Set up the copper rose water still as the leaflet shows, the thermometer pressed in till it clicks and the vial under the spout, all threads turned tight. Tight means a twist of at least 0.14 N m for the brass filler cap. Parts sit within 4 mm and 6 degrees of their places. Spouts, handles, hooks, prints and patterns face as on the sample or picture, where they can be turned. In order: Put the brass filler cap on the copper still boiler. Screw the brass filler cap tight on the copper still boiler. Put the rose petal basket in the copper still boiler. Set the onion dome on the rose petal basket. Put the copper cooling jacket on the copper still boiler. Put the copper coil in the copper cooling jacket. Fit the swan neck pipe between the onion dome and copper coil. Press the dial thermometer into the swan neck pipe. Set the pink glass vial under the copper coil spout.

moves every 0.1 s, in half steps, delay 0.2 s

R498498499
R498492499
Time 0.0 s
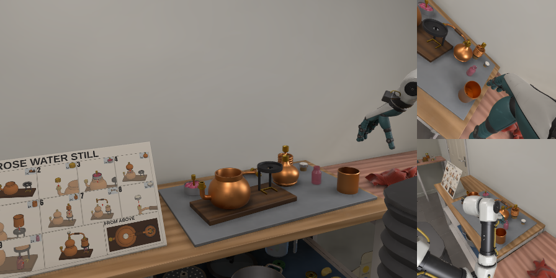C515 R635581526500600500453500588096t515488623i521606624m504606625r487607622l472604602e699590494

R498476496e504478500
R498458496e504460498
R497446498e504448498
R498448496e503450499
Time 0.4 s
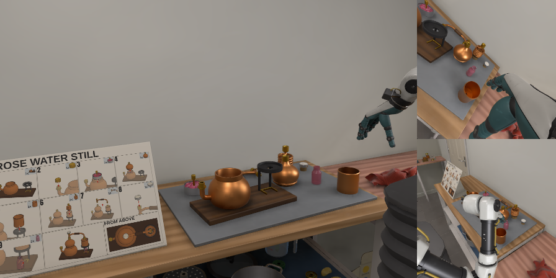C515 R635577526500600500453500588096t515488623i521606624m504606625r487607622l472604602e698586495

R498454496e506454499
R498460499e508458495
R498468499e514462490
R498484499e514476490
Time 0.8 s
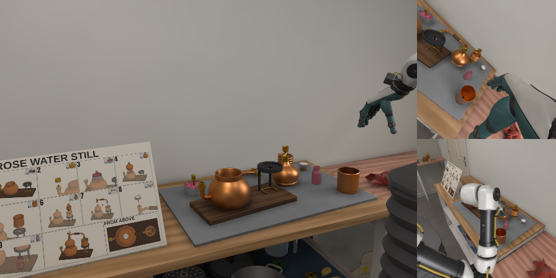C515 R635567525500600500453500588096t515488623i521606624m504606625r487607622l472604602e698576495

hold
hold
hold
hold
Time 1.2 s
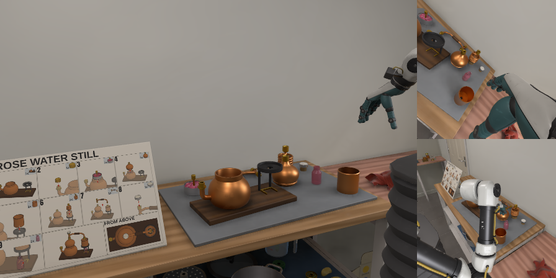C515 R635565525500600500453500588096t515488623i521606624m504606625r487607622l472604602e699574493

hold
Rr500499500
Ri501500500m501500500r500482501l500495503
Ri502500500r501452490l503467506
Rm502500500r502437461l507440489
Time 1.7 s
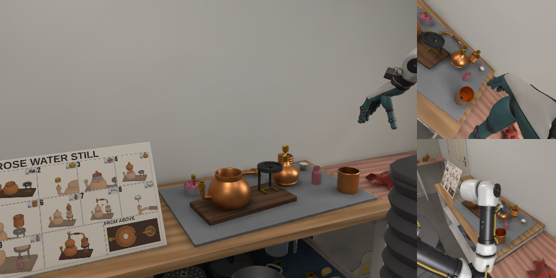C515 R635565526500600500453500588096t515488623i521606624m504606625r487606622l472604602e699574493

Ri502500500r502456449l507442460
Rr501482461l502470454
Rr501498480
Rl501502489
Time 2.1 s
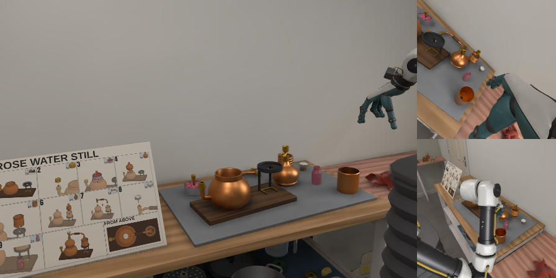C515 R635565526500600500453500588096t515488623i524605624m506606625r489541579l478538580e699574493

Rr500500495l501500496
Rr500500498 B501503506
B503508516
B506513529
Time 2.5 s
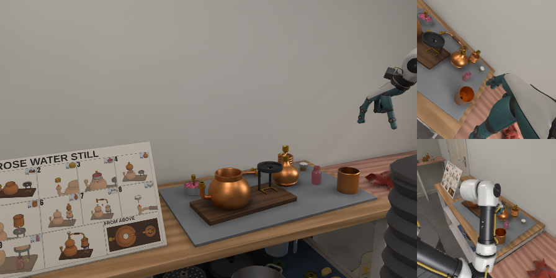C515 R634565526500600500453500588096t515488623i524605624m506606625r490540567l479539560e698574494

B509519540
B511525551
B512529560
B513532568
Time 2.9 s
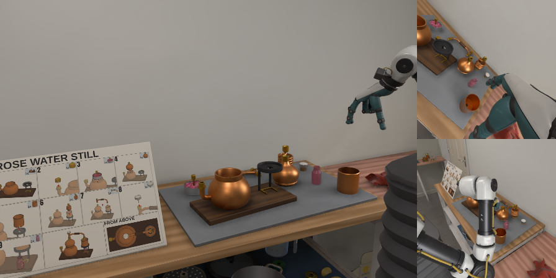C515 R618565524500600500444500583096t515488623i524605624m506606625r490540566l479539560e679574498

B514535572
B514537576
B514537577
B514536577
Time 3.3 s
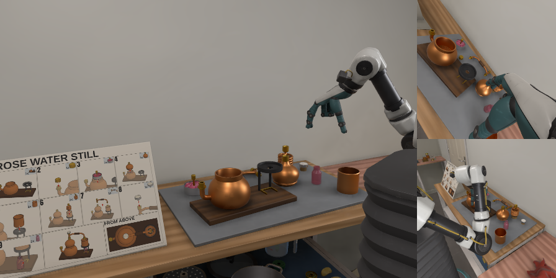C515 R581565515500600500428500570096t515488623i524605624m506606625r490540566l479539560e646574503

B514535573
B513532568
B512529561
B510525553
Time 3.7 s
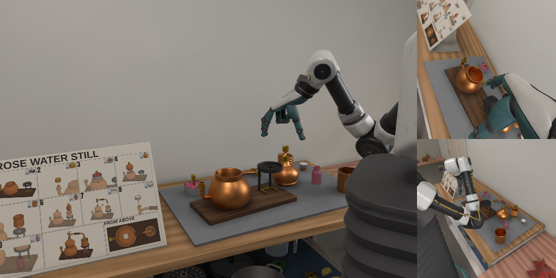C515 R548565498501600500416501554096t515488623i524605624m506606625r490540566l479539560e620574501

B509520542
B506514530
B504508518
hold
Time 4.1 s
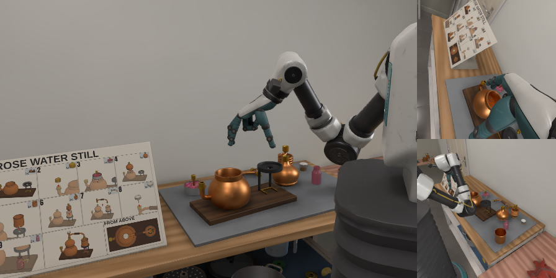C515 R523565479501600500408500539096t515488623i524605624m506606625r490540566l479539560e592573495

hold
hold
hold
hold
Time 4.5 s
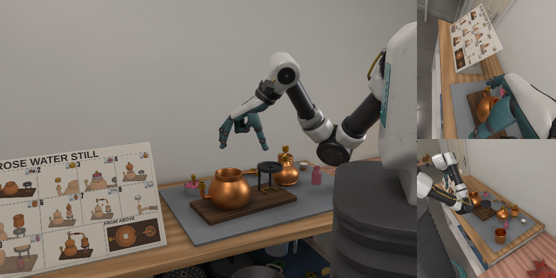C515 R521565478500600500407500537096t515488623i524605624m506606625r490540566l479539560e591573495

hold
R499498496 E489501
E464504
E430508
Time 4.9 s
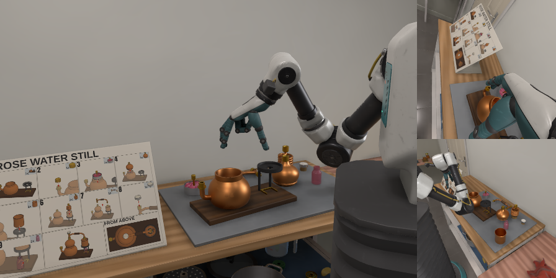C515 R520565477500600500407500537096t515488623i524605624m506606625r490540566l479539560e590574494

E397512
E374514
E364515
E370515
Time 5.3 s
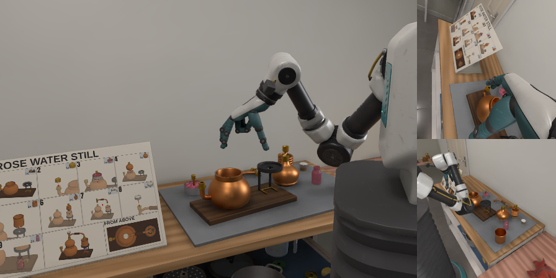C515 R521565478500600500407500537096t515488623i524605624m506606625r490540566l479539560e591574494

E391512
E425508
hold
hold
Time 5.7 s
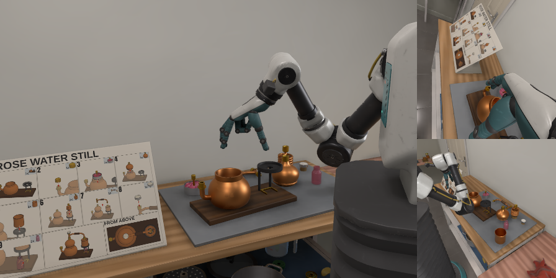C515 R521565477500600500407500537096t515488623i524605624m506606625r490540566l479539560e591574494

hold
hold
hold
hold
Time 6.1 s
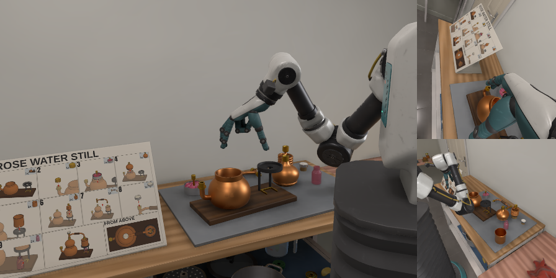C515 R521565477500600500407500537096t515488623i524605624m506606625r490540566l479539560e591574494

hold
R503510497488500492500t500511501i500485501m500488500
R509524497473500485500
R520536496453502478500t500513501i500487500m500488500
R528538497436508472500t500512500i500490500m500488500
R530524499427516471500t500513500i500495500m500488500
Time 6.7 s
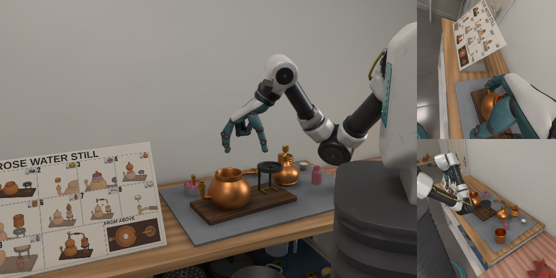C515 R522569477508599487408512536081t515498624i524591626m506596625r490540566l479539560e595571498

R525508500427524473500t500505500i500495500m500494500
R520492504428530476500t500504500i500497500m500495500
R511480510427536478500t500503500m500498500
R504470518430540481500t501516499i499493500m500492499r500501498l500501498
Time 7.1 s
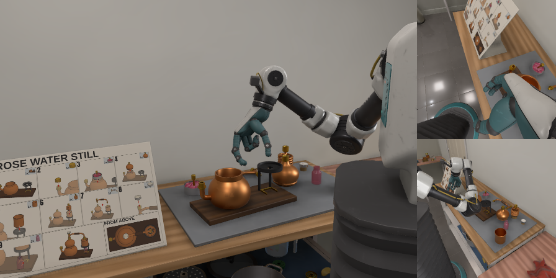C515 R529573475520575437418548532060t515509624i524584625m506584625r490540566l479539560e607566505

R497464527432542481500t500504500i500498500m500498500r500500499l500500499
R489460539434544482500t500498500i500501500m500501500r500500501l501500500
R484458547435548480500i500503500m500503500r500500501l500500501
R479460556437550481500l500500501
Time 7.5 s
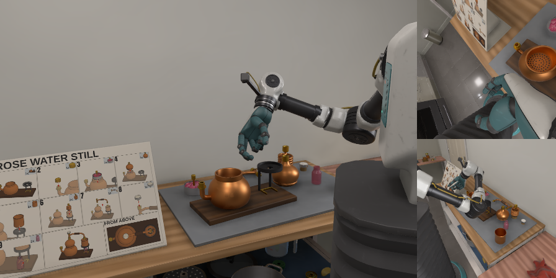C515 R529565479504532405436573522046t516518624i523579626m506579625r490540565l478539559e617560509

R477464562438550483500
R475470570438552483500
R473476573438554483500
R475486576438554483500
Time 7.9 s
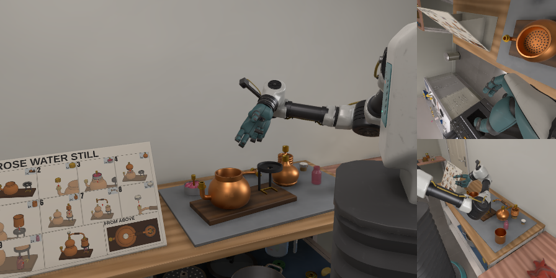C515 R524557490474493404450587507054t515512624i523582626m506582625r490540566l478539560e622557510

R476498576440554484500
R478510573440554484500
R480520565437554485500
R485530552437554485500
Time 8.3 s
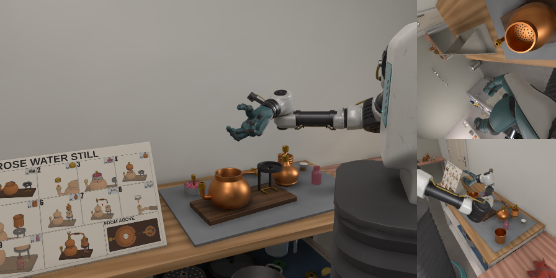C515 R516553510434459437461590482055t515512624i523582626m506582625r490540566l478539560e631555509

R487538538439554486500
R489542520438554490500
R490538505437554494500
R494524492437554498500
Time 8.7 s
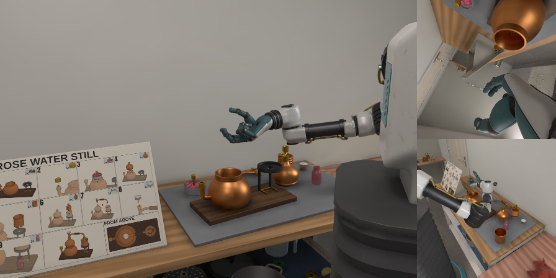C515 R512560523414450490458580458055t515512624i523582626m506582625r490540566l478539560e637560503

R497508489438556502500
R502492494439556507500
R504484506440554509500
R506488521438552509500
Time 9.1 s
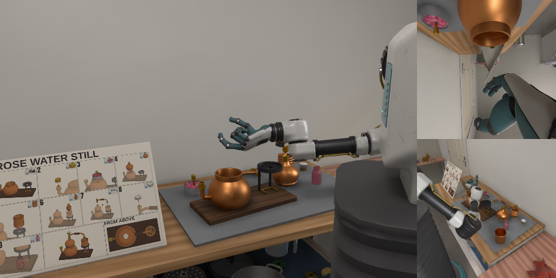C515 R512565525422458546438557446055t515512624i523582626m506582625r490540566l478539560e639573489

R503498535436550508500
R498516544432546507500
R490536547429542504500
R482558547427536499500
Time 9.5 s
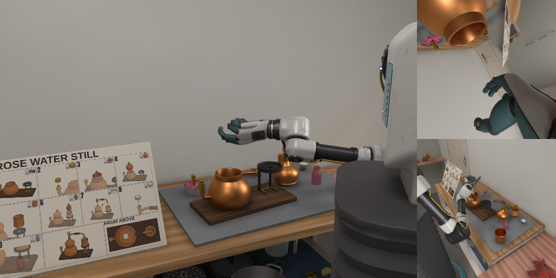C515 R515565532449486585416528454055t515512624i523582626m506582625r490540566l478539560e630583478

R475574544423532495500
R471584541422528493500
R471588537421524490500
R475586532422522488500
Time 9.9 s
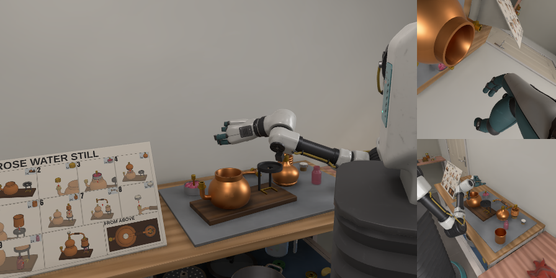C515 R512580542472536589406507468055t515512624i523582626m506582625r490540566l478539560e613585479

R478582527422522488500
R485576520421522490500
R494568519423522491500
R501558517425524492500
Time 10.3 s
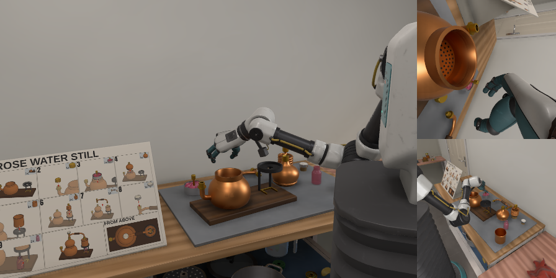C515 R507601548490581557402500483055t515512624i523582626m506582625r490540566l478539560e600580488

R506548513432522494500
R508540507450518498500
R508534503470512501500
R504518499487506502500
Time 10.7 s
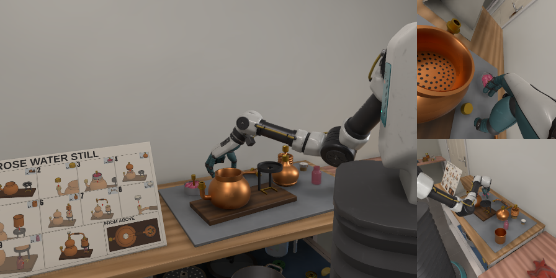C515 R508615550501600509400501499055t515512624i523582626m506582625r490540566l478539560e591572496

hold
R501496496
hold
hold
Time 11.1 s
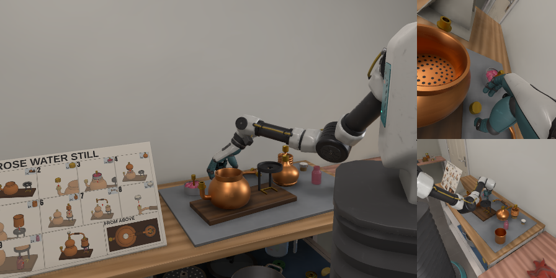C515 R509619550500600500400500503055t515512624i523582626m506582625r490540566l478539560e591571497

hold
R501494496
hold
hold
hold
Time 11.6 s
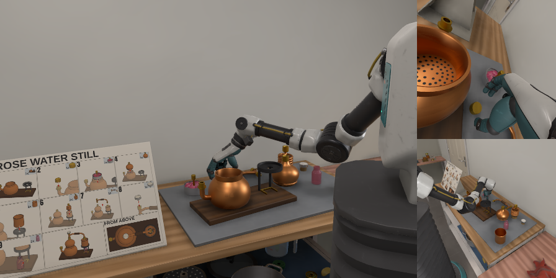C515 R509619550500600500400500503055t515512624i523582626m506582625r490540566l478539560e591572497

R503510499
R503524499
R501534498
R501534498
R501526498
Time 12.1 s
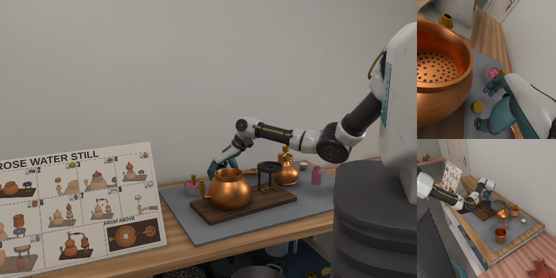C515 R509622550500600500400500503055t515512624i523582626m506582625r490540566l478539560e590572496

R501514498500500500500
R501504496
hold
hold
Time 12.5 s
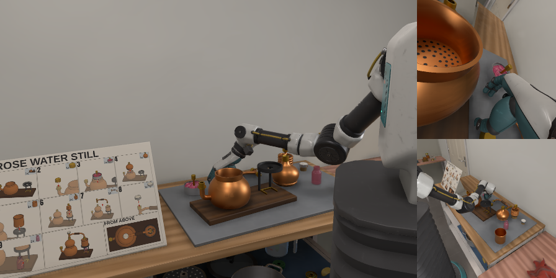C515 R509628550500600500400500503055t515512624i523582626m506582625r490540566l478539560e588572495

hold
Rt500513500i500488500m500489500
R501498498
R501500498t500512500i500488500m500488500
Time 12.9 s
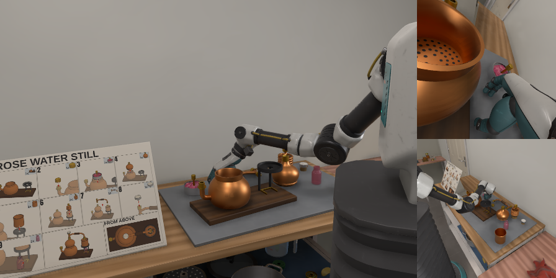C515 R509628550500600500400500503050t515514625i523579626m506580625r490540566l478539560e589572495

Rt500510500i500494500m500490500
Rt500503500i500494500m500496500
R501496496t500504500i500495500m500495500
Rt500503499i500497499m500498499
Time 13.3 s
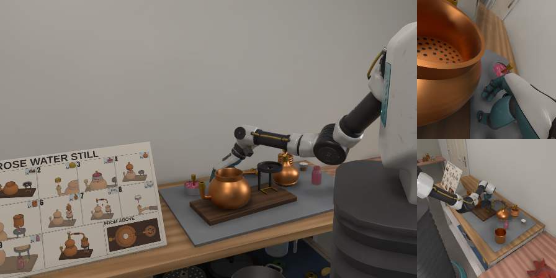C515 R509629550500600500400500503023t515528625i523567626m506566625r490540566l478539560e588572495

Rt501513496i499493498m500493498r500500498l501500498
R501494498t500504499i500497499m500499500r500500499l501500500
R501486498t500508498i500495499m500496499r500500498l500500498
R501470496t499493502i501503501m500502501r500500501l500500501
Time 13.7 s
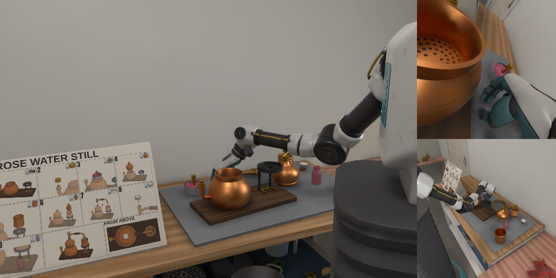C515 R509629550500600500400500503011t516535623i523561624m506561624r490540565l479539559e588572495

R497432489500496500500t499494502
R492396478500492500500
R486380461500488500500
R477384442500486500500
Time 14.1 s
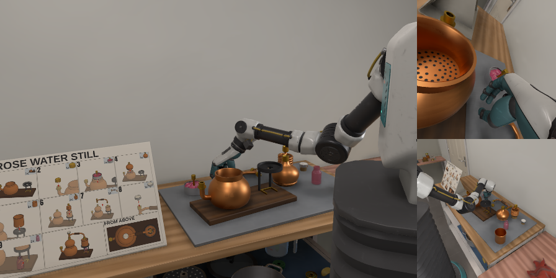C515 R508619549500600500400500501016t515531624i524562625m506562625r490540566l479539559e590572496

R466396425500484500500
R460410413498482499500
R453432400498480499500
R452450393500478500500
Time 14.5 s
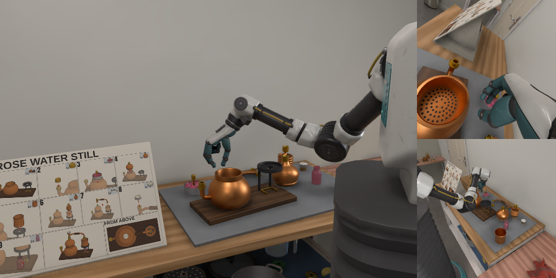C515 R501595534500600500401500489018t515530625i524563625m506563625r490540566l479539560e587571496

R453484396501476498500
R457514403500476500500
R472532434498484499500
R489536469498490499500
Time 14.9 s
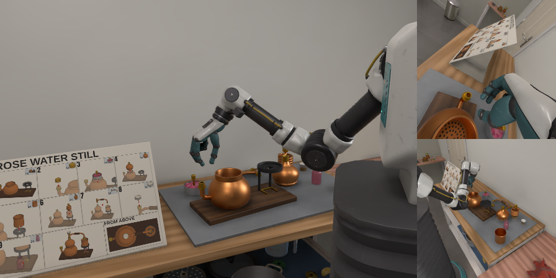C515 R491591513500600500404500472018t515530625i524563625m506563625r490540566l479539560e574575483

R498522493500496500500
hold
hold
R501496496
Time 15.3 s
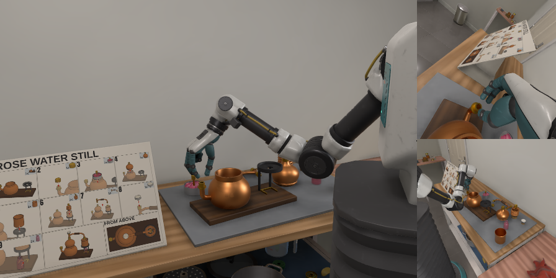C515 R490596509500600500405500468018t515530625i524563625m506563625r490540566l479539560e573577480

hold
hold
R509482510500504500500t500489500i500512500m500512500
R521466526500508500500t500482500i500519500m500519500
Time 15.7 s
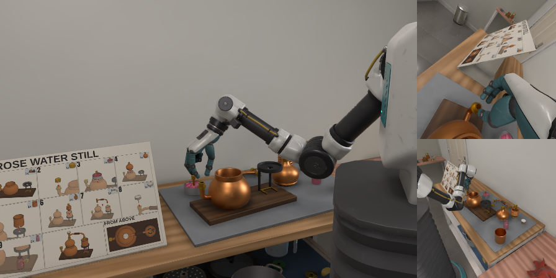C515 R490596509500600500405500468018t515530625i524563625m506563625r490540566l479539560e573577479

R538450551500512500500
R552446570500514500500m500509500
R562454586500516500500
R566470592500518500500
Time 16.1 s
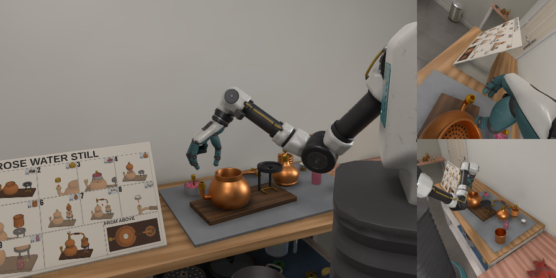C515 R497587519501600500403501476053t515513625i524581625m506581625r490540566l479539560e580573490

R568494593500516500500
R566518592500516500500
R562540586500514500500
R557558580502514501500
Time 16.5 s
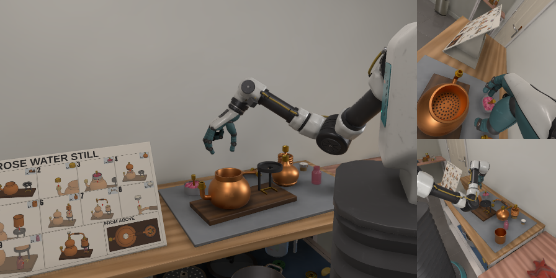C515 R511586539501600500401501488055t515512625i524582625m506582625r490540566l479539560e597565504

R552574570502514501500
R545586561502512501500
R535592548502510501500
R525592534500510500500
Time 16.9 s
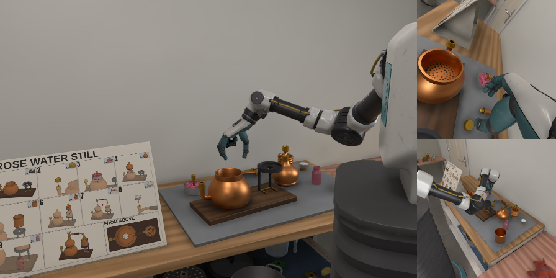C515 R522602556500600500400500498055t515512625i524582625m506582625r490540566l479539560e606563507

R515572518
R506546506502504501500
R503518499
R501504496
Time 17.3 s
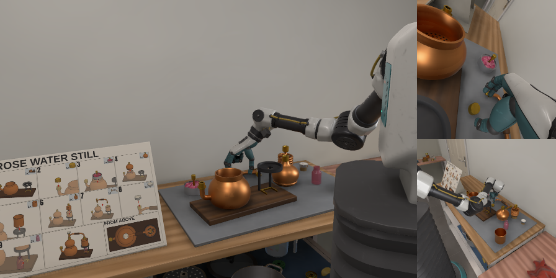C515 R525618561500600500400500503055t515512625i524582625m506582625r490540566l479539560e605566505

hold
hold
R499510497
R499526497
R499534497
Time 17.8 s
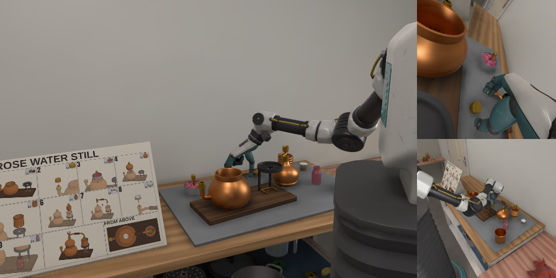C515 R525619561500600500400500503055t515512625i524582625m506582625r490540566l479539560e604566504

R499532497
R499524496
R501514496
hold
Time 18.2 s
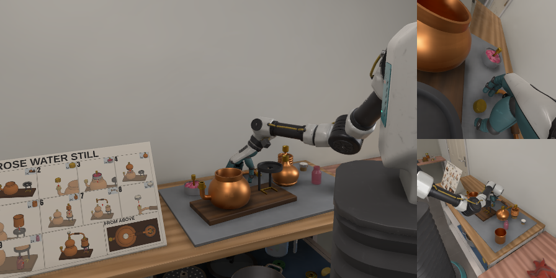C515 R525627561500600500400500503055t515512625i524582625m506582625r490540566l479539560e601568502

hold
R501496498
hold
Rt500507500i500494500m500494500
Rt500513500i500488500m500488500
R501498496i500488500m500488500
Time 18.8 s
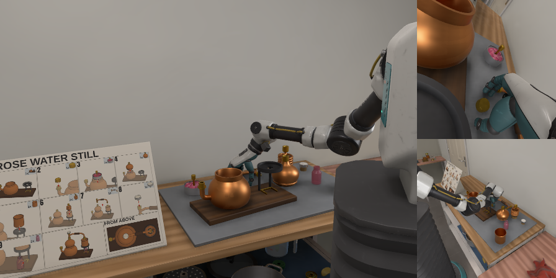C515 R525628561500600500400500503055t515512625i524582625m506582625r490540566l479539560e600568502

R501500496t500511500i500488500m500488500
Rt501503499i500498500m500499500
R501498498t502517495i499492498m500493497r500500498l500500498
Rt503530488i498485495m500486494r500500497
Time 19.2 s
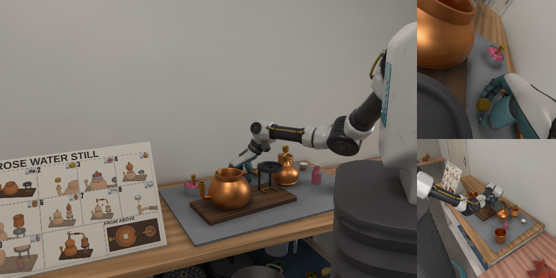C515 R525629561500600500400500503027t515526625i524567625m506567625r490540566l479539560e600568502

Rt504538483i497479493m499481492l501500497
Rt504535484r500500497
R501494496t504535484i497480493m499482493r500500497l501501497
R501486496
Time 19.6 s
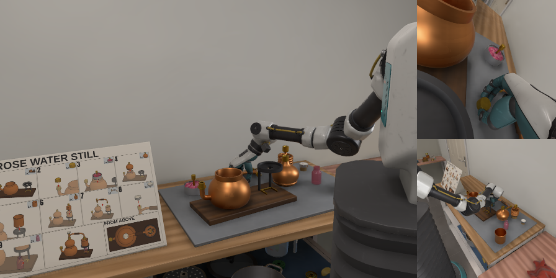C515 R525629561500600500400500503021t516530623i524566625m506566624r490540563l479539557e600568502

R499470496500498500500t503533485i497482493m501484493r500500497l500500498
R489436482500494500500t502531487i497483495m501485494l500500498
R478404465500490500500t502528488i498485495m500486494r500501497l500500498
R467390447500488500500t502527490m499487495l500501498
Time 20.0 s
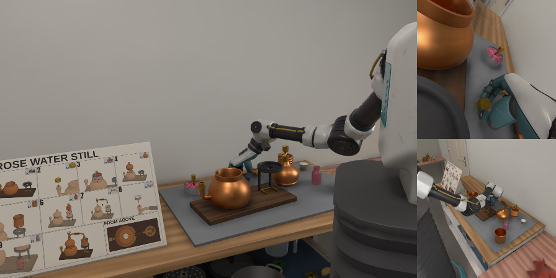C515 R525625560500600500400500502020t516530623i524566625m506566624r490540560l479540554e602568503

R458392435500488500500t501525491i498487496m500488495l500501498
R453402427498488499500t501523492i497488496m500489496r500501499
R447412419498486499500t501522492l500501499
R441424413500486500500t501521493i498489497m500490496r499501499
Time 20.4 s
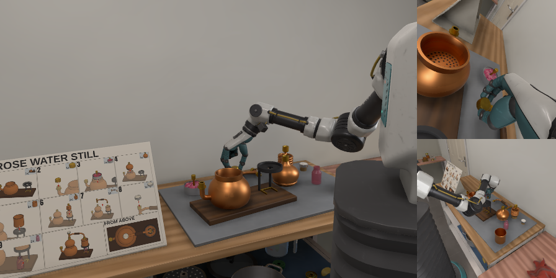C515 R517603549500600501400500494021t515530624i524565625m506566625r490541557l478541552e602566504

R436438407500486500500r499501499
R434460402498484499500t501522493
R431480399500482500500
R433508399500482500500
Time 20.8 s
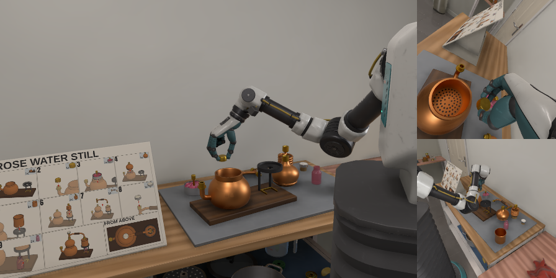C515 R504589531500600500401500483021t515529624i524565625m506566625r490542556l478542551e588571496

R443530411500484500500
R462538439500488500500
R480530466500490500500
R494516485t501521493r500501499
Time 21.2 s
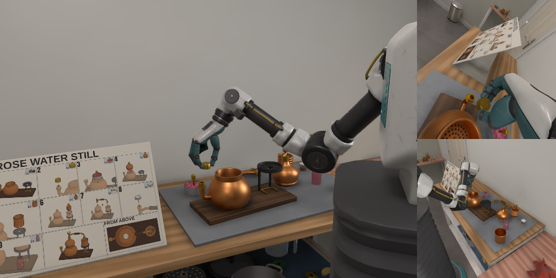C515 R491593511500600500404500471021t515530624i524566625m506566625r490542556l478542551e574576481

hold
hold
hold
R501504498
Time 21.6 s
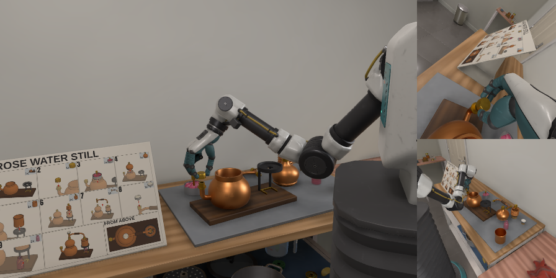C515 R489596509500600500405500468021t515529624i524565625m506566625r490543556l478542551e573577480

R501510498
R501514498
R501510498
R503508497
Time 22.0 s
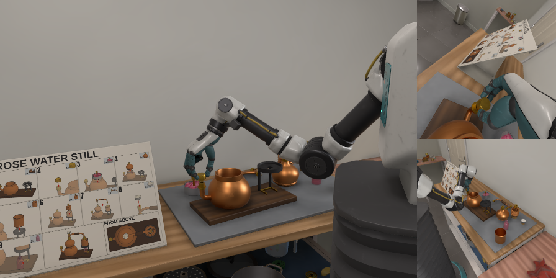C515 R489598509500600500405500468021t515529624i524565625m506566625r490543556l478542551e574577479

R503506497
R501506498
R501508498
R501506496
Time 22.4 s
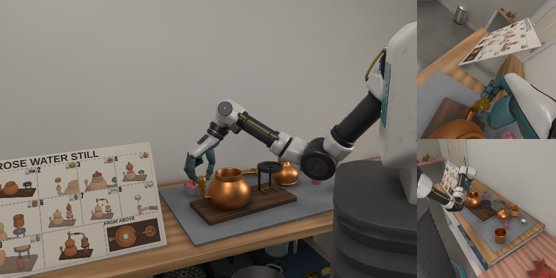C515 R490600509500600500405500468021t515529624i524565625m506566625r490543556l478542551e574578479

R501504496
hold
hold
R501500498500526500500t500520493i498490497m500491497
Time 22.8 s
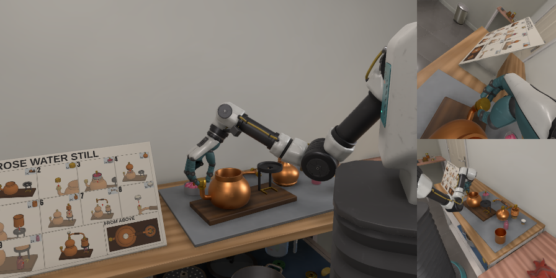C515 R489602509500600500405500468021t515529624i524565625m506566624r490543556l478542551e575578478

R501500498500554500500t500518494i498491497m500492497
R501500496500580500500t500516495i498492498m500493498
R501500496501598498500t500515495
R501502498501604498500i499493498m500494498
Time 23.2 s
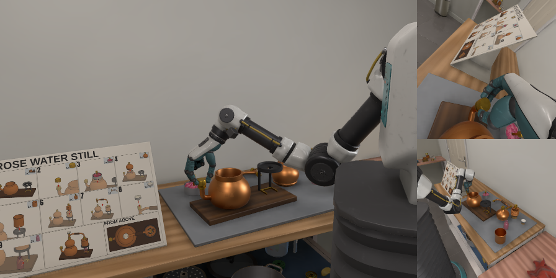C515 R489602509500600499400500502022t515529624i524565625m506566625r490543556l478542551e576582471

R501502498503606499500t500514496
R501500498503606499500
R501500498501606498500
R501500498501608498500
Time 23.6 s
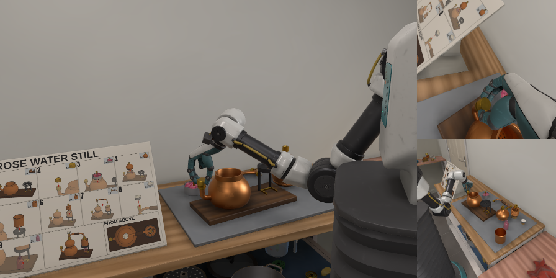C515 R489602509499600500429500570022t514529624i524565625m506566625r490543556l478542551e570584454

R501500498501606498500t501514496i498494498
R501500498501606498500
R501500498501606498500
R501500498501608498500t501514496
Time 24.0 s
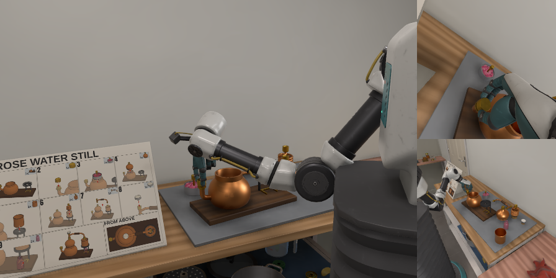C515 R489602509499600499498501600022t514528624i524565625m506566624r490543556l478542551e558577448

R501500498501604498500
R503500497501588498500
R503498497501568498500
R503498497501540498500
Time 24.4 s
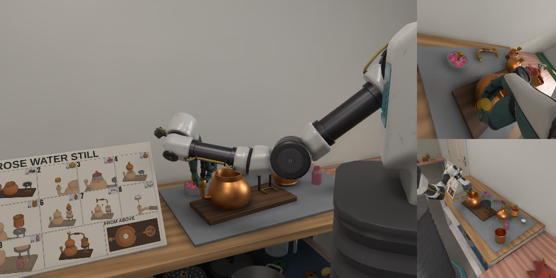C515 R489602509500600500565500576022t514529624i523565625m506566624r490543556l478542551e544563454

R503498497500516500500
hold
hold
R503500497500496500500t500507498i500497499m500497499
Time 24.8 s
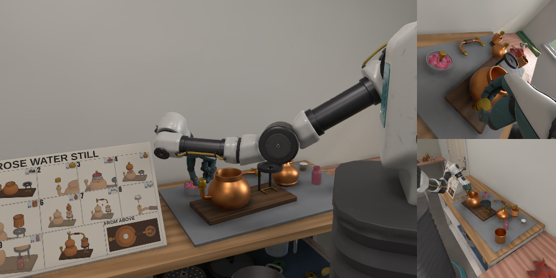C515 R489602509500600500577500563022t514529624i523565625m506566624r490543556l478542551e541558456

R503500497500492500500t499500500i500499500m500500501
R501498496500490500500t500498500i500502500m500502500
R501498496500486500500t500497500i500503500m500504500
R501498496500470500500t500498500
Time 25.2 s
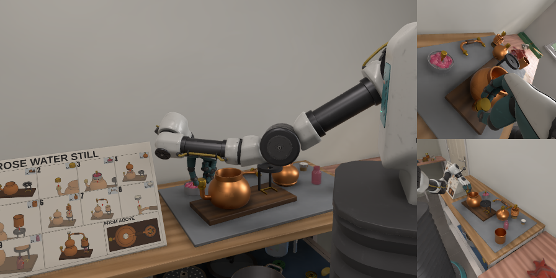C515 R489602509500600500574500567025t515527624i524566625m506567625r490543556l478542551e542559456

R501498496500450500500m500501500
R501496496500426500500t500498500m500501500r500499504l501498502
R501496496500408500500i500501500l501497503
R503496497502402501500r500498507l500499504
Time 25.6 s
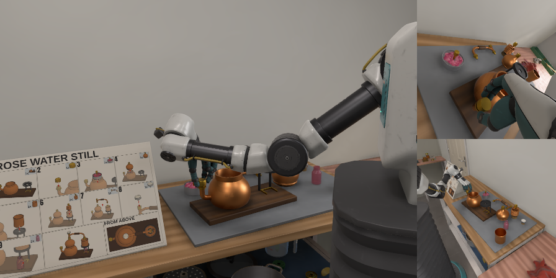C515 R489603509500600499547500589029t515525624i524569625m506569625r490543556l478541551e548568451

R503496499502400501500i500501501l500499504
R503496499500398500500m500501501r500499505
R503496499500398500500r500500502l501499503
R503496499500402500500r500500502
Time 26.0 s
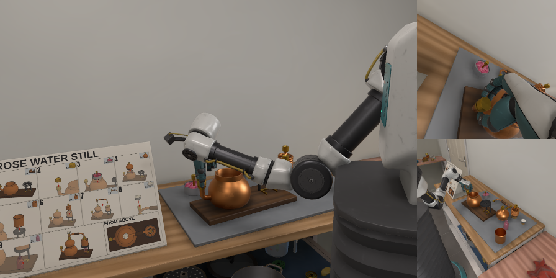C515 R489603509500600500475500597032t514524624i524570625m506570625r490540563l478539556e561580448

R503496499500400500500
R503496499499400502500r500500501l500500501
R501496498499400502500i500501500
R501498498500398500500l500501501
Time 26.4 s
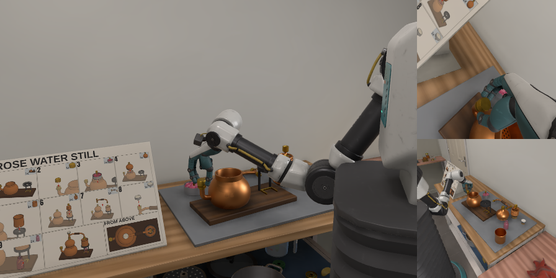C515 R489602509500600500417500556032t514523624i524570626m506571626r490541565l479538558e572584457

R501496498500398500500
R503496499498400499500
R503496499498400499500
R503496499498400499500
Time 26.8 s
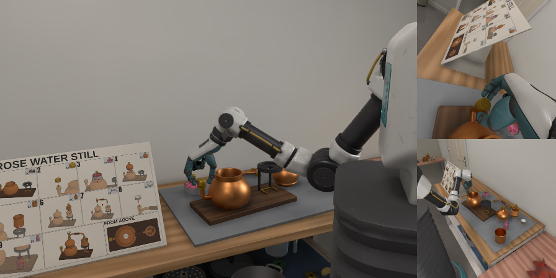C515 R489602509500600501401500485033t514523624i524571626m506571626r490541566l478539559e575580475

R501496498498400499500
R500496500498400499500
R501494498498402499500
R501494496500416500500
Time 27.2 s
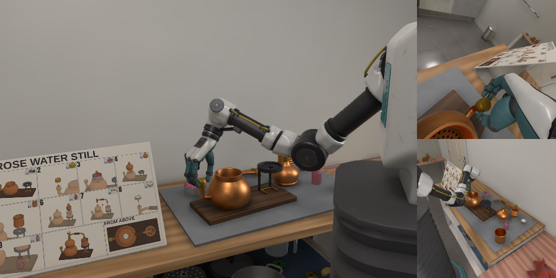C515 R489603509500600500437500423033t514523624i524571626m506571626r490541566l478539559e564568484

R501494496500434500500
R503494497500462500500
hold
hold
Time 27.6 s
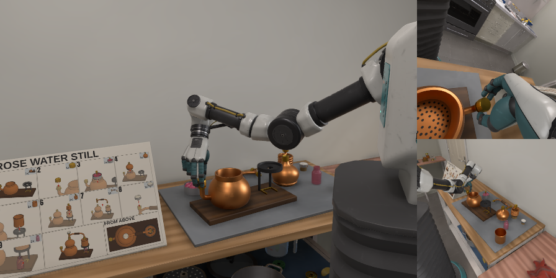C515 R489602509500600500479500402033t514523624i524571626m506571626r490541566l478539559e552555485

hold
R501498498502504501500t501504501i500494500m500494500
R501498498500512500500
R501498496500532500500t500504501i500494500m500494500
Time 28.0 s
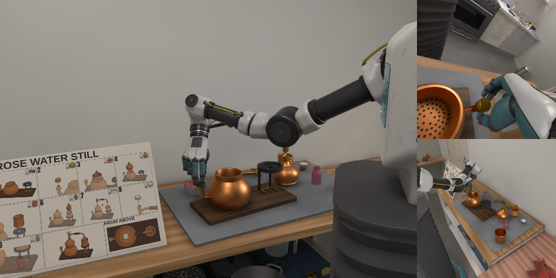C515 R489602509500600500479500402031t515524624i524570626m506570626r490541566l478539559e552555484

R501496496502552501500t500501499i500498499m500499499
R505496497502574501500t501507498i499496499m500497499r500500499
R503498499500592500500t502513496i499494498m500495497r500500497l501500497
R503498499500598500500t502516496i498492498m500492497
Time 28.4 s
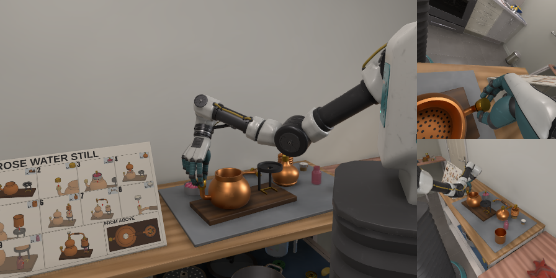C515 R489602509500600501446501416024t515527624i524566625m506566625r490541566l478539559e562566484

R501496496500600500500t502514496r500500497
R501496496500600500500i498490497m500492497r500500497l501500498
R501498496500602500500t501513496l501500498
R501496496500602500500r500500497l500500498
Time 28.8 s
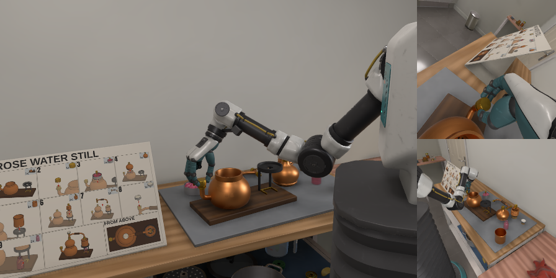C515 R489602509501600500407501464022t515529624i524566626m506566625r490540562l479539556e573576480

R499496496502602501500l500500498
R499496496503602499500r500501497l500500498
R501496496501602498500
R501496496501602498500i499491498r500501498l500501498
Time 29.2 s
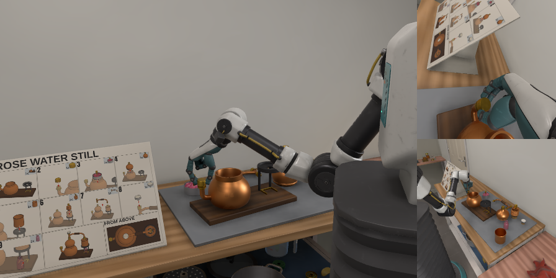C515 R489602509500600500411500546022t515529624i524565625m506565625r490540559l479539553e573585460

R501496496501602498500
R499496496501602498500
R499496497501602498500r499501499l500501499
R499496497501602498500
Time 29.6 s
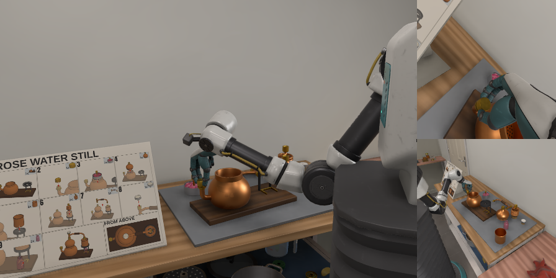C515 R489603509500600499465501594022t515529624i524565626m506565625r490541557l478540552e563581448

R499496497501602498500
R499496497501600498500
R501496498501598498500
R501496498500586500500
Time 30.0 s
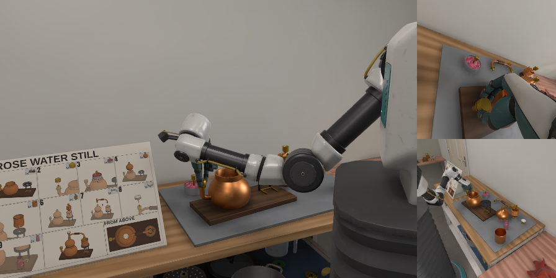C515 R489603509500600500538500593022t515528624i524565625m506565625r490542556l478541551e550570450

R501496496500568500500
R503494497500538500500
hold
Rt502510498i499494498m500495499r500501499l500501500
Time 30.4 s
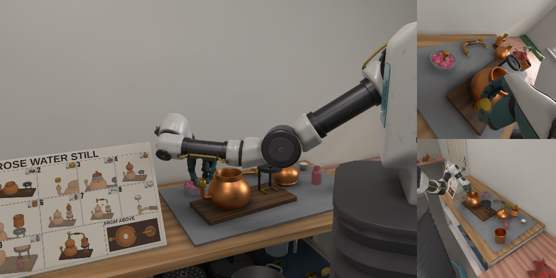C515 R489603509500600501577500564022t515528624i524565626m506565625r490542556l478541551e541558456

hold
hold
hold
R501496498500496500500t500505499i499497499m500498499
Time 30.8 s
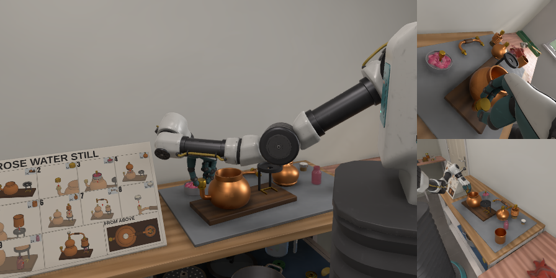C515 R489603509500600500577500564022t515528624i524565625m506565625r490543556l478542551e541558456

R501496498500492500500t499500500i500500501m500501500
R501496496500490500500t500498500i500502500m500502500
R501496496500488500500t500496500i500504500m500504500
R501498496500470500500m500504500
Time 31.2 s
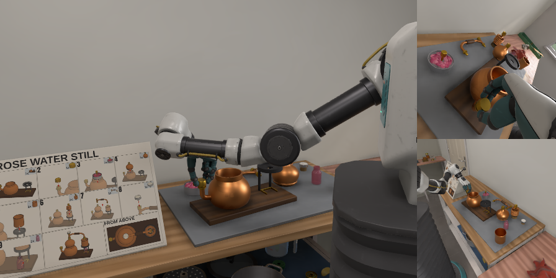C515 R489602509500600500574500567025t515526624i525566626m506567626r490543556l478542551e542559456

R501498498500448500500i500503500r500500501
R501498496500426500500r500499502l501498503
R501496496500410500500r500498506l501497505
R503496497500402500500i499500500r500499504l500499503
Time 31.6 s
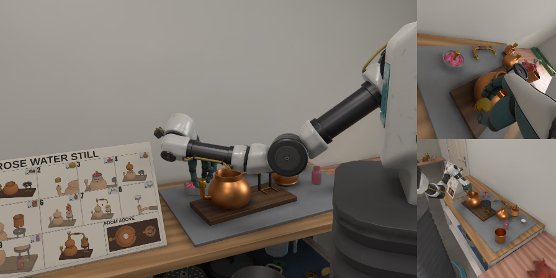C515 R489603509500600499546500589032t515523624i524570626m506570626r490543557l478542551e548568451

R503498497502400501500i499500500r500497504l501499505
R503498499502400501500r500498504
R503498499500398500500l501499504
R503496499500398500500
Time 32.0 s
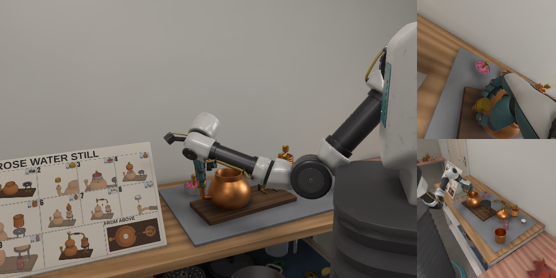C515 R489603509500600500476500597032t515523624i524570626m506571626r490539563l479539557e561580447

R503496499499400502500r500501501
R503496499499400502500r500501501
R503496497500400500500r500501501
R501498496500398500500
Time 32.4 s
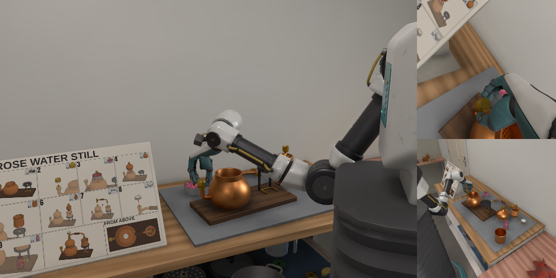C515 R489603509500600500417500556032t515523624i524570626m506571626r490540565l479539559e572585457

R501498498498398499500r500500501
R500496500498400499500
R503496499498400499500
R503496499498400499500
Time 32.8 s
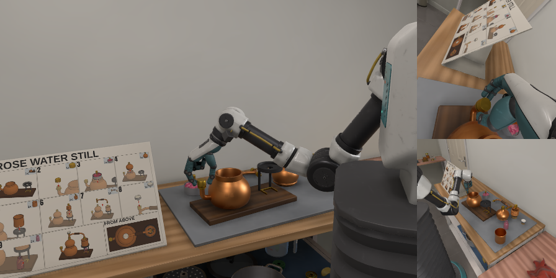C515 R489603509500600501401500485032t515523624i524570626m506571626r490540566l479539559e575580475

R501496498498402499500
R500494500498400499500
R501496498498402499500
R501494496500416500500
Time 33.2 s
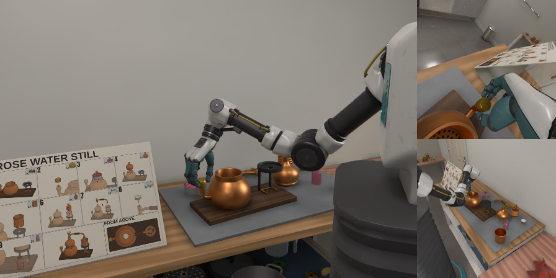C515 R489603509500600500436500423032t515523624i524570626m506571626r490540566l479539559e564568484

R501494496500434500500
R503494497500462500500
hold
hold
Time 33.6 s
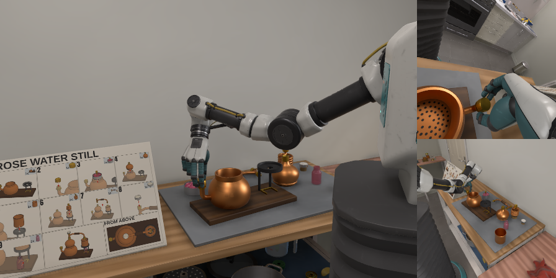C515 R489603509500600500478500402032t515523624i524570626m506571626r490540566l479539559e553557485

hold
R501498498502504501500t500505500i500494500m500494500
R501498498502512501500
R501496496500532500500i500494500m500494500
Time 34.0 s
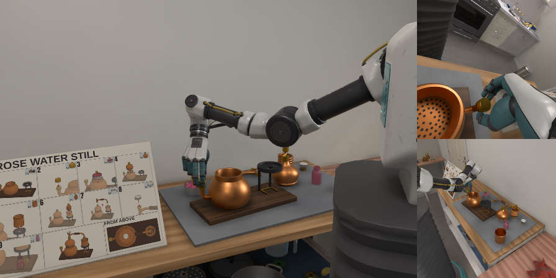C515 R489603509500600500480500402030t515524624i524569626m506569626r490540566l479539559e551555484

R503496497500552500500t499500500i500498499m500498499
R503498499500574500500t500506498i499496498m500497498r500500499
R503498499500592500500t502513497i499494498m500494497r500500497l500500497
R503496497500600500500t502516496i499492498m500492497l501500497
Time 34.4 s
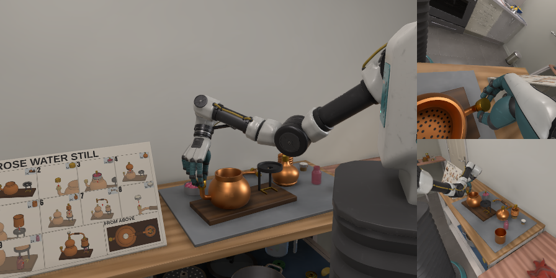C515 R489603509501600500446500416024t515527624i524566625m506566625r490540566l479539559e561565484

R501496496502602501500t502514496i499491498r500500497
R501496496502600501500r500500497l501501497
R501496496500602500500
R501496496500600500500r500500497
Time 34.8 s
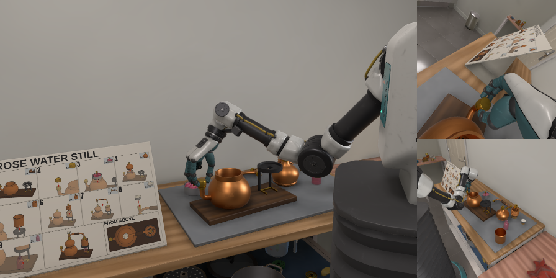C515 R489603509501600500403501474022t515529624i524565625m506566625r490540562l479539556e575579477

R501496496502602501500r500501497l500500498
R501496496503602499500
R499496496501602498500r500501498l500500498
R499498496501600498500
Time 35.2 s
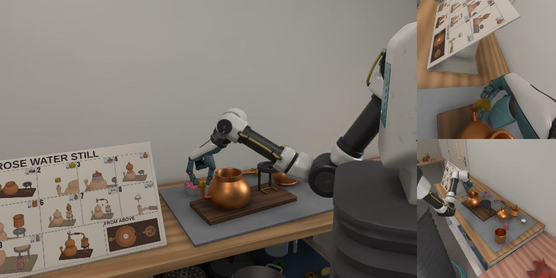C515 R489603509500600499411500546022t515529624i524566626m506566625r490540559l479540553e573585460

R499496496501602498500r500501498l500501499
R499496496501602496500
R499496496501602496500
R499496496501600498500r499501499l500501499
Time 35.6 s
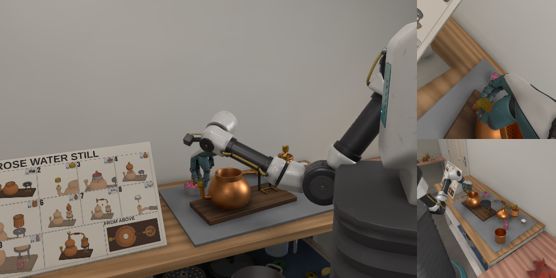C515 R489603509499600499466501594022t515529624i524565625m506565625r490541557l478541552e563581448

R499496497501602498500
R499496497501600498500
R501496498501598498500
R501496498500586500500
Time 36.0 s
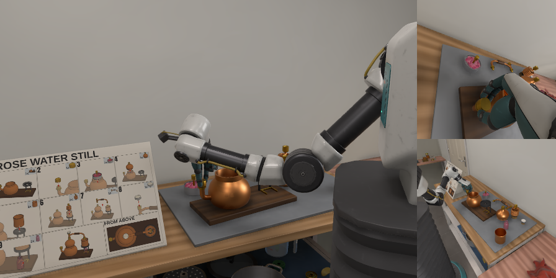C515 R489603509500600500537500593022t515528624i524565625m506565625r490542556l478542551e550570450

R501496498500566500500
R501494496500538500500
hold
hold
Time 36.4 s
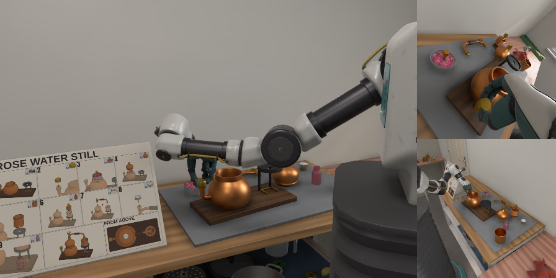C515 R489603509500600500577500564022t515528624i524565625m506565625r490542556l478542551e541558456

hold
R501496496500500500500
Rt502511497i499494498m500495498r500501500
R501496498500496500500t501504499i499498499m500498499
R501496498500492500500t500499500i500501500m500501500r500499500
R501496496500490500500t500497500i500503500m500503500r500499500
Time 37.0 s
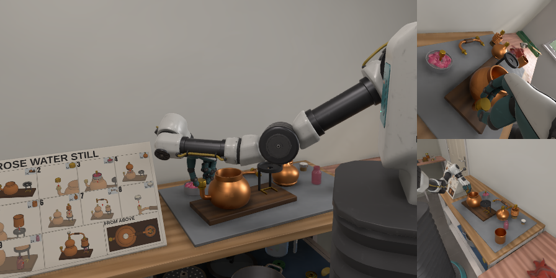C515 R489603509500600500577500564022t515528624i524565625m506565625r490542556l478542551e541558456

R501496496500488500500t500496500i500504500m500504500
R501496498499470502500
R503498499499448502500t500499500i500503500m500502500r500500501l500500501
R503498497502426501500t500499500i500501500r500500503l500499504
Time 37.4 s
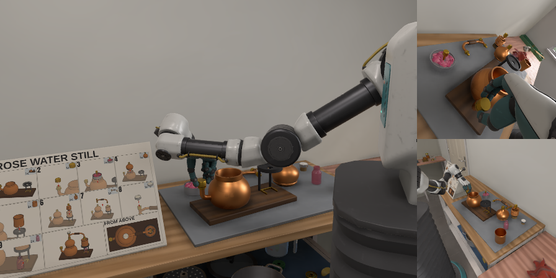C515 R489603509500600500571500571029t515525624i524569625m506569625r490542556l478542551e543562454

R502496494502410501500r500499503l500499503
R504496495500400500500r500499507l501498505
R503496499500398500500r500499505l501500503
R503498499502400501500r500500504l500500503
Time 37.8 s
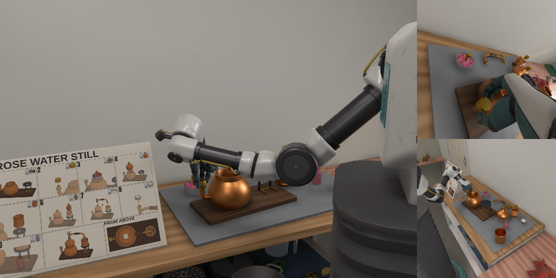C515 R489603509500600500530500595032t515524624i524571625m506570625r490541559l478541554e552572449

R503498499502400501500r500500502l500500502
R503498499500400500500r500500502
R503496499500400500500r500500502
R501496498500400500500l501500501
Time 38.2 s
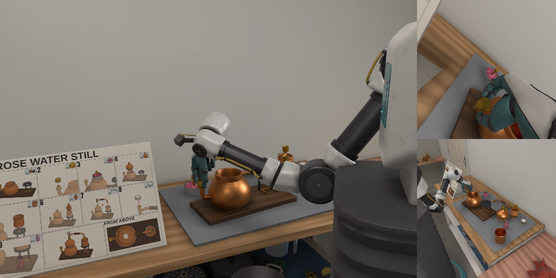C515 R489603509500600500450500586032t515523624i524570625m506570625r490540564l478540558e567583451

R501496498500400500500
R503496499500400500500
R503496499498400499500l500499501
R501496498498398499500
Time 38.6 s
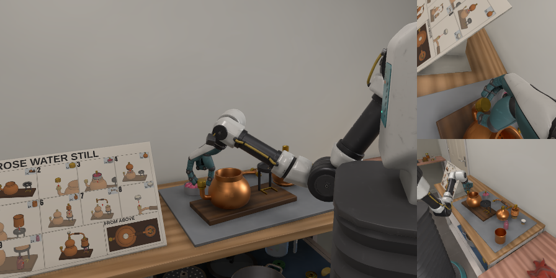C515 R489603509500600501405500531032t515523624i524570625m506570625r490540566l479540559e575584466

R501496498498400499500
R503496499498402499500
R502496501498398499500
R500496500498398499500
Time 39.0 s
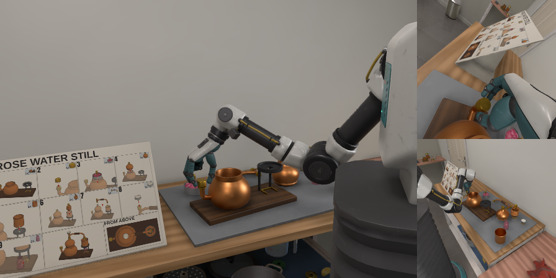C515 R489603509500600501409501459032t515523624i524570625m506570625r490540566l478539560e572576480

R499494497498402499500
R501494496498416499500
R503494497500436500500
R503494497499462502500
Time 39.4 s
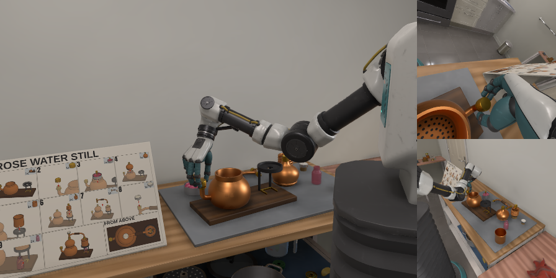C515 R489603509500600500458500409032t515523624i524570625m506570625r490540566l478539560e556560485

hold
R503496497502498501500
hold
hold
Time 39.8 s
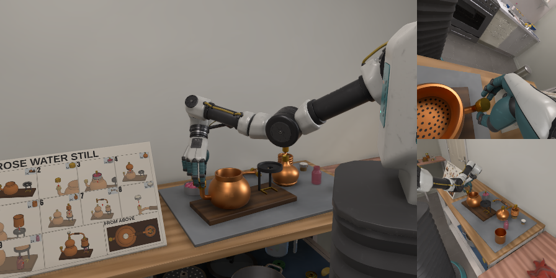C515 R489603509500600499480499402032t515523624i524570625m506570625r490540566l478539560e552555485

R501498498500504500500t500504500i499495500m500495500
R501498498500512500500
R503498499500532500500i500495500m500495500
R503496497500552500500t500503501i500499500m500499500
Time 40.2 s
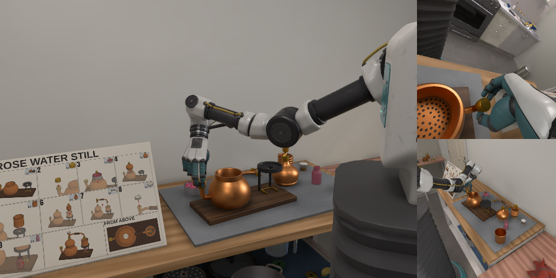C515 R489603509500600500479500402028t515525624i524568625m506568625r490540566l478539560e552556485

R503496497500574500500t500502499i500498499m500498499
R503498497500592500500t501508498i499495499m500495498r500500498l501501498
R503498497500600500500t501513496i499492498m500492497r500500497
R501496496500600500500t502513497l501500497
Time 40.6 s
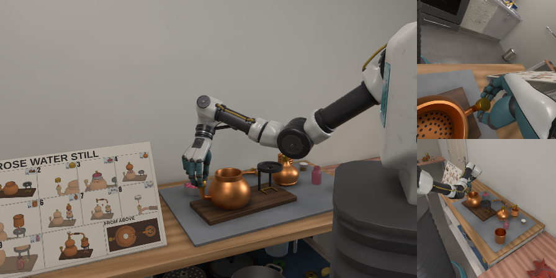C515 R489603509500600500447500415025t515527625i524567626m506567626r490540566l478539560e562565485

R501498496500600500500t502513497i499491498m499491497r500500497l501500497
R501498496500602500500r500500497
R501496496501602498500r500500497l500500498
R501498496503602499500m500492497r500500497l500500498
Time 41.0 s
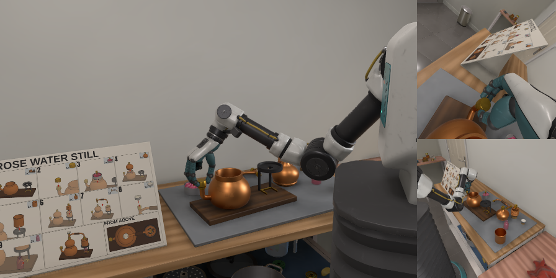C515 R489603509500600499402500482022t515529624i524565625m506566625r490540562l479539556e576581474

R501498496503600499500l500500498
R501498496501602498500r500501497l500501498
R499498496501602498500
R499498496501602496500
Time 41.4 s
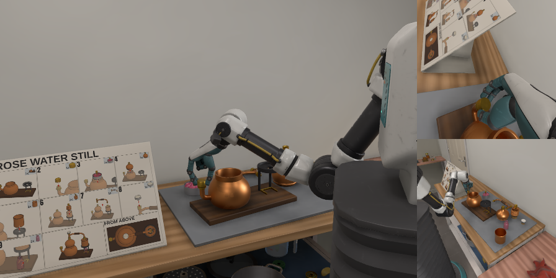C515 R489603509499600499415500553022t515529624i524565626m506565625r490540559l479540554e572585456

R499498496501600496500r500501498l500501498
R499498496501602496500
R499496496501602498500
R499496496501602498500t501514496r499502499l500501500
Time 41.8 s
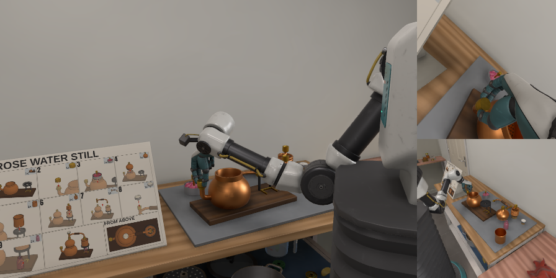C515 R489603509499600499474500596022t516528624i524565626m506565625r490541557l478541552e561579448

R499496497501602498500
R499496497501598498500
R501496498500584500500
R501496496500566500500
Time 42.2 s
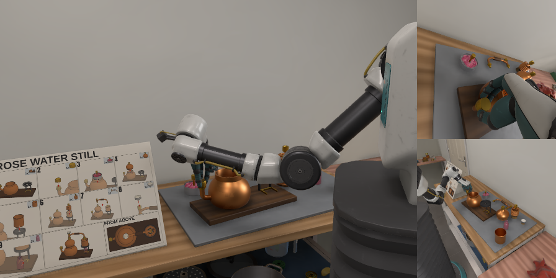C515 R489603509500600500546500589022t515528624i524565626m506565625r490543556l478542551e547566452

R501496496500538500500
hold
hold
R501496496500500500500
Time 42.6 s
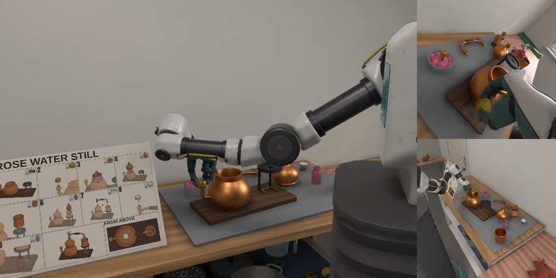C515 R489603509500600500577500564022t515528624i524565626m506565625r490543556l478542551e541558456

hold
hold
R501496498500496500500t502510497i498494498m500495498
R501496498500492500500t501503499i499498499m500498499
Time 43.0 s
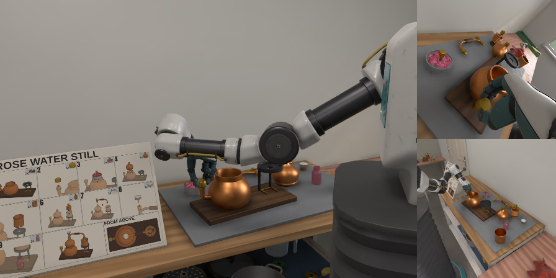C515 R489603509500600500577500564022t515528624i524565626m506565625r490543556l478542551e541558456

R501496496500490500500t500499500i500501500m500501500
R501496496500488500500t500497500i501503500m500503500
R501496498500470500500t499496500i500504500m500504500
R501498496499448502500i500503500
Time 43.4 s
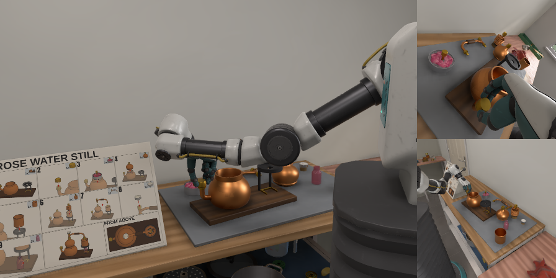C515 R489603509500600500573500568025t516527624i524567626m506566625r490543556l478542551e542560455

R501498496499426502500t500499500m500502500
R503496497500408500500i500502500r500499502l500500502
R505496497502402501500t500499500i500501500r500498506l501498505
R503498497502400501500r500498504l501496505
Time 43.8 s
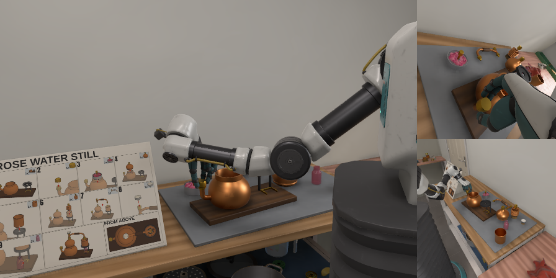C515 R489603509500600499538501592031t515524624i524570626m506570625r490543556l478542551e552572450

R503496499502400501500r500498506l501498505
R503496499500400500500r500499505l500500503
R503498499500400500500i499500500l500500503
R501496498500400500500
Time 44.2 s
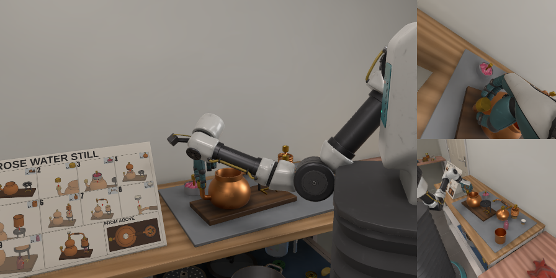C515 R489603509500600500467500594032t515523624i524571626m506570625r490540562l478539557e565582449

R501496498500400500500r500500501
R503496499500400500500
R503498499500400500500
R503496499498400499500
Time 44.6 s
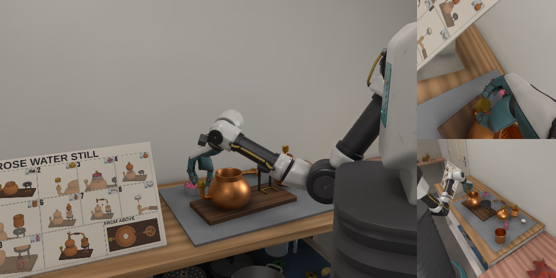C515 R489603509500600500417500555033t515523624i523571626m506570625r490540565l478539559e572584457

R501496498498398499500
R501496498498398499500
R503498499498400499500
R502496501498400499500
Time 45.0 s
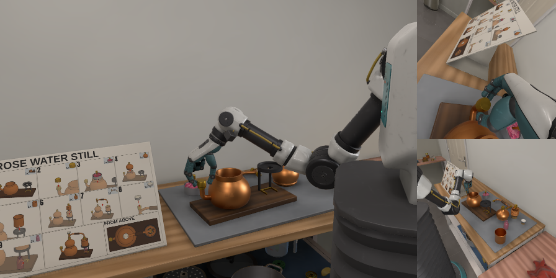C515 R489603509500600501403501476033t515523624i523571626m506570625r490540566l478539559e574578478

R500496500498402499500
R501494498498406499500
R501494496497416501500
R501494496499434502500
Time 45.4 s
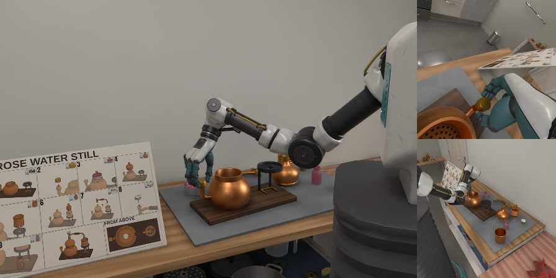C515 R489603509500600500443501418033t515523624i523571626m506570625r490540566l478539559e560564484

R503494497502460501500
R503494497
R503496497
R501498496500500500500
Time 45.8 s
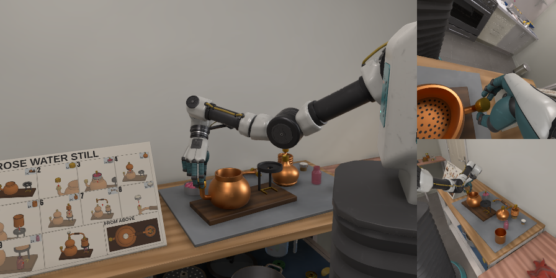C515 R489603509500600500480500402033t515523624i523571626m506570625r490540566l478539559e551555484

hold
hold
Rt500503501i500495500m500495500
R503496497
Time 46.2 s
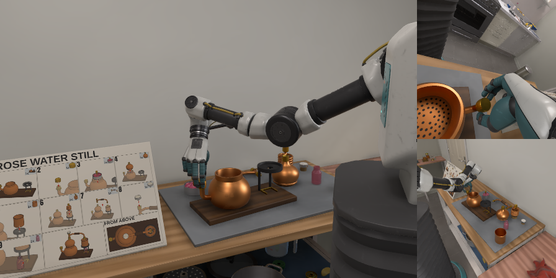C515 R489603509500600500481500402033t515523624i523571626m506570625r490540566l478539559e551555484

Rt500504500i500494500m500495500
Rt500506500i500496500m500499500
Rt500504499i500498499m500498499
Rt500504499r500500498l501501498
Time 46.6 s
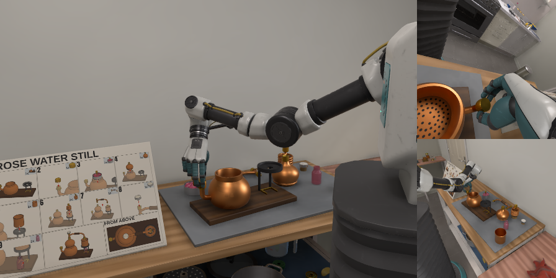C515 R489603509500600500481500402024t515527625i524566626m506566626r490540566l478539559e551555484

R501496498500504500500r500500497
R501496498500524500500l501500497
R503496499500550500500r500500497l500500498
R503496497502574501500r500501498l500500498
R503496497500590500500
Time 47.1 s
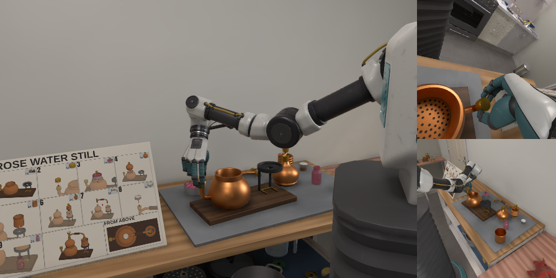C515 R489603509500600500469500405024t515527624i524566625m506566625r490540563l479540557e556560485

R503498497500600500500i499497499m500497499r500501499
R501498496500606500500t501503499
R501498496500608500500
R501498496500608500500r500500499l500501499
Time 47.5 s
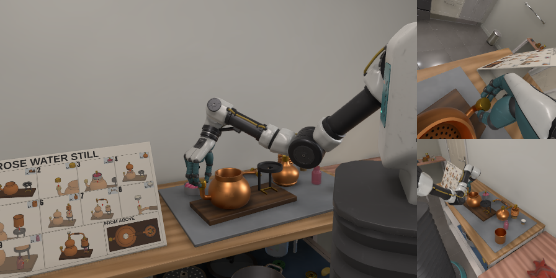C515 R489603509500600500417500445024t515528624i524566625m506566625r490541561l478540555e572576481

R501498496500610500500i500497500
R501498496502608501500
R501498496503608499500
R501498496501610498500
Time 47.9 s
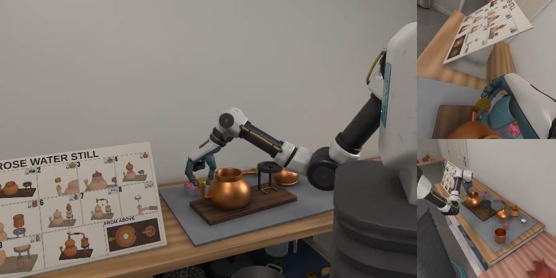C515 R489603509500600499402500521024t515527624i524566625m506566625r490541560l478541554e575584464

R499498496501608498500
R499498496501608498500
R499498496501610496500
R499498496501610496500
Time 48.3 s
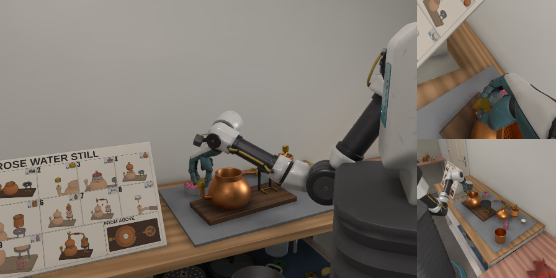C515 R489603509499600500446500584024t515527624i524566625m506566625r490541560l478541554e566582449

R499496496501596498500
R499496496500576500500
R501496496500548500500
R501496496500520500500
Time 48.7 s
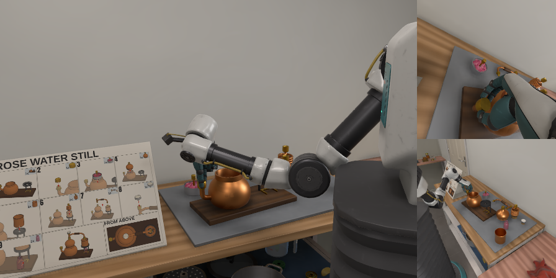C515 R489603509500600500517500599024t515527624i524566625m506566625r490541560l478541554e553573449

hold
R501496496500500500500
hold
Rt502512497i499493498m500494498l501499501
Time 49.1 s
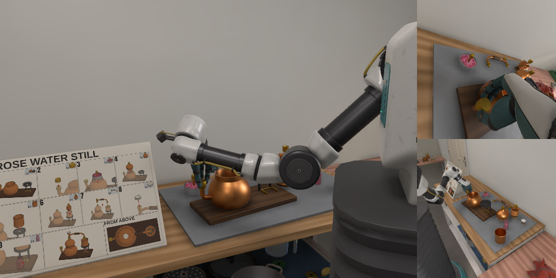C515 R489603509500600500531500595024t515527624i524566625m506566625r490541560l478541554e552572449

Rt503522493i498488496m500489496l501500500
Rt504528490i498485495m500486494r500501498l500500498
R501496498500502500500l500501498
R501496498500522500500i497485495m499486494r500501497l500501498
R501496498500552500500i497485495l500501498
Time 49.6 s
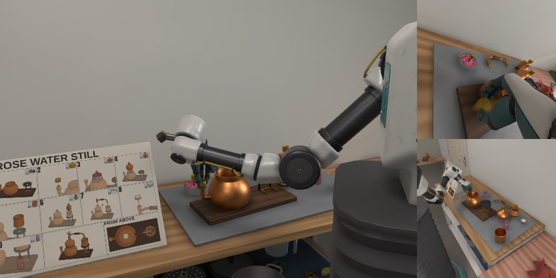C515 R489603509500600500531500595021t516529624i524565625m507565625r490542559l478541553e552572449

R499496497500570500500r500501498
R499496497500576500500t503528490i498484495
R501496498500554500500t503531487i497482494m500484493
R501494498500524500500t504535484i497480493m500482492
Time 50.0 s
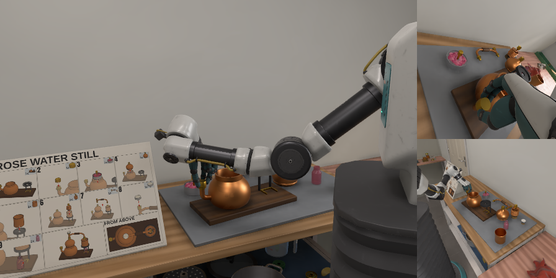C515 R489604509500600500565500576021t516529624i524565625m506565625r490543557l478542551e543561455

Rt505537483i497480492
Rt504529488i498483494m500485493r499501499l500500499
Rt503525490i497486495m499487494
R501496498t501512497i498494498m499494498r500500499l501500500
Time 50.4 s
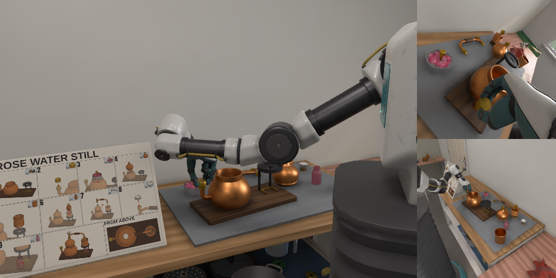C515 R489603509500600500577500564020t516530624i524565625m506565625r490543556l478542551e541558456

Rt500499500i500501500m500501500r501499501l500500501
Rt500498500i500502500m501503500
Rt500496500i500504500m501504500
Ri500504500m500504500
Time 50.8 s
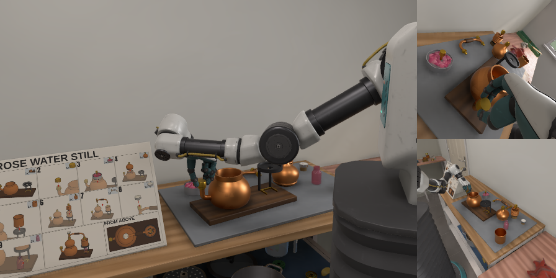C515 R489603509500600500577500564024t515528624i524566625m506566625r490543556l478542551e541558456

hold
Rt500498500i500501500m500501500r500499502l501498502
Rr499499504l501499503
Rl501498505
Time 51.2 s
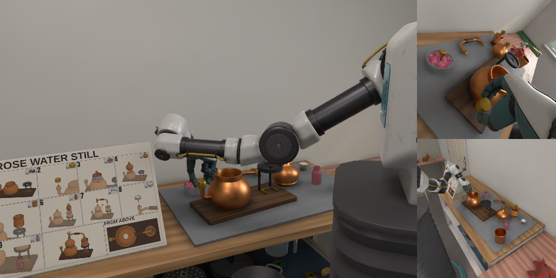C515 R489603509500600500577500564030t515525624i524570625m506570625r491542557l478542551e541558456

Rr500499506
Rr500499505l500500502
Rr500499504l500500502
R501496496500482500500
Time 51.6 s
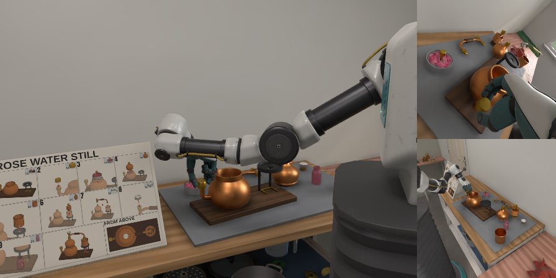C515 R489603509500600500577500564032t515524624i524570625m506570625r490541563l478539556e541558456

R501496496500458500500r500500501l501499503
R503498497500432500500r500500501l501500502
R503496497500412500500
R503496497500400500500
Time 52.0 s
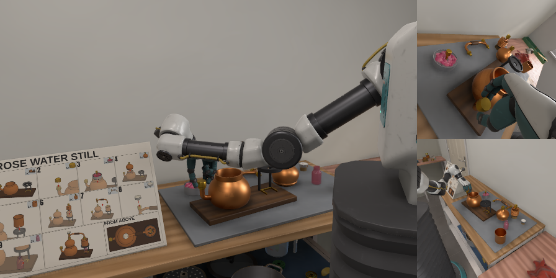C515 R489603509500600500562500578032t515524624i524570625m506570625r490540566l479539559e546566453

R503496497502398501500
R503498499502400501500
R503498499500400500500
R501496498500396500500
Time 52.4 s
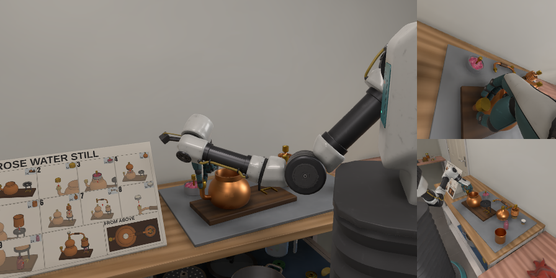C515 R489603509500600500495500600032t515524624i524570625m506570625r490540566l479539559e560579447

R503496499499396502500
R503496499499398502500
R503496499500398500500
R501498496500396500500
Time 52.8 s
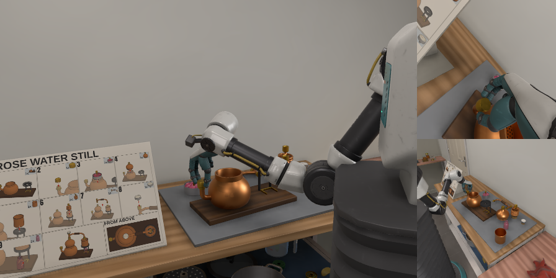C515 R489603509500600500435500576032t515524624i524570625m506570625r490540566l479539559e569584452

R501498498500396500500
R501496498498398499500
R501496498498398499500
R501496498498398499500
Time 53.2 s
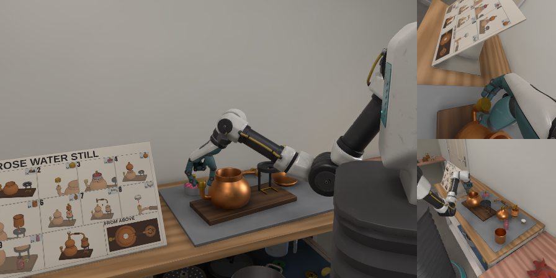C515 R489603509500600501400500502032t515524624i524570625m506570625r490540566l479539559e576582472

R502496501498398499500
R502494501498400499500
R501494498498400499500
R499494496498410499500
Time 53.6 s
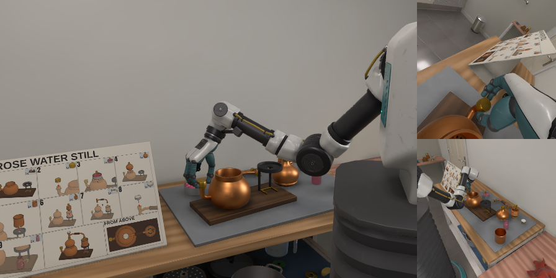C515 R489604509500600501425501434032t515524624i524570625m506570625r490540566l479539559e566570483

R501494496500426500500
R503494497500452500500
R503496497500478500500
hold
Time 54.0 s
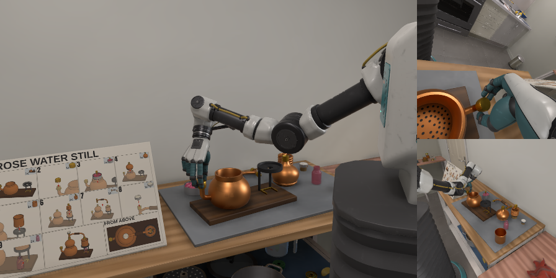C515 R489603509500600500476500403032t515524624i524570625m506570625r490540566l479539559e552555484

R503496497
hold
Ri500499500m500499500
Rt500504500i500495500m500495500
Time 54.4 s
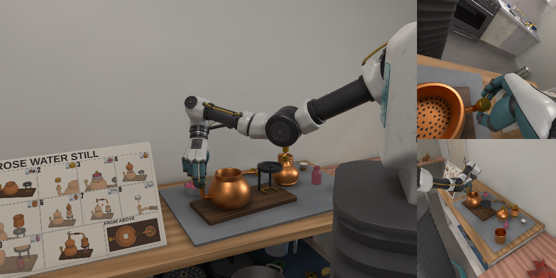C515 R489603509500600500481500402032t515524624i524570625m506570625r490540566l479539559e551555484

hold
Ri500495500m500495500
Rt500500501i500496500m500501500
Rt500503499i499498499m500498499r500500499l500500499
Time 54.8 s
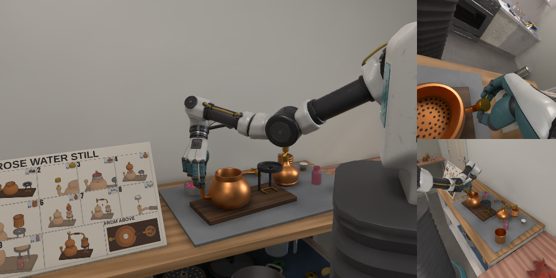C515 R489603509500600500480500402026t515526625i524565626m506567626r490540566l479539559e551555484

Rt500504499r500500497l500500497
R503498499500516500500t500505499i499498499m500496499
R503496499500538500500i500497500r500500497
R503496499502562501500r500501498l500501498
R503498499502582501500r500501498
R503498497500594500500i499496499r500501498
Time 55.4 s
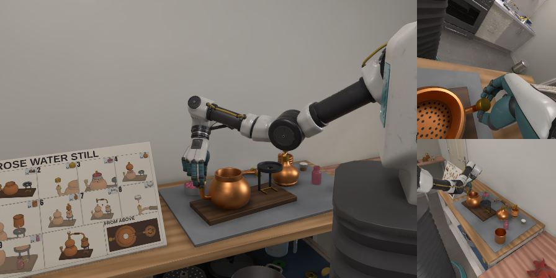C515 R489603509501600500463500407024t515527624i524566626m507567625r490540563l479539557e558563485

R503498497500598500500t501504499
R501498496500598500500l501500499
R501498496500600500500m500496499r500500499
R501498496502602501500
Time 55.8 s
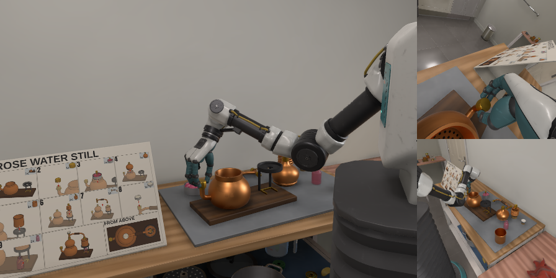C515 R489603509501600500413501451024t515528624i524565626m507567625r490541561l478540555e573577480

R501498496502600501500
R501498496502600501500
R501496496501600498500
R501496496501600498500
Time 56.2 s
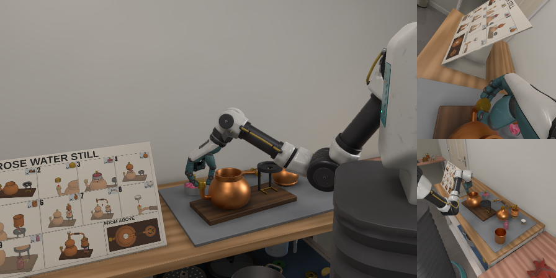C515 R489603509500600499402500522024t515527624i524565626m507566626r490541560l479540554e575584464

R501498496503600499500
R501498496503600499500
R501496496501598496500
R501496496501590496500
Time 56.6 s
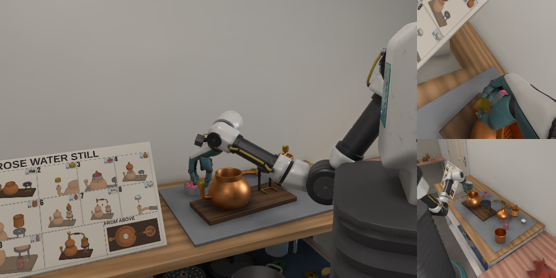C515 R489603509499600499442500581024t515527624i524565626m507566626r490541560l479540554e567583449

R499496496501576498500
R501496496501550498500
R501496496501522498500
R501496496500506500500
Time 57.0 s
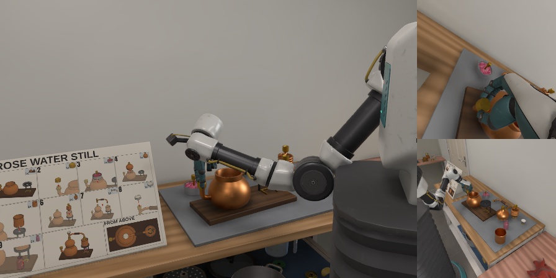C515 R489603509500600500498500600024t515527624i524565626m507566626r490541560l479540554e557577448

hold
hold
Rt502514497i499492498m499492497
Rt503527490i498486495m499486494
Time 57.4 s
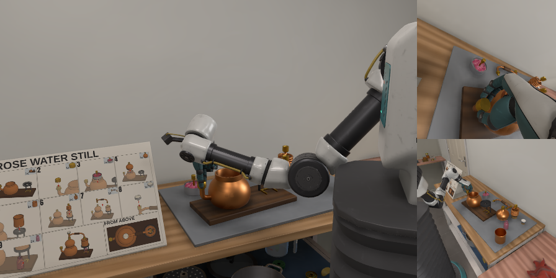C515 R489603509500600500504500600022t515528624i524565625m506565625r490541560l479540554e557576448

Rt505539482i497479492m499480491r500501498l500500499
Rm499480491l500501498
R501496496502516501500t505538482i496479492m499479491r500501497
R501496498500546500500m499479490l500501498
R501496498500568500500r499501498
R501496498500576500500
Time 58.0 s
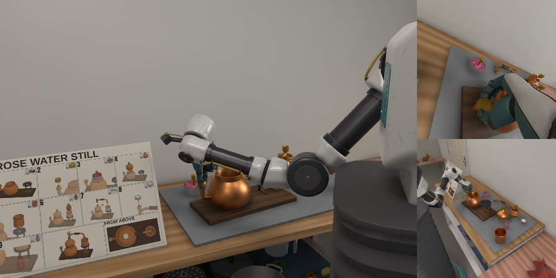C515 R489603509500600500519500598020t516530624i525564625m506565625r490542557l479541552e554574448

R501494498500558500500
R501494498500530500500
hold
hold
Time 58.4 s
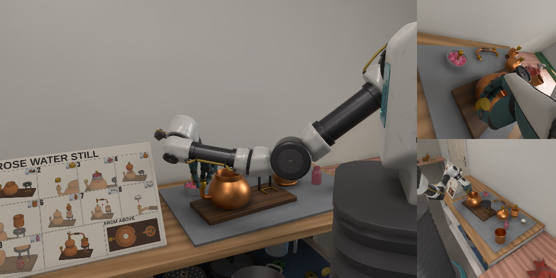C515 R489604509500600500556500583020t515530624i525564625m506565625r490543556l478542551e546566452

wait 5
Rt502521493i498489497m500489496
Rt500501500i500499500m500499500
Rt500498500i500502500m500502500
Rt500496500i500504500m500504500
Rt500494499i499506499m500506499r500499502l500499501
Rt500495500r500498504l500498504
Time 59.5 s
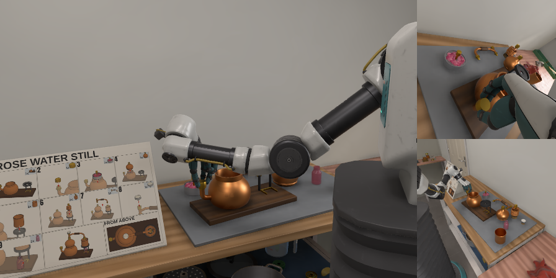C515 R489603509500600500556500583025t515527624i525566626m506567626r490543556l478542551e546566452

R501496496t500498500i499502500m500502500r500499503l500499503
Rr500499506l501498503
Rm500499500l501499504
Rr500499505l501499504
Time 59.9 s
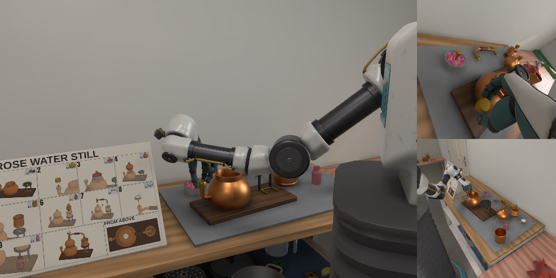C515 R489603509500600500556500583034t515522624i524571625m506572625r490541560l478540554e546566452

Rr500500502l500501503
Rr500500502l500500502
R501496498500486500500
R501496498500462500500
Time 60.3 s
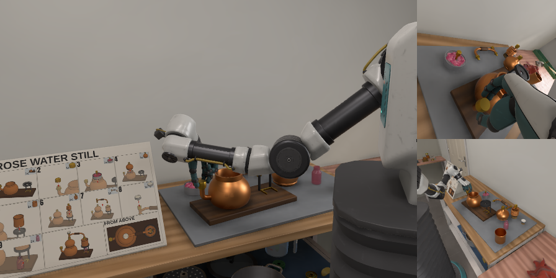C515 R489603509500600500556500583033t515523624i524570625m506571625r490540565l478539559e546566452

R501498496500434500500
R503498497500412500500
R505496497500398500500
R504496499502396501500
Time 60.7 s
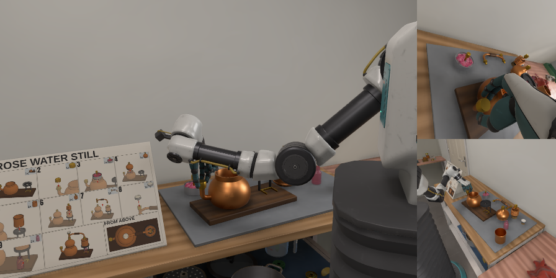C515 R489603509500600499533500594033t515523624i524570625m506571625r490540566l478539560e551571450

R503498499502394501500
R501498498500396500500
R501496498500394500500
R501496498499394502500
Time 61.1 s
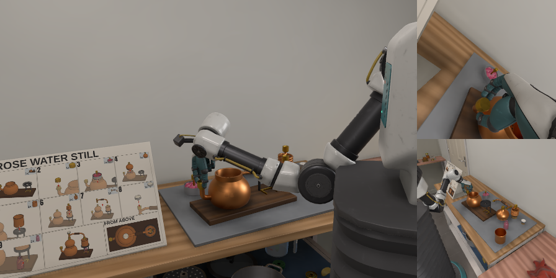C515 R489603509500600500459500591033t515523624i524570625m506571625r490540566l478539560e564582448

R503496499499394502500
R503496499500394500500
R503496499498404499500
R501496498498420499500
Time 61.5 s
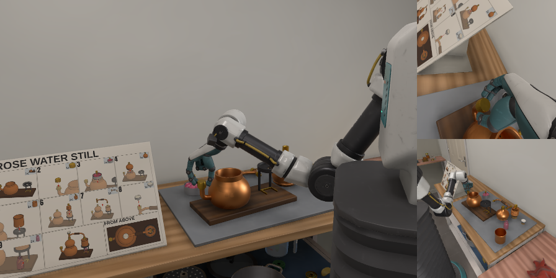C515 R489603509500600500407500536033t515523624i524570625m506571625r490540566l478539560e574585462

R501496498498444499500
hold
R503496497500494500500
hold
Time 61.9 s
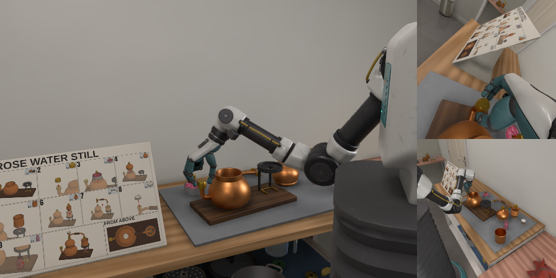C515 R489603509500600500403500477033t515523624i524570625m506571625r490540566l478539560e575579476

hold
R501498498t500504500i500495500m500495500
hold
Ri500495500m500495500
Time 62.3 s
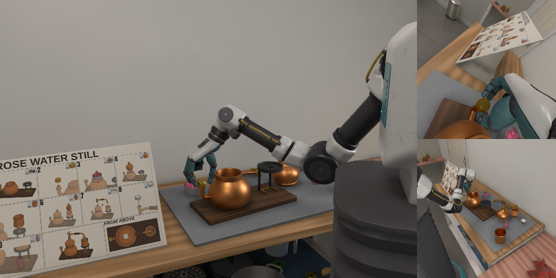C515 R490603509500600501403500476033t515523624i524570625m506571625r490540566l478539560e575580477

Rt500503500i499500500m500496500
Rt500499500i500499500m500499500
Rt500504499i500497499m500498499r500500499l501500499
R503496499500512500500t500503499r500500497l501500497
R503498499500534500500m500497499
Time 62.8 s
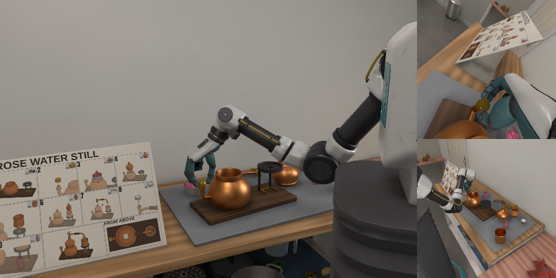C515 R489603509500600500403500476026t515526624i524567626m506566626r490540566l478539560e575579476

R501496496500558500500r500500497
R501496496500576500500r500501498l500501498
R501498496500586500500r500501498
R501498496501590498500t501503500r500501498
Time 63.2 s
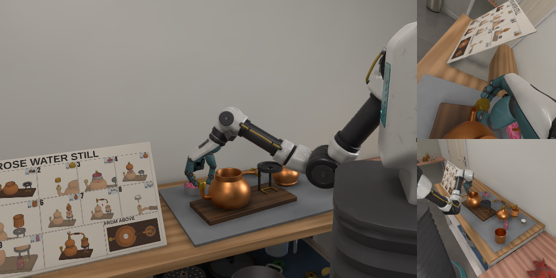C515 R489603509500600500400500499025t515527624i524566625m507566625r490540563l479539557e576582472

R501498496503592499500i499497500
R501496496503592499500t501503500l500500499
R501496496501592498500r500500499
R501496496501592498500
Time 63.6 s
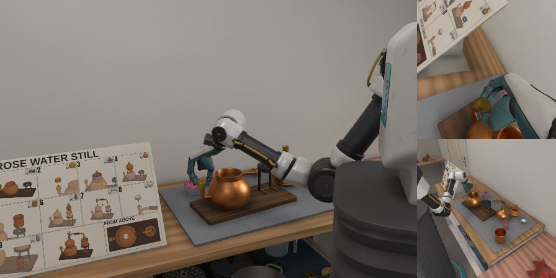C515 R489603509500600500425500566024t515527624i524566625m507567626r490541561l478540555e569584453

R501496498503584499500m500496499
R501498496503570499500
R501496496500548500500
R501496496500522500500t502503499
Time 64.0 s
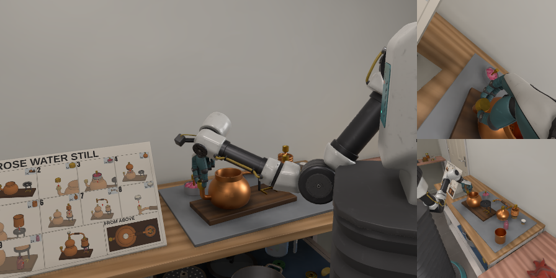C515 R489603509500600500479500598024t515527624i524566626m507566626r490541560l478540555e560579447

hold
R501496496
hold
Rt502513497i499493498m499493497
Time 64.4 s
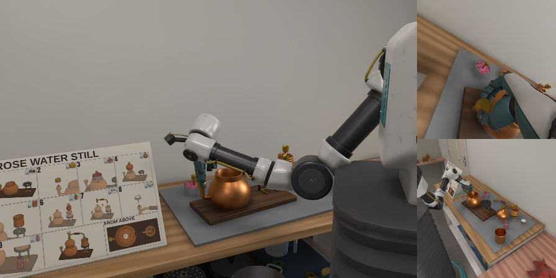C515 R489603509500600500494500600024t515527624i524566626m507566626r490541560l478540555e559578447

Rt503526491i498486495m499486494
Rt505538483i497479492m499480490r500501498l501501499
Rl501501498
R501496496500516500500t506538483i496479492m499479491r500501497
R501496498500546500500l500501498
R501496498500568500500m498479490
R501496498500574500500t506538482r500501498
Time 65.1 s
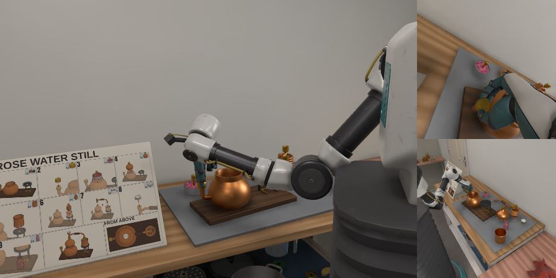C515 R489603509500600500503500600020t515529624i524564625m507565625r490542558l479541553e556576448

R501496496500560500500
R503496497500532500500
Rt512538482
hold
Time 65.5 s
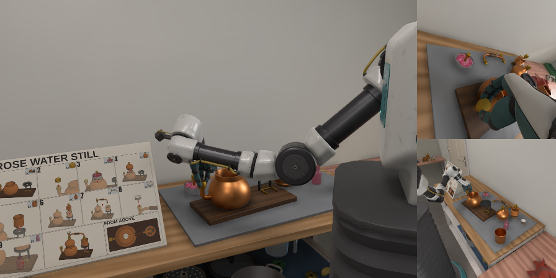C515 R488603509500600500546500589020t510530623i523563625m506566626r490543556l478542551e548568451

hold
Rt507521494i499490497m499488496
Rt499500500i499500500m500499500
Rt500498500i500502500m500502500
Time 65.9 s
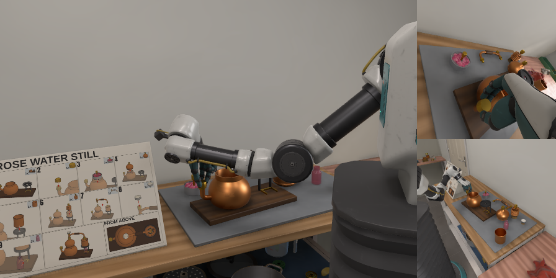C515 R489603509500600500547500588020t509529623i524563625m506566626r490543556l478542551e548568451

Rt500496500i499504500m500504500
Rt502490500i500510500m500510500r500499502l500499502
Rt504487500i500514500m500511500r500497503l500498504
Rt504492500i500510500m500507499r500498506l500499503
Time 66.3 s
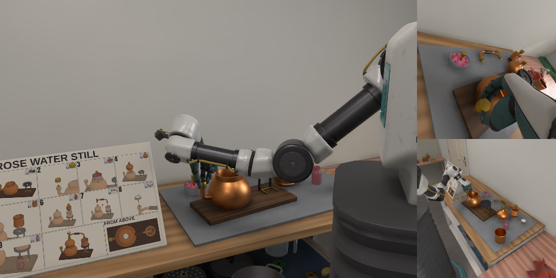C515 R489603509500600500548500588027t509525624i524567625m506569626r490543556l478542551e548568451

Rt504497500i500503500m500502499r500499504l501498503
Rl501498503
Rr500500502
Rr500500502l500500502
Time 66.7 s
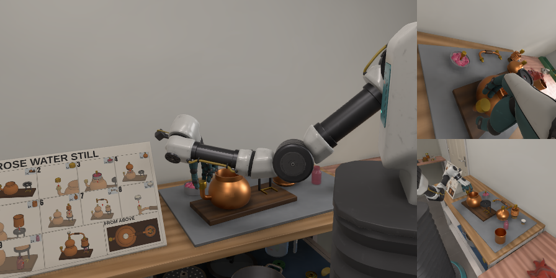C515 R489603509500600500548500588046t514516624i524577625m506577625r490540562l479538557e548568451

Rt500501500r500500502
Rr500500502l500500501
Rr500500502l500500501
Rr500500502l500500501
hold
R501492496
R501484496
R499466502500492500500
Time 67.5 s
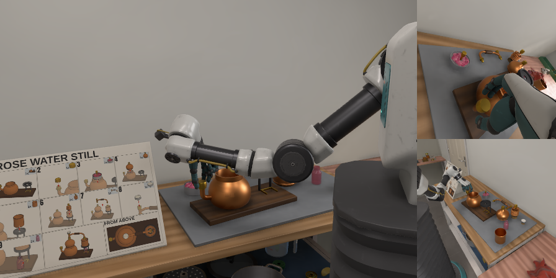C515 R489603509500600500548500588046t515517624i524577625m506577625r490540566l478538559e548568451

R497444514500480500500
R494442538500462500500
R488456568500446500500
R485478590500436500500
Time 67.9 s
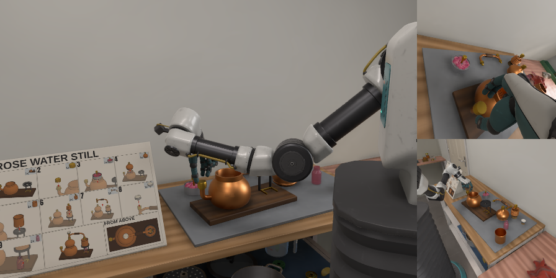C515 R488595511500600500539500592046t515517624i524577625m506577625r490540566l478539559e548568453

R483494602502434501500
R481512606502434501500
R481524606501434503500
R481536599501434503500
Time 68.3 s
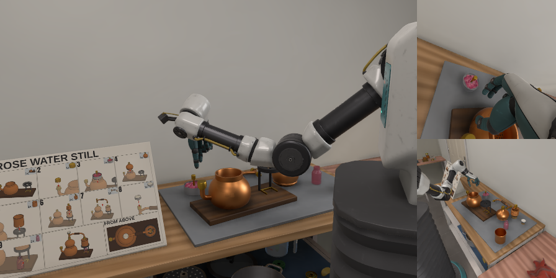C515 R485592531501600500494500600046t515517624i524577625m506577625r490540566l478539559e552567467

R483546589501436503500
R488546566499446502500
R496534537501464503500
R498520512501480503500
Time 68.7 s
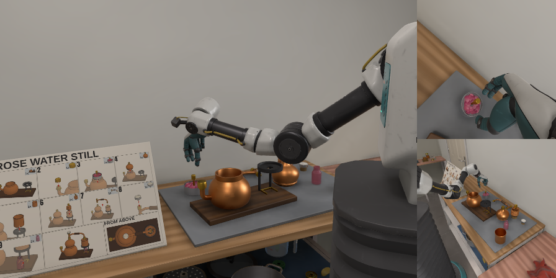C515 R481601552501600500449500586046t515517624i524577625m506577625r490540566l478539559e556562482

hold
R501496498
R503496497500500500500
hold
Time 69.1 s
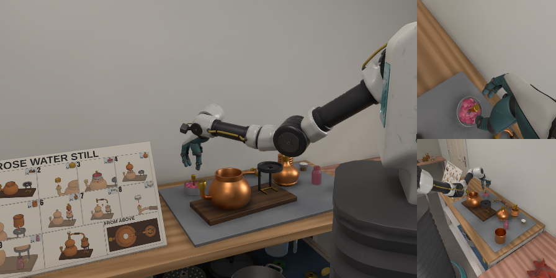C515 R480605555500600500438500578046t515517624i524577625m506577625r490540566l478539559e556562483

hold
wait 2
R501498496
hold
hold
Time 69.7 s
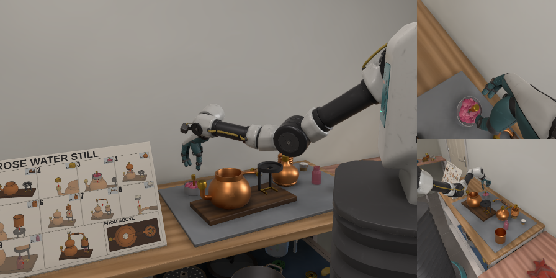C515 R480605555500600500438500578046t515517624i524577625m506577625r490540566l478539559e557562484

hold
R503510497
R503524497
R503534497
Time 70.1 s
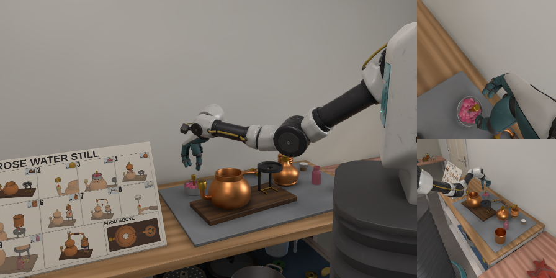C515 R480606555500600500438500578046t515517624i524577625m506577625r490540566l478539559e557562483

R501532498
R501526498
R501514496
hold
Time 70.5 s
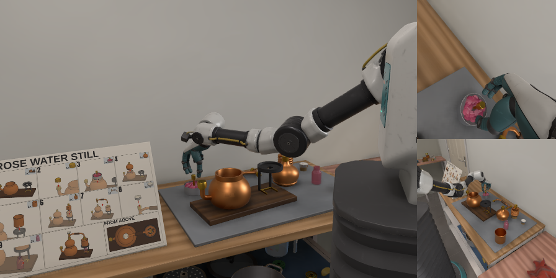C515 R480614555500600500438500578046t515517624i524577625m506577625r490540566l478539559e556562483

hold
hold
hold
R501498498t500504500i500495500m500495500
hold
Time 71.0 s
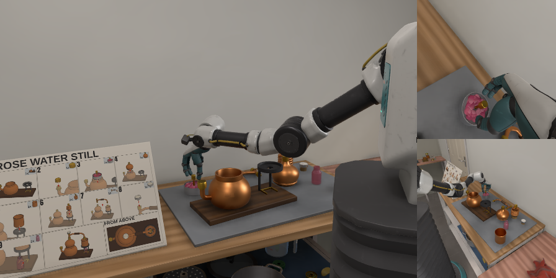C515 R480615555500600500438500578046t515517624i524577625m506577625r490540566l478539559e556562483

R501498496t500504500i500495500m500495500
R501498496t500503500i500495500m500495500
Rt500503500i500495500m500495500
Rt500503500i500495500m500495500
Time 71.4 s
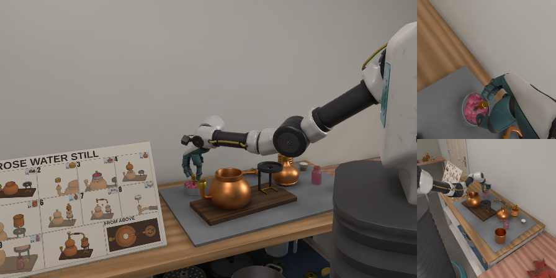C515 R480615555500600500438500578035t515521624i524571626m506571625r490540566l478539559e556562483

Rt500503500i500494500m500495500
Rt500503500i500495500m500495500
Rt500503500i500494500m500495500
Rt500498500i500494500m500495500
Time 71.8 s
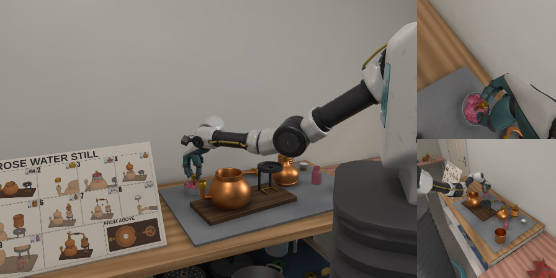C515 R480615555500600500438500578025t515524624i524564626m506565625r490540566l478539559e556562483

Ri500494500m500495500
Rm500495500
Rt500502500i500498499m500499500
Rt501514498i499494498m500496498r500500499l501501499
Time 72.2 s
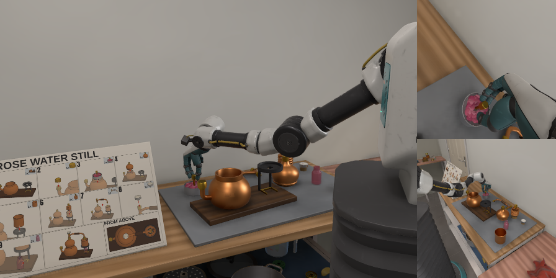C515 R480615555500600500438500578021t515523624i524558626m506559625r490540566l478539559e556562483

R503496497t500506500i500499500m500498500r499500500l501501501
Rt500504501
Rt501507499i499497499m500497499l500500501
R501488496t502523492i498489495m499490494r500500497l500500497
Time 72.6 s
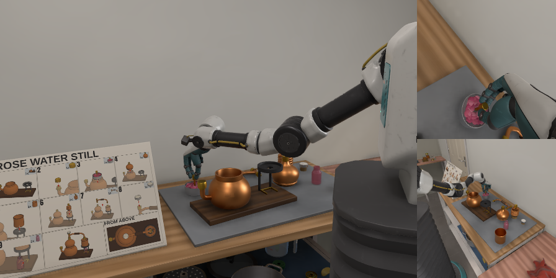C515 R480615555500600500438500578012t515529624i524555625m506557625r490540566l479539559e556562483

R499476496t503524491m499489494
R491444484500492500500t502522491
R481414468500482500500t502523491i497490496m499488494r500500497l501501498
R470402452500476500500t502524490i497489495m499487493l501501498
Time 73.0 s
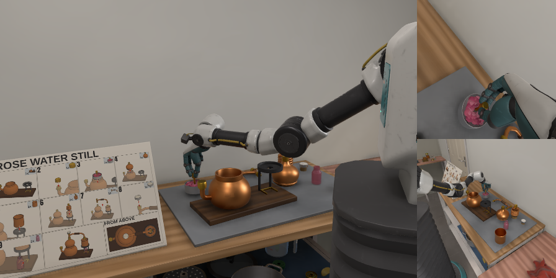C515 R480611554500600500436500577007t516533623i524553624m506556624r490540563l479539557e556562483

R463406441500474500500t502526488i497487494m500485491r500500497l501501498
R457410435500472500500t503527487i497486493m500484491r500501497l500500498
R457414435498472499500t502530486i495483493m499480489l500500498
R455418434497472501500t503530487i495486495m494480490r500501497l500500498
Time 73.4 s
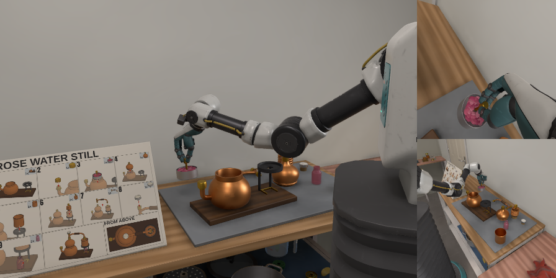C515 R472592543500600500423500564006t516533623i525552624m510557625r490540560l479541554e553560480

R459424440497474501500t503529488i495489496m495480490l500501498
R471444454500480500500t504524490i496495498m498483492r500501498
R482462471500486500500t504519493i498497499m498483492l500501499
R492482485t503515495i499499499m500485492r500501499
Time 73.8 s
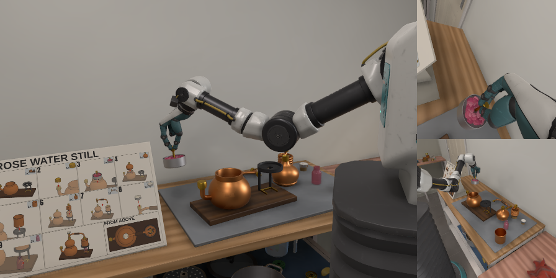C515 R463577531500600499413500549003t514536623i523548623m505559626r490541557l478541552e546554477

Rt500510497i499496498m502486493r500501499
R501496496t499508498i499498499m499486493
Rt500507498i499499499
B500500499
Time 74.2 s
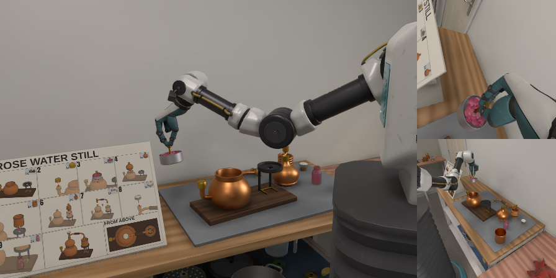C515 R462575530500600499411500546002t516536623i522547623m506560627r490543556l478542551e545553476

R501496496500498500500 B496503491
Rt501510497m499484492 B489509475
Rt501512496i500498500m499481490 B482516458
Rt501513495m500481489 B477521445
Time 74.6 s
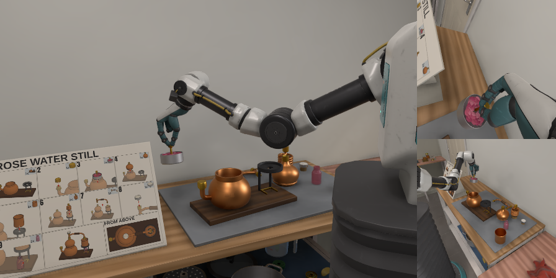C515 R467576532500600498412501548003t515535623i522547622m505559627r490543556l478542551e549553475

Rt500515495i499496499m502481490 B474524437
B472526433
Rt497515495i499495498m504485492 B473524436
Rt496515495i499497498m503486492 B477521445
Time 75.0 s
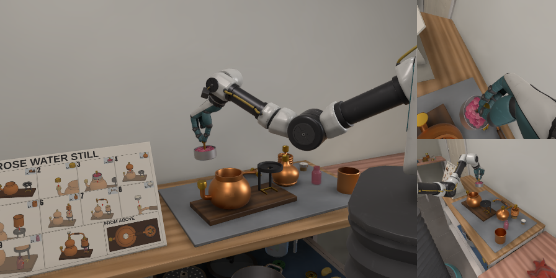C515 R500575538499600499423500563001t518535623i522547623m502555625r490543556l478542551e569554469

Rt496513496i500499500m500486493 B483516458
R498500504t501511496i500502500m498499499 B490510474
Rt501499501i502509502m500509504r500498507l501498506
Rt501498502m501509504
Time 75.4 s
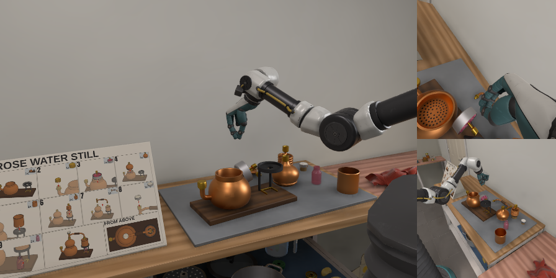C515 R524574539499600499432500573000t514539623i522548624m505547621r490543556l478542551e583553462

hold
R500498498
Rr500500502l500500502
hold
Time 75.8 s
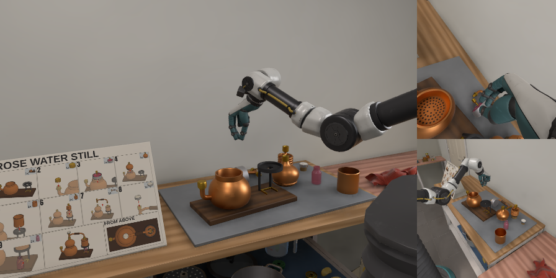C515 R523576541500600498432501573004t515537624i524556625m506556625r490541563l479540557e583553462

Rr500500502
Rr500500502l500500501
hold
hold
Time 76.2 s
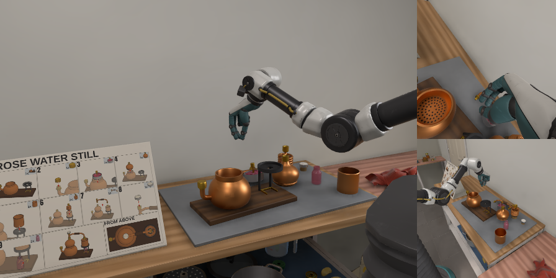C515 R523575540499600499432500573004t515537625i524556625m506556625r490541565l479540559e583553462

hold
hold
hold
R494494482500494500500
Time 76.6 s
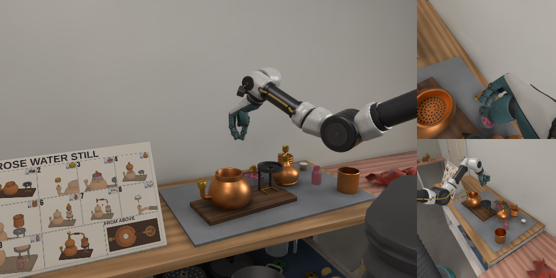C515 R523575540499600499432500573004t515537625i524556625m506556625r490541566l478540559e583553462

R483492466500486500500
R471492443502480500500
R460492425502476500500
R458502419502474500500
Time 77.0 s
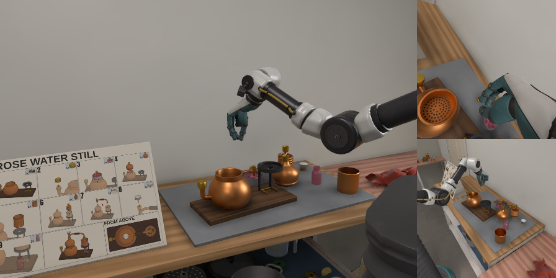C515 R520575534499600499426500567004t515537625i524556625m506556625r490541566l478540559e582555459

R460514425500476500500
R475524451500484498500
R489524478500490500500
R498514494
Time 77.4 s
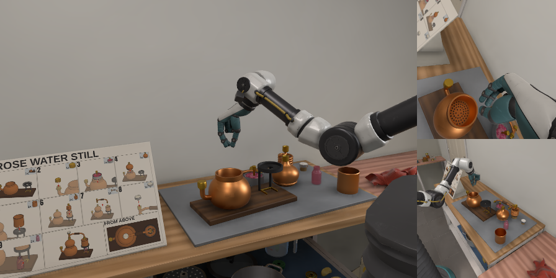C515 R512577520500600500416500554004t515537625i524556625m506556625r490541566l478540559e579560451

hold
hold
hold
hold
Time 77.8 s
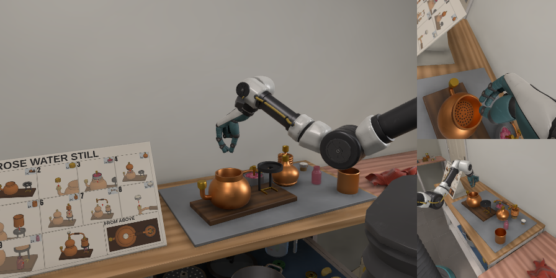C515 R512580520500600500415500552004t515537625i524556625m506556625r490541566l478540559e579561451

hold
R498506508
R494518518
R496530514
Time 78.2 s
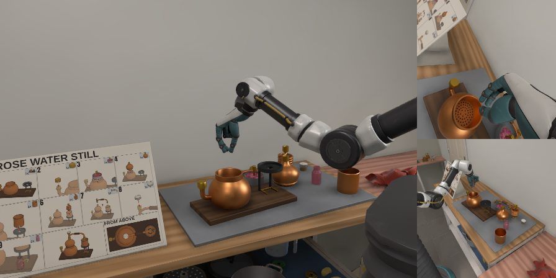C515 R512580520500600500415500552004t515537625i524556625m506556625r490541566l478540559e579560451

R498536504
R500536496
R500532494
R500524496
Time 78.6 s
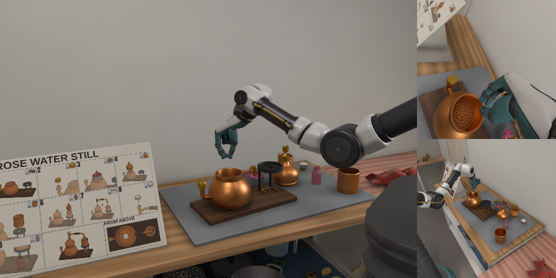C515 R511588523500600500415500553004t515537625i524556625m506556625r490541566l478540559e580561452

R500516498
R502510498
R502506496
hold
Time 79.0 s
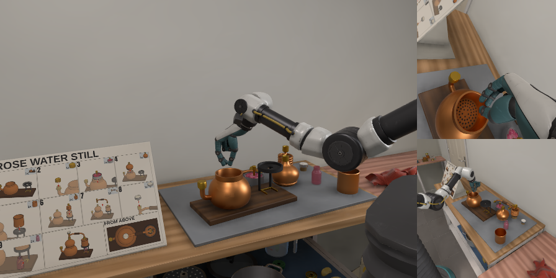C515 R511593522500600500415500552004t515537625i524556625m506556625r490541566l478540559e581562451

R500498496
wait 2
Rt500489500i500512500m500512500
Rt500477500i500522500m500524500
Ri500522500
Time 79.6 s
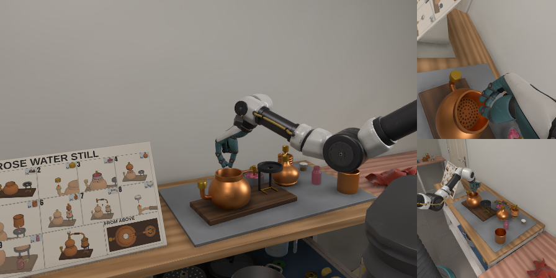C515 R511594522500600500415500553005t515537625i524556625m506556625r490541566l478540559e581563451

hold
hold
hold
hold
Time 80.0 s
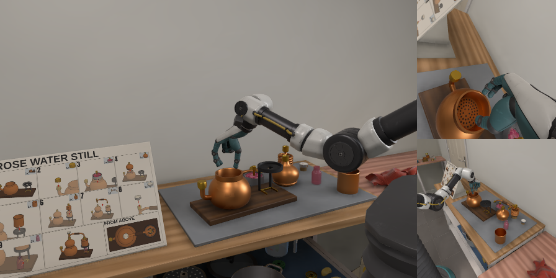C515 R511594522500600500415500553050t515515625i524579625m506580625r490541566l478540559e581563451

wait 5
R500492498
R500484498
R510468504500508500500
R524450515500520500500
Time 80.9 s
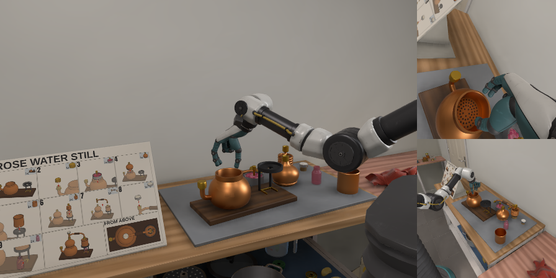C515 R511592522500600500415500553051t515514625i524580625m506580625r490541566l478540559e581562451

R551450535500532500500
R577470556500542498500
R598492572500548498500
R602504576500546500500
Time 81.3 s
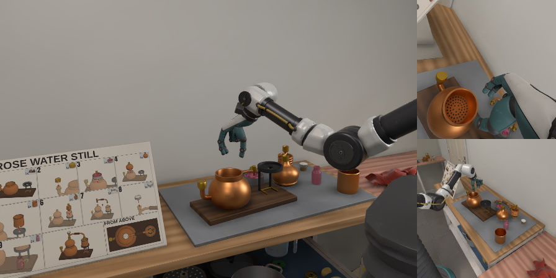C515 R521584530500600500428500570051t515514625i524580625m506580625r490541566l478540559e584562454

R602508576500544500500
R602510576502544500500
R600514574502544498500
R598518574500544498500
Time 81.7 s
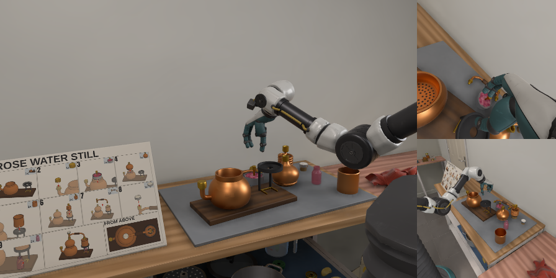C515 R543587547500600500455500589051t515514625i524580625m506580625r490541566l478540559e595564462

R596518572500544500500
R596524570502546500500
R575524554502540500500
R547522531502532498500
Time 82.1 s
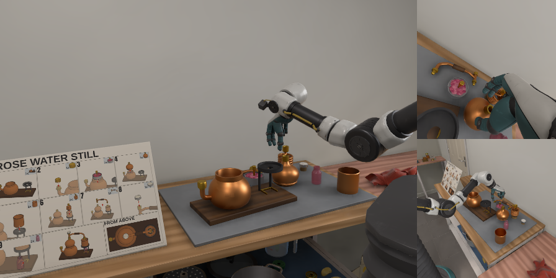C515 R564592563500600500487500599051t515514625i524580625m506580625r490541566l478540559e603561469

R518512512502520498500
R504504500
hold
hold
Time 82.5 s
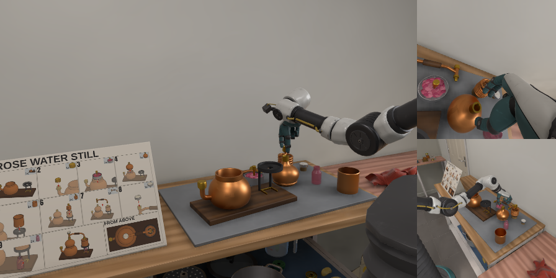C515 R570595568500600500503500600051t515514625i524580625m506580625r490541566l478540559e603559471

hold
R500510496
R500526496500500502500
R500536496
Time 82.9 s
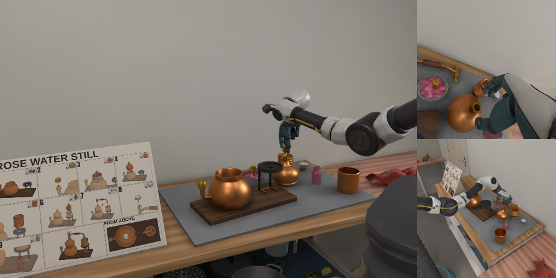C515 R570596568501600500503500600051t515514625i524580625m506580625r490541566l478540559e603559471

R500534496
R500524496500500500500
R500512496
hold
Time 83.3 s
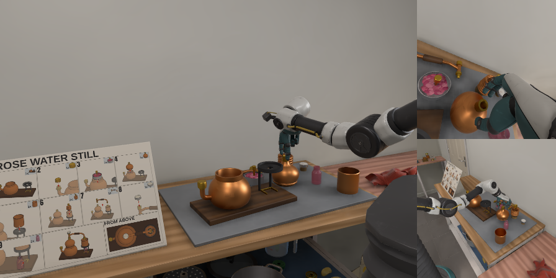C515 R570604568500600500503500600051t515514625i524580625m506580625r490541566l478540559e603560470

hold
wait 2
R500498496t500508500i500494500m500494500
Rt500514500i500488500m500488500
R502500496i500488500m500488500
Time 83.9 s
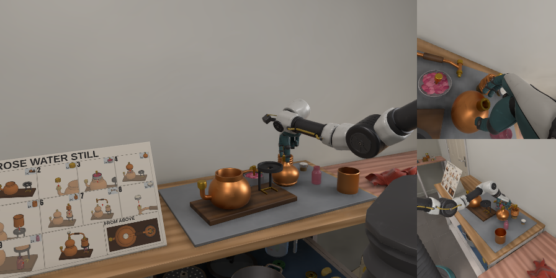C515 R570605568500600500503500600049t515515625i524579625m506579625r490541566l478540559e603560470

R502500498t500512500i499487500m500488500
Rt500502500i499496500m500497500
Rt501510497i499494498m500495498r500500499l501500499
Rt503524491i498489496m500489495r500500497l501500498
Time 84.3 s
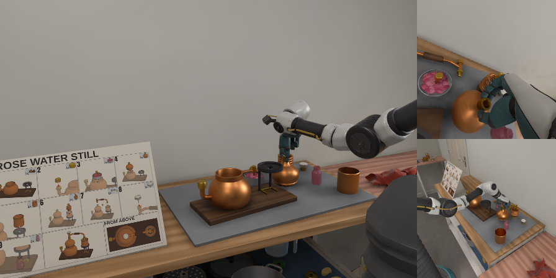C515 R570606568500600500503500600021t515529625i524565626m506565626r490541566l478540559e603560470

Rt505537483i498482493m499483492l501500497
R500494496t505536482i497480493m499482492r500500497
Rt505536482i497479492m499481491r500500497l500500498
R500494496l500500498
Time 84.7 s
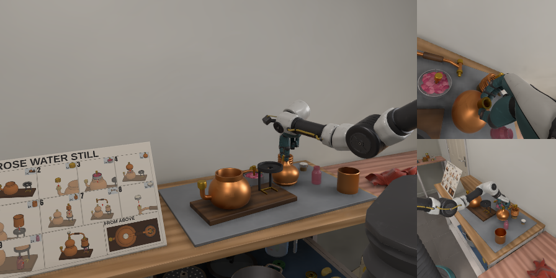C515 R570606568500600500503500600016t515533623i524564625m506564624r490540563l479540557e603560470

R500494494r500500497l500500498
Rr500500497l500501498
hold
Rt504535483r500501497l500501498
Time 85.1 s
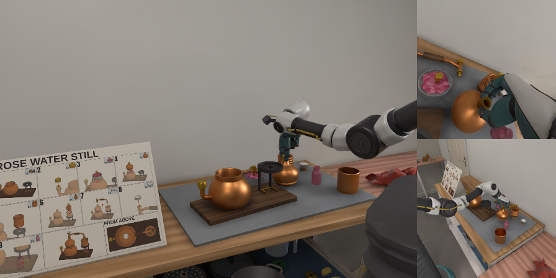C515 R570606568500600500503500600016t515533623i524564625m506564625r491540560l479540554e603560469

hold
R500488498
R500480498r499501499l500501498
R492452494500490500500
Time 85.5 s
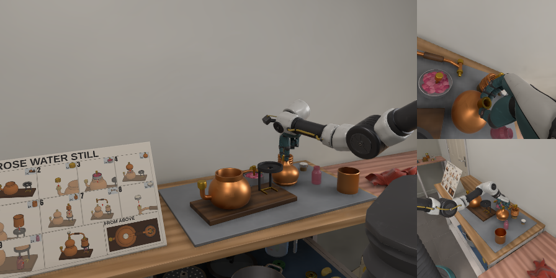C515 R570605568500600500503500600016t514533623i524564625m506564625r491541557l479541552e603560469

R476416489500476500500
R460390483500464500500t505531486i497481493m499483492r500502499
R447384477500460500500t506534483i496479492m499481491
R439388471500462500500
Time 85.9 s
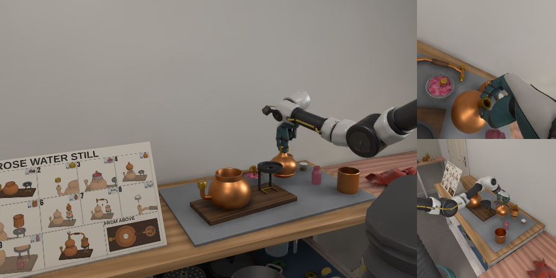C515 R565591566500600500488500599016t514533623i524564625m506564625r490542556l478542551e603559471

R435394465500462500500
R431400460500462500500
R429402456500460500500
R425412448500460500500
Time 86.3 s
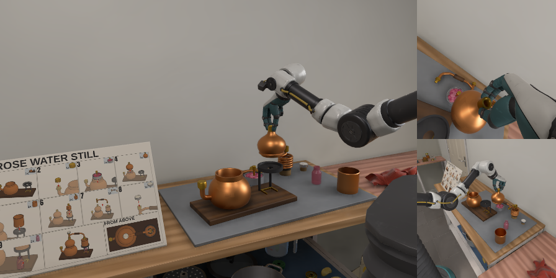C515 R551569560500600500460500592016t515533623i523564625m505563624r490543556l478542550e596551472

R421420440500460502500
R416438428498460502500
R416454420500464500500
R416478410500472500500
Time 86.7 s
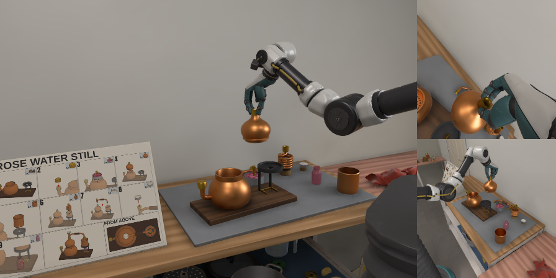C515 R535553548500600500435500576016t515533623i523564625m505563624r490543556l478542550e586544470

R422506406500484500500t503535483
R432532408
R446552415
R462554433
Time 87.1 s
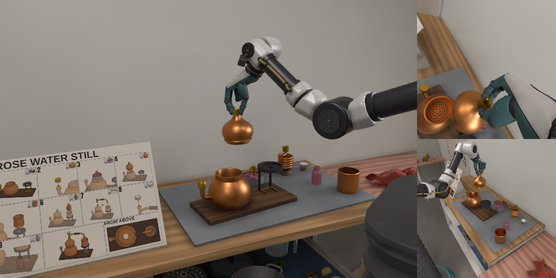C515 R519553531500600500425500566016t515533623i523564625m505563625r490543556l478542550e578545463

R479544458
R492526480t504534484
hold
hold
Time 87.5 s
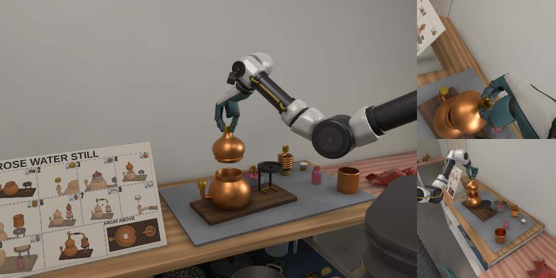C515 R512564519500600500425500566016t514533623i523564625m505563625r490543556l478542550e574555451

hold
hold
R500504494502500502500
R502514494504500502500t504533484i498480492
R502524496504500502500
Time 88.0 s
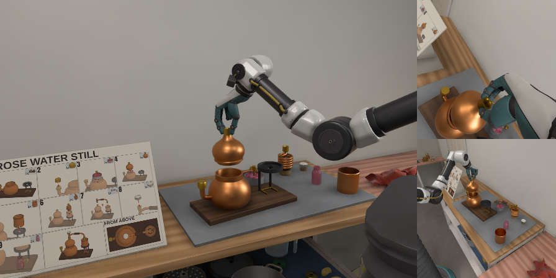C515 R512565520500600500425500566016t514533623i523564625m505563625r490543556l478542550e574555450

R502524498
R502524496
R500520496
R500516496
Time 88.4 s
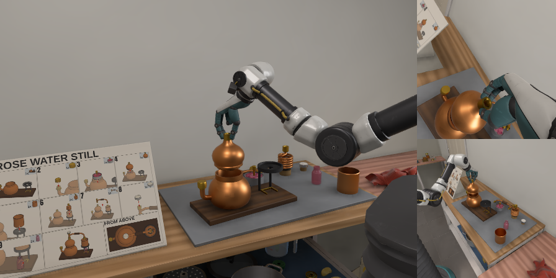C515 R512570519499600502425498566016t513533623i524564625m505563625r490543556l478542550e576559448

R500514496
R500514496
R500510498
R500506498
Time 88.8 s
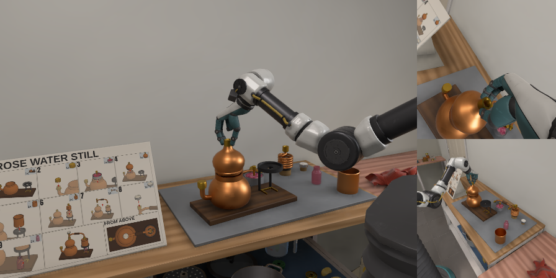C515 R512575519499600502425498566016t513533623i524564625m505563625r490543556l478542550e577561447

R502502498
hold
hold
R500500496500500500500
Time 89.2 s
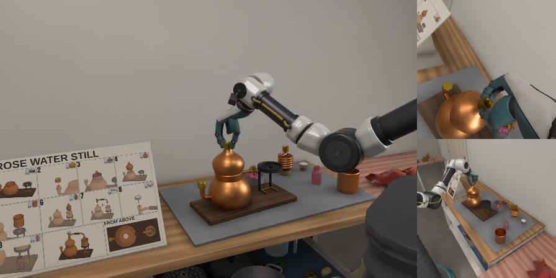C515 R512576519498600502425497566016t513533623i524564625m505563625r490543556l478542550e577562447

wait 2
R500492496
R500484496
R500470498
R500460496
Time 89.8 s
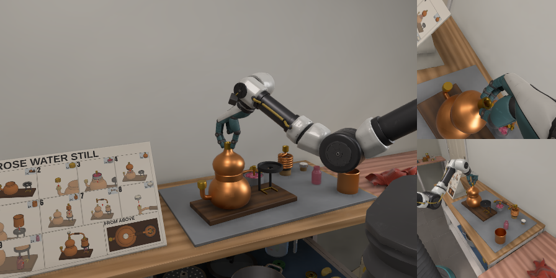C515 R512576519498600502425497566016t513533623i524564625m505563625r490543556l478542550e577561447

R500456496
R500458496
R500464498t506533485i497480492
R500472498
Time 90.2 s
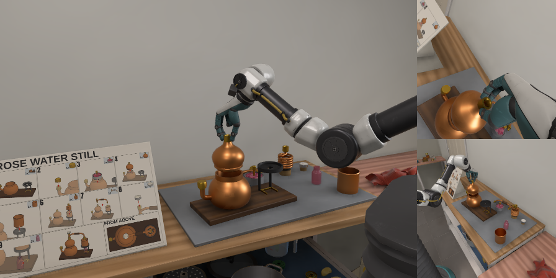C515 R512568519498600502425497566016t513533623i524563625m505563625r490543556l478542550e575558449

R502484496
hold
hold
hold
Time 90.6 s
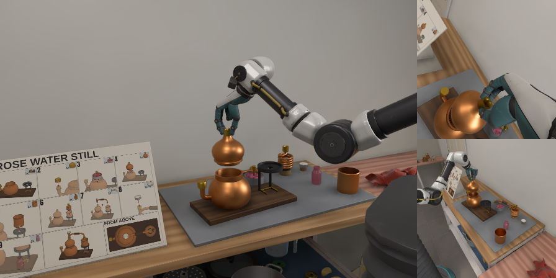C515 R512565519498600502425497566016t514533623i524563625m505563625r490543556l478542550e575557450

hold
hold
R500498498
Rt505532485
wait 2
R504476498
R512456504500504500500
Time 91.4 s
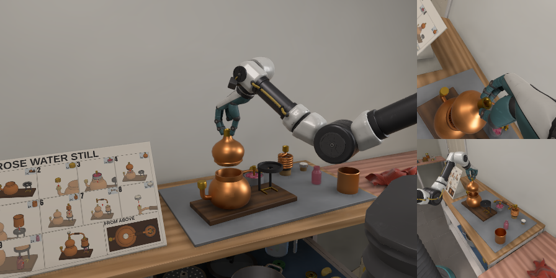C515 R512565519498600502425497566016t514533623i524563625m505563625r490543556l478542550e575557450

R534438519502508500500
R559434533500512500500
R581444546500514500500
R591470552500514500500
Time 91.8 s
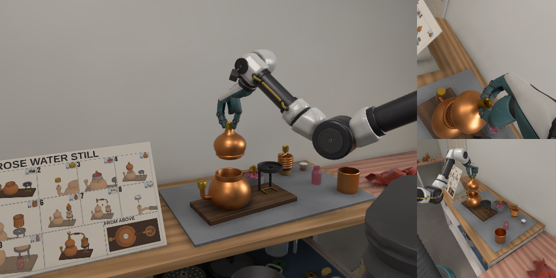C515 R517557523498600503428497569016t514533623i524563625m505563624r490543556l478542550e576553455

R595494556500514500500
R595510556500512500500
R591526554502512500500
R587536550502512500500
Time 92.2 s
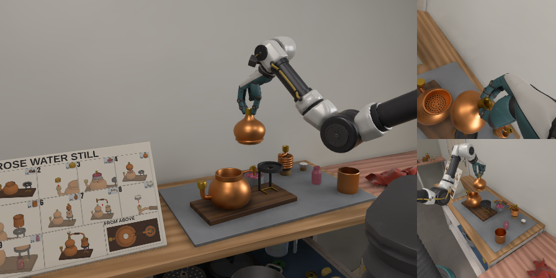C515 R534552533498600503435497576016t514533623i524563625m505563624r490543556l478542550e585554463

R583548548500512500500
R579556546500512500500
R575566542502510500500
R569574538502510500500
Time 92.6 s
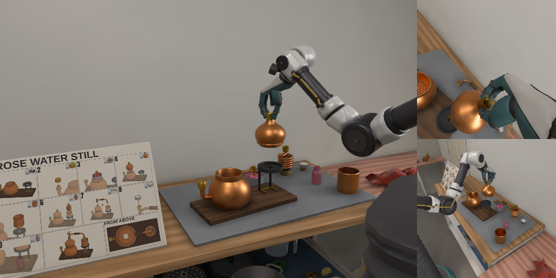C515 R555562546499600503443497582016t514533623i524563625m505563624r490543556l478542550e607561471

R561584535500510500500
R553590529500510500500
R540592521502508500500
R528590515502506500500
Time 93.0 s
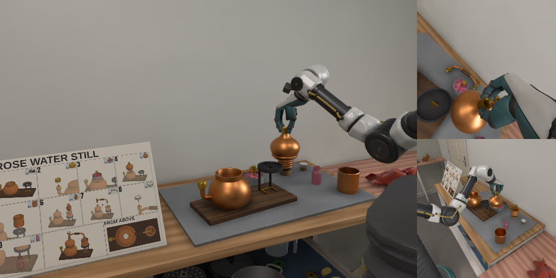C515 R569579555499600503449497586016t514533623i524563625m505563624r490543556l478542550e621566470

R514568508502504500500
R506542500500504500500
R502516496
hold
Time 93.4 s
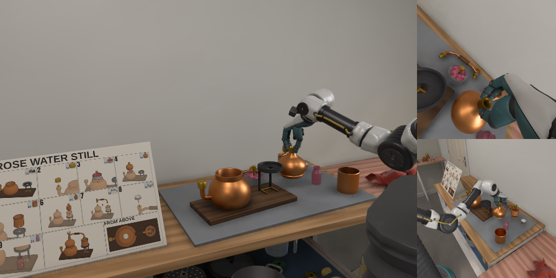C515 R574597558499600504452496588016t514533623i524563625m505563624r490543556l478542550e625569467

R500494496502500500500
hold
hold
R500500498
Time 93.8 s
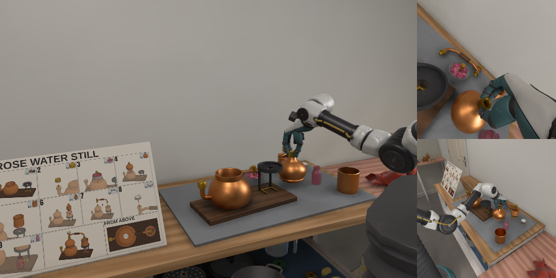C515 R575599558499600504453496588016t514533623i524563625m505563624r490543556l478542550e625570467

R500508500
R500516498498500500500
R500520498
R500518498
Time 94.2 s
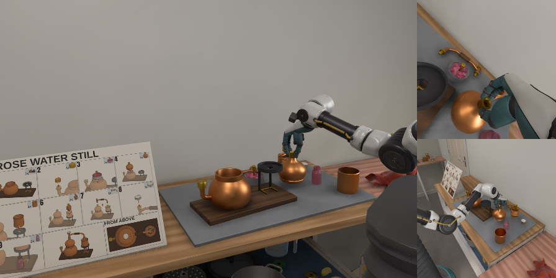C515 R575601559499600504453496588016t514533623i524563625m505563624r490543556l478542550e624570467

R500516496
R500510496
hold
R500498498
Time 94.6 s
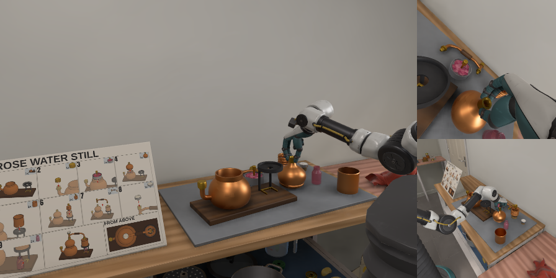C515 R574605559499600503453497588016t514533623i524563625m505563624r490543556l478542550e624571466

hold
hold
hold
Rt502517495i498489497m500491496
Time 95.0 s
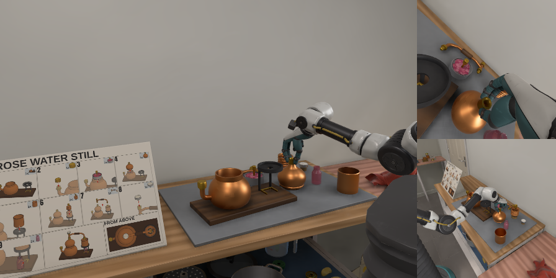C515 R574606559499600503453497588016t514533624i524563625m505563624r490543556l478542550e624571466

Rt500501500i500499500m500499500
R502496496t500498500i500502500m500502500
Rt500497500i500504500m500504500
Rt501489500i500511500m500511500r500499502l500499501
Rt501484500i500515500m501516500r500496504l501498505
Rt501489500i500509500m501509500r500499505l500499504
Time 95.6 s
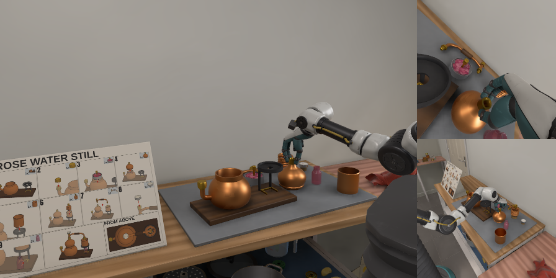C515 R575606559499600503453497588023t514529624i524567625m505566625r490543556l478542550e624571466

Ri500503500m501503500r500499503l501498504
Rr500500506l500499504
Ri500499500r500499505l501499504
Rl500500503
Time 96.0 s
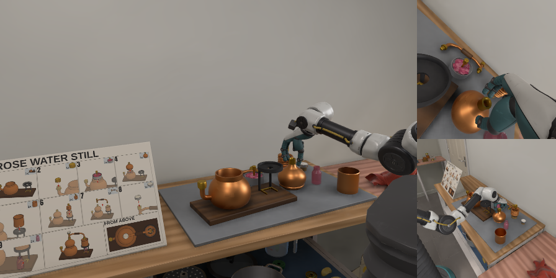C515 R575606559499600503453497588046t515516624i524578625m506578625r490541561l478540555e624571466

Rr500500502
Rl500500501
hold
R500492496
R500486496
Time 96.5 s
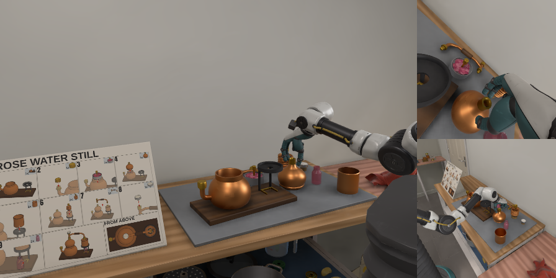C515 R575606559499600503453497588046t515516624i524577625m506577625r490540566l478539559e624571466

R500474496
R500458496
R490442498
R470430503
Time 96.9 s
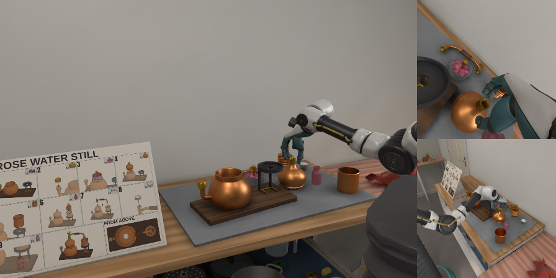C515 R574601558499600503453497588046t515516624i524577625m506577625r490540566l478539559e624570467

R448450505
R436500509498502500500
R440532507
R458530505
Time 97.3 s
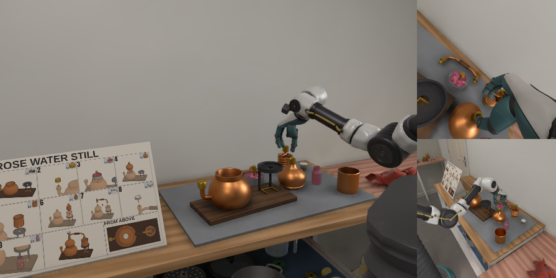C515 R565594560499600502453497588046t515516624i524577625m506577625r490540566l478539559e613565469

R480518502
R494504498
hold
R500496496
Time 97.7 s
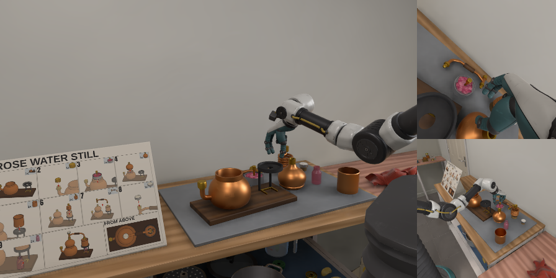C515 R559599561499600502454498589046t515516624i524577625m506577625r490540566l478539559e607564468

hold
B503501500
B511503501
B521506501
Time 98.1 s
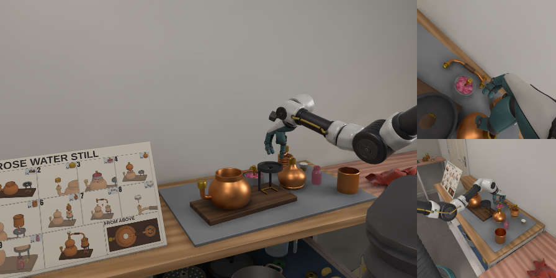C515 R559599561499600502454497589046t515516624i524577625m506577625r490540566l478539559e607564469

B530508501
B534510501
B533510502
B527508502
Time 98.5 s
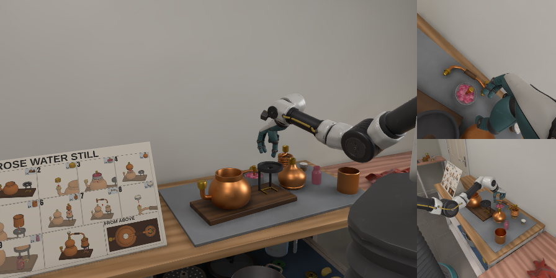C515 R548599566499600502453497588046t515516624i524577625m506577625r490540566l478539559e595563474

B518505501
hold
hold
hold
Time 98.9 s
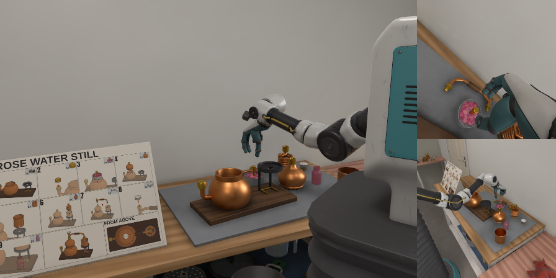C515 R538599571499600502453498588046t515516624i524577625m506577625r490540566l478539559e589564477

hold
hold
hold
hold
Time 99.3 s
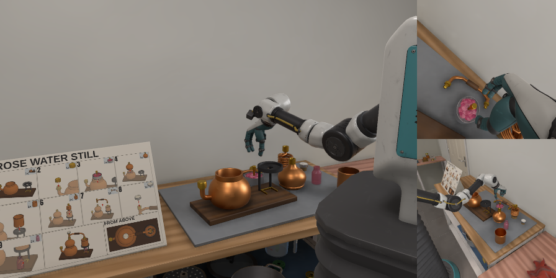C515 R540599570498600502453497588046t515516624i524577625m506577625r490540566l478539559e588564477

hold
hold
hold
R502510502
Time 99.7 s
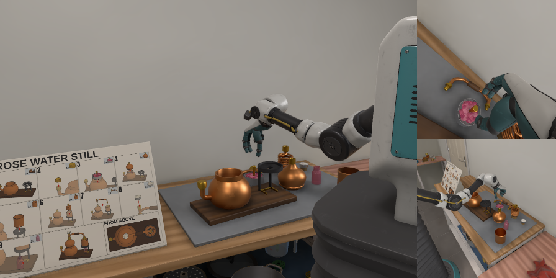C515 R539599570499600502453498588046t515516624i524577625m506577625r490540566l478539559e588564477

R502524510498500498500
R502528512496498498500
R502522508
R502512502
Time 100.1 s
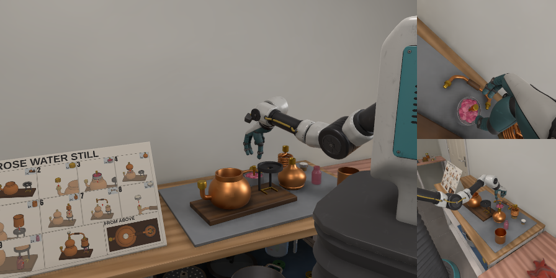C515 R540603572500600500453499588046t515516624i524577625m506577625r490540566l478539559e587561478

hold
hold
hold
hold
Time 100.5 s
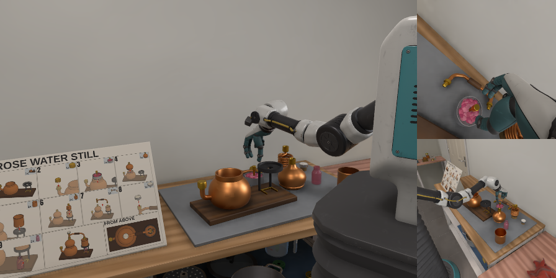C515 R540605573499600500452500588046t515516624i524577625m506577625r490540566l478539559e586561479

R500512498500500498500
R500526498
R500534496
R500532496
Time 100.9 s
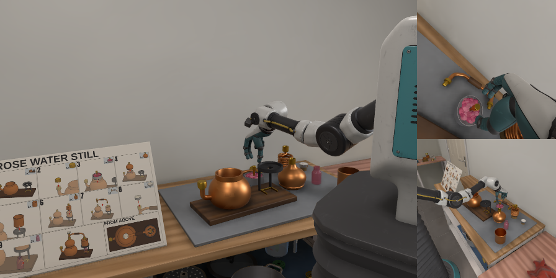C515 R540609573500600500452500588046t515516624i524577625m506577625r490540566l478539559e585560479

R500524496
R500512496
R500502496
hold
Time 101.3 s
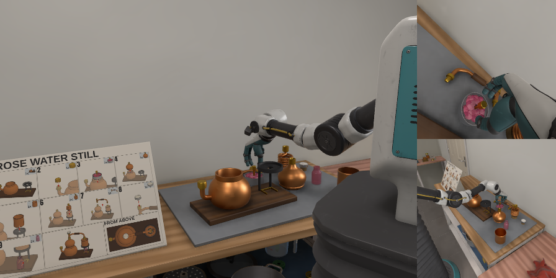C515 R540615573500600500452500588046t515516624i524577625m506577625r490540566l478539559e584560478

hold
R502496496t500505500i500495500m500496500
R502498496
R502500496i500495500m500496500
R500500496t500503500i500495500m500496500
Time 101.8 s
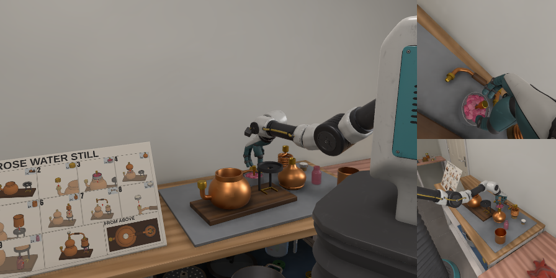C515 R540615573500600500452500588040t515520624i524574625m506574625r490540566l478539559e584560478

Rt500503500i500495500m500496500
Rt500503500i500495500m500496500
Rt500503500i500495500m500496500
Rt500503500i500495500m500496500
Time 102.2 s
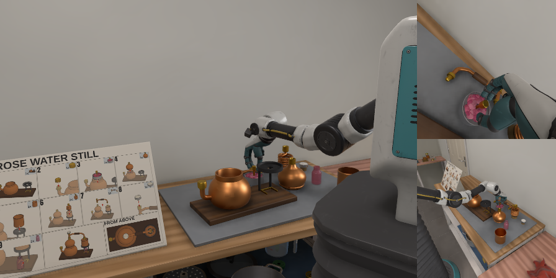C515 R540616573500600500452500588031t515523624i524568625m506570625r490540566l478539559e584560478

Rt500504500i500495500m500496500
Rt500504500i500495500m500496500
Rt500504500i500495500m500496500
Rt500504500i500494500m500496500
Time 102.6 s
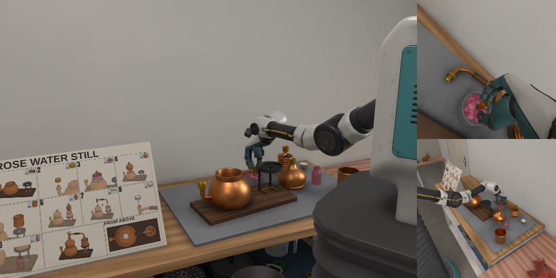C515 R540616573500600500452500588022t515527624i524562626m506565625r490540566l478539559e584560478

Rt500504500m500496500
Rt500504500m500496500
Rt500504500m500496500
Rt500501500i499498500m501500500
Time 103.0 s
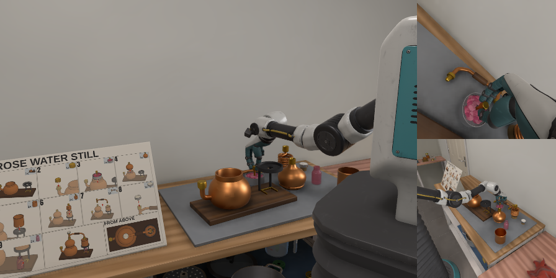C515 R540616573500600500452500588012t515531624i524557626m506560625r490540566l478539559e584560478

Rt501512496i498493497m500496497r500500498l500500499
Rt502522492i497488495m499491495r500500497l501500497
Rt503525490i497487494m499489495
Rr500500497l501501497
Rt503524490i498487495m500488495r500500497l501501497
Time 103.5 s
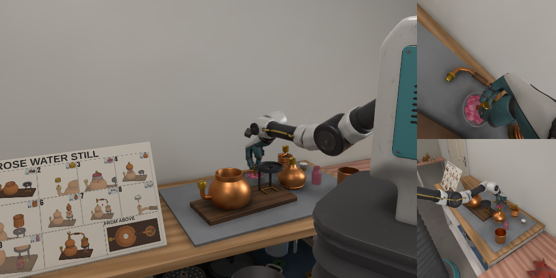C515 R540616573500600500452500588008t515534624i523555625m506558624r490540564l479539558e584560478

Rm500487494
R500494498t503522491m500488494r500500497l500500498
R500486498t503521492i497490496m499488495l500500498
R500470494t502519493i497492497m499489495r500501497l500500498
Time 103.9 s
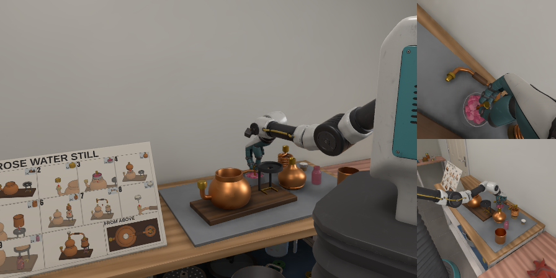C515 R540616573500600500452500588006t515535623i524552625m507559625r490540561l479540554e584560478

R496432488500492500500t502518493l500501498
R490398476500484500500t502517494i498492497
R479388456500476500500t503519493r499501498
R469394437500470500500t503520492i497491496l500501499
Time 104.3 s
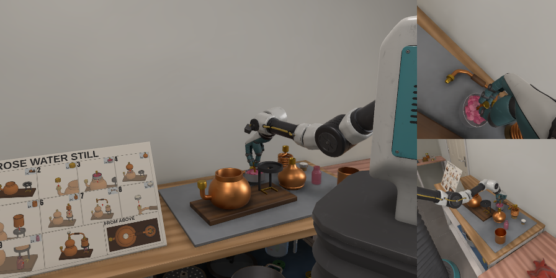C515 R539607572500600500449500586006t515535624i524553625m506559625r490541558l479540552e587562478

R459408421498464500500t503522491i496489495m499487494
R453422411498462500500t502521492i497489496r500501499
R448434403498460500500t503521492
R446444397498460500500
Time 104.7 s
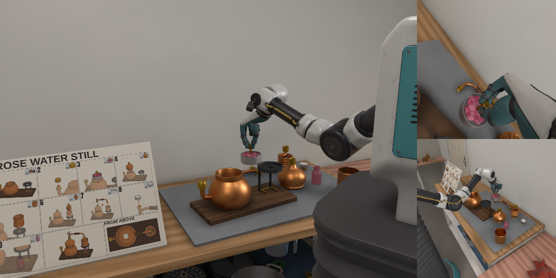C515 R532586558500600500431500573006t515535623i523553625m506558625r490542556l478542551e587565476

R444454393498458500500i497492497m500488495r500501500
R444464391498456500500t502519493i497494497m500489495
R444482391498452500500t502517494m500490496
R448500401500454500500t502516495i498494497
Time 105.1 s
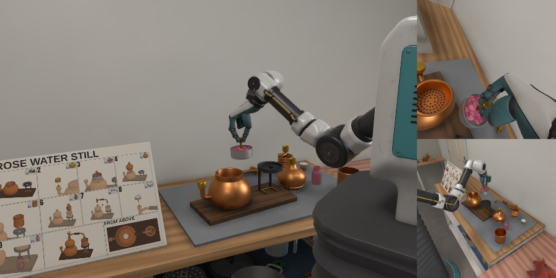C515 R521576537500600500413500550005t515535623i524551625m506559625r490543556l478542551e581568470

R465518435500466500500t502515496
R481526466498478500500i498494498
R496518488498490500500t502514495m499490495
Rt502512496i498495498m500491496
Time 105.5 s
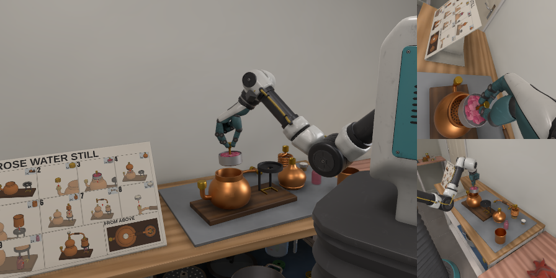C515 R512577521501600501403500525005t515535624i524552625m506559626r490543556l478542551e576570463

Rt502510496i499496498m500492496
Rt502509497
hold
Rt502513496i498495498m500489495
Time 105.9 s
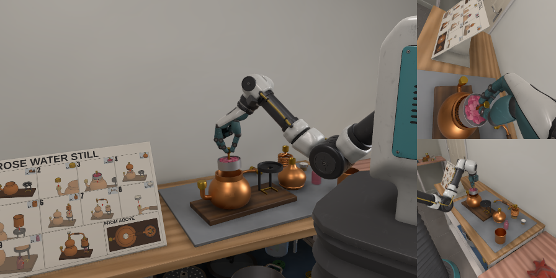C515 R512580520501600500402501521006t515535624i524552625m506559626r490543556l478542551e577571463

R500502496502500502500t502516494i498493497m499488494
R500516492506500506500t502517494
R500530490506500506500
R500538492
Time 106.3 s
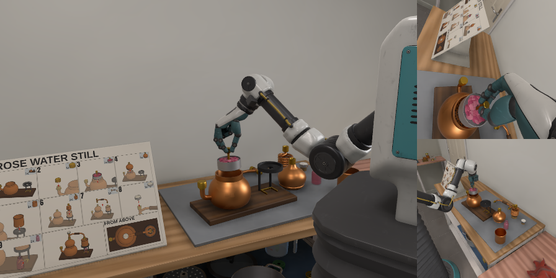C515 R512581520499600501402499521005t516535624i524552625m506559625r490543556l478542551e578573461

R500538496t501518493m500487494
R500538498i497493497
R500530498
R500524498
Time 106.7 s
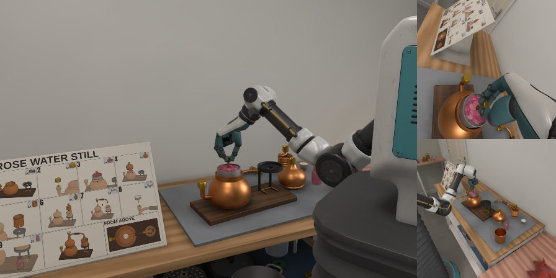C515 R512589519498600503402497520004t516536624i524552625m505558625r490543556l478542551e581576458

R500520496
R500516496
R500512496
R500508498
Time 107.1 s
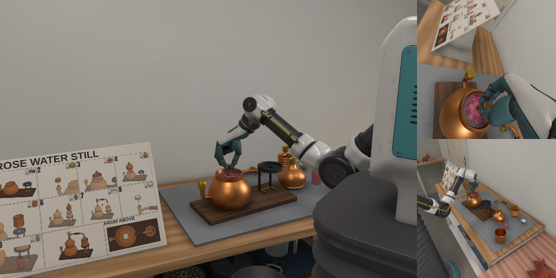C515 R512595519497600503402497521004t516536624i524552625m504558625r490543556l478542551e582578457

R500502498t500517494m501487494
hold
R502498496
Rt500516494i498493498m501489495
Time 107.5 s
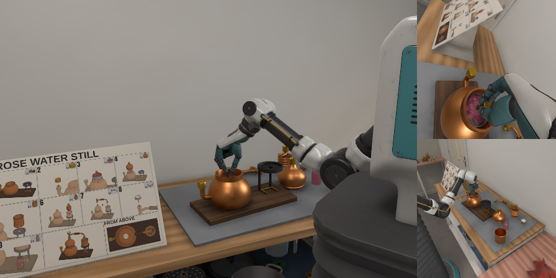C515 R512597519497600503402497520005t515536624i523552625m505558625r490543556l478542551e582578457

hold
Rt500508498i499497499m500494498
Rt500501500i500500499m499500500
R500498498t500498500i500503500m499502500
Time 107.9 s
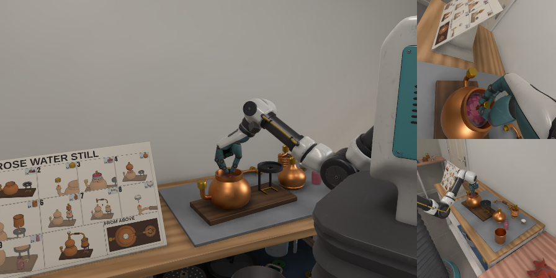C515 R512597519497600503402497521005t515535624i523552625m506559625r490543556l478542551e582578457

Rt501496500i500505500m499504500
Rt501490499i502515500m500509499r500499502l500499501
Rt500478500i500529500m500522499r500500504l501497503
Rt500483500i500522500m501517499r500499504l500498505
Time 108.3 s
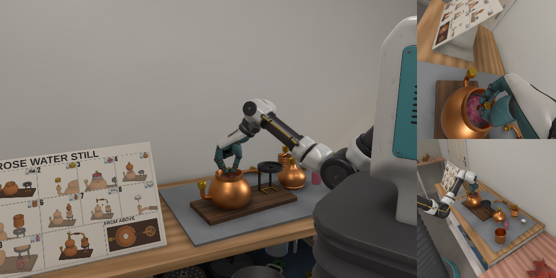C515 R512598519498600503402497520012t515532624i524555625m505562626r490543556l478542551e582578457

Ri499513500m501510500r500497504
Rr500498504l500500502
Rr500499505l501500502
hold
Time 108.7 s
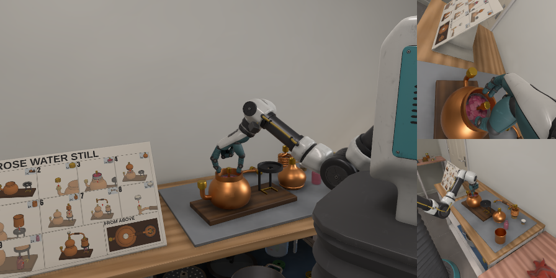C515 R512598519498600503402497521051t515514624i524580625m506581625r490541561l478539556e582578457

Rr500500502l500500502
Rr500500501l500500502
Rr500500501
Rl501500502
hold
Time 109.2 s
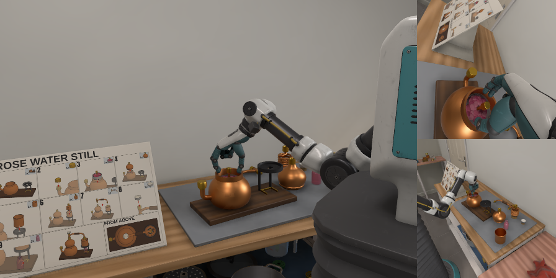C515 R512598519497600503402497521052t515513624i524580625m506581625r490540566l479539559e582578457

R500492496
R500484496
R504470500500504500500
R510452506500516500500
R532450517500530500500
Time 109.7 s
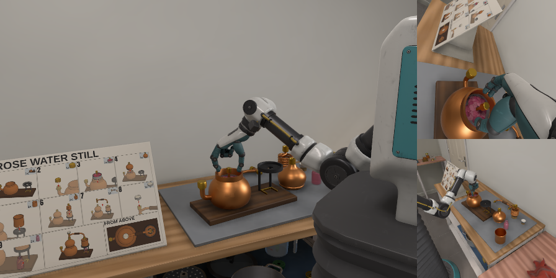C515 R512595519497600503402497522052t515513624i524580625m506581625r490540566l479539560e582578457

R563464537500546500500
R587482553498556500500
R595492558498558500500
R599496560498556500500
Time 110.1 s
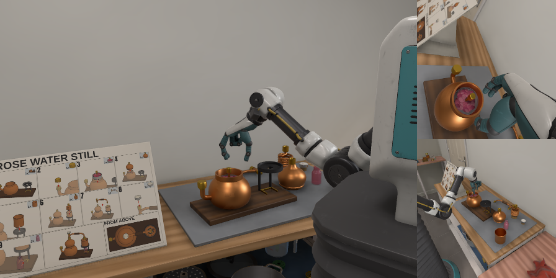C515 R524588527498600503413497550052t515513624i524580625m506581625r490540566l479539560e589578460

R597500558498554500500
R597504558498554498500
R595508558500552498500
R595510558500552498500
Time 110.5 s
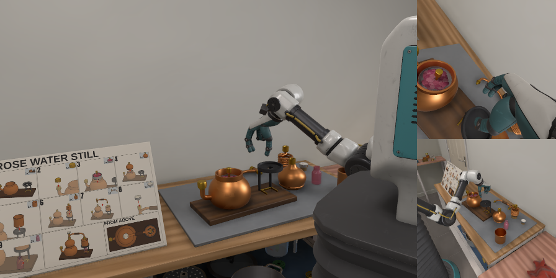C515 R545588540499600501440498580052t515513624i524580625m506581625r490540566l479539560e605578466

R597512558498554500500
R593514556498556500500
R585518553500556498500
R563520539500548498500
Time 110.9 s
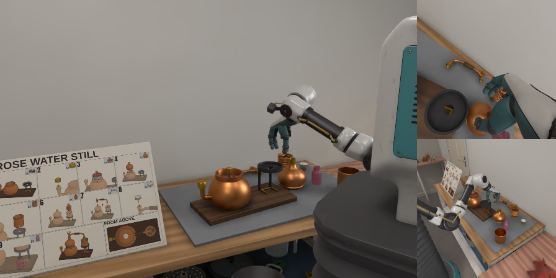C515 R565592553499600500476500597052t515513624i524580625m506581625r490540566l479539560e618574471

R534516519500534500500
R512508506500518500500
R502502498
hold
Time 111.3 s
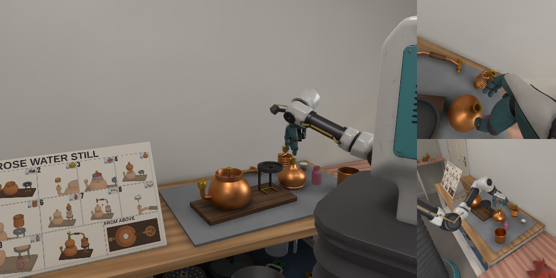C515 R574596559499600500502500600052t515513624i524580625m506581625r490540566l479539560e619574472

hold
R500512498
R500526498502502498500
R498534498
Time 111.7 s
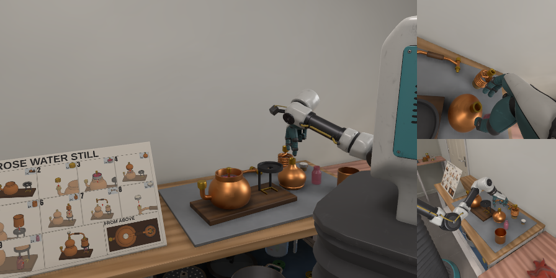C515 R574597559500600500502500600052t515513624i524580625m506581625r490540566l479539560e618574472

R498534496500500500500
R500526496
R500514498
hold
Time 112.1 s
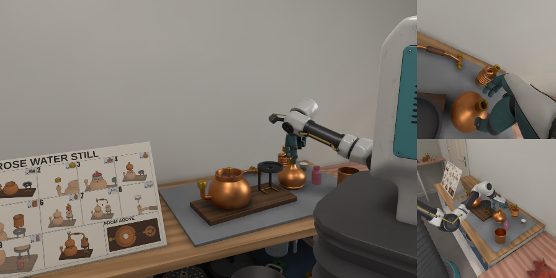C515 R574604559500600500503500600052t515513624i524580625m506581625r490540566l479539560e618576469

hold
hold
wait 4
R500498498t500512500i500488500m500488500
hold
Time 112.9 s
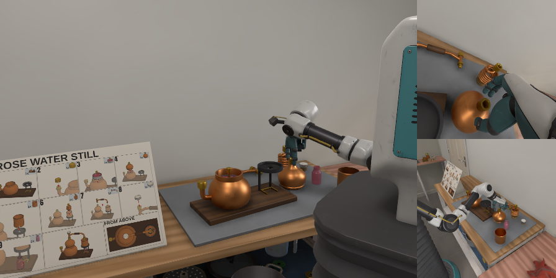C515 R574605559500600500503500600052t515513624i524580625m506581625r490540566l479539560e617576469

R500500498t500511500i500488500m500488500
Rt500509500i500488500m500488500
Rt500509500i500495500m500495500
Rt500509500i500495500m500495500
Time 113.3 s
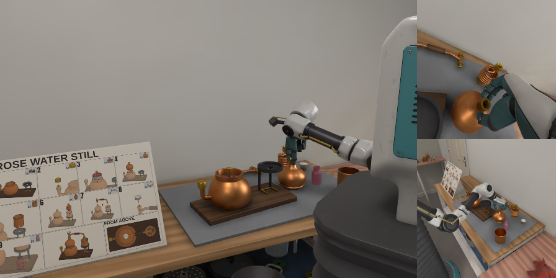C515 R574606559500600500503500600025t515526624i524565625m506566626r490540566l479539560e617576469

Rt500505498i499497499m500496498l500500499
Rt502519493i498488496m500488495r500500497l500500498
Rt504533484i497481492m499482490l500500497
R498488498t504536483i497481492m499482491r500500497
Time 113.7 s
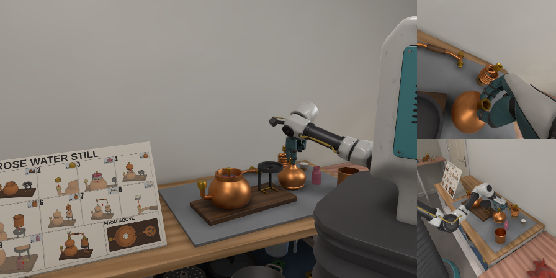C515 R574606559500600500503500600018t515529624i524562625m506563625r490540566l479539559e617576469

R498472496t504537482i496479492m499480490r500500497l501501497
R494436494500494500500r500500497
R490404490500488500500m498479490r500500497l501501498
R480386484500484500500t506535484i496481492m495481491r500500497l500500498
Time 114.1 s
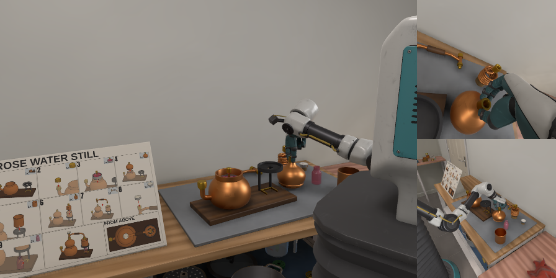C515 R574600559500600500501500600016t514530624i525561625m510562625r490540561l479540555e618575470

R470388476500480500500t507532487i496485494m495483492l500500498
R458390473500478500500t508528489i497487495m496484493r500501497l500500498
R449394467500476500500t507525490i497488495m499486494l500501498
R443402461500474500500t506524491m499487494
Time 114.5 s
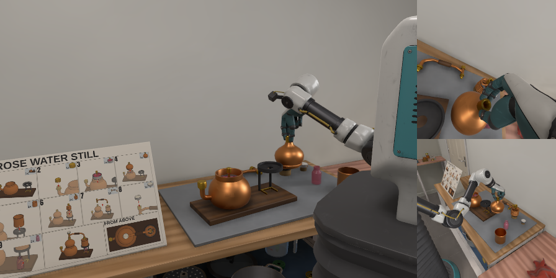C515 R568577555500600500488500599016t514530624i524561625m507562625r491540558l479540553e614570476

R437408459500472500500t504523492m499489495r499501499
R429416453500470500500t503524491m500489495l500501499
R423426449500468500500t502526490i497485494m500488494r499501499
R417438443500466500500t502527489i497484494m500487494r500501499
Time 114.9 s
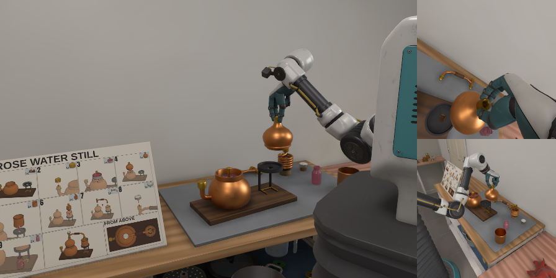C515 R554558547500600501468499595016t517530624i524562625m505561625r490542557l478541551e598565479

R413452441500464500500t502529489i497483494
R407470438498462500500t502530488i497482493m499486493r500501499
R405488436498460500500
R405510438500460500500t502529488m500486493
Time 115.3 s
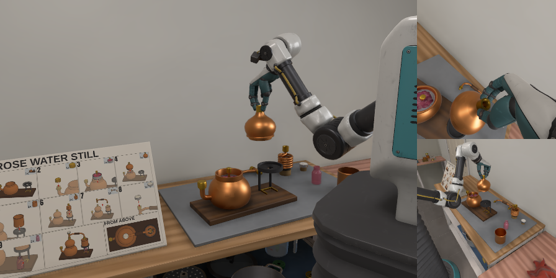C515 R538549537500600501447500585016t517530624i524562626m506561625r490542556l478542551e583562476

R411532441500462500500
R423554447500462500500
R439564457500466502500
R464556473500476502500
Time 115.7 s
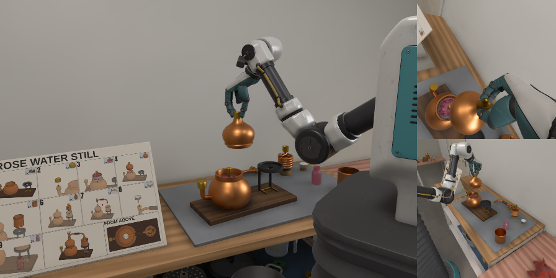C515 R517556523501600500423501563016t516530624i524562625m506561625r490543556l478542551e567563464

R486538486500484500500t502528489i497483494m500487494
R496516494
hold
R498494496500500502500
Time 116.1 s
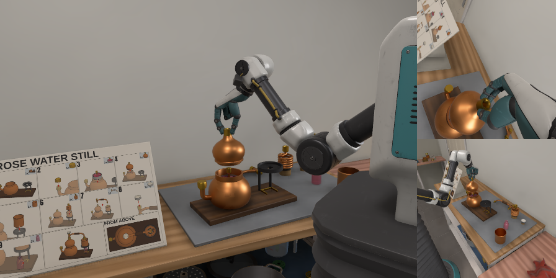C515 R512565520501600500415501553016t516530624i523562626m506561625r490543556l478542551e568567460

R500494496t501527490
Rt501526490i498484494m499487494
R502498498t501525490m499488494
R502506498504500502500i498485494
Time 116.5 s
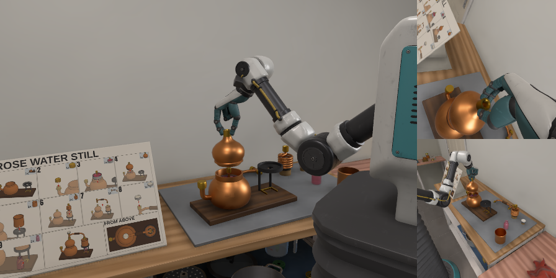C515 R512565520500600500415500553016t516530624i524562626m506561625r490543556l478542551e568567460

R502516498506500504500t502525491
R502524496
R502526496504500502500t503527490
R502524496
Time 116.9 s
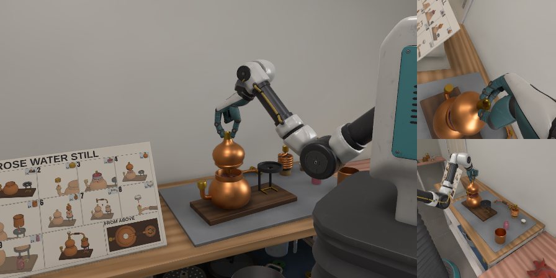C515 R512568520498600502415497553016t515530624i525561625m506561625r490543556l478542551e569569458

R500520496
R500518498
R500514498
R500508496
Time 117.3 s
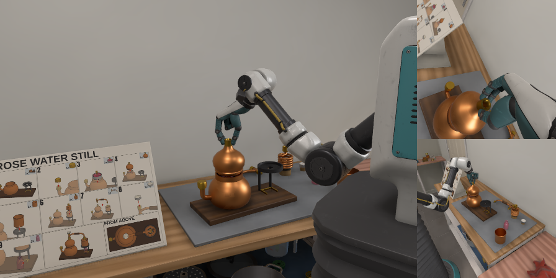C515 R512575520498600504415496552016t515530624i525561625m506561625r490543556l478542551e572573456

R500506496
hold
hold
Rt503521493i497489496m500491496
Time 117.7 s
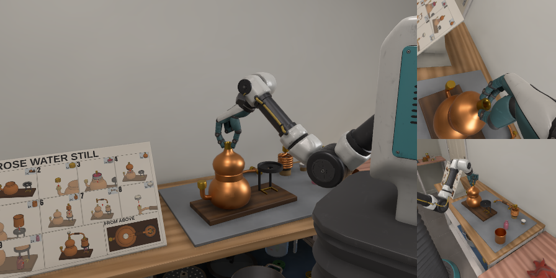C515 R512576520498600504415496552016t514530624i525561625m506561625r490543556l478542551e573574455

R500498498t501507498i499496499m500497499
Rt500499500i500501500m500501500
Rt500497500i500503500m500503500
Rt500496500i500505500m500505500
R502496496t500484500i501518500m500518500r500498504l500498504
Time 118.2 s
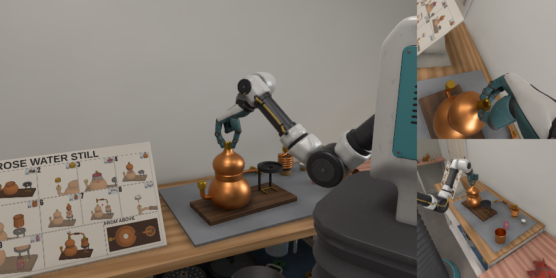C515 R512576520498600504415496552019t514528624i525562625m506562625r490543556l478542551e573574455

R500488496t501474500i499528500m500526500r500499503l500499503
R502478496500502500500t501470501i499534500m500531501r500498507l501498506
R510464498500512500500t501476499i499527498m501528499r500499504l500499503
R524458502500526500500t500485498m501518499l500500503
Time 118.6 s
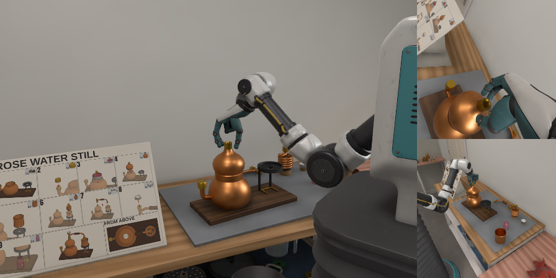C515 R512575520498600504415496553061t515508625i525585626m506584626r490541559l478541554e572573456

R554472509500544500500i499504499r500500502l500500502
R586496517498558500500m500502500r500500502
R610516522498564500500r500500502
R618524524500562500500r500500502l501500501
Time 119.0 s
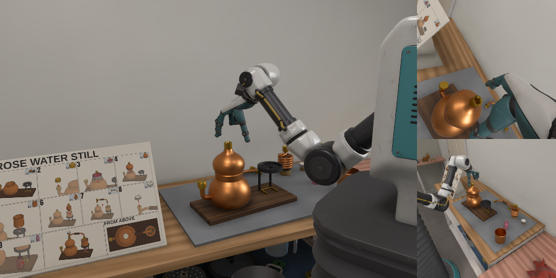C515 R520570522499600504430496571096t515489623i524604625m507606625r490540563l478540558e575575456

R618528524500558500500r500500502
R616528522498556500500
R616530522498554500500l500499501
R612532522500552500500
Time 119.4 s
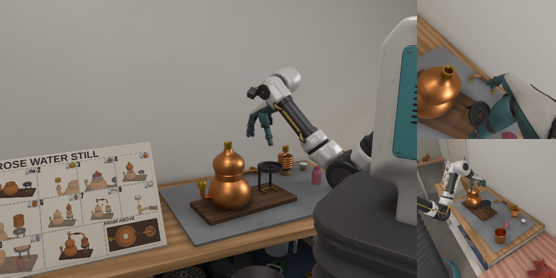C515 R545575527499600503468497595096t515488623i524605624m506606625r490540566l479540559e594581458

R616534522500554498500
R614534522498554500500
R614536524498554500500
R614536524500554500500
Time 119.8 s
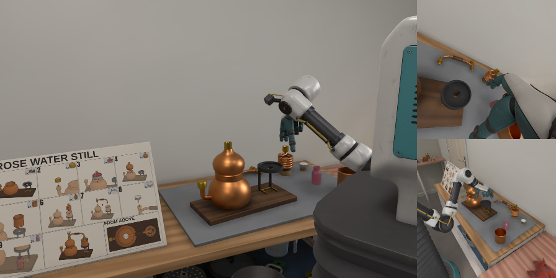C515 R570583533500600503507498600096t515488623i524605624m506606625r490540566l479539560e619581462

R614536522500554500500
R614538522500556500500
R612540522498558500500
R608540522498558500500
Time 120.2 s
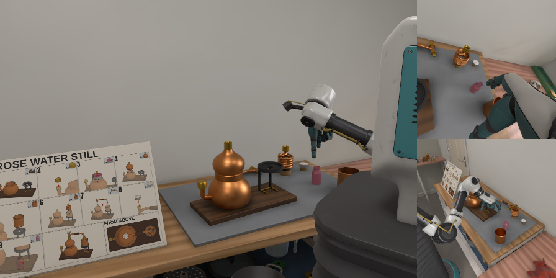C515 R595591538500600502545498589096t515488623i524605624m506606625r490540566l478539560e645570467

R600540522500560500500
R584538519500556500500
R554528511500544500500
R522516504500528500500
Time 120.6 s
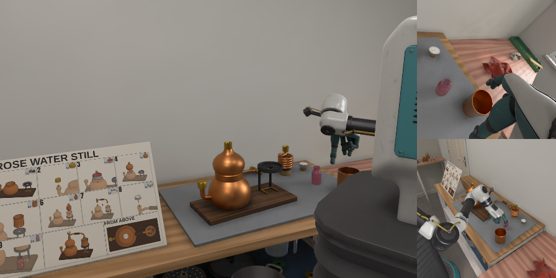C515 R617601543500600501578500562096t515488623i524605624m506606625r490540566l478539560e656559470

R504506500500514498500
hold
R498496498500500500500
hold
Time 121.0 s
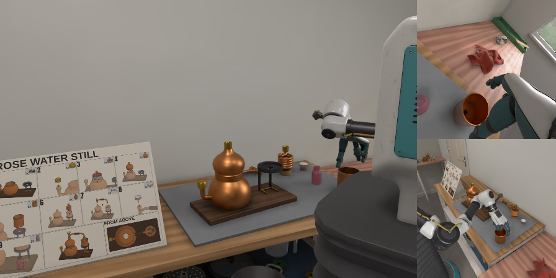C515 R622605544500600500588500547096t515488623i524605624m506606625r490540566l478539560e652562470

hold
R496512498
R494530500
R494540500
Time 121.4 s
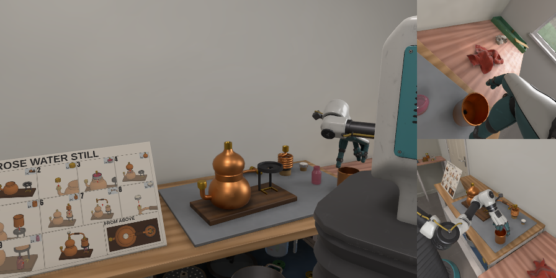C515 R623605544500600500588500547096t515488623i524605624m506606625r490540566l478539560e652562469

R496540500
R498530498
R500518498
R500506498
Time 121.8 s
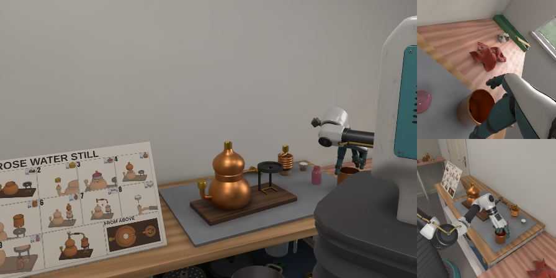C515 R622613544500600500588500547096t515488623i524605624m506606625r490540566l479539560e647569466

hold
hold
R498498498t500505501i500493501m500494500
Rt500511501i500486501m500488500
R498500498t500511501i500486501m500488500
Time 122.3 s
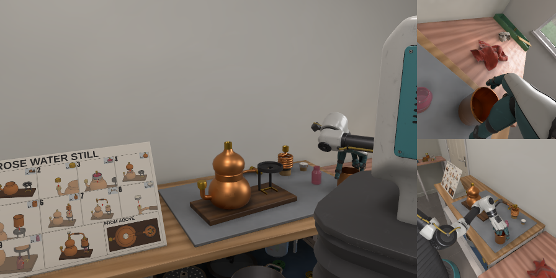C515 R622615544500600500588500547096t515488623i524605624m506606625r490540566l478539560e647569466

R500500498t500513500i500489500m500488500
Rt500512500i500496500m500488500
Rt500505500i500497500m500495500
Ri500501500m500500499
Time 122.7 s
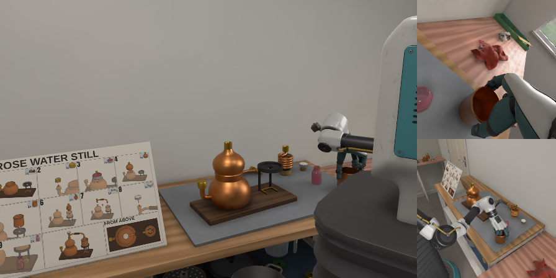C515 R622616544500600500588500548072t515503624i523589626m506591625r490540566l479539560e647569465

Rt501517500i500492500m500493499r500500499l500501499
R498494498t502534496i499484499m500485498r500500497l501500497
R498486498t503545490i498477498m500478496
R492472498500496500500r500500497l501501497
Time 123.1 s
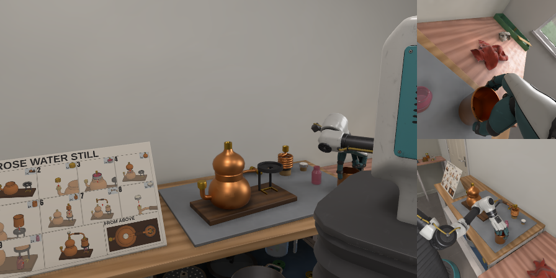C515 R622616544500600500588500548068t515506625i524589626m506588625r490540566l478539559e647569465

R466444497500482500500t503544490i498476498m500477496r500500497l501501497
R436420493500466500500t503542491i498477498m500478496
R410412491500458500500t502537493i499480499m500480497r500500497l500500498
R396420490500458500500t502532495i499484499m500484498r500500497l500500498
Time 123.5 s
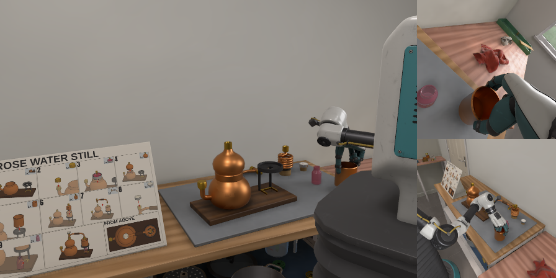C515 R616606544500600500581500558066t515507625i524588625m506588625r490540561l479540555e648567467

R388432488500458500500t501526497i499487500m500487499l500500498
R384438488500458500500t501522498i499489500m500489499r500501497l500501498
R382444488500460500500t501519499i499490500m500490499
R380448488500458500500t501521498i498488499m500488498l500501499
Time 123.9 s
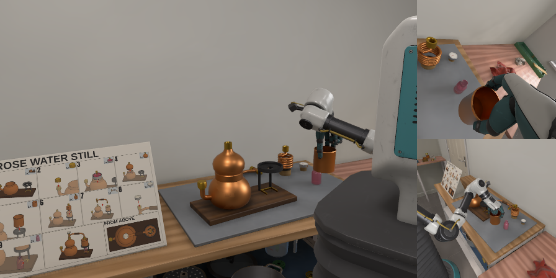C515 R593591542500600500560500580067t515507625i524589626m506588625r490540558l479540553e629575468

R378454488500456500500t502531495i498483499m500484497r499502499l500501499
R380460486500456500500t503542491i498478498m499479496
R380470486500454500500
R390482488500454500500t503540491i498479498m500480496
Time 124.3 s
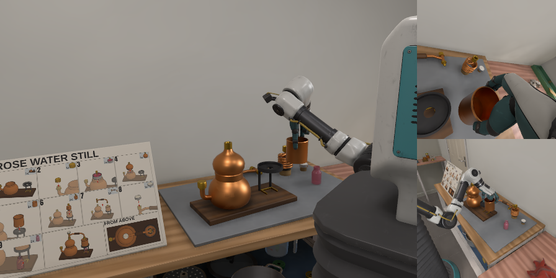C515 R567581540500600500532500595066t515507625i524588625m506588625r490542556l478542551e601578465

R424496491500462500500t503538493i498480499m500481497
R458504493500474500500t502534494i499483499m500483497
R486504494502486502500t502528496i499486499m500486498r500501499
R498500496t501523498i499488500m500489499
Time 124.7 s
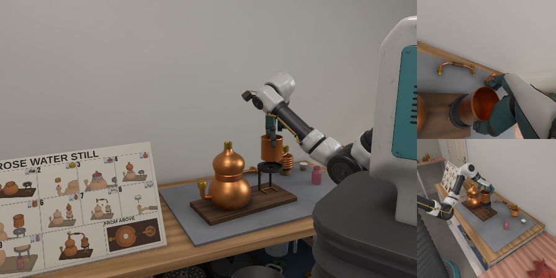C515 R550580538501600500507500600066t515507624i524588625m506588625r490542556l478542551e589577462

Rt501519499i499490500m500490499
Rt501517499i499491500m500492499
Rt501519499i499490500m500491499
R500504496500500498500t502528497i499485500m500486498
R502514498500500496500t502536494i498481499m500483497
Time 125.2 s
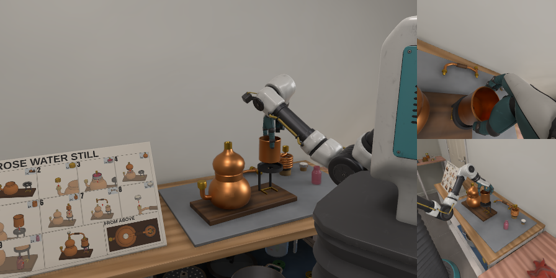C515 R549581538500600500503500600067t515506624i524588625m506588625r490543556l478542551e589578461

R502520498t502538493i498480499m500482497
R502520496
R502520496
R500516498t502536494i499481499
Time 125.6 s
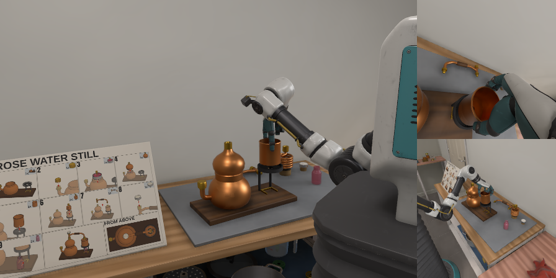C515 R549584538502600500502500600066t515506624i524588626m506587625r490543556l478542551e589579460

R500508498t502533495i499483499m500484497
R500504496t502530496i499484499m500486498
Rt502527497i498486499m501487498
Rt502525497m501488498
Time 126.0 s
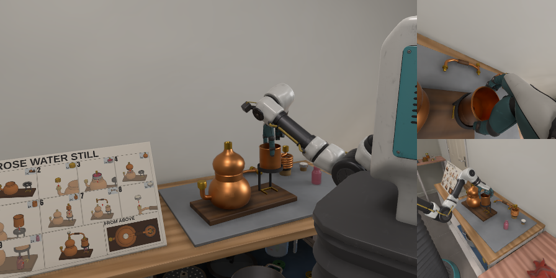C515 R550588538502600500503500600066t515507624i524588626m506587625r490543556l478542551e590580459

Rt501524498i498487500
Ri499488500m500489499
Rt501520499i499490500m500491499
R500498498t500507500i500497500m500497500
Rt500499500i500501500m500501500
Rt500497500i500504500m500503500
Rt500496500i500505500m500505500
Rt501487500i500513500m500514500r500498504l500498504
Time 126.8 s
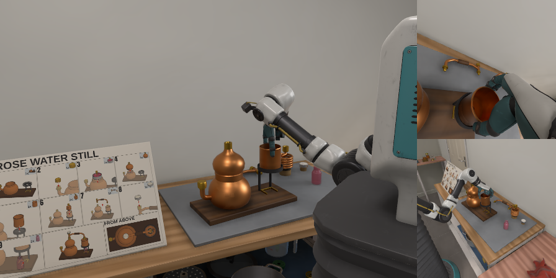C515 R550588538502600500503500600070t515504624i524589625m506589625r490543556l478542551e591580459

R500494496t500490500i500509500m500510500l500499503
R500488496t500494500r500498507l501498506
R500478498r500500504l501499504
R500460498t500501500r500500504l500500503
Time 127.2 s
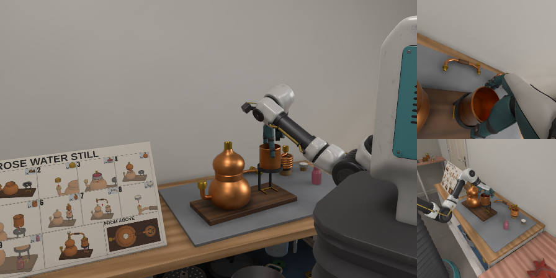C515 R550588538502600500503500600093t515492624i524601626m506600625r490541559l478540554e590580459

R504444500500504500500r500500502l500500502
R530432514500524500500r500500502
R560434527500546500500r500500502
R585456539500556500500l501500501
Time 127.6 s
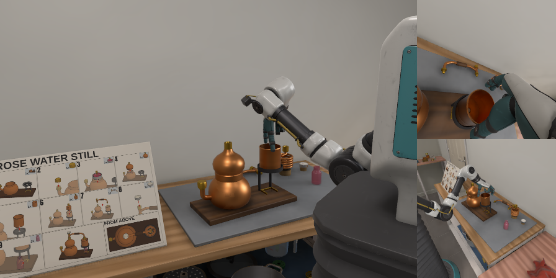C515 R550579539502600500506500600092t515493624i524600626m506600625r490541564l478539558e588576464

R599482546500556500500r500499501
R601508548500552500500
R599524546500550500500
R593538542500548500500
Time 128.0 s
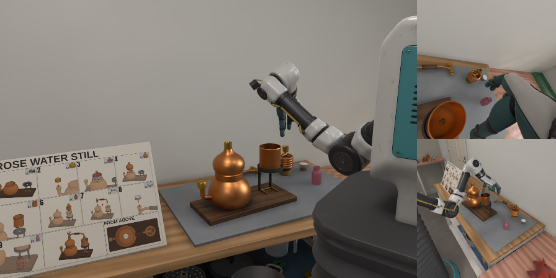C515 R569573548501600499544500590092t515493624i524600626m506600625r490540566l479539559e598570474

R589548541500546500500
R583558539500544500500
R571556533502542500500
R552544521502534500500
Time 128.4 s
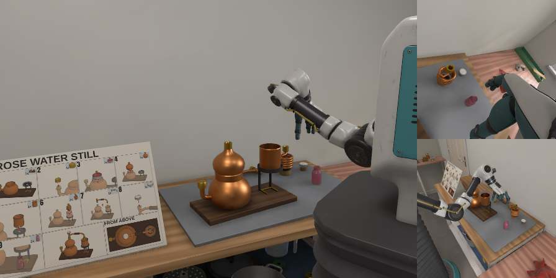C515 R589582558500600498572501569092t515493624i524600626m506600625r490540566l479539559e609568478

R530524512502522500500
R512508504
hold
R500496496500500500500
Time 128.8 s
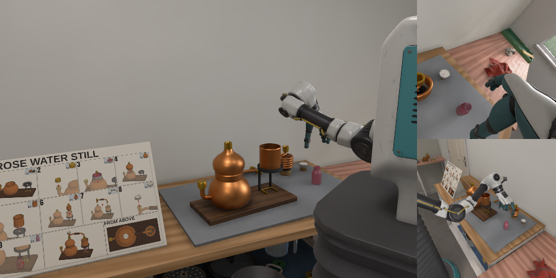C515 R598591563500600499585501552092t515493624i524600626m506600625r490540566l479539559e610566480

hold
B501499501
B504492508
B511479521
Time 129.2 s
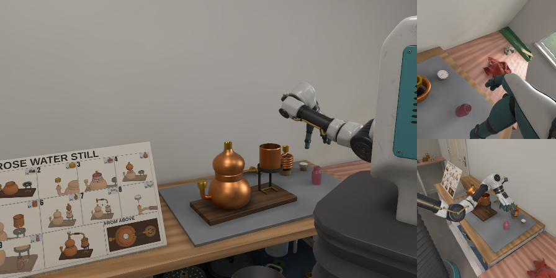C515 R598591563500600499585501552092t515493624i524600626m506600625r490540566l479539559e610566480

B518465534
R500506512 B523457542
B524455544
B521461539
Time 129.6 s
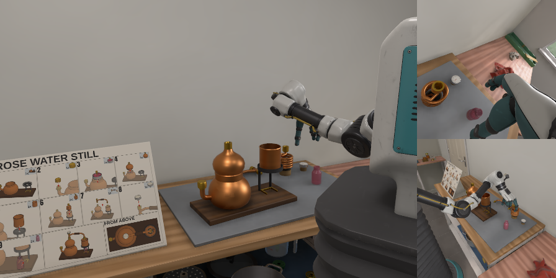C515 R585591577499600500580501559092t515493624i524600626m506600625r490540566l479539559e605566496

B514473527
B506488513
hold
hold
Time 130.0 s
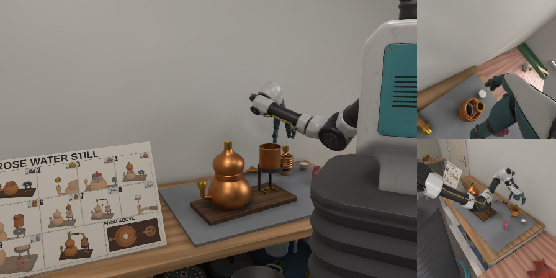C515 R572593593500600498575501566092t515493624i524600626m506600625r490540566l479539559e598566510

hold
hold
hold
hold
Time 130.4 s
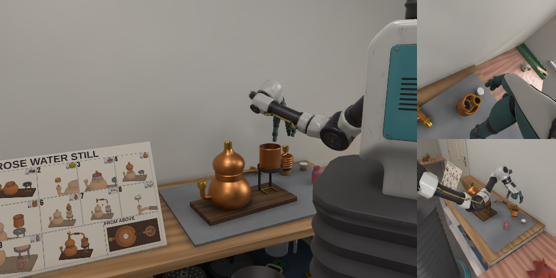C515 R572591589500600499575501566092t515493624i524600626m506600625r490540566l479539559e598566510

hold
hold
hold
hold
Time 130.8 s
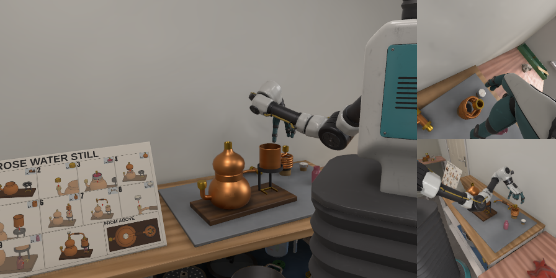C515 R572591591500600499575501566092t515493624i524600626m506600625r490540566l479539559e598566511

R510496502500504500500t500511500i500490500m500489500
R517496505502506500500t500512500i500488500m500488500
R519498505502506500500t500511500i500490500m500488500
R516500503502506500500t500510500i500490500m500488500
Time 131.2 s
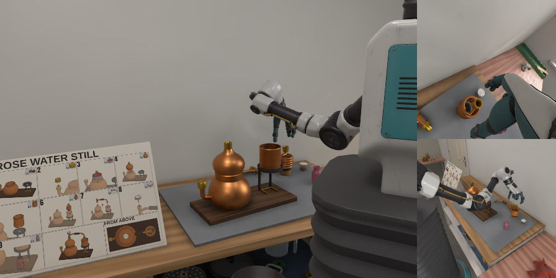C515 R573591591500600500577501564075t515502625i524592626m506592625r490540566l479539559e599566511

Rt500504500i500498500m500498500
Rt501518499i499492500m500492499r500500498l500500499
R501496496t500503500i500496500m500497500r500500501l500500501
Rt500502500r500500501l500500501
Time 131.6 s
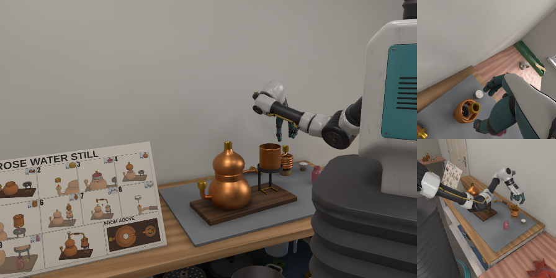C515 R575592592499600500578500562057t515512625i524584626m506584625r490540566l479539559e600566511

Rr500500501l500500501
hold
R502496498
hold
hold
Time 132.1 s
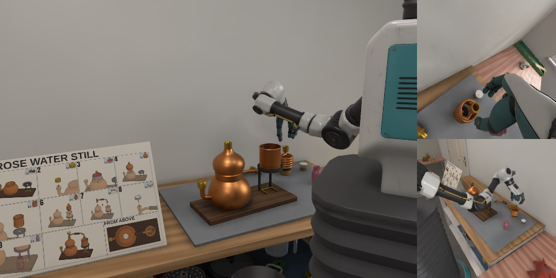C515 R575592592499600500578500562052t515514625i524581626m506580625r490540566l479539560e600566511

hold
R498514498500500498500
R498530498
R498540498
R500538498
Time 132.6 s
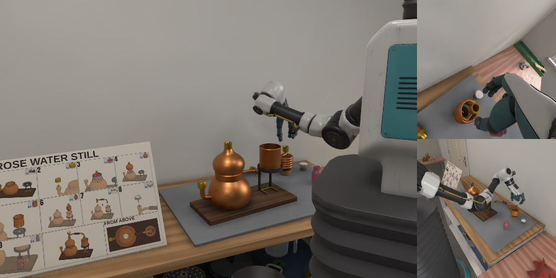C515 R575594592500600500578500562052t515514625i524581626m506580625r490540566l479539560e600567511

R501530496
R501516496
R501506496
hold
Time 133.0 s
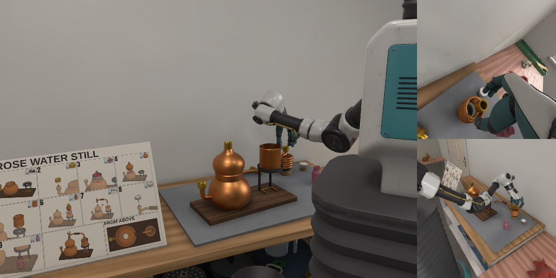C515 R575601592500600500578500562052t515514625i524581626m506580625r490540566l479539560e599568509

hold
Rt500506500i500494500m500494500
R500498498t500512500i500488500m500488500
R500500498t500512500i500487500m500488500
R501500496t500511500i500486500m500488500
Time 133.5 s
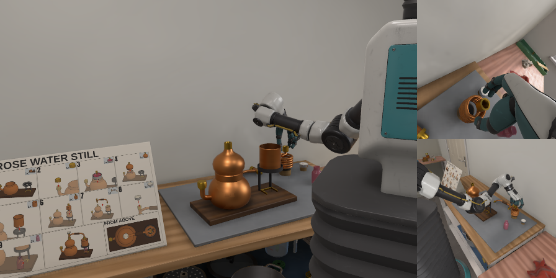C515 R575603592500600500578500562050t515515625i524579626m506579625r490540566l479539560e599568509

Rt500511500i500493500m500489500
Rt500504500i500493500m500495500
Rt500501499i500496499m500499499
Rt501515494i498490496m500493496r500500498l500500498
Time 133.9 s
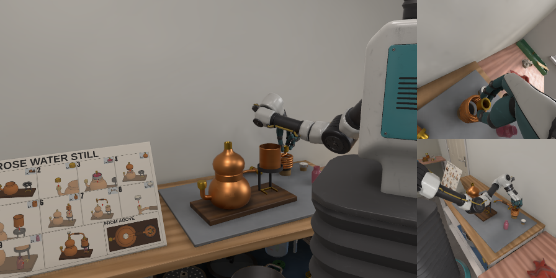C515 R575603592500600500578500562020t515529625i524564626m506563626r490540566l479539560e599569509

R500496498t503528489i497486494m499488494r500500497l501500497
R500488498t503525491i498488496m499490496r500500497
R500476498t503527490i498485495m499488495r500500497l501501497
R501454496500498500500m500488495r500500497
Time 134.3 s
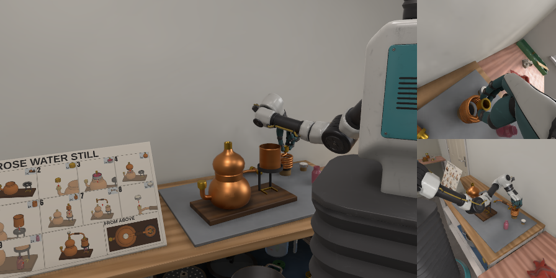C515 R575603592500600500578500562017t515530624i524562625m506562625r490540564l479539558e599568509

R499438494498490502500t503527489i497484494r500500497l500500498
R494436489494470501500t504528489r500500497l500500498
R488450484489450502500t504530487i496483493m500487494l500500498
R485460479490438500500t505532486i496482493m500486493r500501497l500501498
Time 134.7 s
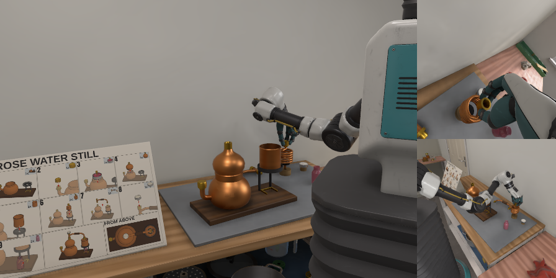C515 R575594591500600499575501567016t515531624i525562625m506562625r490540561l479540555e602567511

R481462477492436501500l500501498
R478462474492436499500t504531486l500501498
R476462472494438499500t504530487i496483493r500501499
R473462469494438499500t504528488i496483494m499487494l500501499
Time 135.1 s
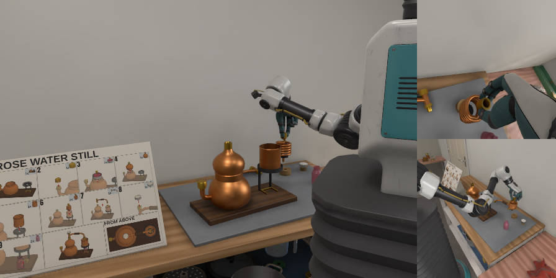C515 R571586587502600492539506592016t515531624i525562625m506562625r490541558l478541552e613565512

R473462467494438497500t504527489i496484494r500501499
R471460465496436497500m499488494r499501499
R469458463498438498500t504526490m500488495r499501499
R468458460496436497500t504525490r499501499
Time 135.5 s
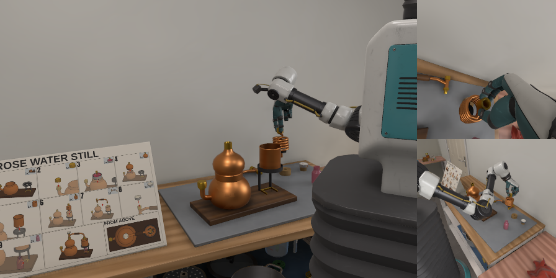C515 R566579581509599491494510599016t515531624i525562626m506562625r490542557l478542551e622561515

R468456458496436497500
R468456456496438499500
R471454455496438499500
R473452455494436499500i496484494m499489495
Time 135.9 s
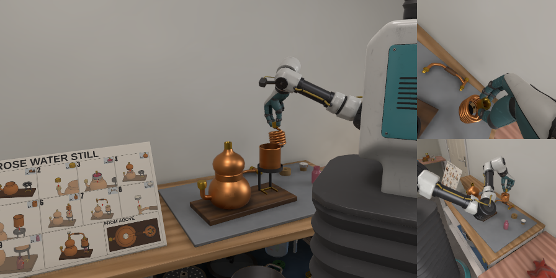C515 R560571573515599494450512586016t515531624i525562626m506562625r489543556l478542551e629554519

R475448455494438501500t504524491
R478446458491440503500
R482444459491438503500
R486446461491438505500t504525490
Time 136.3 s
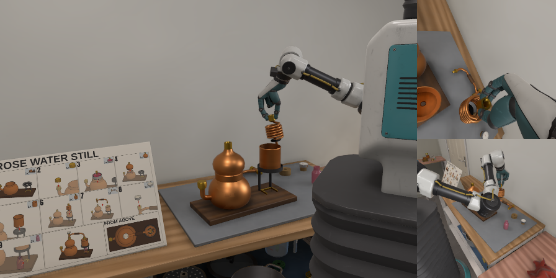C515 R554562564517599498417515554016t516531624i525562626m506562625r489543556l478542551e632544523

R490450462489438506500
R494458463489438506500
R494464463491438507500t504526490i496483494m500489495
R494474461492438509500
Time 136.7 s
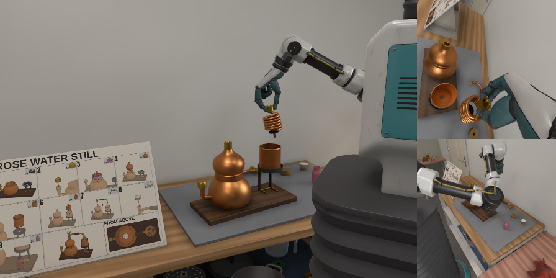C515 R552553557515599499402515516016t516531624i525562626m506562625r489543556l478542551e632539525

R494482459492436509500
R496490459494438509500
R494496459496438510500
R496504459496442510500
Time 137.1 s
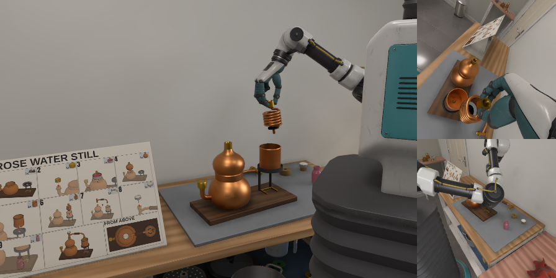C515 R551548548509600500407508463016t516531624i524563626m506562625r489543556l478542551e627538526

R496512461496444510500
R497516469499458508500
R499516480499474506500t502526490i497482493
R500508488
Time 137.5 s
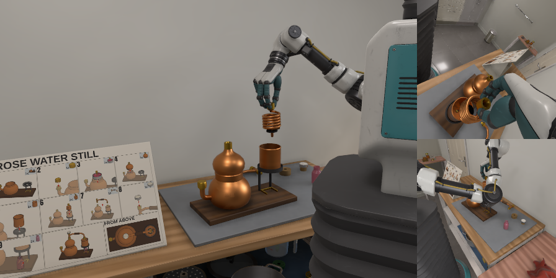C515 R550550540502600500430501429016t516531624i524563626m506562625r489543556l478542551e622542526

R501500494
R501496496500500500500
hold
R498498498
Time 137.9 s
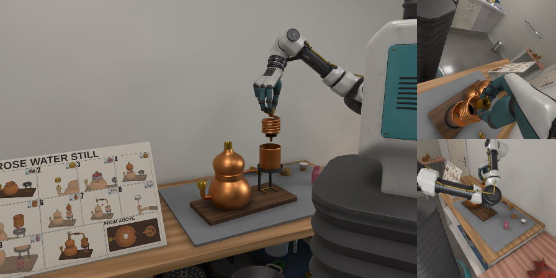C515 R550552538500600500435500424016t515531624i525562626m506562625r489543556l478542551e622543525

R496512497498500502500
R496530497497500504500
R498544498
R500548498
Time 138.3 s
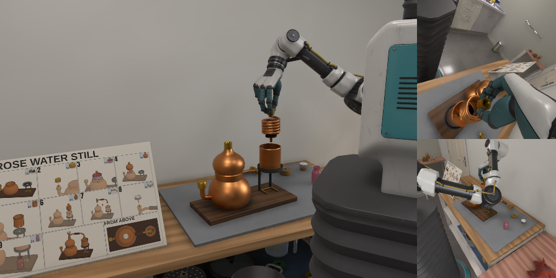C515 R549554538499600499436498423016t515531624i525562626m506562625r489543556l478542551e624544525

R500544498
R498542498
R499536496
R499532496
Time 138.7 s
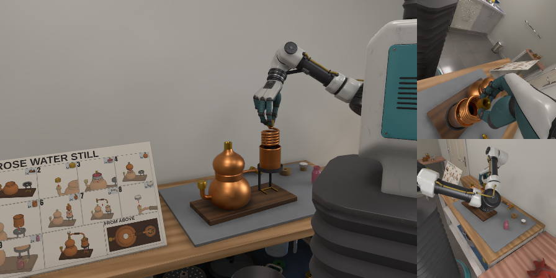C515 R549565538498600498436498424016t515531624i525562626m506562625r489543556l478542551e626547523

R500524498
R500522498
R500520498
R500518498
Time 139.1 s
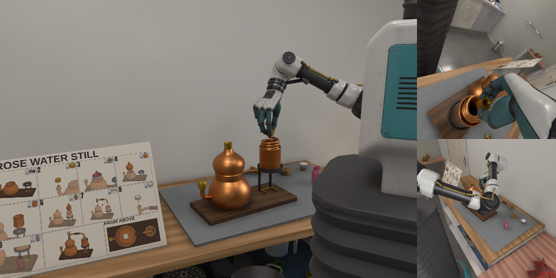C515 R549572538498600498436498424016t515531624i525562626m506562625r489543556l478542551e627549522

R500518498
R500518498
R500518498
R498516498
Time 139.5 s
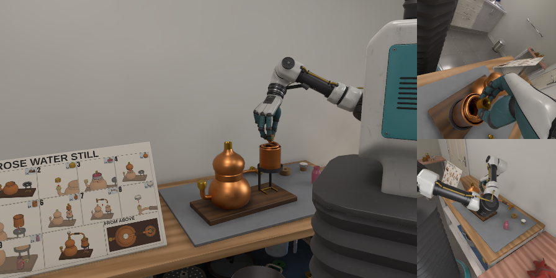C515 R549576538498600498436498424016t515531624i525562626m506562625r489543556l478542551e628551520

R498514498
R498514498
R498514498
R500514498
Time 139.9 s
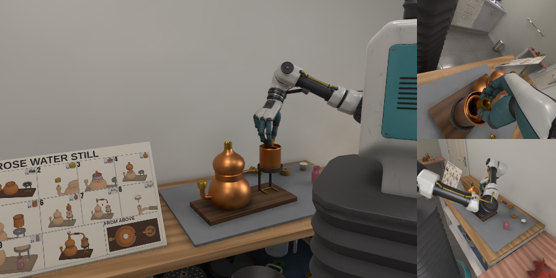C515 R549580538498600498436498424016t515531624i525562626m506562625r489543556l478542551e627553519

R500518498t504527489i496482493
R498518498t504529489
Rt503530487i497484494m500487495
R500514500t503532486i497484494m500487495
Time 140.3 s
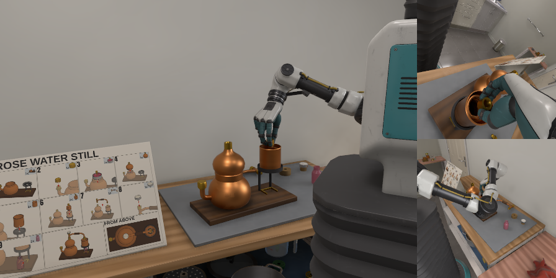C515 R549581538498600499436498423016t515530624i524561625m506561624r489543556l478542551e628554519

Rt503533486
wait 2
R500518500
R500520500
hold
R500520500
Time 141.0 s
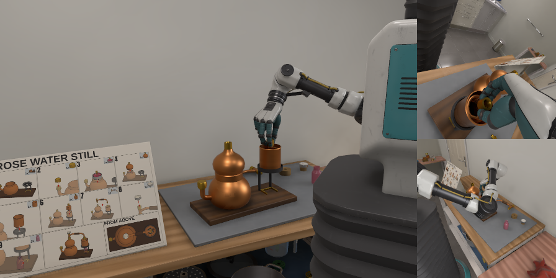C515 R549581538497600499436497424016t516530624i525560625m506561623r489543556l478542551e628554519

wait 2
R500508500
R500496500t504534485i496483493
R498488498
R498482498t503532486m499486494
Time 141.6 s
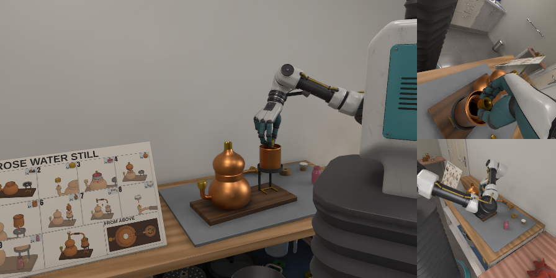C515 R549581538498600498436497424016t515530624i525561625m506561624r489543556l478542551e628553519

hold
R501488494t504530488i496484494m500487494
hold
Rt504528488i496485494
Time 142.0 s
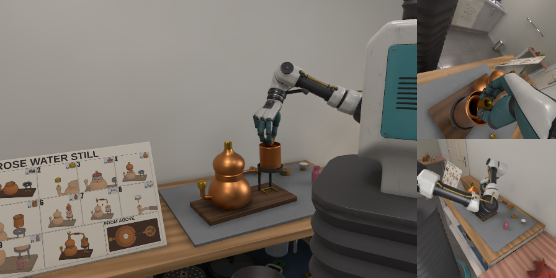C515 R549579538498600498436498424015t515531624i525561625m505561624r489543556l478542551e628553520

Rt503528489
Rt503527489m500488494
R498498498m500488495
R498502498
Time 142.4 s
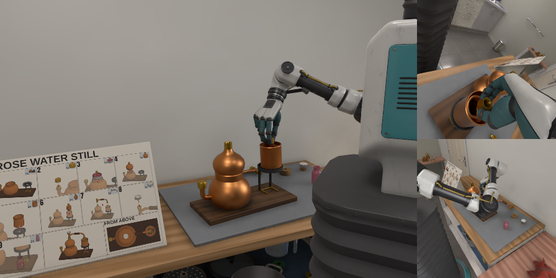C515 R549579538498600498436498424016t515530624i524562625m506561624r489543556l478542551e628552520

R500506498
R500508498
R500506498
hold
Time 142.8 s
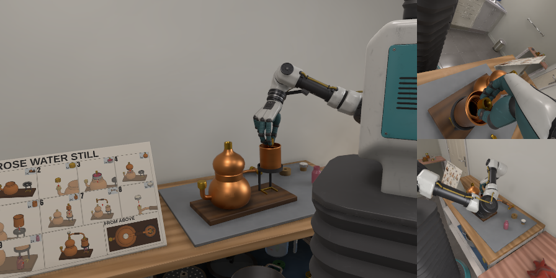C515 R549581538498600498436498423016t516530624i524562625m506561624r489543556l478542551e628553519

R500502498
hold
Rt502529488m499488494
Rt502523492i498489496m499490496
R500500498t501508498i499496499m500497499
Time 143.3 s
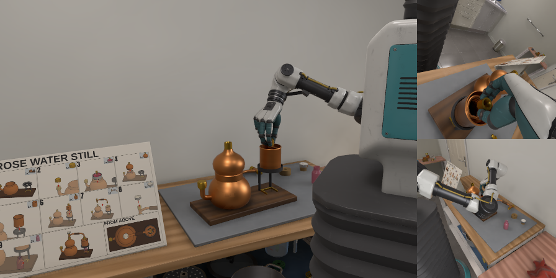C515 R549581538498600498436497423016t516530624i524561625m506561624r489543556l478542551e628553519

R498498498t500499500i500501500m501501500
R498496498t500497500i500503500m501503500
Rt500495500i500505500m501505501
Rt500484500i500518500m500518501r500500503l501498503
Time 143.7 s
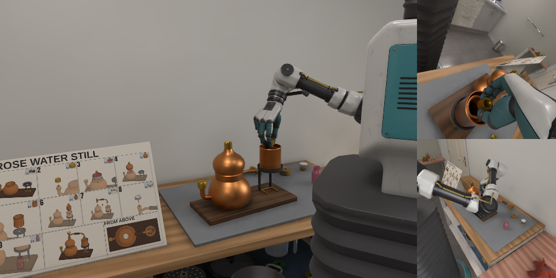C515 R549581538498600498436498423020t516528624i524563626m506562624r489543556l478542551e628553519

Rt500474500i500528500m500528501r500499504l500499503
R501490496t500467499i500534499m500534500r501498507l501498505
R500478498i499521500m500525500r500499504l500499503
R498456502500508500500r500500504l500500502
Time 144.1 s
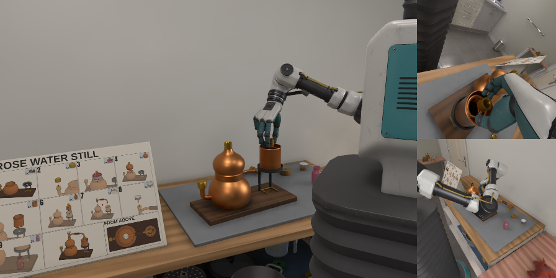C515 R549581538498600498436498424062t515508625i524586626m506585625r490542559l478541554e628553519

R495444507498518500500i500503500r500500502l500500502
R488464524496536497500i500502499r500500502
R483496546495554495500r500500502
R476528561493564495500r500500502l501500502
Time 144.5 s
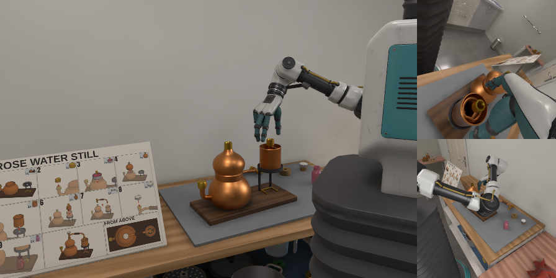C515 R549572540498600498429497430096t515490623i523602626m506604625r490541564l478540557e629548522

R473552567495566495500
R473572569495566495500r500499501
R473582569495566495500l500499501
R473588565497564495500
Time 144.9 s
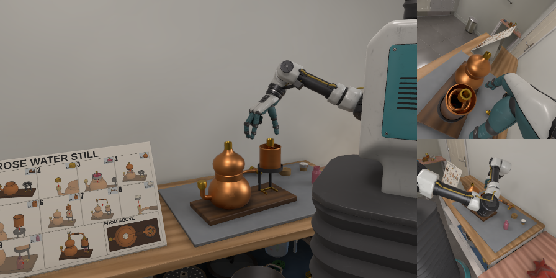C515 R544580553500600493405498469096t515490623i523599626m506604625r490541566l479540559e625554519

R477584557497560495500
R486560538499544496500
R493534521500530498500
R497514508
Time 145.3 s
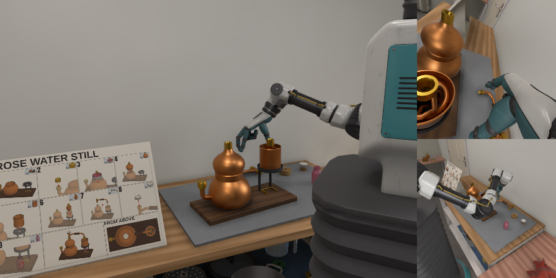C515 R539596565500599489400501509096t515490623i523599626m506604625r490540566l478539560e618562515

R500504500500504498500
hold
hold
R500496498502500500500
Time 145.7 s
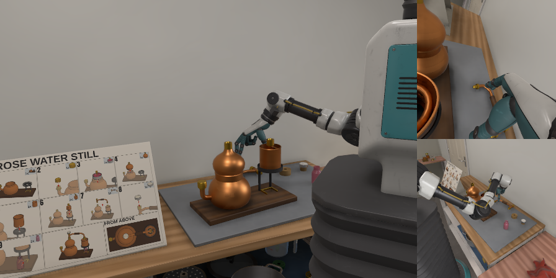C515 R538601568500599488403502522096t515490623i523599626m506604625r490540566l478539560e615565513

hold
B499498501
B495494503
B489488506
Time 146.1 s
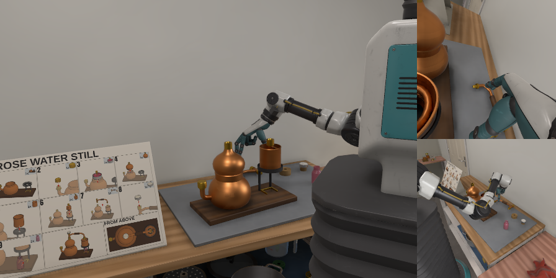C515 R538601568500599489403502522096t515490623i523599626m506604625r490540566l478539560e616565512

B484482509
B479477512
R505496497 B476473514
B474471515
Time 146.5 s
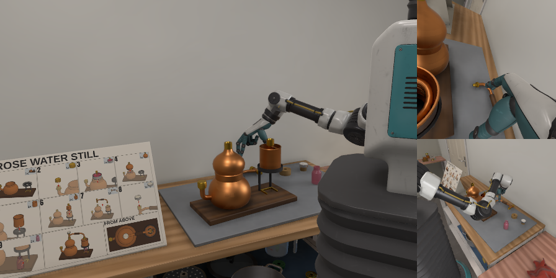C515 R541601569500599489402502521096t515490623i523599626m506604625r490540566l478539560e620565515

B474471515
B475472515
B478475514
B481478511
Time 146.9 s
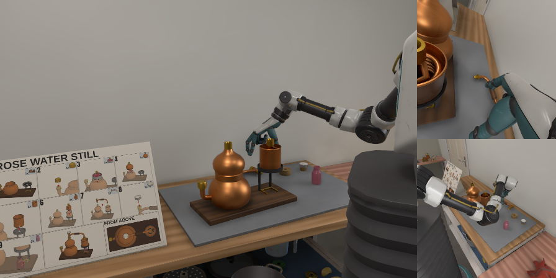C515 R551601572500599489401502516096t515490623i523599626m506604625r490540566l478539560e633565522

B484483509
B490489506
B496495503
hold
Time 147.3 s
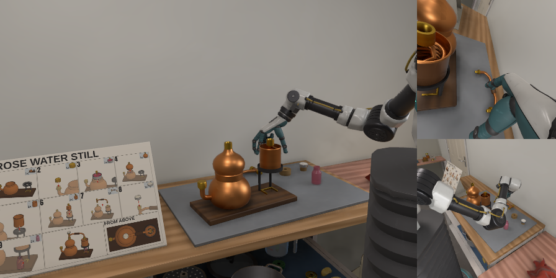C515 R557601574500599489401502512096t515490623i523599626m506604625r490540566l478539560e640565527

hold
hold
hold
hold
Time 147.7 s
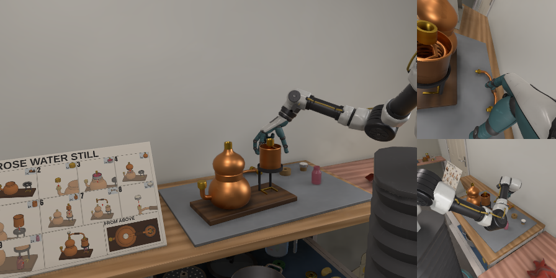C515 R557601574501599489401502512096t515490623i523599626m506604625r490540566l478539560e640565527

hold
hold
hold
hold
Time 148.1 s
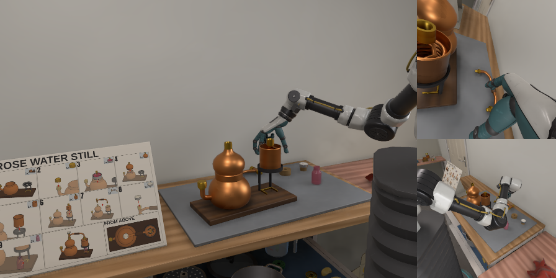C515 R557601575501599489401502512096t515490623i523600626m506604625r490540566l478539560e640565527

hold
R499498502500510500500
R495502509500522500500
R488512522500536500500
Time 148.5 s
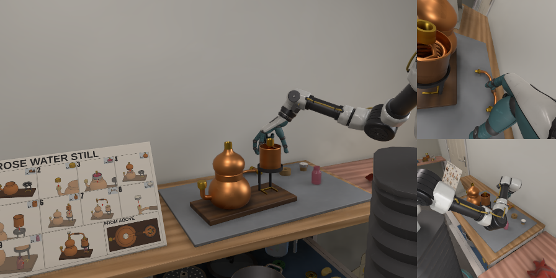C515 R557601575501599489401502513096t515490623i523600626m506604625r490540566l478539560e640566527

R483522535501548502500
R476528545501554502500
R474530551502556501500
R474532551502558501500
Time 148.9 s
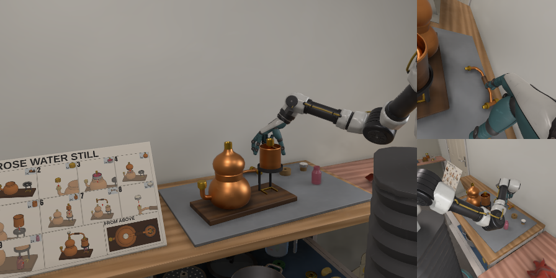C515 R555604579497599489407501536096t515490623i523600626m506604625r490540566l478539560e637568524

R475534549502558501500
R476536545502554501500
R480534538502550501500
R488528524502540501500
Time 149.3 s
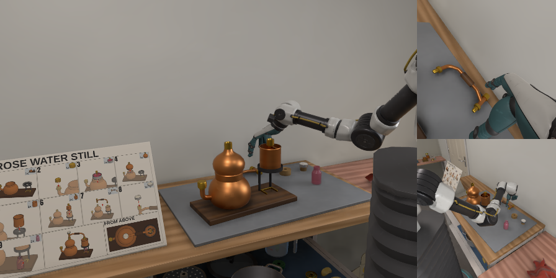C515 R548613592492599491433501574096t515490623i523600626m506604625r490540566l478539560e621571518

R493518511502526501500
hold
hold
R503496497
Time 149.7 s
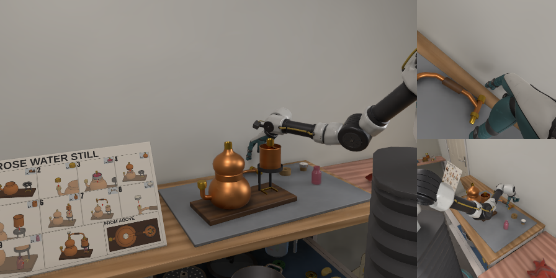C515 R545619597489599494453501588096t515490623i523600626m506604625r490540566l478539560e614570516

hold
hold
hold
Rm500499500
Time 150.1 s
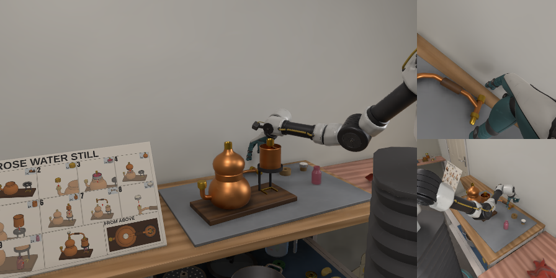C515 R546619597489599494453500588096t515490623i523600626m506604625r490540566l478539560e614570516

Ri498505498m499485499
Rt500499500i495505498m498458486
Rt500498500i493505498m500445462
Rm501460455
Rm502482468
Ri499502499
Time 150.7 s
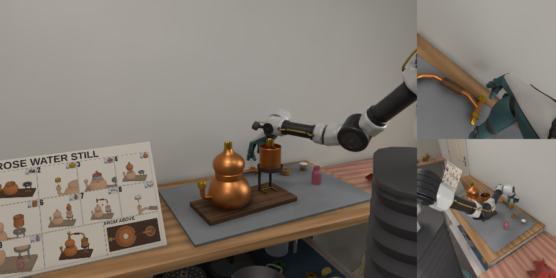C515 R546619597489599494453500588074t515488623i517603625m505552600r490540566l478539560e614570516

Rm500498493
hold
hold
Rm500500499
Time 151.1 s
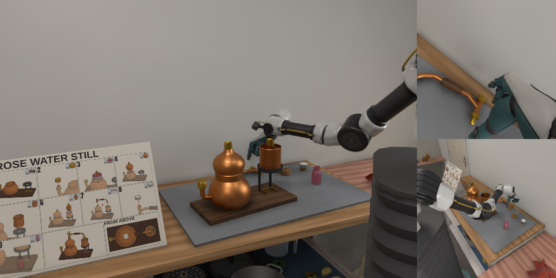C515 R546619597489599494453500588071t515488623i516603625m506543576r490540566l478539560e614570516

hold
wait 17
R502510499502502501500
R502526501
R501538498
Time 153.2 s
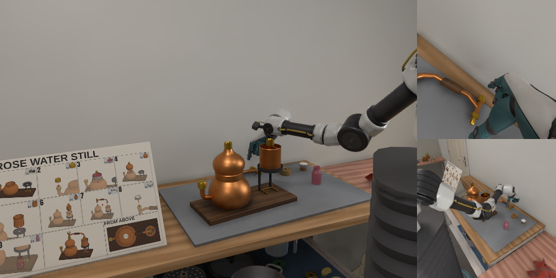C515 R546619597489599495453500588070t515488623i515603625m506543574r490540566l478539560e614570516

R501534498
R501524496
R502512499
R503504497
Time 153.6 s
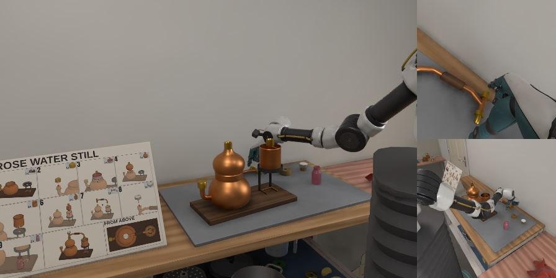C515 R546627597489599495454500589070t515488623i515603625m506543574r490540566l478539560e612570515

R501498496
hold
hold
hold
hold
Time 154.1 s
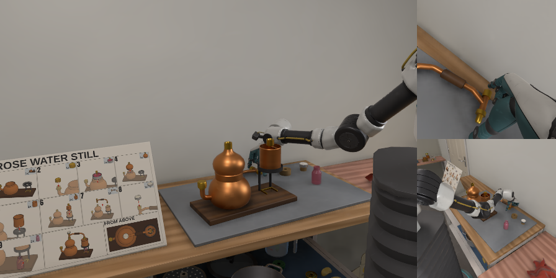C515 R546628597489599495454500589070t515488623i515603625m506543574r490540566l478539560e611570515

hold
Rt500510502i500494501
Rt500517502i500488501
hold
Rt500510500i500494499
Rt499507499i499493499
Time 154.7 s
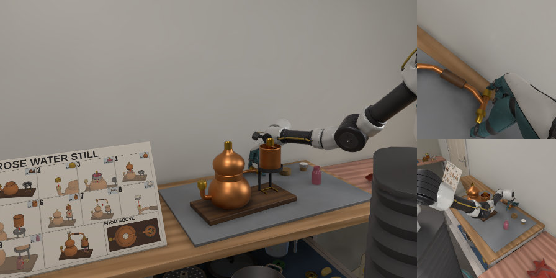C515 R546628597489599495454500589050t516502625i516591627m506543574r490540566l478539560e611570515

Rt500502500i500498500m500500499r500500499l501500499
Rm500500497r500500497l501501498
Rt500504500i500497500l501500497
Rm500500497r500500497l500500498
Rm500500498r500501498l500500498
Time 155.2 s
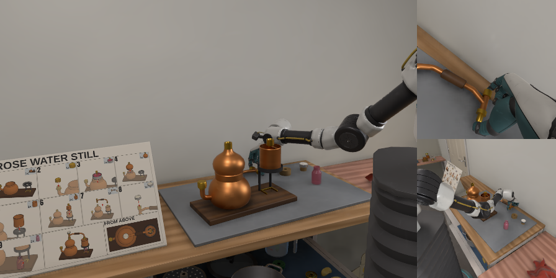C515 R546629597489599495454500589046t515505625i515589626m506543572r490540565l479539558e611570515

Rm500500498r500501498
Rl500501499
R501486498
R501472496
R499452496
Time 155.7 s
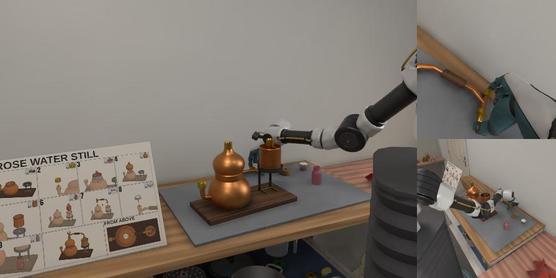C515 R546628597489599495454500589045t515506624i515588625m506543569r490541562l479540556e612570515

R498434493
R490412489
R482398481499500502500
R474392472499498502500
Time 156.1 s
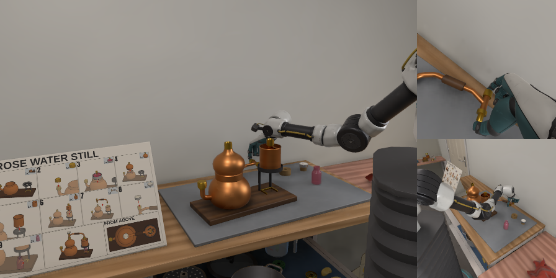C515 R545615596489599495454499589045t515506624i515588625m506543569r490541562l478540556e614570516

R470398465500492500500
R473424468502472494500
R479450476505452491500
R486468484506442491500
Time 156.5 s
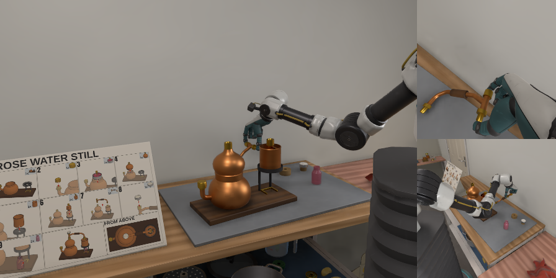C515 R539596590490599495446499584045t515506624i515589625m506543569r490541562l478540556e612568517

R491478485508442492500
R493480486510444494500
R493482486510442494500
R495484486512442495500
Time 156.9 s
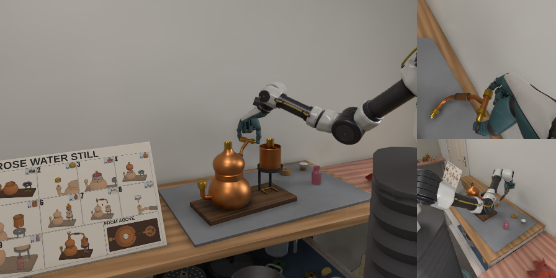C515 R537591588499600498416500555045t515506624i515589625m506543569r490541562l478540556e611564520

R497486487511442497500
R497488487511442497500
R497486487513442499500
R501488488515442500500
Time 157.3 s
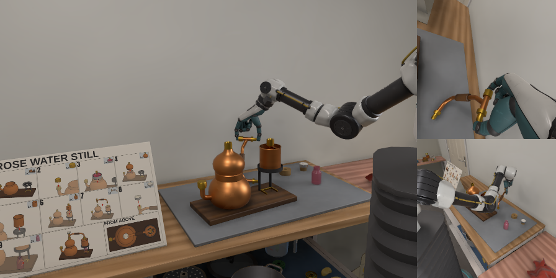C515 R535589586501600507401500515045t515506624i515589625m506543569r490541562l478540556e610560523

R501488488514442502500
R503490488514444504500
R504490486514442504500
R504490486515442506500
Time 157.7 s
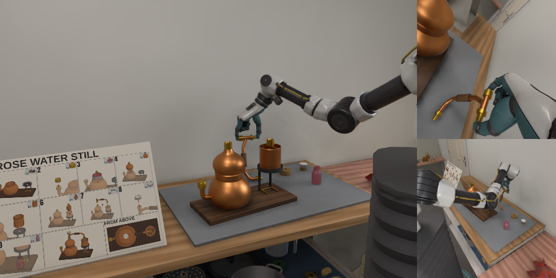C515 R535588584495599516404500473045t515506624i515589625m506543569r490541562l478540556e609556526

R503490488514444508500
R507492489512444509500
R509492490511444511500
R509494490513444514500
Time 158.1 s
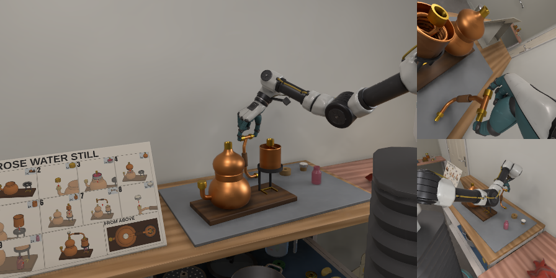C515 R535587583482596521423500436045t515506624i515589625m506543569r490541562l478540556e608552528

R511494490512444516500
R515496490511446520500
R519496491512448524500
R530500489510464525500
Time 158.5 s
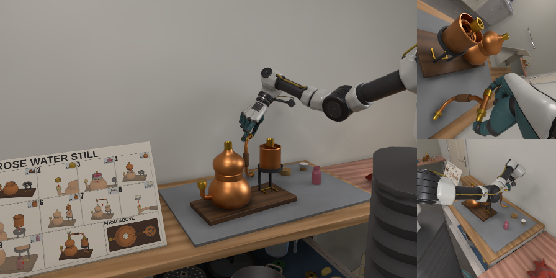C515 R536586581463591519455500411045t515506624i515588625m506543569r490541562l478540556e607547530

R543500487510480525500
R565504480508492525500
R581504476508496525500
R588508474505498520500
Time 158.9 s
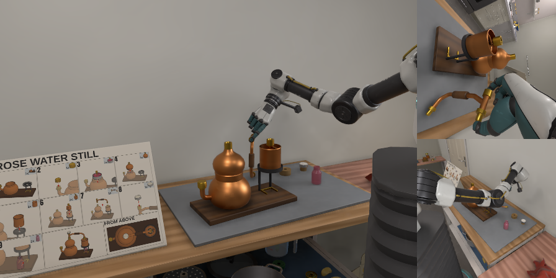C515 R544587579444581517472501404045t515506624i515588625m506543569r490541562l478540556e624554533

R589514470504500518500
R589526468500500508500
R593538469497500495500
R586550473492500475500
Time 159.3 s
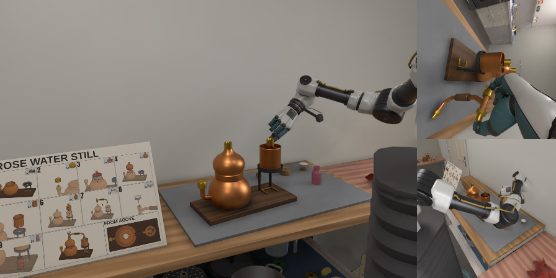C515 R563591573435573519473501404045t515506624i515588625m506543569r490541562l478540556e657550536

R574558478486500459500
R558568482485500448500
R543574487484500444500
R530578489485502446500
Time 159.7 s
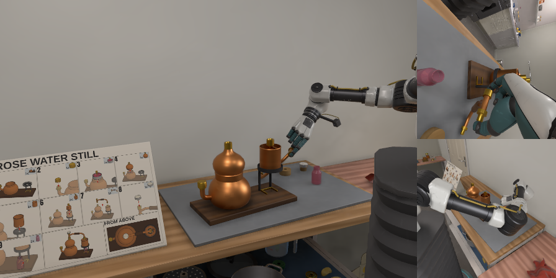C515 R580604569455588513473500404045t515506624i515588625m506543569r490541562l478540556e663549535

R521580491487502455500
R513574491492500469500
R506560493496498482500
R503540495
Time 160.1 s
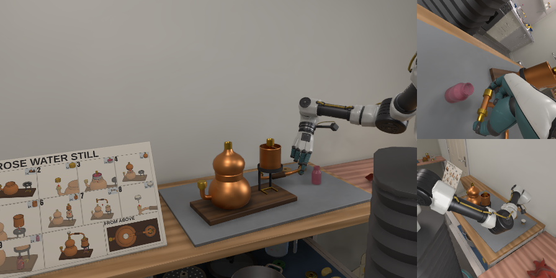C515 R586622567485599504473500404045t515506624i515588625m506543569r490541562l478540556e646563529

R502524494
R501508496
hold
R501496498
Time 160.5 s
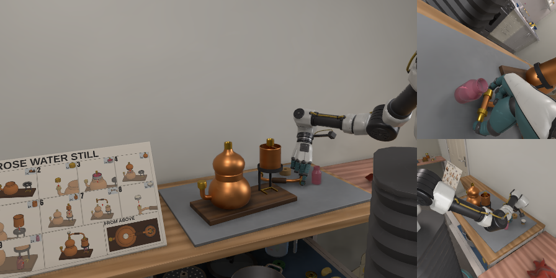C515 R587629567488599504473500404045t515506624i515588625m506543569r490541562l478540556e642566527

hold
Rt500503500
Rt500501500i500499500
Rt500499500i500501500
Rt500497500i500503500
Rt500495500i500505500
Rt500486499i500513499m500500502r500500502l500500501
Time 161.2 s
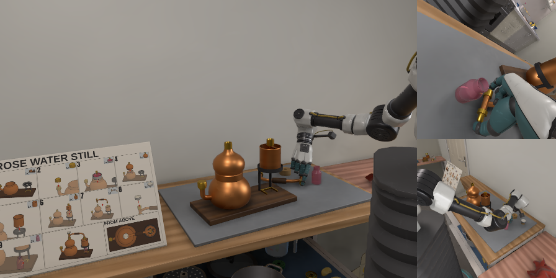C515 R587629567488599504473500404047t515504624i515590625m506543569r490541562l478540556e641566527

Rt500488500m500500503l500500502
Rm500500504r500500502
Ri500501500r500500502l500500502
Rm500500502r500500502
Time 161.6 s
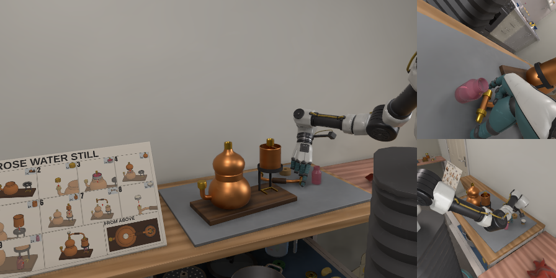C515 R587628567488599504473500404067t515491624i515603624m506543572r490541564l478540557e641566527

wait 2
Rl501499501
R501492498
R501486498
R501474496
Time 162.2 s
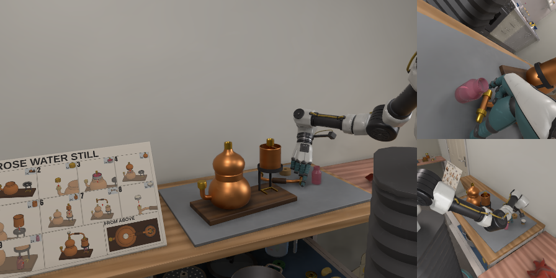C515 R587628567488599504473500404067t515491624i515602625m506543574r490541565l479539559e642566527

R501466496
R501464498
R499470496
R501480496
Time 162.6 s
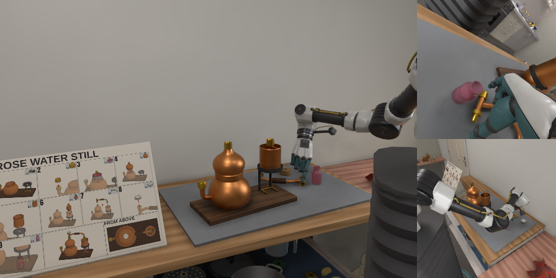C515 R587623567488599504473500404067t515491624i515602625m506543574r490541566l479539560e644564528

hold
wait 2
Ri501500500m500500503
Rt500499500i504501500m499503518
Rt500498500i507503500m499519539
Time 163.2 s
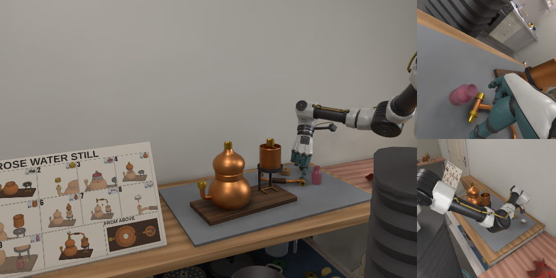C515 R587621567488599504473500404067t515491624i515602625m506543574r490541566l479539560e646563529

Rt500497499i507503500m500552546
Rm501554532
Rm501540512
Ri501501500m501520500
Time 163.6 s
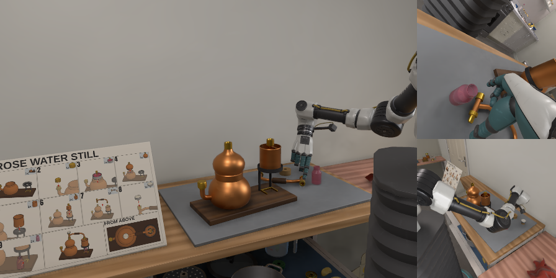C515 R587621567488599504473500404086t515489623i522605624m505575622r490541566l479539560e646563529

hold
hold
Rm500502500
hold
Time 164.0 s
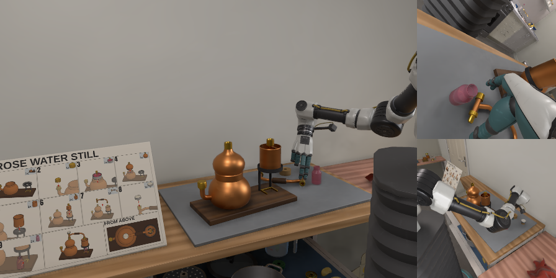C515 R587621567488599504473500404096t515488623i523605624m506605625r490541566l479539560e646563529

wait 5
R490484499t500516501i500486501m500488500
R476472498501500502500
R451462497501500504500t500514501i500487500m500488500
R433464497502500507500t500512500i500489500m500488500
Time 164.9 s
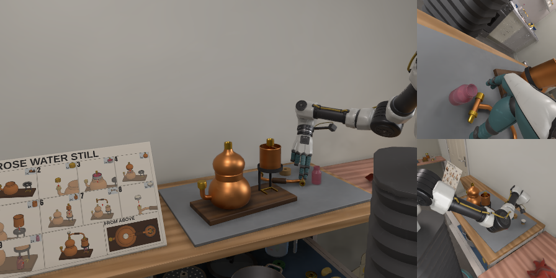C515 R586619567487599504473500404088t515496624i523597626m506600625r490541566l479539560e644563529

R421482500502500509500t500507500i500488500m500488500
R422502498502500507500t500506500i500495500m500488500
R443514497503500505500t500504500i500496500m500495500
R472516497t501500500i500499500m500500499
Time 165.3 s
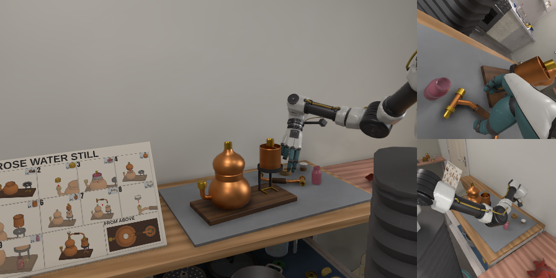C515 R573614567483598505473500404061t515509624i523584626m506587625r490541566l479539560e634563528

R492510498501500502500t501509499i500494499m500497499r500500499l500500499
Rt500502500i500499500m500498500r500500501l500500501
Rt500511499i500495500m500493500r500500499l500500499
Rt499498500i500501500m500500501r500500501l500500501
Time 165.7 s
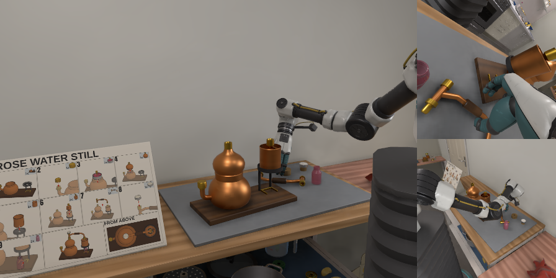C515 R565618567481598506473500404053t515513624i523580625m506582625r490541565l479539559e625564526

R501498496i500501500
R501512498
R502528499
R502536499
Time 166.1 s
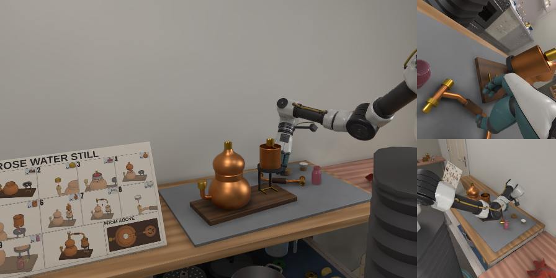C515 R565618567480598506473500404048t515516624i523579625m506579626r490541566l479539560e625564526

R501538496
R501528496
R501516498
hold
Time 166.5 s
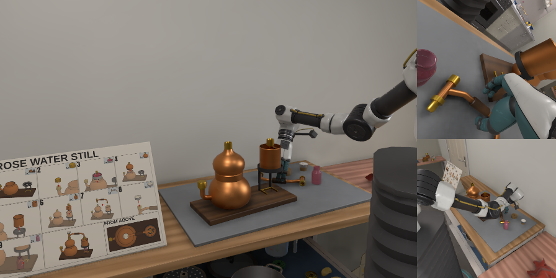C515 R565626567480598506473500404050t515515624i523579625m506580626r490541566l479539560e621564525

R501498496
hold
hold
hold
R503498497t500506500i500494500m500493499
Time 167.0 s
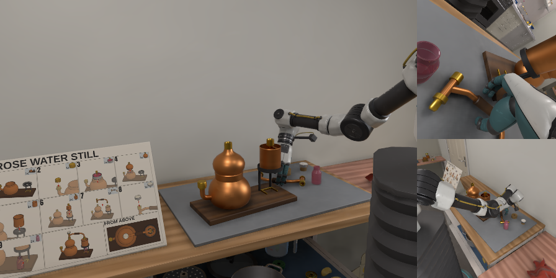C515 R565628568480598506473500404050t515514624i523579625m506580626r490541566l479539560e620564525

Rt500512500i500488500m500487499
R501498496t500512500i500488500m500488500
R501498496t500510500i500488500m500488500
R501498496t500509500i500489500m500489500
Rt500509500i500495500m500495500
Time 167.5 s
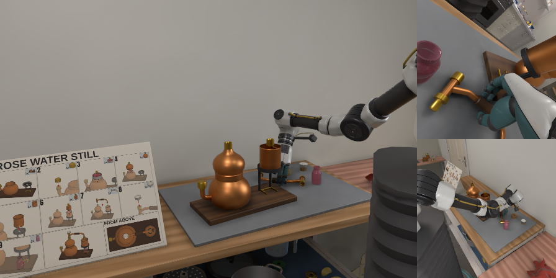C515 R565629568480598506473500404025t515527624i524566625m506566625r490541566l479539560e620564524

Rt500499500i500499500m500499500
Rt502515495i499493497m500494496r500500498l500500498
R501496498t504529488i498485494m499486493r500500497l501500497
R501486498t506539481i497480492m499481490
R501468496r500500497l501501497
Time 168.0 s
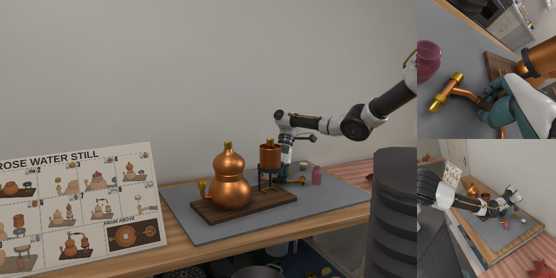C515 R565629568480598506473500404017t515530624i524561625m506562625r490541565l479539558e619564524

R507426498t505538481i496479491m498480490r500500497
R517392498l500500498
R542388505r500500497l500500498
R562410506
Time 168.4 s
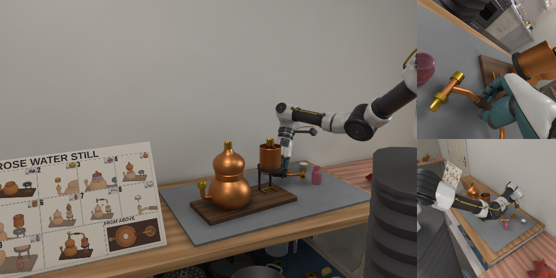C515 R566616568480598506473501404015t516531624i524561625m501560624r490540561l479540555e627563527

R561446506t502539480i497478491m505484492r500500497l500501498
R545476504
R524492502t500538481r500501498l500501498
Rt500537482i494480491m504485492l500501498
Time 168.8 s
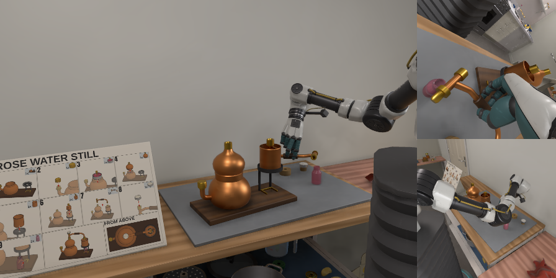C515 R578604570480598506473501404015t517530624i527561625m502559624r490540558l479540553e643558532

Rt500536483i493481492m503485493r499501499
R499496496t500534485i493482493m502486493r499501499l500501499
Rt502531486i495484493m499487494 B499500500
Rt503530487i497484494r500501499 B492505503
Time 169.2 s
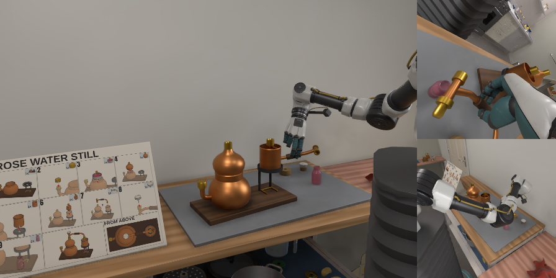C515 R579604570480598506473500404015t513530624i524560625m506560625r490542557l478542551e644558533

Rr500501499 B479512508
B465519514
B458522517
B457523516
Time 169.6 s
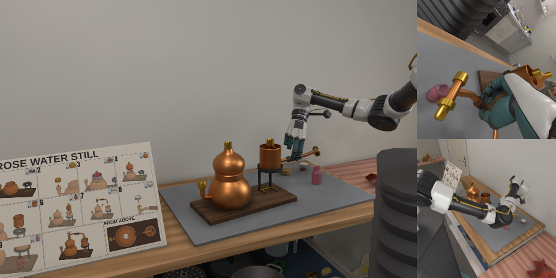C515 R580604562480598505476500403015t513530624i525560625m506560625r490543556l478542551e648557526

B464519513
B477512509
Rt505530487i496484493
hold
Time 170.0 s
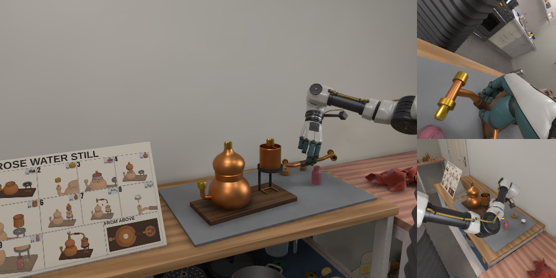C515 R588602544479598505480501402015t513531624i525560625m506560625r490543556l478542551e653558513

hold
Rt505532487i497483493
Rt506532486i497482493m500486494
hold
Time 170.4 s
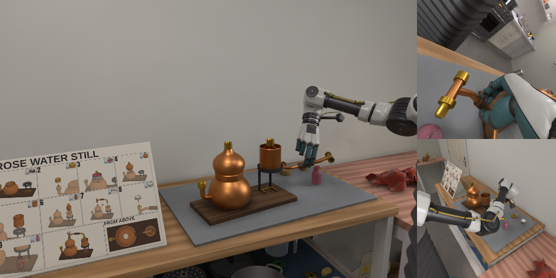C515 R584605547480598504479500402015t513531624i524560625m506560625r490543556l478542551e652558513

hold
hold
hold
Rt504531487i497483493m498487494
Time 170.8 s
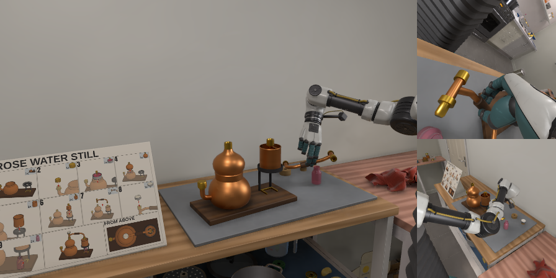C515 R586603545480598505480501402015t514530624i524560625m508560625r490543556l478542551e653558513

hold
R494486504506506502500
R484476518511512506500
R466460539520526511500
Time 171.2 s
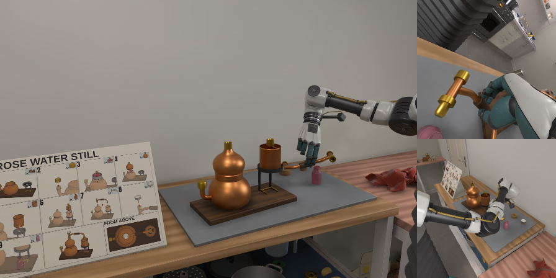C515 R585603546480598506478501402015t514530624i524560625m507560625r490543556l478542551e653557513

R443446557529540514500
R430438563532548517500
R427438556531552521500
R425436549528556524500
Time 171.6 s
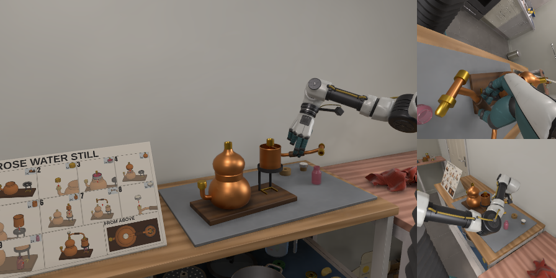C515 R574594558475593529453515413015t514530624i524560625m507560625r490543556l478542551e652556514

R428436539523556525500
R431436530520558528500
R436438521515558530500
R443440513512556534500
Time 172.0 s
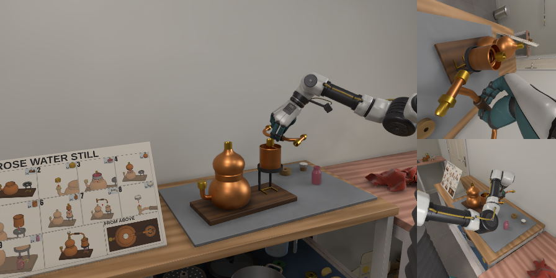C515 R559581569477581554420516442015t514530624i524560625m507560625r490543556l478542551e646559511

R447442507509556535500
R454444499504556537500
R462448494502554539500
R470452488500554538500t505531487
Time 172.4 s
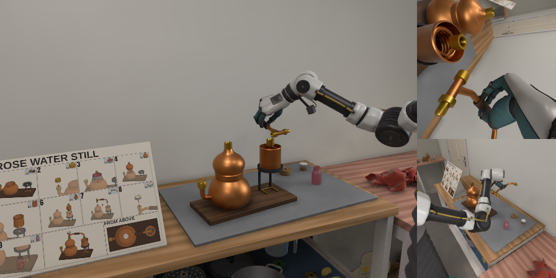C515 R548569572483573566402496480015t514530624i524560625m507560625r490543556l478542551e637566504

R477456482500554538500
R480462477500554538500
R486468472500554538500
R491472470500552538500
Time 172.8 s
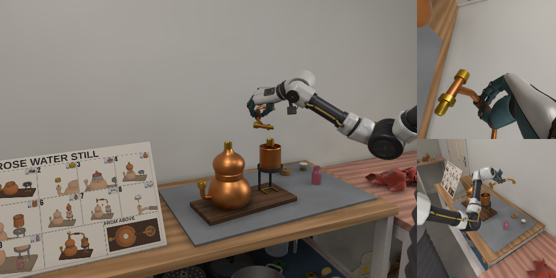C515 R543560569490570570407469518015t515530624i524561625m507560625r490543556l478542551e627572493

R494478466500552538500
R498482463502550537500
R497484459505550535500
R498484457510548533500
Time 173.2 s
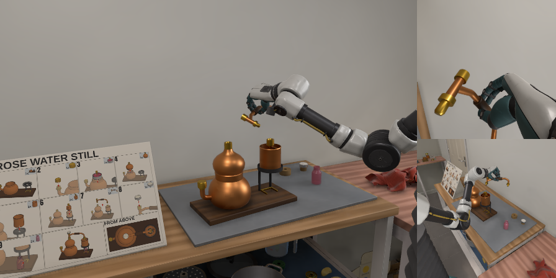C515 R541557564497569572428448546015t515530624i524560625m507560625r490543556l478542551e620575484

R497486453516546533500
R496486450523542533500
R492486447527538532500
R488486441534534530500
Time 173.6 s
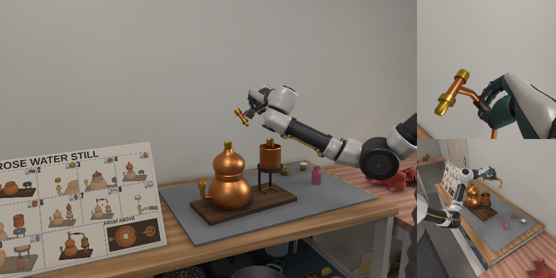C515 R541554554507561579466427560015t515530624i524560625m507560625r490543556l478542551e610577469

R483488437541528529500
R478492434550518527500
R473496430555510525500
R470510431556500521500
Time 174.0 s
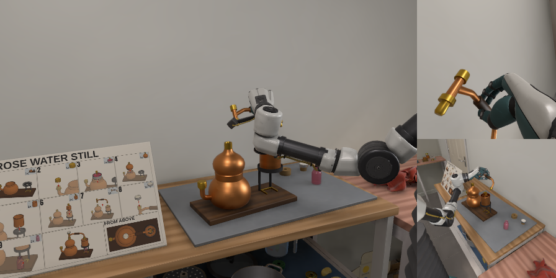C515 R537552542513539591495408539015t515530624i524560625m507560625r490543556l478542551e606576462

R471520435558492517500
R480528451545490511500
R491526472530492506500
R497516489516496503500t505531487i496482493m499488495
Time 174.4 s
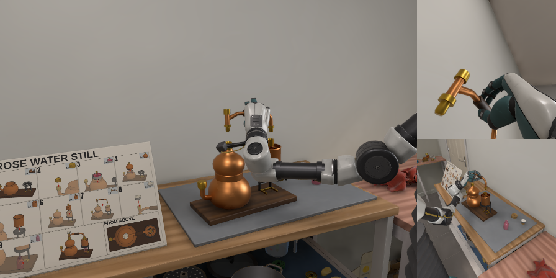C515 R530555529507503600506400502015t515530624i524560625m507560625r490543556l478542551e604575461

R501504496
hold
hold
hold
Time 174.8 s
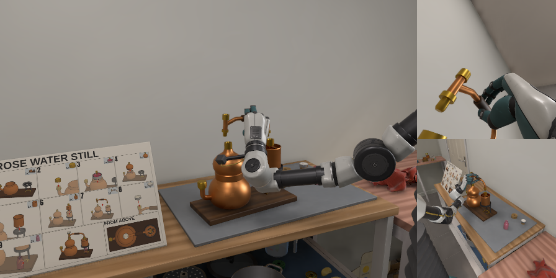C515 R530557528505496600508400495015t515530624i522561626m506559625r490543556l478542551e603574462

hold
R506502496501500492500
R510510495500500487500
R510516495501500490500
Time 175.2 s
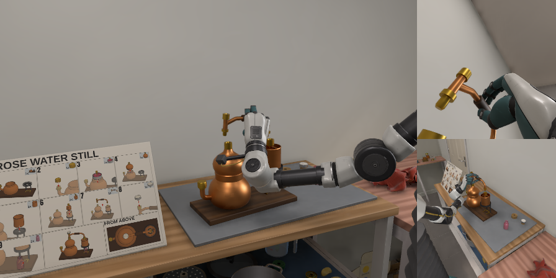C515 R530558528505496600505400496015t516530624i522561626m506559625r490543556l478542551e604575462

R506518496
R503518497
R501516498
R501512498t503531487
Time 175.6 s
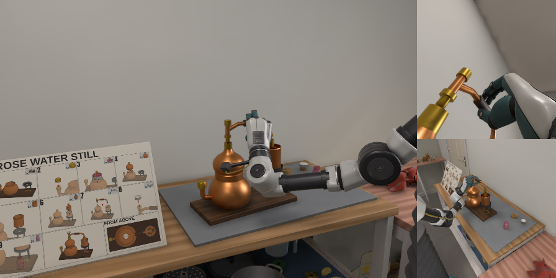C515 R531562527504495600501400495015t516530624i522561626m506559625r490543556l478542551e606576462

R503512499
R504512499
R504512499
Rt504528488i498480492m499485494
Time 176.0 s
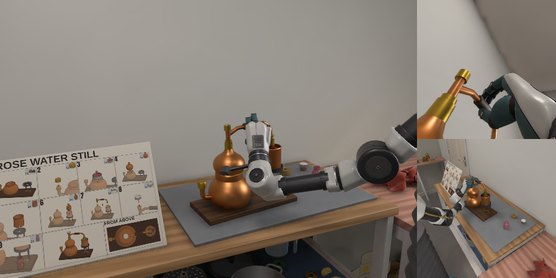C515 R531564527504494600501400494015t514532624i522562626m506561626r490543556l478542551e605575463

hold
hold
R503504499
R503500499
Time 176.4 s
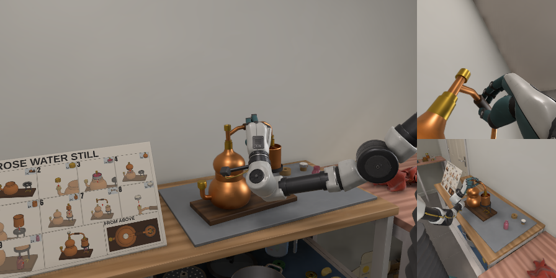C515 R531564527504494600501400494015t515533623i523563626m506562626r490543556l478542551e605575463

R503492499
R503482499
R503476497
R504474495500500500500
R502478494
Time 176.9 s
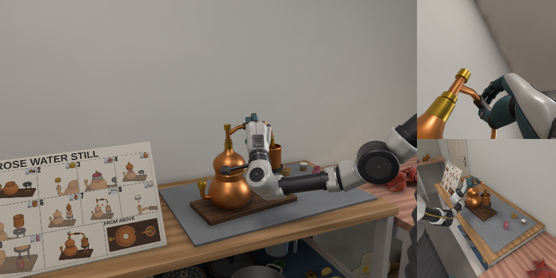C515 R531563528505495600501400495015t515531624i523562626m506560626r490543556l478542551e606576462

R499484496t501530487m500489494
hold
R501492498
hold
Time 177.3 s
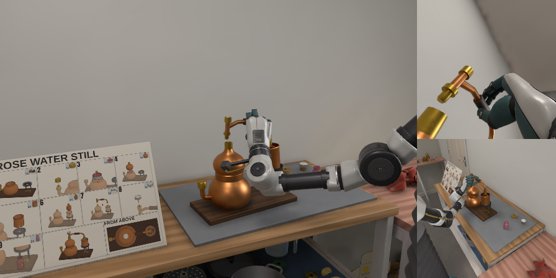C515 R531560527505496600501400496015t517531624i522562626m507559625r490543556l478542551e606577462

hold
hold
R501494496503500499500
R503496497
R505498497501502498500t499531487
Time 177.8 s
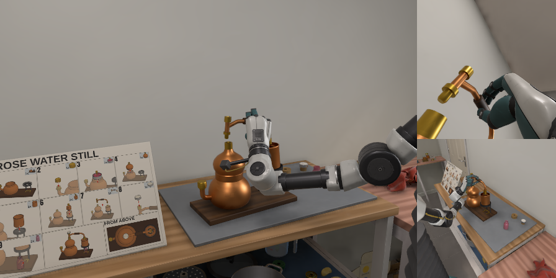C515 R531560527505496600501400496015t517531624i522562626m507559625r490543556l478542551e606577462

R505498497
R506500496
R506502496498502499500
R506500496
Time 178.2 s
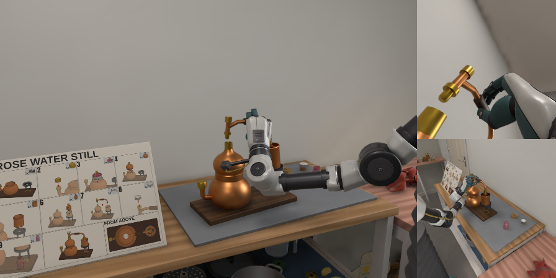C515 R532560528505495600500400495015t517531624i522562626m507559625r490543556l478542551e607577462

R503498497
hold
Rt499530487
hold
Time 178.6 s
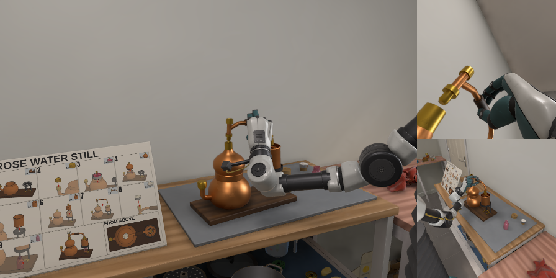C515 R533561527506497600500400497015t516531624i522562626m507559625r490543556l478542551e607577461

hold
hold
hold
R504496495
Rt498531487
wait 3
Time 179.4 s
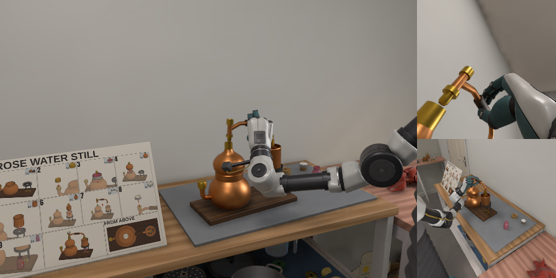C515 R533561527506497600500400497015t515531624i522562626m507559625r490543556l478542551e607577461

R499494497503504499500
R496496499503506497500
R494498498503504497500
R497498497504502495500
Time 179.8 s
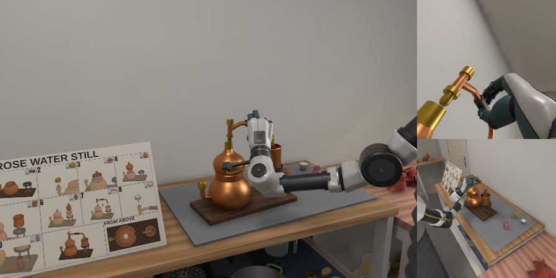C515 R533561527508496600500400496015t515531624i522562626m507559625r490543556l478542551e606576462

R499500496504500495500
R499500496504500495500
R499500496504500495500
R499498496502500494500
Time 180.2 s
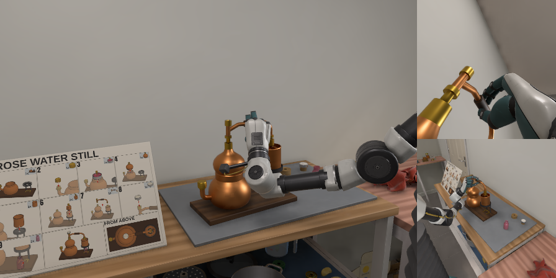C515 R532562527509494599497400494015t515531624i522562626m507559625r490543556l478542551e605575463

R499498496501500496500
hold
hold
Rt498530487
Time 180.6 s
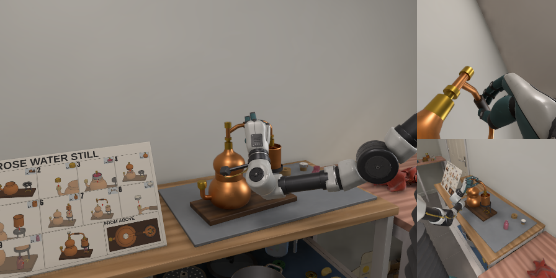C515 R531563527509492599494400493015t515531624i522562626m507559625r490543556l478542551e605575463

hold
R501500496
R503504497502500501500
R503506497
R503506499502500501500
R503510499503500499500
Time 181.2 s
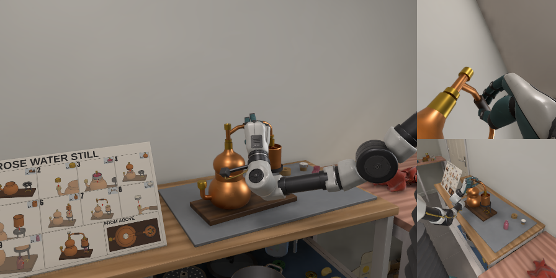C515 R531564527509492599495400492015t514531624i522562626m507560625r490543556l478542551e605575463

R503512499i498480491m498486494
R503514499t503527488i498478490m498484493
R500514500t509520491i498481493m498485493
R501504498499500502500t508514494i499495499
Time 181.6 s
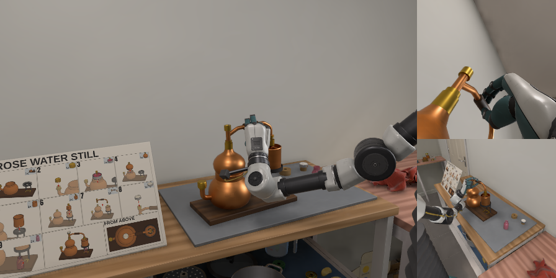C515 R531564527509490599495401490000t509544619i522560625m507557624r490543556l478542551e604574464

Rt507513495i499498500m500487494
R502496494t504490505i502509504m503501501r500498510l501497509
Rt504487506i502511504m502504501r500498507l501498506
Ri502510504m501503501
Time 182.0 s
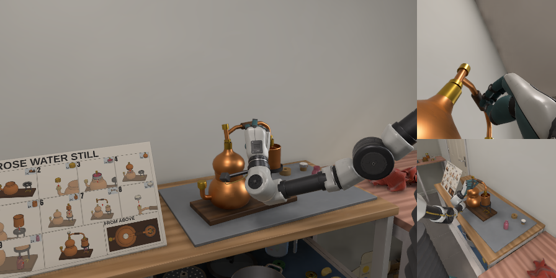C515 R531567527509491599495401491000t511549618i521547621m505555624r490543556l478542551e603573464

Rr500500502l500500502
Ri501505502r500500502
Ri501504501r500500502
Rr500500502l500500501
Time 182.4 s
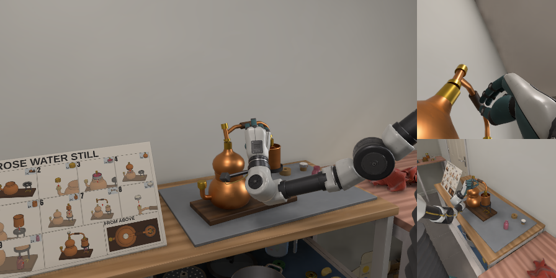C515 R531567527509491599495400491005t515537624i523556625m506558625r490541564l479540558e603573464

Ri501503501
hold
R501496496t500493500i500509501m500506500
R501498490t500486500i500518500m500513500
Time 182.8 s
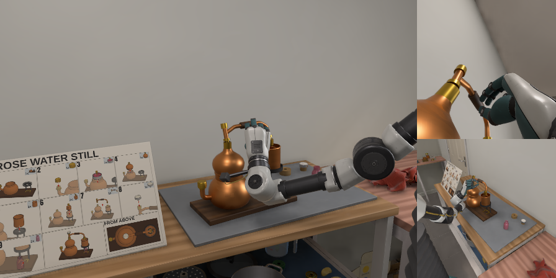C515 R531567527509491599495400491007t515536624i524558626m506558625r490541566l478539559e603573464

R500496481498500499500i501518499
R499494470492498497500i500509499m500508500
R501488465484496497500i500499500
R504478474474494496500i499495500
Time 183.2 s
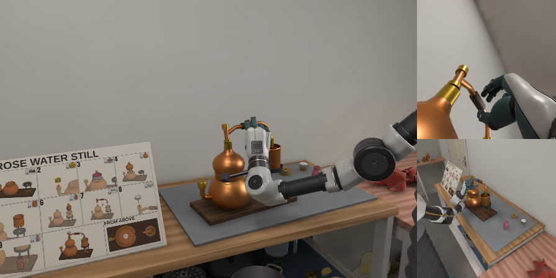C515 R531567525509492599495400492034t515524624i524575625m506570625r490541566l478539559e605575461

R510466491464492494500
R513458506456492492500
R516452516449490489500
R516452520449488489500
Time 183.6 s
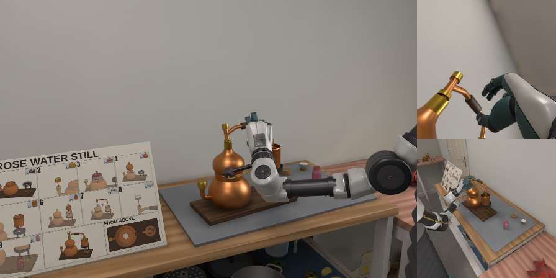C515 R532563521504514599491401514034t515522624i524572625m506571625r490541566l478539559e611582452

R516454522451488490500
R518460523454490491500
R516464527454490491500
R516468528454490491500
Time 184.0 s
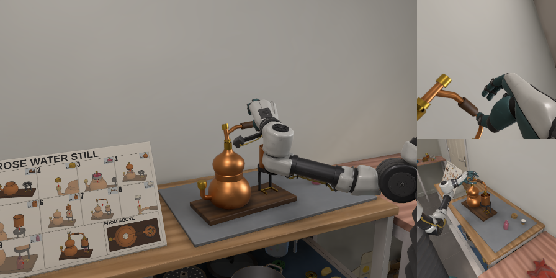C515 R535555526499549587481414548034t515522624i524571625m506571625r490541566l478539559e610581447

R517472531453490490500
R518476534449490489500
R518480535447488489500
R518486535445488488500
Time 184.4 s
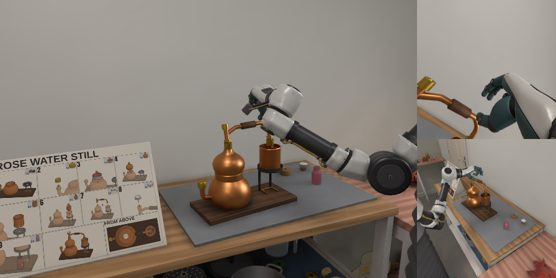C515 R538551532497576565472437572034t515522624i524571625m506571625r490541566l478539559e603575455

R518492535443488487500
R518500535443488487500
R518504535442488489500
R514512532444488490500
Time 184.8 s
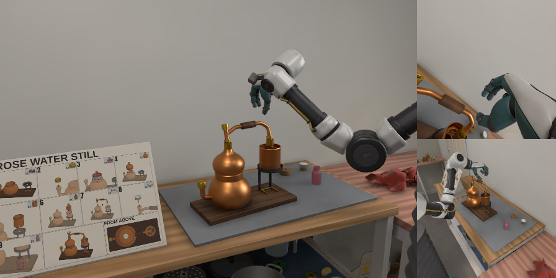C515 R542550539501596530460473588034t515522624i524571625m506571625r490541566l478539559e599564475

R515518526446488490500
R509518516456490492500
R506510506472494495500
R503504497486496497500
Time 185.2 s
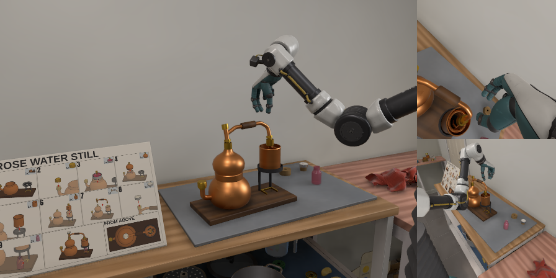C515 R545554545508599490452513587034t515522624i524571625m506572625r490541566l478539559e601553491

hold
R499496496
hold
hold
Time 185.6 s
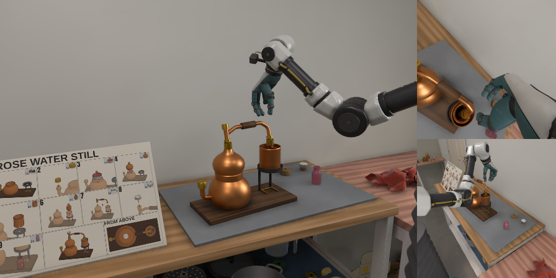C515 R546556545510598481450522584034t515522624i524571625m506572625r490541566l478539559e601552493

R503506492501504498500
R507518485499506497500
R509528480499506497500
R508534482499506497500
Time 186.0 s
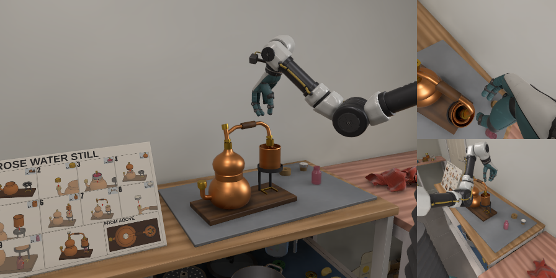C515 R546557544511598481452522585034t515522624i524571625m506572625r490541566l478539559e601553492

R508538484
R506538487
R506534489
R505528491
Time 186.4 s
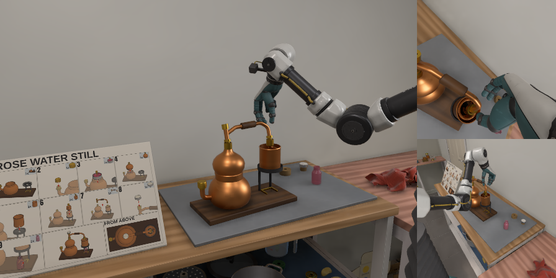C515 R547564542511597479455523586034t515522624i524571625m506572625r490541566l478539559e603558490

R505522491
R503514492
hold
R501498496
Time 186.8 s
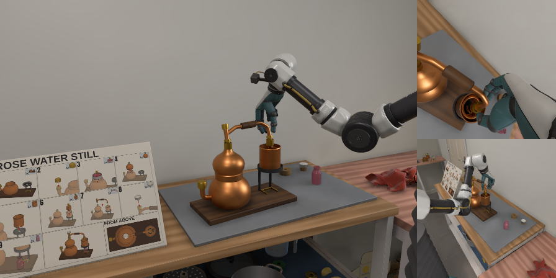C515 R548571540511597479455523586034t515522624i524571625m506572625r490541566l478539559e607563488

hold
hold
Rt500503500i500497500m500496500
Rt500504500i500496500m500495500
Rt500504500i500496500m500495500
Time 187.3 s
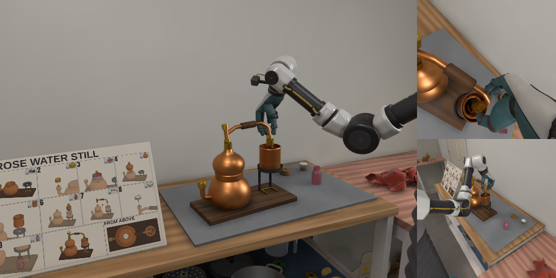C515 R548572540511597479455524586033t515523624i524571625m506571625r490541566l478539559e607563488

Rt500504500i500496500m500495500
Rt500503500i500496500m500495500
Rt500503500i500496500m500495500
Rt500503500i500495500m500495500
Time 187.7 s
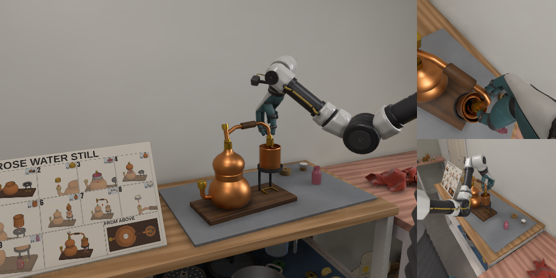C515 R548572540511597479455524586022t515528624i524565625m506564625r490541566l478539559e607563488

Rt500504500i500495500m500495500
Ri500495500m500495500
Rt500504500i500495500m500494500
Rt499504500i500495500m500494500
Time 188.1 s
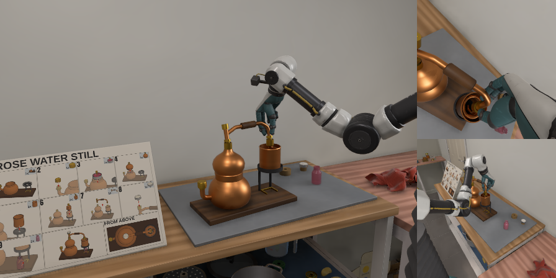C515 R548572540511597479455524586012t516531624i524560625m506558626r490541566l478539559e607563488

Rt499504500i500495500m500500499
Rt500499500i500495500m500501499
Rt500505499i499498499m500496498
Rt502518493i498492496m499488495r500500498l501500498
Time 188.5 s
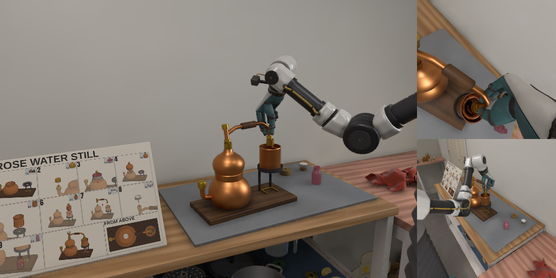C515 R548572540511597479455523586008t515533625i524555626m506556625r490541566l478539559e607563488

Rt503529488i497488494m499484493r500500497
Rt504530487i497487494l501500497
Rt503529487m497485492r500500497
Rt502531486i496486494m495484491r500500497l501500498
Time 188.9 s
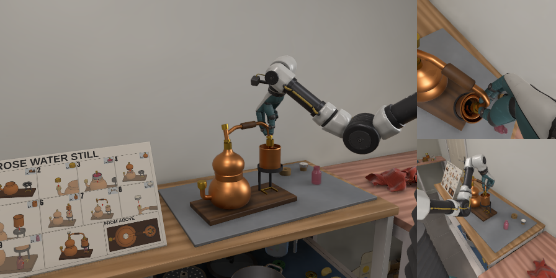C515 R549572540511597479455523586005t517534624i524554625m510554626r490540564l479539557e607563488

Rl500500498
Rr500500497l500500498
Rl500500498
R501496496504500501500
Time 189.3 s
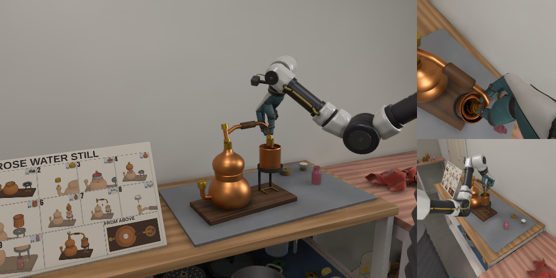C515 R548572540511597480455523586005t516535624i522555625m509554626r490540561l479540555e607563488

R502494494507500504500m496483490r500501497l500501498
R505494491512502508500
R505494491518502510500t502528488i498486494m497483491
R507494492521500511500
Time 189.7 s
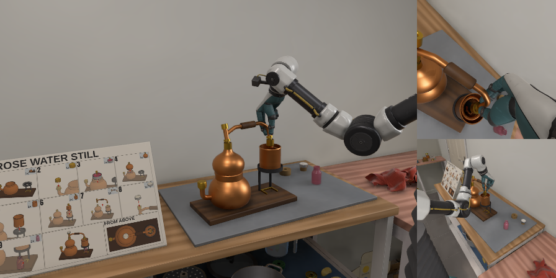C515 R548572540508598484455518587004t515536624i522555625m507554626r490541557l479540552e608565487

R508494490521500511500t503526488i498484493m499486492r500501499l500501499
R505496491520502511500t503525489i496478491m501496499
R503496492516502510500
R502498494509500505500t500525488i494478490r499501499
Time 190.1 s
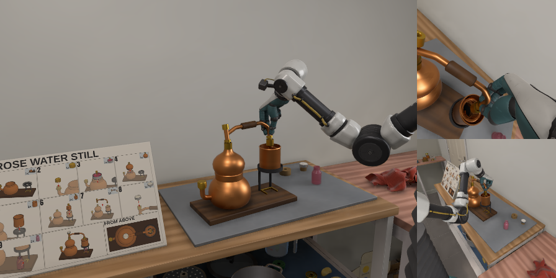C515 R549572539500600500455500589000t517539623i525558626m506544621r490542556l478541551e613572482

Rt501527487i494477489m499497498
R501498498
Rt500526488i494478490m500498499r500501500
Rt501522490i495482492m500499499
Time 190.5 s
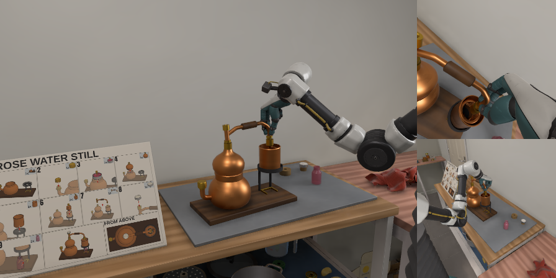C515 R549572539498600503455496589000t516539623i525557626m505544622r490543556l478542551e614574481

Rt500509497i498492497m500499500
R499496497497500497500t500499500i501500500m500501500r500499500
R497496497495500496500t500497500i501502500m500503500
R496496499495500496500t500497500m500503500
hold
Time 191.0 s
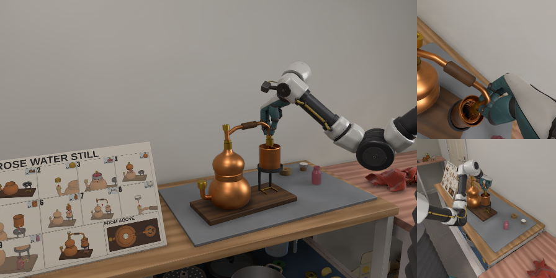C515 R549572539499600501455499589000t517537624i525559627m506545621r490542556l478542551e613573481

Rt500501500m500503501
hold
hold
Ri500500499m500502501
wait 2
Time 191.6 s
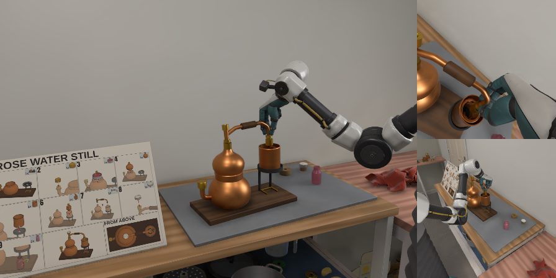C515 R549572539500600500455500589002t517537624i525561627m505547621r490542556l478542551e612572482

hold
R502498494505502504500
R505498491511502506500m501502501
R505500491511500506500i500499500
R505502491509498505500
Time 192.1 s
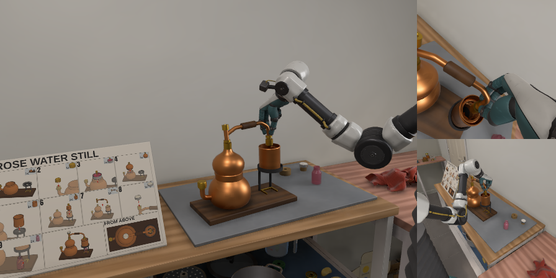C515 R549572539499600502456497590003t517537624i525561626m505548622r490542556l478542551e613574480

R502506494m500501501
R501510496502500501500
R499510497i499499500
R499512497i499499500m499500500
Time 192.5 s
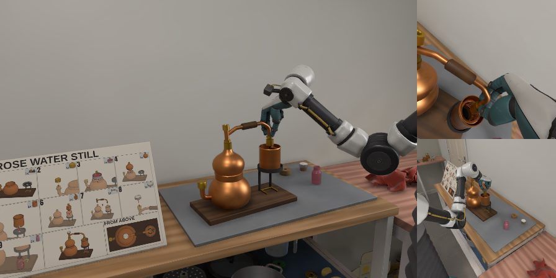C515 R550573538496600508455491589003t517537623i525561626m506548622r490542556l478542551e616576479

R499514497m500500501
R498514499t500502499m500500501
Ri500499500m501500500
R499508497
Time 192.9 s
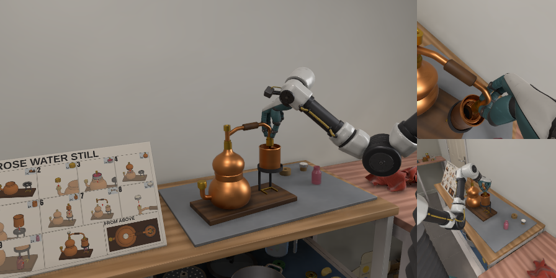C515 R550574538495600508455491589003t516536624i524560626m505548622r490542556l478542551e616577478

Rm500501500
hold
R499508497
R499512497t500503500
R499518497
hold
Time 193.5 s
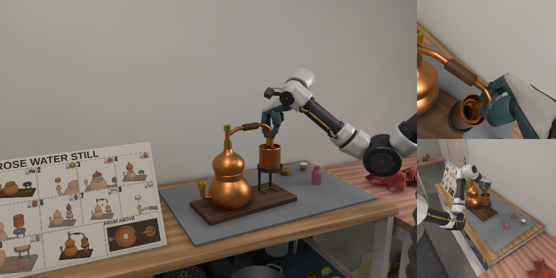C515 R550574538495600508455491589003t516537623i525560626m506548622r490542556l478542551e617577478

hold
R498518499t500503499m500499500
hold
R498516499t500497499i500505499m500510501r500500501l500499501
R498508499t499482501i501518499m500528502r500498503
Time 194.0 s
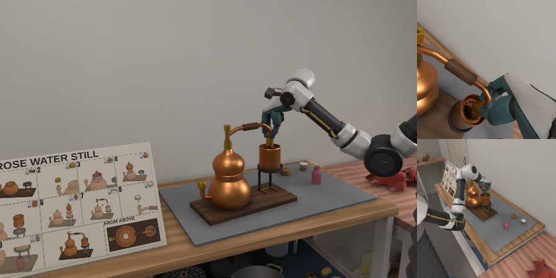C515 R550574538495599508455490589002t516537623i525561626m506548622r490542556l478542551e617577478

R498498499t499466501i499529498m500540502r500499506l501498505
R498494499t499466501i498525498m500539502r500499504l501499504
R499492497t499483500i498511499m500522500r500500503l501498504
Rt499498500i500500501m501503501r500500502l500500504
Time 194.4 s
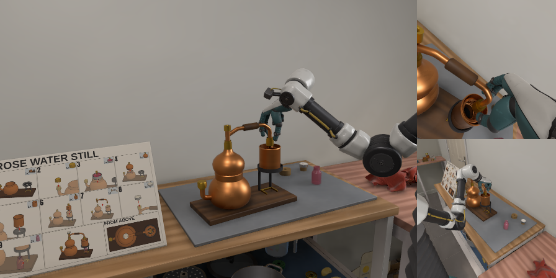C515 R550575538496600507455491589062t516509624i524587625m506585624r490541561l479539555e617577478

Rm501495502r500500502
R501488496t500503500r500500502
R501480496i500499500r500500502
R501462498r500500502l501500501
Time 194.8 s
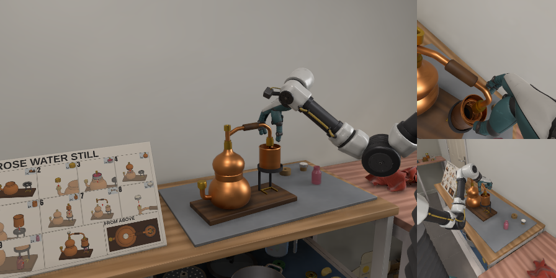C515 R550574538496600508455491589066t514507624i524587625m506588625r490541563l478539559e616577478

R501446498r500500502
R503432499
R509432505500502500500
R532472538498504499500
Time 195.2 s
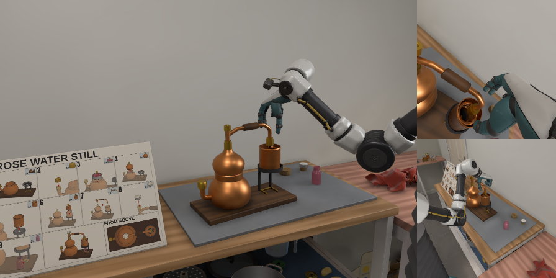C515 R550564538496600508455491589064t515508624i524586625m507586625r490540566l479539560e611572480

R556520572497506497500
R569554589497506497500
R568564586498506499500
R566568581498506499500
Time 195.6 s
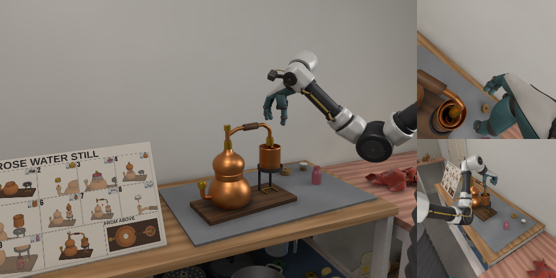C515 R559566551498600506458494591064t515508624i524586625m507586625r490540566l479539560e623570493

R562568578498504499500
R559568575497504501500
R561570577498504499500
R561572577498506499500
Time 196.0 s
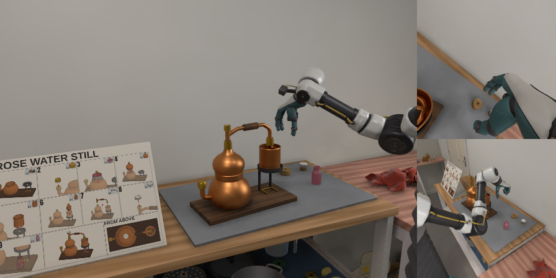C515 R573582569498600504461496592064t515508624i524586625m507586625r490540566l479539560e645568504

R561574577
R561576577500504500500
R559574575498504499500
R556574572498506499500
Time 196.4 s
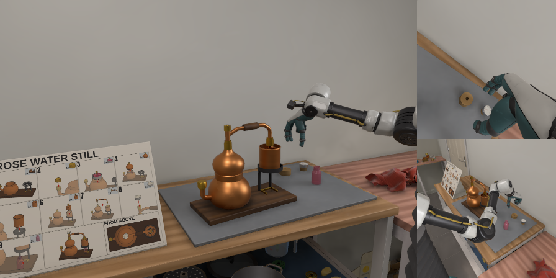C515 R586598586499600502464498593064t515508624i524586625m507586625r490540566l479539560e655564508

R550572565501506498500
R532558542501504498500
R516536520
R505514504500500500500
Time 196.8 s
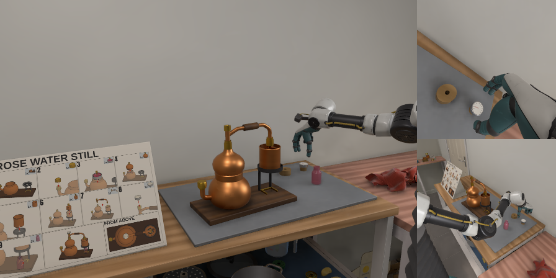C515 R596613600500600500468500595064t515508624i524586625m507586625r490540566l479539560e650563509

R501502496
hold
hold
hold
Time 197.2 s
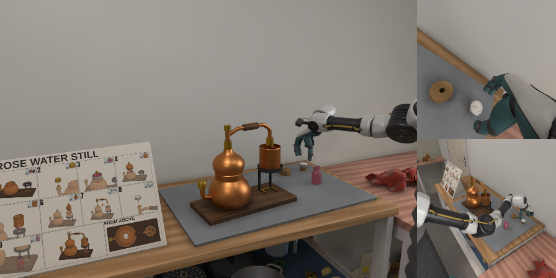C515 R597616601500600500468500595064t515508624i524586625m507586625r490540566l479539560e649562509

hold
R499496497
hold
R499496497
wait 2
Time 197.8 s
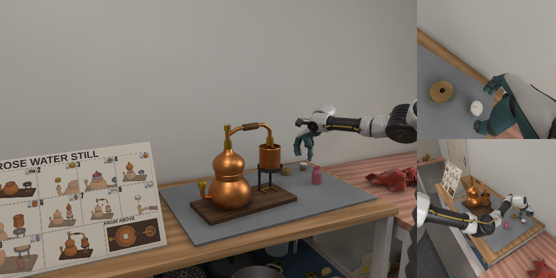C515 R597616601500600500468500595064t515508624i524586625m507586625r490540566l479539560e648562509

hold
R501508496501502498500
R504524495
R502534494
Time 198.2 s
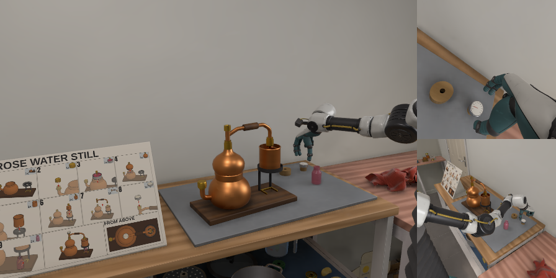C515 R597616601500600500468500595064t515508624i524586625m507586625r490540566l479539560e648562509

R501534496
R499524497
R501512498
hold
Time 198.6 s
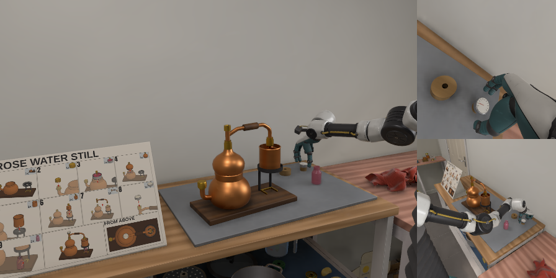C515 R597624601501600500469500595064t515508624i524586625m507586625r490540566l479539560e643564507

hold
hold
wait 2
R504496495
hold
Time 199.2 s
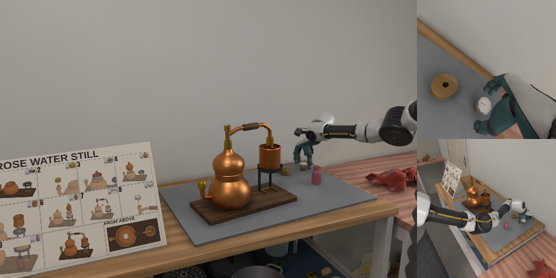C515 R597625601501600500469500595064t515508624i524586625m507586625r490540566l479539560e643564507

hold
hold
Rt500512500i500488500m500488500
hold
R501498496t500512500i500488500m500488500
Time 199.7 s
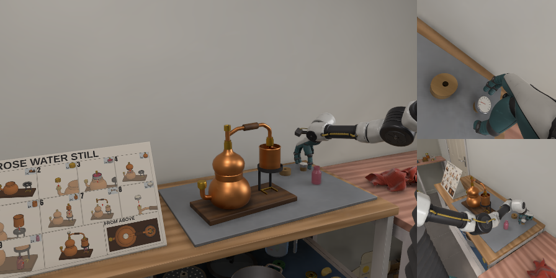C515 R597625601501600500469500595063t515508624i524586625m507586625r490540566l479539560e643564507

R501500496t500510500i500488500m500487500
Rt500509500i500495500m500494500
Rt500507500i500494500m500494500
Rt501506498i499496499m500497498
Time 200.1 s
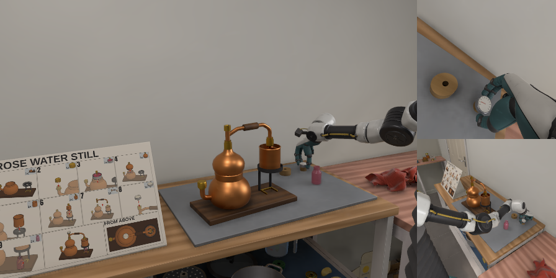C515 R597626601501600500469500595033t515522624i524570626m507569626r490540566l479539560e643564507

Rt503521493i498487496m499488495r500500497l500500498
R501494496t504535486i497481494m499482492
R501488496t505538484i497480493m499482492r500500497l501500497
R499474496t504538484r500500497
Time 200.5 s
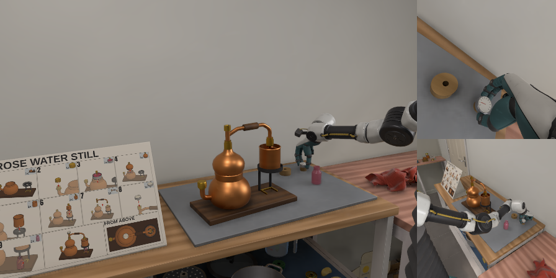C515 R597626601501600500469500595030t515523624i524568625m506568625r490540565l479539559e643564507

R491446489i498479493r500500497l501500497
R482418477t503530489i498483495m499485494r500500497
R466400463t503524493i498486496m500488496r500500497l500500498
R451398450500498500500t503526492i498485496r500501497l500500498
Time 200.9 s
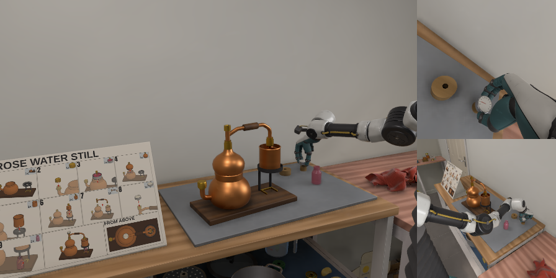C515 R596618600500600500469500595028t515525624i524569625m506567625r490540561l479539555e648564508

R442400440t503527491m500487495l500500498
R435404436t503530489i498484495r500501498l500501498
R433408435t503528490
R431410435t503529490r499501499l500501499
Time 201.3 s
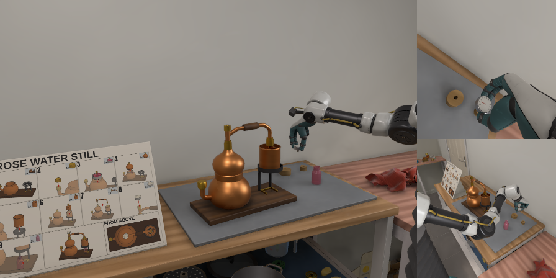C515 R585598589500600501468499595029t515524624i524569625m507568625r490541558l479540553e648564508

R430416432t503530489i498483495m499486494r499501499l500501499
R429418430500498500500
R427420429
R426424427498498499500
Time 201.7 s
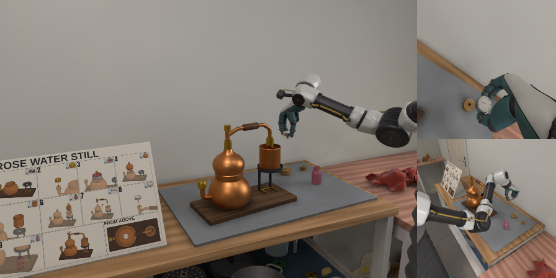C515 R571580575500600501468500595029t514524624i524569625m506567625r490542557l478541552e633565504

R422428423t503523493i498487496m500489496r500501499l500501499
R422434423500498500500t503521494i498488497m500491497
R420436423
R423442421
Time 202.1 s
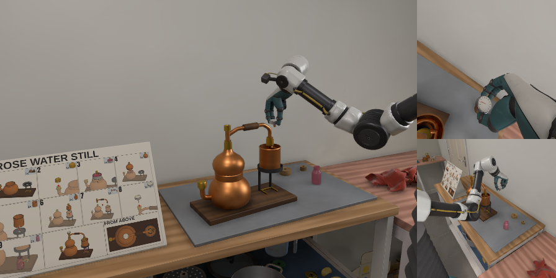C515 R556567562500600500467500594029t514524624i525569625m506567625r490542556l478542551e616563497

R420448418
R418454418500498500500
R414460416t502523493i498487496m500490496
R415468414m500489496
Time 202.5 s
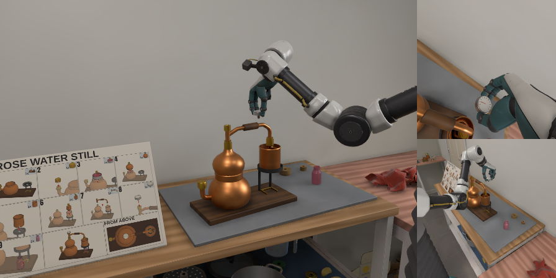C515 R537554543500600500466500594029t515524624i524569625m506568625r490543555l478542551e593553480

R415480414t502524493i498486496
R421492421500498500500t502525492
R442502440
R468508464t503527491i498485495m499488495
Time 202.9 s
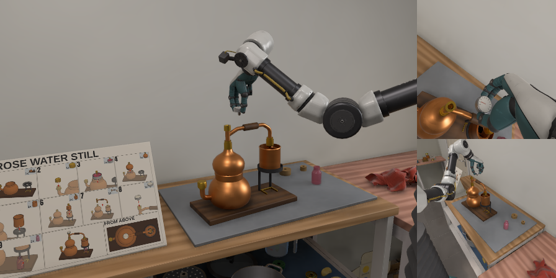C515 R520549528501600500466500594029t515524624i524569625m507567625r490543555l478542551e584546470

R488506485
Rt503525492i498486496m499489496
Rm500489496
Rt503526492
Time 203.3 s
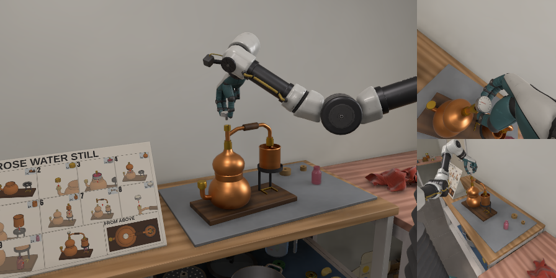C515 R511550520501600500465500594029t515524624i524568625m506567625r490543555l478542551e580543464

R501498496
R502506494499496502500
R504514495499494502500
R505518497
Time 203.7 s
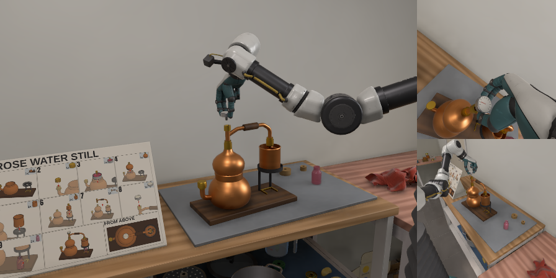C515 R511551520501600500465500594029t515524624i524568625m506567625r490543555l478542551e580543464

R504520499
R501518498
R501516496
R501516496t503525492
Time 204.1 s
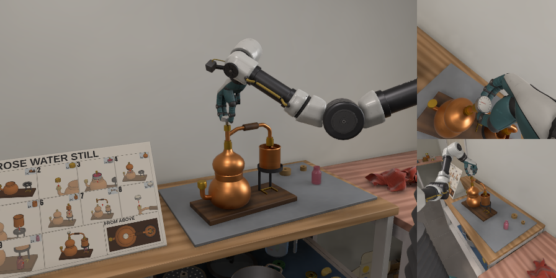C515 R512555520500600500463500593029t515524624i524568625m507567625r490543555l478542551e582547463

R501514496
R501514496t503527492i497485496
R501514496t504531489i497483495m499487495
R501518496t504534487i497481494m499485494
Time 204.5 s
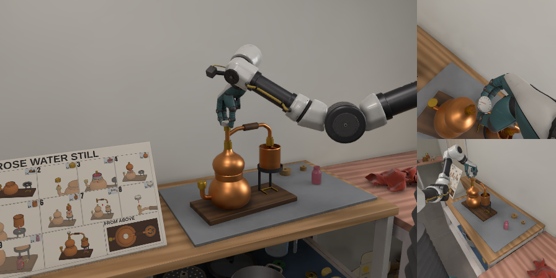C515 R512558520499600500463500593029t514524624i524568625m507567625r490543555l478542551e583548463

R501520496t505536486m499484494
Ri497480493m500484493
hold
hold
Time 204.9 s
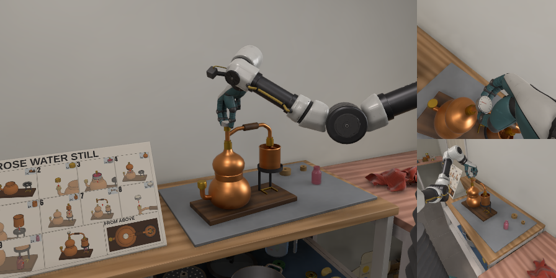C515 R512559520499600500463499593028t514525624i524568625m506567625r490543555l478542551e583549463

R499508496
R501496496
R501488496
R501482496t505535486i498481494m499485494
R502482494t504528491i498485496m499489497r500501500
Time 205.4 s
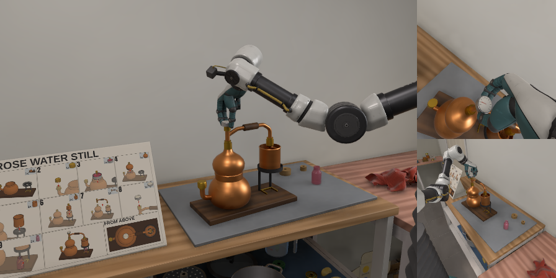C515 R512558520500600500462500593029t514524624i523568625m507567624r490543555l478542551e583548463

Rt504525492i498487496m499490497
Rt504527491i498485496m500488496
Rt505530490i498483495m500487495
Rt505531489m500486495
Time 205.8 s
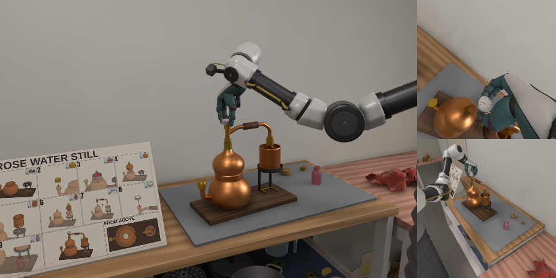C515 R512557520500600500463500593029t514524624i523569625m506568625r490543555l478542551e582547463

R499500497t504530489
R501506498
R501508496t504527491i498484495m499488495
R501506496t503520494i498488497m500492497
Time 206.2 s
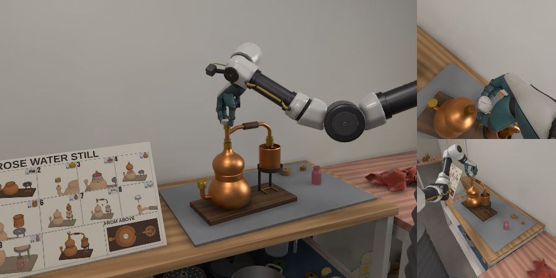C515 R512558520500600500462500593029t514524624i524569625m506567625r490543556l478542551e583548463

hold
Rt503523493i498486496m500491497
Rt504528491i498484495m499488496
Rt504533488i498481494m499485494
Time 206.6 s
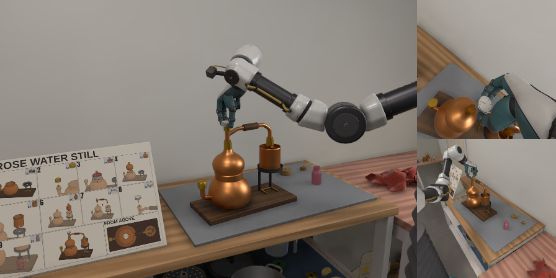C515 R512558520499600500463500593029t515524624i523569625m506567625r490543556l478542551e583548463

Rt503528491i498485496m500488496
R501500496t501510498i499495499m501496499
R501498496t500499500i500501500m501502500
Rt500497500i500503500m500504500
Rt500495500i500505500m500505500
Rt501484500i500517500m500518500r500498504l500498503
R503494497t501484500l500499503
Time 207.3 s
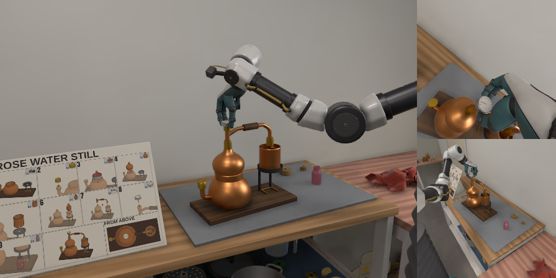C515 R512559520500600500463500593036t514521624i523572625m506571625r490543556l478542551e583548463

R503488497t500489500i500511500m500512500r500498507l501498506
R503478499t500497500i500503500m500503500r500499504l501499503
R503458499501502503500l501498504
R509444499503506505500r500500502l501499503
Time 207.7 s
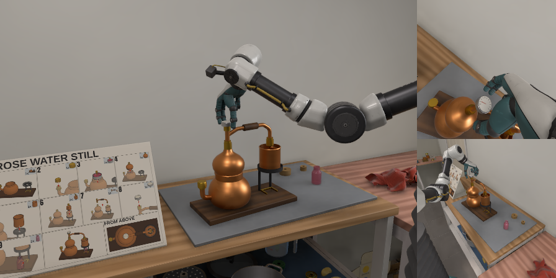C515 R512557520500600500463500593066t515506624i523587626m506587625r490541562l478540556e582547463

R540452507507522517500r500500502
R576470517511538529500r500500502
R603496526512544534500r500500502l500500501
R614514530512544534500
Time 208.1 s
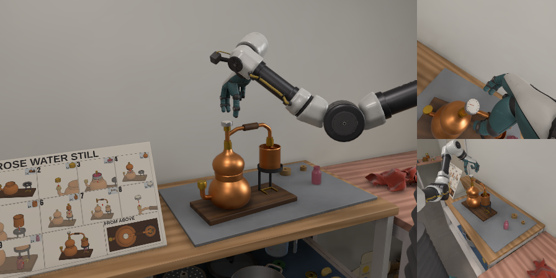C515 R519548522488599505477492597065t515507624i523587626m506587625r490541564l479539559e585551463

R614534530511542531500
R611546529509540528500
R607554527510538527500
R604558529511536525500
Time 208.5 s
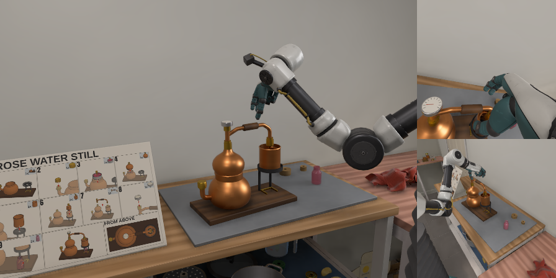C515 R542554529469593519511483598065t515507624i523587626m506587625r490541566l479539559e600571464

R601564527509532522500
R597568526509532522500
R591572524508532522500
R589576524507532523500
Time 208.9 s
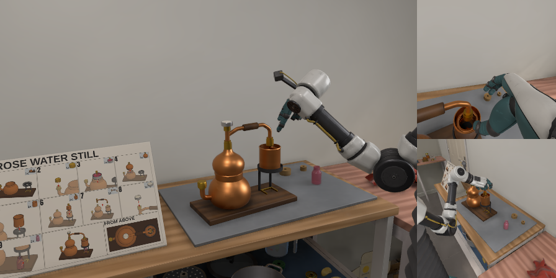C515 R563568536459584535537481591065t515507624i523587626m506587625r490541566l479539559e624585466

R585578522509530522500
R583582524509530522500
R578584524508530522500
R576588524508530522500
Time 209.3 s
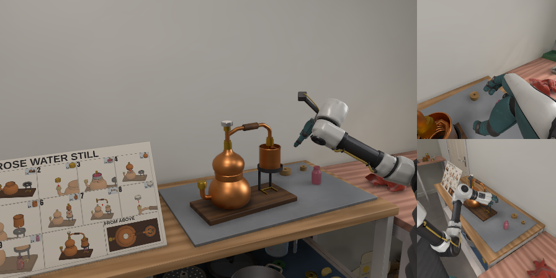C515 R579582542455576547557483581065t515507624i523587626m506587625r490541566l479539559e645590467

R572590524508530522500
R568592525508530522500
R559592524509530524500
R552586522509530524500
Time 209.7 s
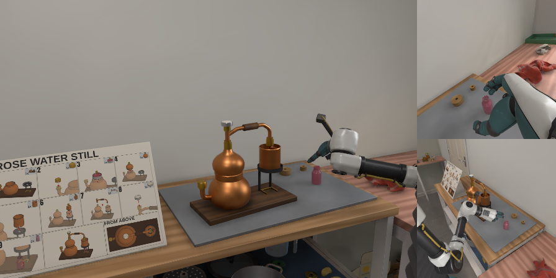C515 R597604549456564563577491563065t515507624i523587626m506587625r490541566l479539559e668590468

R532562517506524519500
R513534511504518512500
R501512504502510507500
hold
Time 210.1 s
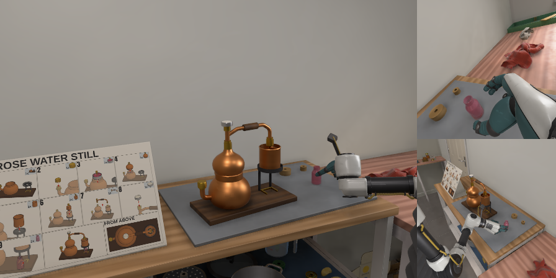C515 R605618553460555573587499549065t515507624i523587626m506587625r490541566l479539559e670590467

R499498497500500500500
hold
R497498501
R491504514
R483514526
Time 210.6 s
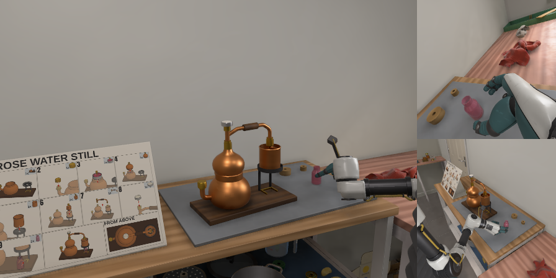C515 R605618553460554574588500547065t515507624i523587626m506587625r490541566l479539559e669590466

R480522533
R478522533
R483516526
R491508514
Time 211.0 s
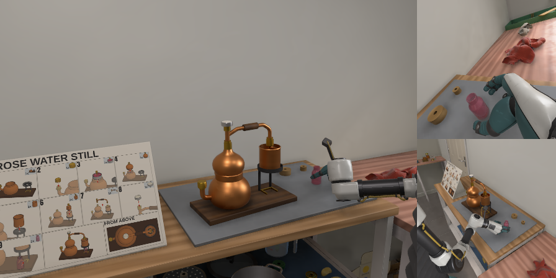C515 R601623560460554574588500547065t515507624i523587626m506587625r490541566l479539559e663590470

R497502503
R498498499
hold
hold
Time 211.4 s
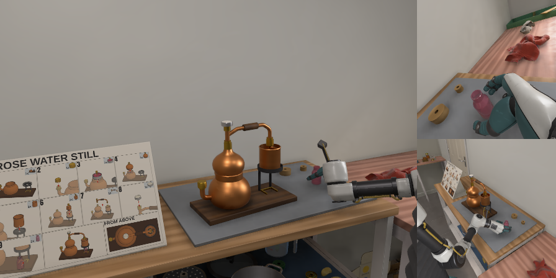C515 R600624562460554574588500547065t515507624i523587626m506587625r490541566l479539559e661590471

hold
hold
R498498499
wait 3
R498498499t500513500i500489500m500488500
hold
R497500501t500512500i500489500m500488500
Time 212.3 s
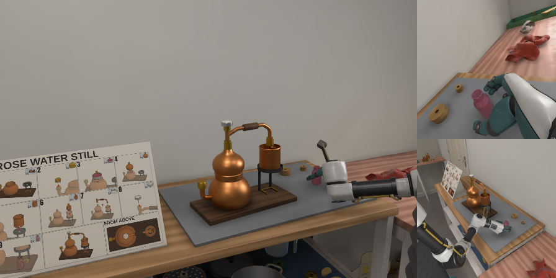C515 R600625563460554574588500547065t515507624i523587626m506586625r490541566l479539559e661590471

Rt500510500i500488500m500489500
Rt500509500i500494500m500495500
Rt500502500i500494500m500494500
Rt501505499i500496499m500495498
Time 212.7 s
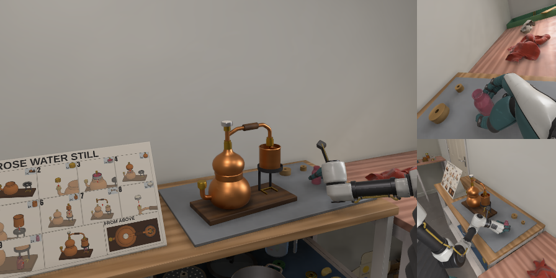C515 R599625563460554574588500547034t515522624i524571626m506571626r490541566l479539559e660590471

Rt502521494i499488497m499487495r500500498l500501498
Rt504536486i498483494m499482492r500500497l501500497
R498490499t504537485i498483494l501500497
R497480497t503537485i498481494m499481492r500500497l501501497
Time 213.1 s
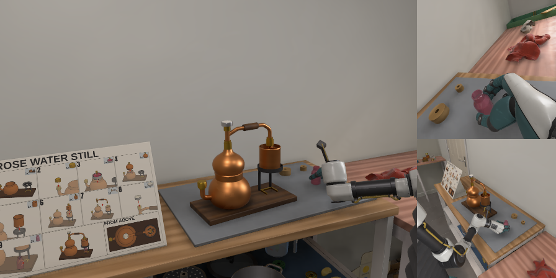C515 R599625563460554574588500547031t515523624i524568625m506569625r490541565l479539558e660590471

R492456487t503536486r500500497l501500497
R485438474t503534487i498482495m500481493l500500498
R471446454503498499500t502530489i498484495m500483494r500500497l500500498
R463468441t502526491i498487496m500485495l500500498
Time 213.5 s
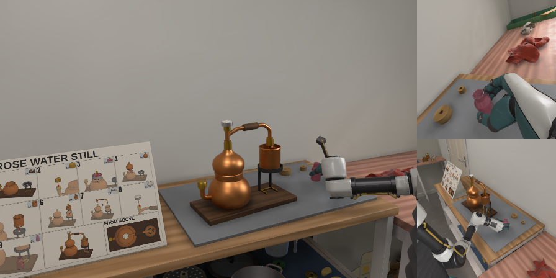C515 R598617561460554574588500548029t515524624i524568625m506569625r490541560l479539554e661590471

R468484449t502522494i498489497m499487496r500501497l500501498
R477490467502500501500t502520495i498490498m499488496
R489496484t502518495i498491498m499489496l500501499
Rt502517496i498492498m500490497r499501499l500501499
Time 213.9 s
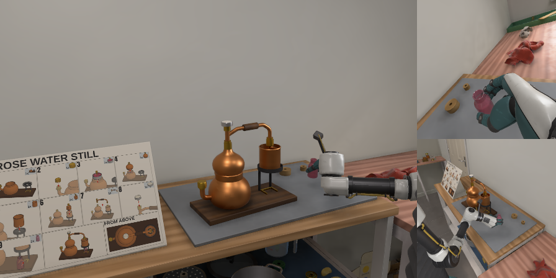C515 R592613551460554574588499548030t515523624i524568625m506569626r490541557l479540552e656592464

Ri499492498
Rt502522494i499490497m500489496l500501499
Rt502525493i499489497m499487495r500501499 B500501501
B499509511
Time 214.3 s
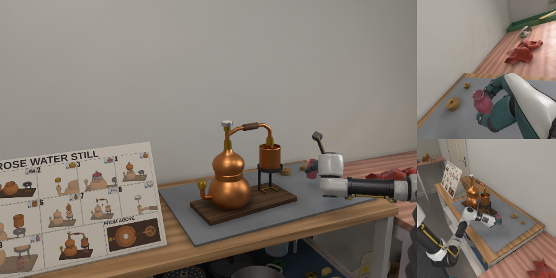C515 R591613550460553574588499548030t515523624i524567625m507569626r490542557l478541551e656592463

Rt502526492i498489497 B498522526
B497532538
B498533538
Ri499488496 B499523526
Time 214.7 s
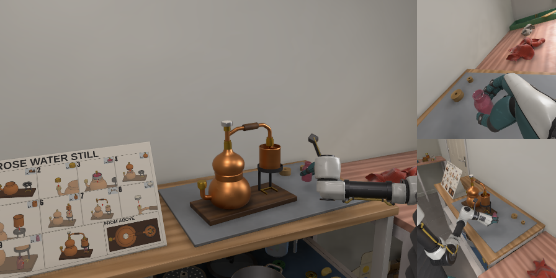C515 R580613540455554571584499554030t515523624i523567625m506569625r490543556l478542551e650592456

hold
hold
hold
hold
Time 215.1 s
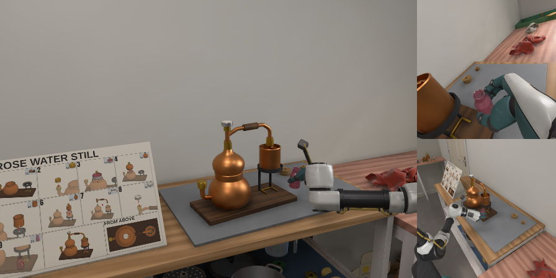C515 R571613529452553570582499557030t515523624i524567625m506569625r490543556l478542551e645592451

hold
hold
hold
hold
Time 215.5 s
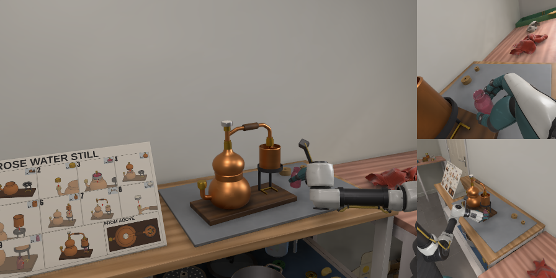C515 R571613531452553569582499558030t515523624i524567625m506569625r490543556l478542551e645592451

hold
hold
R490488484500498500500
R475482464500496500500
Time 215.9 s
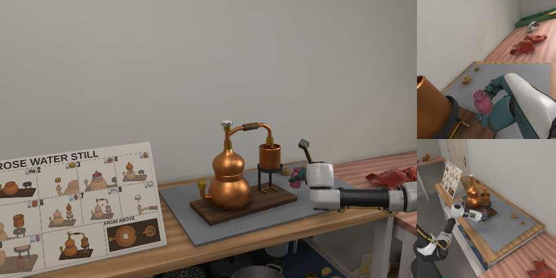C515 R571613531452553569582499558030t515523624i524567625m506569625r490543556l478542551e645592451

R454496443498494499500
R441518437498494499500
R449526463497494501500
R465522495
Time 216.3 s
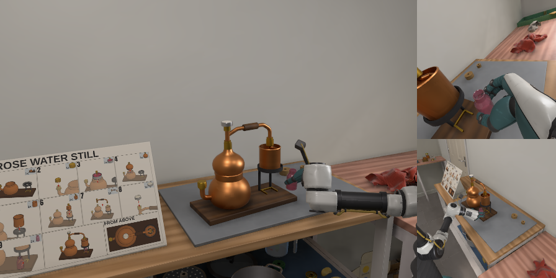C515 R563614521450554567580499560030t515523624i524567625m506569625r490543556l478542551e639593443

R486512507500498500500
hold
hold
hold
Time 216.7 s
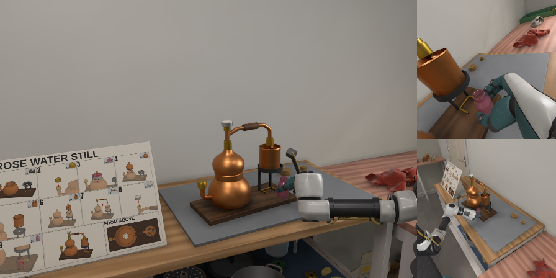C515 R558617521448555566579500562030t515523624i524567625m506569625r490543556l478542551e635593442

hold
hold
R495500506
R491504515
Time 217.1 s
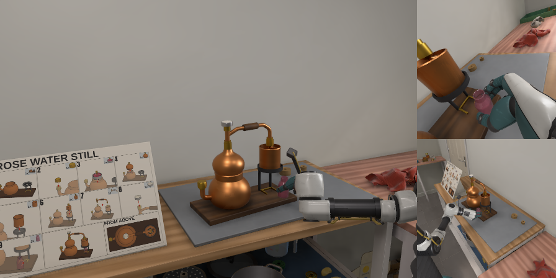C515 R558617520448555566579500562030t515523624i524567625m506569625r490543556l478542551e635593442

R485508528
R481510535
R479508541
R480502539
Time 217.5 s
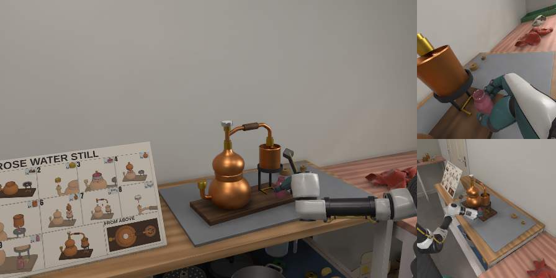C515 R555619526448555566579500562030t515523624i524567625m506569625r490543556l478542551e632592446

R481500535
R484498530
R487496523
R489496519t501526492i499488497m500486495
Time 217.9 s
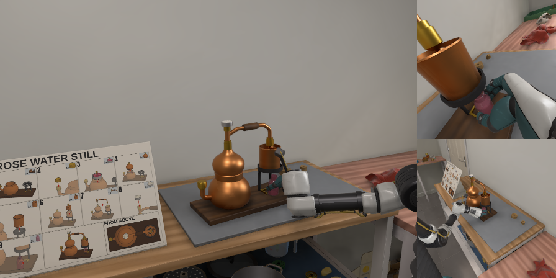C515 R551620534448555566579500562030t515523624i524567625m506569625r490543556l478542551e626590452

R494500513
R497500507
R499500502
R499500497t501524493i498489497m499487495
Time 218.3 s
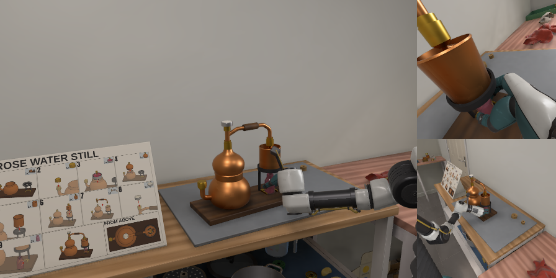C515 R550620538448555566579500562030t515523624i524567625m507569625r490543556l478542551e624588454

hold
hold
Rt500512498i499495499m500493498
Rt501500500i501500500m501500500
Rt500498500i500502500m500502500
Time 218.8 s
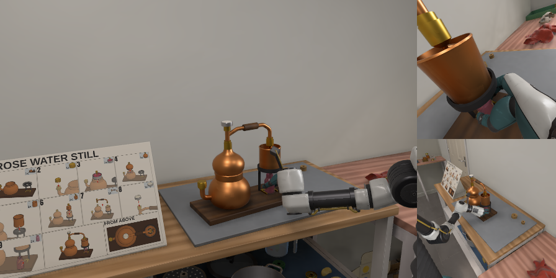C515 R549620538448554566579500562030t515523624i524567625m506569625r490543556l478542551e624588454

Rt500496500i500504500m500504500
Rt499491500i500511500m500510500r500499502l500499501
Rt500491500i500511500m500510500r500497503l501498505
R501496498t500495500i500507500m500507500r500498506l500499504
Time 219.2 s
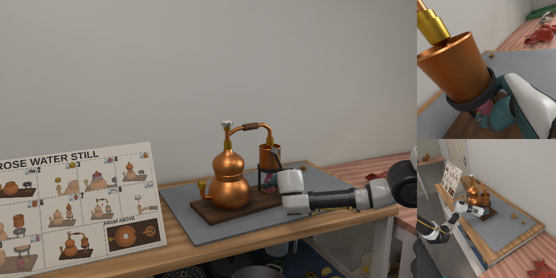C515 R549621538448555566579500562040t515518624i524573626m507574626r490543556l478541551e624588454

Rm499502500r500499504l501498504
Rt500501500r500500503l501499504
Rr500500502l501499504
Rr500500502
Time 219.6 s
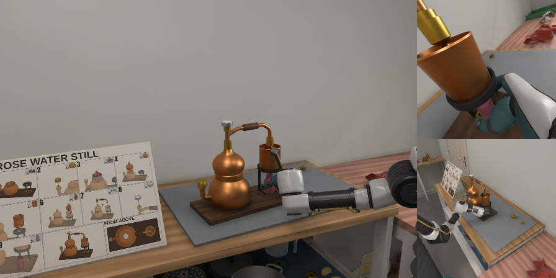C515 R549621538448555566579500562052t515513624i524580626m506581626r490540562l479539556e624588454

Rr500500502
Rr500500502l500500501
Rr500500502
R503496495
R507496490
R514496480
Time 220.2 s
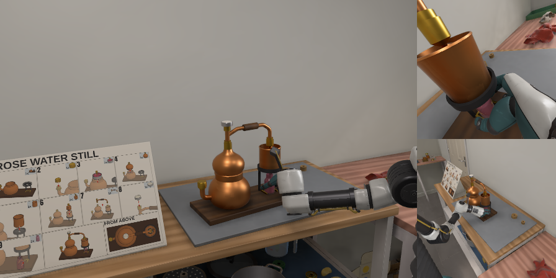C515 R549621538448555566579500562051t515514624i524580626m506580626r490540565l479539559e624588454

R523494469
R532492460
R537492453
R540480448
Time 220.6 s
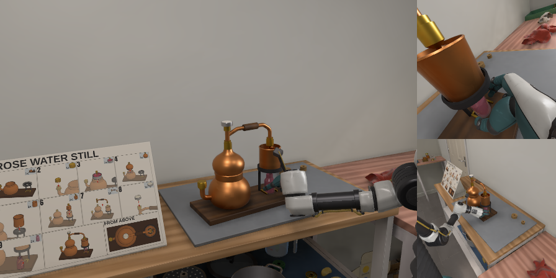C515 R553621533448555566579500562051t515514624i524580626m506580626r490540566l479539560e630591450

R539454445499500497500
R532452451
R522478462499502497500
R513500477499502497500
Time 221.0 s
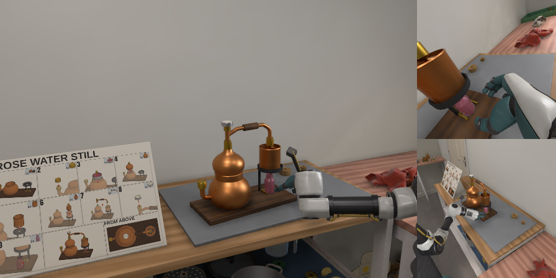C515 R561614522449556565578500562051t515514624i524580626m506580626r490540566l479539560e639593443

R503502488
hold
hold
hold
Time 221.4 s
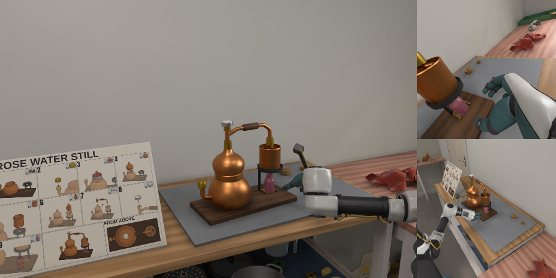C515 R564614518450557565579499561051t515514624i524580626m506580626r490540566l479539560e640594441

R501496498
hold
hold
hold
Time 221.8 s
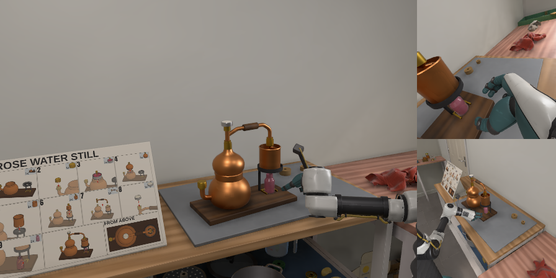C515 R564614518450557565579499561051t515514624i524580626m506580626r490540566l479539560e640594441

hold
hold
hold
hold
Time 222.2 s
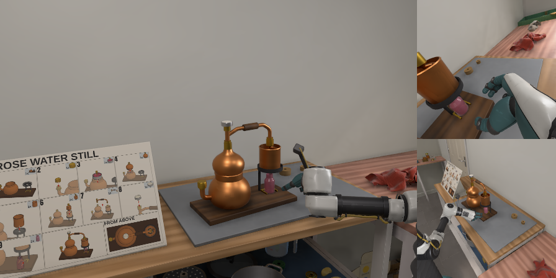C515 R564614518450557565579499561051t515514624i524580626m506580626r490540566l479539560e640594441

done
